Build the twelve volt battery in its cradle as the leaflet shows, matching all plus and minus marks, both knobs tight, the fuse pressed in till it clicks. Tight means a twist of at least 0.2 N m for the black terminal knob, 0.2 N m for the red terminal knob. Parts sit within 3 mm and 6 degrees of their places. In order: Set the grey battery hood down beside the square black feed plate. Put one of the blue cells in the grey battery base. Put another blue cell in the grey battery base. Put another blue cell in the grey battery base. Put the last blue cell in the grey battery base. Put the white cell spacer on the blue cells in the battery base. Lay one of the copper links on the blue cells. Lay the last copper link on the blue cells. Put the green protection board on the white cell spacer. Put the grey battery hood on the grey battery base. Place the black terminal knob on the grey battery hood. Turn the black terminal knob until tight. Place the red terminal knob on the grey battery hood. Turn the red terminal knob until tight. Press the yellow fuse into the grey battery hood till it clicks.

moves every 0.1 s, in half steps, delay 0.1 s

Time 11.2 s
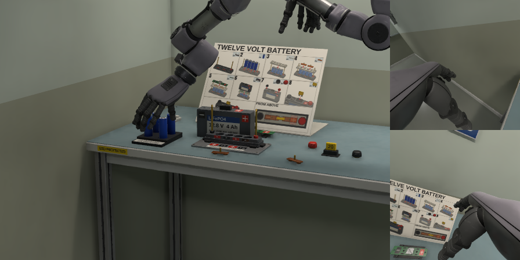C514 R578544759479596519567500574097t515488623i526605624m505606625r484606622l460602603e626540689 L475600693481595526580500560096t515512623i526395624m505394625r484394622l460398603e535498643

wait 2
Rr501490501l500498501
Rr504458494l505476507
Rr505437467l511447495
Rr504448447l512439467
Rr501476456l507460453
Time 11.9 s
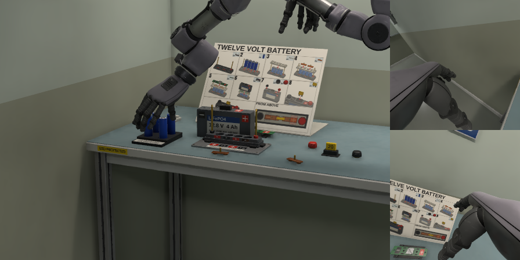C514 R578544759479596519567500574097t515488623i526605624m505606625r488564615l466576610e626540689 L475600693481595526580500560096t515512623i526395624m505394625r484394622l460398603e535498643

Rr500495478l502488465
Rr500499493l499502484
Rr500500495l500501494
Rl500500496 B502500505
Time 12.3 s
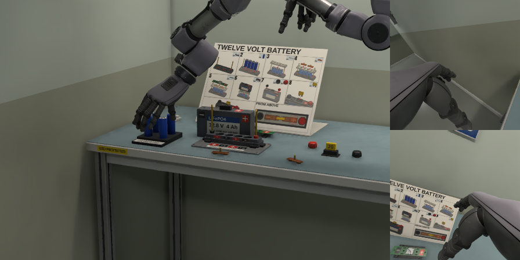C514 R578544759479596519567500574097t515488623i526605624m505606625r489539570l473537563e626540689 L475600693481595526580500560096t515512623i526395624m505394625r484394622l460398603e535498643

B507499517
B515497532
B522496547
B527496558
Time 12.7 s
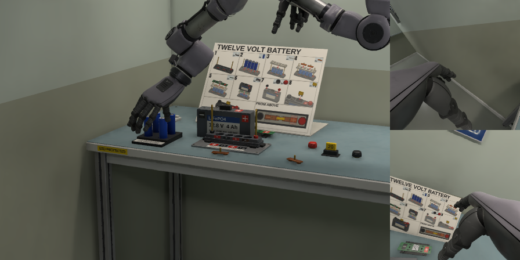C514 R569544758479596518563500577097t515488623i526605624m505606625r489540566l473537560e621540691 L470600688480595525577500564096t515512623i526395624m505394625r484394622l460398603e532498641

B530495566
B531495568
B530496567
B528496562
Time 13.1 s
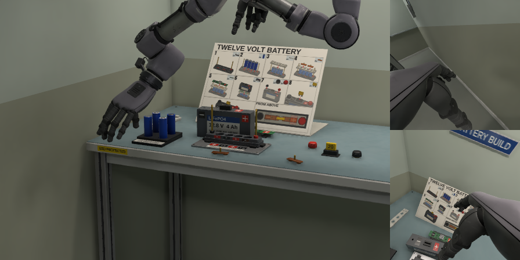C514 R535544754476596514547500588097t515488623i526605624m505606625r489540566l473537559e599540698 L451600666475595520563500577096t515512623i526395624m505394625r484394622l460398603e522498632

B524496552
B518497539
B511498525
hold
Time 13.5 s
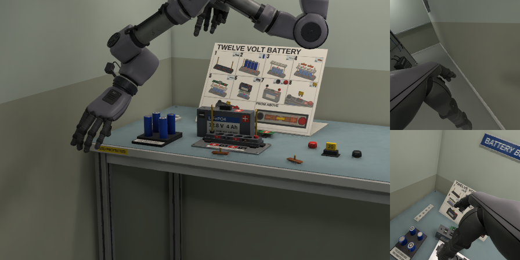C514 R507544745474596509532500595097t515488623i526605624m505606625r489540566l473537559e579540700 L439600644472595516550500587096t515512623i526395624m505394625r484394622l460398603e514498622

hold
R506504502 B500500500
R518522505501502503500t500503501i500497501m500496500
R532544510t500507501i499493501m500493500
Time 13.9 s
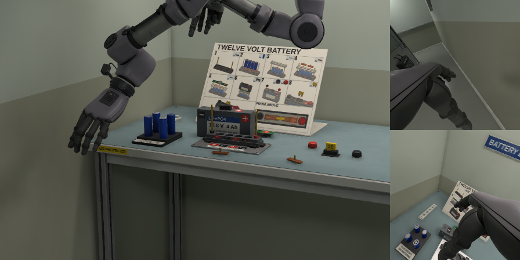C514 R505544743474596509531500595097t515488623i526605624m505606625r489540566l473537559e578540700 L438600642472595516548500588096t515512623i526395624m505394625r484394622l460398603e513498621

R552566516502502505500t500510501i499490501m500490500
R563578520502504507500t500511501i499490500m500489500
R567582521502504507500t500511500i499490500m500489500
R567584521503504508500t500510500i499490500m500489500
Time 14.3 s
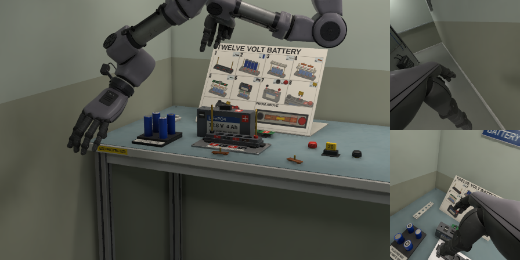C514 R514557747470595511533500595083t515498624i525595626m505596625r489540566l473537559e596539704 L438600641472595515548500588096t515512623i526395624m505394625r484394622l460398603e513498621

R567584521503504508500t500510500i500496500m500496500r500500499l500500499
R567586521503504508500t500501500i500501500l500501500
R567584521503504508500t500501500i500499500m500498500l500500501
R566580519502504507500t500507500i500496500m500495500l500500501
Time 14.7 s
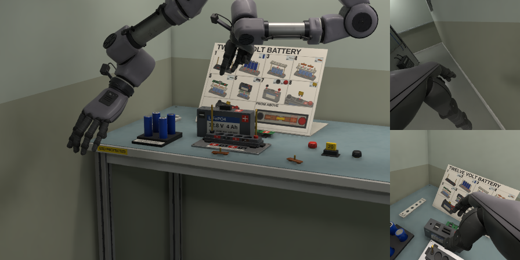C514 R529576752465593514535499594065t515508625i524588626m505588625r489540566l473538559e617532709 L438600641472595515548500588096t515512623i526395624m505394625r484394622l460398603e513498621

R556566517502504507500t501521498i499489500m500489499r500501498l500500498
R538546512t500499500i500500499m500499500r500500501l500500499
R519524507t500493500i500502500r500500501
Rm500505501l500500501
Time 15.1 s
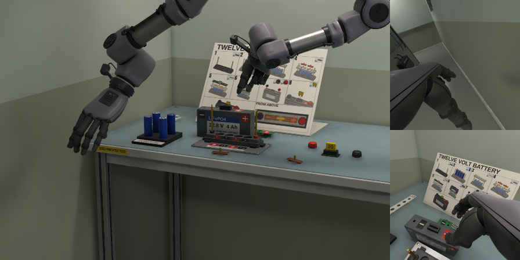C514 R540591755461591516538500593046t516520624i524581626m505580625r489540565l473538558e627527712 L438600641472595515548500588096t515512623i526395624m505394625r484394622l460398603e513498621

R500500500
Rm500501500
hold
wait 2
R483512506
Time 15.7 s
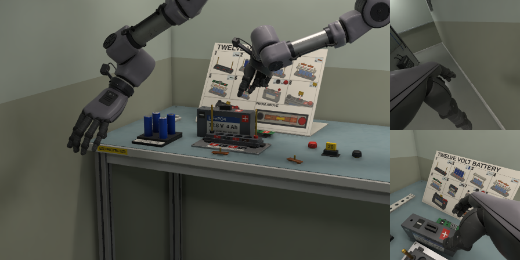C514 R541592756462591516538500593063t515508624i524585626m505585625r489540566l473538559e627526712 L438600641472595515548500588096t515512623i526395624m505394625r484394622l460398603e513498621

R467526513
R455538517499502502500
R455544517
R458548516500500500500
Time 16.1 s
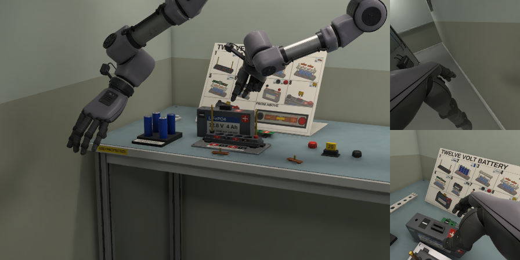C514 R535597758461591516538500592063t515508624i524585626m505585625r489540566l473538559e621530714 L438600641472595515548500588096t515512623i526395624m505394625r484394622l460398603e513498621

R465550512t500502500m500498500
R480542507t500505500i500496500m500495500
R492532503
R499516502t500504500i500496500
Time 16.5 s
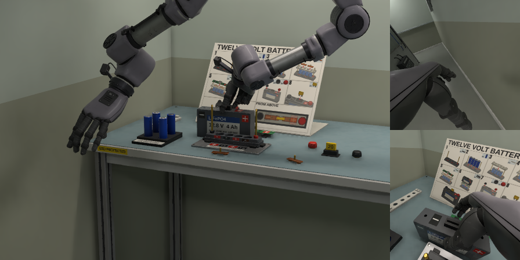C514 R527607761461591516538500592060t515510624i524585626m505583625r489540566l473538559e610534714 L438600641472595515548500588096t515512623i526395624m505394625r484394622l460398603e513498621

Rt500503500i500499500m500498500
R500500500t500510499i500496499m500495499r500500498l500500499
Rt500501500i500497500m500498500r500500501l500500501
Rt500498500i500495500m500496500r500500501
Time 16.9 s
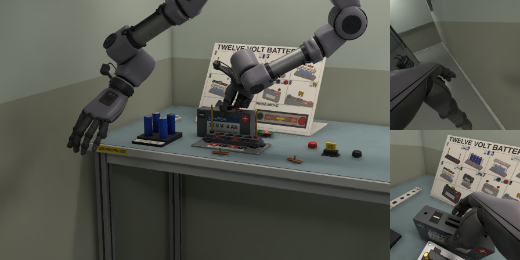C514 R527609761461591516538500592050t515515624i524581626m505579625r489540566l473538559e609535714 L438600641472595515548500588096t515512623i526395624m505394625r484394622l460398603e513498621

Ri500495500m500496500r500500501l500500501
Rt500498500i500495500m500495500
Ri500495500m500495500
Ri500495500m500495500
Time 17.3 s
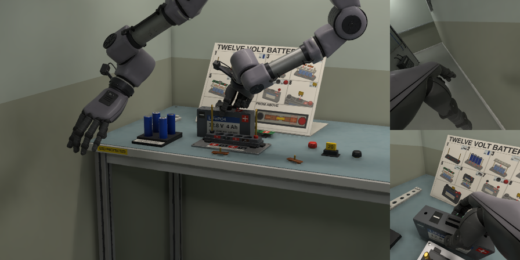C514 R527609761461591516538500592046t515513624i523574625m505574625r489540566l473538560e609535714 L438600641472595515548500588096t515512623i526395624m505394625r484394622l460398603e513498621

Ri500495500m500501500
Rt500506499i500498499m500498499
Rt501519497i500493498m500493497r500500498l500500498
Rt502530494i499487497m500486496r500500497
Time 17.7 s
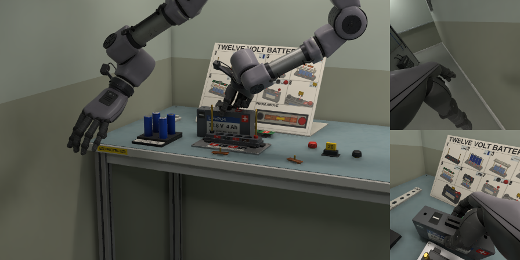C514 R527609761461591516538500592044t515513624i523571626m505573625r489540566l473538560e609535714 L438600641472595515548500588096t515512623i526395624m505394625r484394622l460398603e513498621

Rt503532492i499484496m500485495r500500497l500500497
Rt503532492i499483496m500484495r500500497
Rr500500497l500500498
Rr500500497l500500498
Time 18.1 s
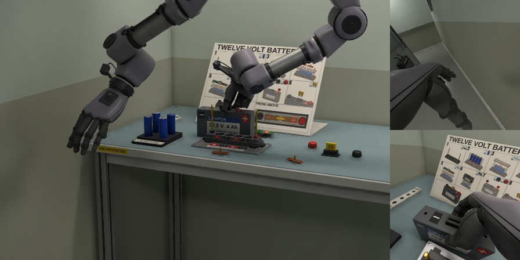C514 R527609761461591516538500592041t515516624i523571625m505571625r489540562l473538557e609535714 L438600641472595515548500588096t515512623i526395624m505394625r484394622l460398603e513498621

Rr500500497l500500498
R500498500
R497488501r500501497l500501498
R492476505
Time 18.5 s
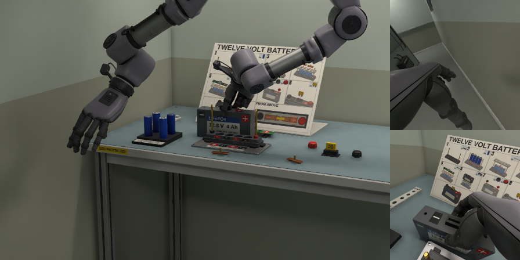C514 R527609761461591516538500592041t515516624i523571625m505571625r489540559l473538555e609535714 L438600641472595515548500588096t515512623i526395624m505394625r484394622l460398603e513498621

R473478520
R451488533r500501499l500501498
R437494540
R434496543
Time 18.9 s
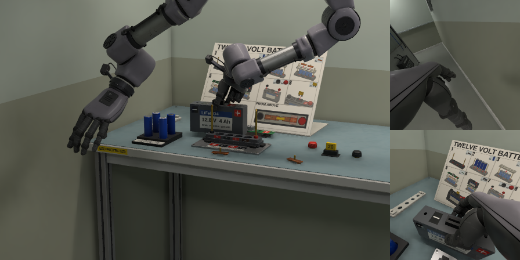C514 R520605766461591516538500592041t515516624i523571625m505571625r488541557l473539553e605535717 L438600641472595515548500588096t515512623i526395624m505394625r484394622l460398603e513498621

R433498547r500501499l500501499
R434500543
R451504533
R468512522500502500500
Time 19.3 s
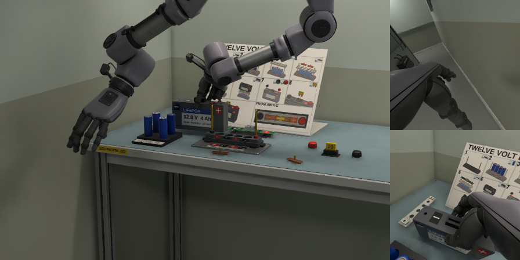C514 R505606776461591516538500592041t515516624i523571625m505571625r488543556l472540551e590537723 L438600641472595515548500588096t515512623i526395624m505394625r484394622l460398603e513498621

R485516511
R495516502
hold
R501502498
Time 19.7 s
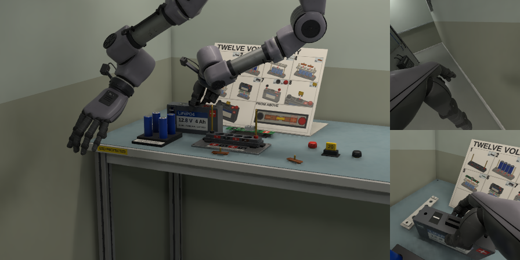C514 R502609778461591516539500592041t515516624i523571625m505571625r488543556l472540551e584537723 L438600641472595515548500588096t515512623i526395624m505394625r484394622l460398603e513498621

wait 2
R500500500t503525495i499487497m500488496
Rt501509499i500496499m500496499
Rt500499500i500501500m500501500
hold
Rt500499500i500501500m500501500
hold
Rt500498500i500503500m500503500
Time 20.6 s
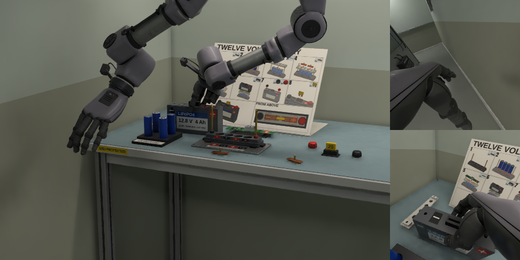C514 R502609778461591516539500592045t515513624i523573625m505573625r488543556l472540551e584537723 L438600641472595515548500588096t515512623i526395624m505394625r484394622l460398603e513498621

Rt500495500i501508500m500508500r500499503l500499502
Rt500494500i501511500m500511500r500498506l500499504
Rt500497500i501508500m500507500r500498508l500499504
Rt501500500i500503500l500499505
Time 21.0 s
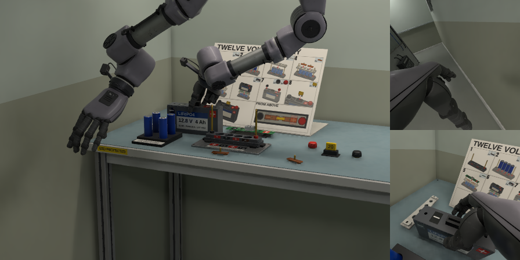C514 R502609778461591516539500592059t515509624i524582626m505582625r488541560l472539554e584537723 L438600641472595515548500588096t515512623i526395624m505394625r484394622l460398603e513498621

Rt500502500r500499504l500499504
Rl500499504
Rt500501500r500500502l500499502
hold
hold
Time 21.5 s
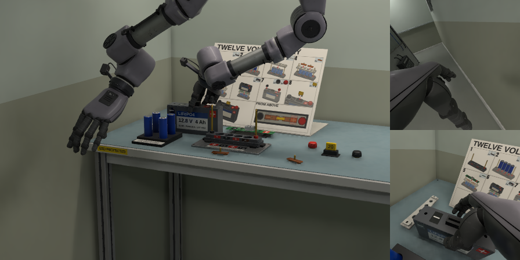C514 R502609778461591516539500592059t515510624i524583626m505583625r489540566l473538559e584537723 L438600641472595515548500588096t515512623i526395624m505394625r484394622l460398603e513498621

R500484500
R500466500t500502500i500499500m500498500
R500454496501498503500t500505500i500495500m500495500
R496452488501496503500m500495500
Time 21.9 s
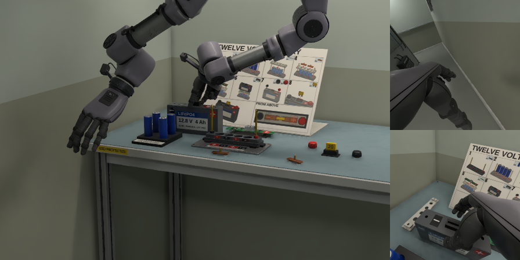C514 R502604777461591516539500592057t515511624i524583626m505582625r489540566l473538559e585537724 L438600641472595515548500588096t515512623i526395624m505394625r484394622l460398603e513498621

R493460478502492505500t500505500i500495500m500495500
R489470468503490508500t500504500i500495500m500495500
R484486451504486512500t500504500
R481502443503482514500
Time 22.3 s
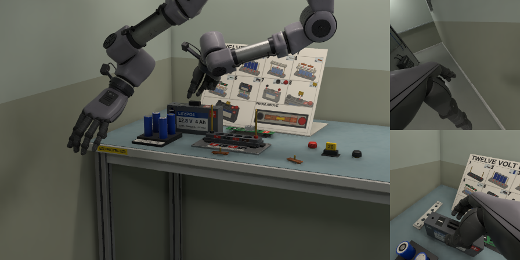C514 R500596772456588516533500594045t515517624i523576626m505576625r489540566l473538559e591537723 L438600641472595515548500588096t515512623i526395624m505394625r484394622l460398603e513498621

R483516444503482514500t501511498i500494499m500494498r500500498l500500498
R484524451503484514500t500501500i500499500m500500499r500499500l500500501
R488532463503488510500m500501500r500500501l500500501
R493532478502494505500r500500501l500500501
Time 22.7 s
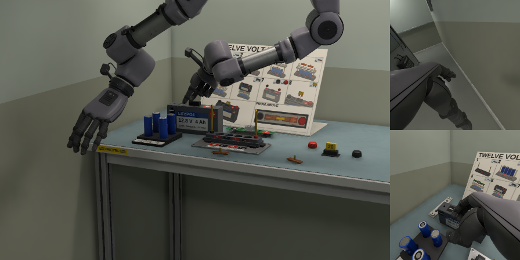C514 R496600760446583512521500598035t515523624i523572625m505572624r489540565l473537559e594538715 L438600641472595515548500588096t515512623i526395624m505394625r484394622l460398603e513498621

R497518492500498504500
Ri500501500
hold
R500500500
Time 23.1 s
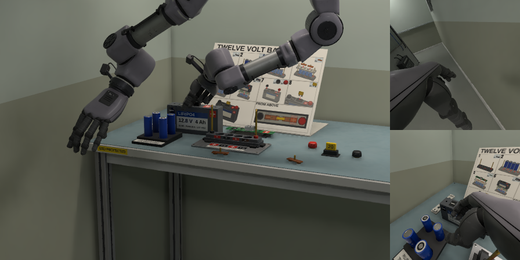C514 R496603758444582511519500598040t515519624i523574626m505574625r489540566l473538560e593538713 L438600641472595515548500588096t515512623i526395624m505394625r484394622l460398603e513498621

hold
hold
R477508504
R456518509
R445526509500498500500
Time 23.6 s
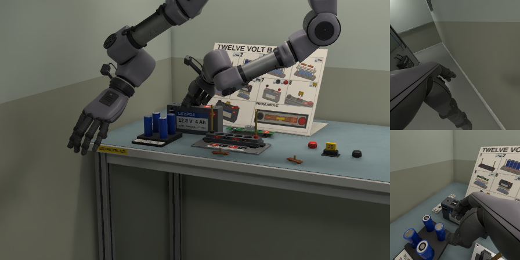C514 R492604759443582511519500598041t515519624i523574626m505574625r489540566l473538560e591539713 L438600641472595515548500588096t515512623i526395624m505394625r484394622l460398603e513498621

R456532509t500502500i500498500m500499500
R473534504t500504500i500495500m500496500
R487532501t500505500i500497500m500498500
R497520501t500501500
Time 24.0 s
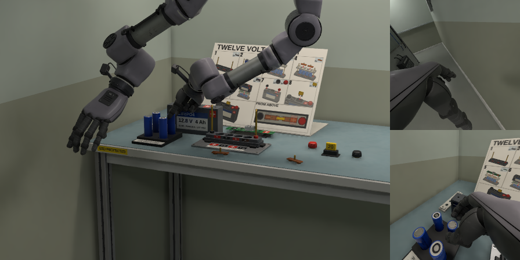C514 R484611760444582511518500598036t515522624i523571626m505572625r489540566l473538560e579539713 L438600641472595515548500588096t515512623i526395624m505394625r484394622l460398603e513498621

Ri500499500
R500500500t500505499i500496499m500497499r500500499l500500499
Rt500501500i500498500m500499500r500500499l500501500
Rt500504500i500496500m500496500r500500501l500500501
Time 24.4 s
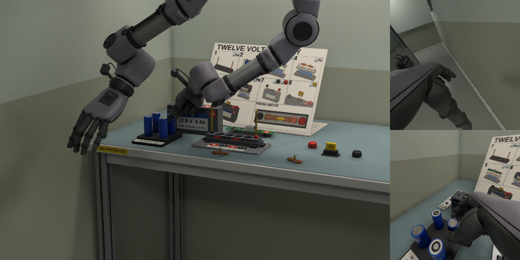C514 R484613760444582511518500598031t515525624i522569625m505571625r489540566l473538559e577539713 L438600641472595515548500588096t515512623i526395624m505394625r484394622l460398603e513498621

Rt500503501i500496501m500496501r500500501l500500501
Rt500504500i500495500
Rt500504500i499494500m500495500
Rt500501500i499493500m500495500
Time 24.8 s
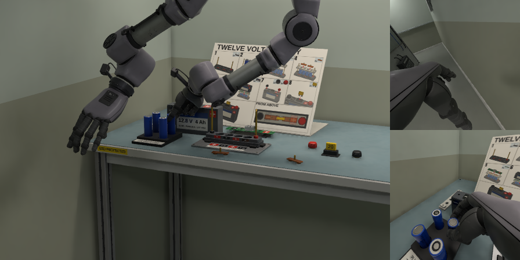C514 R484613760444582511518500598024t515527625i522565626m505567626r489540566l473538560e577539713 L438600641472595515548500588096t515512623i526395624m505394625r484394622l460398603e513498621

Ri500498500m500495500
Rt500504499i500497499m500499500
Rt501512497i500495498m500498498r500500498l500500498
Rt502518495i499491497m500495497r500500497
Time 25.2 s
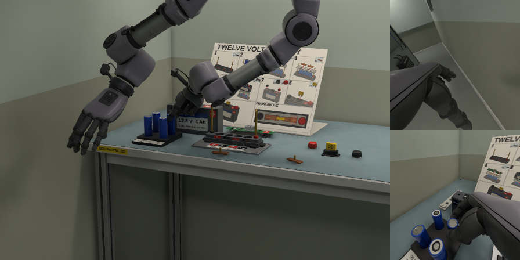C514 R484613760444582511518500598022t515527625i522563626m505564626r489540566l473538560e577539713 L438600641472595515548500588096t515512623i526395624m505394625r484394622l460398603e513498621

Rt502519494i499490496m500493496l500500497
Ri499489496m500492497r500500497
Rr500500497l500500498
Ri499489497l500500498
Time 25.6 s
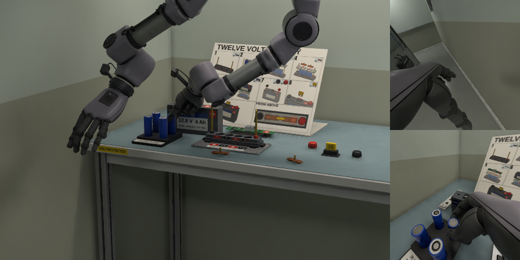C514 R484613760444582511518500598020t515529624i522563625m505563625r489540563l473538557e577539713 L438600641472595515548500588096t515512623i526395624m505394625r484394622l460398603e513498621

Rr500500497l500500498
R500496500
R500484500r500501497l500501498
R500470500
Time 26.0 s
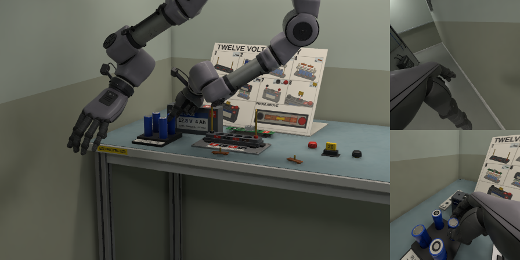C514 R484612760443582511518500598020t515529624i522563626m505563625r489540559l473538555e577539713 L438600641472595515548500588096t515512623i526395624m505394625r484394622l460398603e513498621

R503452499
R507440494r500501498l500501498
R514448486500498500500
R523464474500494500500
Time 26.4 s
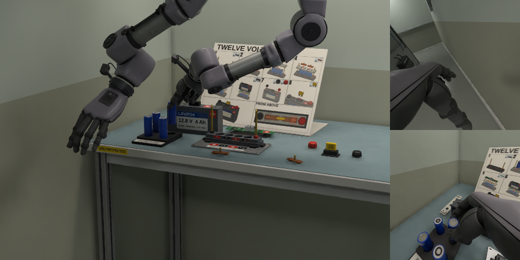C514 R485601759443582510518500598020t515529624i522563626m505563625r488542557l473539553e582539713 L438600641472595515548500588096t515512623i526395624m505394625r484394622l460398603e513498621

R537480459501492498500
R551490447501490498500r500501499l500501499
R564490433500486500500
R575490426500484500500
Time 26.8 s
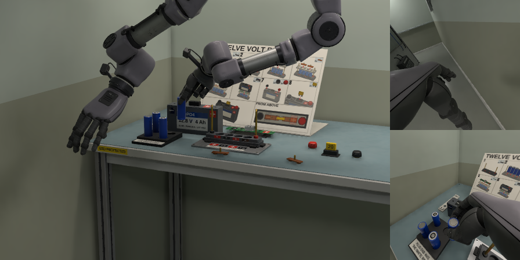C514 R494597749444583507511500599020t515529624i522563626m505563625r488542556l472540551e594539709 L438600641472595515548500588096t515512623i526395624m505394625r484394622l460398603e513498621

R581490428500484500500
R578490436500484500500
R577490457500486500500
R572494480500488500500
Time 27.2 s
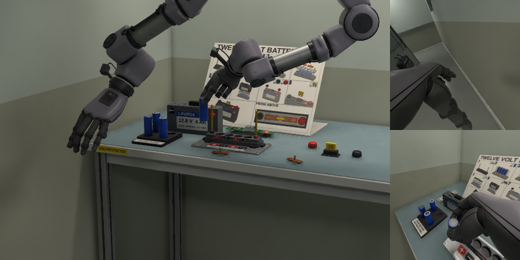C514 R512595734444583500500499600020t515529624i522563626m505563625r488543555l472540551e613534698 L438600641472595515548500588096t515512623i526395624m505394625r484394622l460398603e513498621

R563498509500492500500
R555502530500494500500
R546516537500494500500
R535534533
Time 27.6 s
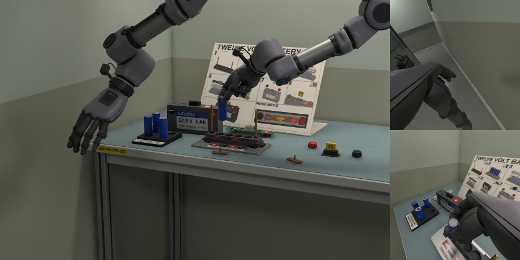C514 R525595737444583497494499600020t515529624i522563626m505563625r488543555l472540551e627527701 L438600641472595515548500588096t515512623i526395624m505394625r484394622l460398603e513498621

R522546521
R511546511
R503530503
hold
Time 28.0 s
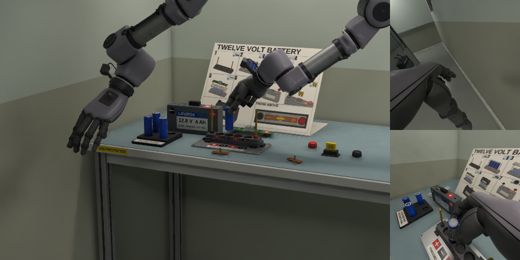C514 R529604741444583497493499600020t515529624i522563626m505563625r488543555l472540551e628526708 L438600641472595515548500588096t515512623i526395624m505394625r484394622l460398603e513498621

hold
hold
hold
R500510500
R497520501501500498500
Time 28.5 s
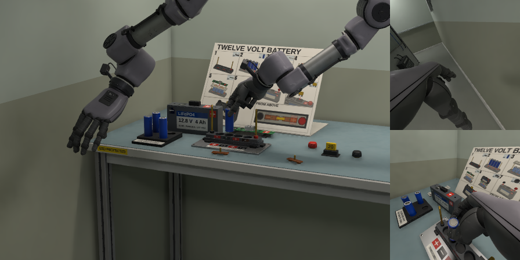C514 R529605741444583497493499600020t515529624i522563626m505563625r488543555l472540551e628527708 L438600641472595515548500588096t515512623i526395624m505394625r484394622l460398603e513498621

R497524501
R500522500
R502522501
R500520500
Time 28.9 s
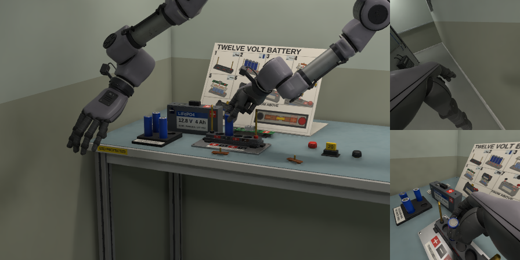C514 R529609741445583497493499600020t515529624i522563626m505563625r488543555l472540551e625528709 L438600641472595515548500588096t515512623i526395624m505394625r484394622l460398603e513498621

hold
hold
hold
R500500500t502513496i499491497m500495498
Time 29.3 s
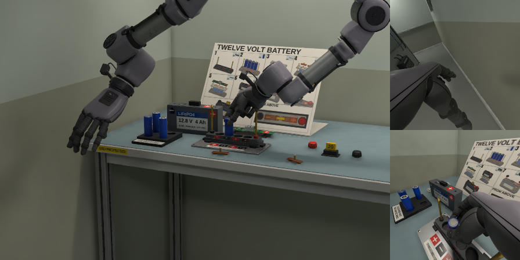C514 R529612741445583497493499600020t515529624i522563626m505563625r488543555l472540551e624529709 L438600641472595515548500588096t515512623i526395624m505394625r484394622l460398603e513498621

Rt501505499i500497499m500498499
Rt500499500i500501500m500501500
hold
Ri500501500m500501500
Rt500499500i500501500m500501500
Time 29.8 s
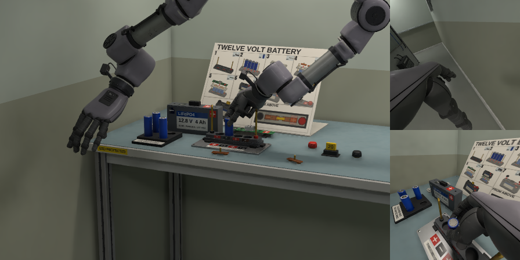C514 R529612741445583497493499600023t515527624i522564626m505565625r488543555l472540551e624529709 L438600641472595515548500588096t515512623i526395624m505394625r484394622l460398603e513498621

Rt500497500i500503500m500503500
Rt500494500i501507500m500506500r500499503l500499502
Rt500495500r500499505l500499504
Rt500498500i500504499m500503500r500499505l500499504
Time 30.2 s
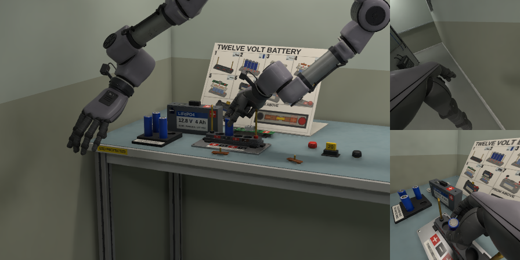C514 R529612741445583497493499600032t515523624i522569626m505569625r488542557l472540552e624529709 L438600641472595515548500588096t515512623i526395624m505394625r484394622l460398603e513498621

Rt500501500r500499505l500499505
Rr500499505l500499504
Rr500499505l500499504
Rl500499502
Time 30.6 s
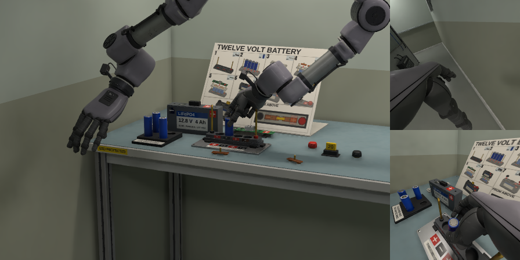C514 R529612741445583497493499600034t515523624i523571625m505571625r489541563l473538558e624529709 L438600641472595515548500588096t515512623i526395624m505394625r484394622l460398603e513498621

hold
R500498500
R500484500
R500464500t500498500i500502500m500502500
R499450504t500496500i500503500m500504500
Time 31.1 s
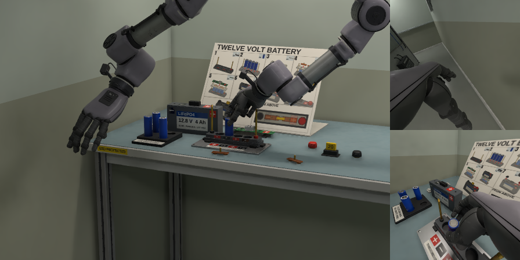C514 R529611741445583497493499600034t515523624i523571625m505571625r489540566l473538559e625529709 L438600641472595515548500588096t515512623i526395624m505394625r484394622l460398603e513498621

R495444509500502500500m500503500
R489450517500504500500
R483464521501506498500
R471480525500510496500
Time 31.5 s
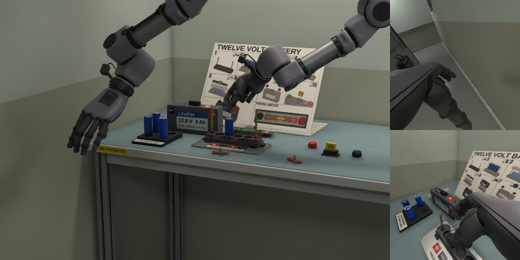C514 R528599743445584497494499600040t515519624i523574625m505574625r489540566l473538559e628526709 L438600641472595515548500588096t515512623i526395624m505394625r484394622l460398603e513498621

R458494525500516496500
R439500515500524494500
R422500502499530491500
R406500489497534490500
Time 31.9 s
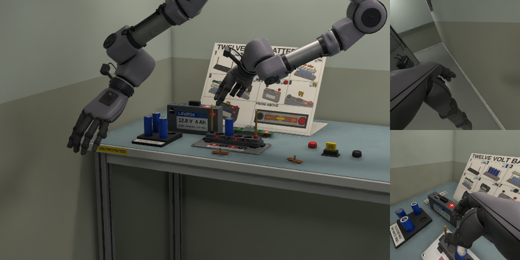C514 R519597748448585503506500600040t515519624i523574625m505574625r489540566l473538559e619531709 L438600642472595515548500588096t515512623i526395624m505394625r484394622l460398603e513498621

R401502484496536488500
R405500481496534488500
R417500481497528490500
R439506485498522493500
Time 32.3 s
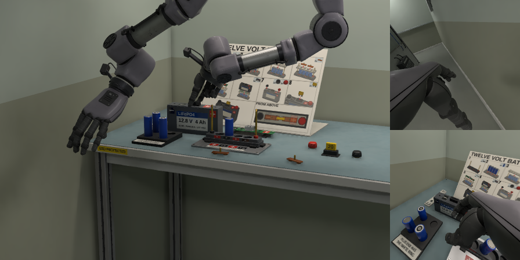C514 R499597745457589513531501595041t515519624i523574625m505574625r489540566l473538559e591539701 L438600641472595515548500588096t515512623i526395624m505394625r484394622l460398603e513498621

R459512491500516494500
R474522494500510496500
R486530497
R496522499
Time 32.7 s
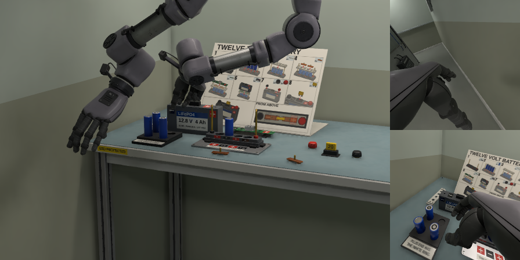C514 R489600743463591518543500590041t515519624i523574625m505574625r489540566l473538559e574539698 L438600641472595515548500588096t515512623i526395624m505394625r484394622l460398603e513498621

hold
hold
hold
hold
R479508511
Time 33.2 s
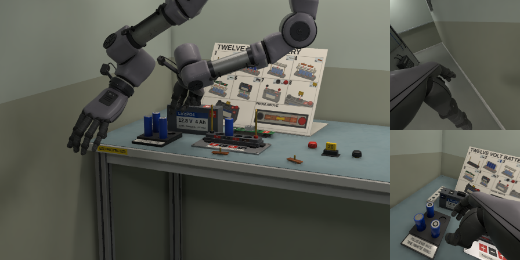C514 R489603743463591518543500590041t515519624i523574625m505574625r489540566l473538559e573539698 L438600641472595515548500588096t515512623i526395624m505394625r484394622l460398603e513498621

R458516520
R451524522
R461532519t500503500i500499500m500499500
R473536513t500505500i500496500m500496500
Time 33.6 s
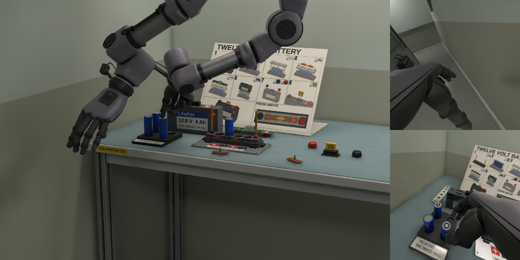C514 R480607747463591518543500590040t515519624i523574625m505574625r489540566l473538559e564538701 L438600641472595515548500588096t515512623i526395624m505394625r484394622l460398603e513498621

R487532506
R498518499i500499500m500499500
R500506500t501508499i500497500m500497499r500500498l500500499
Rt500499500i500501500m500500501r500499500l500500501
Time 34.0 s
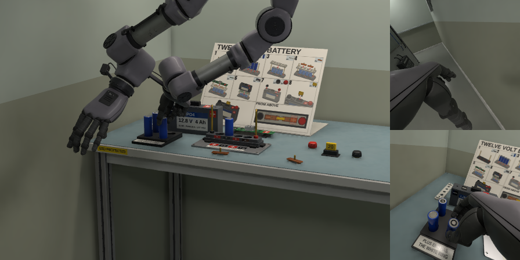C514 R478613748463591518543500590033t515524624i523571625m505571625r489540566l473538559e556536702 L438600641472595515548500588096t515512623i526395624m505394625r484394622l460398603e513498621

Rt500504499i500498500m500497500l500500499
Rt500499500m500500501r500500501l500500501
Rt500503500i500496500m500496499
Ri500496500m500495500
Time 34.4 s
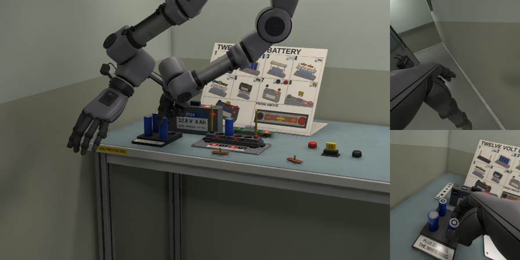C514 R478613748463591518543500590028t515527624i522569625m505569625r489540566l473538559e556536702 L438600641472595515548500588096t515512623i526395624m505394625r484394622l460398603e513498621

Rt500503501m500495500
Rt500503500i500496500m500496500
Rt500498500i500496500m500501500
Rm500501500
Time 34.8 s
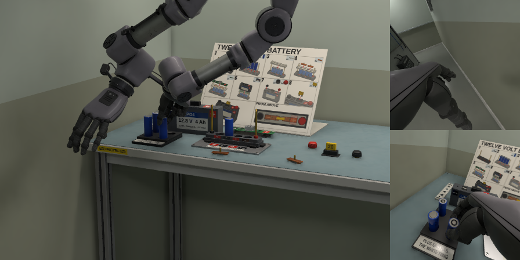C514 R478613748463591518543500590023t515528625i522565625m505565626r489540566l473538560e556536702 L438600641472595515548500588096t515512623i526395624m505394625r484394622l460398603e513498621

Rt500505499i500500499m500497499
Rt501513497i500498499m500494498r500500498l500500498
Ri500497499r500500497
Rt501511497i500494499m500494498l500500497
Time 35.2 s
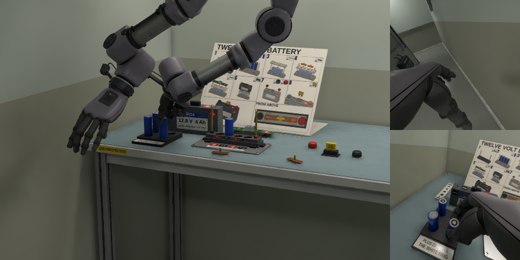C514 R478613748463591518543500590021t515529624i522565625m505564625r489540565l473538559e556536702 L438600641472595515548500588096t515512623i526395624m505394625r484394622l460398603e513498621

Rt501511497m500493497r500500497
Rr500500497l500500498
Rt501512497l500500498
R500496500i500494498r500500497l500500498
R500484500t501513497l500500498
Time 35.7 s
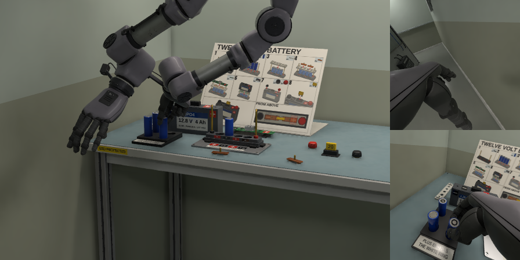C514 R478613748463591518543500590020t515529624i522564625m505564625r489540561l473538556e556536702 L438600641472595515548500588096t515512623i526395624m505394625r484394622l460398603e513498621

R504470500m500493498r500501497l500501498
R518454498500496500500l500501498
R537440497500492500500t501514496i499494498m500492497r500501498l500501498
R557432496500488500500t501516495i499493498m500491497r500501499l500501498
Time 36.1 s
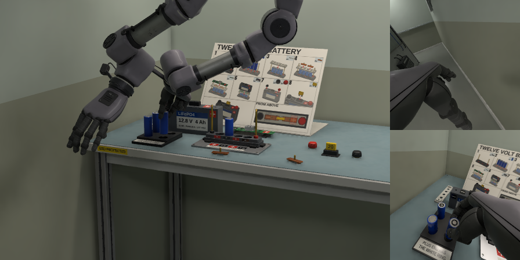C514 R479607748463591517542500591020t515529624i522564625m505564625r488541557l473538553e562537702 L438600641472595515548500588096t515512623i526395624m505394625r484394622l460398603e513498621

R571426495500484500500r500501499
R577428495501482498500r500502499l500501499
R579430496501482498500t502516495i499492498m500491496
R579430494501482498500
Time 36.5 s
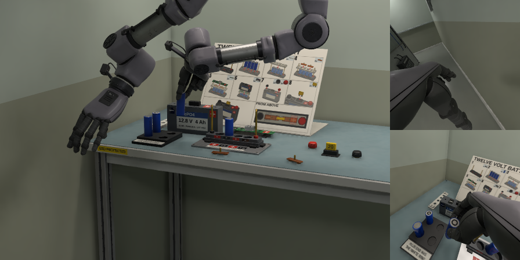C514 R494591747462592513531500595020t515530624i522564625m505564626r488542556l472539551e584540702 L438600641472595515548500588096t515512623i526395624m505394625r484394622l460398603e513498621

R581432495503482499500
R575438495502482501500
R566446495500484500500
R548464497501488498500
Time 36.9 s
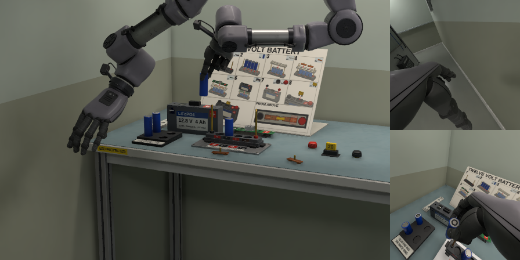C514 R511576745461592508518499598020t515530624i522563625m505564625r488543556l472540551e606537702 L438600641472595515548500588096t515512623i526395624m505394625r484394622l460398603e513498621

R535484498501492498500
R522514498500496500500
R516540498500496500500
R511568498
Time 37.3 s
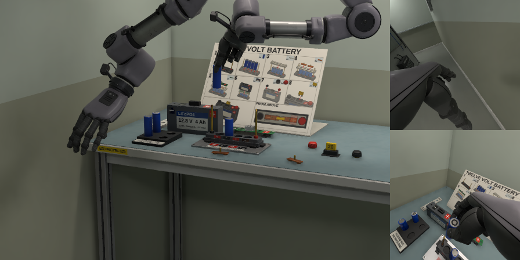C514 R520572744461592505511499599020t515530624i522563625m505564625r488543556l472540551e616533703 L438600641472595515548500588096t515512623i526395624m505394625r484394622l460398603e513498621

R508590501
R504598500
R503600499
R503584499
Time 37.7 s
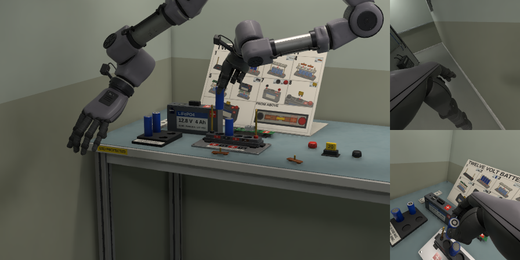C514 R522591744461592505510499599020t515530624i522563625m505564625r488543556l472540551e617533703 L438600641472595515548500588096t515512623i526395624m505394625r484394622l460398603e513498621

R502558501
R500530500
hold
hold
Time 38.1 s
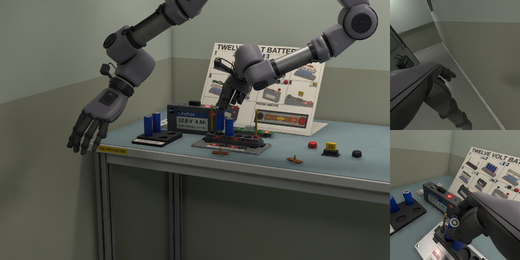C514 R522605744461592505510499599020t515530624i522563625m505564625r488543556l472540551e614534703 L438600641472595515548500588096t515512623i526395624m505394625r484394622l460398603e513498621

hold
hold
R500510500501500498500
R498520499
R498524499501500498500
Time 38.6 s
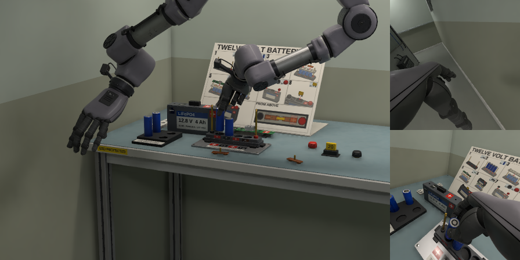C514 R522605744462592505510499599020t515530624i522563625m505564625r488543556l472540551e613534703 L438600641472595515548500588096t515512623i526395624m505394625r484394622l460398603e513498621

R500522500
R500520500
R500520500
hold
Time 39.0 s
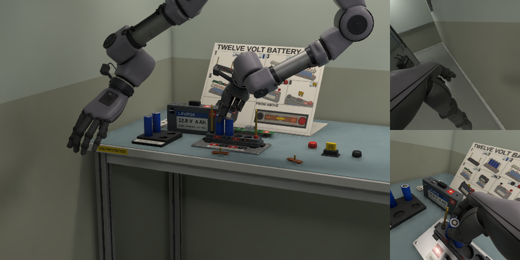C514 R522611744463593506510498599020t515530624i522563625m505564625r488543556l472540551e611535703 L438600641472595515548500588096t515512623i526395624m505394625r484394622l460398603e513498621

hold
R500500500
hold
Rt501512496i500494498m500493497
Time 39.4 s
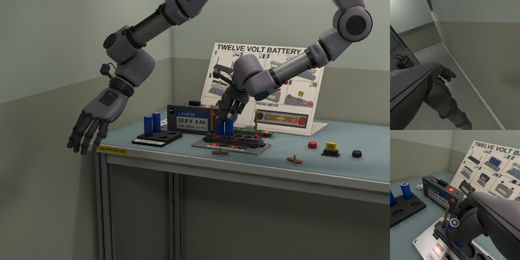C514 R522612744463593506510498599020t515530624i522563625m505564625r488543556l472540551e610535703 L438600641472595515548500588096t515512623i526395624m505394625r484394622l460398603e513498621

Rt500504499i500498499m500498499
Rt500499500i500501500m500501500
hold
Ri500501500m500501500
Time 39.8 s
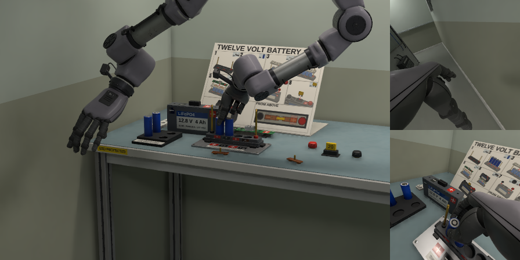C514 R522612744463593506510498599022t515528624i522565625m505565625r488543556l472540551e610535703 L438600641472595515548500588096t515512623i526395624m505394625r484394622l460398603e513498621

Rt500499500i500501500m500501500
Rt500497500i500503500m500503500
Rt500494500i501505500m500506500r500499503l500499502
Rt500496500m500505500r500499505l500499504
Rr500499505l500499504
Rr500499505l500499505
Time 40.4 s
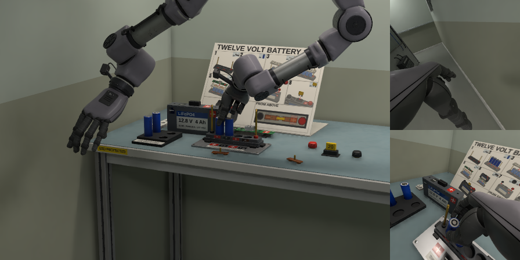C514 R522612744463593506510498599033t515523624i523570625m505571625r488543558l473539553e610535703 L438600641472595515548500588096t515512623i526395624m505394625r484394622l460398603e513498621

Rr500499505l500499504
Rm500499500r500498504l500499504
Rr500499503
hold
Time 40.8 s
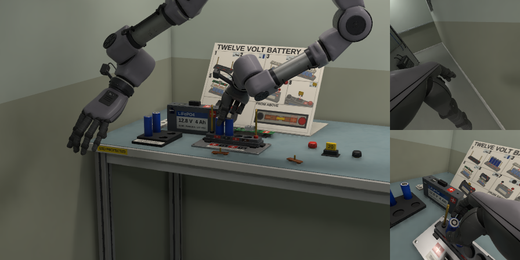C514 R522612744463593506510498599034t515523624i523570625m505571625r489541564l473538558e610535703 L438600641472595515548500588096t515512623i526395624m505394625r484394622l460398603e513498621

R500498500
R500482500
R500460500t500498500i500502500m500502500
R499436502t500497500i500504500m500504500
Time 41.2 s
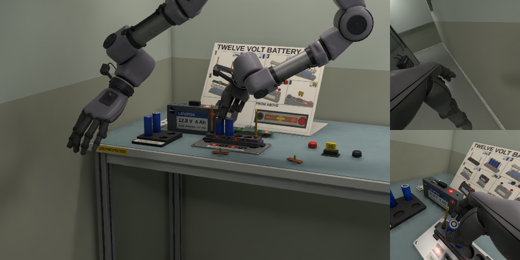C514 R522609744463593506510498599033t515523624i523570625m505571625r489541566l473538559e611535703 L438600641472595515548500588096t515512623i526395624m505394625r484394622l460398603e513498621

R497422501
R494428504500498500500
R491444507
R480464514500498500500
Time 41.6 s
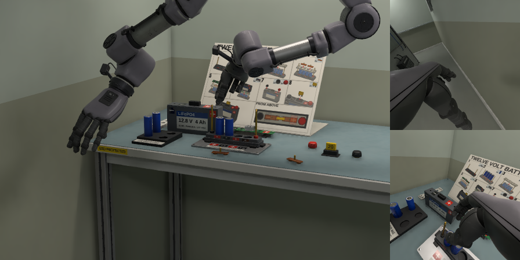C514 R521594745462593505509498600040t515520624i523574625m505574625r489541566l473538559e615533703 L438600641472595515548500588096t515512623i526395624m505394625r484394622l460398603e513498621

R467480519500496500500
R454496530499494502500
R443506538499492502500
R426508549499490502500
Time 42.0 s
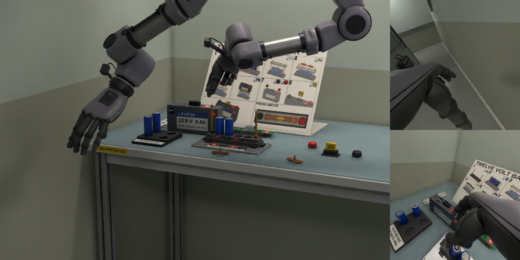C514 R513591750462592503505499600040t515520624i523574625m505574625r489541566l473538559e611535709 L438600641472595515548500588096t515512623i526395624m505394625r484394622l460398603e513498621

R415510555499488502500
R414510557499488502500
R419510555499490502500
R431508546499490502500
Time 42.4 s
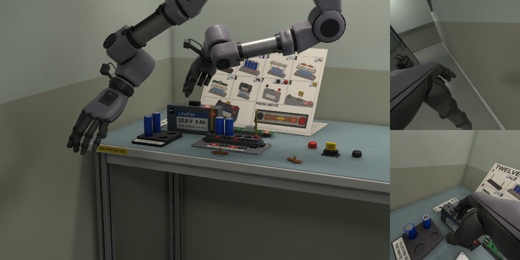C514 R494593762460592499497500600040t515520624i523574625m505574625r489541566l473538559e596537720 L438600641472595515548500588096t515512623i526395624m505394625r484394622l460398603e513498621

R449506532499494502500
R475504514499498502500
R492502503
hold
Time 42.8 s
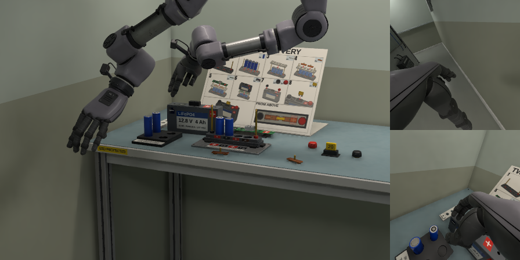C514 R485594767459591497493501600040t515520624i523574625m505574625r489541566l473538559e585536725 L438600641472595515548500588096t515512623i526395624m505394625r484394622l460398603e513498621

hold
hold
R486514497
R469530497
R456540496
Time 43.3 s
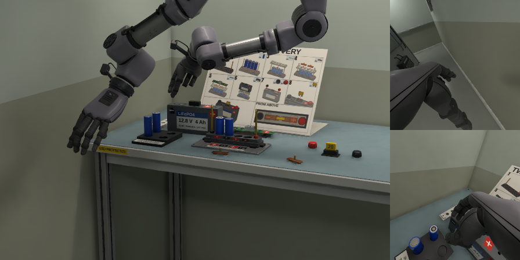C514 R484595767459591497493500600040t515520624i523574625m505574625r489541566l473538559e584537725 L438600641472595515548500588096t515512623i526395624m505394625r484394622l460398603e513498621

R454546497
R456554496
R465554495t500502500i500499500m500498500
R480544497t500504500i500496500m500495500
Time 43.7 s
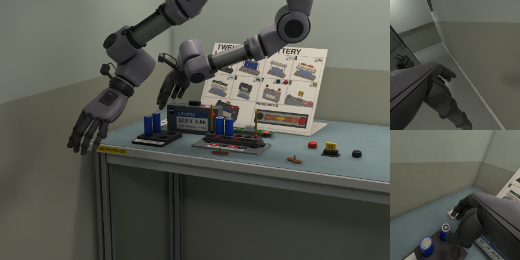C514 R474606767459591497493501600040t515520624i523574625m505574625r489541566l473538559e570537720 L438600641472595515548500588096t515512623i526395624m505394625r484394622l460398603e513498621

R492532499
R499516502i500499500m500499499
Rt501509499i500497500m500497499r500500498l500500499
Rt500499500i500501500m500499500r500499500l500500501
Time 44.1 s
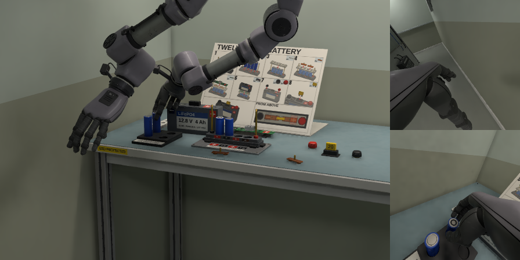C514 R472613766459591497493500600033t515523624i523571625m505570625r489541566l473538559e563536719 L438600641472595515548500588096t515512623i526395624m505394625r484394622l460398603e513498621

R500500500t500503499i500498500m500497500l500500499
Rt500499500m500500501l500500501
Rt500503500i500496500m500497500r500500501
Rt500502501i500496500m500496500
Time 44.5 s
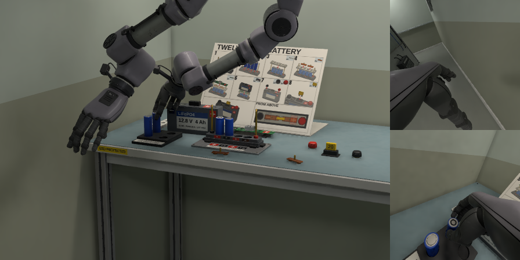C514 R472613766459591497493500600028t515526624i523570625m505568625r489540566l473538559e563536719 L438600641472595515548500588096t515512623i526395624m505394625r484394622l460398603e513498621

Rt500503501i500496500m500495500
Rt500503500i500496500m500495500
Rt500499500i500496500m500495500
Rt500503499i500499500m500499499
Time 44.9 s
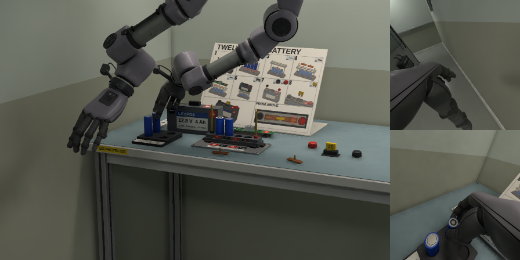C514 R472613766459591497493500600022t515528625i522565625m505564626r489540566l473538560e563536719 L438600641472595515548500588096t515512623i526395624m505394625r484394622l460398603e513498621

Rt501510497i500498499m500497498r500500498l500500498
Rt502518495i500496498m500495497r500500497
Rt502519495i499493498m500492497l500500497
Rt501517495i499492498r500500497
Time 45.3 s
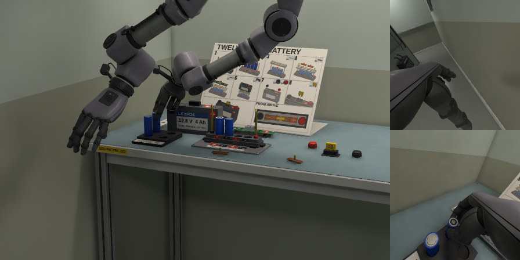C514 R472613766459591497493500600020t515530624i522565625m505563625r489540564l473538558e563536719 L438600641472595515548500588096t515512623i526395624m505394625r484394622l460398603e513498621

Rr500500497l500500498
Rl500500498
Rr500500497l500500498
R500498500
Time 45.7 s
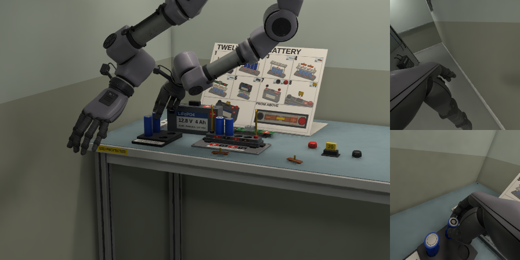C514 R472613766459591497493500600020t515530624i522565625m505564625r489540561l473538556e563536719 L438600641472595515548500588096t515512623i526395624m505394625r484394622l460398603e513498621

R500484500r500501497l500500498
R500466500
R501442498
R503424493t502515496r500501498l500501498
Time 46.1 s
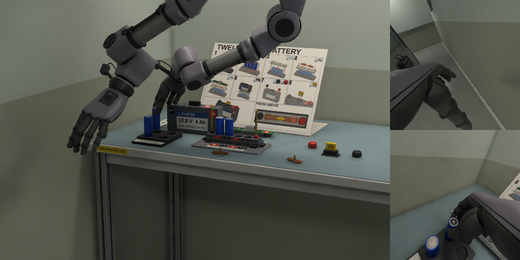C514 R472608766459591497493500600020t515530624i522565625m505564625r488541558l473538554e566536719 L438600641472595515548500588096t515512623i526395624m505394625r484394622l460398603e513498621

R508422486
R511434476
R520458465501502498500r500502499l500501499
R531476454500504500500
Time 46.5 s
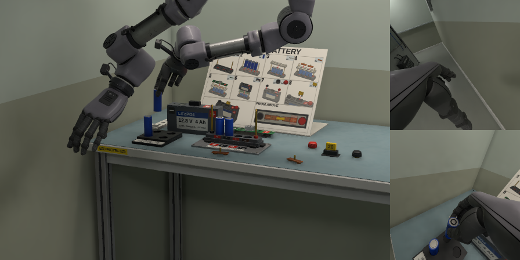C514 R474592762459591497493500600020t515530624i522565625m505563625r488542556l473539552e573537720 L438600641472595515548500588096t515512623i526395624m505394625r484394622l460398603e513498621

R553488445500506500500
R575492443501506498500
R590494445500506500500
R597492447500508500500
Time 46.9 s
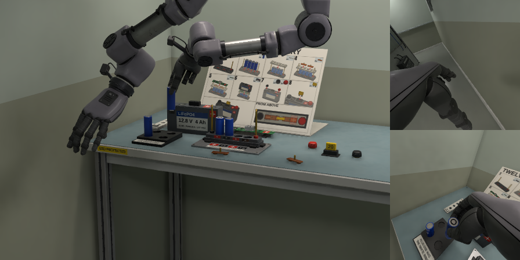C514 R487589750460592499498500600020t515530624i522565625m505563625r488543555l472539551e585539712 L438600641472595515548500588096t515512623i526395624m505394625r484394622l460398603e513498621

R600492451501508498500
R599492454500508500500
R602494458500508500500
R602494464500508500500
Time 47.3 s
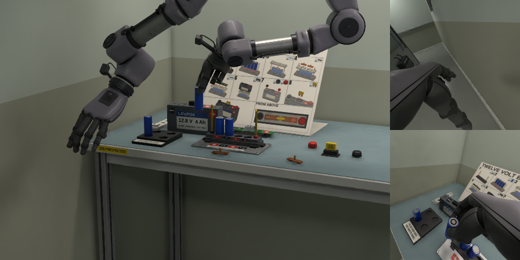C514 R509587740460592502504500600020t515530624i522565625m505563625r488543555l472539551e605537701 L438600641472595515548500588096t515512623i526395624m505394625r484394622l460398603e513498621

R593494476500506500500
R582496487501504498500
R566508500501504498500
R547524507
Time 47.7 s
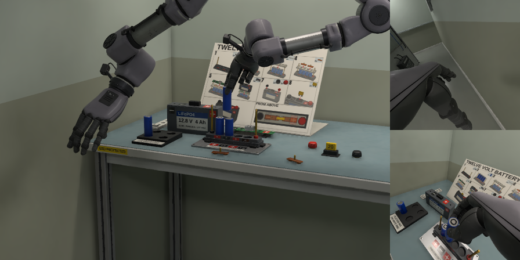C514 R529587735461592504508499600020t515530624i522565625m505563625r488543555l472539551e623529692 L438600641472595515548500588096t515512623i526395624m505394625r484394622l460398603e513498621

R533550508500502500500
R523568507
R512568502
R504558501
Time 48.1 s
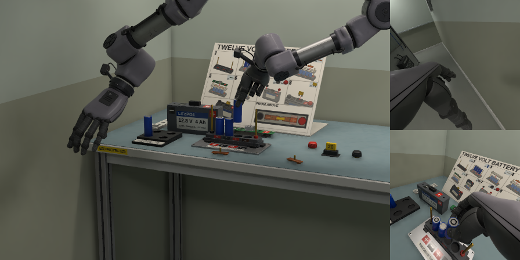C514 R536598737461592505510499600020t515530624i522565625m505563625r488543555l472539551e628527696 L438600641472595515548500588096t515512623i526395624m505394625r484394622l460398603e513498621

R500532500
hold
hold
hold
hold
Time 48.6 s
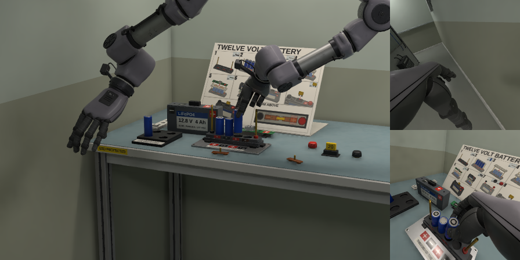C514 R536604737461592505510499600020t515530624i522565625m505563625r488543555l472539551e626528697 L438600641472595515548500588096t515512623i526395624m505394625r484394622l460398603e513498621

R500510500
R502522501501502498500
R500524500
R500522500
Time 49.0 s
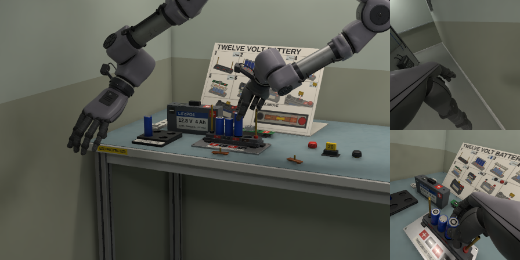C514 R536607737462592505510498599020t515530624i522565625m505563625r488543555l472539551e624529697 L438600641472595515548500588096t515512623i526395624m505394625r484394622l460398603e513498621

R502520501
R500518500
hold
R500504500
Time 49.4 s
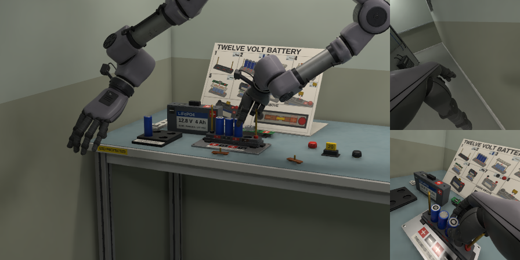C514 R536612737462592506510498599020t515530624i522565625m505563625r488543555l472539551e622530698 L438600641472595515548500588096t515512623i526395624m505394625r484394622l460398603e513498621

hold
hold
Rt500511497i500493498m500494498l500501500
Rt500504499i500498499m500498499
Rt500499500i500501500m500501500l500499500
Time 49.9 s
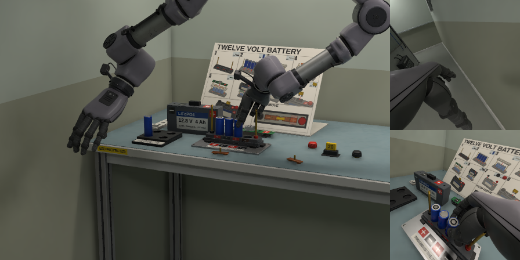C514 R536612737462592505510498599020t515530624i522565625m505563625r488543555l472540551e622530698 L438600641472595515548500588096t515512623i526395624m505394625r484394622l460398603e513498621

Rl500499500
Ri500501500m500501500
Rt500499500i500501500m500501500
Rt500497500i500503500m500503500
Rt500494500i500505500m500506500r500499503l500499502
Rt500495500r500499505l500499505
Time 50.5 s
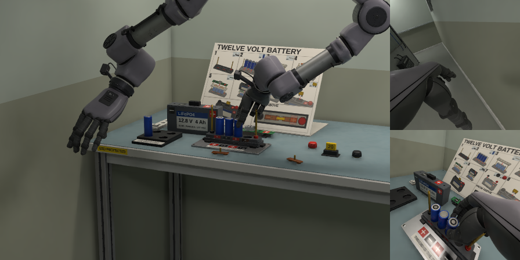C514 R536612737462592505511498599027t515526624i522568625m505567625r488543555l473539551e622530698 L438600641472595515548500588096t515512623i526395624m505394625r484394622l460398603e513498621

Rt500497500i500502500r500499505l500498505
Rr500499505l500499505
Ri500499500r500499505l500500504
Rr500499504
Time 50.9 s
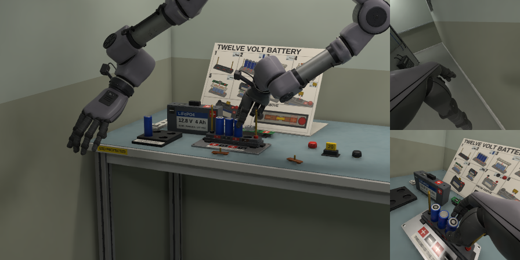C514 R536612737462592505510498599034t515523624i523572625m505571625r488542562l473537557e622530698 L438600641472595515548500588096t515512623i526395624m505394625r484394622l460398603e513498621

Rr500499503
Rr500499502
R500496500
R500482500
R500464500t500498500i500502500m500502500
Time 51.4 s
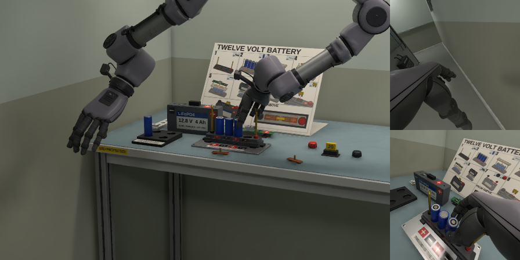C514 R536612737462592505510498599034t515522624i523571625m505571625r489540566l473538559e622530698 L438600641472595515548500588096t515512623i526395624m505394625r484394622l460398603e513498621

R495446502502500501500t500497500i500504500m500503500
R492440505m500503500
R482452508499500502500i500502500
R472468513500500504500
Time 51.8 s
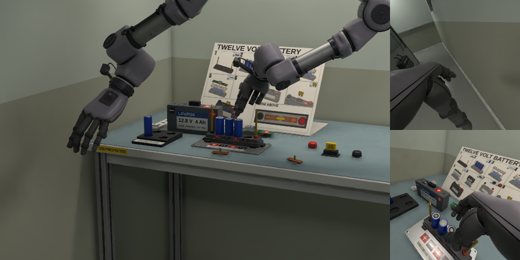C514 R535601737462592506511498599039t515520624i523574625m505574625r489540566l473538559e626528697 L438600641472595515548500588096t515512623i526395624m505394625r484394622l460398603e513498621

R458482520502502505500
R443494525500504506500
R425502533499504508500
R412502539501504509500
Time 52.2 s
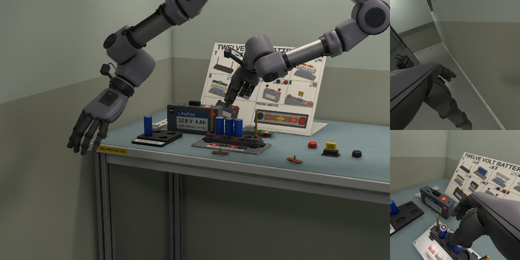C514 R526597742458591506512498599040t515520624i523574625m505574625r489540566l473538559e620531700 L438600641472595515548500588096t515512623i526395624m505394625r484394622l460398603e513498621

R407500541503504510500
R405502541500504511500
R404502538500504511500
R407502531501504509500
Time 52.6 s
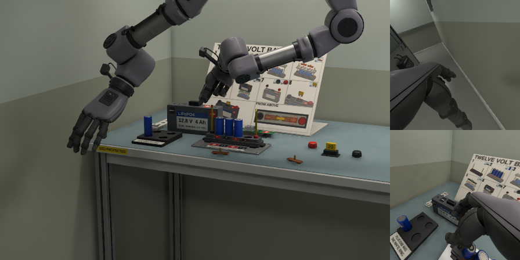C514 R506597751452587508515499599040t515520624i523574625m505574625r489540566l473538559e603537708 L438600641472595515548500588096t515512623i526395624m505394625r484394622l460398603e513498621

R414502518501504509500
R420502508501504509500
R436506493502502507500
R451512481
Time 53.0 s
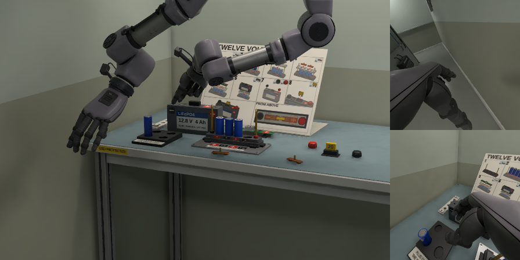C514 R486598755446583510518500598040t515520624i523574625m505574625r489540566l473538559e585539710 L438600641472595515548500588096t515512623i526395624m505394625r484394622l460398603e513498621

R469524481499500502500
R481530488499500502500
R493520497
R498506499
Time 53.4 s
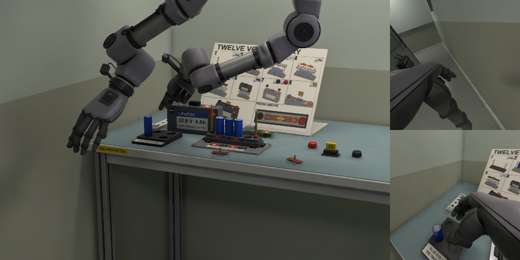C514 R478602752444582510518500598040t515520624i523574625m505574625r489540566l473538559e576539707 L438600641472595515548500588096t515512623i526395624m505394625r484394622l460398603e513498621

hold
hold
hold
R477508504
R455516506
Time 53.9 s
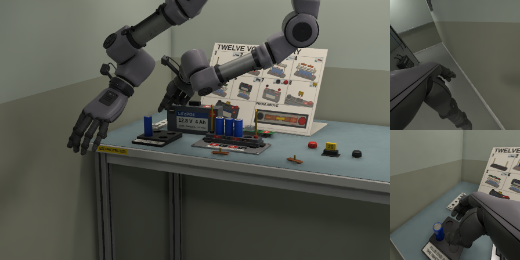C514 R478603752444582510518500598040t515520624i523574625m505574625r489540566l473538559e576539707 L438600641472595515548500588096t515512623i526395624m505394625r484394622l460398603e513498621

R448524508
R457534507t500502500i500499500m500498500
R473536504t500504500i500495500m500496500
R486530503t500505499i500498500m500498499
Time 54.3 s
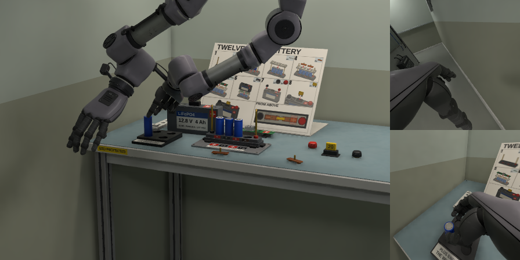C514 R468609753444582510518500598040t515520624i523574625m505574625r489540566l473538559e562537708 L438600641472595515548500588096t515512623i526395624m505394625r484394622l460398603e513498621

R497520501t500501500m500499500
Ri500501500
Rt500505499i500496499m500497499r500500499l500500499
Rt500500501i500499500m500499500r500499500l500500501
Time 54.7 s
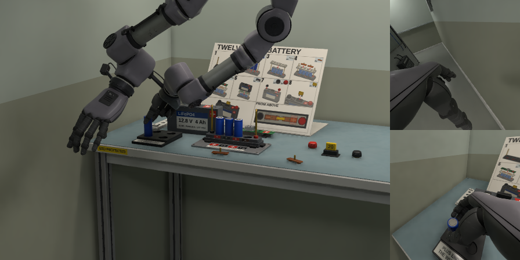C514 R466613754444582510518500598034t515523624i523572625m505572625r489540566l473538559e557536709 L438600641472595515548500588096t515512623i526395624m505394625r484394622l460398603e513498621

Rt500503500i500496500m500496500r500500501l500500501
Rt500503501i500497501m500497501r500500501l500500501
Rt500505500i500496500m500496500
Rt500505500i500495500m500495500
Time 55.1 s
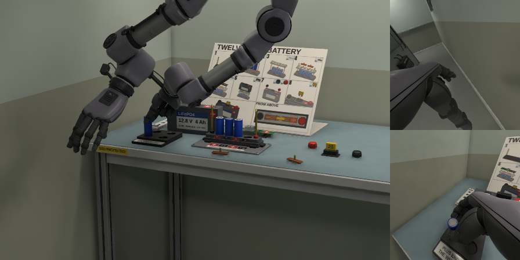C514 R466613754444582510518500598028t515526624i522568625m505568625r489540567l473538560e557536709 L438600641472595515548500588096t515512623i526395624m505394625r484394622l460398603e513498621

Rt500505500i499495500m500495500
Rt500500499i500498500m500498500
Rt501507498i500498499m500498499r500500499l500500499
Rt501514496i500496498m500496498r500500497l500500497
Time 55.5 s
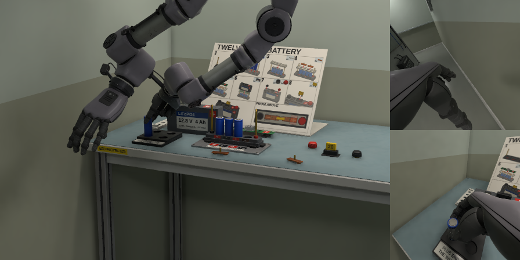C514 R466613754444582510518500598022t515528625i522565626m505565626r489540567l473538560e557536709 L438600641472595515548500588096t515512623i526395624m505394625r484394622l460398603e513498621

Rt502519494i499493498m500493497
Rr500500497
Ri499491498m500492497r500500497l500500498
Rt502515495r500500497l500500498
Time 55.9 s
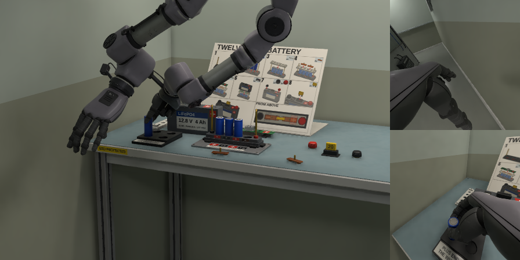C514 R466613754444582510518500598020t515531624i522566625m505565625r489540564l473538557e557536709 L438600641472595515548500588096t515512623i526395624m505394625r484394622l460398603e513498621

Rr500500497l500500498
Rr500500497l500500498
R500498500
R500486500r500501497l500501498
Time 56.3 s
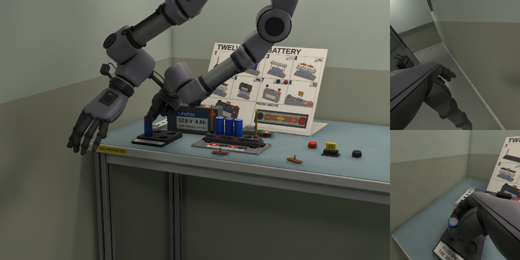C514 R466613754444582510518500598020t515531624i522565625m505565625r489540560l473538555e557536709 L438600641472595515548500588096t515512623i526395624m505394625r484394622l460398603e513498621

R503472499
R510460495
R525458490r500501499l500501498
R546464481
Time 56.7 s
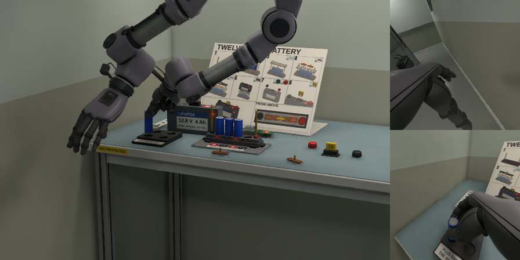C514 R467608753444582510518500598020t515531624i522565625m505565625r488541557l473539553e562537708 L438600641472595515548500588096t515512623i526395624m505394625r484394622l460398603e513498621

R564474473502498501500
R582478465502496501500r500501499l500501499
R592478462
R592476462500496500500
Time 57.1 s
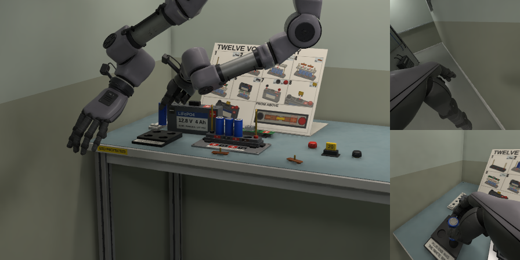C514 R481601748444582510517500599020t515531624i522565625m505565625r488542556l472540551e580540705 L438600641472595515548500588096t515512623i526395624m505394625r484394622l460398603e513498621

R593476463
R593478463500498500500
R594478461500496500500
R595478464
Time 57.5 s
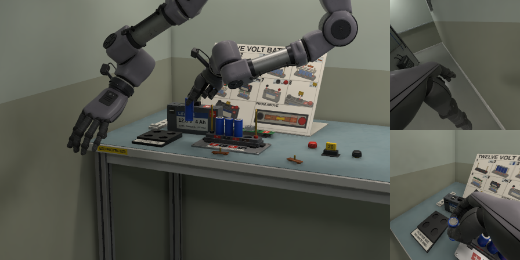C514 R501595739444582509515500599020t515531624i522565625m505565625r488543556l472540551e602537698 L438600641472595515548500588096t515512623i526395624m505394625r484394622l460398603e513498621

R596476468501496498500
R597476471
R595478476500496500500
R585482490
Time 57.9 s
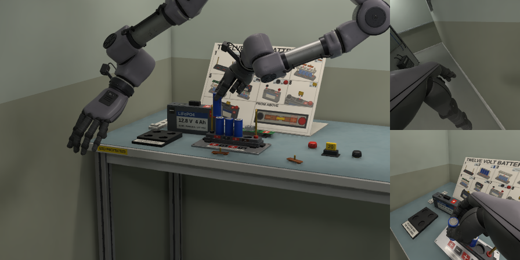C514 R523590732445583507512499599020t515531624i522565625m505565625r488543556l472540551e623529690 L438600641472595515548500588096t515512623i526395624m505394625r484394622l460398603e513498621

R568490502
R550504510502498501500
R538524512
R530548511
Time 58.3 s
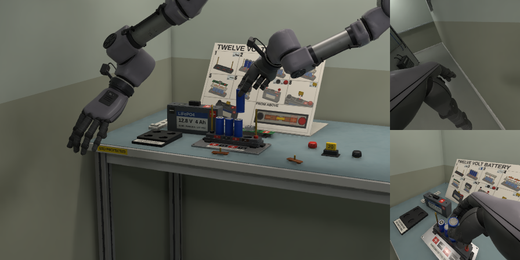C514 R538588731444583507510499599020t515531624i522565625m505565625r488543556l472540551e636520690 L438600641472595515548500588096t515512623i526395624m505394625r484394622l460398603e513498621

R521564508
R511564504
R504554501
R500532500t501515496i499491497m500491496
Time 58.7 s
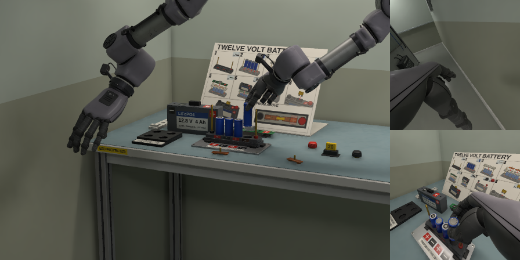C514 R543600733444583507510499599020t515531624i522565625m505565625r488543556l472540551e636521696 L438600641472595515548500588096t515512623i526395624m505394625r484394622l460398603e513498621

hold
hold
hold
R500500500
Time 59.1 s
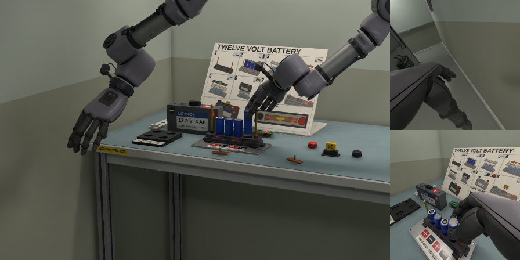C514 R543604733444583507510499599020t514530624i522564625m505564625r488543556l472540551e634522697 L438600641472595515548500588096t515512623i526395624m505394625r484394622l460398603e513498621

hold
hold
R499510502499500497500
R500520504
R500522504
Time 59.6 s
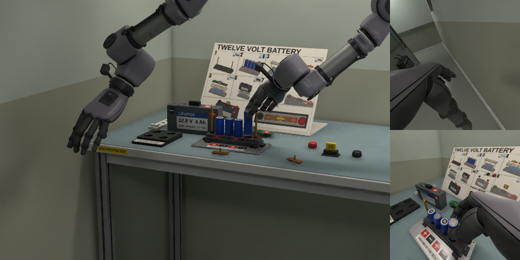C514 R543606733445583506510499599020t514530624i522564625m505564625r488543556l472540551e634523697 L438600641472595515548500588096t515512623i526395624m505394625r484394622l460398603e513498621

R502522501
R500522500t503516495m500492497
R500518500
R500510500
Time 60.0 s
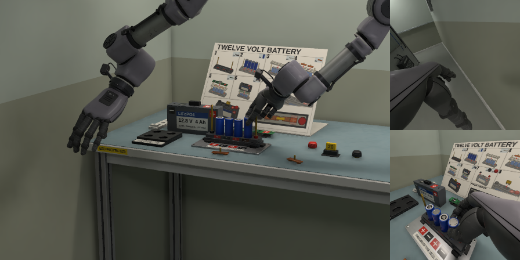C514 R543611734445583506510499599020t514530624i522564625m505564625r488543556l472540551e631525698 L438600641472595515548500588096t515512623i526395624m505394625r484394622l460398603e513498621

hold
hold
hold
R500500500t501508498i500496499m500496499
Rt499500500i500499500m500499500
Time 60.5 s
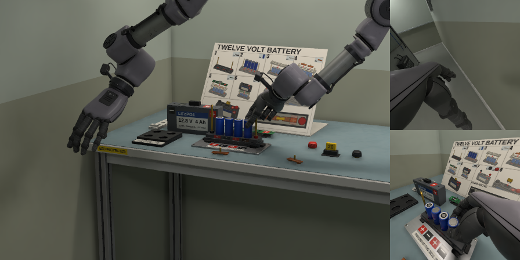C514 R543612734445583506510499599020t515530624i522564625m505564625r488543556l472540551e631525699 L438600641472595515548500588096t515512623i526395624m505394625r484394622l460398603e513498621

Rt500499500i500501500m500501500
hold
Rt501500500i500501500m500501500
Rt500499500i500501500m500501500
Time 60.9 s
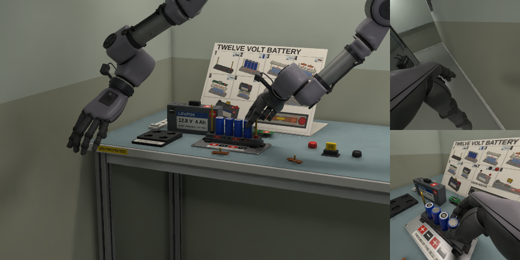C514 R543612734445583506510499599024t515527624i522566625m505566625r488543556l472540551e631525699 L438600641472595515548500588096t515512623i526395624m505394625r484394622l460398603e513498621

Rt500495500i500505500m500505500r500500501
Rt500494500r500498505l500499504
Rt500496500r500497506l501497505
Rt500499500r500498507l501498506
Rr500499506l500499505
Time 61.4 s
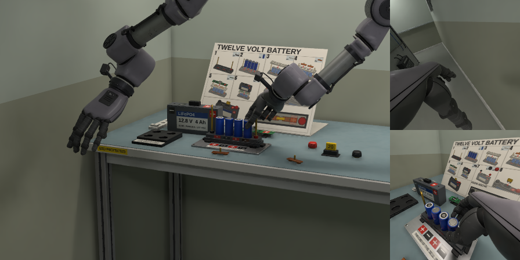C514 R543612734445583506510499599034t515522624i523571625m505570625r489540561l473538555e631525699 L438600641472595515548500588096t515512623i526395624m505394625r484394622l460398603e513498621

Rr500500504
Rl500500502
hold
Rr500500501
R500490500
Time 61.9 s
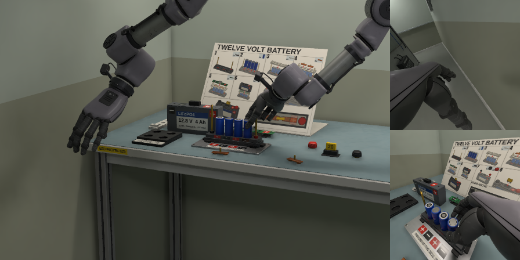C514 R543612734445583506510499599033t515523624i523571625m505571625r489540565l473538559e631525699 L438600641472595515548500588096t515512623i526395624m505394625r484394622l460398603e513498621

R500474500
R499462504t500497500i500503500m500504500
R496458509501496498500t500493500i501507500m500507500
R492462521502492494500t500492500i501507500m500508500
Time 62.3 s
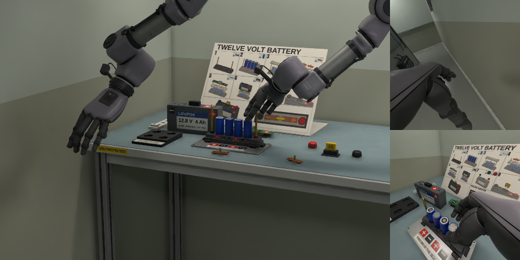C514 R543606734445583506510499600036t515522624i523572625m505573625r489540566l473538559e633523698 L438600641472595515548500588096t515512623i526395624m505394625r484394622l460398603e513498621

R486472535504490491500m500505500
R478478556507484488500i500502500
R471478575509478482500
R466478583510472480500
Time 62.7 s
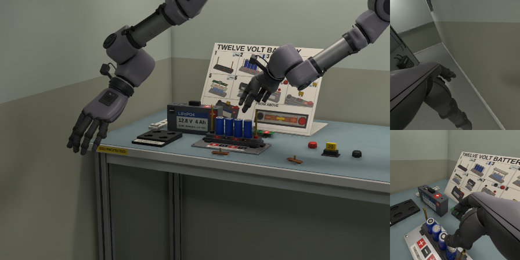C514 R540600744452588504499495600049t515515624i523578625m505579625r489540566l473538559e634522705 L438600641472595515548500588096t515512623i526395624m505394625r484394622l460398603e513498621

R463478586510470478500
R462478588510468478500
R457478584509464478500
R447478576508462479500
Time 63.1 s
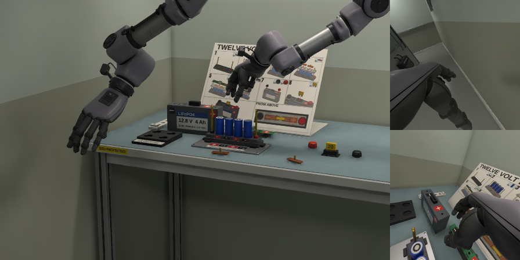C514 R532596763467594500473491596050t515515624i523578625m505579625r489540566l473538559e630520728 L438600641472595515548500588096t515512623i526395624m505394625r484394622l460398603e513498621

R439478564507464481500
R441482548506468485500
R448486529504476489500
R465492514503484493500
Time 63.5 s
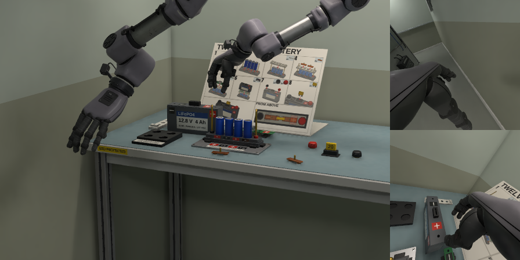C514 R520591776479598497448492585050t515515624i523578625m505579625r489540566l473538559e620516748 L438600641472595515548500588096t515512623i526395624m505394625r484394622l460398603e513498621

hold
R497500501
hold
hold
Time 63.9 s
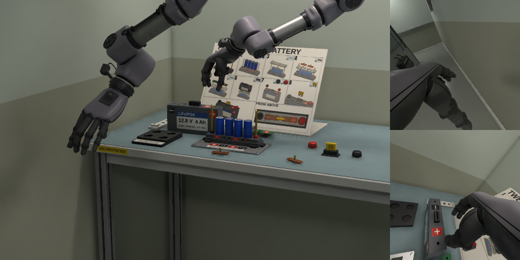C514 R517591777482598497444492583050t515515624i523578625m505579625r489540566l473538559e616517750 L438600641472595515548500588096t515512623i526395624m505394625r484394622l460398603e513498621

B499496502
B497486510
B495472520
B493458528
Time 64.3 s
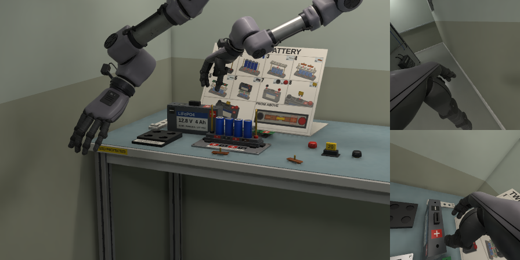C514 R515591778482598496443492582050t515515624i523578625m505579625r489540566l473538559e615517752 L439600642472595515546500589096t515512623i526395624m505394625r484394622l460398603e514498622

B491449534
R501498503 B490443538
B490444538
B491449535
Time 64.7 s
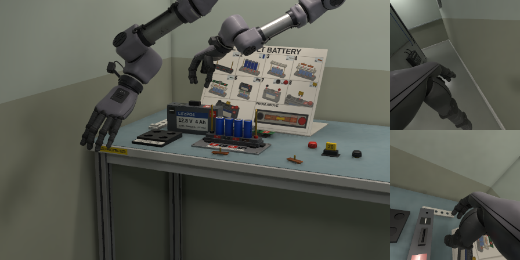C514 R505591793482598495434492575050t515515624i523578625m505579625r489540566l473538559e608517775 L444600649470595512537500593096t515512623i526395624m505394625r484394622l460398603e520498636

B493459528
B495470521
B498485511
hold
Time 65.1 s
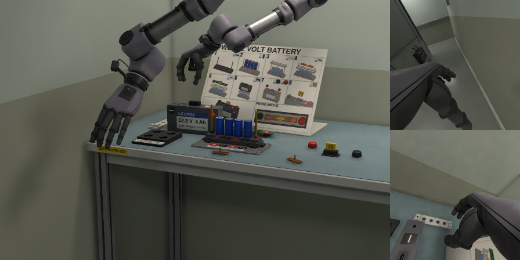C514 R496591803483598493428492569050t515515624i523578625m505579625r489540566l473538559e600517795 L447600654469595510529500596096t515512623i526395624m505394625r484394622l460398603e525498648

hold
hold
hold
hold
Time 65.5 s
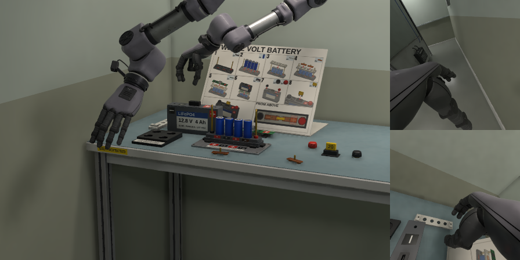C514 R496591802483598493428492569050t515515624i523578625m505579625r489540566l473538559e599517796 L447600654469595509529500596096t515512623i526395624m505394625r484394622l460398603e525498649

R497504501
R489520511501494496500
R477538521505488493500
R466558532507482492500
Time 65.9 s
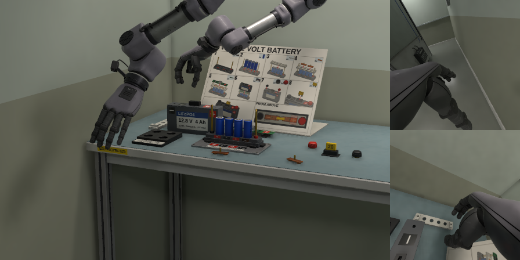C514 R495594804485599493426493567050t515515624i523578625m505579625r489540566l473538559e597518796 L447600654469595509529500596096t515512623i526395624m505394625r484394622l460398603e525498649

R457572539509478488500
R454576542509476486500
R457574539509476488500
R466558532507482492500
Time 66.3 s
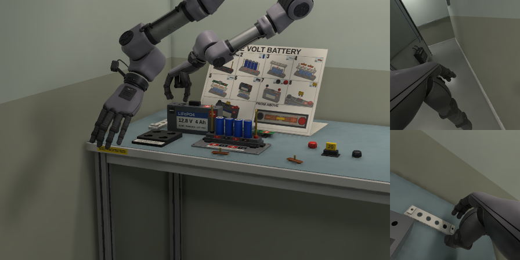C514 R486610812494600498415496553050t515515624i523578625m505579625r489540566l473538559e584526789 L447600654469595509529500596096t515512623i526395624m505394625r484394622l460398603e525498649

R475542525507486494500
R487522512
hold
hold
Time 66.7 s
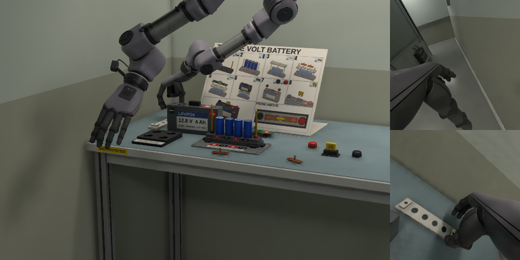C514 R481618817498600500411498546050t515515624i523578625m505579625r489540566l473538559e571529784 L447600654469595509529500596096t515512623i526395624m505394625r484394622l460398603e525498649

hold
hold
R492504482501500498500
R482508463
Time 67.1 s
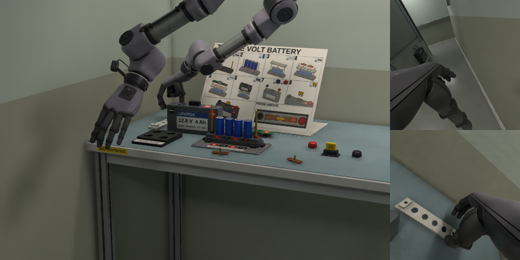C514 R481618816498600501411498546050t515515624i523578625m505579625r489540566l473538559e571529783 L447600654469595509529500596096t515512623i526395624m505394625r484394622l460398603e525498649

R475514454
R478522457
R484528468
R491532479t500503500i500498500m500498500
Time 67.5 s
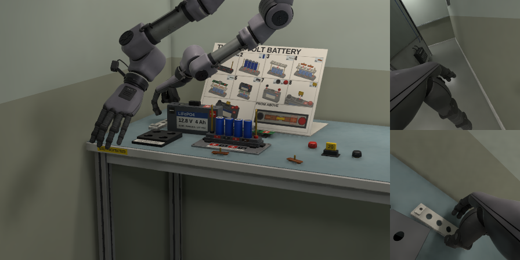C514 R476622807499600501411498546050t515515624i523578625m505579625r489540566l473538559e567532776 L447600654469595509529500596096t515512623i526395624m505394625r484394622l460398603e525498649

R495530492t500502500i500499500m500499500
R499524497t501507500i500497500m500498500r500500499
R502512501t500501500i500499500r500501500
Rt500502500i500499500r500501500
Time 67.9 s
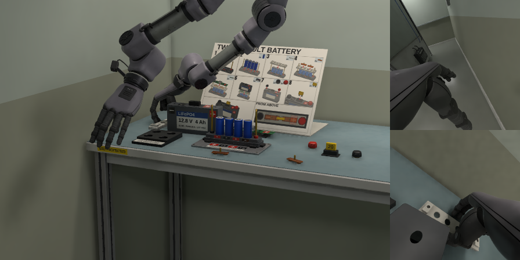C514 R475627805499600501411498546045t515517625i523576625m505577625r489540566l473538559e560533771 L447600654469595509529500596096t515512623i526395624m505394625r484394622l460398603e525498649

Rt501509498i500496499m500496499r500500499l500500499
Rt501516497i499493499m500493498r500500497l500500497
Rt501513498i500495500m500494499
Rt501512498i500495500m500495499r500500497
R500502500t501512498i500494499m500495499r500500497l500500498
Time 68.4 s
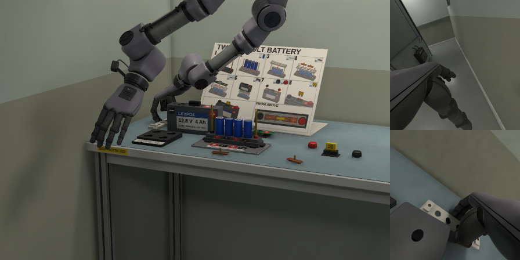C514 R476627805499600501411499546033t515525623i523572625m505573624r489541564l473538557e560533771 L447600654469595509529500596096t515512623i526395624m505394625r484394622l460398603e525498649

Rt501514497i499492499m500493499l500500498
R500502500t501515497m500493499r500500497l500500498
Ri499492499r500501497l500501498
Rt502516496i499492498m500493498l500501498
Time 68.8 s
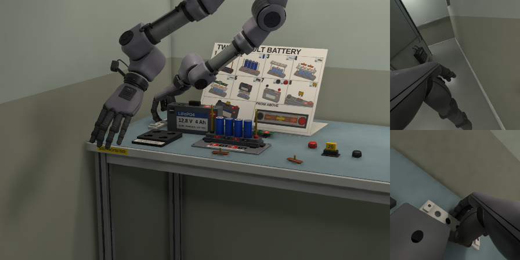C514 R476627805499600501411499546032t515525624i523571625m505571625r489541560l473538554e560533771 L447600654469595509529500596096t515512623i526395624m505394625r484394622l460398603e525498649

Rm500492498r500501497l500501498
Rr500501498l500501498
R502500501
R502482501
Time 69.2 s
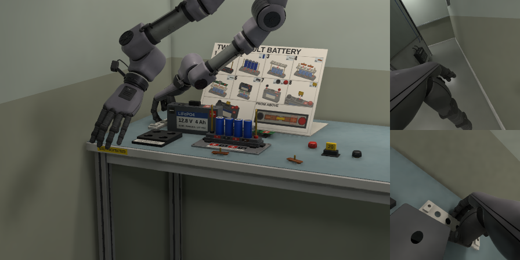C514 R476627805499600501411499546032t515524624i523570625m505571625r488542557l473539552e560533771 L447600654469595509529500596096t515512623i526395624m505394625r484394622l460398603e525498649

R499458502
R499428502
R500408500
R500408496
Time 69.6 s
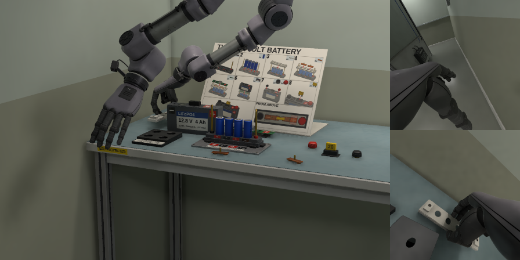C514 R476618805499600501411498546032t515525624i523571625m505571625r488542556l472539551e568532776 L447600654469595509529500596096t515512623i526395624m505394625r484394622l460398603e525498649

R499416491498504499500
R501434481498508499500
R503454471500514500500
R503468452500522500500
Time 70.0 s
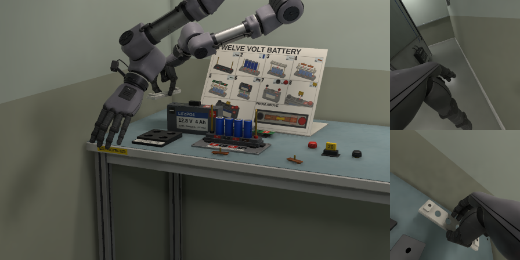C514 R476600803499600501413498549032t515525624i523571625m505571625r488542556l472539551e576529785 L447600654469595509529500596096t515512623i526395624m505394625r484394622l460398603e525498649

R506474434500532500500
R506472417500542500500
R506470406498546499500
R504472416499540497500
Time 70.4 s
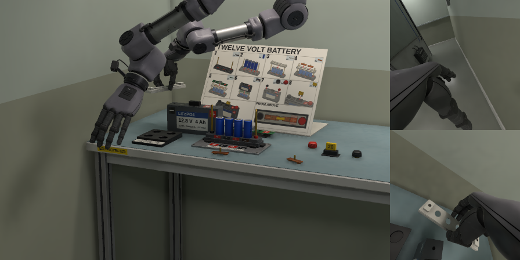C514 R477593790499600502426498568032t515525624i523571625m505571625r488542556l472539551e578534773 L447600654469595509529500596096t515512623i526395624m505394625r484394622l460398603e525498649

R504480439501528498500
R501490468501516498500
hold
R498500499500500500500
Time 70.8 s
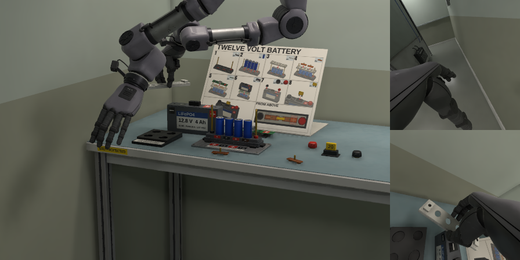C514 R478589776499600501444499583032t515525624i523571625m505571625r488542556l472539551e575538758 L447600653469595509529500596096t515512623i526395624m505394625r484394622l460398603e525498649

hold
B500501499
B501505494
B503512485
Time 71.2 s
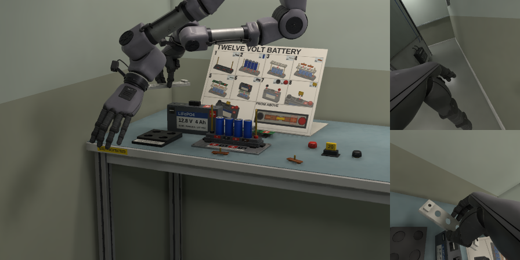C514 R478589776500600502444498583032t515525624i523571625m505571625r488542556l472539551e575538757 L447600654469595509529500596096t515512623i526395624m505394625r484394622l460398603e525498649

B505521474
B507530463
B510537454
B512544445
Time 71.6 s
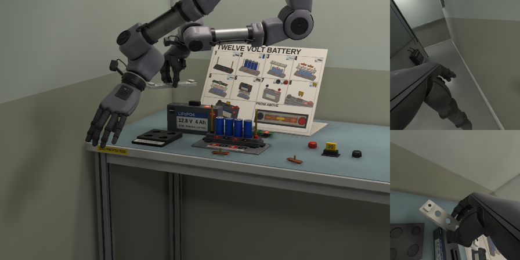C514 R485589776500600501450499587032t515525624i523571625m505571625r488542556l472539551e580538750 L445600656470595512536500593096t515512623i526395624m505394625r484394622l460398603e522498645

B513549438
B515554432
B517558427
B518561423
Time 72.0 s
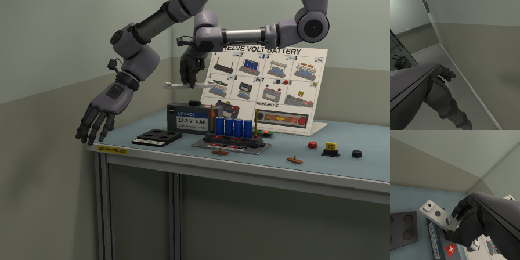C514 R500589773500600501467499594032t515525624i523571625m505571625r488542556l472539551e589538730 L439600663473595517553500585096t515512623i526395624m505394625r484394622l460398603e513499638

B518560424
B518561421
B518560423
B516557428
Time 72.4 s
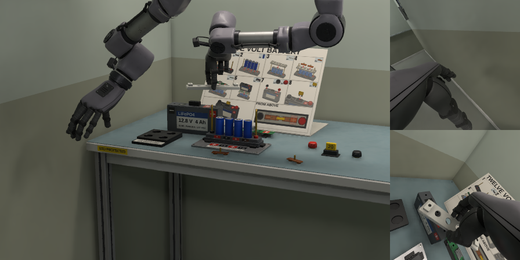C514 R519589766500600501490499600032t515525624i523571625m505571625r488542556l472539551e595538703 L433600673478595523571500570096t515512623i526395624m505394625r484394622l460398603e499499632

B515552434
B513547440
B511542447
B509536454
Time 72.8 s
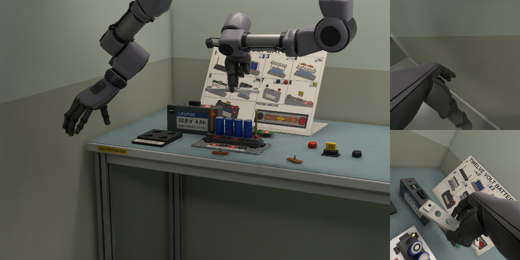C514 R533589756500600501511499599032t515525624i523571625m505571625r488542556l472539551e594538679 L430600683483595527584500554096t515512623i526395624m505394625r484394622l460398603e486499629

B507528465
B505520475
B503511486
hold
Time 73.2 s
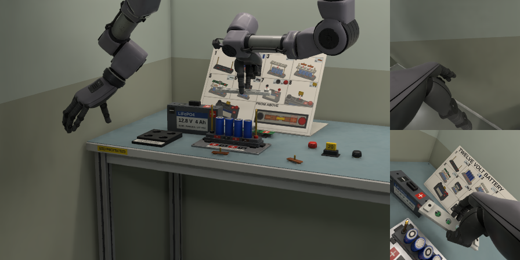C514 R540589749500600501522499597032t515525624i523571625m505571625r488542556l472539551e592538666 L429600689486595529590500544096t515512623i526395624m505394625r484394622l460398603e479498629

hold
hold
hold
hold
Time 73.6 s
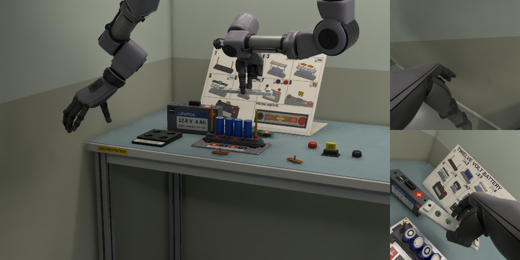C514 R541589749501600501523499597032t515525624i523571625m505571625r488542556l472539551e592538665 L429600690486595529590500543096t515512623i526395624m505394625r484394622l460398603e478498629

hold
R489504489500506500500
R479510477500514500500
R471518465500522500500
R468520460500526500500
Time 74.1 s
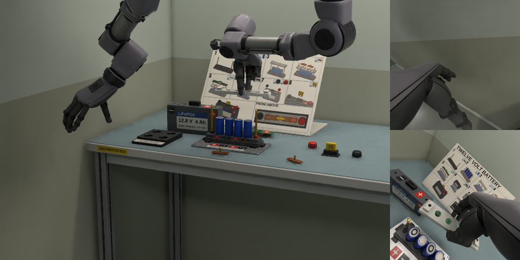C514 R538590747501600501528499596032t515525624i523571625m505571625r488542556l472539551e588539663 L429600690486595529590500543096t515512623i526395624m505394625r484394622l460398603e478498629

R470516467500520500500
R479512477500514500500
R489506489500508500500
R497502497
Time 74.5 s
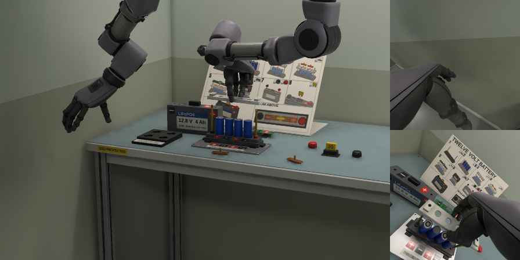C514 R532593739501600501543498590032t515525624i523571625m505571625r488542556l472539551e578540657 L429600690486595529590500543096t515512623i526395624m505394625r484394622l460398603e478498629

hold
hold
hold
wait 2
R500508500497500497500
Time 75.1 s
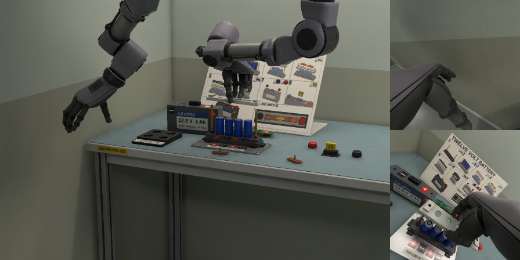C514 R532594739501600501544498590032t515525624i523571625m505571625r488542556l472539551e577540657 L429600690486595529590500543096t515512623i526395624m505394625r484394622l460398603e478498629

R500516500495498496500
R499516502
R499514502
R500514500
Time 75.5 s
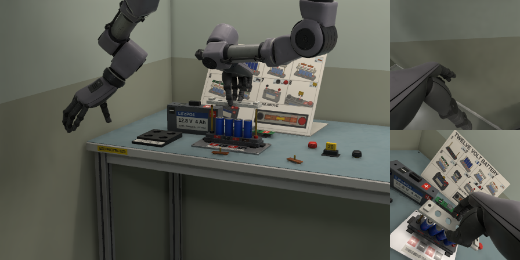C514 R532596739503600499543500590032t515525624i523571625m505571625r488542556l472539551e577540658 L429600690486595529590500543096t515512623i526395624m505394625r484394622l460398603e478498629

R500514500
R500514500
R500512500
hold
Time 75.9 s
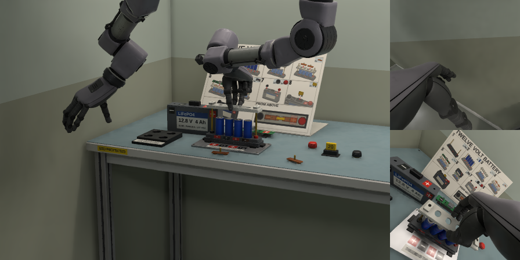C514 R532600739503600499543500590032t515525624i523571625m505571625r488542556l472539551e576540658 L429600690486595529590500543096t515512623i526395624m505394625r484394622l460398603e478498629

R500502500
hold
hold
hold
R500514500
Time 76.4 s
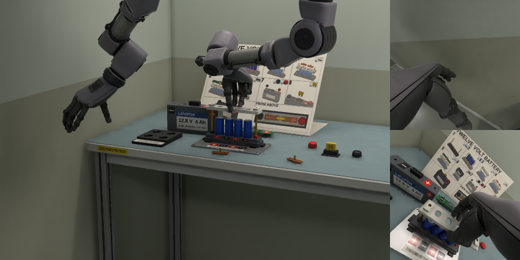C514 R532600739503600499543500590032t515525624i523571625m505571625r488542556l472539551e576540658 L429600690486595529590500543096t515512623i526395624m505394625r484394622l460398603e478498629

R500526500
R500530500
R500528500
R500520500
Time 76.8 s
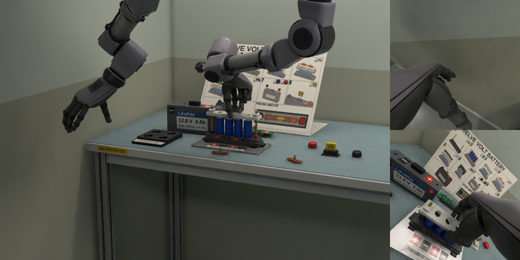C514 R532606739503600499543500590032t515525624i523571625m505571625r488542556l472539551e575539659 L429600690486595529590500543096t515512623i526395624m505394625r484394622l460398603e478498629

R500514500
hold
hold
R500500500
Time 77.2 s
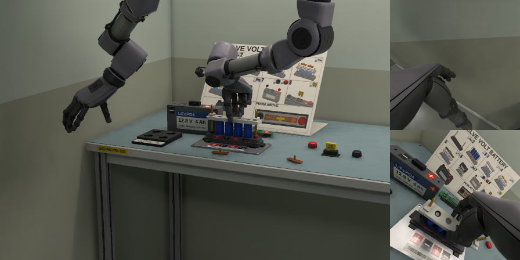C514 R532608739503600499543500590032t515525624i523571625m505571625r488542556l472539551e575539659 L429600690486595529590500543096t515512623i526395624m505394625r484394622l460398603e478498629

hold
Rt502512497i500494499m500494498r500501499l500501500
Rt501504500i500498500m500498500r500500499
Rt500499500i500501500m500501500r500499500l500499500
Rr500499501l500499500
Ri500501500m500501500
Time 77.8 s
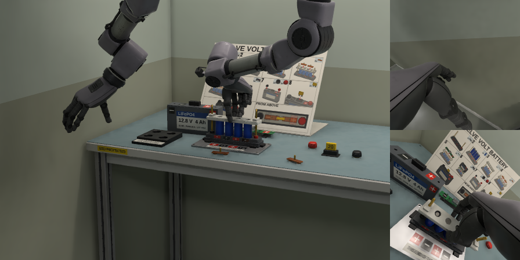C514 R532608739503600499543500590034t516523624i523572625m505572625r488542556l472539551e575539659 L429600690486595529590500543096t515512623i526395624m505394625r484394622l460398603e478498629

Rt500499500i500501500m500501500
Rt500497500i500503500m500503500
Rt500496500i500504500m500504500
Rt500496500r500500501l500500501
Rr500499505l500499504
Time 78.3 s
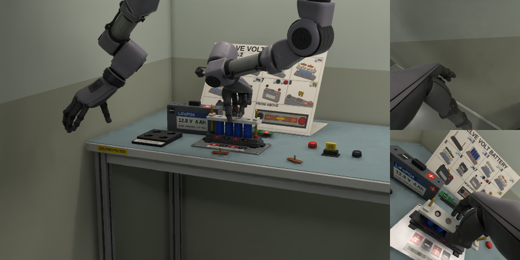C514 R532608739503600499543500590041t515520624i523575625m505575625r488542557l472539551e575539659 L429600690486595529590500543096t515512623i526395624m505394625r484394622l460398603e478498629

Rt500498500m500501500r500499505l500499505
Rr500499506l500499505
Rr500499505l500499504
Rl500499503
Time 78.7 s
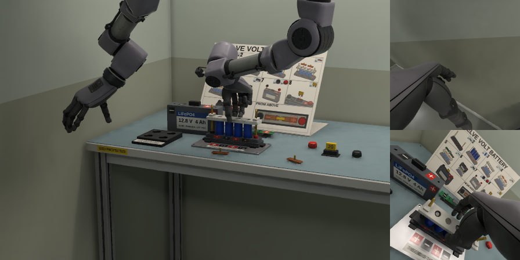C514 R532608739503600499543500590045t515517624i523576625m505577625r489541563l473538557e575539659 L429600690486595529590500543096t515512623i526395624m505394625r484394622l460398603e478498629

Rl500500502
R500496500r500500501
R500482500
R501468496501498503500
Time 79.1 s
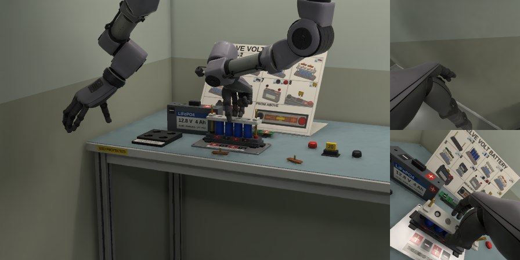C514 R532608739503600499543500590045t515517624i523576625m505577625r489540566l473538559e575539659 L429600690486595529590500543096t515512623i526395624m505394625r484394622l460398603e478498629

R503468486502494507500
R505474476499490513500
R508490467499486519500
R509500465502484522500
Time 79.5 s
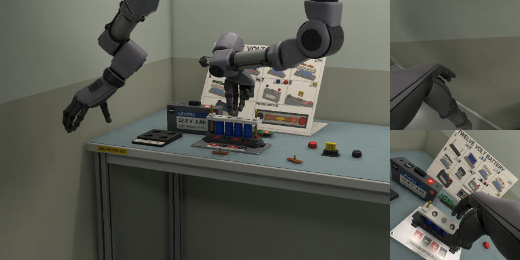C514 R532601735495600500537502593045t515517624i523576625m505577625r489540566l473538559e580540655 L429600690486595529590500543096t515512623i526395624m505394625r484394622l460398603e478498629

R507504475501490513500
hold
hold
hold
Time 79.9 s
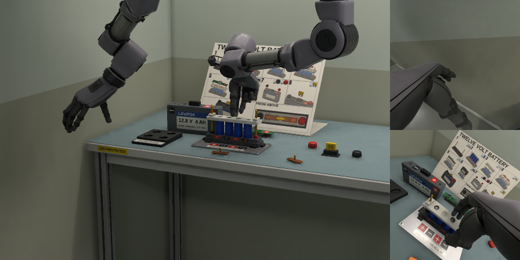C514 R533602731487599500532504595045t515517624i523576625m505577625r489540566l473538559e587540649 L429600690486595529590500543096t515512623i526395624m505394625r484394622l460398603e478498629

R500500500i500501500
Rt500496501i501505501m500496498
Rt499488502i501514502m500480487
Rt500478501i502521501m500472471
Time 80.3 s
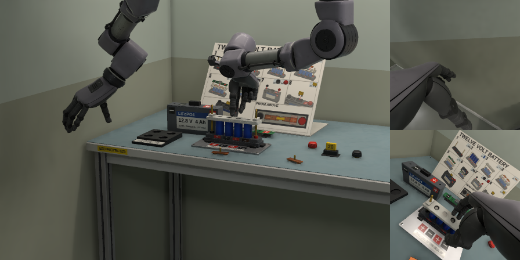C514 R533602731487599500532504595047t515515625i523579626m505574624r489540566l473538559e587540649 L429600690486595529590500543096t515512623i526395624m505394625r484394622l460398603e478498629

Rt500476498i502520499m500473458
Rt501482497i502515497m500486464
Ri501507498m500495479
Rt500497499m500499492
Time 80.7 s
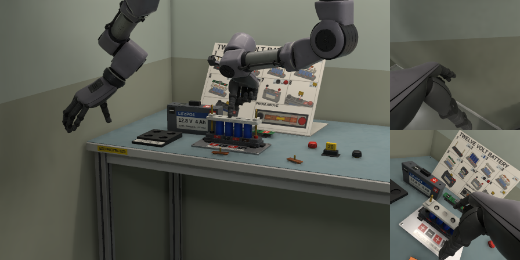C514 R533602731487599500532504595069t515490624i526603625m505544579r489540566l473538559e587540649 L429600690486595529590500543096t515512623i526395624m505394625r484394622l460398603e478498629

Rm500500497
R501500498501498503500t500502500i500496501
R502500490502494507500t500505501i499492501
R505500481500492511500t500508501i499489501
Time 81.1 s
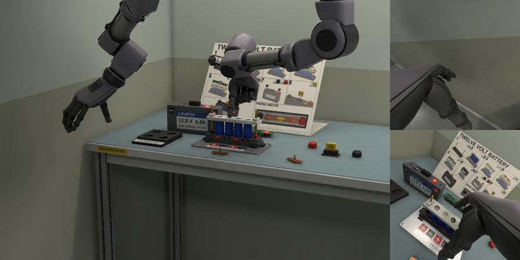C514 R533602731486599500530504595069t515489623i526602625m505544574r489540566l473538559e588540649 L429600690486595529590500543096t515512623i526395624m505394625r484394622l460398603e478498629

R507498477499492513500t500510501i499489500
R506498479501490513500t499511500i499490496
R505500481501490513500t500511495i500490491
R503502480499492513500t500511490i499490487
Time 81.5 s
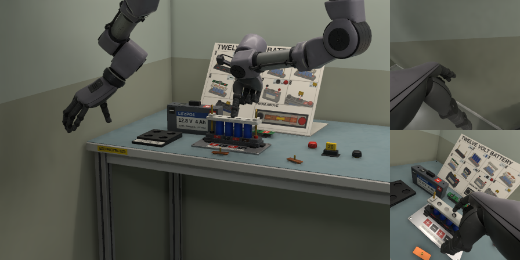C514 R534601726477597499523506597049t515502624i524587624m505544574r489540566l473538559e594538644 L429600690486595529590500543096t515512623i526395624m505394625r484394622l460398603e478498629

R505504481500492511500t500510487i499491488
R505504482500492511500t500510488i499491492
R504506484501494509500t500510493i499490497
R503508486501494509500t500511497i499490499
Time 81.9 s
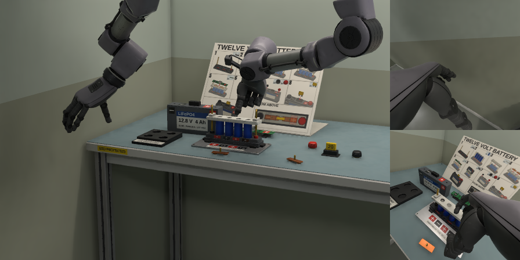C514 R534602722469595498517508598029t515515610i523575610m505544574r489540566l473538559e600537641 L429600690486595529590500543096t515512623i526395624m505394625r484394622l460398603e478498629

R502510488501494509500t500510499
R504510489502494507500t500510500i499495500
R502510490500496506500t500500499i500499500
R501512492500496506500t501499499i500496498m500500498r500500499l500500499
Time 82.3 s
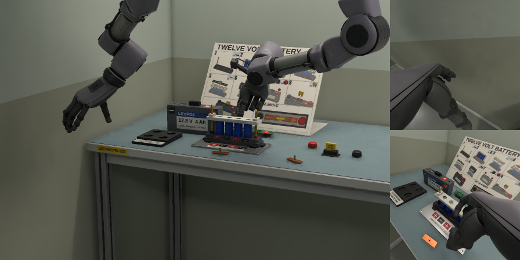C514 R535604719464593497512508599013t515528609i523566610m505544574r489540566l473538559e603536639 L429600690486595529590500543096t515512623i526395624m505394625r484394622l460398603e478498629

R503514493500496504500t500495500i500498500m500499500r500500501l500500501
R503514493500498504500t500501500m500500501r500500501
R500514494t500504500m500500501r500500501l500500501
R501516496499498502500
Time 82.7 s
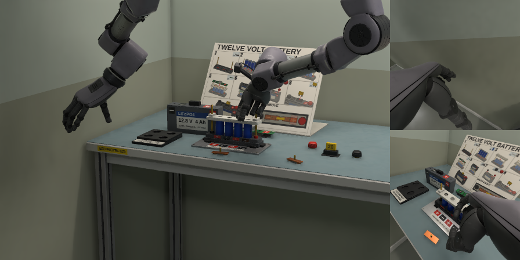C514 R535607718460592496510508599014t516525608i522564610m505543574r489540567l473538560e605535638 L429600690486595529590500543096t515512623i526395624m505394625r484394622l460398603e478498629

R501516498t500501500i500498499r500500499
R501516498501498503500t500504499i499494498m500500498r500500498l500500498
R499510497t500501500i500499500m500500499r500500499l500500499
R501504498500500500500t500502500i500499500
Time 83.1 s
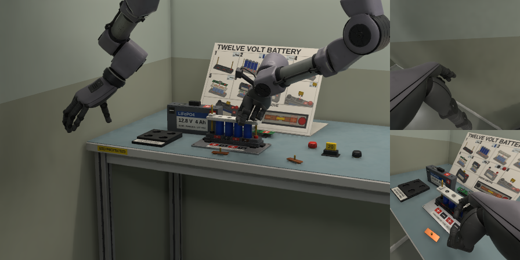C514 R535610717459591496508508599008t516529608i522560608m505544573r489540565l473538559e605535639 L429600690486595529590500543096t515512623i526395624m505394625r484394622l460398603e478498629

R500500500i500503501m500500501r500500501l500500501
hold
hold
R484514498t500499500
R468528494i500501500
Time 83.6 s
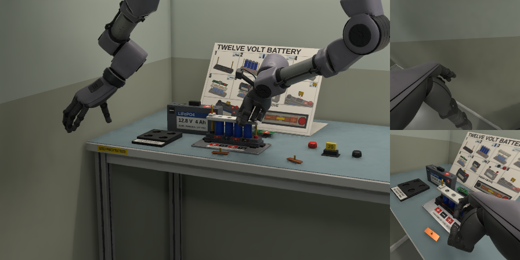C514 R535611717459591496508508599008t516530608i522562609m505544574r489540566l473538560e605535639 L429600690486595529590500543096t515512623i526395624m505394625r484394622l460398603e478498629

R457540490
R455550489
R457554490
R464552493
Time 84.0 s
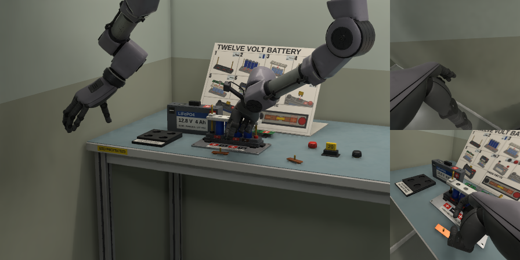C514 R525621715459591496508508599009t516530608i522563609m505544574r489540566l473538560e595538640 L429600690486595529590500543096t515512623i526395624m505394625r484394622l460398603e478498629

R481544495
R493532497
R500518500
hold
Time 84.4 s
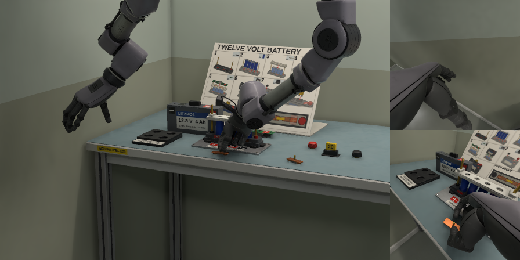C514 R521629714459591496508508599009t516530608i522563609m505544574r489540566l473538560e588539644 L429600690486595529590500543096t515512623i526395624m505394625r484394622l460398603e478498629

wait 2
Rt500501500
Rt500503499i500498499m500500499r500500499l500500499
Rt500502500i500499500m500500501r500500501l500499500
Rt500501500m500500501r500500501l500499500
Rt500502499i500498499m500500499r500500499l500500499
Rt500505499i499495498m500500497r500500497l500500497
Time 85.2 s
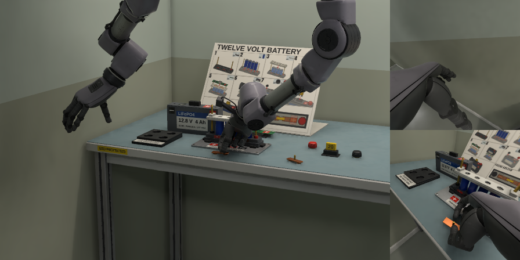C514 R522629714459591496508508599007t516532608i522562609m505543575r489540567l473537559e588539645 L429600690486595529590500543096t515512623i526395624m505394625r484394622l460398603e478498629

Rt500506498i499494497
Rt500498501i500501501m500500501r500500501l500500501
Rt500499501i500500501m500500501r500500501
Rt500502500i500498500m500500498r500501498l500501499
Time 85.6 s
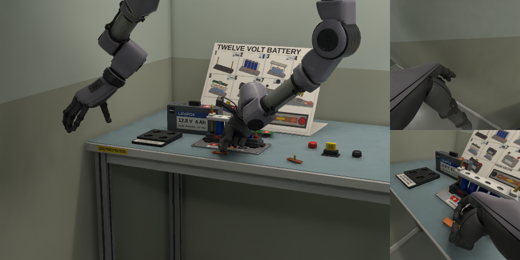C514 R522629714459591496508508599002t516535607i522559608m505543573r489540565l473537558e588539645 L429600690486595529590500543096t515512623i526395624m505394625r484394622l460398603e478498629

Rt501506498i500495498r500500497
Rt500500501i500501501m500500502r500500502l500500501
Rt500501501i500499502
Rt499502502i500498502r500500503
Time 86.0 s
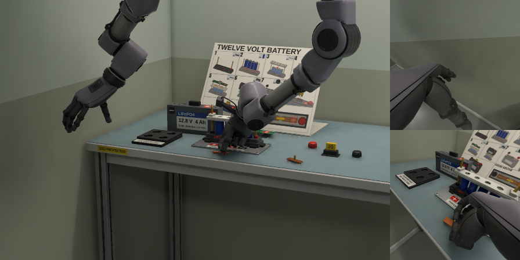C514 R522629714459591496508508599000t516537607i522557608m505543572r489540564l473538558e588539645 L429600690486595529590500543096t515512623i526395624m505394625r484394622l460398603e478498629

hold
Rt500504500i500495500
Rt500499500i500499500
Rt501502499i500498499m500500499r500500499
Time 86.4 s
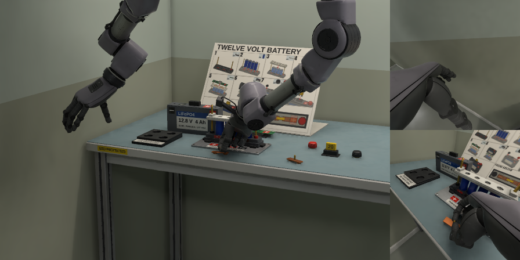C514 R522629714459591496508508599000t515539609i521554610m505544574r489540566l473537559e588539645 L429600690486595529590500543096t515512623i526395624m505394625r484394622l460398603e478498629

Rt501505497i500496497m500500497r500500497l500500498
Ri500497497
Rt501503499i500498499m500500497r500500497l500500497
Rt501503499m500500497r500500497
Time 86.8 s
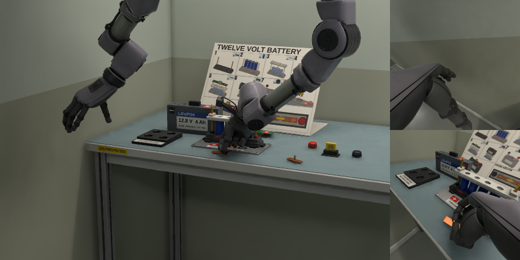C514 R522629714459591496508508599000t515539608i521553609m505544572r489540563l473537558e588539645 L429600690486595529590500543096t515512623i526395624m505394625r484394622l460398603e478498629

Rm500500497l500500498
Rm500500497r500501497l500501498
hold
R500488500
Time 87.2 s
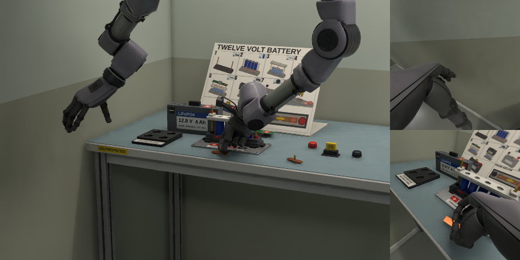C514 R521629714459591496508508599000t515539608i521554609m505544568r489541560l473538555e588539645 L429600690486595529590500543096t515512623i526395624m505394625r484394622l460398603e478498629

R500468500
R500446500
R501426503500502500500
R501422509i500497498m500500499l500501499
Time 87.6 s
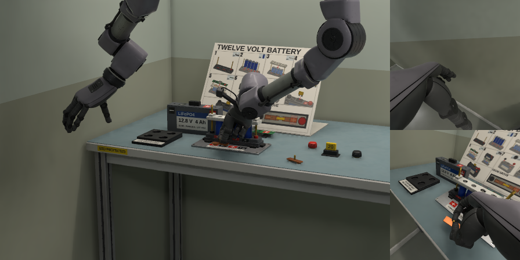C514 R522621714459591496508508599000t515539608i521554609m505544568r488541559l473538555e590539641 L429600690486595529590500543096t515512623i526395624m505394625r484394622l460398603e478498629

R499436513500504500500t501504499i500496498m500501498r500501499
R501454524500508500500t501504498i500495497r500501498l500501498
R506470541500512500500t501505498m500500497l500501498
R508476563500516500500m500500497r500501498
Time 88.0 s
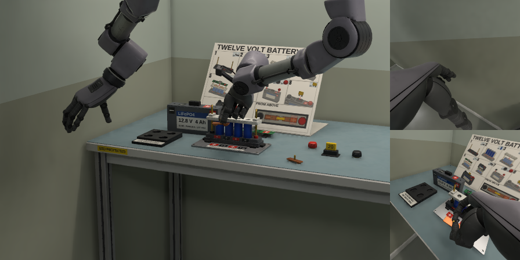C514 R522608718459591498513508599000t515539608i521553609m505545566r488542558l472539553e593538638 L429600689486595529590500543096t515512623i526395624m505394625r484394622l460398603e478498629

R511472583500522500500l500501499
R513476584498522499500i500494497m500501499l500500499
R511486573498520499500t501506497r500500499
R508500552500516500500
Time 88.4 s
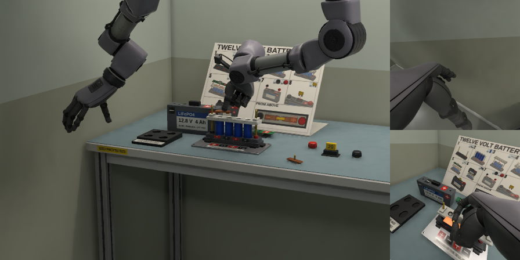C514 R524603736458591503528509596000t515539608i521553609m505545563r488543556l472540551e592539650 L429600690486595529590500543096t515512623i526395624m505394625r484394622l460398603e478498629

R504514534500510500500t501507496
R503516520500506500500
R501508509
hold
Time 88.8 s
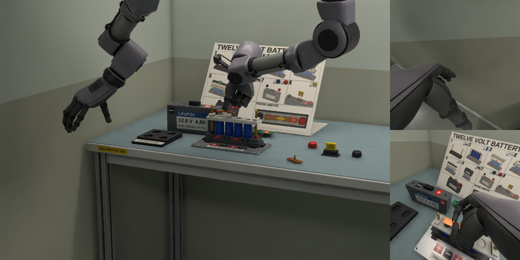C514 R525605743458591506535510593000t515540608i521553610m505545563r488543556l472540551e590539657 L429600690486595529590500543096t515512623i526395624m505394625r484394622l460398603e478498629

hold
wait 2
R501510498500502500500
R503518499499504502500
R501518498499504502500
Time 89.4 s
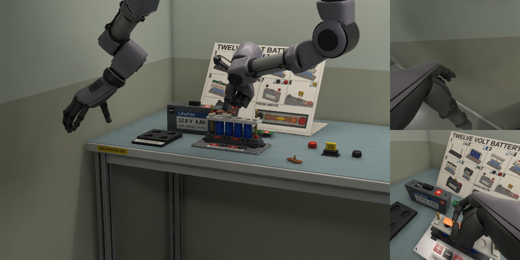C514 R526606742459591506535510593000t515540608i521553610m505545563r488543556l472540551e590539657 L429600690486595529590500543096t515512623i526395624m505394625r484394622l460398603e478498629

R500512500
hold
R500502500
hold
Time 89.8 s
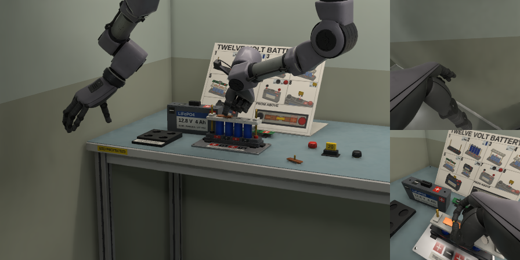C514 R526609742458591507537510592000t515540608i521553610m505545563r488543556l472540551e589539658 L429600690486595529590500543096t515512623i526395624m505394625r484394622l460398603e478498629

hold
Rt502505498i500495497
Rt501502499i500498499
Rt500499500i500501500
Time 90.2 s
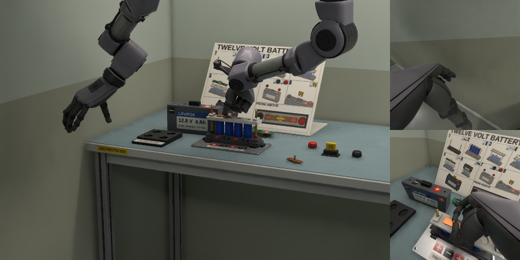C514 R526609742458591507537510592000t515540608i521553610m505545563r488543556l472540551e589539658 L429600690486595529590500543096t515512623i526395624m505394625r484394622l460398603e478498629

hold
Rt500499500i500501500
Rt500498500i500501500
Rt500497500i500503500
Rt500493500i500507500m500499503r500499503l500499502
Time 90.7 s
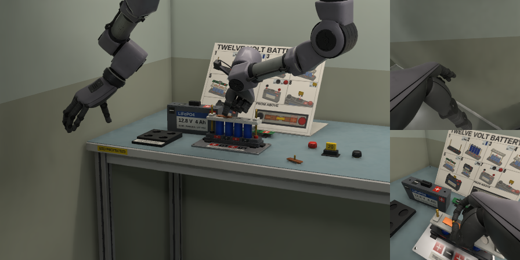C514 R526609742458591507537510592000t515538608i522555610m505545563r488543556l472540551e589539658 L429600690486595529590500543096t515512623i526395624m505394625r484394622l460398603e478498629

Rm500500506r500499505l501498505
Rt501495500m500500506r500499505l501498506
Rt501498500i500502500m500500506r500499506l500499505
Rm500499505r500499505l500500504
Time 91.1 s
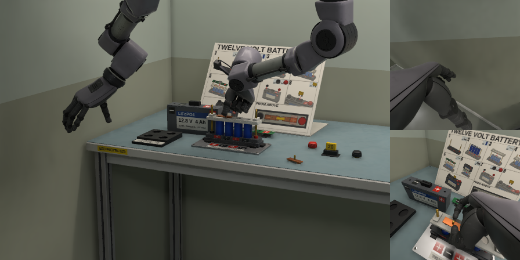C514 R526609742458591507537510592007t515532608i522561610m505545568r488542560l473538555e589539658 L429600690486595529590500543096t515512623i526395624m505394625r484394622l460398603e478498629

Rm500499504r500499504
hold
hold
R500482496m500500501r500500501
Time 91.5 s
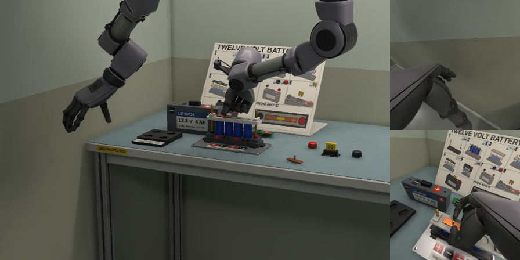C514 R526609742458591507537510592008t515531608i522562610m505544574r489540565l473538559e589539658 L429600690486595529590500543096t515512623i526395624m505394625r484394622l460398603e478498629

R499466491t500499500i500501500
R498468478
R498480461
R498492444
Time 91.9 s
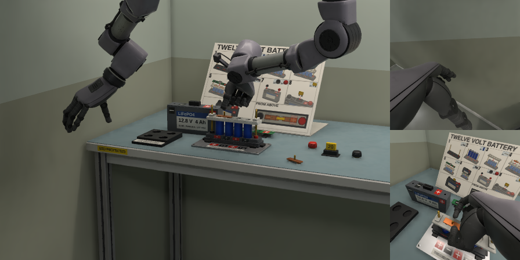C514 R525603739458591507537510592009t515530608i522563610m505544574r489540566l473538559e591539655 L429600690486595529590500543096t515512623i526395624m505394625r484394622l460398603e478498629

R503500431
R516508429
R537512433500502500500
R560514438
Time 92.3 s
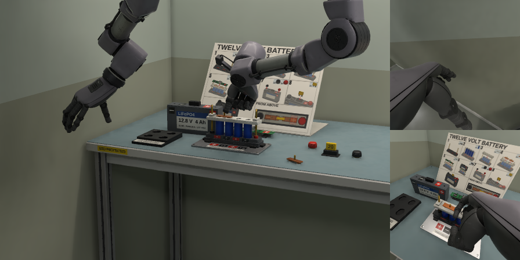C514 R528603724458591507537510592009t515530608i522563610m505544574r489540566l473538559e593538642 L429600689486595529590500543096t515512623i526395624m505394625r484394622l460398603e478498629

R574516441
R583518446501500498500
R588516450503502499500
R588516455
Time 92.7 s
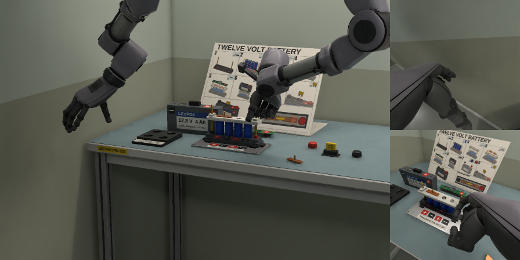C514 R545607711459591508538509592009t515530608i522563610m505544574r489540566l473538559e605533630 L429600690486595529590500543096t515512623i526395624m505394625r484394622l460398603e478498629

R589516457
R591518458
R592518456501502498500
R589516459
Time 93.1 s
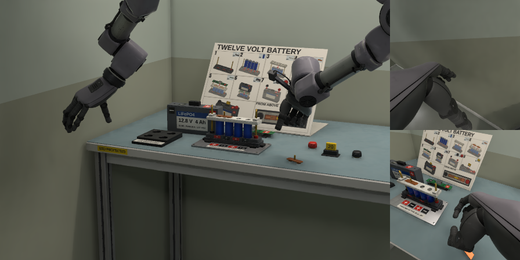C514 R565610702459591509539509592009t515530608i522563610m505544574r489540566l473538559e622524625 L429600690486595529590500543096t515512623i526395624m505394625r484394622l460398603e478498629

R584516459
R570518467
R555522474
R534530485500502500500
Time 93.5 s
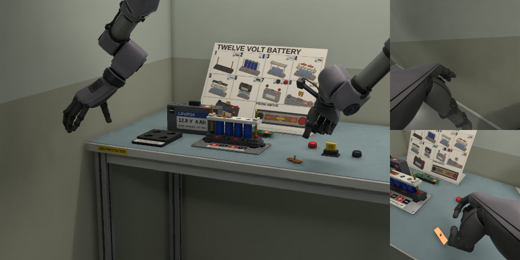C514 R582614694460591509540508591009t515530608i522563610m505544574r489540566l473538559e634516625 L429600690486595529590500543096t515512623i526395624m505394625r484394622l460398603e478498629

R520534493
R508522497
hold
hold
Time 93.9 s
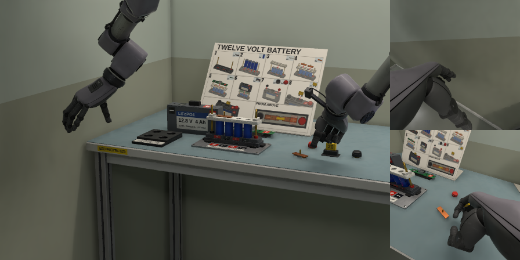C514 R586619692460591510540508591009t515530608i522563610m505544574r489540566l473538559e635516627 L429600690486595529590500543096t515512623i526395624m505394625r484394622l460398603e478498629

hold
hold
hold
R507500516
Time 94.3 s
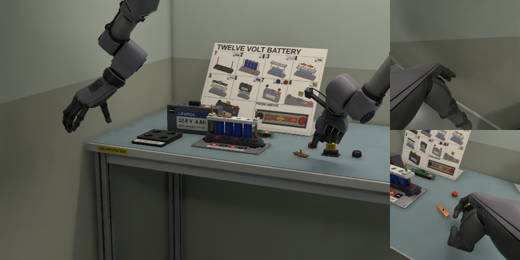C514 R586619692460591510540508591009t515530608i522563610m505544574r489540566l473538559e635516627 L429600690486595529590500543096t515512623i526395624m505394625r484394622l460398603e478498629

R513500533
R519500550
R522500555
R518500548
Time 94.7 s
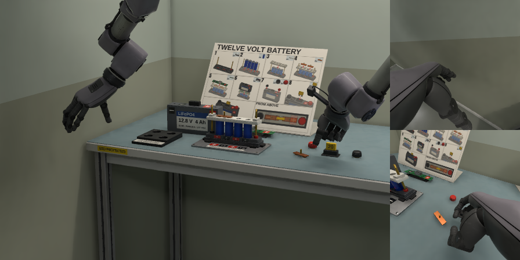C514 R589620700460591510540508591009t515530608i522563610m505544574r489540566l473538559e637516633 L429600690486595529590500543096t515512623i526395624m505394625r484394622l460398603e478498629

R513500533
R507500516
hold
R500500500
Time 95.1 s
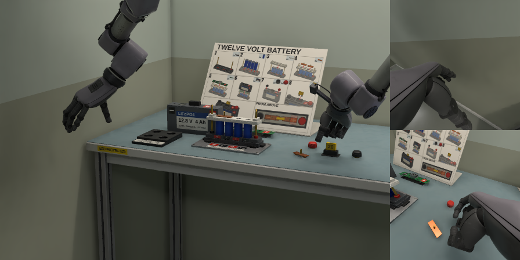C514 R591619706460591510540508591009t515530608i522563610m505544574r489540566l473538559e639516639 L429600690486595529590500543096t515512623i526395624m505394625r484394622l460398603e478498629

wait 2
R481498504500502500500
R463498507500504500500
R456506509500504500500
R461518506498504499500
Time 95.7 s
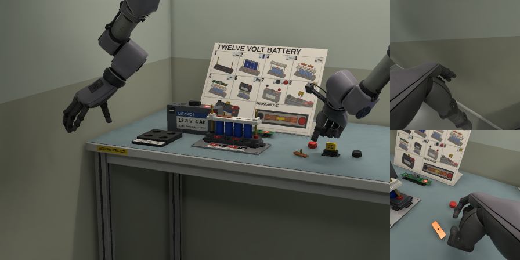C514 R587619707460591510542508591009t515530608i522563610m505544574r489540566l473538559e636518638 L429600690486595529590500543096t515512623i526395624m505394625r484394622l460398603e478498629

R470530506
R479538505500502500500
R489536502
R496530499
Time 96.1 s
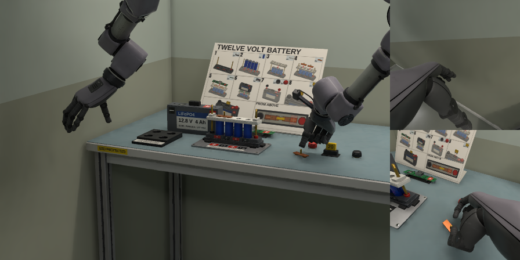C514 R580625708461591511544508590009t515530608i522563610m505544574r489540566l473538559e628524638 L429600690486595529590500543096t515512623i526395624m505394625r484394622l460398603e478498629

R501518498
hold
hold
R502500501t500502500i500498500
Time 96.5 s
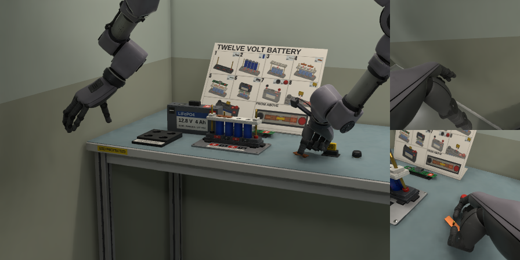C514 R580629708460591511544508590009t515530608i522563610m505544574r489540566l473538559e625526639 L429600690486595529590500543096t515512623i526395624m505394625r484394622l460398603e478498629

Rt500503499i500498499
Rt501505498i500496498m500500497r500500498l500500498
Rt500500499i500499500m500499500r500499500l500499500
Rt500501500i500498500m500500499r500500499l500500499
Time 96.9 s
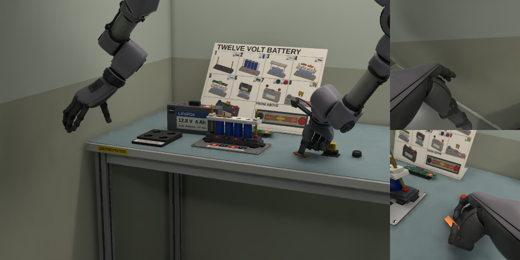C514 R580629708461591511544509590004t516533607i522560608m505544573r489540565l473538558e625526640 L429600690486595529590500543096t515512623i526395624m505394625r484394622l460398603e478498629

Rt500498501i500500501m500500502r500500501l500500501
Rt500503501i500497500l500500501
Rt500504501i500496501m500500501
Ri500495500
Rt500504500i500495500
Rt500504500i500495500
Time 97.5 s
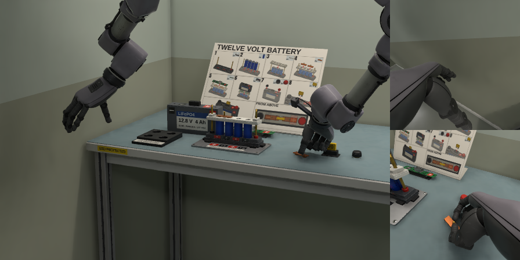C514 R580629708461591511544509590000t516536609i522556610m505543574r489540566l473537560e625526640 L429600690486595529590500543096t515512623i526395624m505394625r484394622l460398603e478498629

Ri500495500
Rt500500499i500499499
Rt501502497i500498497m500500498r500500498l500500498
Rt501505496i500496496m500500497r500500497
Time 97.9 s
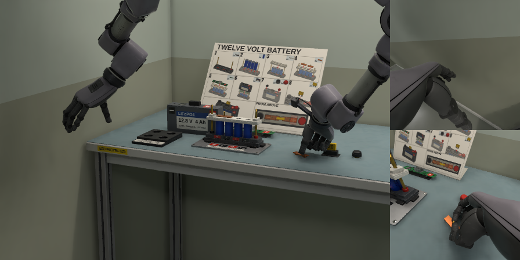C514 R580629708461591511544509590000t515538609i521552610m505543574r489540566l473537560e626526640 L429600690486595529590500543096t515512623i526395624m505394625r484394622l460398603e478498629

Rm500500497l500500497
Rt501503499i500497499m500500497r500500497
Rt501502500i500498500m500500497r500500497l500500498
Rm500500497l500500498
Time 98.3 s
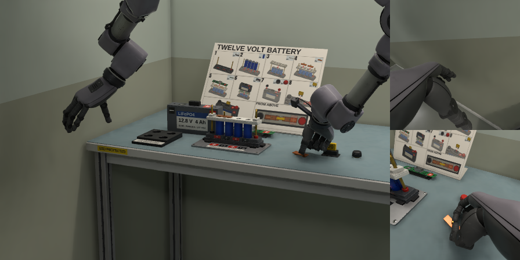C514 R580629708461591511544509590000t515538608i521552608m505543571r489540563l473537557e625526640 L429600690486595529590500543096t515512623i526395624m505394625r484394622l460398603e478498629

R500498500m500500497r500501498
R500480500i500498499l500501498
R497458501t500503499
R497434503
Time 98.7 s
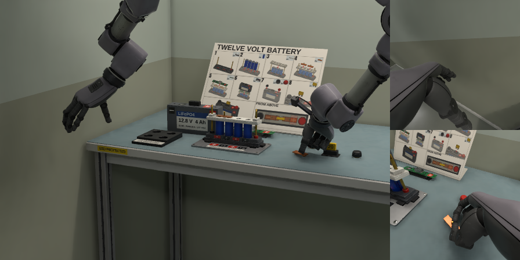C514 R580628708460591510544509590000t516538608i521552609m505544567r488541560l473538555e627526639 L429600690486595529590500543096t515512623i526395624m505394625r484394622l460398603e478498629

R492418503t500504498i500497498
R485426505500496500500
R477442508500494500500t501504498m500501499r500500499l500501500
R461462517502492501500t501503499i500497499m500501498r500501498l500501499
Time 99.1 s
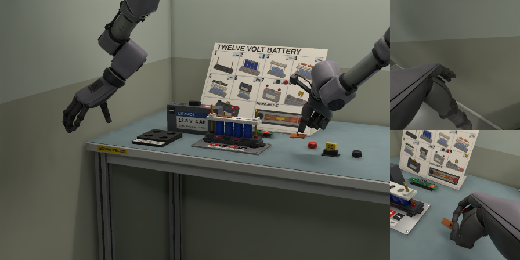C514 R578612709460591510543509590000t515540608i521550608m505544567r488541560l473538554e633520634 L429600690486595529590500543096t515512623i526395624m505394625r484394622l460398603e478498629

R446474524502490501500t501504498i500496498m500501497r500501498l500501498
R426476531500484500500t501504498r500501498
R413472537498480499500t501505498i499495498m500500498r500501498l500501498
R406468543500480500500
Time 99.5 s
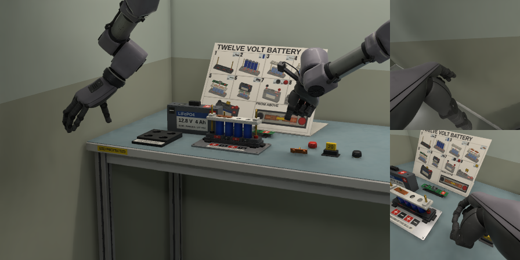C514 R567605714460591506535509593000t515540607i521550608m505545564r488542558l472540552e629523636 L429600689486595529590500543096t515512623i526395624m505394625r484394622l460398603e478498629

R408468544500480500500t501503499i500497499m500501498r500501498l500501499
R417470548500480500500t501501500i500499500m500501500r500499500l500500501
R434474550500482500500m500499502r500499502l500499502
R455480549500486500500i500499499m500499504r500498503l500499503
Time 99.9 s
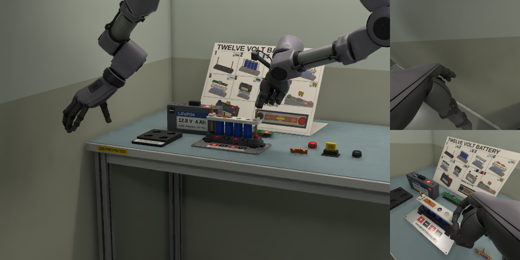C514 R547598723459591500520509598000t515540608i521549609m505545563r488543556l472540551e617531643 L429600690486595529590500543096t515512623i526395624m505394625r484394622l460398603e478498629

R474488546500490500500m500499504r500499503l500499502
R492496527i500499499r500499502
Rr500500502l500499501
hold
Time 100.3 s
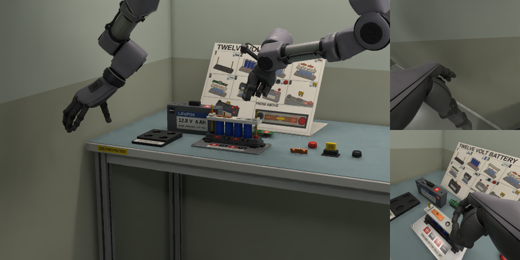C514 R540595732459591496512509599000t515540608i521550609m505544567r488541559l473539554e614534652 L429600690486595529590500543096t515512623i526395624m505394625r484394622l460398603e478498629

Rm500500501
hold
R517500496501498498500t500499499i500501500m500500502r500499501l500500501
R537502488502496494500t500494500i501508501m500499504r500499503l500499503
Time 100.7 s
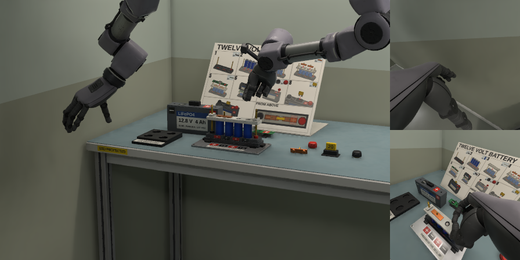C514 R540595732459591497512509599000t515540608i521550609m505544568r488541560l473538554e614534652 L429600690486595529590500543096t515512623i526395624m505394625r484394622l460398603e478498629

R558514482503496493500t500490501i501513501m500500505r500499505l500499505
R573528477504494491500t500491501m500500505
R585540473502494488500r500500503
R588544472502492488500t500498500
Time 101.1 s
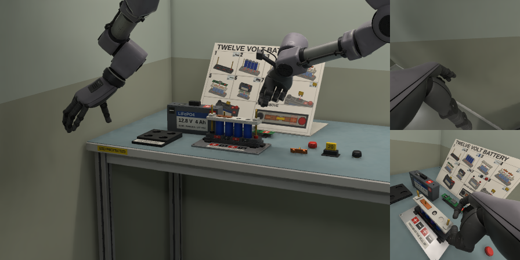C514 R554600728465594497508506599008t515531609i522562610m505544574r489540565l473537559e623529650 L429600690486595529590500543096t515512623i526395624m505394625r484394622l460398603e478498629

R591550471505492487500
R588550472505494487500
R586550471502494488500
R586550471502492488500
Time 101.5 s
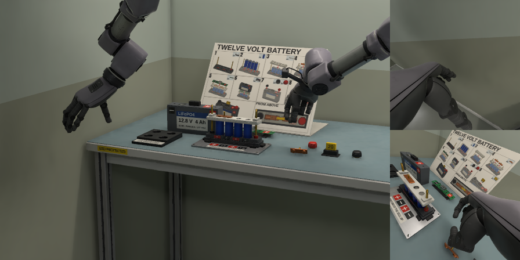C514 R575611721475597498504503600010t515529609i522563610m505544574r489540566l473538559e633522648 L429600690486595529590500543096t515512623i526395624m505394625r484394622l460398603e478498629

R571542476504494491500
R554532482503496493500
R531518491
R511506498
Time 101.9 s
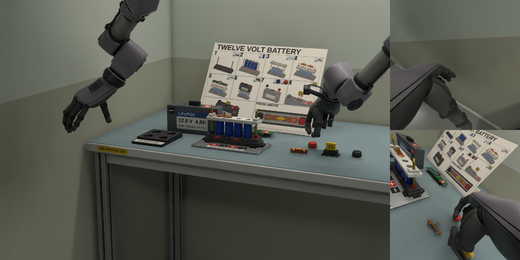C514 R589619717482598499499500600010t515529609i522563610m505544574r489540566l473538559e638518648 L429600690486595529590500543096t515512623i526395624m505394625r484394622l460398603e478498629

hold
hold
hold
R476506495
R454514491
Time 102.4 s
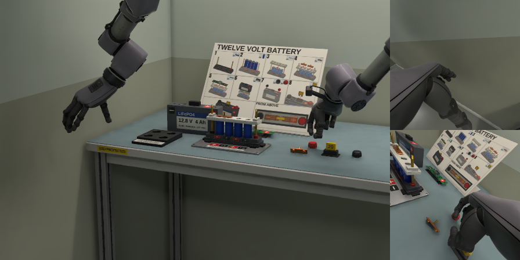C514 R590620716482598499499501600010t515529609i522563610m505544574r489540566l473538559e639518648 L429600690486595529590500543096t515512623i526395624m505394625r484394622l460398603e478498629

R445524487
R450532490
R467536492
R483536494
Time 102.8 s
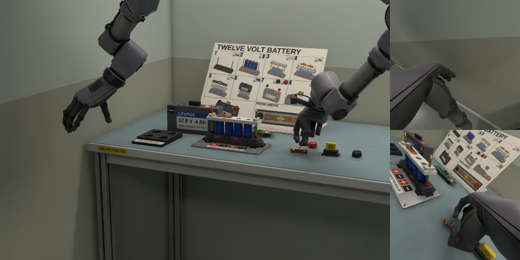C514 R578625714482598499499500600010t515529609i522563610m505544574r489540566l473538559e629525644 L429600690486595529590500543096t515512623i526395624m505394625r484394622l460398603e478498629

R493522491
R494508489
R497502486
R497498486
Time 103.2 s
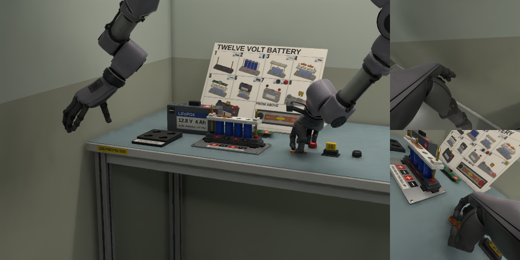C514 R576630712482598499499500600010t515529609i522563610m505544574r489540566l473538559e625527644 L429600690486595529590500543096t515512623i526395624m505394625r484394622l460398603e478498629

R497484490
R498472495500502500500
R499474497504514501500
R500484496505528504500
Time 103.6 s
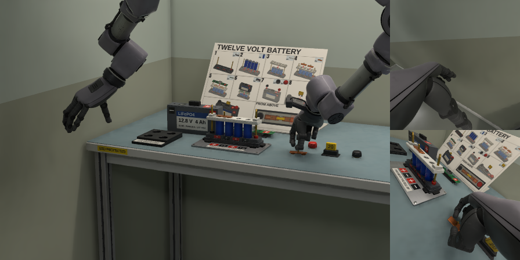C514 R576625710482598500502500600010t515529609i522563610m505544574r489540566l473538559e626526641 L429600690486595529590500543096t515512623i526395624m505394625r484394622l460398603e478498629

R498494493507534505500
R498496495507536505500
R497498497507536505500
R499498497507536505500
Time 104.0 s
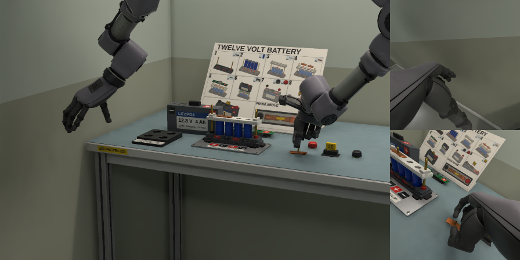C514 R576624709479597510527496596010t515529609i522563610m505544574r489540566l473538559e623527637 L429600690486595529590500543096t515512623i526395624m505394625r484394622l460398603e478498629

R500500494507538505500
R500500496507538505500
R498500495507536505500
R498498495507536505500
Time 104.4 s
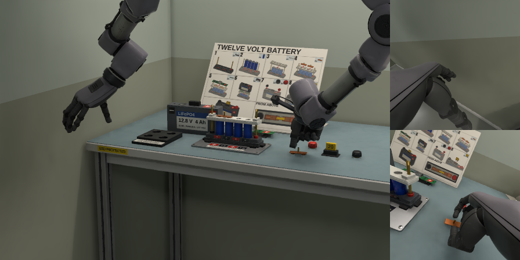C514 R576623709480596521554493584010t515529609i522563610m505544574r489540566l473538559e617529633 L429600690486595529590500543096t515512623i526395624m505394625r484394622l460398603e478498629

R498498495507536505500
R498500495507536505500
R497500497507536505500
R497498497507536505500
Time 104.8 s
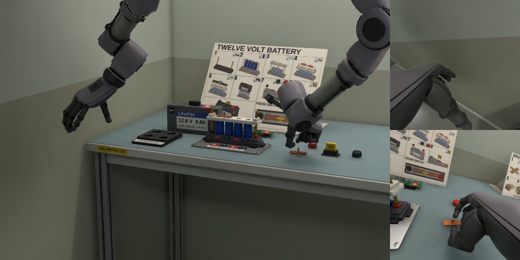C514 R575623708483594531575492566010t515529609i522563610m505544574r489540566l473538559e611532631 L429600690486595529590500543096t515512623i526395624m505394625r484394622l460398603e478498629

R495498496507536505500
R498500495507536505500
R498500495507538505500
R497498497507538505500
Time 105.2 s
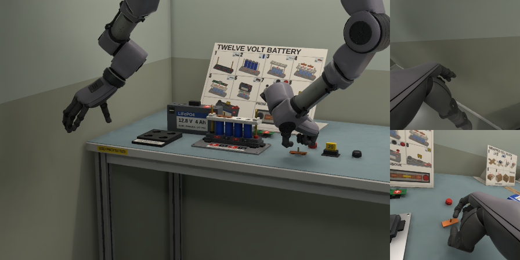C514 R575623707489591540590492542010t515529609i522563610m505544574r489540566l473538559e603534631 L429600690486595529590500543096t515512623i526395624m505394625r484394622l460398603e478498629

R495498496507536505500
R497500497505536504500
R497500497505538504500
R496496499505534504500
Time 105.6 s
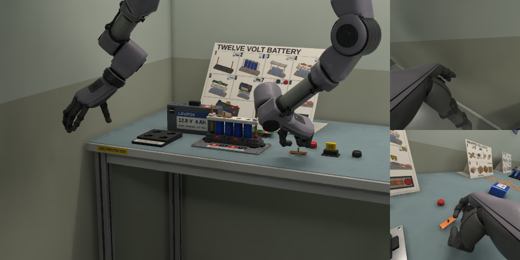C514 R575622707498589546599495514010t515529609i522563610m505544574r489540566l473538559e596536633 L429600689486595529590500543096t515512623i526395624m505394625r484394622l460398603e478498629

R498496499502520501500
R500498500
hold
hold
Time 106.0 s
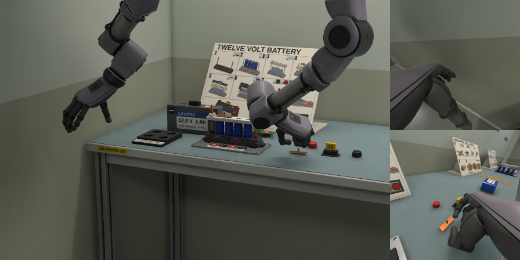C514 R575622707503588548600495502010t515529609i522563610m505544574r489540566l473538559e593537635 L429600690486595529590500543096t515512623i526395624m505394625r484394622l460398603e478498629

R505500504496480499500
R514500509493458495500
R524498511490444492500
R520498514490440492500
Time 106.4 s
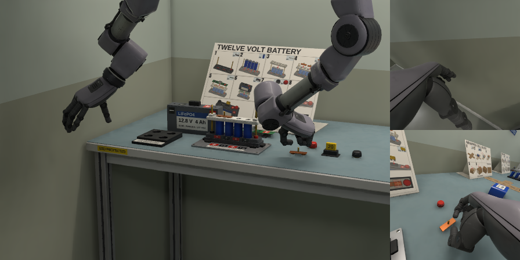C514 R576622708496590544597493522010t515529609i522563610m505544574r489540566l473538559e597536634 L429600690486595529590500543096t515512623i526395624m505394625r484394622l460398603e478498629

R520498514488438491500
R522498515488436491500
R521498517488434493500
R520498516488434493500
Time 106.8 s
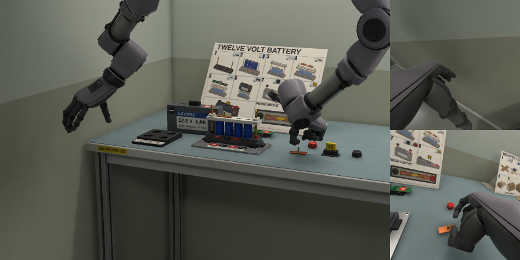C514 R580622711484594531576491565010t515529609i522563610m505544574r489540566l473538559e611532633 L429600690486595529590500543096t515512623i526395624m505394625r484394622l460398603e478498629

R520498516488436491500
R520498516490436492500
R517498517490434494500
R518498515488438493500
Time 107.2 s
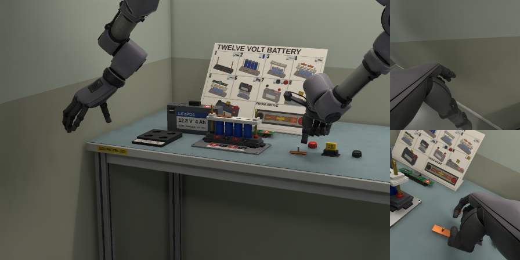C514 R584622714480597514536494593010t515529609i522563610m505544574r489540566l473538559e626526638 L429600690486595529590500543096t515512623i526395624m505394625r484394622l460398603e478498629

R517498513490446494500
R511498511491458495500
R506500507495476496500
hold
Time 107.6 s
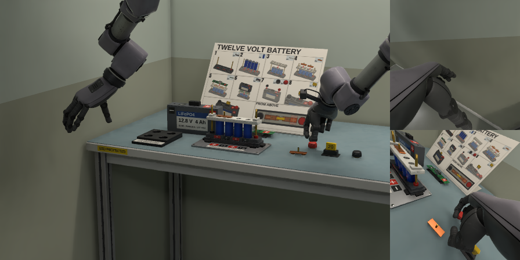C514 R587621716482598499500501600010t515529609i522563610m505544574r489540566l473538559e635520646 L429600690486595529590500543096t515512623i526395624m505394625r484394622l460398603e478498629

hold
hold
hold
R483504494500498500500
R468512490
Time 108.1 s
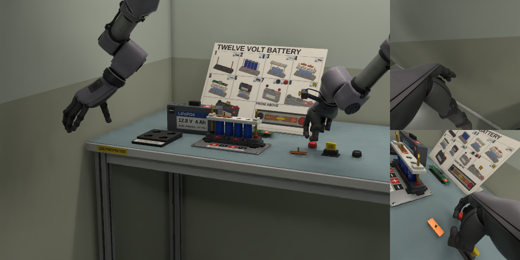C514 R587621716482598499498501600010t515529609i522563610m505544574r489540566l473538559e636520647 L429600690486595529590500543096t515512623i526395624m505394625r484394622l460398603e478498629

R462522488
R471528491
R482528495
R493526497
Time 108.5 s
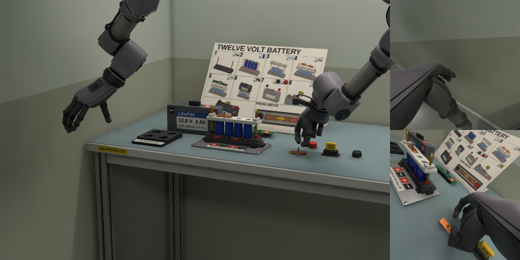C514 R580626713482598499497501600010t515529609i522563610m505544574r489540566l473538559e629525645 L429600690486595529590500543096t515512623i526395624m505394625r484394622l460398603e478498629

R498516499
R500506500
hold
hold
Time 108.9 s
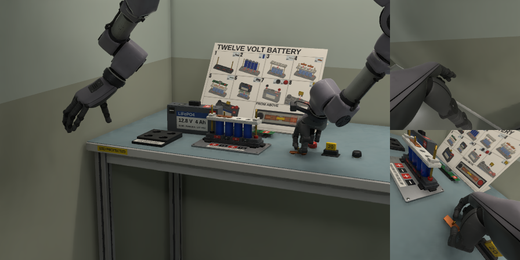C514 R579629713482598499498501600010t515529609i522563610m505544574r489540566l473538559e627527645 L429600690486595529590500543096t515512623i526395624m505394625r484394622l460398603e478498629

Rt501503500i500498500
R500498500t501504499i500497499m500500499
Rt501506498i500495498m500500497r500500497l500500498
Rt500502500i500497500m500499500r500499500l500500501
Rt500502500i500496500m500500501r500500501l500500501
Ri500496501l500500501
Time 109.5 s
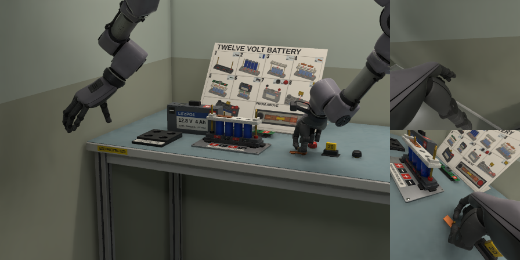C514 R579629713482598499497501600002t516534608i522559609m505544573r489540564l473538559e627526645 L429600690486595529590500543096t515512623i526395624m505394625r484394622l460398603e478498629

Rt500503500i500495500
Ri500495500
Rt499504500i499495500
Rt499500500i500496500
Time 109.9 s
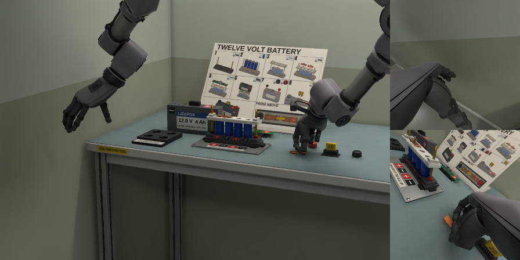C514 R579629713482598499498501600000t516536608i521554610m505544574r489540566l473538560e627526645 L429600690486595529590500543096t515512623i526395624m505394625r484394622l460398603e478498629

Rt500501499i500499498m500500499r500500499
Rt501504498i500497497m500500497r500500497l500500498
Rt502505497i500497497
Rt502506498i500495498m500500497r500500497l500500497
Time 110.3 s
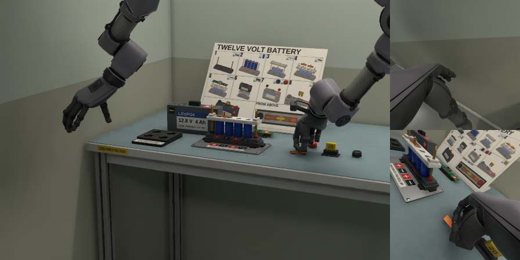C514 R579629713482598499498501600000t515537608i521552609m505544573r489540565l473538559e627526645 L429600690486595529590500543096t515512623i526395624m505394625r484394622l460398603e478498629

Rt501505498m500500497r500500497
Rm500500497l500500498
Rt501506497i499494497m500500497r500500497l500500498
R499496502m500500497r500500497l500500498
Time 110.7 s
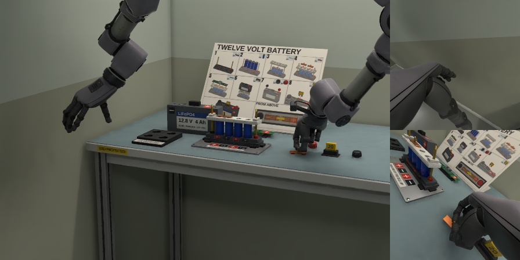C514 R579629713482598499498501600000t515537608i521552609m505544569r489540562l473538556e627526645 L429600690486595529590500543096t515512623i526395624m505394625r484394622l460398603e478498629

R499480502t502507497m500500497l500500498
R500460500m500500497r500501497l500501498
R498434499m500500497l500501498
R493418502
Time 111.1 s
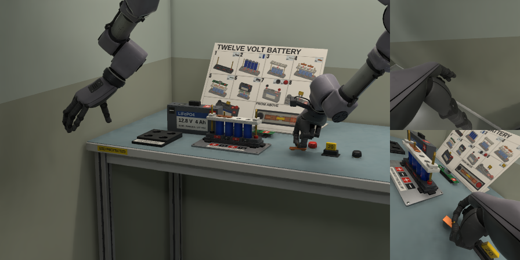C514 R579625713482598499498501600000t515538608i521551609m505544566r488541558l473538554e629525644 L429600690486595529590500543096t515512623i526395624m505394625r484394622l460398603e478498629

R488428504500502500500m500501498r500501499l500501498
R478442507
R464462510500504500500
R449472515500508500500
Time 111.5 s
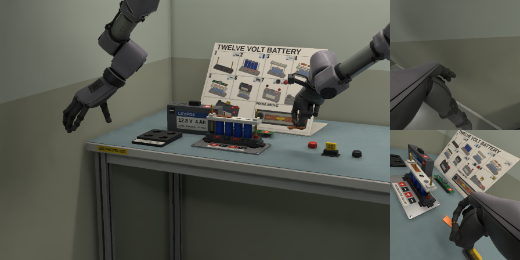C514 R576609714482598499498501600000t515538608i521552610m505545563r488542556l472539552e635520641 L429600690486595529590500543096t515512623i526395624m505394625r484394622l460398603e478498629

R429474522500512500500
R415472527500512500500
R404468532500514500500
R407468535500514500500
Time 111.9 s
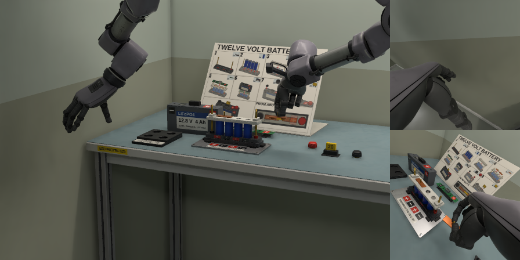C514 R561603719482598500506501600000t515538608i521552610m505545563r488542556l472539551e624528640 L429600690486595529590500543096t515512623i526395624m505394625r484394622l460398603e478498629

R421470538500512500500
R435474541498512499500
R458482542498510499500
R475492542500506500500
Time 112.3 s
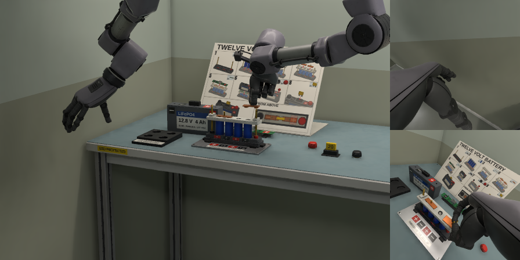C514 R544597727482598501516502599000t515538608i521552610m505545563r488542556l472539551e605536644 L429600690486595529590500543096t515512623i526395624m505394625r484394622l460398603e478498629

R490512537
R496532528500502500500
R498542516
R499544508
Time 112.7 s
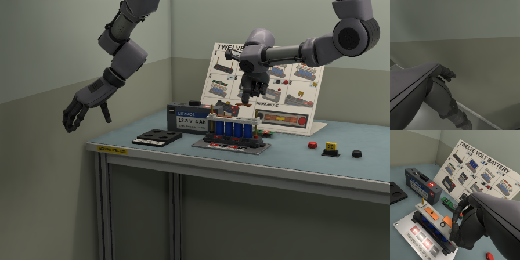C514 R540599735482598501519502598000t515538608i521552610m505545563r488542556l472539551e601538652 L429600690486595529590500543096t515512623i526395624m505394625r484394622l460398603e478498629

R501528503
hold
R500500500
hold
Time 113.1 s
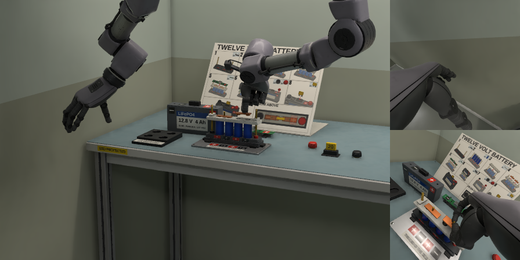C514 R540605736482598501520502598000t515538608i521552610m505545563r488542556l472539551e599538653 L429600690486595529590500543096t515512623i526395624m505394625r484394622l460398603e478498629

R500500500500502500500
hold
hold
hold
R502508501499498502500
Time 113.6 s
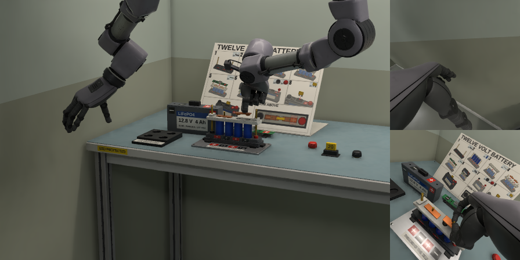C514 R540605736482598502520502598000t515538608i521552610m505545563r488542556l472539551e599538653 L429600690486595529590500543096t515512623i526395624m505394625r484394622l460398603e478498629

R502516501499496502500
R502518501
R499514502
hold
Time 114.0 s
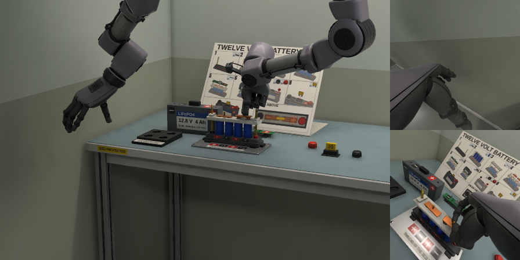C514 R540608736481598501519503598000t515538608i521552610m505545563r488542556l472539551e599538654 L429600690486595529590500543096t515512623i526395624m505394625r484394622l460398603e478498629

R500502500
hold
hold
Rt502505497i500495497r500501499l500501500
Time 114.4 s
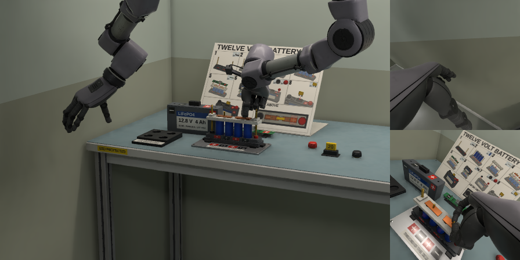C514 R540609736481598501519503598000t515538608i521552610m505545563r488542556l472539551e598538654 L429600690486595529590500543096t515512623i526395624m505394625r484394622l460398603e478498629

Rt501502499i500498499r500501500
Rt500499500i500501500r500499500l500499500
Rr500499501l500499500
Rt500499500i500501500
Rt500499500i500501500
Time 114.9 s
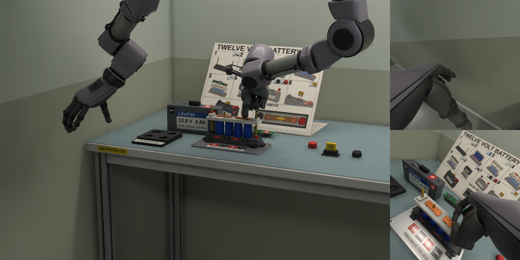C514 R540609736481598501519503598000t515536608i521553610m505545563r488542557l473539551e598538654 L429600690486595529590500543096t515512623i526395624m505394625r484394622l460398603e478498629

Rt500496500i500503500
Rt500493500i501509500m500499503r500499502l500499502
Rm500500506r500499505l500499505
Rt500497500m500500506r500498506l500499506
Rm500500506r500499506l500499505
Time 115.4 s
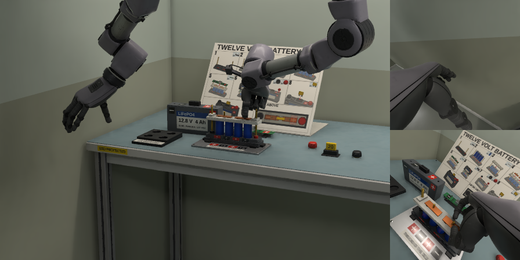C514 R540609736481598501519503598008t515530608i522561610m505544567r488541560l473538554e598538654 L429600690486595529590500543096t515512623i526395624m505394625r484394622l460398603e478498629

Rt500501500m500499505r500500504l500500504
Rm500499505r500500503
hold
hold
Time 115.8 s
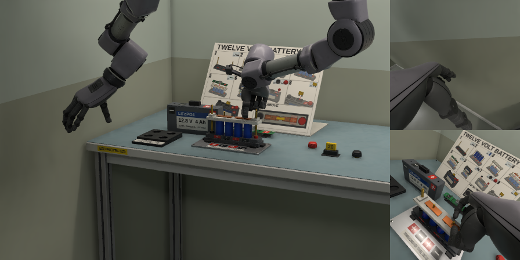C514 R540609736481598501519503598008t515531608i522562610m505543573r489540565l473538559e598538654 L429600690486595529590500543096t515512623i526395624m505394625r484394622l460398603e478498629

R503484503
R505470508500502500500
R514472520501506498500
R519484533501508498500
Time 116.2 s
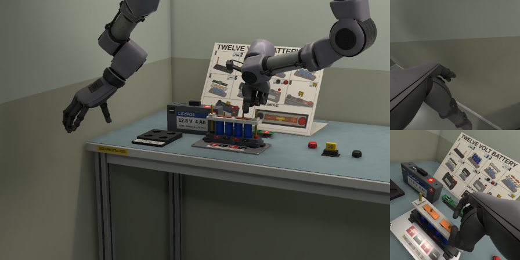C514 R541605738481598501520503598008t515531608i522562610m505543574r489540566l473538559e600538654 L429600690486595529590500543096t515512623i526395624m505394625r484394622l460398603e478498629

R530494550500512496500
R540504564498518493500
R545512573500520494500
R547518574500520494500
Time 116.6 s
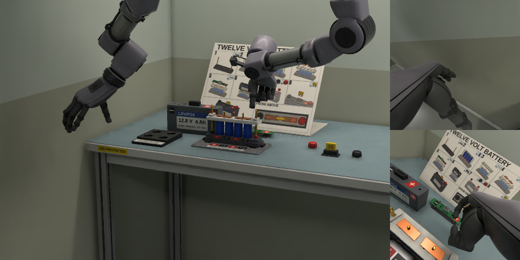C514 R548604750485599503530502595008t515531608i522562610m505543574r489540566l473538559e601537663 L429600690486595529590500543096t515512623i526395624m505394625r484394622l460398603e478498629

R543524568500518494500
R533528558500514494500
R524532539500510496500
R516530521501506496500
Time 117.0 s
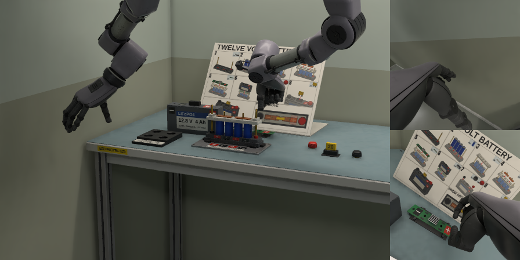C514 R557610764489599504542501591008t515531608i522562610m505543574r489540566l473538559e598535675 L429600690486595529590500543096t515512623i526395624m505394625r484394622l460398603e478498629

R507518509501504498500
R501506503
hold
hold
hold
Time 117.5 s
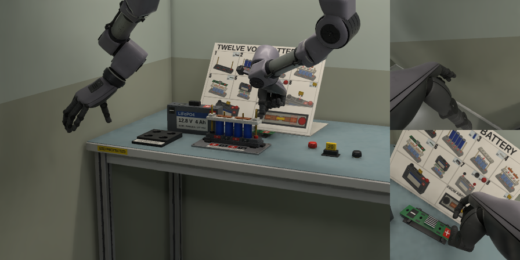C514 R559613766490599504544500590008t515531608i522562610m505543574r489540566l473538559e595535678 L429600690486595529590500543096t515512623i526395624m505394625r484394622l460398603e478498629

Rt500497504i500505506m500500504
Rt500486512i501518514m500505522
Rt500473516i503533515m500528544
Rt500463510i503534508m500552544
Ri502525501m500552528
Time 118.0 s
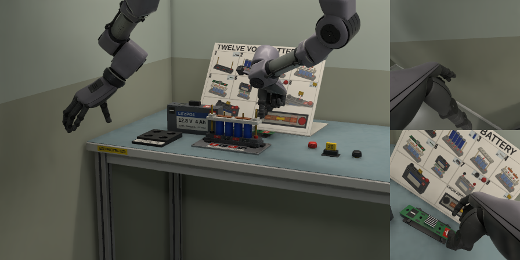C514 R559613765490599504544500590032t515518620i524580624m505548598r489540566l473538559e595535678 L429600690486595529590500543096t515512623i526395624m505394625r484394622l460398603e478498629

Ri501512498m500538508
Rt500493499m500518500
hold
hold
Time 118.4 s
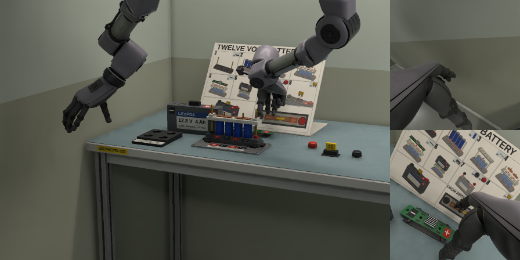C514 R559613765490599504544500590097t515490623i526604625m505603626r489540566l473538559e595535678 L429600690486595529590500543096t515512623i526395624m505394625r484394622l460398603e478498629

Rm500501500
hold
Rt500502500i500499500m500497500
Rt500505501i500495500m500493500
Rt500508501i499493500m500490500
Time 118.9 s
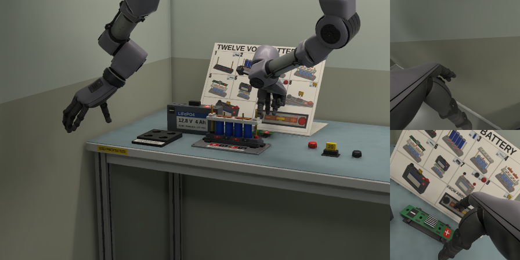C514 R559613765490599504544500590097t515489623i525601626m505605625r489540566l473538559e595535678 L429600690486595529590500543096t515512623i526395624m505394625r484394622l460398603e478498629

Rt500509501i499492499m500490500
Rt500510500i499491499m500489500
Rt500511500i499490500m500489500
Rt500511500i499490500m500489500
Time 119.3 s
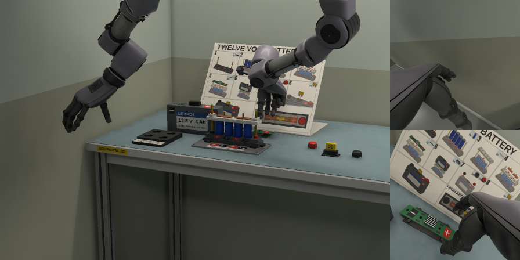C514 R559613765490599504544500590076t515501624i524591625m505591625r489540566l473538559e595535678 L429600690486595529590500543096t515512623i526395624m505394625r484394622l460398603e478498629

Rt500511500i499489500m500489500
Rt500511500i499489500m500489500
Rt500511500i500495500m500494500
Rt500504500i500495500m500495500
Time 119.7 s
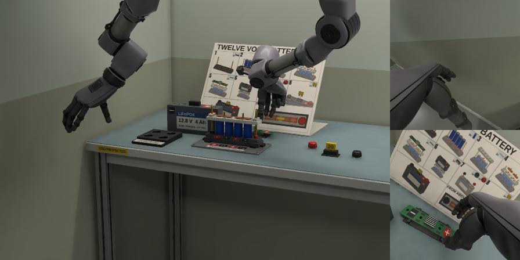C514 R559613765490599504544500590049t515514624i523577625m505578625r489540566l473538559e595535678 L429600690486595529590500543096t515512623i526395624m505394625r484394622l460398603e478498629

Rt500503500i500497500m500497500
Rt500499500i500499500m500500501
Rt500504500i500498500m500498500
R497502501t500501500i500499500
R479508509i500499500m500499500
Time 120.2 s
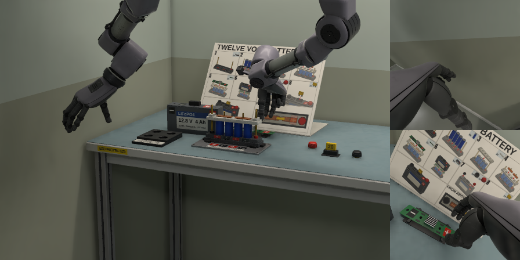C514 R559613765490599504544500590043t515518624i523574625m505575626r489540566l473538559e595535678 L429600690486595529590500543096t515512623i526395624m505394625r484394622l460398603e478498629

R459516518501498498500t500506499i500497499m500496499r500500499l500500499
R451524522t500501500i500500501m500499500r500500501l500499500
R456532520i500499500m500499500
R472534513t500502500i500497500m500497500r500500501l500500501
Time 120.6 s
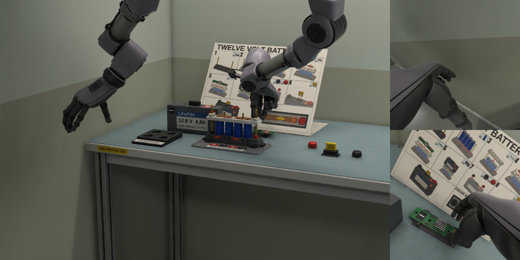C514 R552617769491599504543500590035t515522624i523572625m505572625r489540565l473538559e585535681 L429600690486595529590500543096t515512623i526395624m505394625r484394622l460398603e478498629

R487532506t500502500i500498500m500499500
R497520501t501509499i500496499m500496499r500500498l500501499
Rt500501500i500499500m500499500r500500499l500500499
Rt500502500i500498500m500498500
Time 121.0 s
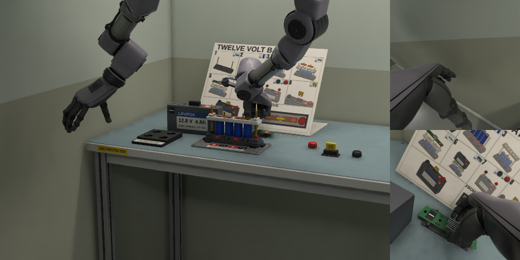C514 R548623771491600504543500590031t515524624i523570625m505570625r489540566l473538560e576534685 L429600690486595529590500543096t515512623i526395624m505394625r484394622l460398603e478498629

R500500500t500507498i500495499m500496499r500501498l500500498
Rt500501500i500498500m500498500r500500501l500500501
Rt500502501i500496501m500496501
Rt500500501i500498501
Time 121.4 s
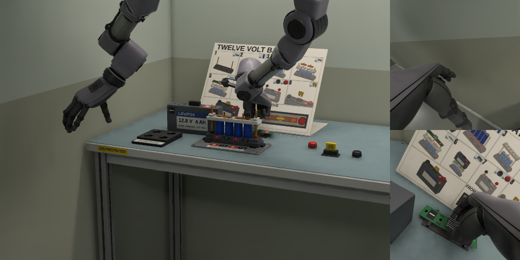C514 R547623771491599505543500590022t515530623i522566624m505566624r489540564l473538558e576534685 L429600690486595529590500543096t515512623i526395624m505394625r484394622l460398603e478498629

Ri500496500m500496500
Rt500504500i499494500m500495500
Rt500499500i499494500m500497500
Rt500505499i500497499m500498499r500500499l500500499
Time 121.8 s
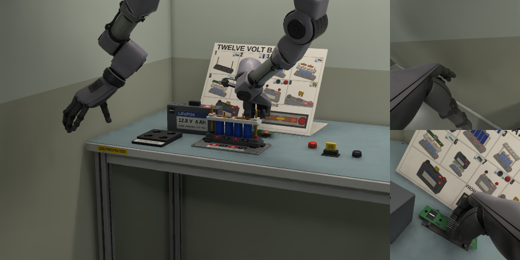C514 R547623771491599505543500590020t515528624i522563626m505563625r489540566l473538560e576534685 L429600690486595529590500543096t515512623i526395624m505394625r484394622l460398603e478498629

Rt501514496i500495497m500496497r500500497l500500498
Rt502522493i500493497m500493496l500500497
Ri499492497r500500497
Ri499490497m500491497r500500497l500500498
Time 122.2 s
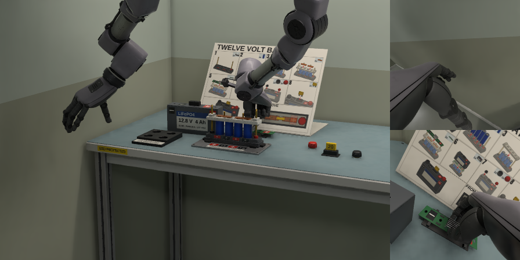C514 R548624771491599505543500590018t515530624i522562625m505562625r489540564l473538558e576534685 L429600690486595529590500543096t515512623i526395624m505394625r484394622l460398603e478498629

Rl500500498
Rr500500497l500500498
Rr500500497l500500498
R500496500
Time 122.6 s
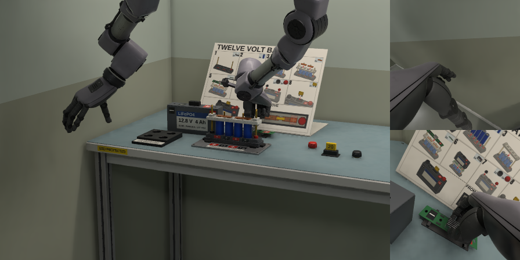C514 R548623771491599505543500590017t515531624i522562625m505562625r489540561l473538555e576534685 L429600690486595529590500543096t515512623i526395624m505394625r484394622l460398603e478498629

R500480500m500491496r500501497l500501498
R503460499
R507446492
R511440483r500501499l500501498
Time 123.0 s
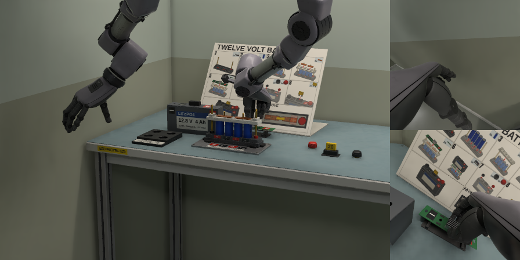C514 R548619770491599505543500590017t515531624i522562625m505562625r488541557l473538553e579535683 L429600690486595529590500543096t515512623i526395624m505394625r484394622l460398603e478498629

R514448469500498500500
R513462456
R497464445503498499500r500501499l500501499
R477458438503496497500
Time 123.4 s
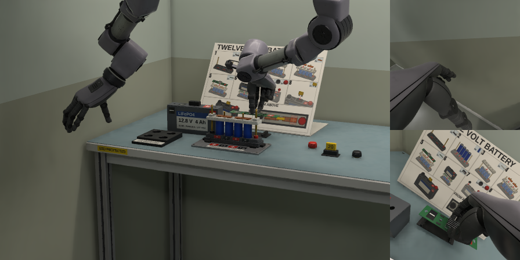C514 R550608764491599505543499590017t515531624i522562625m505562625r488542556l472539551e591536676 L429600690486595529590500543096t515512623i526395624m505394625r484394622l460398603e478498629

R456454432503496497500
R445450432503496499500
R445452438503496499500
R450458446503498499500
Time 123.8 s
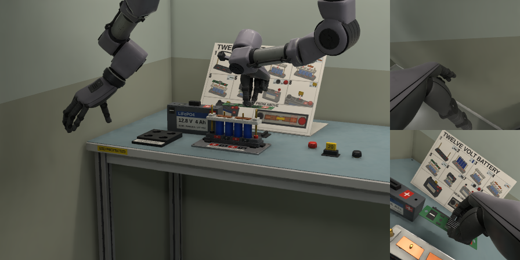C514 R542597750492599508540496592017t515531624i522562625m505562625r488543555l472540551e591539663 L429600689486595529590500543096t515512623i526395624m505394625r484394622l460398603e478498629

R461474457503498499500
R471488470
R483508483
R489522489500498500500
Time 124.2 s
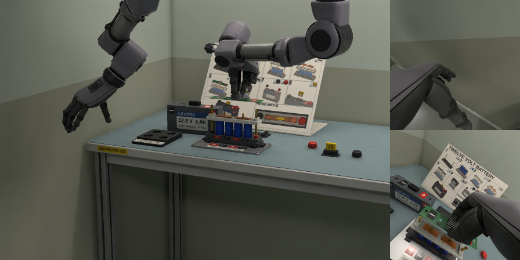C514 R534591740493599510539494592017t515531624i522562625m505562625r488543555l472540551e585540654 L429600689486595529590500543096t515512623i526395624m505394625r484394622l460398603e478498629

R495518496
hold
hold
R500500500
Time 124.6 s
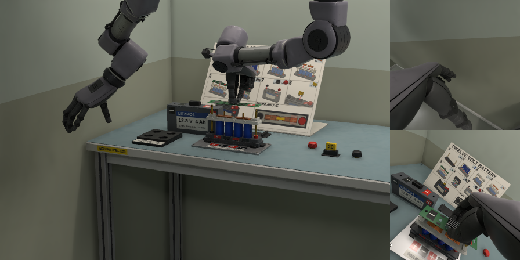C514 R532594739493599510538494592017t515531624i522562625m505562625r488543555l472540551e583540653 L429600690486595529590500543096t515512623i526395624m505394625r484394622l460398603e478498629

hold
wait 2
R500508500497506501500
R501516503495510502500
R501518503
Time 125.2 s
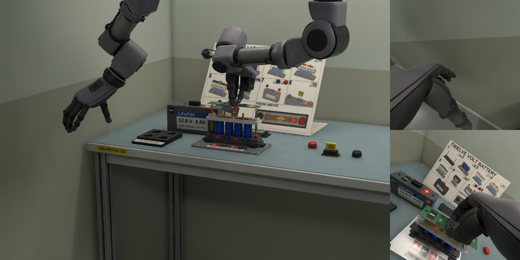C514 R532596739493599508541495591017t515531624i522562625m505562625r488543555l472540551e583540653 L429600690486595529590500543096t515512623i526395624m505394625r484394622l460398603e478498629

R500516500
R500510500
hold
hold
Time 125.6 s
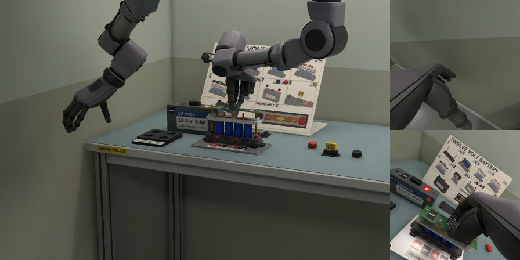C514 R532598739492599508542496591017t515531624i522562625m505562625r488543555l472540551e582540654 L429600690486595529590500543096t515512623i526395624m505394625r484394622l460398603e478498629

hold
hold
R500514500
R500528500
R500526500
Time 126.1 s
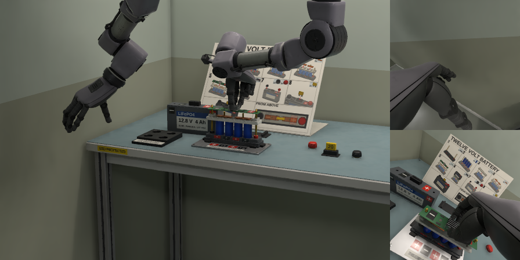C514 R532600739493599508542496591017t515531624i522562625m505562625r488543555l472540551e582540654 L429600690486595529590500543096t515512623i526395624m505394625r484394622l460398603e478498629

R500516500
hold
hold
hold
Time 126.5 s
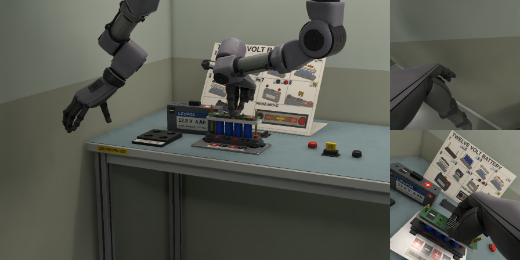C514 R532603739492599508542496591017t515531624i522562625m505562625r488543555l472540551e581540655 L429600690486595529590500543096t515512623i526395624m505394625r484394622l460398603e478498629

Rt501510497i500495498m500496498
Rt499500500i500499500m500499500
Rt500499500i500501500m500501500
hold
Rt501500500i500501500m500501500
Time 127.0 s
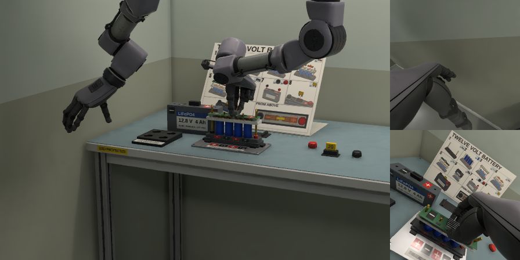C514 R532603739492599508542496591021t515528624i522564626m505563625r488543555l472540551e581540655 L429600690486595529590500543096t515512623i526395624m505394625r484394622l460398603e478498629

Rt500499500i500501500m500501500
Rt500495500i501505500m500505500r500500501
Rt500493500i501507500m500507500r500498505l500499504
Rt500495500r500498507l501497505
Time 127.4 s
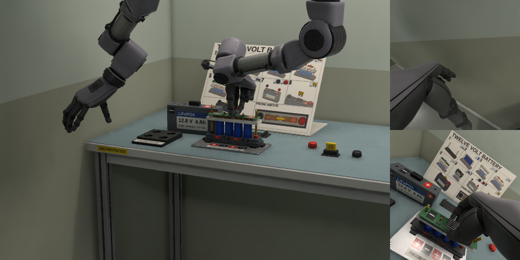C514 R532603739492599508542496591026t515526624i522567625m505567625r488542556l472540551e581540655 L429600690486595529590500543096t515512623i526395624m505394625r484394622l460398603e478498629

Rr500498508l501498506
Rl500499505
Rr500500504
Rr500500502l500500502
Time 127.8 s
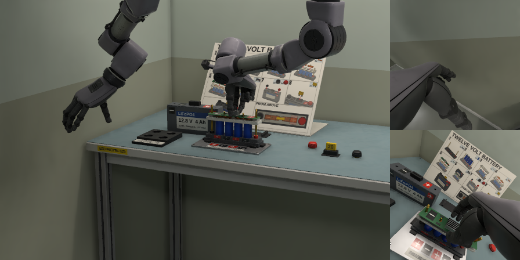C514 R532603739492599508542496591035t515522624i523571626m505571625r489540564l473538558e581540655 L429600690486595529590500543096t515512623i526395624m505394625r484394622l460398603e478498629

Rl500500501
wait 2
R501480503t500497500i500504500m500504500
R500462506t500493500i501507500m500507500
R497466518501500503500t500490500i501510500m500510500
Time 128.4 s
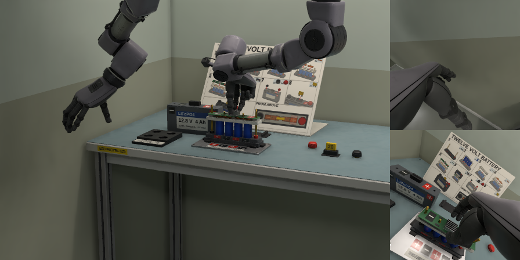C514 R532600739492599508542496591038t515521624i523573626m505573625r489540566l473538559e582540655 L429600689486595529590500543096t515512623i526395624m505394625r484394622l460398603e478498629

R494478532503500508500t500489500i501510500m500511500
R490492550504498512500
R485502567504498517500
R480508585507498522500
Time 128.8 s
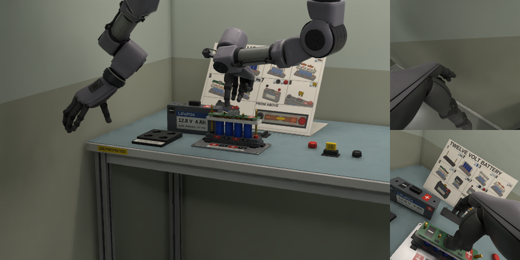C514 R530597748485598510541497591060t515509624i524584626m505585625r489540566l473538559e583540660 L429600689486595529590500543096t515512623i526395624m505394625r484394622l460398603e478498629

R474508595508496524500i500501500
R463508586508496523500
R451506571508498523500
R446506546506500517500
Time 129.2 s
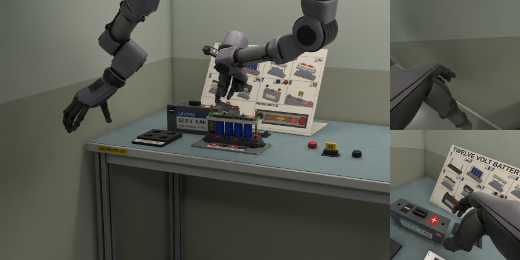C514 R523599767469594514539499592062t515508624i524585626m505585625r489540566l473538559e580537674 L429600690486595529590500543096t515512623i526395624m505394625r484394622l460398603e478498629

R453504523504500512500
R469504507
hold
R498500499
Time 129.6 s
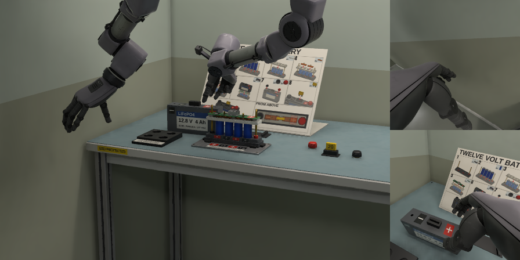C514 R514599772461591516539500592062t515508624i524585626m505585625r489540566l473538559e572535679 L429600690486595529590500543096t515512623i526395624m505394625r484394622l460398603e478498629

hold
R500500500
hold
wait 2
R479508509
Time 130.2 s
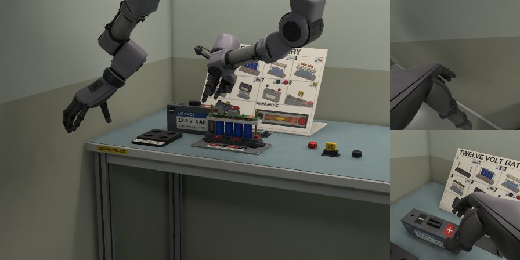C514 R514599772461591516539500592062t515508624i524585626m505585625r489540566l473538559e572535679 L429600690486595529590500543096t515512623i526395624m505394625r484394622l460398603e478498629

R459518518500498500500
R449524521
R457532518t500503500i500499500m500498500
R472536511t500505500i500496500m500495500
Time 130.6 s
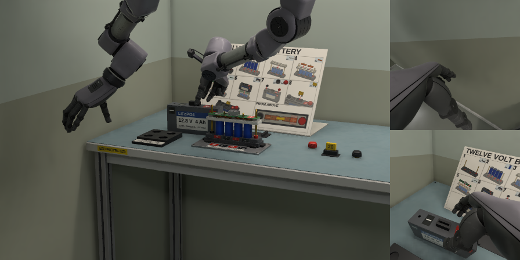C514 R507603776461591516539500592062t515508624i524585626m505585625r489540566l473538559e563532684 L429600690486595529590500543096t515512623i526395624m505394625r484394622l460398603e478498629

R487532506m500495500
R497520501i500496500
Rt500507500m500497500
Rt500501500m500499500
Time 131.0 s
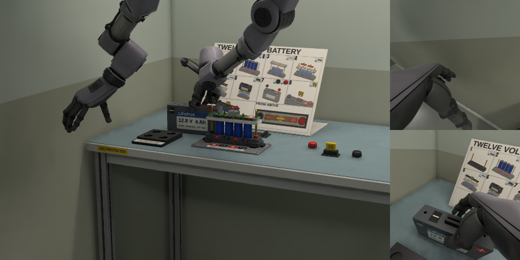C514 R503609777461591516539500592054t515513624i524581626m505581625r489540566l473538559e554527689 L429600690486595529590500543096t515512623i526395624m505394625r484394622l460398603e478498629

Rt500505500i500497500m500497500
Rt501513498i499492499m500493498r500500498l500500498
Rt502525495i499487498m500488497r500500497
Rt502528493i499486498m500486496r500500497l500500497
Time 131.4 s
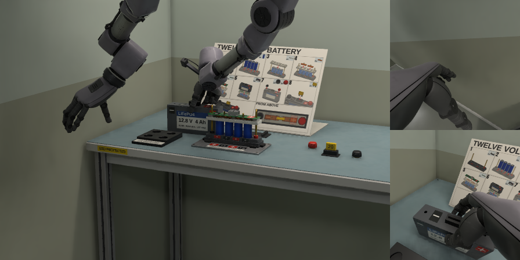C514 R503609777461591516539500592045t515518624i523577625m505577625r489540565l473538559e554527689 L429600690486595529590500543096t515512623i526395624m505394625r484394622l460398603e478498629

Rt502526493r500500497
Rt502529492i499483497m500483496r500500497l500500498
Rl500500498
Rt503530491r500500497l500500498
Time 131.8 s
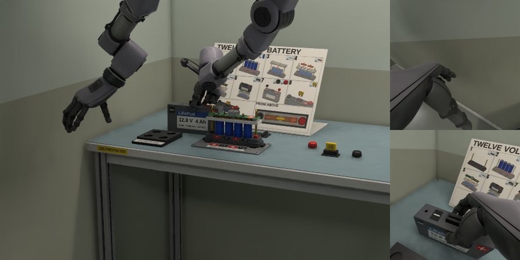C514 R503609777461591516539500592041t515520624i523576625m505576625r489540561l473538556e554527689 L429600690486595529590500543096t515512623i526395624m505394625r484394622l460398603e478498629

Ri499485497l500501498
R500498500
R503480499r500501498l500501498
R506460496
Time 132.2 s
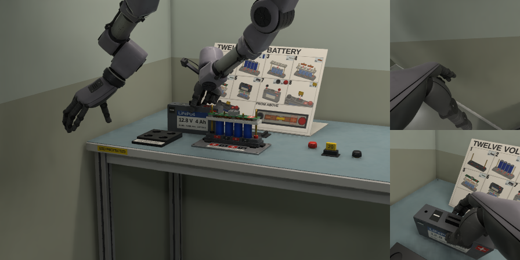C514 R503609777461591516539500592041t515520624i523575625m505575625r489540559l473539553e554527689 L429600690486595529590500543096t515512623i526395624m505394625r484394622l460398603e478498629

R518450486
R534450472502502501500r500501499l500501499
R551448457
R563444447500502500500
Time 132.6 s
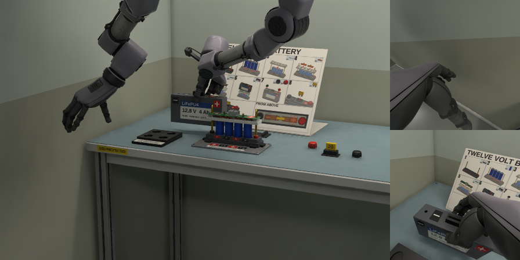C514 R507600774461591517539500592041t515520624i523575625m505575625r488541557l472539552e565534681 L429600690486595529590500543096t515512623i526395624m505394625r484394622l460398603e478498629

R570442441r500501499l500501499
R570440439500502500500
R569440437500504500500
R562442438500504500500
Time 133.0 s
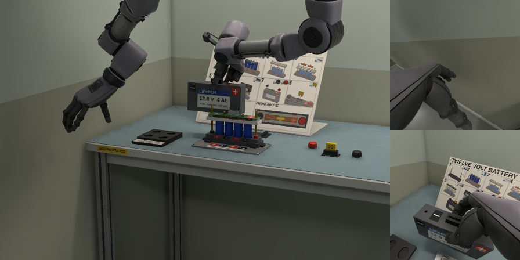C514 R522587761462591517541500591041t515520624i523575625m505575625r488543556l472540551e586538669 L429600690486595529590500543096t515512623i526395624m505394625r484394622l460398603e478498629

R551446434
R534456438500502500500
R515468444
R500486455500502500500
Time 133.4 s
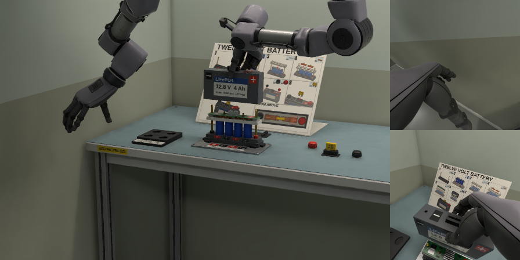C514 R533575747462591518543500590041t515520624i523575625m505575625r488543556l472541551e600538658 L429600690486595529590500543096t515512623i526395624m505394625r484394622l460398603e478498629

R494508466
R495522479
R497516490
hold
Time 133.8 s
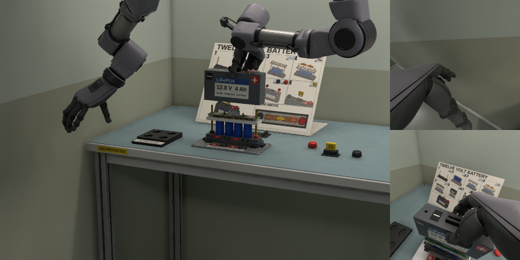C514 R533576739462591519543500590041t515520624i523575625m505575625r488543556l472541551e598538649 L429600689486595529590500543096t515512623i526395624m505394625r484394622l460398603e478498629

R500500500
hold
hold
hold
R497512501501500498500
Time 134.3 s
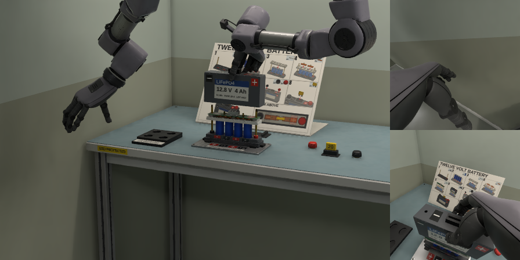C514 R533577738462591519543500590041t515520624i523575625m505575625r488543556l472541551e598538649 L429600690486595529590500543096t515512623i526395624m505394625r484394622l460398603e478498629

R497524501501500496500
R498530499
R500532500
R500532500
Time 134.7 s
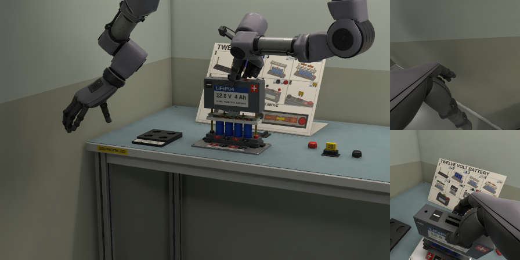C514 R533582738464591519543498590041t515520624i523575625m505575625r488543556l472541551e597538648 L429600690486595529590500543096t515512623i526395624m505394625r484394622l460398603e478498629

R500530500
R500530500
R500526500
R500514500
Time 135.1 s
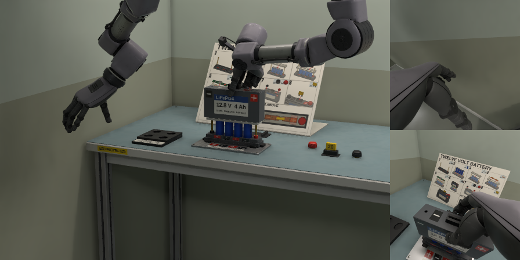C514 R533589738464591519543498590041t515520624i523575625m505575625r488543556l472541551e596538648 L429600690486595529590500543096t515512623i526395624m505394625r484394622l460398603e478498629

hold
hold
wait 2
R500516500
R500532500
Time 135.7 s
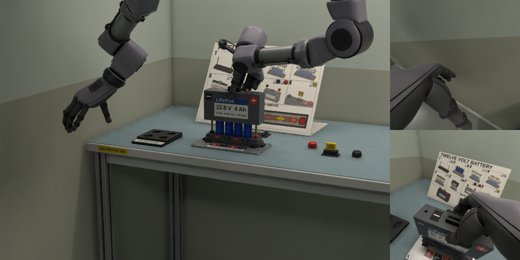C514 R533591739464591519543498590041t515520624i523575625m505575625r488543556l472541551e596538649 L429600690486595529590500543096t515512623i526395624m505394625r484394622l460398603e478498629

R500538500
R500538500
R500536500
R500534500
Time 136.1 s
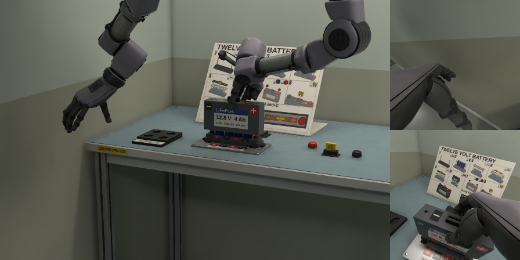C514 R533599739464591519543498590041t515520624i523575625m505575625r488543556l472541551e595539649 L429600690486595529590500543096t515512623i526395624m505394625r484394622l460398603e478498629

R502526501
R502516501
R500506500
hold
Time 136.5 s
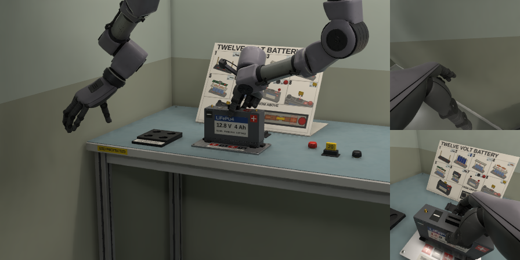C514 R533604739464591519543498590041t515520624i523575625m505575625r488543556l472541551e594539650 L429600690486595529590500543096t515512623i526395624m505394625r484394622l460398603e478498629

R500500500
hold
Rt503524494i499489498m500488496
Rt501508499i500496500m500496499
Rt500499500i500501500m500501500
hold
Ri500501500m500501500
Rt500500499i500501500m500501500
Rt500498500i500503500m500503500
Rt500493500i501506500m500506500r500499503l500499502
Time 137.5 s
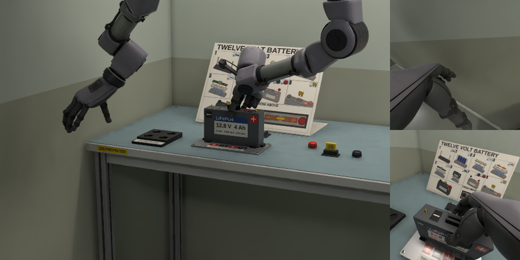C514 R533604739464591519543498590045t515517624i523577626m505577625r488543556l472541551e594539650 L429600690486595529590500543096t515512623i526395624m505394625r484394622l460398603e478498629

Rt500491500i501507500m500507500r500499505l501498505
Rt500494500i500504500m500504500r500499505l501498506
Rt500498500r500499506l501498506
Rr500499505l500499504
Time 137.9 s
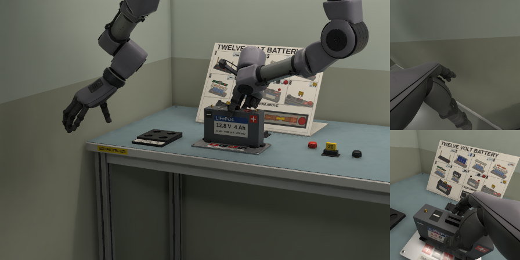C514 R533604739464591519543498590060t514510624i524584626m505584626r488542560l473539555e594539650 L429600690486595529590500543096t515512623i526395624m505394625r484394622l460398603e478498629

Rr500499504
Rl500500501
Rl500500501
Rr500500501
hold
R500498500
R500482500
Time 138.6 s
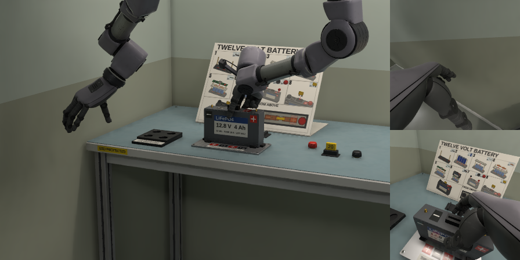C514 R533604739464591519543498590059t514510624i524584626m505584626r489540566l473538559e594539650 L429600690486595529590500543096t515512623i526395624m505394625r484394622l460398603e478498629

R505466498t501502500i500499500m500498500
R516462493499502497500t501506500i500496500m500495500
R528468487m500495500
R547476479498504495500t500505500i500496500m500495500
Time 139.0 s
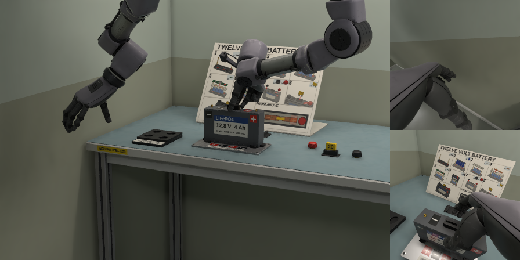C514 R534598738464591519544498590056t515512624i524583626m505582626r489540566l473538559e596538649 L429600690486595529590500543096t515512623i526395624m505394625r484394622l460398603e478498629

R565486471495506492500t500504500i500495500m500495500
R579496466493506491500t500499500i500499500m500499500
R587504463493506491500t500508499i500495499m500496499r500500499l500500499
R592508460493508491500t499500500i500498500m500499500r500499500l500500501
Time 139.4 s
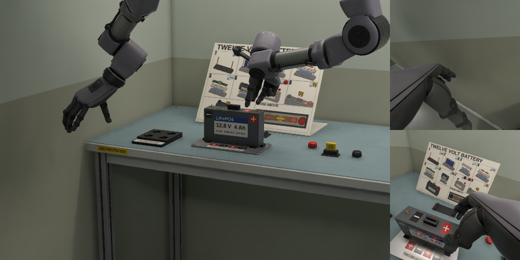C514 R548595732470594517547499588045t515517624i523577626m505576626r489540566l473538559e607535644 L429600690486595529590500543096t515512623i526395624m505394625r484394622l460398603e478498629

R593512459493508491500t500502500i500498500m500498500l500500501
R590516460494508489500t501508499i500495499m500495499r500500499l500500499
R592520460494508489500t500500501i500499500m500501500r500501500l500500499
R592520460493508491500t500499500m500501500
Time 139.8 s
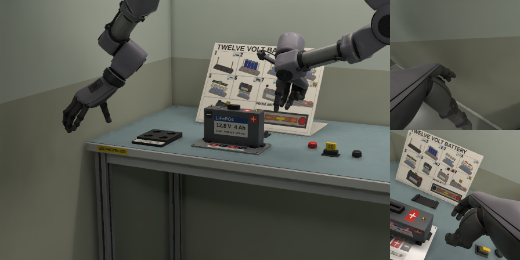C514 R568598723477596514552500585039t515520624i523574625m505573625r489540566l473538560e622528640 L429600690486595529590500543096t515512623i526395624m505394625r484394622l460398603e478498629

R592520460493506491500r500500501l500500501
R592522460492506488500t500498500i500501500
R590522460492508488500
R588522461493508491500
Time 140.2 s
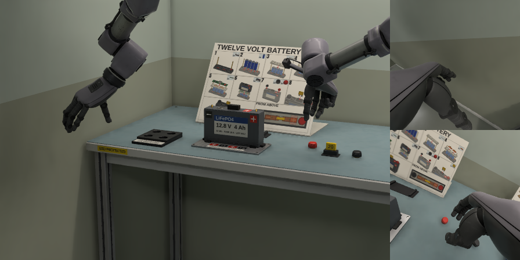C514 R589602714485598509557500582040t515519624i523574625m505574625r489540566l473538560e635519637 L429600690486595529590500543096t515512623i526395624m505394625r484394622l460398603e478498629

R590524460493506491500
R590526462493506491500
R588528461493508491500
R582530465493508491500
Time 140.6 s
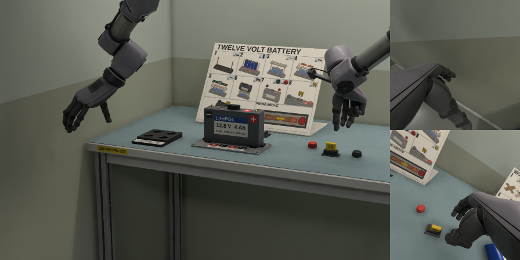C514 R610608705493600505561501579041t515519624i523574625m505574625r489540566l473538560e644511636 L429600690486595529590500543096t515512623i526395624m505394625r484394622l460398603e478498629

R572530468495506492500
R557530475497504492500
R536528484498502495500
R516516493
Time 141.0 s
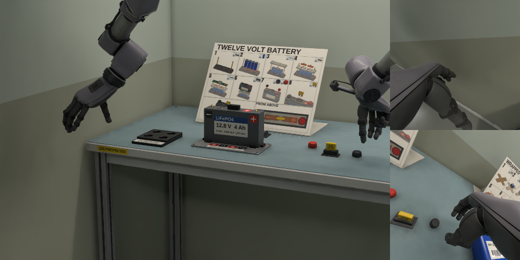C514 R626614698499600501565500576041t515519624i523575625m505574625r489540566l473538560e646507635 L429600690486595529590500543096t515512623i526395624m505394625r484394622l460398603e478498629

hold
hold
R500500500
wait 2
R482508514
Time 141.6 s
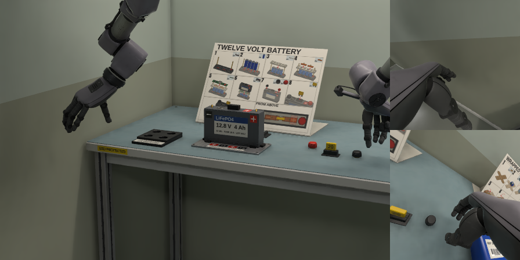C514 R628616697500600500565500576041t515519624i523575625m505574625r489540566l473538560e646508635 L429600690486595529590500543096t515512623i526395624m505394625r484394622l460398603e478498629

R465518529
R457526535498502499500
R463532529t500502500i500498500m500499500
R476536519500500500500t500501500i500499500m500500501
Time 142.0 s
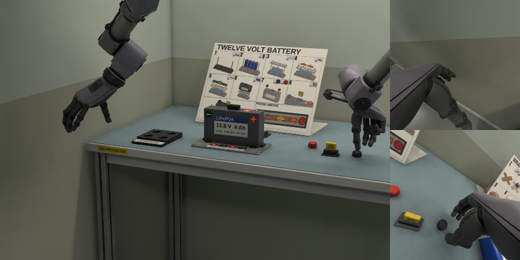C514 R621621703500600500565500576041t515519624i523574625m505574625r489540566l473538560e641514638 L429600690486595529590500543096t515512623i526395624m505394625r484394622l460398603e478498629

R490534509t500508499i500496500m500496500r500500499l500500499
R497520503t500501500i500499500m500499500r500499500
Rt500501500m500498499r500499500
Rt501510498i500495499m500494498r500500499l500500499
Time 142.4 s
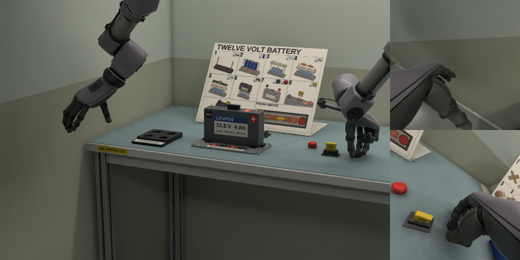C514 R618627705500600500565500576034t515523624i523572625m505572625r489540566l473538559e635520640 L429600690486595529590500543096t515512623i526395624m505394625r484394622l460398603e478498629

Rt500500501i500499500m500499500r500501500l500500501
Rt500502500i500496500m500496500l500500501
Rt499501501i500497501m500497501r500500501
Rt500504500i500496500
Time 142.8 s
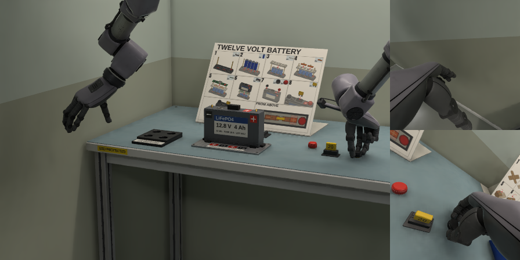C514 R619627705500600500565500576029t515526624i522569625m505569625r489540566l473538560e635520640 L429600690486595529590500543096t515512623i526395624m505394625r484394622l460398603e478498629

Rt500504500i500495500m500496500
Rt500504500i500495500m500495500
Rt500506498i500497499m500497499r500500499l500500499
Rt501517494i499492497m500494497r500500497l500500498
Rt503527490i499488496m500489495l500500497
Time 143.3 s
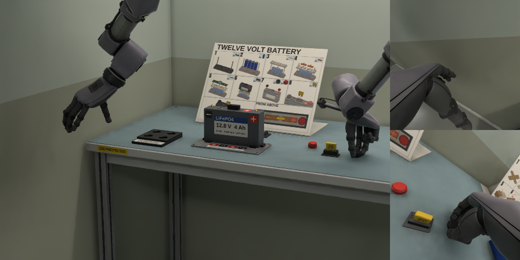C514 R619626705500600500565500576022t515528625i522565626m505564626r489540566l473538560e635520640 L429600690486595529590500543096t515512623i526395624m505394625r484394622l460398603e478498629

Rt503526490i499487496m500488495r500500497
Rt503526491i499486496m500487495r500500497l500500498
Rl500500498
Rr500500497l500500498
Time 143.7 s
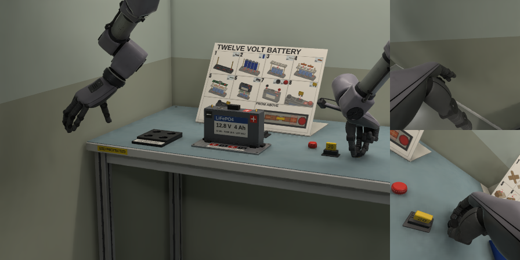C514 R619627705500600500565500576019t515531624i522565625m505565625r489540562l473538557e635520640 L429600690486595529590500543096t515512623i526395624m505394625r484394622l460398603e478498629

R500496500t503525491r500500497l500500498
R500480500t503523492i499487496m500488495l500501498
R500460500t503522492r500501497l500501498
R494436504500496500500i499488496m500489495l500501498
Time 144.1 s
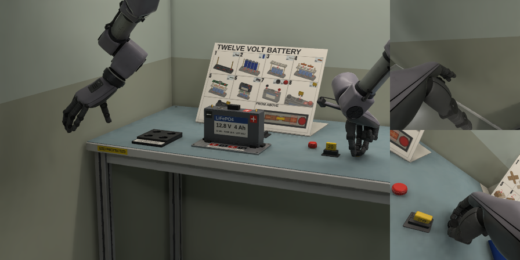C514 R618625704500600500565500576019t515531624i522565625m505565625r489540559l473538554e636519639 L429600690486595529590500543096t515512623i526395624m505394625r484394622l460398603e478498629

R486420508500490500500t503521492l500501498
R476424512498484499500r500501499
R464442516498476499500m500489496r500502499l500501499
R444460523498464499500t503523492l500501499
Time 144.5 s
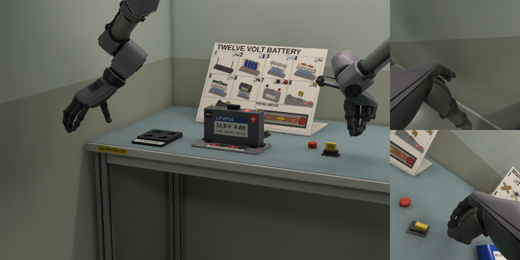C514 R616609706500600499560500580019t515531624i522564625m505564625r488541557l472539552e645510640 L429600690486595529590500543096t515512623i526395624m505394625r484394622l460398603e478498629

R430474531496454499500t503524491i499487496m500488495
R415480536496446499500
R408482538496440499500
R418482535494438498500
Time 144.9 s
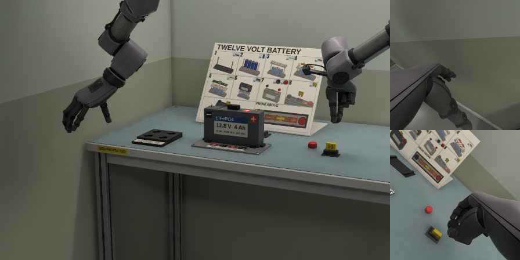C514 R601602712502600497530502595019t515531624i522564625m505564625r488543556l472540551e645511643 L429600690486595529590500543096t515512623i526395624m505394625r484394622l460398603e478498629

R427484534494436498500
R433484530493436497500
R434486526491436496500
R435486529490436498500
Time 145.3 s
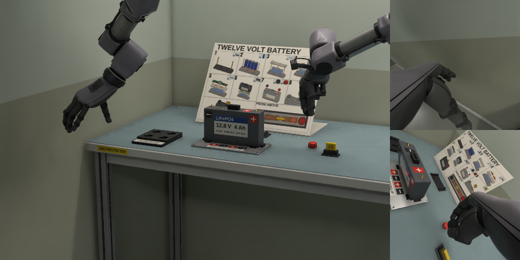C514 R584599719507600494483507598019t515531624i522564625m505564625r488543556l472540551e643514651 L429600690486595529590500543096t515512623i526395624m505394625r484394622l460398603e478498629

R438486528490438498500
R436486527493436497500
R437486525493436497500
R441486525493436502500
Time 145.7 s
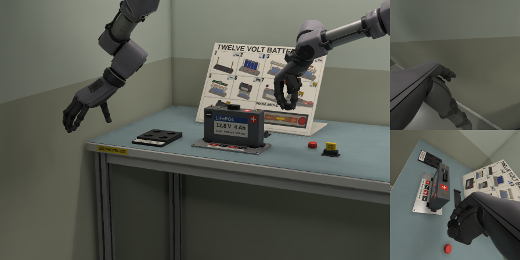C514 R570596725512599492439514578019t515531624i522564625m505564625r488543556l472540551e640516663 L429600690486595529590500543096t515512623i526395624m505394625r484394622l460398603e478498629

R446488524494436504500
R451488522495434507500
R451490522495436507500
R451490522496436505500
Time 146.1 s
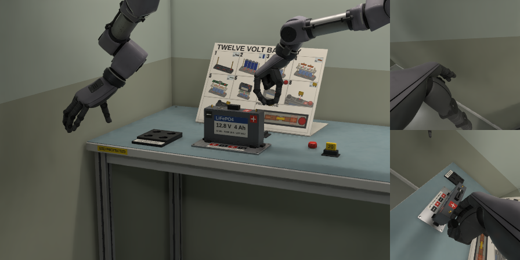C514 R557593730513599495409514539019t515531624i522564625m505564625r488543556l472540551e635517677 L429600690486595529590500543096t515512623i526395624m505394625r484394622l460398603e478498629

R448490523495436507500
R451490522495436507500
R451490522495436507500
R444492523496434505500
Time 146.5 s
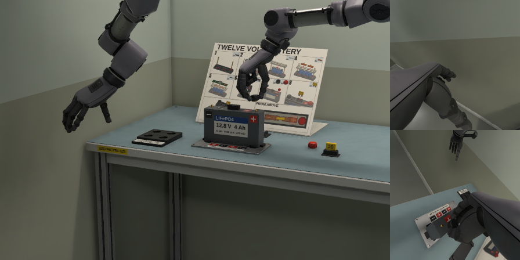C514 R546591735511599498401510491019t515531624i522564625m505564625r488543556l472540551e624520689 L429600690486595529590500543096t515512623i526395624m505394625r484394622l460398603e478498629

R443494525498436506500
R439494526498436506500
R438494528499436504500
R438498528499436504500
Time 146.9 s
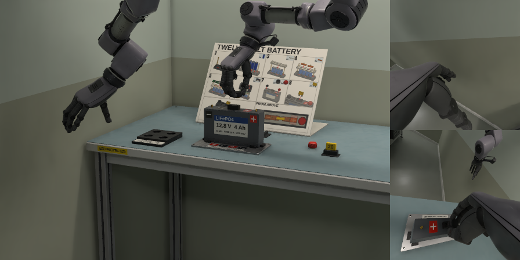C514 R533590741506600500417505445019t515531624i522564625m505564625r488543556l472540551e600526697 L429600690486595529590500543096t515512623i526395624m505394625r484394622l460398603e478498629

R434502526499434504500
R439508526499440504500
R446514522499446504500t504523492
R462520515500462500500
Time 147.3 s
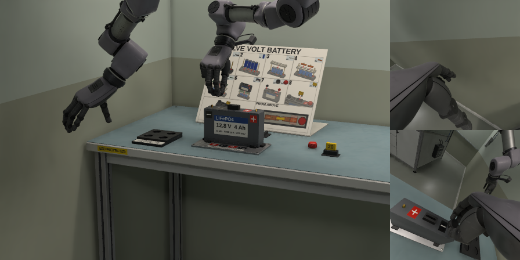C514 R520590747501600500451501413019t515531624i522564625m505564625r488543556l472540551e569522704 L429600690486595529590500543096t515512623i526395624m505394625r484394622l460398603e478498629

R477524510501478498500
R487522506501484498500
R495510502
hold
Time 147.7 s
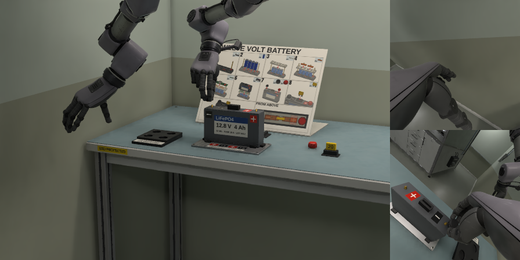C514 R513595749499600499471499404019t516531624i522564625m505564625r488543556l472540551e546506712 L429600689486595529590500543096t515512623i526395624m505394625r484394622l460398603e478498629

R503504497501500498500
hold
hold
Rt501523492m500489496
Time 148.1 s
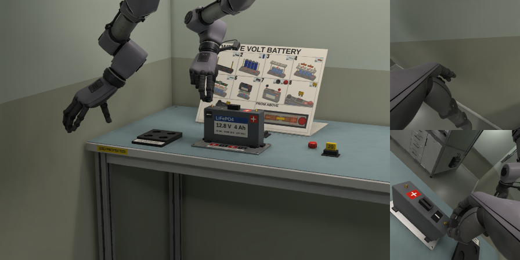C514 R513595749500600500473500404019t516531624i522564625m505564625r488543556l472540551e544505712 L429600690486595529590500543096t515512623i526395624m505394625r484394622l460398603e478498629

hold
hold
R507506498500506500500
R516508491500510500500
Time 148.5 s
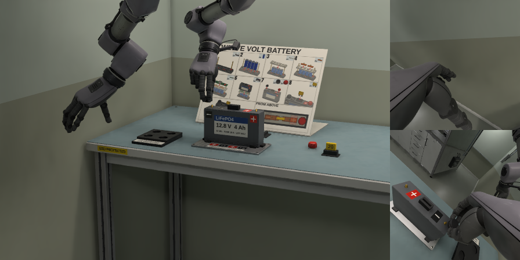C514 R513595749500600500472500404019t514531624i522564625m505564625r488543556l472540551e544505712 L429600690486595529590500543096t515512623i526395624m505394625r484394622l460398603e478498629

R520508486
R512506492t503522492i499488496m500489495
R503506499499498502500
R500506500499496502500
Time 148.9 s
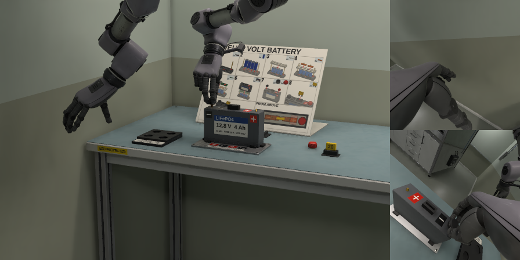C514 R516596747500600500468500405019t514531624i522564625m505564625r488543556l472540551e553515708 L429600689486595529590500543096t515512623i526395624m505394625r484394622l460398603e478498629

R498508499500494500500
R500508500500492500500
Rt504523492
hold
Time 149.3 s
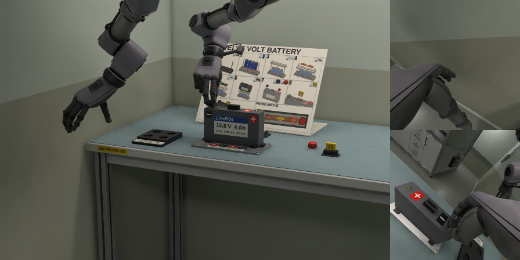C514 R516598747500600500472500404019t515530624i522564625m505564625r488543556l472540551e549511709 L429600690486595529590500543096t515512623i526395624m505394625r484394622l460398603e478498629

Rt503524491m500489495
hold
R500502500501504498500i499487495
R500502500503526499500
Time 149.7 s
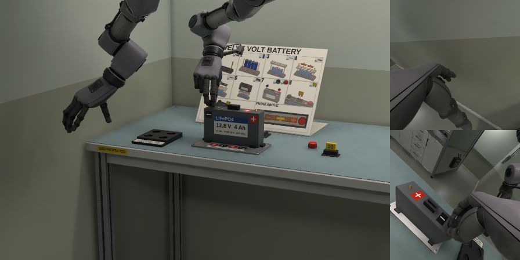C514 R516598747500600500473500404019t515531624i522564625m505564624r488543556l472540551e549511710 L429600690486595529590500543096t515512623i526395624m505394625r484394622l460398603e478498629

R502502501502552501500t503525490i499486495m500488495
R503502499502580501500
R503502499500602500500
R503502497499614502500
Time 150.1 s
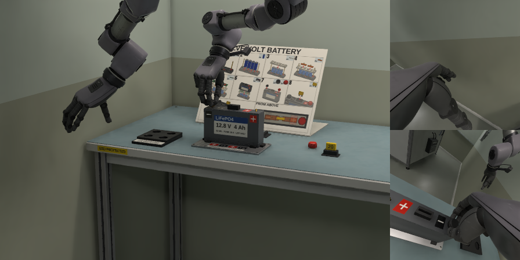C514 R516598747501600501433502426019t515531624i522565625m505564624r488543556l472540551e565522704 L429600690486595529590500543096t515512623i526395624m505394625r484394622l460398603e478498629

R503502499499618502500
R501502498501618503500
R501502496501616503500
R501502496501612503500
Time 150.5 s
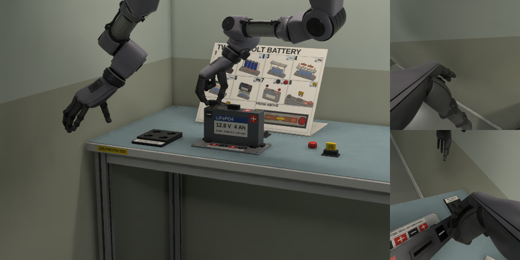C514 R516598747501600500400501505019t515531624i522565625m505564624r488543556l472540551e588532690 L429600690486595529590500543096t515512623i526395624m505394625r484394622l460398603e478498629

R501502498502610501500
R501502498503612499500
R501502498503612499500
R500502500503612499500
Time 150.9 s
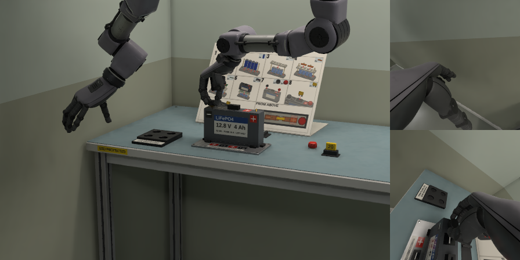C514 R516598747500600499436501576019t515531624i522565625m505564624r488543556l472540551e587538671 L429600689486595529590500543096t515512623i526395624m505394625r484394622l460398603e478498629

R500502500501616498500
R500502500501618498500
R501502503503618499500
R502502501501614496500
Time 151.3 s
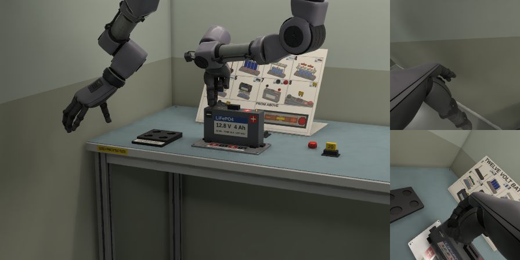C514 R515598747499600499516501599019t515531624i522564625m505564624r488543556l472540551e571539664 L429600690486595529590500543096t515512623i526395624m505394625r484394622l460398603e478498629

R502502501499618497500
R501502503501618498500
R502502501501614498500
R502500501499606497500
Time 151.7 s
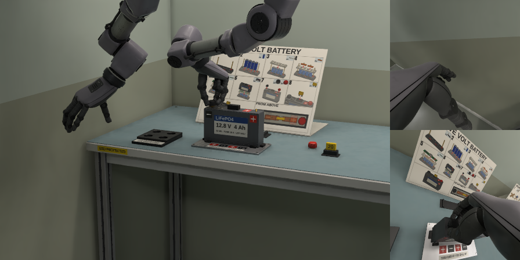C514 R515598747499600500586501551019t515530624i522564625m505564624r488543556l472540551e551532674 L429600690486595529590500543096t515512623i526395624m505394625r484394622l460398603e478498629

R502500501499584497500t503525491i499488496m500489496
R503500499499558497500t501512496i500494498m500494498
R503500499498528499500t501500500i500500501m500499500
R503500499498510499500t500499500i500501500m500501500
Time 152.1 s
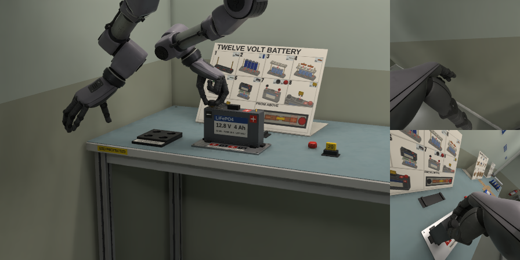C514 R515598747500600500600500499020t514530624i522564625m505565625r488543556l472540551e537519688 L429600690486595529590500543096t515512623i526395624m505394625r484394622l460398603e478498629

hold
R500500500t500501500i500501500m500501500
Rt500499500i500502500m500502500
R500500500499472502500t500497500i500504500m500503500
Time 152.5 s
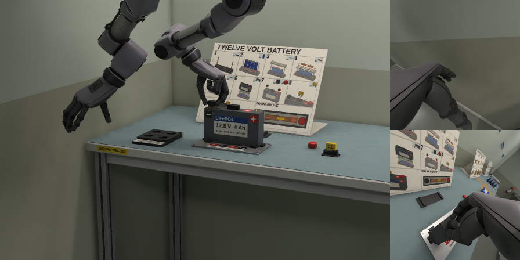C514 R515598747500600500600500497024t514528624i522566625m505566625r488543556l472540551e535517690 L429600690486595529590500543096t515512623i526395624m505394625r484394622l460398603e478498629

R500500500499428502500
R501502496500402500500i500501500
R500500496502394501500t501498500i500501500m500501500r500498504l500498504
R501500498502394501500m500501500r500499505l500499504
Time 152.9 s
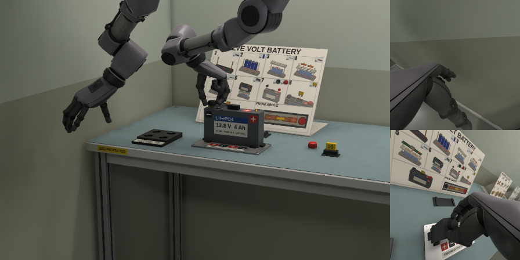C514 R515598747500600499587501550029t514525624i522569625m505569625r488543556l472540551e545528679 L429600689486595529590500543096t515512623i526395624m505394625r484394622l460398603e478498629

R501500498502394501500r500500506l500499504
R501500498502390501500m500501500r500499506l500499505
R503500499502392501500
R503500499501390503500i500501500r500498504l500499504
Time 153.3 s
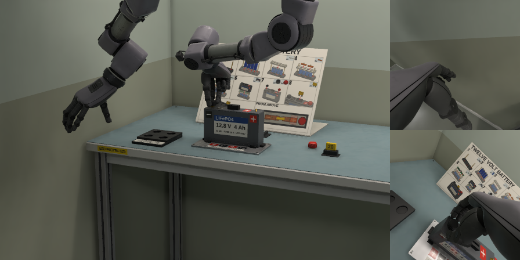C514 R515598747501600499524501597031t515524624i523570625m505570625r489541563l473538557e563537666 L429600689486595529590500543096t515512623i526395624m505394625r484394622l460398603e478498629

R503498499501390503500
R503498499501394503500
R502498501501394503500
R502498501499392502500
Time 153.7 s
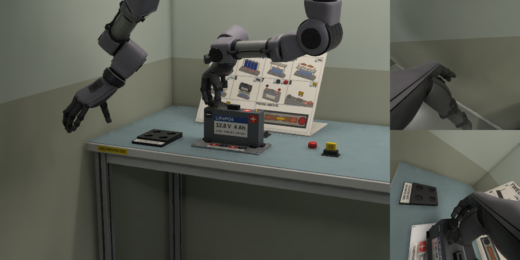C514 R516598746501600500446501584032t515524624i523571625m505570625r489540566l473538560e582539666 L429600689486595529590500543096t515512623i526395624m505394625r484394622l460398603e478498629

R499498502499392502500
R499498502499394504500
R499498502497394503500
R501496503497392501500
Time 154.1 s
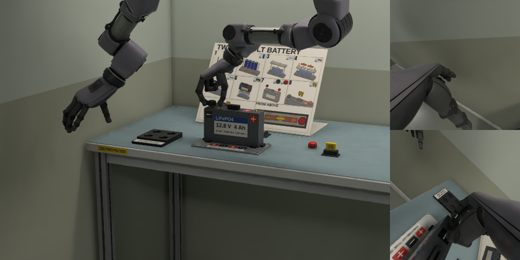C514 R516599746501600501402501519032t515524624i523571625m505570625r489540566l473538560e591535681 L429600690486595529590500543096t515512623i526395624m505394625r484394622l460398603e478498629

R499496502497390501500
R499496502497394501500
R499498504497394501500i500501500m500501500
R497498501497400501500t500503500i500498500m500497500
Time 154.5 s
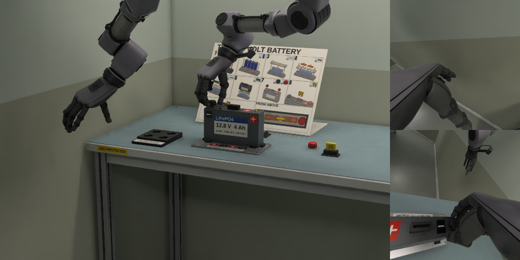C514 R517598747500600501419501442032t515524624i523571625m505570625r489540566l473538560e579528698 L429600690486595529590500543096t515512623i526395624m505394625r484394622l460398603e478498629

R496496500498416499500t500504500i499494500
R498498499499428497500i499491500m500496500
R498496499499446497500t500503500i500496500m500496500
R500496500499472497500t500503500i500501500m500501500
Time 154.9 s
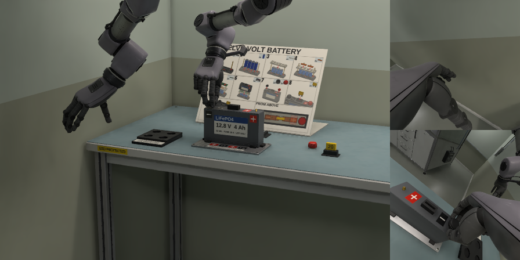C514 R516598747499600500466500406025t515527624i522566625m505567625r489540566l473538560e555516707 L429600690486595529590500543096t515512623i526395624m505394625r484394622l460398603e478498629

Ri500502500
R500498500t500504499i500496499m500498499
R501498498500500500500t501513496i499490498m500491498r500500498l500500498
Rt502523492i499485496m500486496r500500497
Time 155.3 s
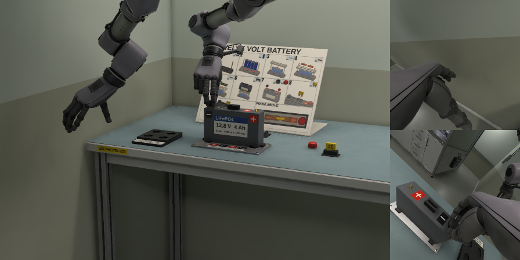C514 R516598747500600500473500404023t515529624i522566625m505567625r489540566l473538560e549511709 L429600690486595529590500543096t515512623i526395624m505394625r484394622l460398603e478498629

R500500500t503526490i499486496m500488495l500500497
R499502502500516500500t503526490i499487496m500487495r500500497
R499502502500544500500t503526490r500500497l500500498
R500502500500572500500l500500498
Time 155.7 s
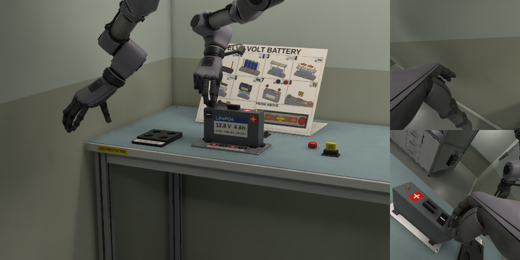C514 R516598747500600500464500407019t515531623i522564625m505565625r489540562l473538557e552513708 L429600690486595529590500543096t515512623i526395624m505394625r484394622l460398603e478498629

R500502500502596501500i499486495r500500497l500500498
R501502498502612501500
R501502498501618503500r500501497l500501498
R501504498499616502500
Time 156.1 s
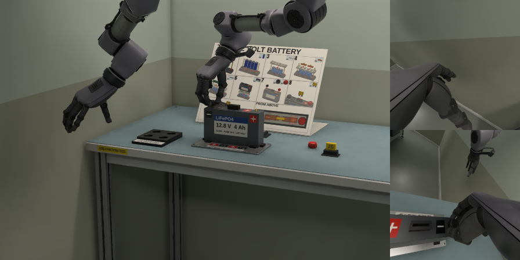C514 R516598747501600501410502455019t515531624i522563625m505565625r489540559l473538554e577527699 L429600689486595529590500543096t515512623i526395624m505394625r484394622l460398603e478498629

R501504498499614502500
R501504498502616501500i499487496r500501498l500501498
R500502500502612501500
R501504498502610501500
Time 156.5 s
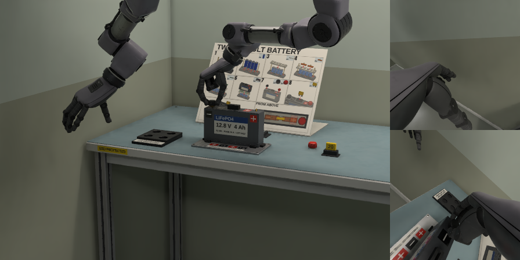C514 R516598747501600499408501540019t515531624i522564625m505565625r488541557l473539552e591535682 L429600689486595529590500543096t515512623i526395624m505394625r484394622l460398603e478498629

R503504499503608499500t503524491r500502499l500501499
R501504498503612497500
R500504500501614496500
R500504500501614498500
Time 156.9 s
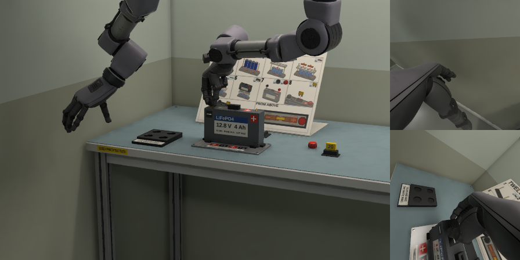C514 R515598747500600499467501595019t515531624i522564625m505565625r488543555l472540551e581539666 L429600690486595529590500543096t515512623i526395624m505394625r484394622l460398603e478498629

R502504501501616498500
R502504501501616496500
R502502501500616496500t502523492i499488496m500488495
R502502501499614497500
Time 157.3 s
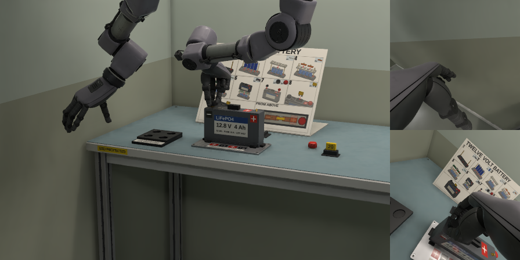C514 R515598747499600500551501586019t515530624i522563625m505564625r488543555l472540551e562537667 L429600690486595529590500543096t515512623i526395624m505394625r484394622l460398603e478498629

R502502501499616497500
R503502499499610497500
R503502499499590497500m500489496
R503500499499566497500t502515496i500493498m500493498
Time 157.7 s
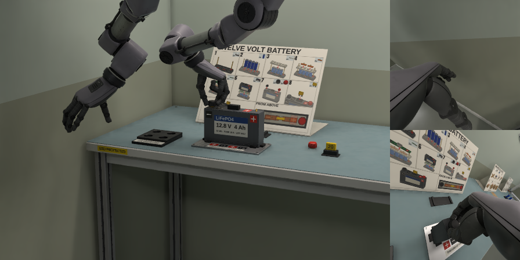C514 R515598748499600501598501520019t514530624i522563625m505564625r488543555l472540551e543526682 L429600690486595529590500543096t515512623i526395624m505394625r484394622l460398603e478498629

R501500496498536499500t501503500i500499500m500499500
R501500498498514499500t501500500i500501500m500500499
R501500498498504499500t500499500m500501500
Ri500501500
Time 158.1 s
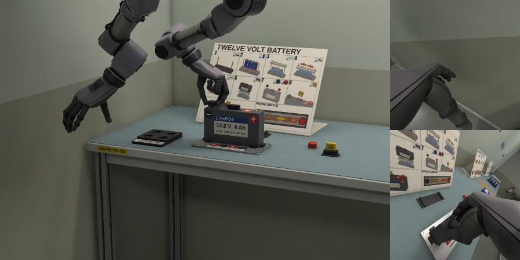C514 R516598748500600500600500497022t514528624i522564625m505566625r488543555l472540551e536518690 L429600690486595529590500543096t515512623i526395624m505394625r484394622l460398603e478498629

Rt500499500i500501500m500501500
R499500497500484500500t500497500i500504500m500504500
R498500499500442500500t500495500i501506500r500498504l500499503
R501502498500408500500t501496500i500504500m500504500r500497506l500499504
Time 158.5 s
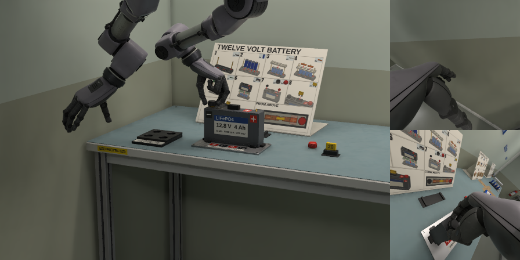C514 R515598747500600500600500507027t514526624i522567625m505568625r488543555l472540551e537519688 L429600690486595529590500543096t515512623i526395624m505394625r484394622l460398603e478498629

R501502496500394500500m500501500r500498507l500499504
R501500498502390501500r500499506l500499505
R501500498502392501500r500500505
R501500496502394501500l500499504
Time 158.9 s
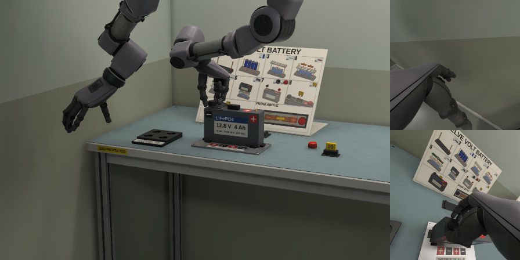C514 R515598747500600499565501576033t515523624i523570625m505570625r489540564l473538557e553533672 L429600690486595529590500543096t515512623i526395624m505394625r484394622l460398603e478498629

R503500499502394501500r500500502
R502498501501392503500
R502498501501394503500
R502498501501390503500
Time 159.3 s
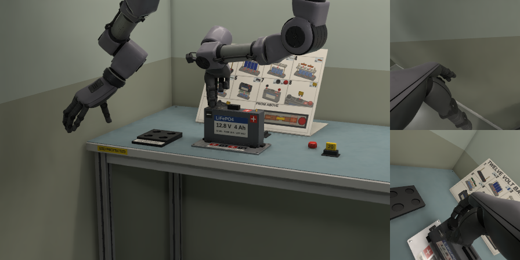C514 R516598746501600499490501600033t515523624i523570625m505570625r489540566l473538560e571539664 L429600689486595529590500543096t515512623i526395624m505394625r484394622l460398603e478498629

R502500501501390503500
R502498501499392502500
R501496503499392502500
R499498502499392502500
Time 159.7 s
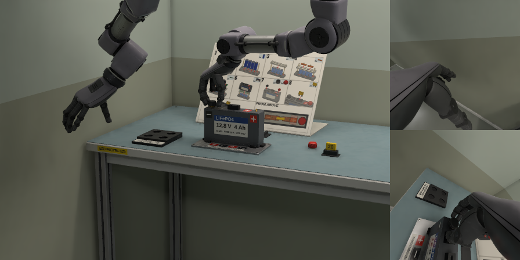C514 R516599746502600500420501560033t515523624i523570625m505570625r489540566l473538560e587538671 L429600689486595529590500543096t515512623i526395624m505394625r484394622l460398603e478498629

R499498502497394503500
R499498502497392503500
R500496504499392502500
R499496504497394501500
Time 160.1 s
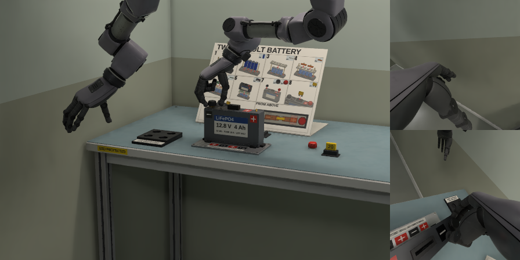C514 R516599747501600501401501484033t515523624i523570625m505570625r489540566l473538560e589532689 L429600690486595529590500543096t515512623i526395624m505394625r484394622l460398603e478498629

R499496504497390501500
R497496503497400501500t500503500i500498500m500498500
R498498499498416499500t500505500i500495500m500496500
R498498499499428497500m500496500
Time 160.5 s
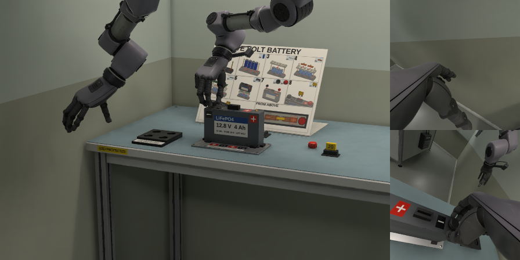C514 R516598747499600501441500419031t515524624i522569625m505569625r489540566l473538560e569523703 L429600690486595529590500543096t515512623i526395624m505394625r484394622l460398603e478498629

R500498500499438497500t500504500i500495500m500496500
R498496499499464497500t500504500i500501500m500501500
R500496500499488497500t500504500i500501500m500501500
Rt500506498i500496499m500497499r500500499
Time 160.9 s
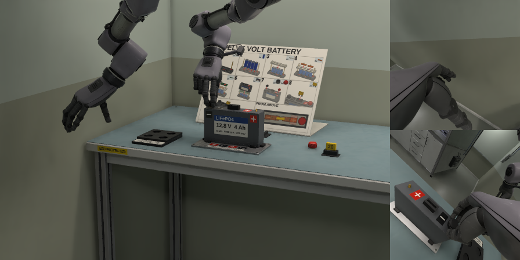C514 R516598747499600500473500404024t515528625i522567626m505567625r489540566l473538560e551512709 L429600690486595529590500543096t515512623i526395624m505394625r484394622l460398603e478498629

Rt501515495i499490497m500491497r500500497l500500498
R500500500500506500500t501512496i499492498m500493498
R500500500500532500500t502514496i499493498m500493498r500500497l500500497
R500502500500562500500t502517495i499492498m500492497r500500497
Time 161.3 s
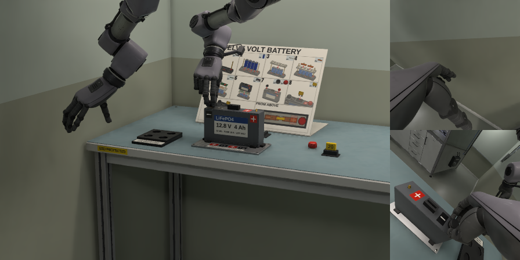C514 R516598747500600500468500405021t515530624i522565625m505565625r489540563l473538558e550512709 L429600690486595529590500543096t515512623i526395624m505394625r484394622l460398603e478498629

R500502500500588500500t502519493i499490497m500491496l500500498
R501502498500606500500t503522492i499489497m500490496r500500497l500500498
R501502498501612503500t503524491i499487496m500488496r500500497l500500498
R501502498501618503500t503525491l500500498
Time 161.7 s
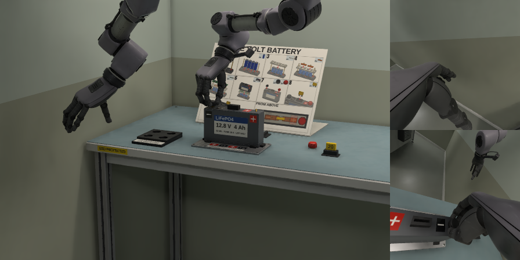C514 R516599747501600500415501448019t515531624i522565625m505565624r489541560l473538555e574526700 L429600690486595529590500543096t515512623i526395624m505394625r484394622l460398603e478498629

R501502498501614503500m500487495r500501497l500501498
R500502500502616501500i499487496l500501498
R500502500502614501500
R500502500502612501500r500501499l500501498
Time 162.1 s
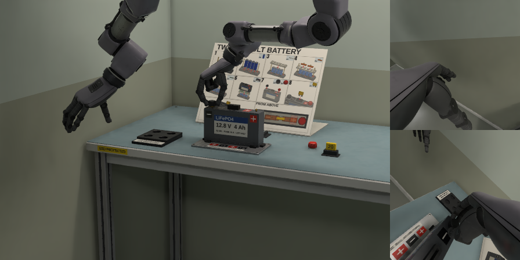C514 R516598747501600499405501532019t514531624i522564625m505565625r488541557l473539553e591534684 L429600690486595529590500543096t515512623i526395624m505394625r484394622l460398603e478498629

R500502500503608499500
R500502500503610499500
R500502500503612499500
R500502500501616496500
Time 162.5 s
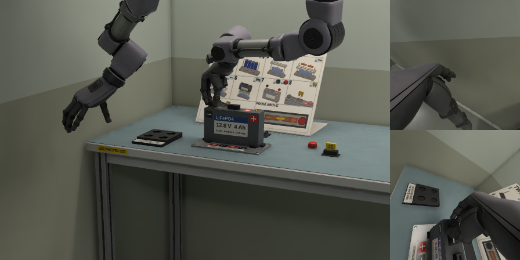C514 R516598747499600499459501591019t514531624i522565625m505566625r488542556l472539551e583539667 L429600690486595529590500543096t515512623i526395624m505394625r484394622l460398603e478498629

R499502502501618496500
R499502502501614496500
R501502503501614498500
R501502503501614498500
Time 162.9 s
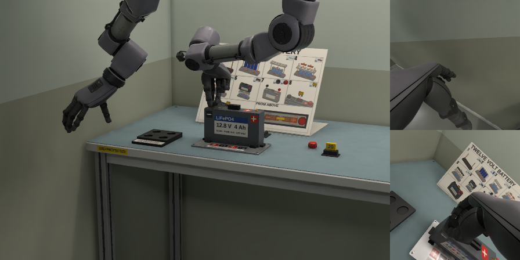C514 R515599747499600499544501590019t514531624i522564625m505565625r488542556l472539551e564537666 L429600690486595529590500543096t515512623i526395624m505394625r484394622l460398603e478498629

R502502501499616497500
R502502501499614497500t504524490i499488496m500488495r500501500l500501500
R504500501497598497500
R503500499497576497500t504519493i499491497m500490496
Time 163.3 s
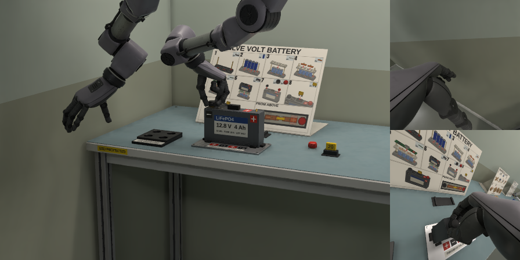C514 R515599747499600501596501527019t514531624i522564625m505565625r488543556l472540551e544527680 L429600690486595529590500543096t515512623i526395624m505394625r484394622l460398603e478498629

R503498499498548499500t501508498i500497499m500496499
R503498499498520499500t499500500i500501500m500501500r500499500l500499500
R500498500498506499500t499500500
Rt500501500i500501500m500501500
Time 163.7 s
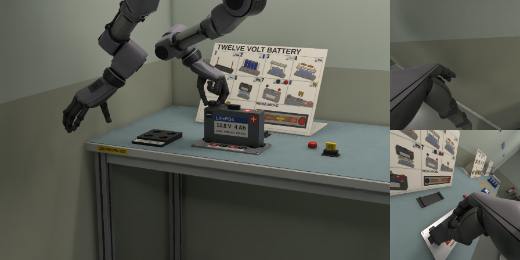C514 R516598747500600500600500497022t514528624i522565625m505566625r488543556l472540551e536518690 L429600690486595529590500543096t515512623i526395624m505394625r484394622l460398603e478498629

R500500500t501500500i500501500m500501500
R500500500500496500500t500498500i500503500m500503500
R500500500500460500500t500496500i500505500m500505500
R499500497500418500500i500503500m500503500
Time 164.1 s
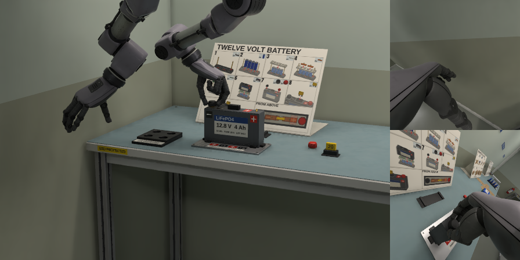C514 R515598748500600500600500502026t514527624i522567625m505568625r488542556l472539551e536517690 L429600690486595529590500543096t515512623i526395624m505394625r484394622l460398603e478498629

R502502494500396500500t500497500r500499504l500499503
R501500496500390500500t501498500m500499500r500498506l500499504
R501500498502392501500t501499500i500501500r500498506l500499505
R501500498502394501500r500499506l500499505
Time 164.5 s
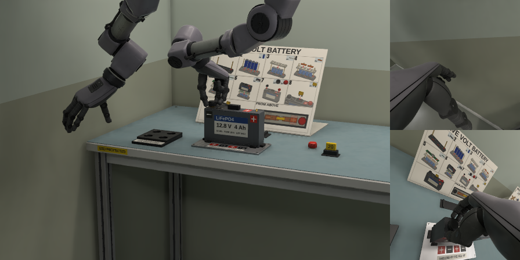C514 R516598747500600499571501570032t514524624i523570625m505570625r489541561l473538554e551532674 L429600690486595529590500543096t515512623i526395624m505394625r484394622l460398603e478498629

R501500498502390501500l500499504
R503500499501390503500r500500503
R503500499501390503500
R503498499501392503500l500500501
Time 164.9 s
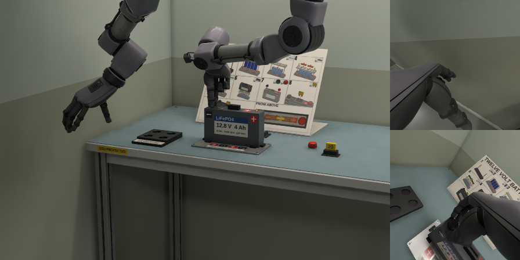C514 R516599747501600499498501600032t515523624i523571625m505570625r489540565l473537559e570538664 L429600690486595529590500543096t515512623i526395624m505394625r484394622l460398603e478498629

R502498501501392503500
R502498501501394503500
R502498501499392502500
R500498500499390502500
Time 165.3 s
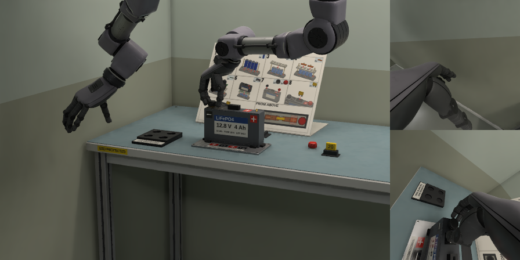C514 R516599746501600500426501567032t515523624i523571625m505570625r489540566l473537560e586538669 L429600689486595529590500543096t515512623i526395624m505394625r484394622l460398603e478498629

R499498502499392502500
R499498502497392501500
R500496504497392501500
R500496504497392501500
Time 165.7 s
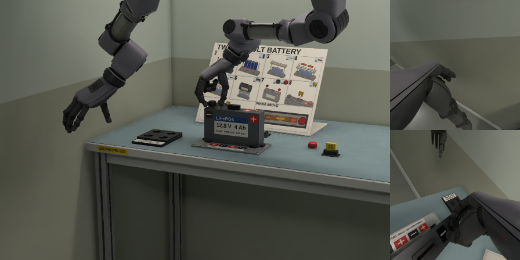C514 R516599747502600501400502492032t515523624i523571625m505570625r489540566l473537560e590533687 L429600690486595529590500543096t515512623i526395624m505394625r484394622l460398603e478498629

R499498502497392501500
R497498501497394501500t500501500m500499500
R497498501497406501500t500504500i500496500m500496500
R497496501498426499500i499493500
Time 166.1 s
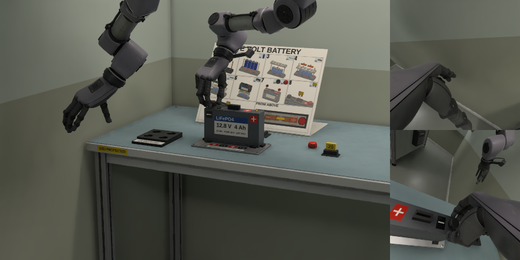C514 R516599747499600501436501423032t515524624i523570625m505569625r489540566l473537560e571524702 L429600690486595529590500543096t515512623i526395624m505394625r484394622l460398603e478498629

R498498499499434497500t500504500i500496500m500496500
R498498499499450497500t500504500i500501500m500501500
R500496500
Rt500504500
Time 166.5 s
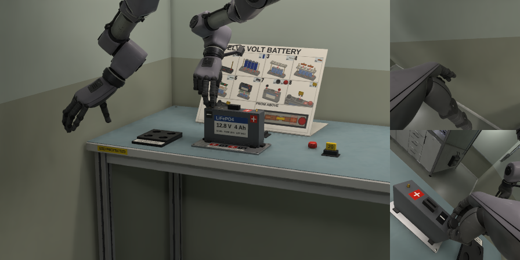C514 R516598747499600500472500404024t515529624i522568625m505567625r489540566l473537560e550512709 L429600690486595529590500543096t515512623i526395624m505394625r484394622l460398603e478498629

Rt501505499i500496499m500497499
Rt502515495i499491498m500491497r500500498l500500498
R500502500500516500500t503524490i499486496m500487495r500500497
R500502500500544500500t503526489i499487496m500487495l500500497
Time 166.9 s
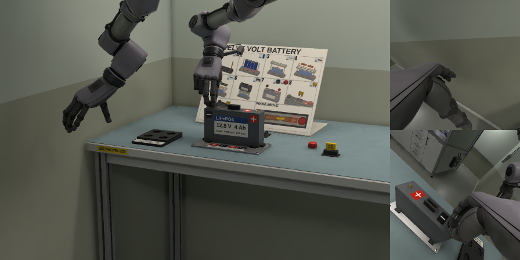C514 R516598747500600500471500404021t515531624i522566625m505566625r489540565l473537559e549511709 L429600690486595529590500543096t515512623i526395624m505394625r484394622l460398603e478498629

R503502499500572500500t503525490i499487496r500500497
R501502498500596500500r500500497l500500498
R501502498501608503500t503524491l500500498
R501502496501616503500r500500497l500500498
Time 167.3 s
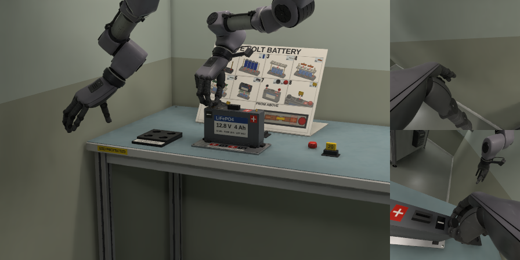C514 R516599747501600500422501437019t515532623i522566625m505566624r489540561l473537556e569524702 L429600690486595529590500543096t515512623i526395624m505394625r484394622l460398603e478498629

R499502497499616502500
R499502497501614503500r500501497l500501498
R499502497502616501500
R498502499502612501500
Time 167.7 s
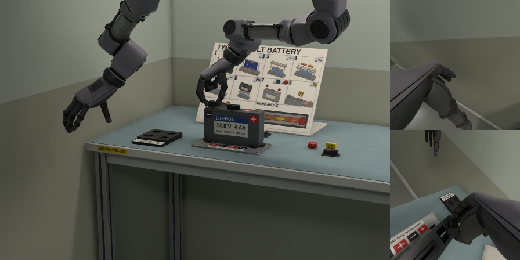C514 R516599746501600499402501519019t514532623i522566625m505566624r488541558l473538554e590533686 L429600690486595529590500543096t515512623i526395624m505394625r484394622l460398603e478498629

R497502501502610501500r500501499l500501498
R497502501503610499500
R497502501503608499500
R497502501503614499500r500501499l500501499
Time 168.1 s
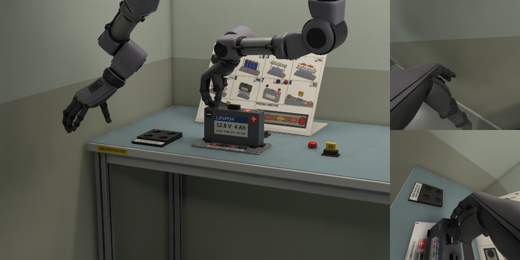C514 R516599746500600498448502585019t514532624i522566625m505565624r488542557l472539552e585538669 L429600689486595529590500543096t515512623i526395624m505394625r484394622l460398603e478498629

R497502501503616497500
R497502501501616496500
R499502502501614496500
R499502504501614496500
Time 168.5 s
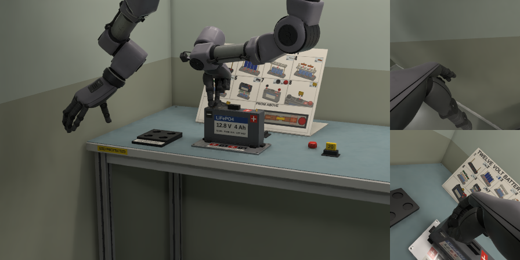C514 R515599747499600499532501595019t514532624i522565625m505565624r488543556l472540551e567538665 L429600689486595529590500543096t515512623i526395624m505394625r484394622l460398603e478498629

R499502502501614498500
R501502503499614497500
R501502503499608497500
R503500503499590497500
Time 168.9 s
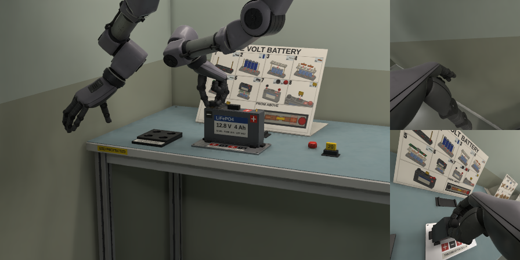C514 R515599747499600500593501538019t513532624i522565624m505565624r488543556l472540551e547529677 L429600690486595529590500543096t515512623i526395624m505394625r484394622l460398603e478498629

R504500501499568497500t503516495i499493498m500493498
R503500499498536499500t501503500i500499500m500499500
R503498499498514499500t500499500i500501500m500501500
hold
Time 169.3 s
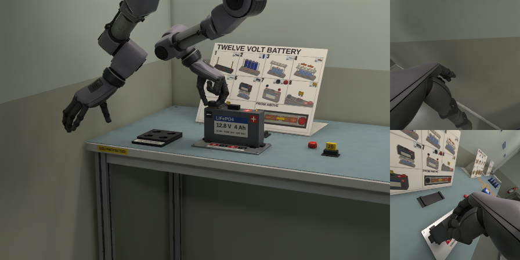C514 R515599747499600500600501497021t513530624i522565625m505566625r488543556l472540551e536518689 L429600690486595529590500543096t515512623i526395624m505394625r484394622l460398603e478498629

Rt500500499i500501500m500501500
Ri500502500m500501500
R500500500500484500500t500498500i500504500m500503500
R500500500500442500500i500503500
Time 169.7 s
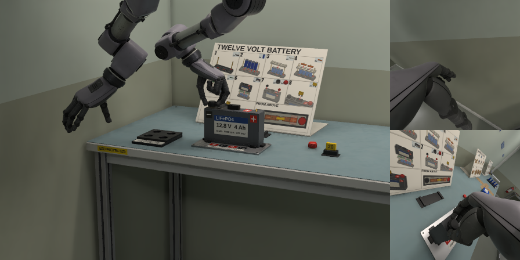C514 R515598747500600500600500498025t513528624i522567625m505567625r488543556l472540551e536517690 L429600690486595529590500543096t515512623i526395624m505394625r484394622l460398603e478498629

R501502498500408500500i500501500m500501500
R502502494500394500500t501497500r500499503l500499503
R499500497502392501500r500498504l500499504
R501500498502392501500t501498500m500501500r500499505l500499504
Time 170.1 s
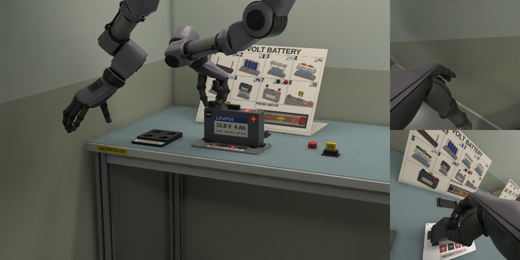C514 R516598747500600499579501561029t513525624i522569625m505569625r488542557l472539552e548530676 L429600689486595529590500543096t515512623i526395624m505394625r484394622l460398603e478498629

R501500498502392501500t501499500i500501500r500499506l500499504
R501500498502394501500i500501501m500501501r500499505l500499504
R501500498501392503500r500499504l500499504
R503500499501394503500
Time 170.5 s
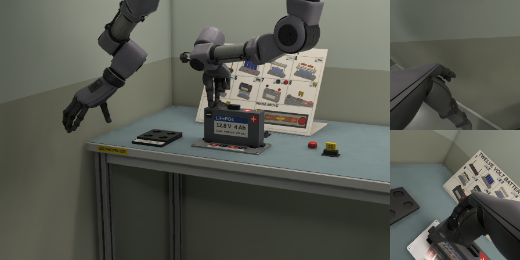C514 R516599747501600499509501600032t514524624i523570625m505570625r489540564l473538557e567538665 L429600690486595529590500543096t515512623i526395624m505394625r484394622l460398603e478498629

R502498501501394503500r500500502
R502498501499392502500r500500501
R502498501499392502500
R499498502499394502500
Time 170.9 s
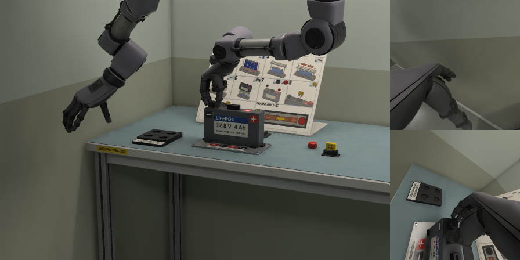C514 R516599746502600500434501576032t515524624i523570626m505570626r489540566l473538559e584539668 L429600690486595529590500543096t515512623i526395624m505394625r484394622l460398603e478498629

R499498502499392502500
R499498502497392503500
R501498503497392503500
R499496502497392501500
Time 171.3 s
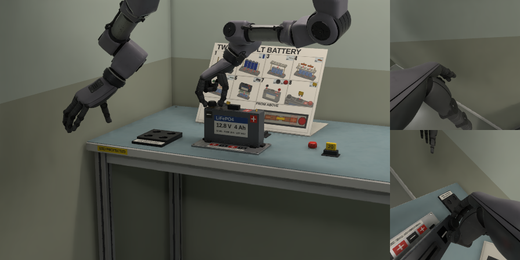C514 R517599747501600501400501504032t515524624i523570626m505570626r489540566l473538559e591534684 L429600690486595529590500543096t515512623i526395624m505394625r484394622l460398603e478498629

R499496502497394501500
R499498504497394501500
R497498503497400501500t500502501i500496500m500497500
R496496500498418499500t500504501i499494500m500494500
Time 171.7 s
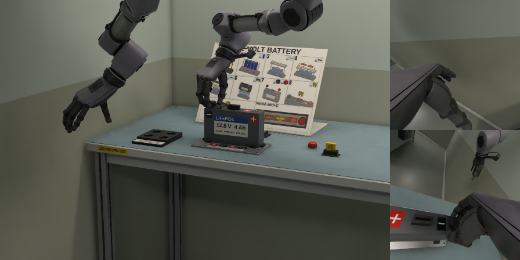C514 R517599747500600502428501431032t515524624i523570626m505570626r489540566l473538559e575526700 L429600690486595529590500543096t515512623i526395624m505394625r484394622l460398603e478498629

R498498499498430499500i499494500
R500498500499440497500t500506500i500499500m500494500
R500496500499458497500t501503499i500497499m500498499
Rt501512496i499493497m500494497r500500498l500500499
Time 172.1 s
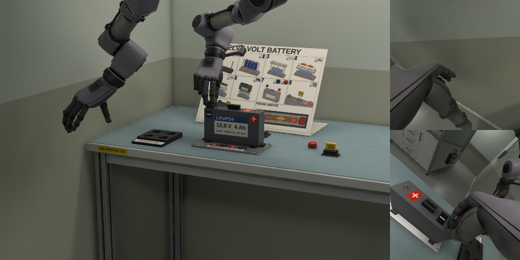C514 R516599747499600501470500405023t515528625i522567626m505565626r489540566l473538559e553514708 L429600690486595529590500543096t515512623i526395624m505394625r484394622l460398603e478498629

Rt502520493i499487496m500490495r500500497l500500497
Rt503526490i499486495m500487494
Rt503528489i499485495m500486494r500500497
R499500502500522500500t504529489i499484495r500500497l500500498
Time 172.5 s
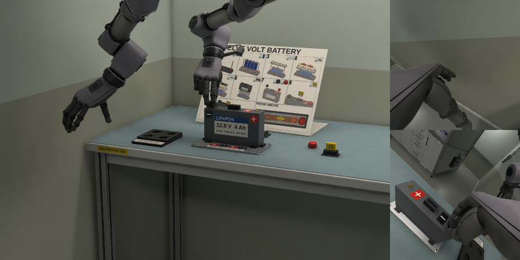C514 R516599747499600500473500404019t515530624i522564625m505564625r489540563l473538557e549511709 L429600690486595529590500543096t515512623i526395624m505394625r484394622l460398603e478498629

R500500500500548500500t504528489l500500498
R503500499500572500500t504527489i499485495r500500497l500500498
R503502499500594500500t504526490i499486495m500487494l500501498
R503502499500608500500t504523492i499487496m500488495r500501497l500501498
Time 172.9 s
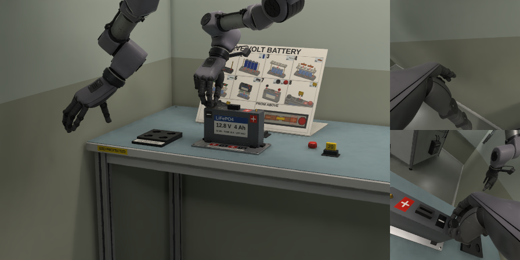C514 R516599747501600501436501423019t514531624i522564625m505564625r489540560l473538554e563521705 L429600690486595529590500543096t515512623i526395624m505394625r484394622l460398603e478498629

R501502498499614502500t504521492i499488496m500489495l500501498
R501502496501616503500r500501498l500501498
R501502496501616503500t503520493m500490496r500501499
R501502498501614503500t503521493m500489496r500501499l500501499
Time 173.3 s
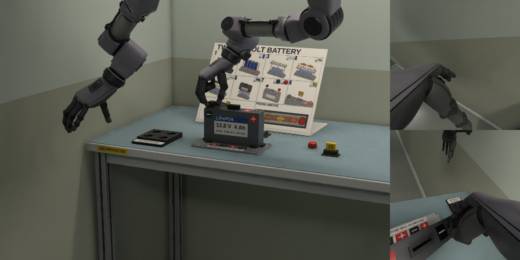C514 R516599747502600500400502498019t515531624i522565625m505564625r488541557l472539552e587531691 L429600690486595529590500543096t515512623i526395624m505394625r484394622l460398603e478498629

R501500498502610501500t503522492i499487496m500488495r500501499l500501499
R501500498502612501500
R501502498502610501500
R498500499503610499500t503523492i499486496r500501500
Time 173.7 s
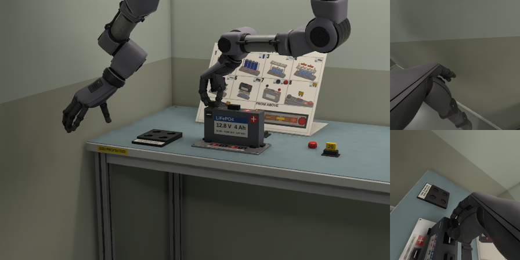C514 R516599747500600499431501573019t515531624i522565625m505564625r488542556l472540551e588538672 L429600689486595529590500543096t515512623i526395624m505394625r484394622l460398603e478498629

R498502499503614499500
R498502499503614499500
R497500501501618498500
R499500502501618498500
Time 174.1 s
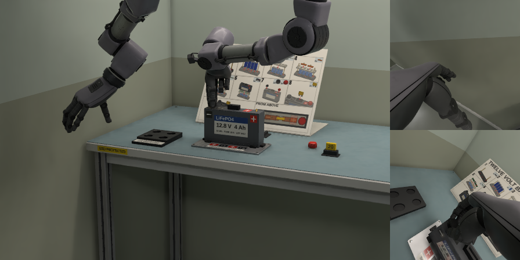C514 R516599747499600499511501599019t515530624i522564625m505564625r488543556l472540551e573539664 L429600689486595529590500543096t515512623i526395624m505394625r484394622l460398603e478498629

R499500502501614498500
R499500502499614497500t502522492i499489496m500490496
R499500502499614497500
R499500502499606497500
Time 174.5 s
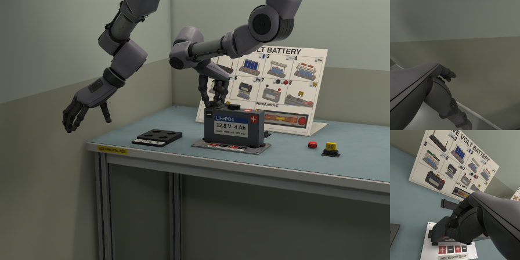C514 R515599747499600500583501556019t514530624i522564625m505564625r488543556l472540551e552532673 L429600690486595529590500543096t515512623i526395624m505394625r484394622l460398603e478498629

R499500502499590497500t504523492
R500498500499566497500t503514496i499493498m500494498
R500498500498536499500t501502500i500499500m500499500
R500498500500514500500t500499500i500501500m500500499
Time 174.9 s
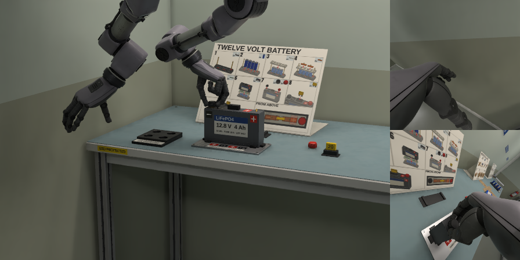C514 R516599747500600500600500500020t513530624i522564625m505564625r488543556l472540551e537519688 L429600690486595529590500543096t515512623i526395624m505394625r484394622l460398603e478498629

Rt500499500m500500499
Ri500501500m500500499
Rt500499500i500501500m500501500
R500500500500484500500t500496500i500504500m500504500
R500500500500442500500t501495500i500505500m500505500r500498504l500499503
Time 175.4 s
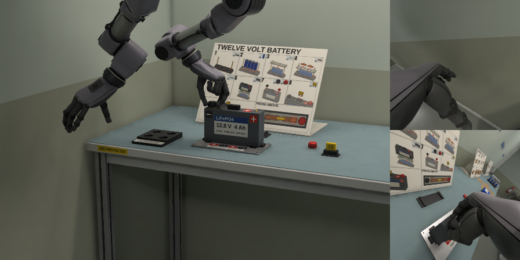C514 R516599747500600500600500497024t513527624i522566625m505566625r488543556l472540551e535517690 L429600690486595529590500543096t515512623i526395624m505394625r484394622l460398603e478498629

R501500498500408500500t502496500r500497506l501498505
R502502494500396500500i500501500r500497507l501498506
R501500496500392500500t501500500r500499506l500499505
R501500498500394500500l500499504
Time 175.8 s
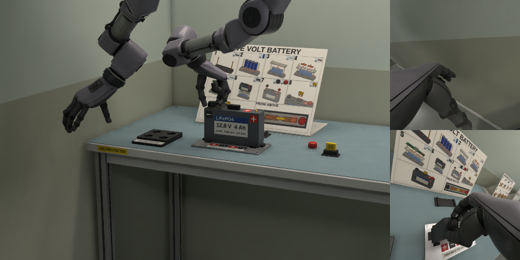C514 R515599747500600499585501553033t514523624i523571625m505571625r489540562l473538555e548530676 L429600689486595529590500543096t515512623i526395624m505394625r484394622l460398603e478498629

R501500498502392501500m500499500
R503500499502390501500r500500501
R503500499501392503500r500500501
R502500501501392503500i500501500
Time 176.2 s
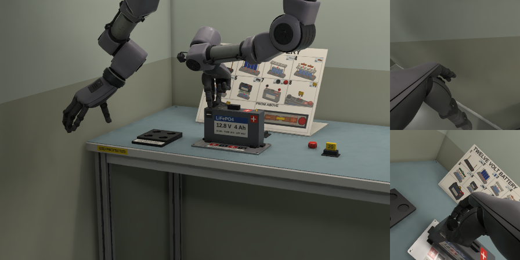C514 R516599747501600499520501598032t515523624i523570625m505570625r489540565l473537559e567538665 L429600689486595529590500543096t515512623i526395624m505394625r484394622l460398603e478498629

R502500501501392503500
R502500501499394502500
R502498501499390502500
R501498503499392504500
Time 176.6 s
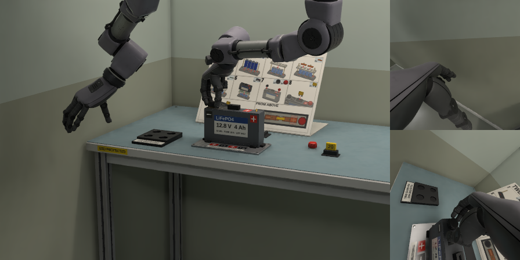C514 R516599747502600500443501582033t515523624i523571625m505570625r489540566l473537559e584539668 L429600689486595529590500543096t515512623i526395624m505394625r484394622l460398603e478498629

R499498502499392504500
R499498502499394502500
R499498502497394501500
R499496504497394501500
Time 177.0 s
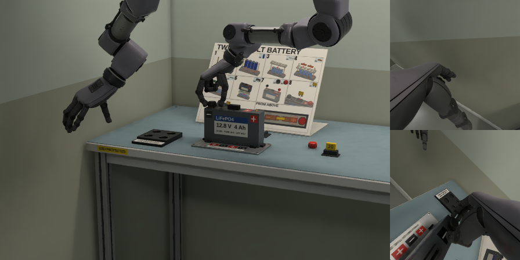C514 R516599747501600501401501514033t515523624i523571625m505570625r489540566l473537559e591534685 L429600690486595529590500543096t515512623i526395624m505394625r484394622l460398603e478498629

R497496503497392501500
R497498503496392500500
R496498500496400500500t500502500i500498500m500498500
R496496499497424501500t500506500i499495500m500495500
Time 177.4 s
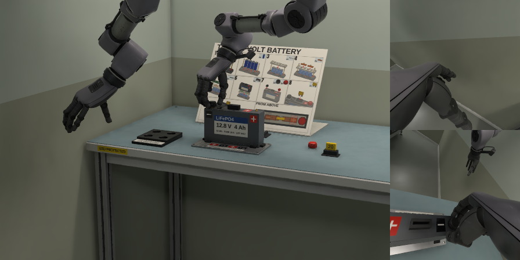C514 R516599747500600501422501438033t515523624i523571625m505570625r489540566l473537559e574526700 L429600690486595529590500543096t515512623i526395624m505394625r484394622l460398603e478498629

R499498497498440499500t500509500i499491500m500491500
R500500500499448497500m500493500
R497498501499454497500t501506498i500498499m500498499r500500499
R500496500501472498500t502518494i499492497m500494497r500500497l500500498
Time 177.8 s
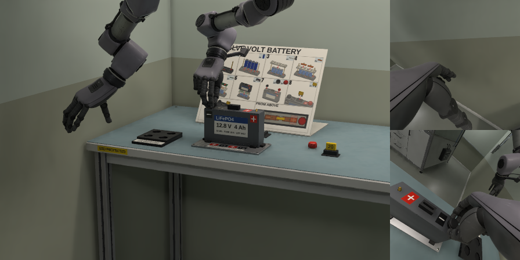C514 R516599747499600500461500408022t515529625i522566626m505564625r489540566l473537559e554515708 L429600689486595529590500543096t515512623i526395624m505394625r484394622l460398603e478498629

Rt503529488i499486495m500489494
Rt503529488i499483494m500488494r500500497l500500497
Rt504530487i498481494m500486494r500500497
R502500501498506499500l500500498
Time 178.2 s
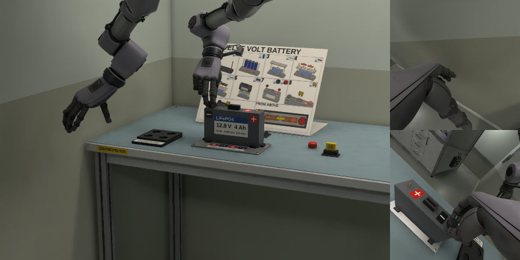C514 R516599747499600501473500404019t515532623i522566625m505564624r489540563l473537557e548510710 L429600690486595529590500543096t515512623i526395624m505394625r484394622l460398603e478498629

R501502503500524500500r500500497l500500498
R502502501501542498500m500486494r500501497l500500498
R503502499500560500500
R502502501500586500500r500501497l500501498
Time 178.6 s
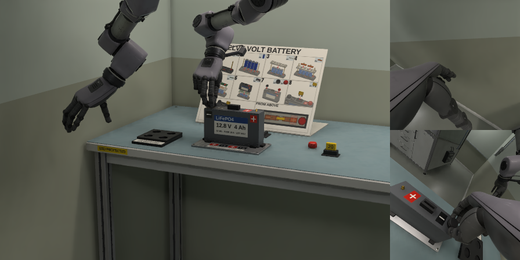C514 R516599747500600501457501410018t514532623i522566625m505563624r489540559l473537555e556516707 L429600689486595529590500543096t515512623i526395624m505394625r484394622l460398603e478498629

R503502499500606500500
R503502499501614503500
R503502499501614503500r500501499l500501498
R503502499499614502500
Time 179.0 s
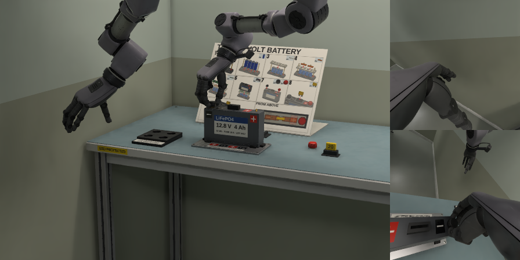C514 R516599747501600501407501462018t514532623i522566625m505563624r488541556l473538553e581529696 L429600690486595529590500543096t515512623i526395624m505394625r484394622l460398603e478498629

R501502498501616503500
R501502498502612501500
R501502498502610501500r500501500l500501500
R501502498502612501500
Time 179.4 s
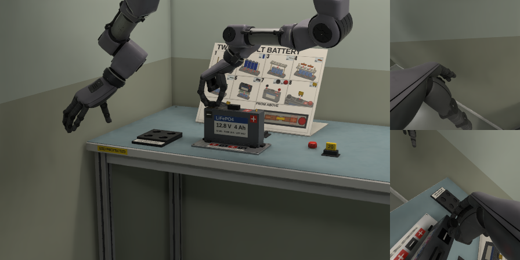C514 R516599747501600499410501544018t514532623i522566625m505563624r488542556l473539551e590536678 L429600689486595529590500543096t515512623i526395624m505394625r484394622l460398603e478498629

R499502497503610499500
R498502499501612498500
R498502499501616498500
R498502499503614497500
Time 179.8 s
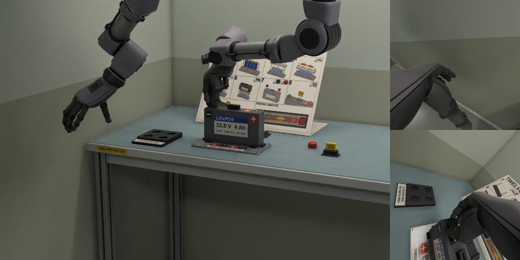C514 R516599747499600498474501597018t514532624i522566625m505563624r488543556l472540551e578539665 L429600689486595529590500543096t515512623i526395624m505394625r484394622l460398603e478498629

R497502501501614496500
R497502501501616498500
R499502502501616498500
R499502502499616497500
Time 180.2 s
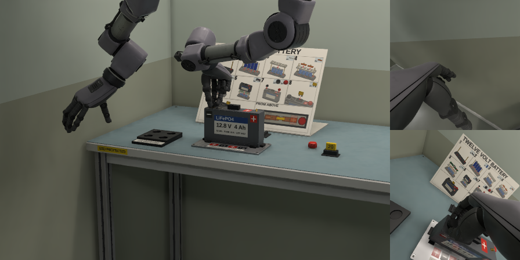C514 R516599747499600500557501582018t514531624i522565625m505563624r488543556l472540551e558535668 L429600690486595529590500543096t515512623i526395624m505394625r484394622l460398603e478498629

R499500502499610497500t507531487
R500500500499592497500
R500500500499572497500
R502500501498540499500
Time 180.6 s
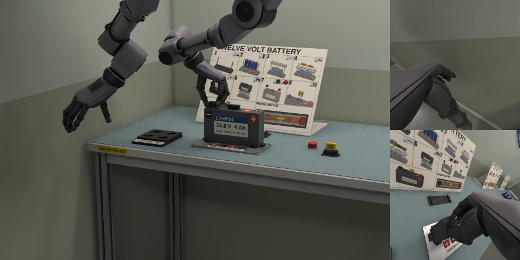C514 R515599747499600501599501517018t512531624i522565625m505563624r488543556l472540551e540523684 L429600690486595529590500543096t515512623i526395624m505394625r484394622l460398603e478498629

R502500501498514499500
hold
Rt510531487
hold
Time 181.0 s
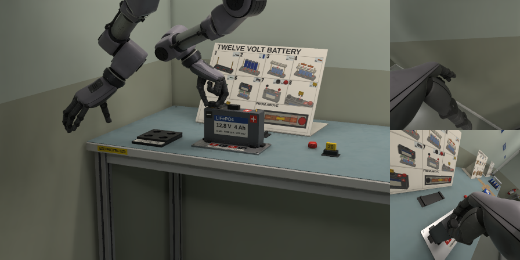C514 R515599747500600500600500499018t512531623i522565625m505563624r488543556l472540551e536518689 L429600690486595529590500543096t515512623i526395624m505394625r484394622l460398603e478498629

Rt510529488i499484494m500487495
Rt504515496i499492498m500494498
Rt499500500i500499500m500500501
Rt499500500i500501500m500501500
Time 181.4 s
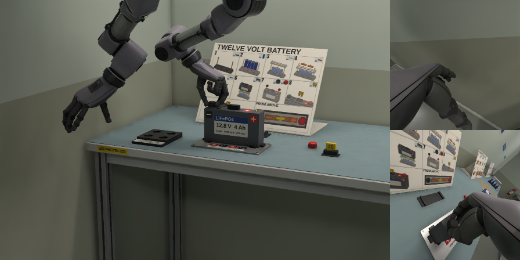C514 R515599747500600500600500499019t513531624i522565625m505563625r488543556l472540551e536518689 L429600690486595529590500543096t515512623i526395624m505394625r484394622l460398603e478498629

Rt500500499
Rt501500499i500501499m500501499
Ri500502500m500502500
Rt501497500i500505500m500505500
Rt501497500i500504500m500504500
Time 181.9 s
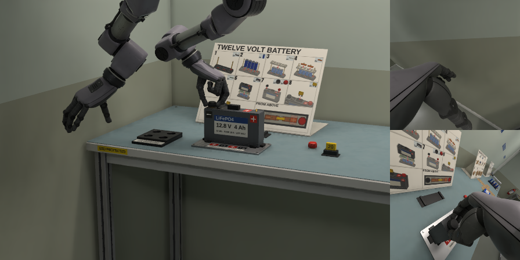C514 R516599747500600500600500499024t511528623i522567625m505565624r488543556l472540551e536518689 L429600690486595529590500543096t515512623i526395624m505394625r484394622l460398603e478498629

Ri500501500m500501500
Rt501498500m500500501r500499503l500499503
Rt502499500r500499505l501498505
Rt502499501m500501500r500499505l501498506
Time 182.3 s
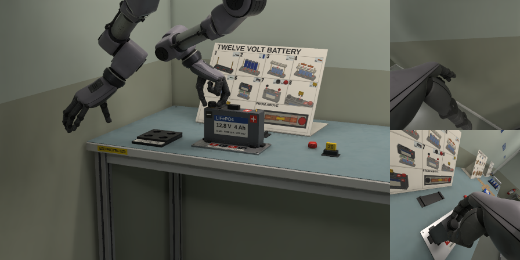C514 R516599747500600500600500499030t512525623i523570625m505568625r488543556l472540552e536518689 L429600690486595529590500543096t515512623i526395624m505394625r484394622l460398603e478498629

Rt502499501i500501500m500502500r500499505l500499505
R500500500500476500500r500499505
R500498500500436500500r500498504l500500502
R502500494500410500500r500499503
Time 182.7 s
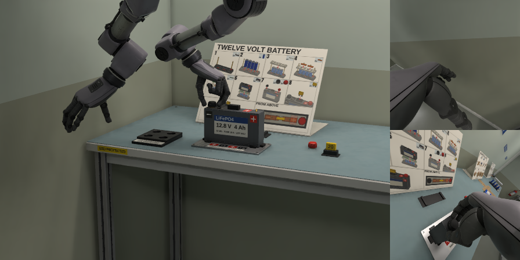C514 R515599747500600500600500506032t515523624i523570625m505570625r489541563l473538558e537520688 L429600690486595529590500543096t515512623i526395624m505394625r484394622l460398603e478498629

R501502496500400500500
R502502501502400501500
R503500499502398501500
R501500496502424501500
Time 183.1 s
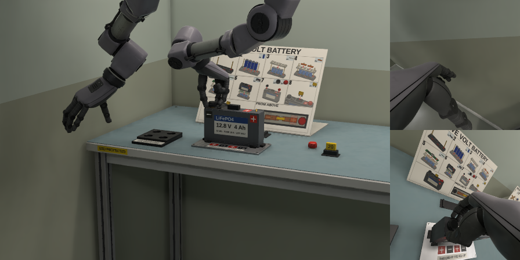C514 R516599747500600499572500570032t515523624i523570625m505570625r489540566l473538559e553533672 L429600690486595529590500543096t515512623i526395624m505394625r484394622l460398603e478498629

R500500500502466501500
hold
R500500500
hold
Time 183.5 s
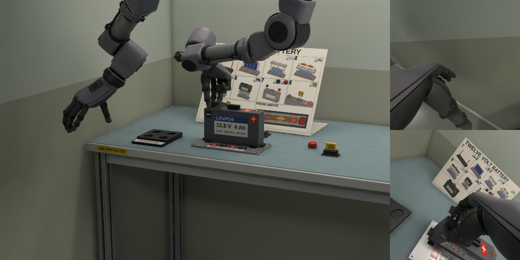C514 R516599747500600500543500590032t515523624i523570625m505570625r489540566l473538559e561536667 L429600690486595529590500543096t515512623i526395624m505394625r484394622l460398603e478498629

hold
Rm500499500
R501500498t500504500i500497500m500496500
Rt500508500i499493500m500493500
Rt500510500i499490500m500490500
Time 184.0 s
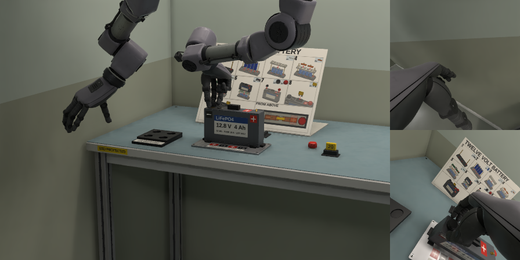C514 R516599747500600500544500590031t515524624i523570625m505569625r489540566l473538559e562537666 L429600690486595529590500543096t515512623i526395624m505394625r484394622l460398603e478498629

Rt500504500i500495500m500495500
Rt500501499i500498499m500499499
Rt502515495i499493497m500495496r500500499l500500499
Rt503528489i499486495m500488494r500500497l500500497
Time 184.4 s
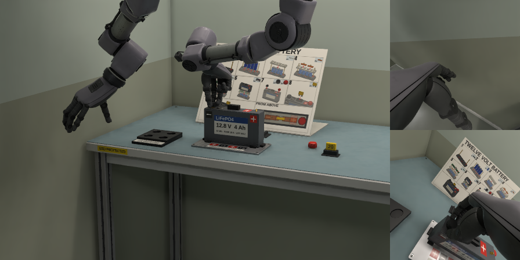C514 R516599747500600500544500590022t514528625i522566626m505563625r489540566l473538559e562537666 L429600690486595529590500543096t515512623i526395624m505394625r484394622l460398603e478498629

R498500499500502500500t505536484i498481493m500483492
R498500499500516500500m500484493r500500497
R497502501499534502500r500500497l500500498
R497502501499540502500t505527490i499484495m500488495l500500498
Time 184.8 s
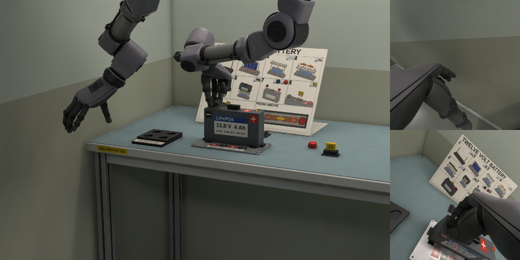C514 R516599746500600500551500586018t513531624i522565625m505562625r489540563l473538556e560536667 L429600690486595529590500543096t515512623i526395624m505394625r484394622l460398603e478498629

R497502501500540500500t507527490m500487495r500500497l500500498
R500502500498538499500t509531487i499484494m500485493r500501497l500501498
R500502500498536499500t511534485i499483494m500483493l500501498
R500502500500530500500m500483492r500501497l500501498
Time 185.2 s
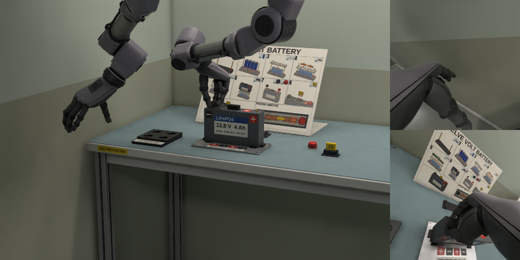C514 R516599747500600500574500568018t510530624i522564625m505563625r488541559l473538554e553533672 L429600690486595529590500543096t515512623i526395624m505394625r484394622l460398603e478498629

R500502500500524500500l500501498
Rt512534484r500501498
hold
R501502498500502500500
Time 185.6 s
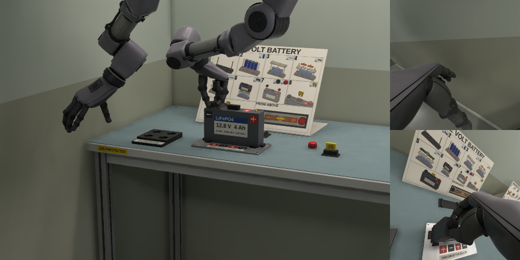C514 R515599747500600500582500557018t510531623i522563625m505563625r488542556l472539551e549531675 L429600690486595529590500543096t515512623i526395624m505394625r484394622l460398603e478498629

Rt513534484r500501500l500501499
R500502500
Rt510527490i499487496m500487495
Rt503509498i500495499m500496499l500500501
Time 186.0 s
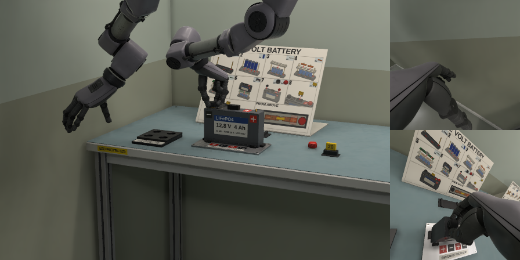C514 R515599747500600500582500557018t511530624i522564625m505563625r488543556l472540550e549531675 L429600690486595529590500543096t515512623i526395624m505394625r484394622l460398603e478498629

Rt499500500i500501500m500501500r500499500l500499501
Rt499500500
Rt501500500i500501500
Rt501500500i500501500m500501500
Rt501498500i500503500m500503500
Rt502494500i501507500m500506500r500499503l500499502
Rt504494500m500506500r500499505l500499504
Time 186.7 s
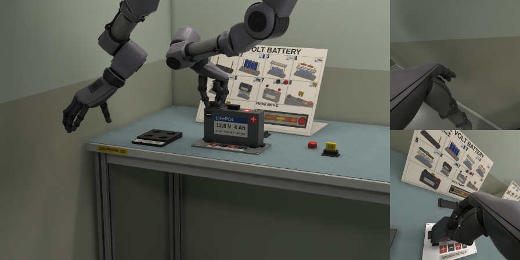C514 R516599747500600500583500556024t510528624i522567625m505566625r488542556l472539552e549531675 L429600690486595529590500543096t515512623i526395624m505394625r484394622l460398603e478498629

Rt504496500i500503500m500503500r500499505l500499505
Rt503499500i500499500r500499506l500499505
Rr500499505l500499504
Rt501501500
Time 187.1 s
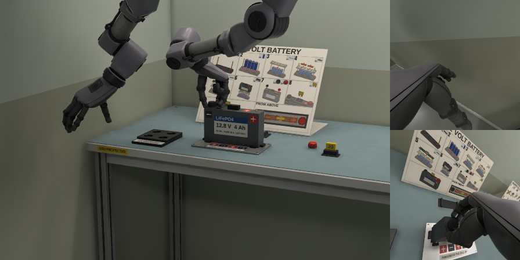C514 R515599747500600500583500556034t514522624i523572625m505571625r489541562l473538557e549531675 L429600690486595529590500543096t515512623i526395624m505394625r484394622l460398603e478498629

Rr500500502
hold
R500500500500496500500
R500498500500474500500
R501496498500448500500i500499500m500499500
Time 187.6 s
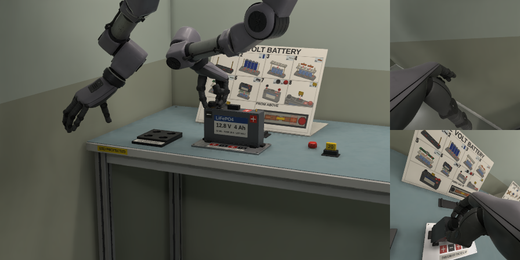C514 R515599747500600500582500557033t515523624i523571625m505571625r489540566l473537559e549531675 L429600690486595529590500543096t515512623i526395624m505394625r484394622l460398603e478498629

R503498497500436500500t500504500i500495500m500495500
R503500497500436500500t500507500i499492500m500492500
R502500501500460500500t500510500i499490500m500490500
R500500500t500509500i500501500m500495500
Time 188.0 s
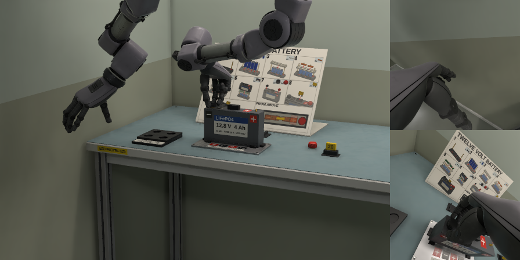C514 R516599747500600500550500586026t515526624i522567625m505566625r489540566l473537559e560536667 L429600690486595529590500543096t515512623i526395624m505394625r484394622l460398603e478498629

Rt500499500i500499499m500499500
Rt502512496i499491497m500495497r500500499l500500499
Rt503525491i499483495m500487494r500500497l500500498
R500500500500502500500t503527490i499483495m500487494l500500497
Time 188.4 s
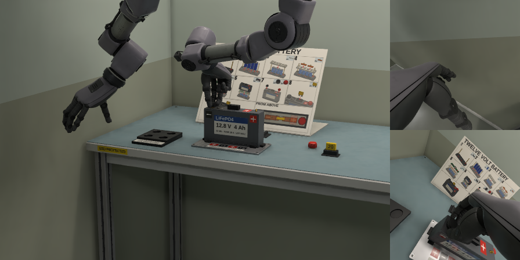C514 R516599747500600500545500589021t515529624i522566625m505563626r489540566l473537559e561536667 L429600690486595529590500543096t515512623i526395624m505394625r484394622l460398603e478498629

R500502500500516500500t503524491i499485495r500500497
R497504501500530500500t503525491i499485495r500500497l500500498
R497504501500538500500l500500498
R498504499500538500500t506529489i499484495m500486494r500500497l500500498
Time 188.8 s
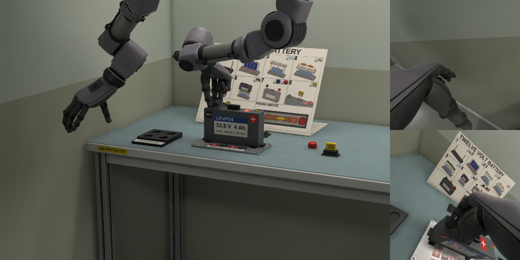C514 R516599747500600500555500583019t513530624i522564625m505562625r489540562l473537556e558535668 L429600690486595529590500543096t515512623i526395624m505394625r484394622l460398603e478498629

R498504499500536500500t509533486i499482494m500484493r500501497l500501498
R498502499500534500500t511535485m500483492l500501498
R498502499500528500500r500501497l500501498
R498504499498522499500r500501498l500501498
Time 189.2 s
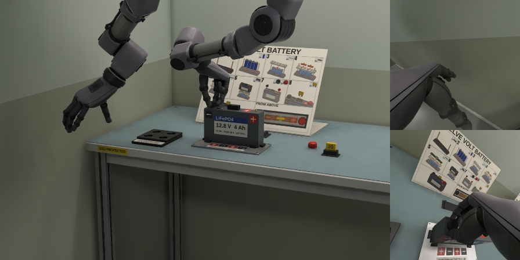C514 R516599747500600500575500566018t509530624i522562625m505562625r488541558l473538553e552532673 L429600690486595529590500543096t515512623i526395624m505394625r484394622l460398603e478498629

Rt514534485
R499502497500506500500
Rt516533485i499484494m500483492r500501499l500501499
hold
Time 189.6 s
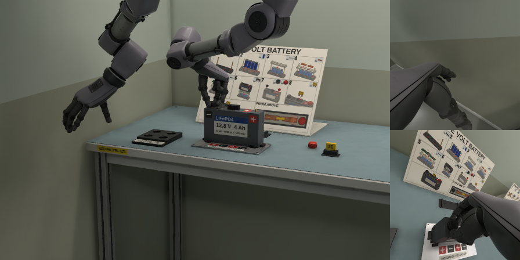C514 R516599747500600500581500558018t509530624i522562625m505562625r488542556l473539551e549531675 L429600690486595529590500543096t515512623i526395624m505394625r484394622l460398603e478498629

Rt512525491i499488496m500488495
Rt503509498i500496499m500496498
Rt499500500i500499500m500501500r500499501l500499501
Rt499500500i500501500
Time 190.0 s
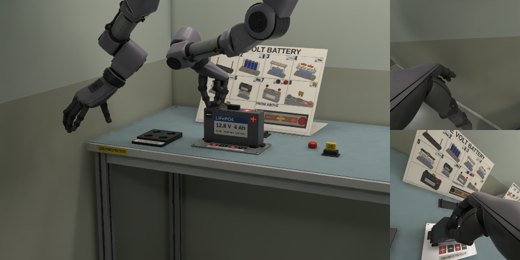C514 R516599747500600500581499558019t509529624i522563625m505563625r488543556l472540551e549531674 L429600690486595529590500543096t515512623i526395624m505394625r484394622l460398603e478498629

Rt500499500
Ri500501500m500501500
R500502500t501497500i500502500m500503500
Rt503493500i501507500m500507500r500499503l500499502
Rt505494501i501507500r500499505l500499505
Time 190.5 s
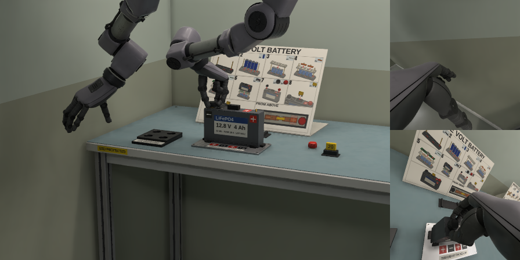C514 R516599747500600500582500558025t509527624i522566626m505566625r488542557l473539552e549531675 L429600690486595529590500543096t515512623i526395624m505394625r484394622l460398603e478498629

Rt505497501i500504500m500503500r500499505
Rr500499506l500499505
Rt502501500i500499500l500500503
Rt501501500i500499500r500500504
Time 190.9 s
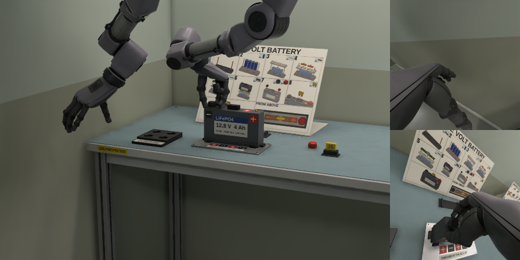C514 R515599747500600500582500558034t514522625i523571626m505571625r489540563l473537558e549531675 L429600690486595529590500543096t515512623i526395624m505394625r484394622l460398603e478498629

Rr500500502l500500501
Rl500500501
R500496500t500499500i500501500m500502500
R500478500t500496500i500504500m500504500
R502458501500498500500m500504500
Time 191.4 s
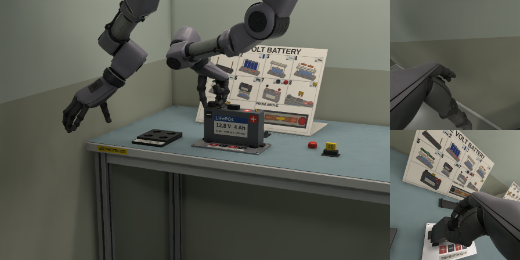C514 R515599747500600500582500558033t515523625i523571626m505571625r489540566l473538559e549531675 L429600690486595529590500543096t515512623i526395624m505394625r484394622l460398603e478498629

R506452507500492500500
R512456513500486500500
R519474522500478500500
R527492530498470499500
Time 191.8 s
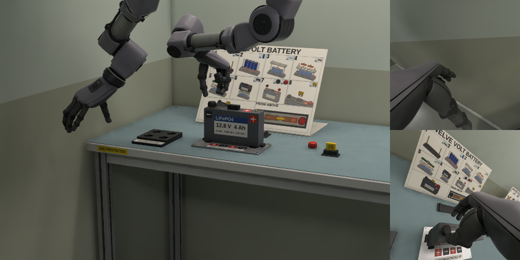C514 R517589748500600500578500562041t515519625i523574626m505575625r489540566l473538559e553533673 L429600690486595529590500543096t515512623i526395624m505394625r484394622l460398603e478498629

R541512528498458499500
R552526526500444500500
R559534520502438501500
R558534516502436501500
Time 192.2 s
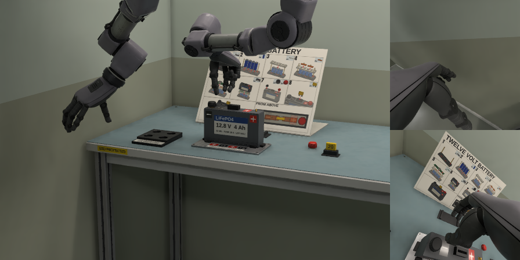C514 R525591755501600499554500584041t515519625i523575626m505575625r489540566l473538559e566536673 L429600690486595529590500543096t515512623i526395624m505394625r484394622l460398603e478498629

R560534510499434502500
R562534507499436502500
R562534505501434503500
R562534505501434503500
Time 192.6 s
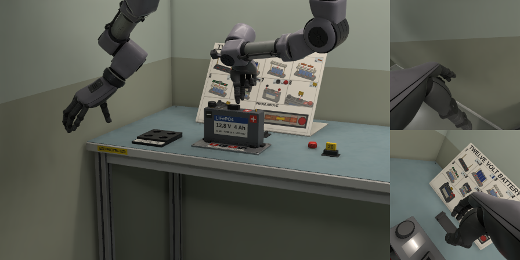C514 R538599757501600499508501600041t515519625i523575626m505575625r489540566l473538559e590537672 L429600690486595529590500543096t515512623i526395624m505394625r484394622l460398603e478498629

R563534503499436502500
R565534499499434502500
R564534495499434502500
R564536490499436502500
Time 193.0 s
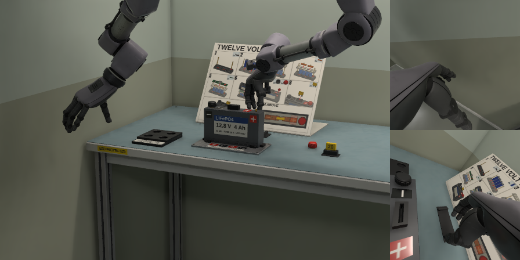C514 R552606758501600500459501591041t515519625i523575626m505575625r489540566l473538559e610532676 L429600690486595529590500543096t515512623i526395624m505394625r484394622l460398603e478498629

R563534488499438502500
R560532482500440500500
R554528478500446500500
R546524475499454502500
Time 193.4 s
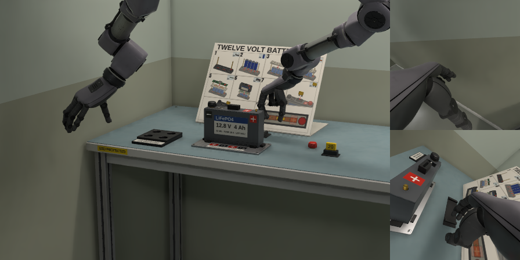C514 R565613755501600500422501562041t515519625i523575626m505575625r489540566l473538559e622524682 L429600690486595529590500543096t515512623i526395624m505394625r484394622l460398603e478498629

R528514483499472502500
R512504492
hold
hold
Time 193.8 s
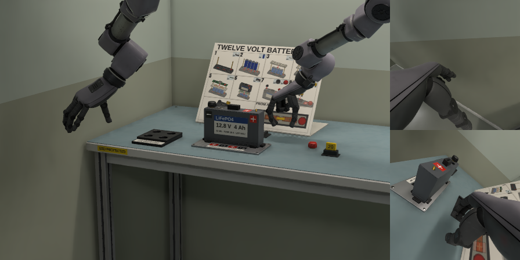C514 R571616751500600501410500543041t515519625i523575626m505575625r489540566l473538559e627519686 L429600690486595529590500543096t515512623i526395624m505394625r484394622l460398603e478498629

hold
B493499500
B479496500
B463492500
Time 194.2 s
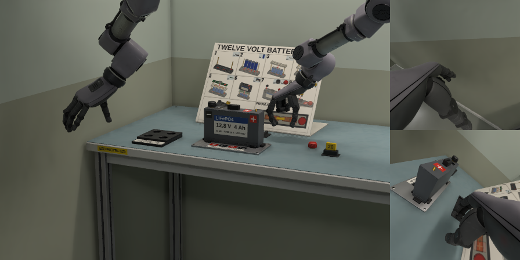C514 R572616751500600501410500543041t515519625i523575626m505575625r489540566l473538559e627519686 L430599689486595529590500543096t515512623i526395624m505394625r484394622l460398603e479498628

B454491501
B453491501
B459492500
B471494500
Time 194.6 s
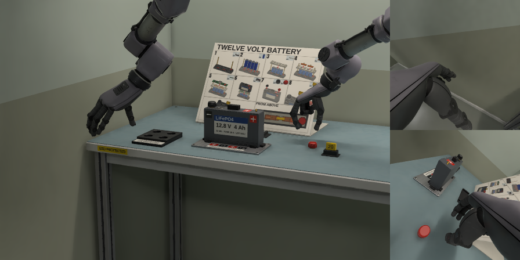C514 R591617741500600500410500543041t515519625i523575626m505575625r489540566l473538559e644519678 L449600679486595529590500543096t515512623i526395624m505394625r484394622l460398603e496498620

B486497500
hold
hold
R499500502
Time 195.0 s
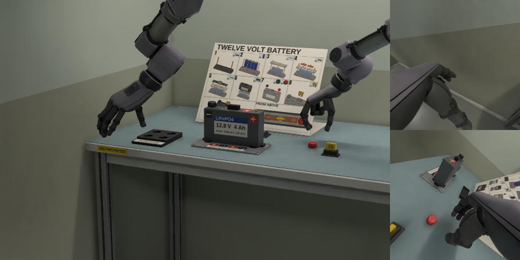C514 R596616739500600500410500543041t515519625i523575626m505575625r489540566l473538559e652519674 L454600677486595529590500543096t515512623i526395624m505394625r484394622l460398603e503498617

hold
hold
hold
R491508479
R482518459
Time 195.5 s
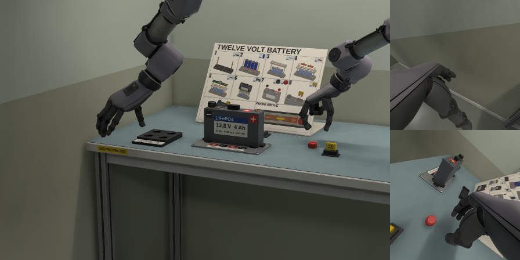C514 R596617739500600500410500543041t515519625i523575626m505575625r489540566l473538559e651519674 L454600678486595529590500543096t515512623i526395624m505394625r484394622l460398603e503498617

R479528449
R482532459t500504500i500498500m500498500
R489536474t501503500i500499500m500499500
R494534487t501510498i500495499m500496499r500500499l500500499
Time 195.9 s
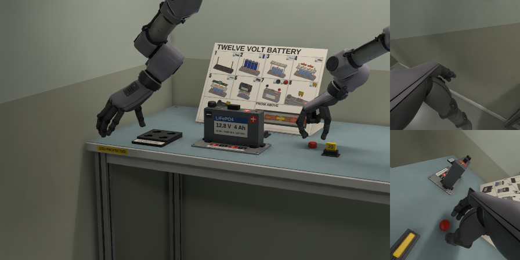C514 R592622730500600500410500543040t515519625i523574626m505574625r489540566l473538559e649524667 L454600677486595529590500543096t515512623i526395624m505394625r484394622l460398603e503498617

R500518496t500502500i500498500m500499500r500500501l500500501
R501506498t500502500m500499500r500500499l500500501
Rt500508498i500496499m500496499r500500498l500500499
Rt500501500i500498500m500497500r500500499l500500499
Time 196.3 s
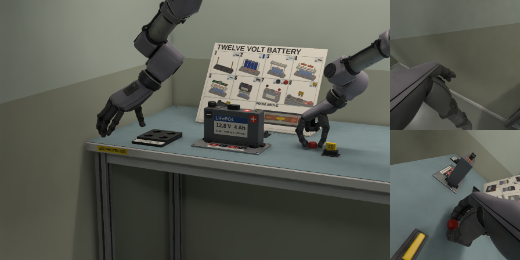C514 R592627728500600500410500543032t515525624i523571625m505572625r489540566l473538560e645526666 L454600677486595529590500543096t515512623i526395624m505394625r484394622l460398603e503498617

Rt500502500i500495500m500494500r500500501
Rt500500502l500500501
Rt500502501i500496500m500496500
Rt500503500i500495500m500495500
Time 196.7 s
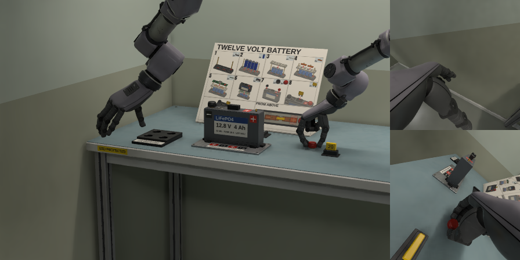C514 R591627728500600500410500543024t515528624i522567625m505567625r489540566l473538559e645527666 L454600677486595529590500543096t515512623i526395624m505394625r484394622l460398603e503498617

Ri500499500m500499500
Rt501513496i500495498m500495498r500500498l500500498
Rt502524492i499490497m500491496r500500497
Rt503528489i499487495m500488494l500500497
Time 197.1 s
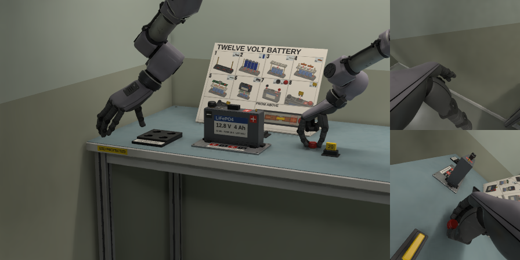C514 R591627728500600500410500543022t515529624i522565625m505565625r489540566l473538559e645526666 L454600677486595529590500543096t515512623i526395624m505394625r484394622l460398603e503498617

Rr500500497
Ri499485495m500486494r500500497l500500498
Rl500500498
Rr500500497l500500498
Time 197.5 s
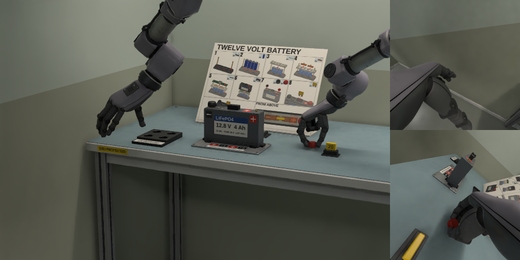C514 R591627728500600500410500543019t515531624i522565625m505565625r489540562l473538556e645526666 L454600677486595529590500543096t515512623i526395624m505394625r484394622l460398603e503498617

R500496500
R500480500r500501497l500501498
R500460500
R497438501498498499500
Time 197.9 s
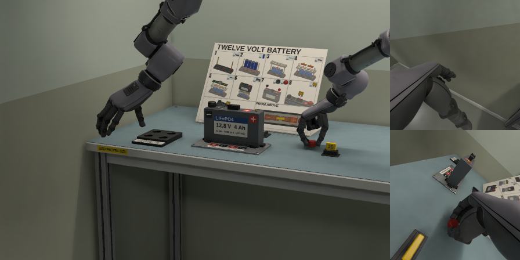C514 R591625729500600500410500543019t515531624i522565625m505565625r489540559l473538554e647526666 L454600677486595529590500543096t515512623i526395624m505394625r484394622l460398603e503498617

R495420502500494500500m500487495r500501498l500501498
R489426502500488500500
R483444500497482501500
R469462503499470502500
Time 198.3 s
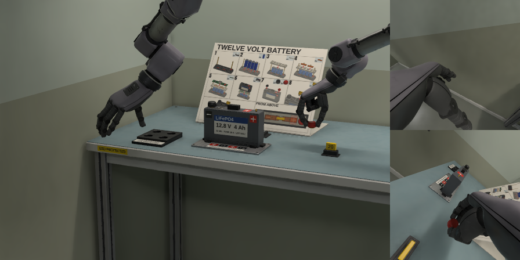C514 R590609729501600500408500539019t515531624i522565625m505565625r488542556l472539552e657518668 L454600678486595529590500543096t515512623i526395624m505394625r484394622l460398603e503498617

R457474507500456500500
R444476506500446500500
R439476509500440500500
R437476508498438499500t503525491i499486496r500501500l500501499
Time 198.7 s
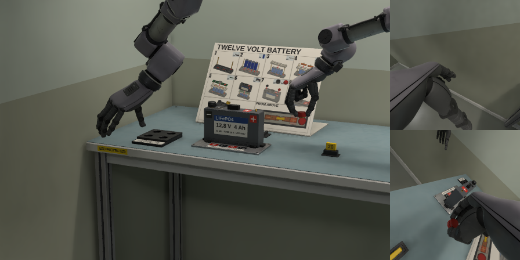C514 R581603730500600501400500509019t515532624i522565625m505565625r488542556l472539552e654517676 L454600677486595529590500543096t515512623i526395624m505394625r484394622l460398603e503498617

R435476507497436501500
R437476508499436502500
R435476507500434500500
R434480509499436497500t503523491i499487496m500488495
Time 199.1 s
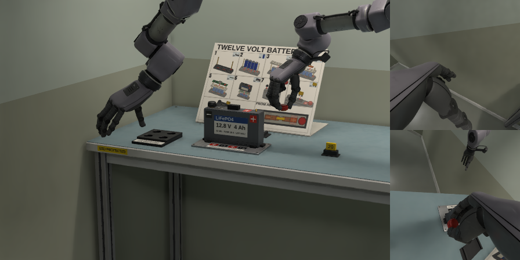C514 R568597731499600501408500462019t515531624i522565625m505565625r488543556l472540551e637522684 L454600677486595529590500543096t515512623i526395624m505394625r484394622l460398603e503498617

R437482508499438497500t502523492i499488496
R438486506498440499500t502522492m500489495
R442494506500444500500
R454504504500456500500
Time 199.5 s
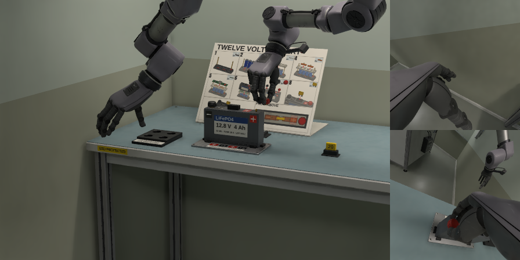C514 R554593733499600500435500424019t515531624i522565625m505565625r488543556l472540551e611525689 L454600677486595529590500543096t515512623i526395624m505394625r484394622l460398603e503498617

R467512502499468497500
R483510500499482497500
R492504499
hold
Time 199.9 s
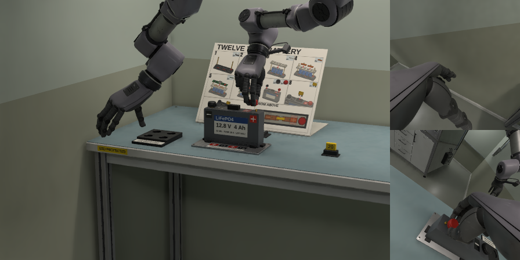C514 R546595734499600499456499410019t515531624i522565625m505565625r488543556l472540551e592522692 L454600677486595529590500543096t515512623i526395624m505394625r484394622l460398603e503498617

hold
hold
hold
hold
R507504494502506501500
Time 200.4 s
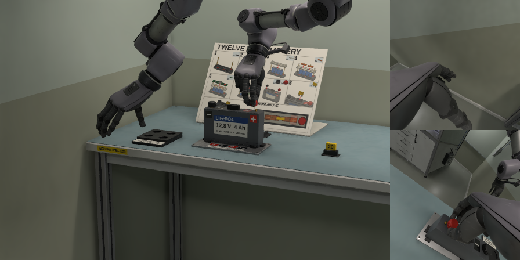C514 R547595734500600500457500410019t515531624i522565625m505565625r488543556l472540551e592522692 L454600677486595529590500543096t515512623i526395624m505394625r484394622l460398603e503498617

R511506487502512501500
R514506486500510500500
R507506494
R501506498500496500500
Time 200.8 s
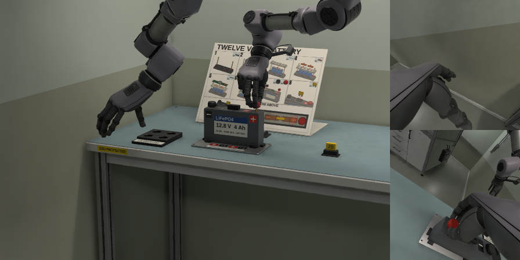C514 R549596731500600500451500413019t515531624i522565625m505565625r488543556l472540551e598525690 L454600677486595529590500543096t515512623i526395624m505394625r484394622l460398603e503498617

R500506500500494500500
R500506500500494500500
R500506500500494500500
R500504500500496500500t503523492i499487496m500488495
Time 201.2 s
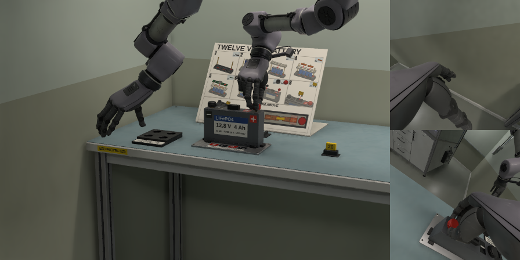C514 R549598731500600500455500411019t515531624i522565625m505565625r488543556l472540551e596524690 L454600677486595529590500543096t515512623i526395624m505394625r484394622l460398603e503498617

hold
hold
R500502500500528500500
R500502500500562500500
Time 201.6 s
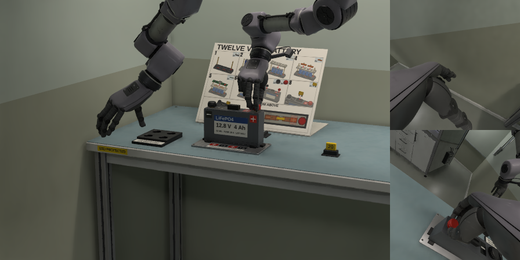C514 R549598731500600500453500411019t515531624i522565625m505564625r488543556l472540551e595524690 L454600677486595529590500543096t515512623i526395624m505394625r484394622l460398603e503498617

R502502501500588500500
R503502499500606500500
R501502498500616500500
R501502498502614501500
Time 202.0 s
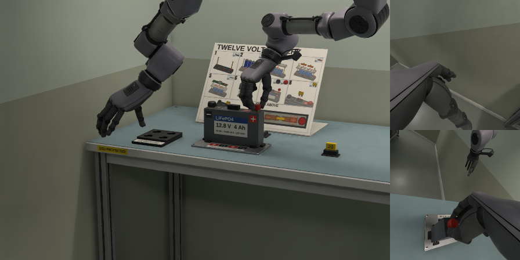C514 R549598731501600500408501462019t515531624i522565625m505564625r488543556l472540551e615529683 L454600677486595529590500543096t515512623i526395624m505394625r484394622l460398603e503498617

R501502496501614503500
R501502498501614503500
R501502498502612501500
R499502497503610499500
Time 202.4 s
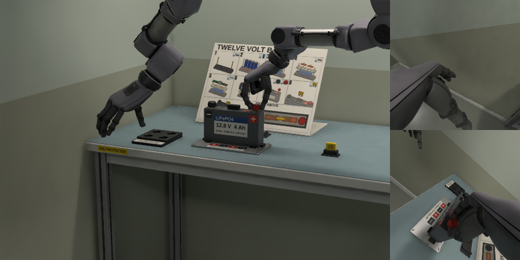C514 R549598731501600499411501545019t515531624i522565625m505564625r488543556l472540551e625534666 L454600677486595529590500543096t515512623i526395624m505394625r484394622l460398603e503498617

R499502497503612499500
R498502499503614499500
R498502499503616499500
R498502499501616498500
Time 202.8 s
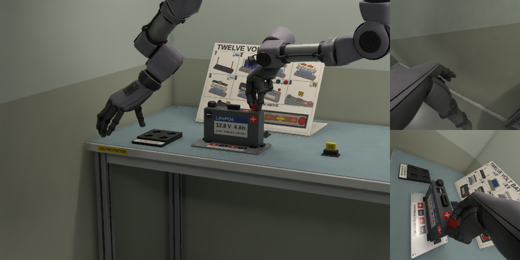C514 R548598731500600499475501597019t515531624i522565625m505564624r488543556l472540551e613539650 L454600677486595529590500543096t515512623i526395624m505394625r484394622l460398603e503498617

R498502499501614498500
R498502499501616496500
R497502501501618496500
R497502501499616497500
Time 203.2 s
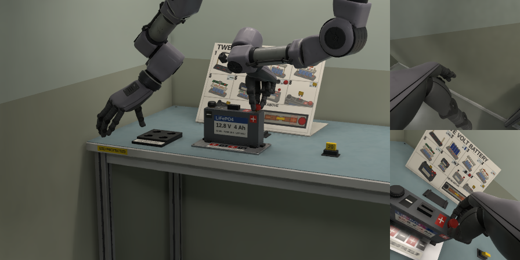C514 R548598731499600500557501582019t515531624i522565625m505564624r488543556l472540551e593538651 L454600677486595529590500543096t515512623i526395624m505394625r484394622l460398603e503498617

R499502502498616499500
R499502502499614497500
R500500500499598497500
R500500500498578499500t503520493i499490497m500490496
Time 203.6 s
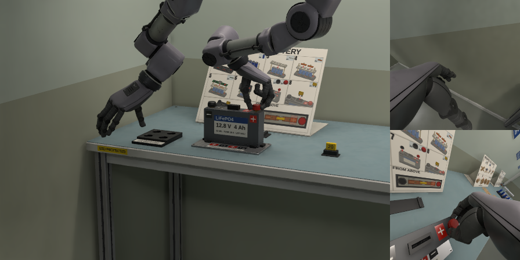C514 R548598731499600500599501511019t514531624i522564625m505565625r488543556l472540551e575530666 L454600678486595529590500543096t515512623i526395624m505394625r484394622l460398603e503498617

R500500500498552499500t501509498i500496499m500496499
R498500499498524499500t500499500i500501500m500499500
Rm500501500
Rt500499500
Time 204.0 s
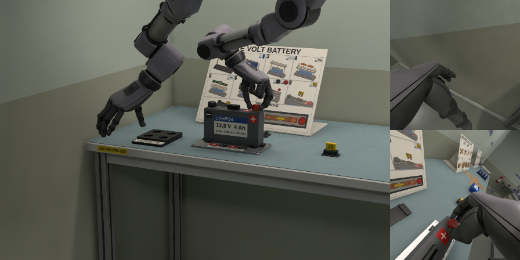C514 R548598731500600500598500478022t514529624i522566625m505566625r488543556l472540551e569524675 L454600678486595529590500543096t515512623i526395624m505394625r484394622l460398603e503498617

Rt500499500i500501500
R500500500500498500500t500498500i500502500m500501500
R501500498500464500500t501494500i500505500m500505500r500499502l500499502
R499500497500420500500t501495500m500506500r500499505l501498505
R500502496500398500500i500502500r500499505l501497505
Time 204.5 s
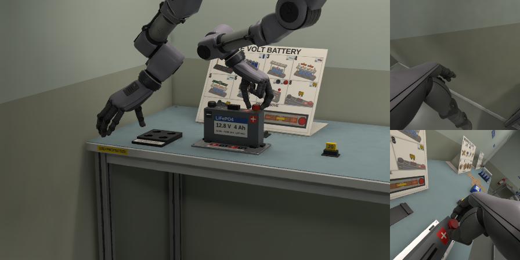C514 R548598732500600500599500489027t514527624i522569625m505568625r488543556l472540551e570525673 L454600678486595529590500543096t515512623i526395624m505394625r484394622l460398603e503498617

R501500496500394500500m500501500r500499505l500498505
R501500498502392501500m500498500r500499505l500500504
R501500498502392501500r500499504l500500503
R503500499502392501500r500499503l500500502
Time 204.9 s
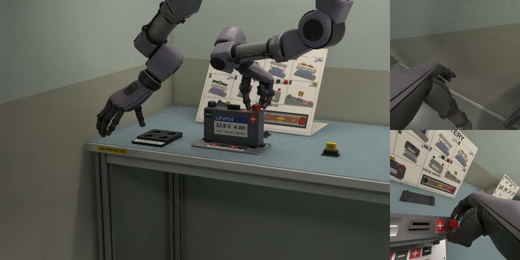C514 R548598731500600499578501563034t515523624i523571625m505572625r489541563l473537557e583536657 L454600677486595529590500543096t515512623i526395624m505394625r484394622l460398603e503498617

R503498499502394501500
R503500499502394501500
R503500499501392503500
R504498500501394503500
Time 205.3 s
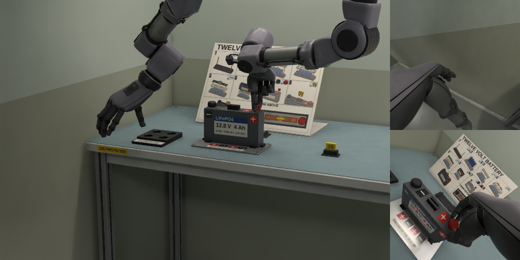C514 R548598730501600499507501600033t515523624i523571625m505570625r489540566l473537559e602540648 L454600677486595529590500543096t515512623i526395624m505394625r484394622l460398603e503498617

R504498501501394503500
R502498501499394502500
R501498503499394502500
R501498503499394504500
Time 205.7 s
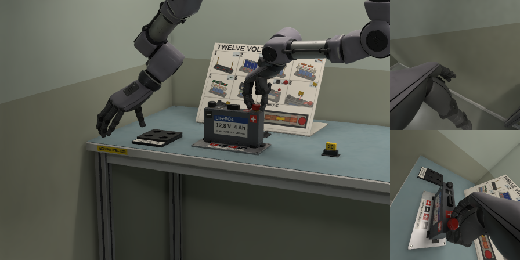C514 R549598730502600500432501574033t515523624i523571625m505570625r489540566l473537559e620538655 L454600677486595529590500543096t515512623i526395624m505394625r484394622l460398603e503498617

R501498503497392503500
R501498503497392501500
R499496502499392502500
R501496503497390501500
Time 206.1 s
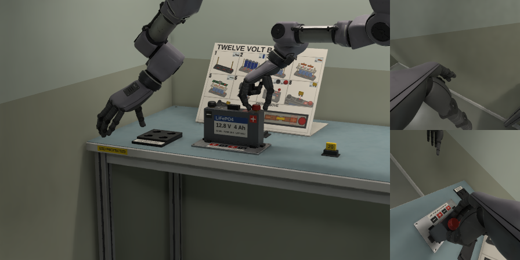C514 R549598731501600501400501503033t515523624i523571625m505570625r489540566l473537559e625532673 L454600678486595529590500543096t515512623i526395624m505394625r484394622l460398603e503498617

R501496503497394501500t500501500
R497496503497392501500t500504500i500496500m500496500
R497498501496394499500t500505500
R496496500496428499500t500505500i500495500m500495500
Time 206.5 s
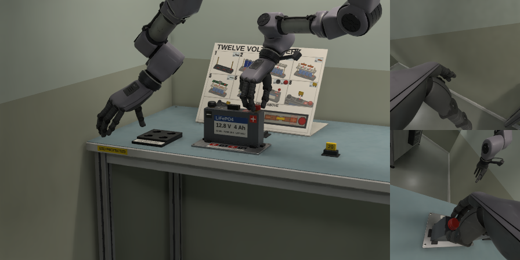C514 R549598731500600502430501429031t515524624i523570625m505570625r489540566l473537559e607527687 L454600678486595529590500543096t515512623i526395624m505394625r484394622l460398603e503498617

R498496499498474499500t500504500i500495500m500495500
Rt500504500i500499500m500495500
Rt501503499i500498499m500499499
Rt502514496i500494498m500495497r500500498l500500498
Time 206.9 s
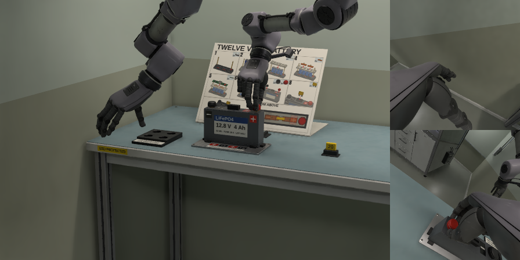C514 R549598731499600500456500410023t514528625i522566626m505565626r489540566l473537559e596524690 L454600677486595529590500543096t515512623i526395624m505394625r484394622l460398603e503498617

R502502501501522498500t502520493i499490497m500492496r500500497
R503502499501552498500l500500497
R503502499500582500500t502520493i499489497m500490496r500500497
R501504498500604500500t504522492i499487496m500488495r500500497l500500498
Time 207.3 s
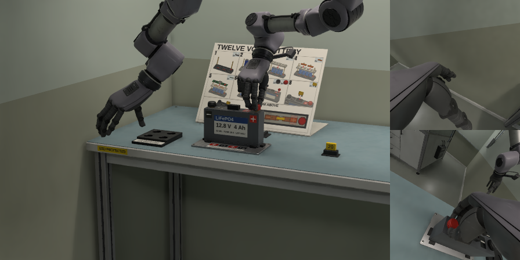C514 R549598731501600501440501420020t514531624i522566625m505565625r489540563l473537557e602526688 L454600678486595529590500543096t515512623i526395624m505394625r484394622l460398603e503498617

R501502496499612502500t504524491i499486496m500487495l500500498
R501502496501614503500t504525490r500500497l500500498
R500502496502612501500l500501498
R500502496502612501500r500501497l500501498
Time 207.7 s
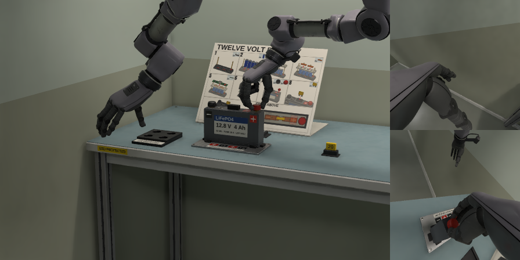C514 R549598731501600500401501489019t514531624i522565625m505564624r489540560l473537555e623531677 L454600678486595529590500543096t515512623i526395624m505394625r484394622l460398603e503498617

R499502497501610503500
R497502497502610501500
R497502497503610499500r500501499l500501498
R497502497503614499500
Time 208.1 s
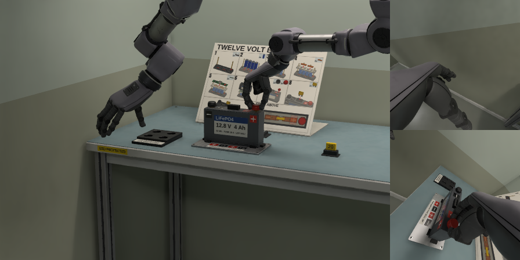C514 R549598731500600499425501566019t514531624i522565625m505564624r488541557l473538553e622537658 L454600677486595529590500543096t515512623i526395624m505394625r484394622l460398603e503498617

R496502499503616499500
R496502500501618498500r500501499l500501499
R496502500501614498500
R496502500501614498500
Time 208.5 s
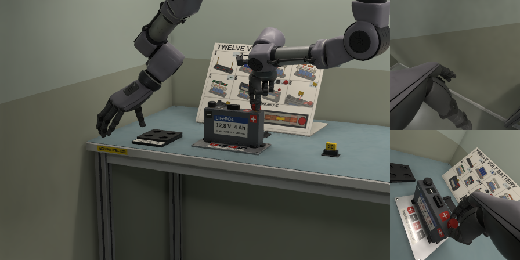C514 R548598731499600499503501600019t514531624i522565625m505564624r488542556l472539551e604540648 L454600677486595529590500543096t515512623i526395624m505394625r484394622l460398603e503498617

R497502501501614498500
R497502501499614497500
R497502501499616497500
R499502504499616497500
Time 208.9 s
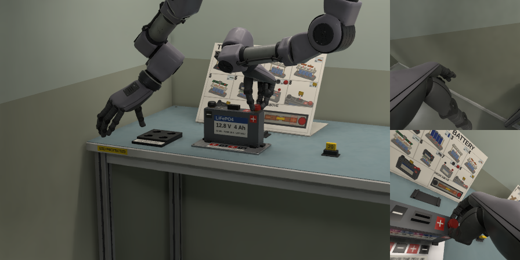C514 R548598731499600500578501563019t514531624i522565625m505564624r488543556l472540550e584536656 L454600677486595529590500543096t515512623i526395624m505394625r484394622l460398603e503498617

R499500502498602499500
R499500502498586499500t505524491
R499500502498556499500t503512497i499494498m500494498
R499500502498528499500t499500500i500499500m500499500
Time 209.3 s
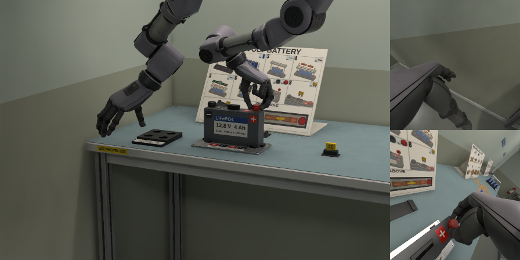C514 R548598731500600501600500491019t513531623i522565625m505564625r488543556l472540550e570526672 L454600677486595529590500543096t515512623i526395624m505394625r484394622l460398603e503498617

Rt500499500i500501500m500501500
hold
R498500499t501500500i500501500m500501500
Rt500499500i500501500m500501500
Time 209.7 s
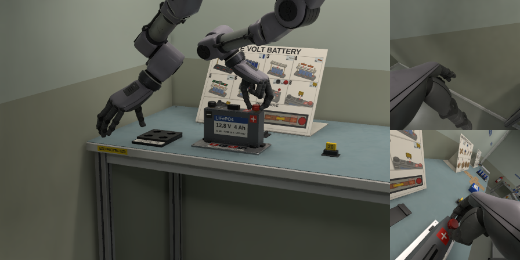C514 R548598731500600500598500479023t513529624i522566625m505566625r488543556l472540550e568523676 L454600677486595529590500543096t515512623i526395624m505394625r484394622l460398603e503498617

R500500500500472500500t500496500i500504500m500504500
R498500499500430500500i500504500
R500500496500404500500i500503500m500503499
R500500496500394500500t501498500i500500499m500501500r500499503l500499503
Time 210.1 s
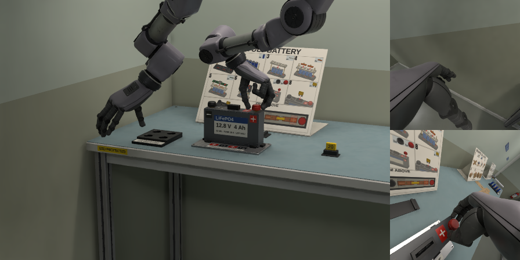C514 R548598731500600499599500513030t513525624i523570625m505570625r488543556l472540550e571527670 L454600677486595529590500543096t515512623i526395624m505394625r484394622l460398603e503498617

R501500498502390501500i500499500r500498506l500499504
R501502496502392501500r500498508l500499505
R501502496502392501500t501499500l500499505
R501500498501392503500i500501500r500500504l500499504
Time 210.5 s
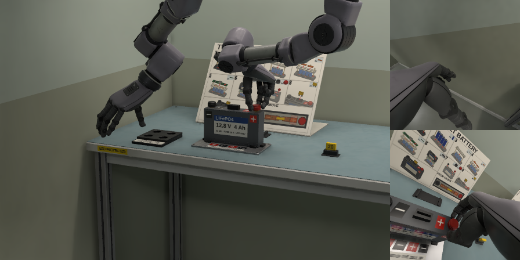C514 R548598731501600499559500581032t514524624i523570625m505571625r489540562l473539555e587537654 L454600677486595529590500543096t515512623i526395624m505394625r484394622l460398603e503498617

R503498499501392503500r500500503l500499504
R503500499501394503500
R502500501501394503500
R504498501499392502500
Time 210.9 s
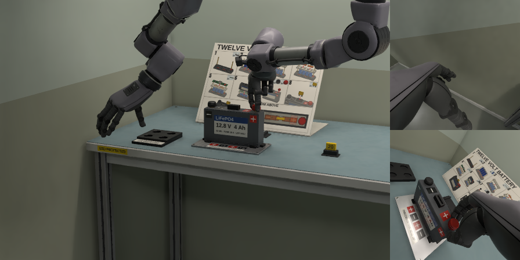C514 R548598730501600499481501598033t515523624i523571625m505570625r489540566l473538559e606540648 L454600677486595529590500543096t515512623i526395624m505394625r484394622l460398603e503498617

R504498501499392502500
R502498501499392502500
R502498501499394502500
R501498503499392504500
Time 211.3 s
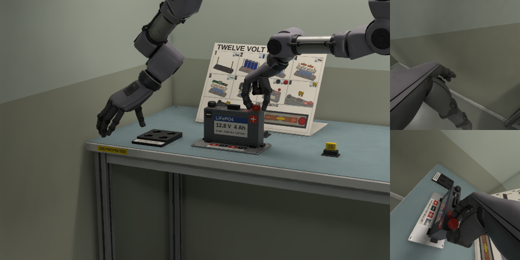C514 R549598730502600501416501554033t515523624i523571625m505570625r489540566l473538560e622537658 L454600677486595529590500543096t515512623i526395624m505394625r484394622l460398603e503498617

R500498504497392503500
R499498504497394501500
R499496504497392501500
R499498502496394500500t500499500
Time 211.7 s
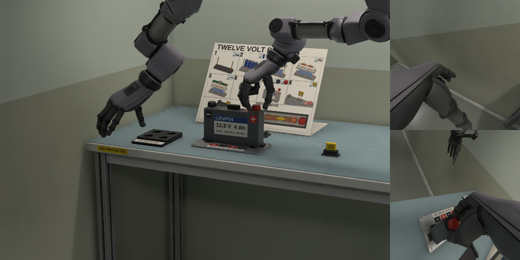C514 R549598731501600502403502476033t515523624i523571625m505570625r489540566l473538560e623531677 L454600678486595529590500543096t515512623i526395624m505394625r484394622l460398603e503498617

R499498504496392500500t500502500i500497500m500497500
R497496501496394500500t500506500i499493500m500496500
R496494499498422499500t500509500i500496500m500496500
R496496499498464499500t500503500i500495500m500495500
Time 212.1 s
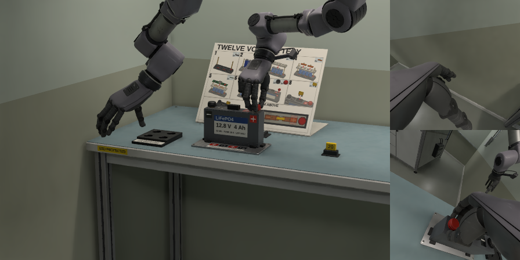C514 R549598731499600501448500414026t515527624i522567625m505568625r489540566l473538560e601526689 L454600678486595529590500543096t515512623i526395624m505394625r484394622l460398603e503498617

Rt500499501i500501500m500496501
R500500500499500497500t500497500i500501500m500495500
Rt501507499i500496499m500498499r500500499
Rt502517495i499491497m500494496r500500497l500500497
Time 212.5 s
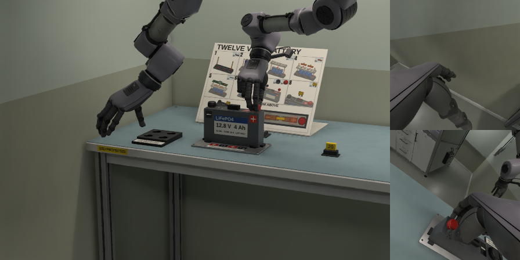C514 R549598731500600500456500410025t515527624i522567625m505564626r489540566l473538560e595524690 L454600677486595529590500543096t515512623i526395624m505394625r484394622l460398603e503498617

R502500501500518500500t501513496i499493498m500496497
R502502501500546500500t501512496i499493498m500494497r500500497
R503502499500576500500t502514496i499492498m500493497r500500497l500500498
R501502498500600500500t503517495i499491498m500491497l500500498
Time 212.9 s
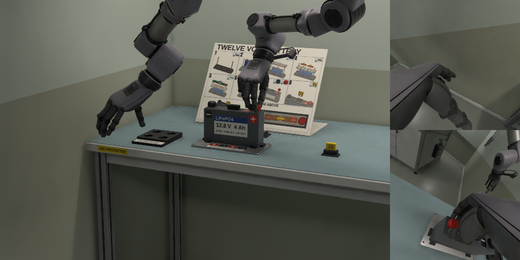C514 R549598731501600500436501423020t514530623i522565625m505565624r489540563l473538557e600526689 L454600677486595529590500543096t515512623i526395624m505394625r484394622l460398603e503498617

R501502498500612500500t503520494i499489497m500490496r500500497l500500498
R501502496502616501500t503522493i499488497m500489496r500501497l500500498
R501502496501614503500t503525491i499486496m500488495l500501498
R501502498501612503500r500501497l500501498
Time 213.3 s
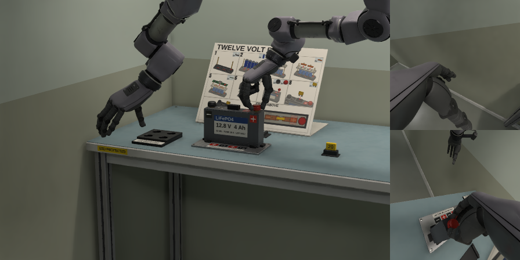C514 R549598731502600500400502495019t514531624i522565625m505564624r488541559l473538554e622531677 L454600677486595529590500543096t515512623i526395624m505394625r484394622l460398603e503498617

R499502497502612501500l500501498
R499502497502610501500r500501498l500501498
R499502497503610499500
R499502497503612499500
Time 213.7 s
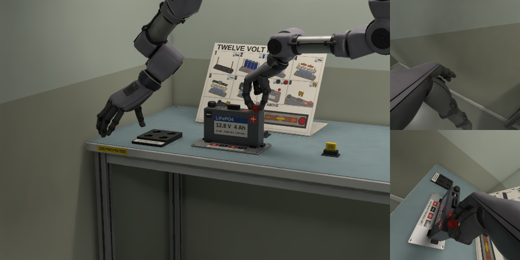C514 R549598731500600498430501572019t514531624i522565625m505564624r488542556l472539552e622537658 L454600677486595529590500543096t515512623i526395624m505394625r484394622l460398603e503498617

R498502499503614499500
R498502499501616498500
R498502499501614498500
R498502499501616496500
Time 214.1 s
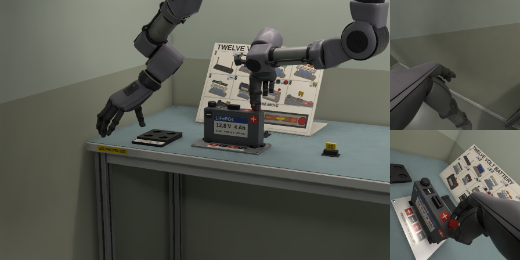C514 R548598731499600499509501600019t514531624i522564625m505564624r488542556l472539551e606540648 L454600677486595529590500543096t515512623i526395624m505394625r484394622l460398603e503498617

R497502501500618496500
R497502501499616497500t505524491m500489496r500501500l500501499
R497502501499614497500
R498502499499614497500
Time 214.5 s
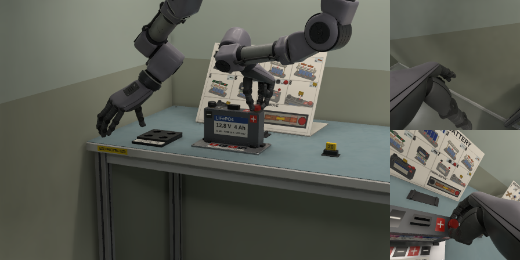C514 R548598731499600500582501557019t513531624i522564625m505564625r488543556l472540551e585536656 L454600678486595529590500543096t515512623i526395624m505394625r484394622l460398603e503498617

R500502500498608499500
R500500500498590499500
R500500500498564499500t503513496i499493498m500493498
R498500499498534499500t500501500i500499500m500499500
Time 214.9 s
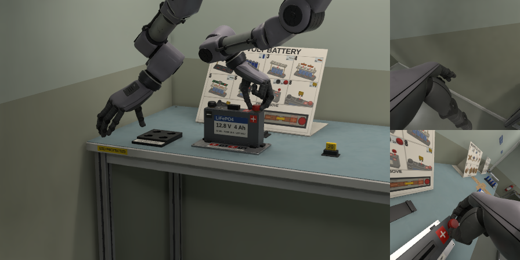C514 R548598731500600501599500488019t514531624i522565625m505565625r488543556l472540550e571526672 L454600678486595529590500543096t515512623i526395624m505394625r484394622l460398603e503498617

R498500499498514499500t500499500i500501500m500501500
hold
Rt500499500i500501500m500501500
R500500500
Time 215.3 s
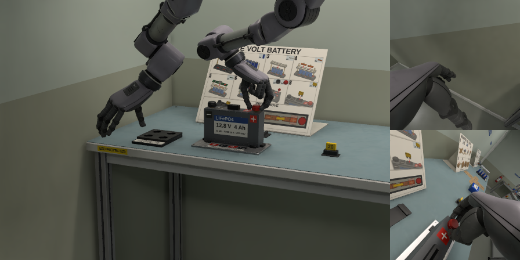C514 R548598731500600500598500478023t513529624i522567626m505567625r488543556l472540550e568523676 L454600678486595529590500543096t515512623i526395624m505394625r484394622l460398603e503498617

R500500500500480500500t500496500i500504500m500504500
R498500499500436500500m500504499
R500500496500404500500m500504499
R500502496500396500500t500498500m500501500r500499501l500499501
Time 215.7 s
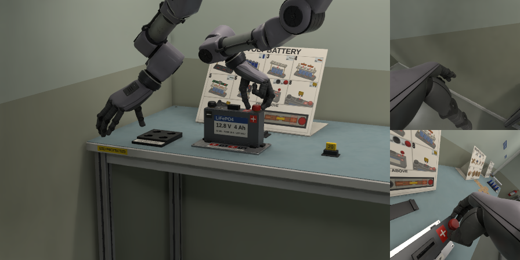C514 R548598731500600499600500509030t513525624i523570626m505570625r488543556l472540550e571527671 L454600677486595529590500543096t515512623i526395624m505394625r484394622l460398603e503498617

R501500498502392501500t501499500m500499500r500499505l500499504
R501500498502392501500m500499501r500499505l500499505
R501500496502394501500t501499501r500499505l500499505
R501500498502390501500r500499505l500499504
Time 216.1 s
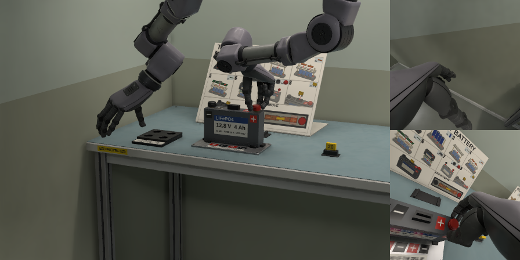C514 R548598731500600499562501579032t514524624i523571626m505570625r488542561l473539554e586536655 L454600677486595529590500543096t515512623i526395624m505394625r484394622l460398603e503498617

R503500499502394501500t501499500r500499504l500499504
R503500499501394503500r500499503l500499503
R503500499499392502500r500499502
R504498500499394502500
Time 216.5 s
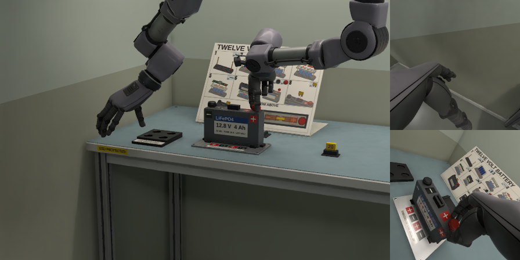C514 R548598730501600499486501599033t515523624i523571626m505570625r489541565l473538559e605540648 L454600677486595529590500543096t515512623i526395624m505394625r484394622l460398603e503498617

R504498501501390503500
R504500501501392503500
R501498503499394502500
R499498502497394503500
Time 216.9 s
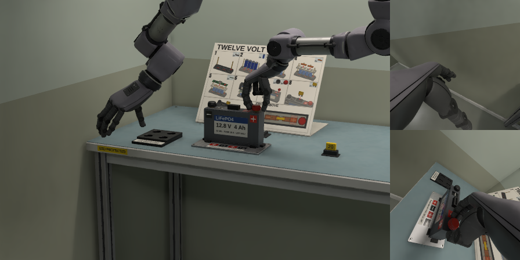C514 R549599730502600501418501557033t515523624i523571626m505570625r489540566l473538559e622537657 L454600677486595529590500543096t515512623i526395624m505394625r484394622l460398603e503498617

R501498503497394503500
R501496503497394501500
R500496504497394501500
R499496504497392501500
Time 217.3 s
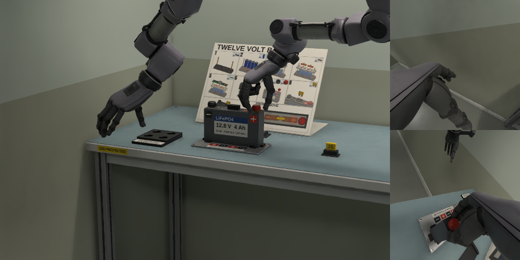C514 R549599731501600502402501480033t515523624i523571626m505570625r489540566l473538559e623531676 L454600677486595529590500543096t515512623i526395624m505394625r484394622l460398603e503498617

R499498504497392501500t500502500i500496500m500496500
R497498501496392499500t500506500i499494500m500495500
R497496501496414499500t500504500m500495500
R496496499496454499500t500504501i499494500m500500499
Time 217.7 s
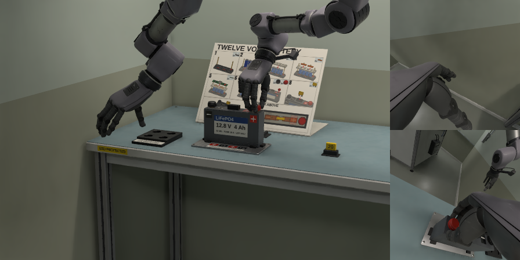C514 R549598731499600501445501416026t515526624i522567626m505567626r489540566l473538559e603526688 L454600678486595529590500543096t515512623i526395624m505394625r484394622l460398603e503498617

R501498498499486497500t500503500i500498499
Rt500504499i500496499m500497499
Rt501513496i499492497m500492498r500500497l500500498
Rt501512496
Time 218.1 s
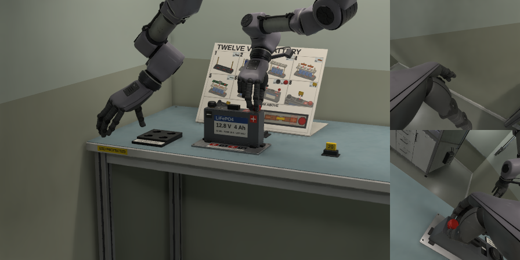C514 R549598731500600500456500410023t515528624i522565625m505566625r489540566l473538559e595524690 L454600677486595529590500543096t515512623i526395624m505394625r484394622l460398603e503498617

R499498502t502514496i499492498m500493498r500500497l500500497
R499498504t502516495i499491498m500492498r500500497
Rt502518494i499491497m500492497r500500497l500500498
Ri499490497l500500498
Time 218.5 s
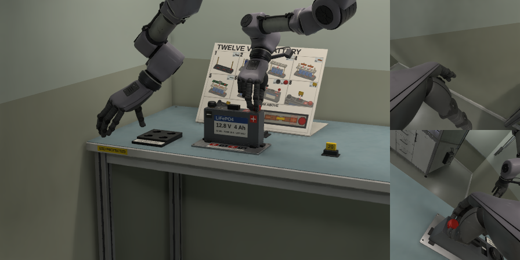C514 R549598731500600500456500410020t515529624i522564625m505564625r489540562l473538556e595524690 L454600677486595529590500543096t515512623i526395624m505394625r484394622l460398603e503498617

Rt502520493i499489496m500490496r500500497l500500498
Rt502517495i499490497m500492497l500501498
R497498501500504500500t502521493i499488496m500490496r500501497l500501498
R497500501500526500500t502524491i499487496m500488495l500501498
R499502502502556501500t503525491r500501498l500501498
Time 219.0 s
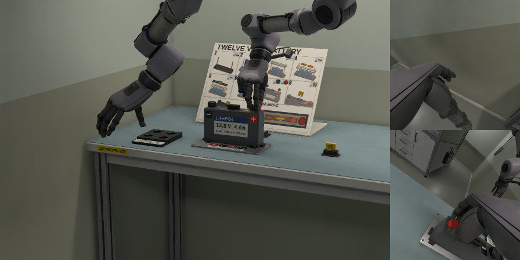C514 R549598731500600500455500411020t515530624i522564625m505564625r489540558l473538553e595524690 L454600677486595529590500543096t515512623i526395624m505394625r484394622l460398603e503498617

R500502500502584501500r500501499
R500502500500604500500t502524491r500501499l500501499
R500502500499612502500
R501502498501614503500
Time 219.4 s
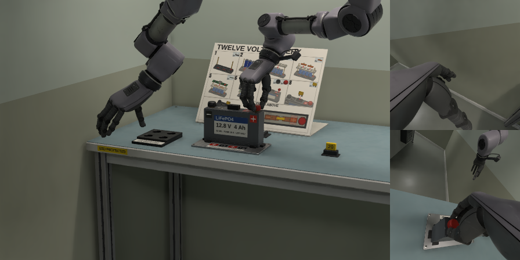C514 R549598731501600500413501451019t516530624i522564625m505564625r488542556l472539551e614529684 L454600677486595529590500543096t515512623i526395624m505394625r484394622l460398603e503498617

R499502497502614501500
R499502497502610501500
R498502499502610501500
R498502499502610501500t503523491i499488496r500501500
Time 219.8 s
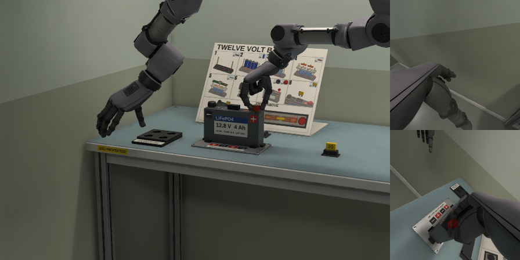C514 R548598731501600499406501533019t515530624i522563625m505564625r488542556l472540551e625534667 L454600677486595529590500543096t515512623i526395624m505394625r484394622l460398603e503498617

R498502499503610499500t503522492i499489496m500489496
R498502499503612499500
R499502497501616498500
R498502499501616496500
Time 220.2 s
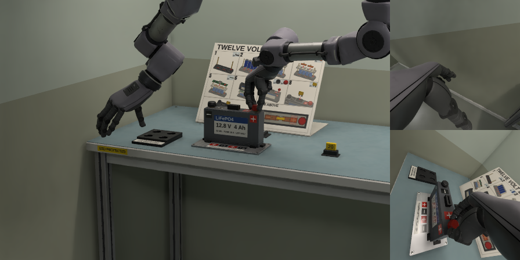C514 R548598731499600499462501593019t515530624i522563625m505564625r488543556l472540551e613539650 L454600677486595529590500543096t515512623i526395624m505394625r484394622l460398603e503498617

R498502499501614496500t503523491i499488496m500488495
R498502499501614498500
R498502499501616498500
R498502499499618497500
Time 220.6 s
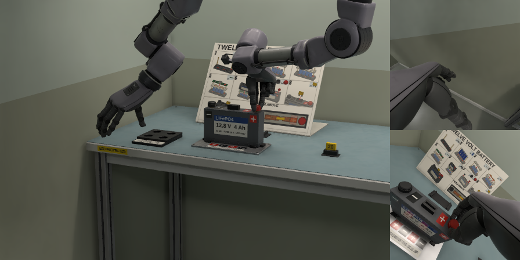C514 R548599731499600500546501589019t514530624i522563625m505564625r488543556l472540551e593538651 L454600677486595529590500543096t515512623i526395624m505394625r484394622l460398603e503498617

R498502499499618497500
R497500501499616497500t505524491
R498500499498600499500
R498500499498580499500t505522493i499489497
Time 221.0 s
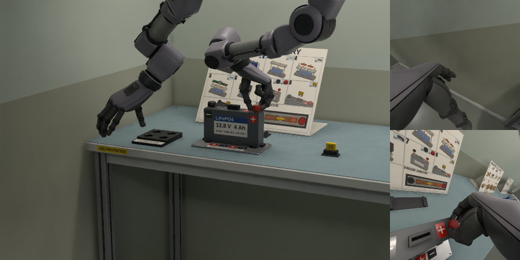C514 R548599732499600501598500520019t514530623i522563625m505565625r488543556l472540551e574530666 L454600677486595529590500543096t515512623i526395624m505394625r484394622l460398603e503498617

R498500499498554499500t501510498i500495499m500494498
R498498499498526499500t499500500i500499500m500500501
R498498499497510501500t499499500i500500499m500501500
Rt500499499
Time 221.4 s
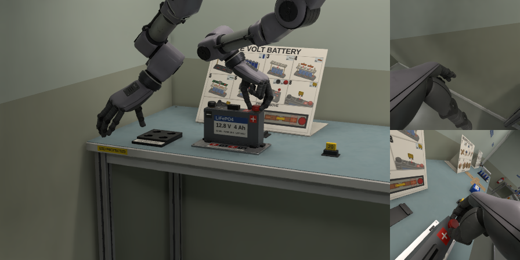C514 R548598732500600501598500479021t514530624i522565626m505565625r488543556l472540551e568524675 L454600678486595529590500543096t515512623i526395624m505394625r484394622l460398603e503498617

Ri500500499m500500499
R498500499500498500500t500498500i500501500m500501500
R498500499500468500500t500496500i500503500m500503499
R499500497500424500500m500503499
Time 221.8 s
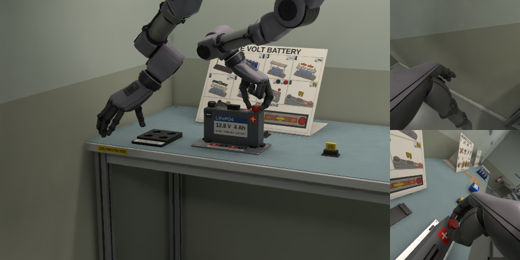C514 R548598732500600500598500478024t514529623i522567625m505568625r488543556l472540551e568523676 L454600677486595529590500543096t515512623i526395624m505394625r484394622l460398603e503498617

R500502496500398500500i500502500m500502499
R501502496500394500500m500501500
R501500498502394501500t500499501m500500501r500498504l500499504
R501500498502392501500t501499501r500497506l501498505
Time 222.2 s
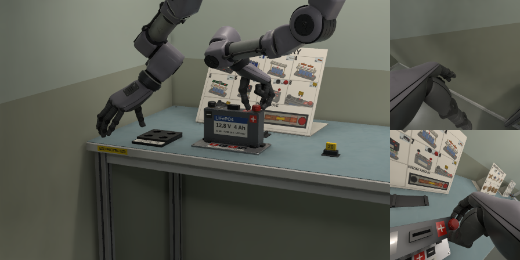C514 R547598731500600499590501544031t514525623i523570625m505571624r488543556l472540551e579533661 L454600677486595529590500543096t515512623i526395624m505394625r484394622l460398603e503498617

R503502497502390501500t501499501r500497507l501498506
R503500499502394501500r500499506l500499504
R503500499502392501500l500500503
R503500499501392503500
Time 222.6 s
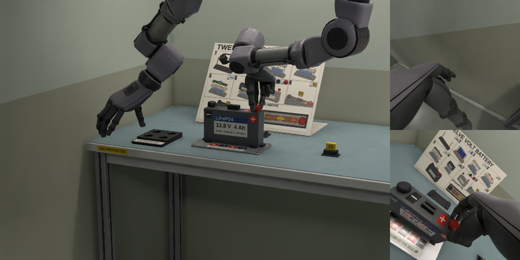C514 R548598731501600499530501595032t515524624i523570625m505571625r489540563l473538557e597539649 L454600677486595529590500543096t515512623i526395624m505394625r484394622l460398603e503498617

R504500500501392503500i500501500r500500501
R504500500501392503500l500500501
R504500501499394502500
R504500501499394502500
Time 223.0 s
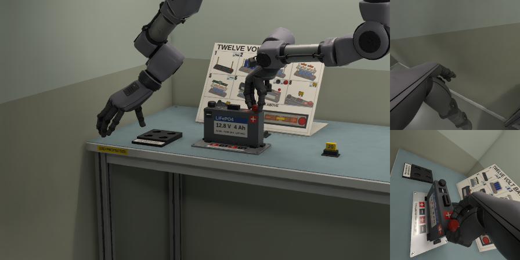C514 R548598730501600500450501587032t515524624i523570625m505571625r489540566l473538559e615539651 L454600677486595529590500543096t515512623i526395624m505394625r484394622l460398603e503498617

R502500501499390502500
R502498501497392501500
R501498503496392500500
R500498504497392503500
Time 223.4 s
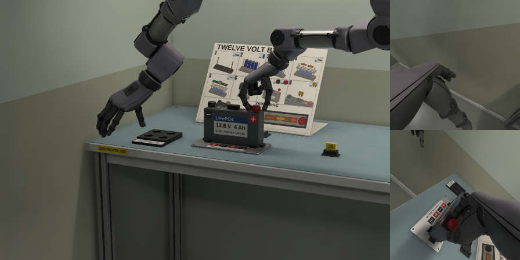C514 R549599730502600501403501524033t515524624i523571625m505571625r489540566l473538560e625534667 L454600677486595529590500543096t515512623i526395624m505394625r484394622l460398603e503498617

R500498504497390503500
R501496503496392500500m500499500
R499496504496394499500t500504500i500497500m500496500
R497498501498394499500t500505500i499493500m500495500
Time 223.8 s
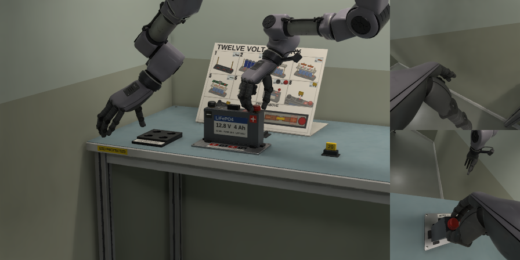C514 R549599731500600501416501446032t515524624i523571625m505570625r489540566l473538560e613528684 L454600678486595529590500543096t515512623i526395624m505394625r484394622l460398603e503498617

R496496499496424500500i500496500m500495500
R498496499496468499500t500504500i500501500m500495500
Rt500501500i500499500m500499500
R503500499t501511497i499493498m500495498r500500499l500500498
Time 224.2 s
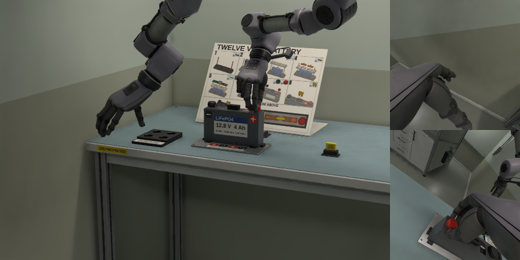C514 R548598731499600500456500410024t515528624i522568625m505565625r489540566l473538560e595524690 L454600677486595529590500543096t515512623i526395624m505394625r484394622l460398603e503498617

Rt502519494i499488497m500491496r500500497
Rm500491496l500500497
R502500501500520500500t503522492i499488497m500489495r500500497
R502502501500550500500t504526490i499486496m500488495r500500497l500500498
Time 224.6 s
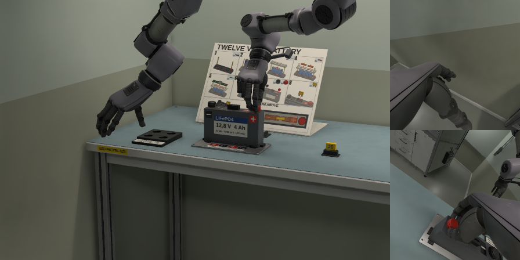C514 R548598731500600500456500410020t514530624i522566625m505564625r489540563l473538558e595524690 L454600677486595529590500543096t515512623i526395624m505394625r484394622l460398603e503498617

R503504499500580500500t504529488i499484495m500486494l500500498
R501504498500600500500r500500497l500500498
R501502496500614500500t504527489m500487494r500501497l500500498
R501502496500616500500i499485495l500501498
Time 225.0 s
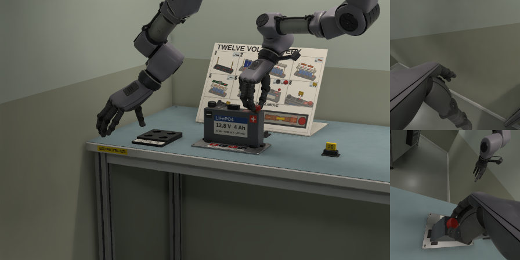C514 R549599731501600500416501446019t514531624i522566625m505563625r489540560l473538555e612528684 L454600678486595529590500543096t515512623i526395624m505394625r484394622l460398603e503498617

R500504496502612501500t504525490m500488495r500501498l500501498
R500504496502612501500t504524491i499486496m500489495r500501498l500501498
R497502497501610503500i499487496l500501498
R497502497502612501500t504523491r500501499
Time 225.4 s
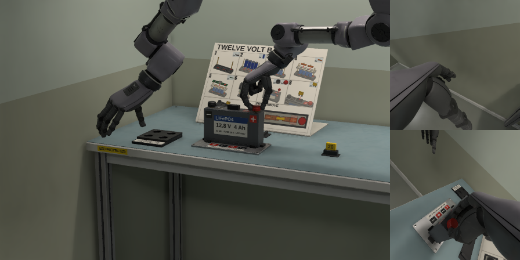C514 R549599731501600499404501528019t514531624i522565625m505563624r488541557l473539553e625534668 L454600678486595529590500543096t515512623i526395624m505394625r484394622l460398603e503498617

R497502497502612501500i499488496m500490496r500501499l500501499
R494504498503612499500
R494504498501612498500
R494502500501614498500
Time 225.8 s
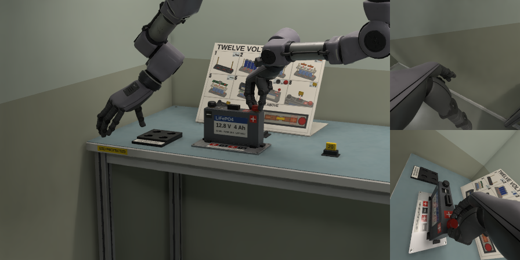C514 R549599731500600499458501591019t514530624i522565625m505563624r488543556l472540551e614539651 L454600677486595529590500543096t515512623i526395624m505394625r484394622l460398603e503498617

R494502500501616498500t505525490i499487496m500489495
R493502502503618499500
R495502502501618498500
R495502502500616500500t506527490
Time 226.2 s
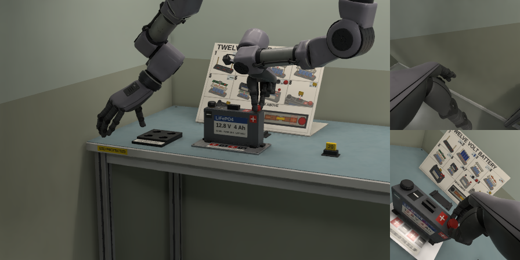C514 R548599731500600499543501590019t514530624i522565625m505563624r488543556l472540551e594539650 L454600677486595529590500543096t515512623i526395624m505394625r484394622l460398603e503498617

R494502504500614500500
R496502505498614499500
R498500506499602497500
R499500504499586497500
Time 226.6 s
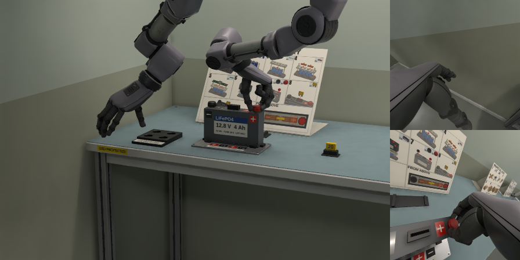C514 R548599731499600500597501526019t514531623i522565625m505564624r488543556l472540551e576531665 L454600677486595529590500543096t515512623i526395624m505394625r484394622l460398603e503498617

R499500504500560500500t503514496i499492498m500493498
R499500502500530500500t499499500i500499500m500499500
R499500502497512501500i500499500m500500499
R497500501t500499500i500500499m500501500
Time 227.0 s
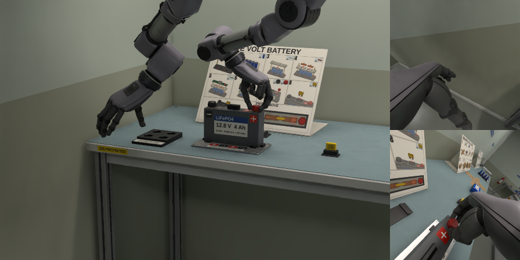C514 R548599731500600501598500480020t514530624i522566625m505564625r488543556l472540551e568524675 L454600677486595529590500543096t515512623i526395624m505394625r484394622l460398603e503498617

Rt501500500i500501500
R497500501500500500500t501499500m500501500
R499500502500476500500t500496500i500503500m500503500
R500500500500432500500i500503500m500504499
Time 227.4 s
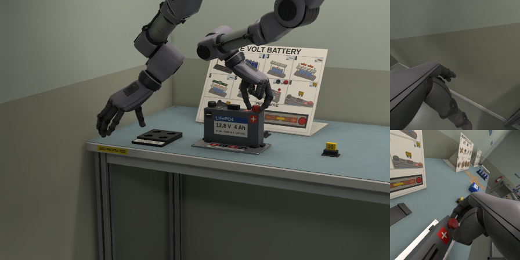C514 R548599731500600500598500478024t514529624i522568625m505566625r488543556l472540551e568523676 L454600677486595529590500543096t515512623i526395624m505394625r484394622l460398603e503498617

R499500497502402501500
R500502496502396501500i500500499r500500501
R501502496500394500500t501498500i500499500m500500501r500498505l500499504
R501500496500392500500r500499505
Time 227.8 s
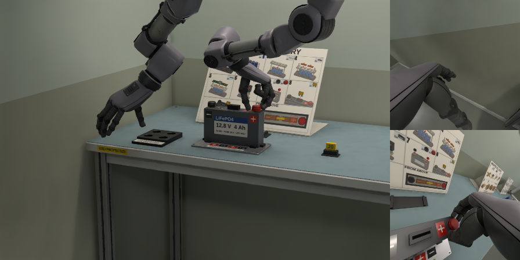C514 R548599731499600499592501540031t513525624i523571625m505570624r488543556l472540551e578533662 L454600677486595529590500543096t515512623i526395624m505394625r484394622l460398603e503498617

R501500496502392501500i500500501r500499505l500499504
R503500499502394501500r500499506l500499504
R503500499502392501500t501499501l500499504
R503500499501392503500
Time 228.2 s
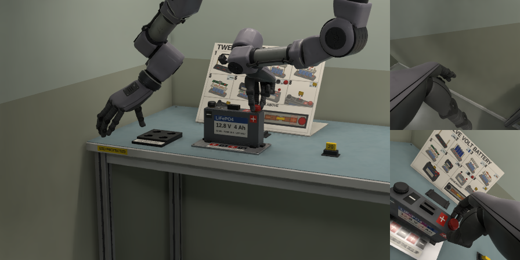C514 R548599731501600499534501594032t514524624i523570625m505570625r489541562l473539556e596539650 L454600677486595529590500543096t515512623i526395624m505394625r484394622l460398603e503498617

R503500499501392503500l500499502
R504500501501392503500r500500501
R503500503499394502500
R501498503499392504500
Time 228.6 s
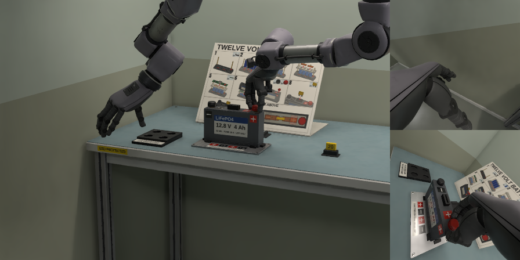C514 R548599730502600500454501589033t515523625i523570626m505570625r489540565l473537559e615539650 L454600677486595529590500543096t515512623i526395624m505394625r484394622l460398603e503498617

R501498503497392503500
R501498503497392501500
R499498502497392501500
R499498502497392503500
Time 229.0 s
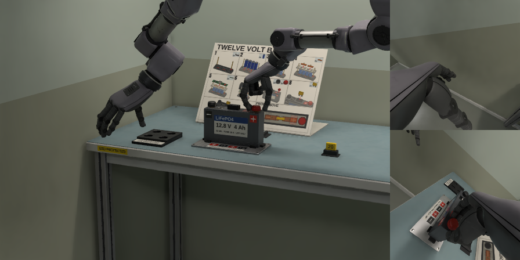C514 R549599731502600501404502529033t515523625i523570626m505570625r489540566l473537559e625534667 L454600678486595529590500543096t515512623i526395624m505394625r484394622l460398603e503498617

R499496504497392503500
R499496504497392501500
R497498503497392501500t500505500i500496500m500497500
R496498500496394499500t500508500i499492500m500493500
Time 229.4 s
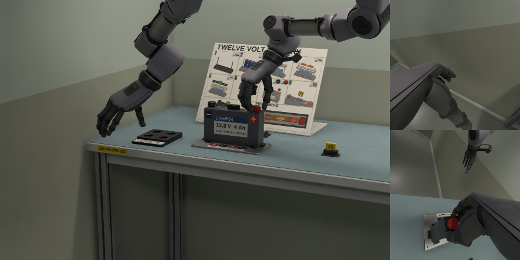C514 R549599732501600502414501449033t515523625i523570626m505570625r489540566l473537559e614529684 L454600678486595529590500543096t515512623i526395624m505394625r484394622l460398603e503498617

R496496500496416499500t500511500i499494500m500490500
R496494499496458499500t500505500i500499500m500495500
Rt500500499m500495500
Rt501513495i499489497m500495497r500500499l500500499
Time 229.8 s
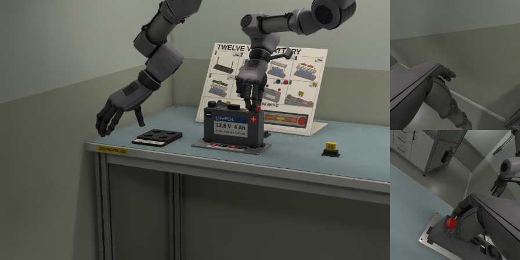C514 R548599732499600500456500410021t515529625i522567626m505563626r489540566l473537559e594524690 L454600678486595529590500543096t515512623i526395624m505394625r484394622l460398603e503498617

Rt502524491i499484495m500490495r500500497l500500497
R502500501500516500500
R502502501500544500500t503527490i499485495m500490495r500500497
R502502501500572500500i499484495r500500497l500500498
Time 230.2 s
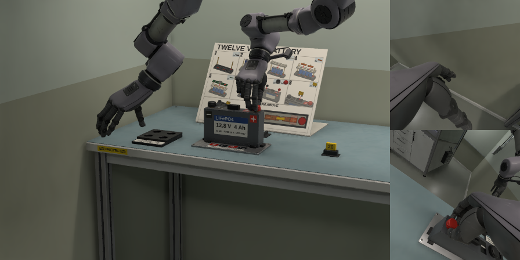C514 R548599732500600500452500412019t514530624i522565626m505561625r489540564l473537557e595524690 L454600677486595529590500543096t515512623i526395624m505394625r484394622l460398603e503498617

R503502499502598501500t505530488i499483494m500488494l500500498
R503502499502612501500t506533487i498481494m500486494r500500497l500500498
R503502497500614500500t507533486m500486493r500501497l500500498
R503502497499614502500l500501498
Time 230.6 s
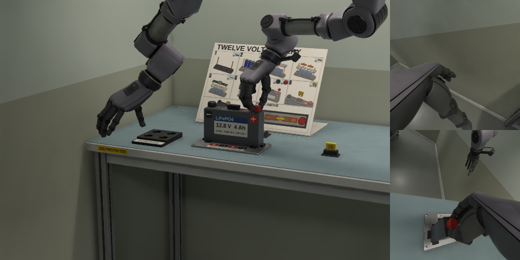C514 R548599732501600500407501462018t513530624i522565625m505562625r489540561l473537555e616529682 L454600677486595529590500543096t515512623i526395624m505394625r484394622l460398603e503498617

R501502496501612503500r500501497l500501498
R500502496502610501500t507531487r500501498l500501498
R498502495502610501500
R498502495502610501500t506530488i498482494m500487494r500501499l500501499
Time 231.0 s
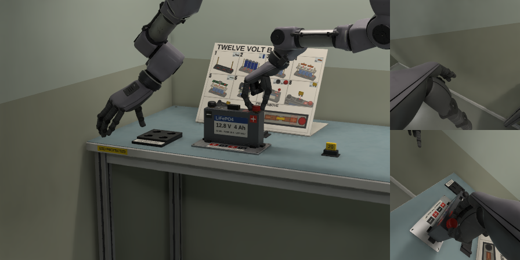C514 R549599731501600499411501545018t514531624i522565626m505562625r488541557l473538552e624535664 L454600678486595529590500543096t515512623i526395624m505394625r484394622l460398603e503498617

R498502495503612499500
R495502496503612499500t506529488m500488494r500501499l500501499
R495502496503614499500l500501499
R494502498501618498500
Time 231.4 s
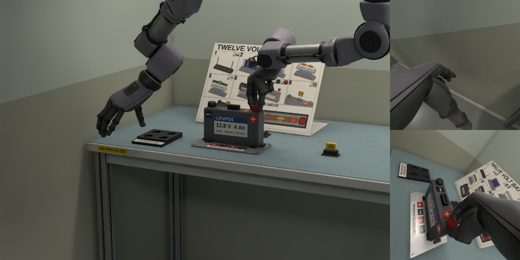C514 R549599731500600499474501597018t514531624i522565626m505561625r488543556l472539551e611539649 L454600677486595529590500543096t515512623i526395624m505394625r484394622l460398603e503498617

R494502500501616498500l500501500
R494502500501614498500
R493502502501616498500
R493502502500614500500
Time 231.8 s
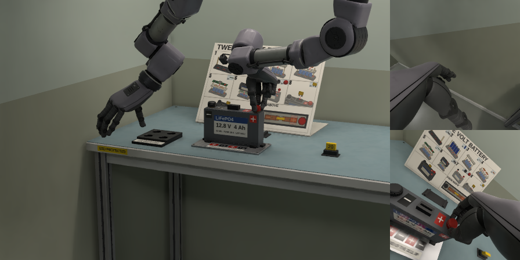C514 R549599731499600500558501581018t514531624i522565626m505562625r488543556l472540551e591538652 L454600677486595529590500543096t515512623i526395624m505394625r484394622l460398603e503498617

R493500502498616499500
R494500504498610499500
R495500502498592499500t508530488m500487494
R497500503498564499500
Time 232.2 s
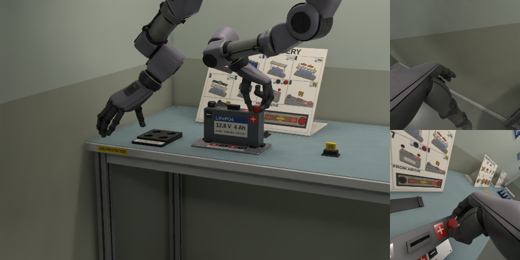C514 R548599731499600500599501511018t513531624i522565626m505562625r488543556l472540551e573529668 L454600677486595529590500543096t515512623i526395624m505394625r484394622l460398603e503498617

R497500503498532499500
R497500501
hold
R497500501500502500500
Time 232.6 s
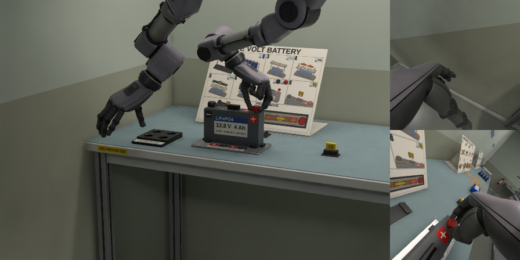C514 R548599731500600500598500482018t513531624i522565626m505562625r488543556l472540551e569524674 L454600677486595529590500543096t515512623i526395624m505394625r484394622l460398603e503498617

Rt510529488
hold
Rt506518495i499489497m500491497
Rt500503499i500498499m500499499
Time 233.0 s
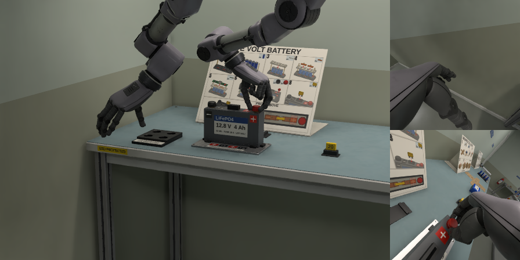C514 R548599731500600500598500481018t514531624i522565626m505562625r488543556l472540551e568524675 L454600677486595529590500543096t515512623i526395624m505394625r484394622l460398603e503498617

Rt499500500i500501500m500501500
Rt499500500
Rt500499500m500500499
Ri500501500m500500499
Rt501496500i500503500m500503500
Rt502494500i500504499m500506500r500498504l500498503
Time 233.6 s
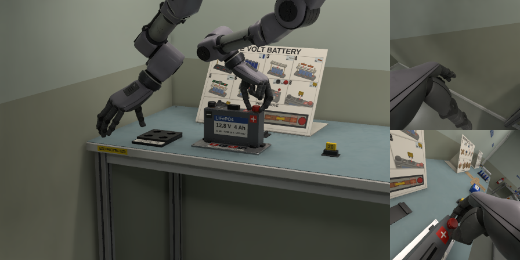C514 R548599731500600500598500481023t512529624i522568626m505565625r488543556l472540551e568524675 L454600677486595529590500543096t515512623i526395624m505394625r484394622l460398603e503498617

Rt502496500m500506500r500497506l500499504
Ri500500499m500503500r500498508l500499504
Rt501500500m500499500l500499505
Rr500500504
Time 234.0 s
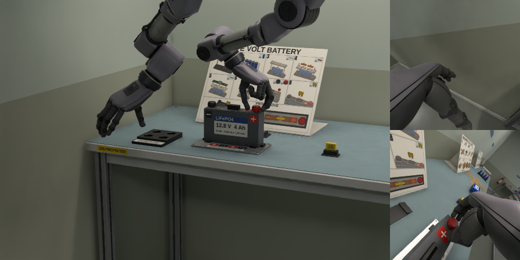C514 R548599731500600500598500481032t514524624i523571625m505571625r489540562l473539555e568524675 L454600677486595529590500543096t515512623i526395624m505394625r484394622l460398603e503498617

Ri500499500l500499504
Rr500500502
Rr500500501
R500500500500482500500t500499500i500501500m500501500
R502500501499440502500
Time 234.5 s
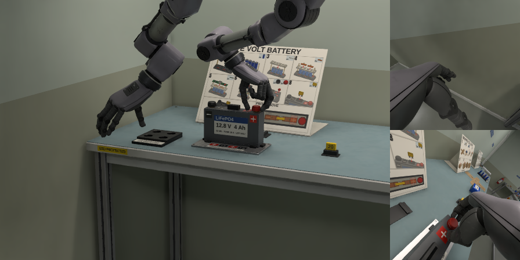C514 R548599731500600500598500481031t515524624i523570625m505569625r489540566l473538559e568524675 L454600677486595529590500543096t515512623i526395624m505394625r484394622l460398603e503498617

R503500499499404502500
R501500496500388500500
R501500498502384501500
R501500498502384501500
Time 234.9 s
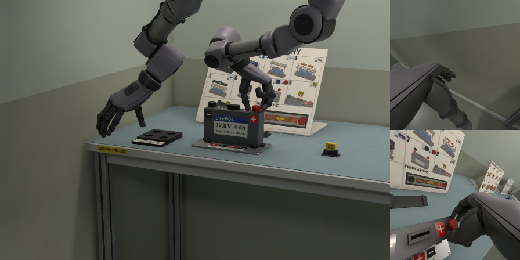C514 R548599731499600499591501542033t514523624i523571625m505570625r489540566l473538560e579533662 L454600677486595529590500543096t515512623i526395624m505394625r484394622l460398603e503498617

R503500499503400499500
R502500501504446501500
hold
hold
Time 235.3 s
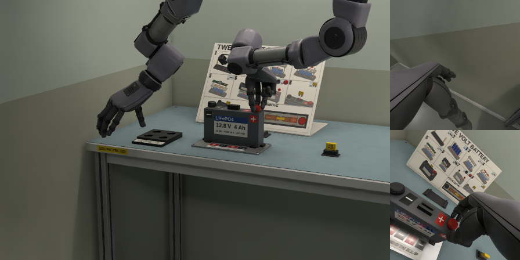C514 R548599731500600499545500589033t514523624i523571625m505570625r489540566l473538560e593538650 L454600677486595529590500543096t515512623i526395624m505394625r484394622l460398603e503498617

R500500500500500500500
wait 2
Rt501501500
Rt501504500i500497500m500496500
Rt500508500i499493500m500493500
Rt500510500i499490500m500490500
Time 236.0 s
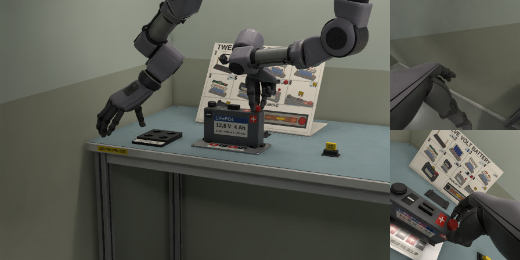C514 R548599731500600500544500590031t515524624i523570625m505570625r489540566l473538560e594539650 L454600677486595529590500543096t515512623i526395624m505394625r484394622l460398603e503498617

R501500498t500502500i500499500m500499500
Rt502514495i500495498m500495497r500500498l500500498
Rt503528489i499489496m500489494r500500497
R500500500500502500500t504533485i499484494m500484493l500500497
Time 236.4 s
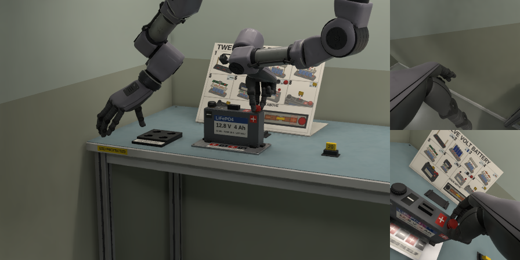C514 R548599731500600500544500590022t515529624i522566625m505565625r489540566l473538559e594539650 L454600677486595529590500543096t515512623i526395624m505394625r484394622l460398603e503498617

R499500502500516500500t504531486r500500497
R499502502500532500500t504532486i499482494m500483493r500500497l500500498
R499502502500540500500l500500498
R501502503500542500500t507532486r500500497l500500498
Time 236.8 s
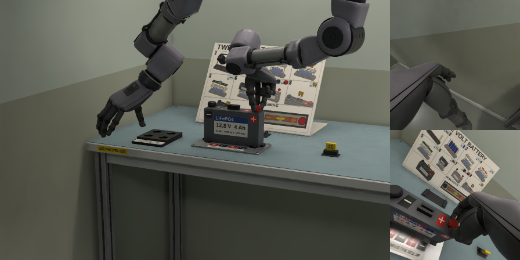C514 R548599731500600500555500584019t512531623i522565625m505565624r489540562l473538556e591538652 L454600677486595529590500543096t515512623i526395624m505394625r484394622l460398603e503498617

R502502501501538498500t509533485l500500498
R503502499499534497500
R503502499498530499500t511533485i499485495r500501498l500501498
R503502499500524500500
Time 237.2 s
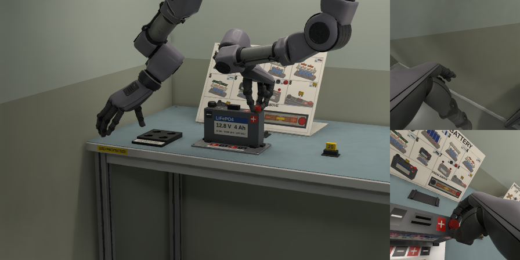C514 R548599731500600500576500565019t510531623i522564625m505565625r489540559l473538554e584536656 L454600678486595529590500543096t515512623i526395624m505394625r484394622l460398603e503498617

R501502498500512500500
Rt512533485m500482492r500501499l500501498
hold
hold
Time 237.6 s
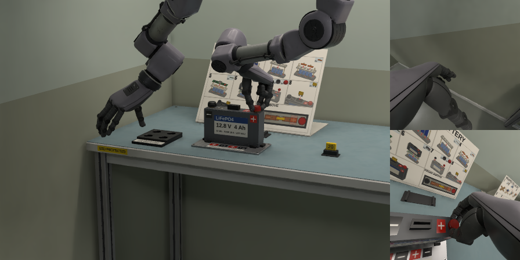C514 R548599731500600500582500557019t510531623i522564625m505565625r488541557l473539552e582535658 L454600678486595529590500543096t515512623i526395624m505394625r484394622l460398603e503498617

Rt506518495i499492498m500491497
Rt499500500i500499500m500499500l500499501
Rt499500500i500501500m500501500r500499500
Rt500500499
Rt500500499i500501500m500501500
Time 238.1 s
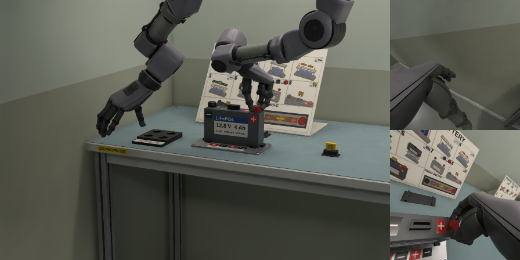C514 R548599731500600500582500557022t510529624i522565625m505566625r488542557l473539551e582535658 L454600678486595529590500543096t515512623i526395624m505394625r484394622l460398603e503498617

Ri500501500m500501500
Rt500495500i500505500m500505500r500500501l500500501
R500500500t503493501i501506500m500505500r500499505l500499504
Rt504494501i501506500l500499505
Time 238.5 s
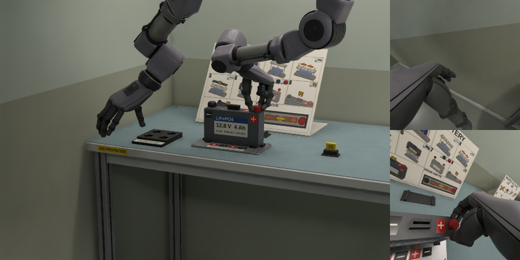C514 R548599731500600500583500556028t510527623i522568625m505570625r488541557l473539552e582535658 L454600677486595529590500543096t515512623i526395624m505394625r484394622l460398603e503498617

Rt504498501i500502500m500501500r500499506l500499505
Ri500499500m500499500r500500505l500500504
hold
hold
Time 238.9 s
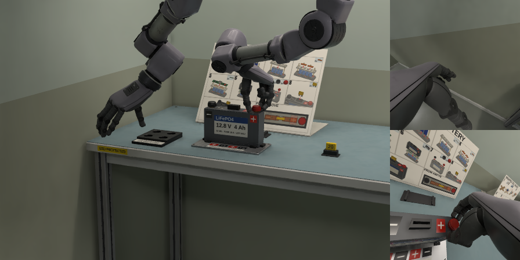C514 R548599731500600500583500556034t514523624i523571625m505571625r489540564l473538558e582535658 L454600677486595529590500543096t515512623i526395624m505394625r484394622l460398603e503498617

Rt501500500r500500501
hold
R500498500500486500500
R501496498500460500500
R503498497500442500500t500504500i500498500m500497500
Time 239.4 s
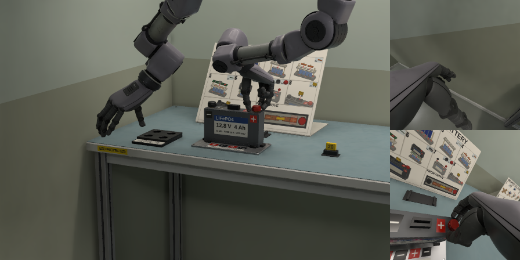C514 R548599731500600500578500563033t515523624i523571625m505571625r489540566l473538559e583535657 L454600678486595529590500543096t515512623i526395624m505394625r484394622l460398603e503498617

R503500497500432500500t500507500i499494500m500493500
R502500501500448500500t500510500i499491500m500490500
R500498500502476501500t500505500i499492500m500493500
Rt501509497i500497499m500498498r500500499
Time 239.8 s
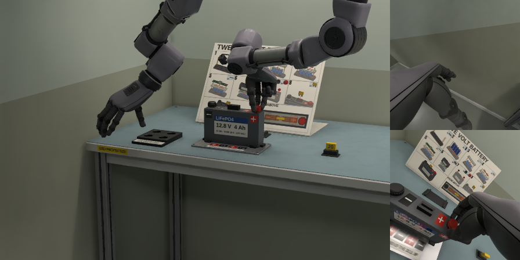C514 R549599731501600500546500589022t515528625i522565626m505564626r489540566l473538559e593538651 L454600677486595529590500543096t515512623i526395624m505394625r484394622l460398603e503498617

Rt502523491i499492496m500493495r500500497l500500498
Rt504535484i499485494m500486492
R499498502i499483494r500500497l500500497
R499500504500508500500i498481494m500484493r500500497
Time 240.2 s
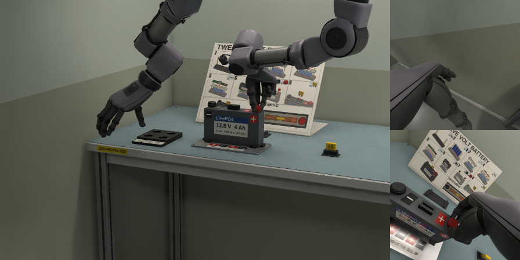C514 R548599731500600500545500589019t515532623i522566625m505564624r489540563l473538557e594539650 L454600677486595529590500543096t515512623i526395624m505394625r484394622l460398603e503498617

R499502504500524500500l500500498
R499502502500534500500r500500497l500500498
R499502502500538500500i499483494r500501497l500500498
R499502502500538500500
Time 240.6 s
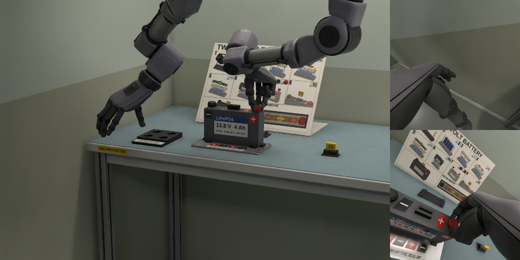C514 R548599731500600500561500579018t512531623i522564625m505564624r489540560l473538555e590538652 L454600677486595529590500543096t515512623i526395624m505394625r484394622l460398603e503498617

R500502500498536499500t509533485r500501498l500501498
R500502500498530499500
R502502501500526500500t513533486m500483493r500501498l500501498
R502502501500518500500
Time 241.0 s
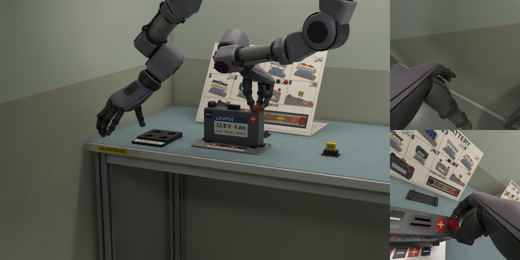C514 R548599731500600500578500562018t508532623i522564624m505565624r488541557l473539553e584536656 L454600678486595529590500543096t515512623i526395624m505394625r484394622l460398603e503498617

Rt514533485r500501499l500501499
hold
Rt515534485l500501499
hold
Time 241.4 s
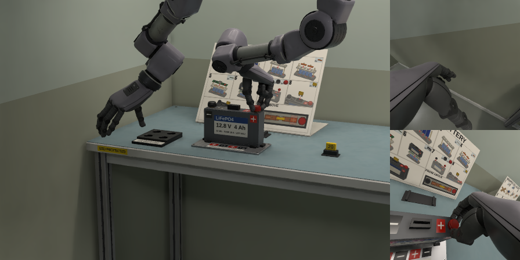C514 R548599731500600500581500558018t509531623i522564624m505564624r488542556l472540551e582535658 L454600677486595529590500543096t515512623i526395624m505394625r484394622l460398603e503498617

Rt508518495i499492498m500491497
R500502500t499500500i500499500m500500501l500500501
Rt499500500i500501500m500501500
Rt500500499
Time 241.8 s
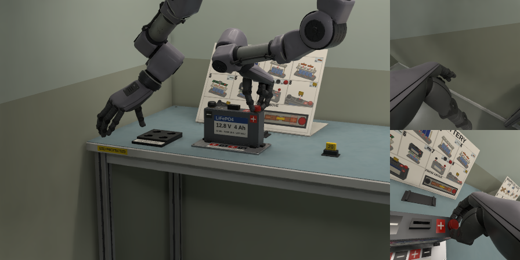C514 R548599731500600500582500558021t508529624i522564625m505565625r488542556l472540551e582535658 L454600678486595529590500543096t515512623i526395624m505394625r484394622l460398603e503498617

R501502498t501500499i500501499m500501499
Ri500501500m500501500
Rt501496500i500505500m500505500l500499500
Rt504493501i501507501r500498505l500498503
Rt505494501r500497506l501498505
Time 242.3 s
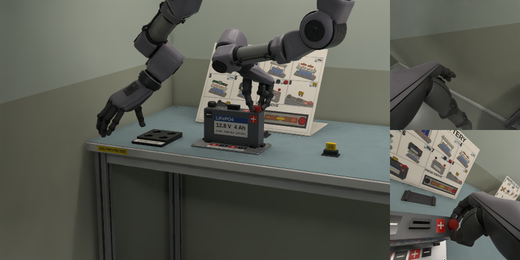C514 R548599731500600500582500558025t509528623i522567625m505568625r488542556l472540552e582535658 L454600677486595529590500543096t515512623i526395624m505394625r484394622l460398603e503498617

Rt505497501i500502501r500498507l500498505
Ri500499500m500499500r500500505l500500504
Rt501501500i500498500r500500504l500500503
Rt501501500
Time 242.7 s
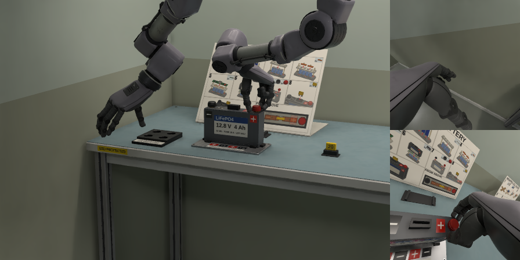C514 R548599731500600500582500558035t514522624i523572626m505571625r489540563l473537557e582535658 L454600677486595529590500543096t515512623i526395624m505394625r484394622l460398603e503498617

hold
hold
R500498500500474500500
R501496498500448500500t500501500i500498500
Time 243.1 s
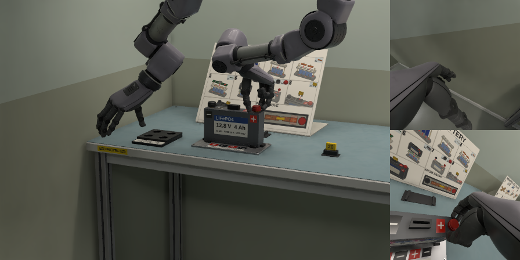C514 R548599731500600500580500560033t515523624i523571625m505570625r489540566l473538559e582535658 L454600678486595529590500543096t515512623i526395624m505394625r484394622l460398603e503498617

R504498495500436500500t500504500i500495500m500496500
R503500499500438500500t500508500i499492500m500492500
R502500501500462500500t500510500i499490500m500490500
Rt500506500i500499500m500496500
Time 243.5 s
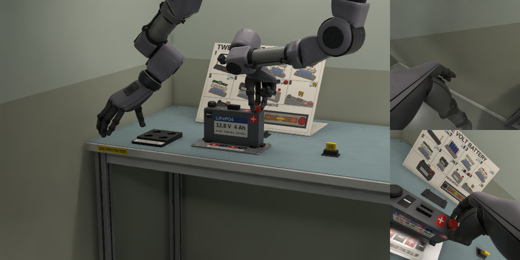C514 R549599731501600500547500588023t515528624i522566626m505565625r489540566l473538559e592538651 L454600677486595529590500543096t515512623i526395624m505394625r484394622l460398603e503498617

Rt500501499i500498499m500501500
Rt501514495i499491497m500495497r500500499l500500499
Rt503527490i499484495m500488495r500500497l500500497
R498500499502502501500t504535485i498479493m500483492
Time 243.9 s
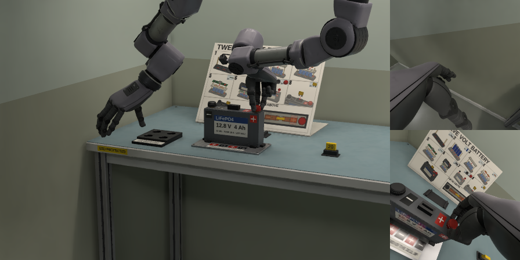C514 R548599731500600500545500589021t515529624i522565626m505563625r489540565l473538559e594539650 L454600677486595529590500543096t515512623i526395624m505394625r484394622l460398603e503498617

R498502499500516500500r500500497
R499504502500530500500t504534485r500500497l500500498
R499504502500536500500l500500498
R498502499500538500500r500500497l500500498
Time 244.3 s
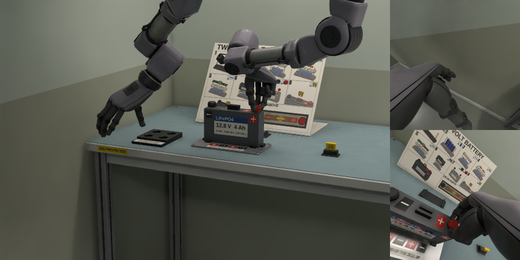C514 R548599731500600500558500581019t513530624i522563625m505563625r489540561l473538555e591538652 L454600678486595529590500543096t515512623i526395624m505394625r484394622l460398603e503498617

R500502500500536500500t508535485r500501497l500501498
R500502500498532499500
R501502498498528499500t512535485i499483493m500482492r500501498l500501498
R501502498500522500500
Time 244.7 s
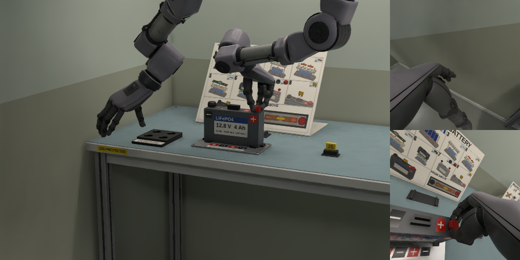C514 R548599731500600500577500564018t508530624i522562625m505564625r488541558l473538553e584536656 L454600678486595529590500543096t515512623i526395624m505394625r484394622l460398603e503498617

R501502498500512500500t514534485i499484494m500483492r500501498l500501498
hold
Rt516534485r500501499l500501499
hold
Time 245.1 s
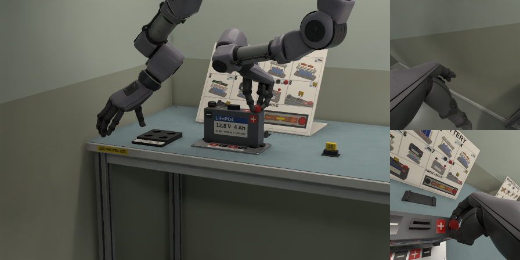C514 R548599731500600500581500558018t508530623i522562625m505564625r488542556l472539551e582535658 L454600678486595529590500543096t515512623i526395624m505394625r484394622l460398603e503498617

Rt513526491i499488496m500487495r500501500
Rt503509498i500496499m500495499
Rt498500500i500500499m500501500r500499500
Ri500501500r500499500
Rt500500499
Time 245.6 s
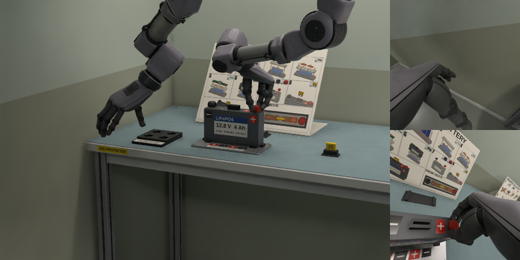C514 R548599731500600500581500558020t509529624i522562625m505565625r488542556l472540551e582535658 L454600678486595529590500543096t515512623i526395624m505394625r484394622l460398603e503498617

Rt500500499i500501500m500500499
Rt500498500i500502500m500503500
Rt502493500i501507500m500507500r500499503l500499503
Rt505494501i501507500r500499505l501498505
Rt506497501i500505500m500503501r500498506l501498506
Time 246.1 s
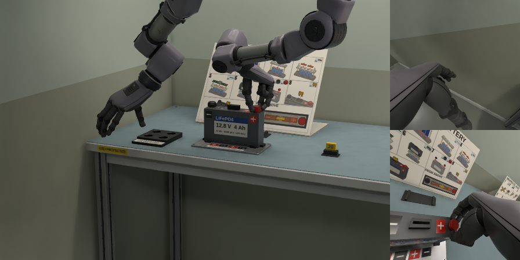C514 R548599731500600500582500558027t508526624i522567625m505568625r488541556l472540551e582535658 L454600677486595529590500543096t515512623i526395624m505394625r484394622l460398603e503498617

Ri500501500m500499500r500499506l500499505
Rr500500505
Rt501501500i500499500m500499500l500500502
Rr500500502
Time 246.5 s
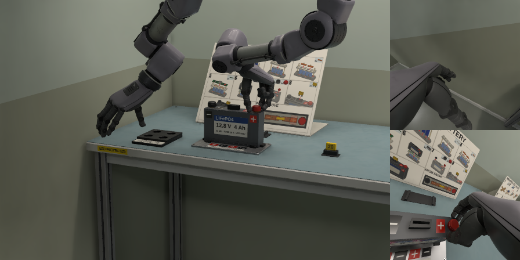C514 R548599731500600500582500558034t514522625i523571625m505571625r489540564l473538558e582535658 L454600677486595529590500543096t515512623i526395624m505394625r484394622l460398603e503498617

Rr500500501l500500501
R500498500
R505486498
R516472493501498503500t501502500i500498500m500498500
R533476487504492506500
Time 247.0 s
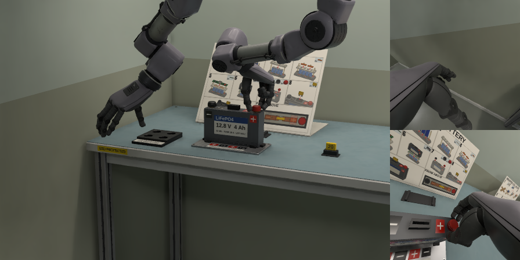C514 R548598731500600500582500558033t514523625i523570625m505571625r489540566l473538559e583535657 L454600677486595529590500543096t515512623i526395624m505394625r484394622l460398603e503498617

R553490480507488509500t501510498i500496499m500495499r500500499l500500499
R577504467510484512500t500501500i500499500m500499500r500500501l500500501
R595514459514480514500t500503500i500499500m500498500r500500501l500500501
R603518456515478517500t501511497i500494499m500494498r500500498l500500499
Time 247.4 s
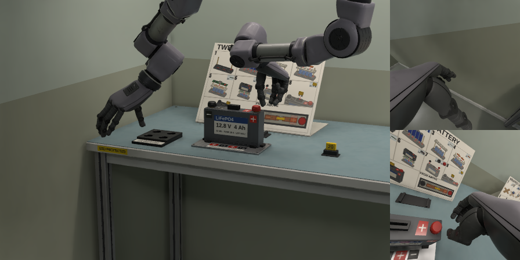C514 R559595727493600505576502565023t515529624i522567625m505567625r489540566l473538559e599539648 L454600678486595529590500543096t515512623i526395624m505394625r484394622l460398603e503498617

R602520458515478517500t500499500i500499500m500499500r500500499l500500499
R604524458515478517500t500502500i500499500m500499500
R602526458514478518500t499494502i500502501m500502501r500500501l500500501
R602528458514478518500r500500501
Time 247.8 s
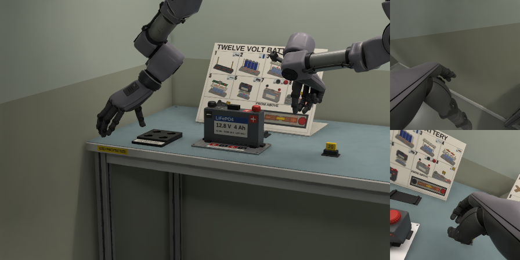C514 R581599718480597514564503577020t515531623i522565625m505565625r489540565l473538559e631536634 L454600677486595529590500543096t515512623i526395624m505394625r484394622l460398603e503498617

R602530458515480517500
R594532461513480516500
R589538463511480515500t500499500
R566538474508486512500
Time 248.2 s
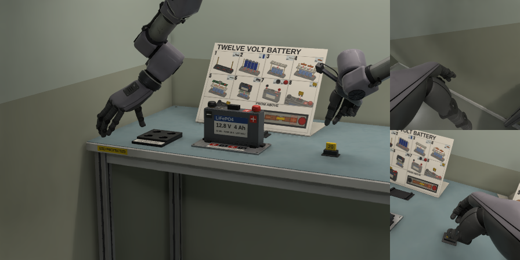C514 R602605709465592519550501586023t515528625i522566625m505565625r489540566l473538560e657522628 L454600677486595529590500543096t515512623i526395624m505394625r484394622l460398603e503498617

R541536482505492508500
R520522493
R509508499499498502500
hold
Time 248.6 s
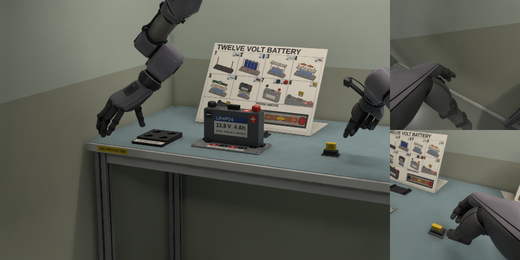C514 R612612704458588521544500590023t515528624i522566625m505565625r489540566l473538560e664516631 L454600677486595529590500543096t515512623i526395624m505394625r484394622l460398603e503498617

R500500500
hold
hold
hold
R479508509
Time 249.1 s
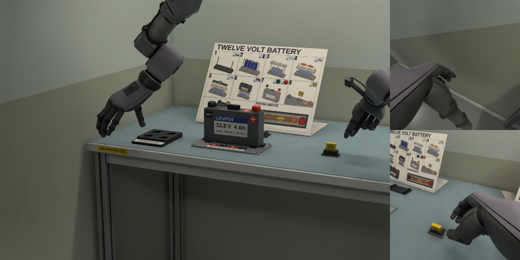C514 R612612704457588520543500590023t515528624i522566625m505565625r489540566l473538560e665516631 L454600677486595529590500543096t515512623i526395624m505394625r484394622l460398603e503498617

R459518518
R451526522
R458532520501500498500t500502500i500498500m500499500
R474536511
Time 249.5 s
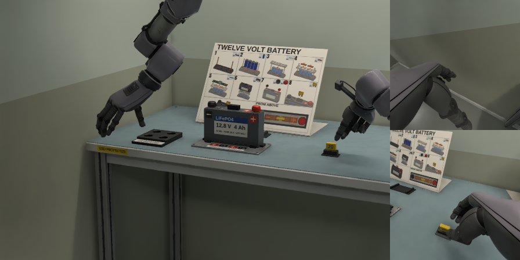C514 R605616708457588520543500590023t515528624i522566625m505565625r489540566l473538560e658522632 L454600677486595529590500543096t515512623i526395624m505394625r484394622l460398603e503498617

R487532506t501509498i500496499m500497499r500500499l500500499
R497518501t500501500i500499500m500499500r500500501l500499500
R500506500t500501500r500500501l500499500
Rt501508498i500495499m500496499r500500499l500500499
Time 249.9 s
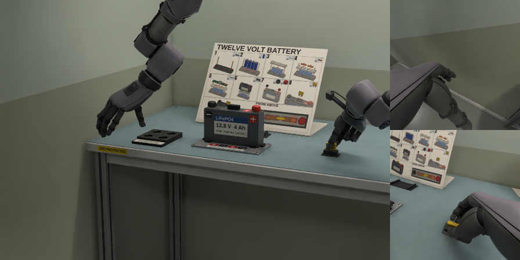C514 R602622710458588521543500590015t515533624i522563625m505563624r489540566l473538559e652526634 L454600677486595529590500543096t515512623i526395624m505394625r484394622l460398603e503498617

Rt500499500i500499500m500500501r500500499l500501500
R500500500t500502500i500496500m500497500
Rt499500502i500497501m500497501r500500501l500500501
Rm500495500
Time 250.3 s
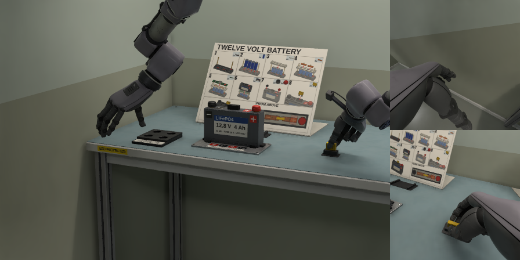C514 R602622709458588520543500590013t515534624i522561625m505562625r489540565l473538559e652526634 L454600677486595529590500543096t515512623i526395624m505394625r484394622l460398603e503498617

Rt500503500i500495500m500496500
Rt500506500i499494500m500495500
Rt500503499i500498499m500499500
Rt501515495i499493497m500494497r500500498l500500498
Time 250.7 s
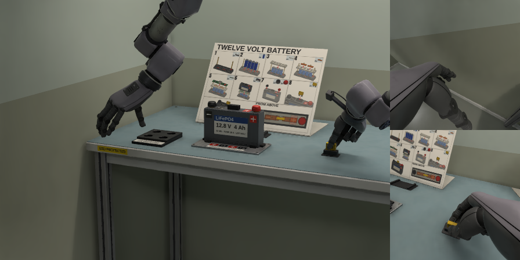C514 R602622709458588520543500590007t515536625i521557626m505557626r489540566l473537560e652526634 L454600677486595529590500543096t515512623i526395624m505394625r484394622l460398603e503498617

Rt503527488i499487494m500489494r500500497
Rt505534483i499483492m500485491l500500497
Rr500500497
Ri498482492m500484492r500500497l500500498
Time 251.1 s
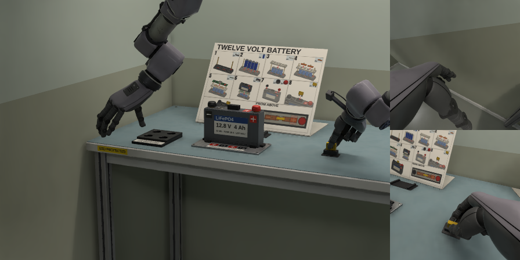C514 R602622709458588520543500590004t515539624i521557626m505557625r489540564l473537558e652526634 L454600677486595529590500543096t515512623i526395624m505394625r484394622l460398603e503498617

Rl500500498
Rr500500497l500500498
hold
R500498500m500484491r500501497l500501498
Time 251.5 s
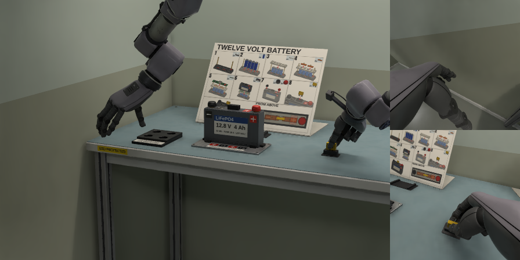C514 R602622709458588520543500590003t515539624i521557625m505557625r489540560l473537555e652526634 L454600677486595529590500543096t515512623i526395624m505394625r484394622l460398603e503498617

R500486500
R500472500
R499456504r500501498l500501498
R495442509
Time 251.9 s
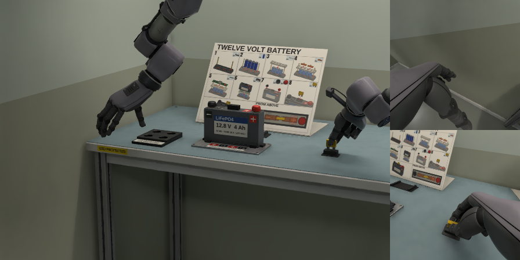C514 R602619710458588520543500590003t515539624i521557625m505556625r488541558l473538553e653525633 L454600677486595529590500543096t515512623i526395624m505394625r484394622l460398603e503498617

R488442521
R478450534
R461460547503500499500r500501500l500501499
R444470556
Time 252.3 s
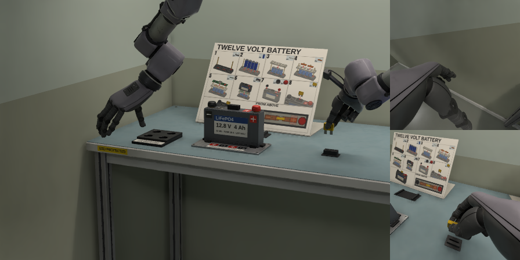C514 R599607714458588520543500590003t515539624i521557625m505556625r488542556l472539552e657522633 L454600677486595529590500543096t515512623i526395624m505394625r484394622l460398603e503498617

R425472555503500499500
R413468552503500499500
R406468545503502499500
R407470541503502497500
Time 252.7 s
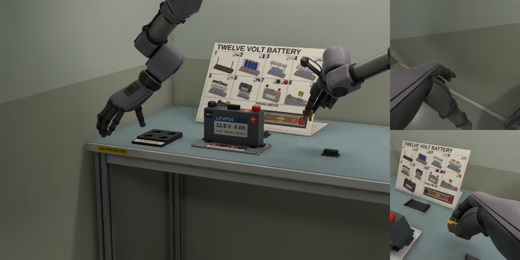C514 R583600726458588522543498590003t515539624i521557625m505556625r488543556l472540551e647530639 L454600677486595529590500543096t515512623i526395624m505394625r484394622l460398603e503498617

R403468540
R406468539503500499500
R403468536504500500500
R402468531
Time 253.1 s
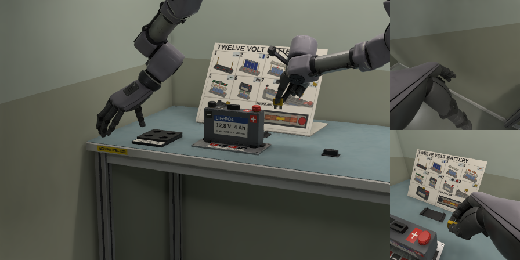C514 R563593735460588524544496590003t515539624i521557625m505556625r488543556l472540551e627537644 L454600677486595529590500543096t515512623i526395624m505394625r484394622l460398603e503498617

R404470521503500499500
R410474512503500499500
R427486500
R443496491
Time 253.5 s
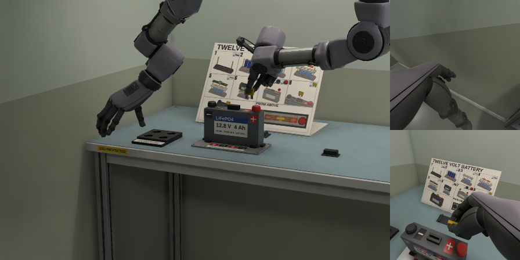C514 R542587740460588525544494590003t515539624i521557625m505556625r488543556l472540551e607540647 L454600678486595529590500543096t515512623i526395624m505394625r484394622l460398603e503498617

R465514491
R479524494502500501500
R489518496
hold
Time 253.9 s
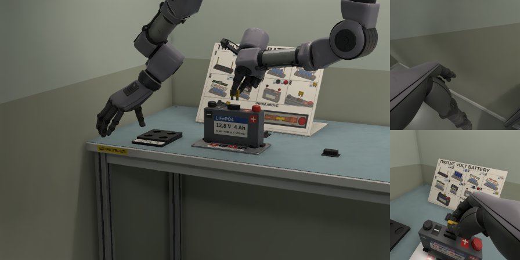C514 R532589738461588526544493590003t515539624i521557625m505556625r488543556l472540551e598539646 L454600678486595529590500543096t515512623i526395624m505394625r484394622l460398603e503498617

R499500502500500500500
hold
hold
hold
R504506501497502501500
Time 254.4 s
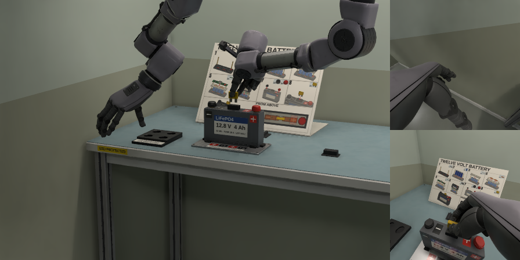C514 R532590738461588526544493590003t515539624i521557625m505556625r488543556l472540551e597539646 L454600677486595529590500543096t515512623i526395624m505394625r484394622l460398603e503498617

R503512503494504504500
R501514503
R500514500
hold
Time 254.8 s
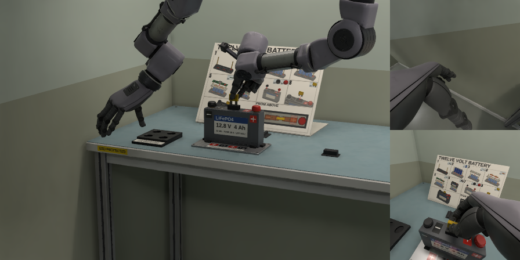C514 R532592739459588525546496589003t515539624i521557625m505556625r488543556l472540551e597539647 L454600678486595529590500543096t515512623i526395624m505394625r484394622l460398603e503498617

hold
R501508498
R501514498t505531485i498481492
R503518499
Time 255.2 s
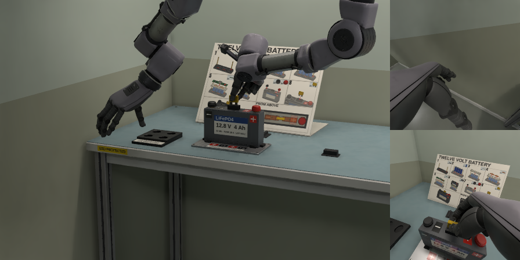C514 R532593739459588525545496589003t515539624i521557625m505557625r488543556l472540551e597539647 L454600678486595529590500543096t515512623i526395624m505394625r484394622l460398603e503498617

R503518497
R504520495498502499500
R507524494
hold
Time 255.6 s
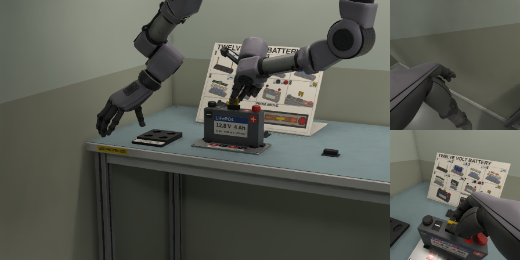C514 R532595739459588525546496589003t515539624i521556626m505556625r488543556l472540551e597539648 L454600678486595529590500543096t515512623i526395624m505394625r484394622l460398603e503498617

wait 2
R504512495
R501506496
R501500498
R501494498
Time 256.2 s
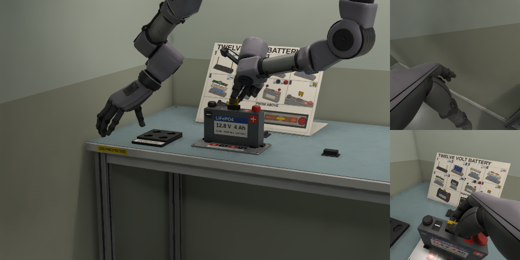C514 R532595739459588525546496589003t515539624i521556626m505556625r488543556l472540551e597539648 L454600678486595529590500543096t515512623i526395624m505394625r484394622l460398603e503498617

R500494500
hold
hold
hold
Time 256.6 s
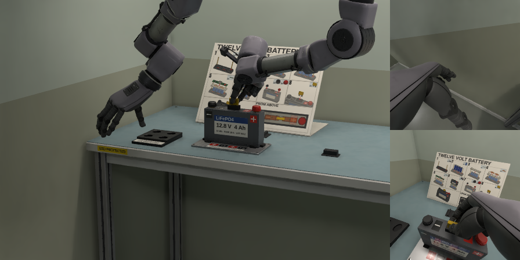C514 R532595739460588525546496589003t514539624i521556626m505556625r488543556l472540551e597539648 L454600677486595529590500543096t515512623i526395624m505394625r484394622l460398603e503498617

hold
Rt503517494i499490496m500492496
Rt501500500i500499500m500499500
Rt500499500i500501500m500501500
Ri500501500
Rt500500499i500501499m500501499
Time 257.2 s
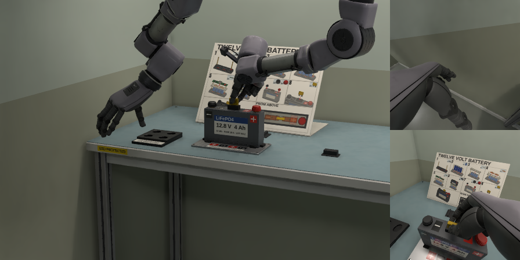C514 R532594739460588525546496589007t514536625i521557626m505558626r488543556l472540551e597539648 L454600677486595529590500543096t515512623i526395624m505394625r484394622l460398603e503498617

Ri500501500m500501500
Rt500496500i500505500m500505500
Rt501491500i501508500m500508500r500498505l500499504
Rt501492500i501506500r500499505l501497505
Rt501496500m500503500r500499505l501498506
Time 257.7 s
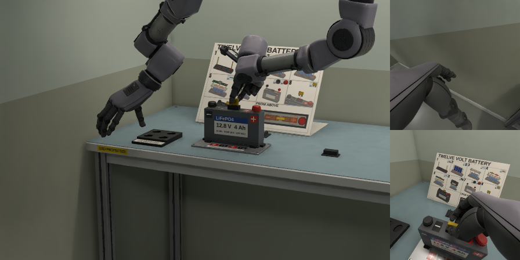C514 R532594739460588525546496589016t514532624i522562626m505562625r488542557l472540551e597539648 L454600677486595529590500543096t515512623i526395624m505394625r484394622l460398603e503498617

Rr500499505l500499505
Rr500499505
Rl500500502
Rl500500501
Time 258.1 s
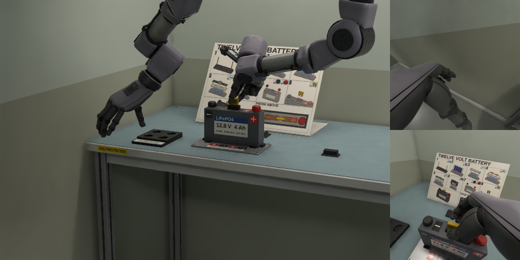C514 R532594739460588525546496589023t515528624i522565626m505566625r489540564l473538558e597539648 L454600677486595529590500543096t515512623i526395624m505394625r484394622l460398603e503498617

hold
hold
R503480499
R508462497501500503500t500499500i500502500m500501500
R521454489502498507500t500495500i500505500m500505500
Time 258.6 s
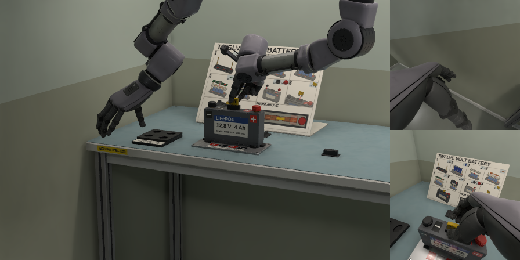C514 R533592739460588525546496589023t515528624i522565626m505566625r489540566l473538559e597539647 L454600677486595529590500543096t515512623i526395624m505394625r484394622l460398603e503498617

R539452481503498510500t500492500i501508500m500508500
R555452474503498514500t500489500i501510500m500511500
R563454471504498517500t500490500i501509500m500510500
R558462473504498517500m500506500
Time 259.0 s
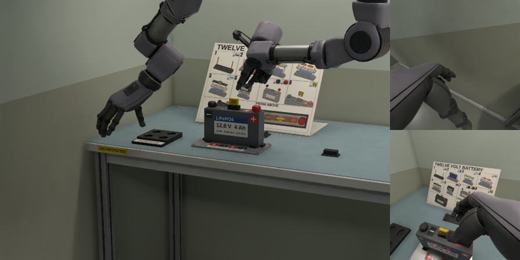C514 R540582735453584526545498589038t515521624i523573626m505573625r489540566l473538559e609540642 L454600677486595529590500543096t515512623i526395624m505394625r484394622l460398603e503498617

R539474481504498512500
R521486491
R505498498501500503500
R500500500
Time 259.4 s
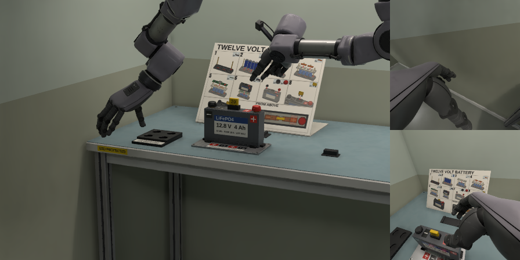C514 R549575730445579527544500590050t515514624i523579626m505579625r489540566l473538559e622538637 L454600677486595529590500543096t515512623i526395624m505394625r484394622l460398603e503498617

hold
hold
hold
hold
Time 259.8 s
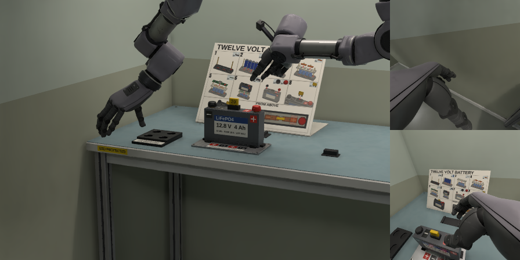C514 R549575730445579528544500590050t515514624i523579626m505579625r489540566l473538559e622538637 L454600677486595529590500543096t515512623i526395624m505394625r484394622l460398603e503498617

hold
hold
hold
hold
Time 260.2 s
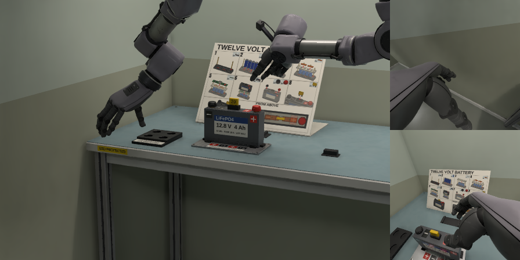C514 R549575730445579528544500590050t515514624i523579626m505579625r489540566l473538559e622538637 L454600677486595529590500543096t515512623i526395624m505394625r484394622l460398603e503498617

hold
hold
hold
hold
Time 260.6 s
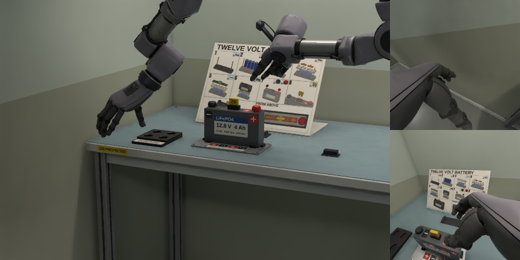C514 R549575730445579528544500590050t515514624i523579626m505579625r489540566l473538559e622538637 L454600677486595529590500543096t515512623i526395624m505394625r484394622l460398603e503498617

done
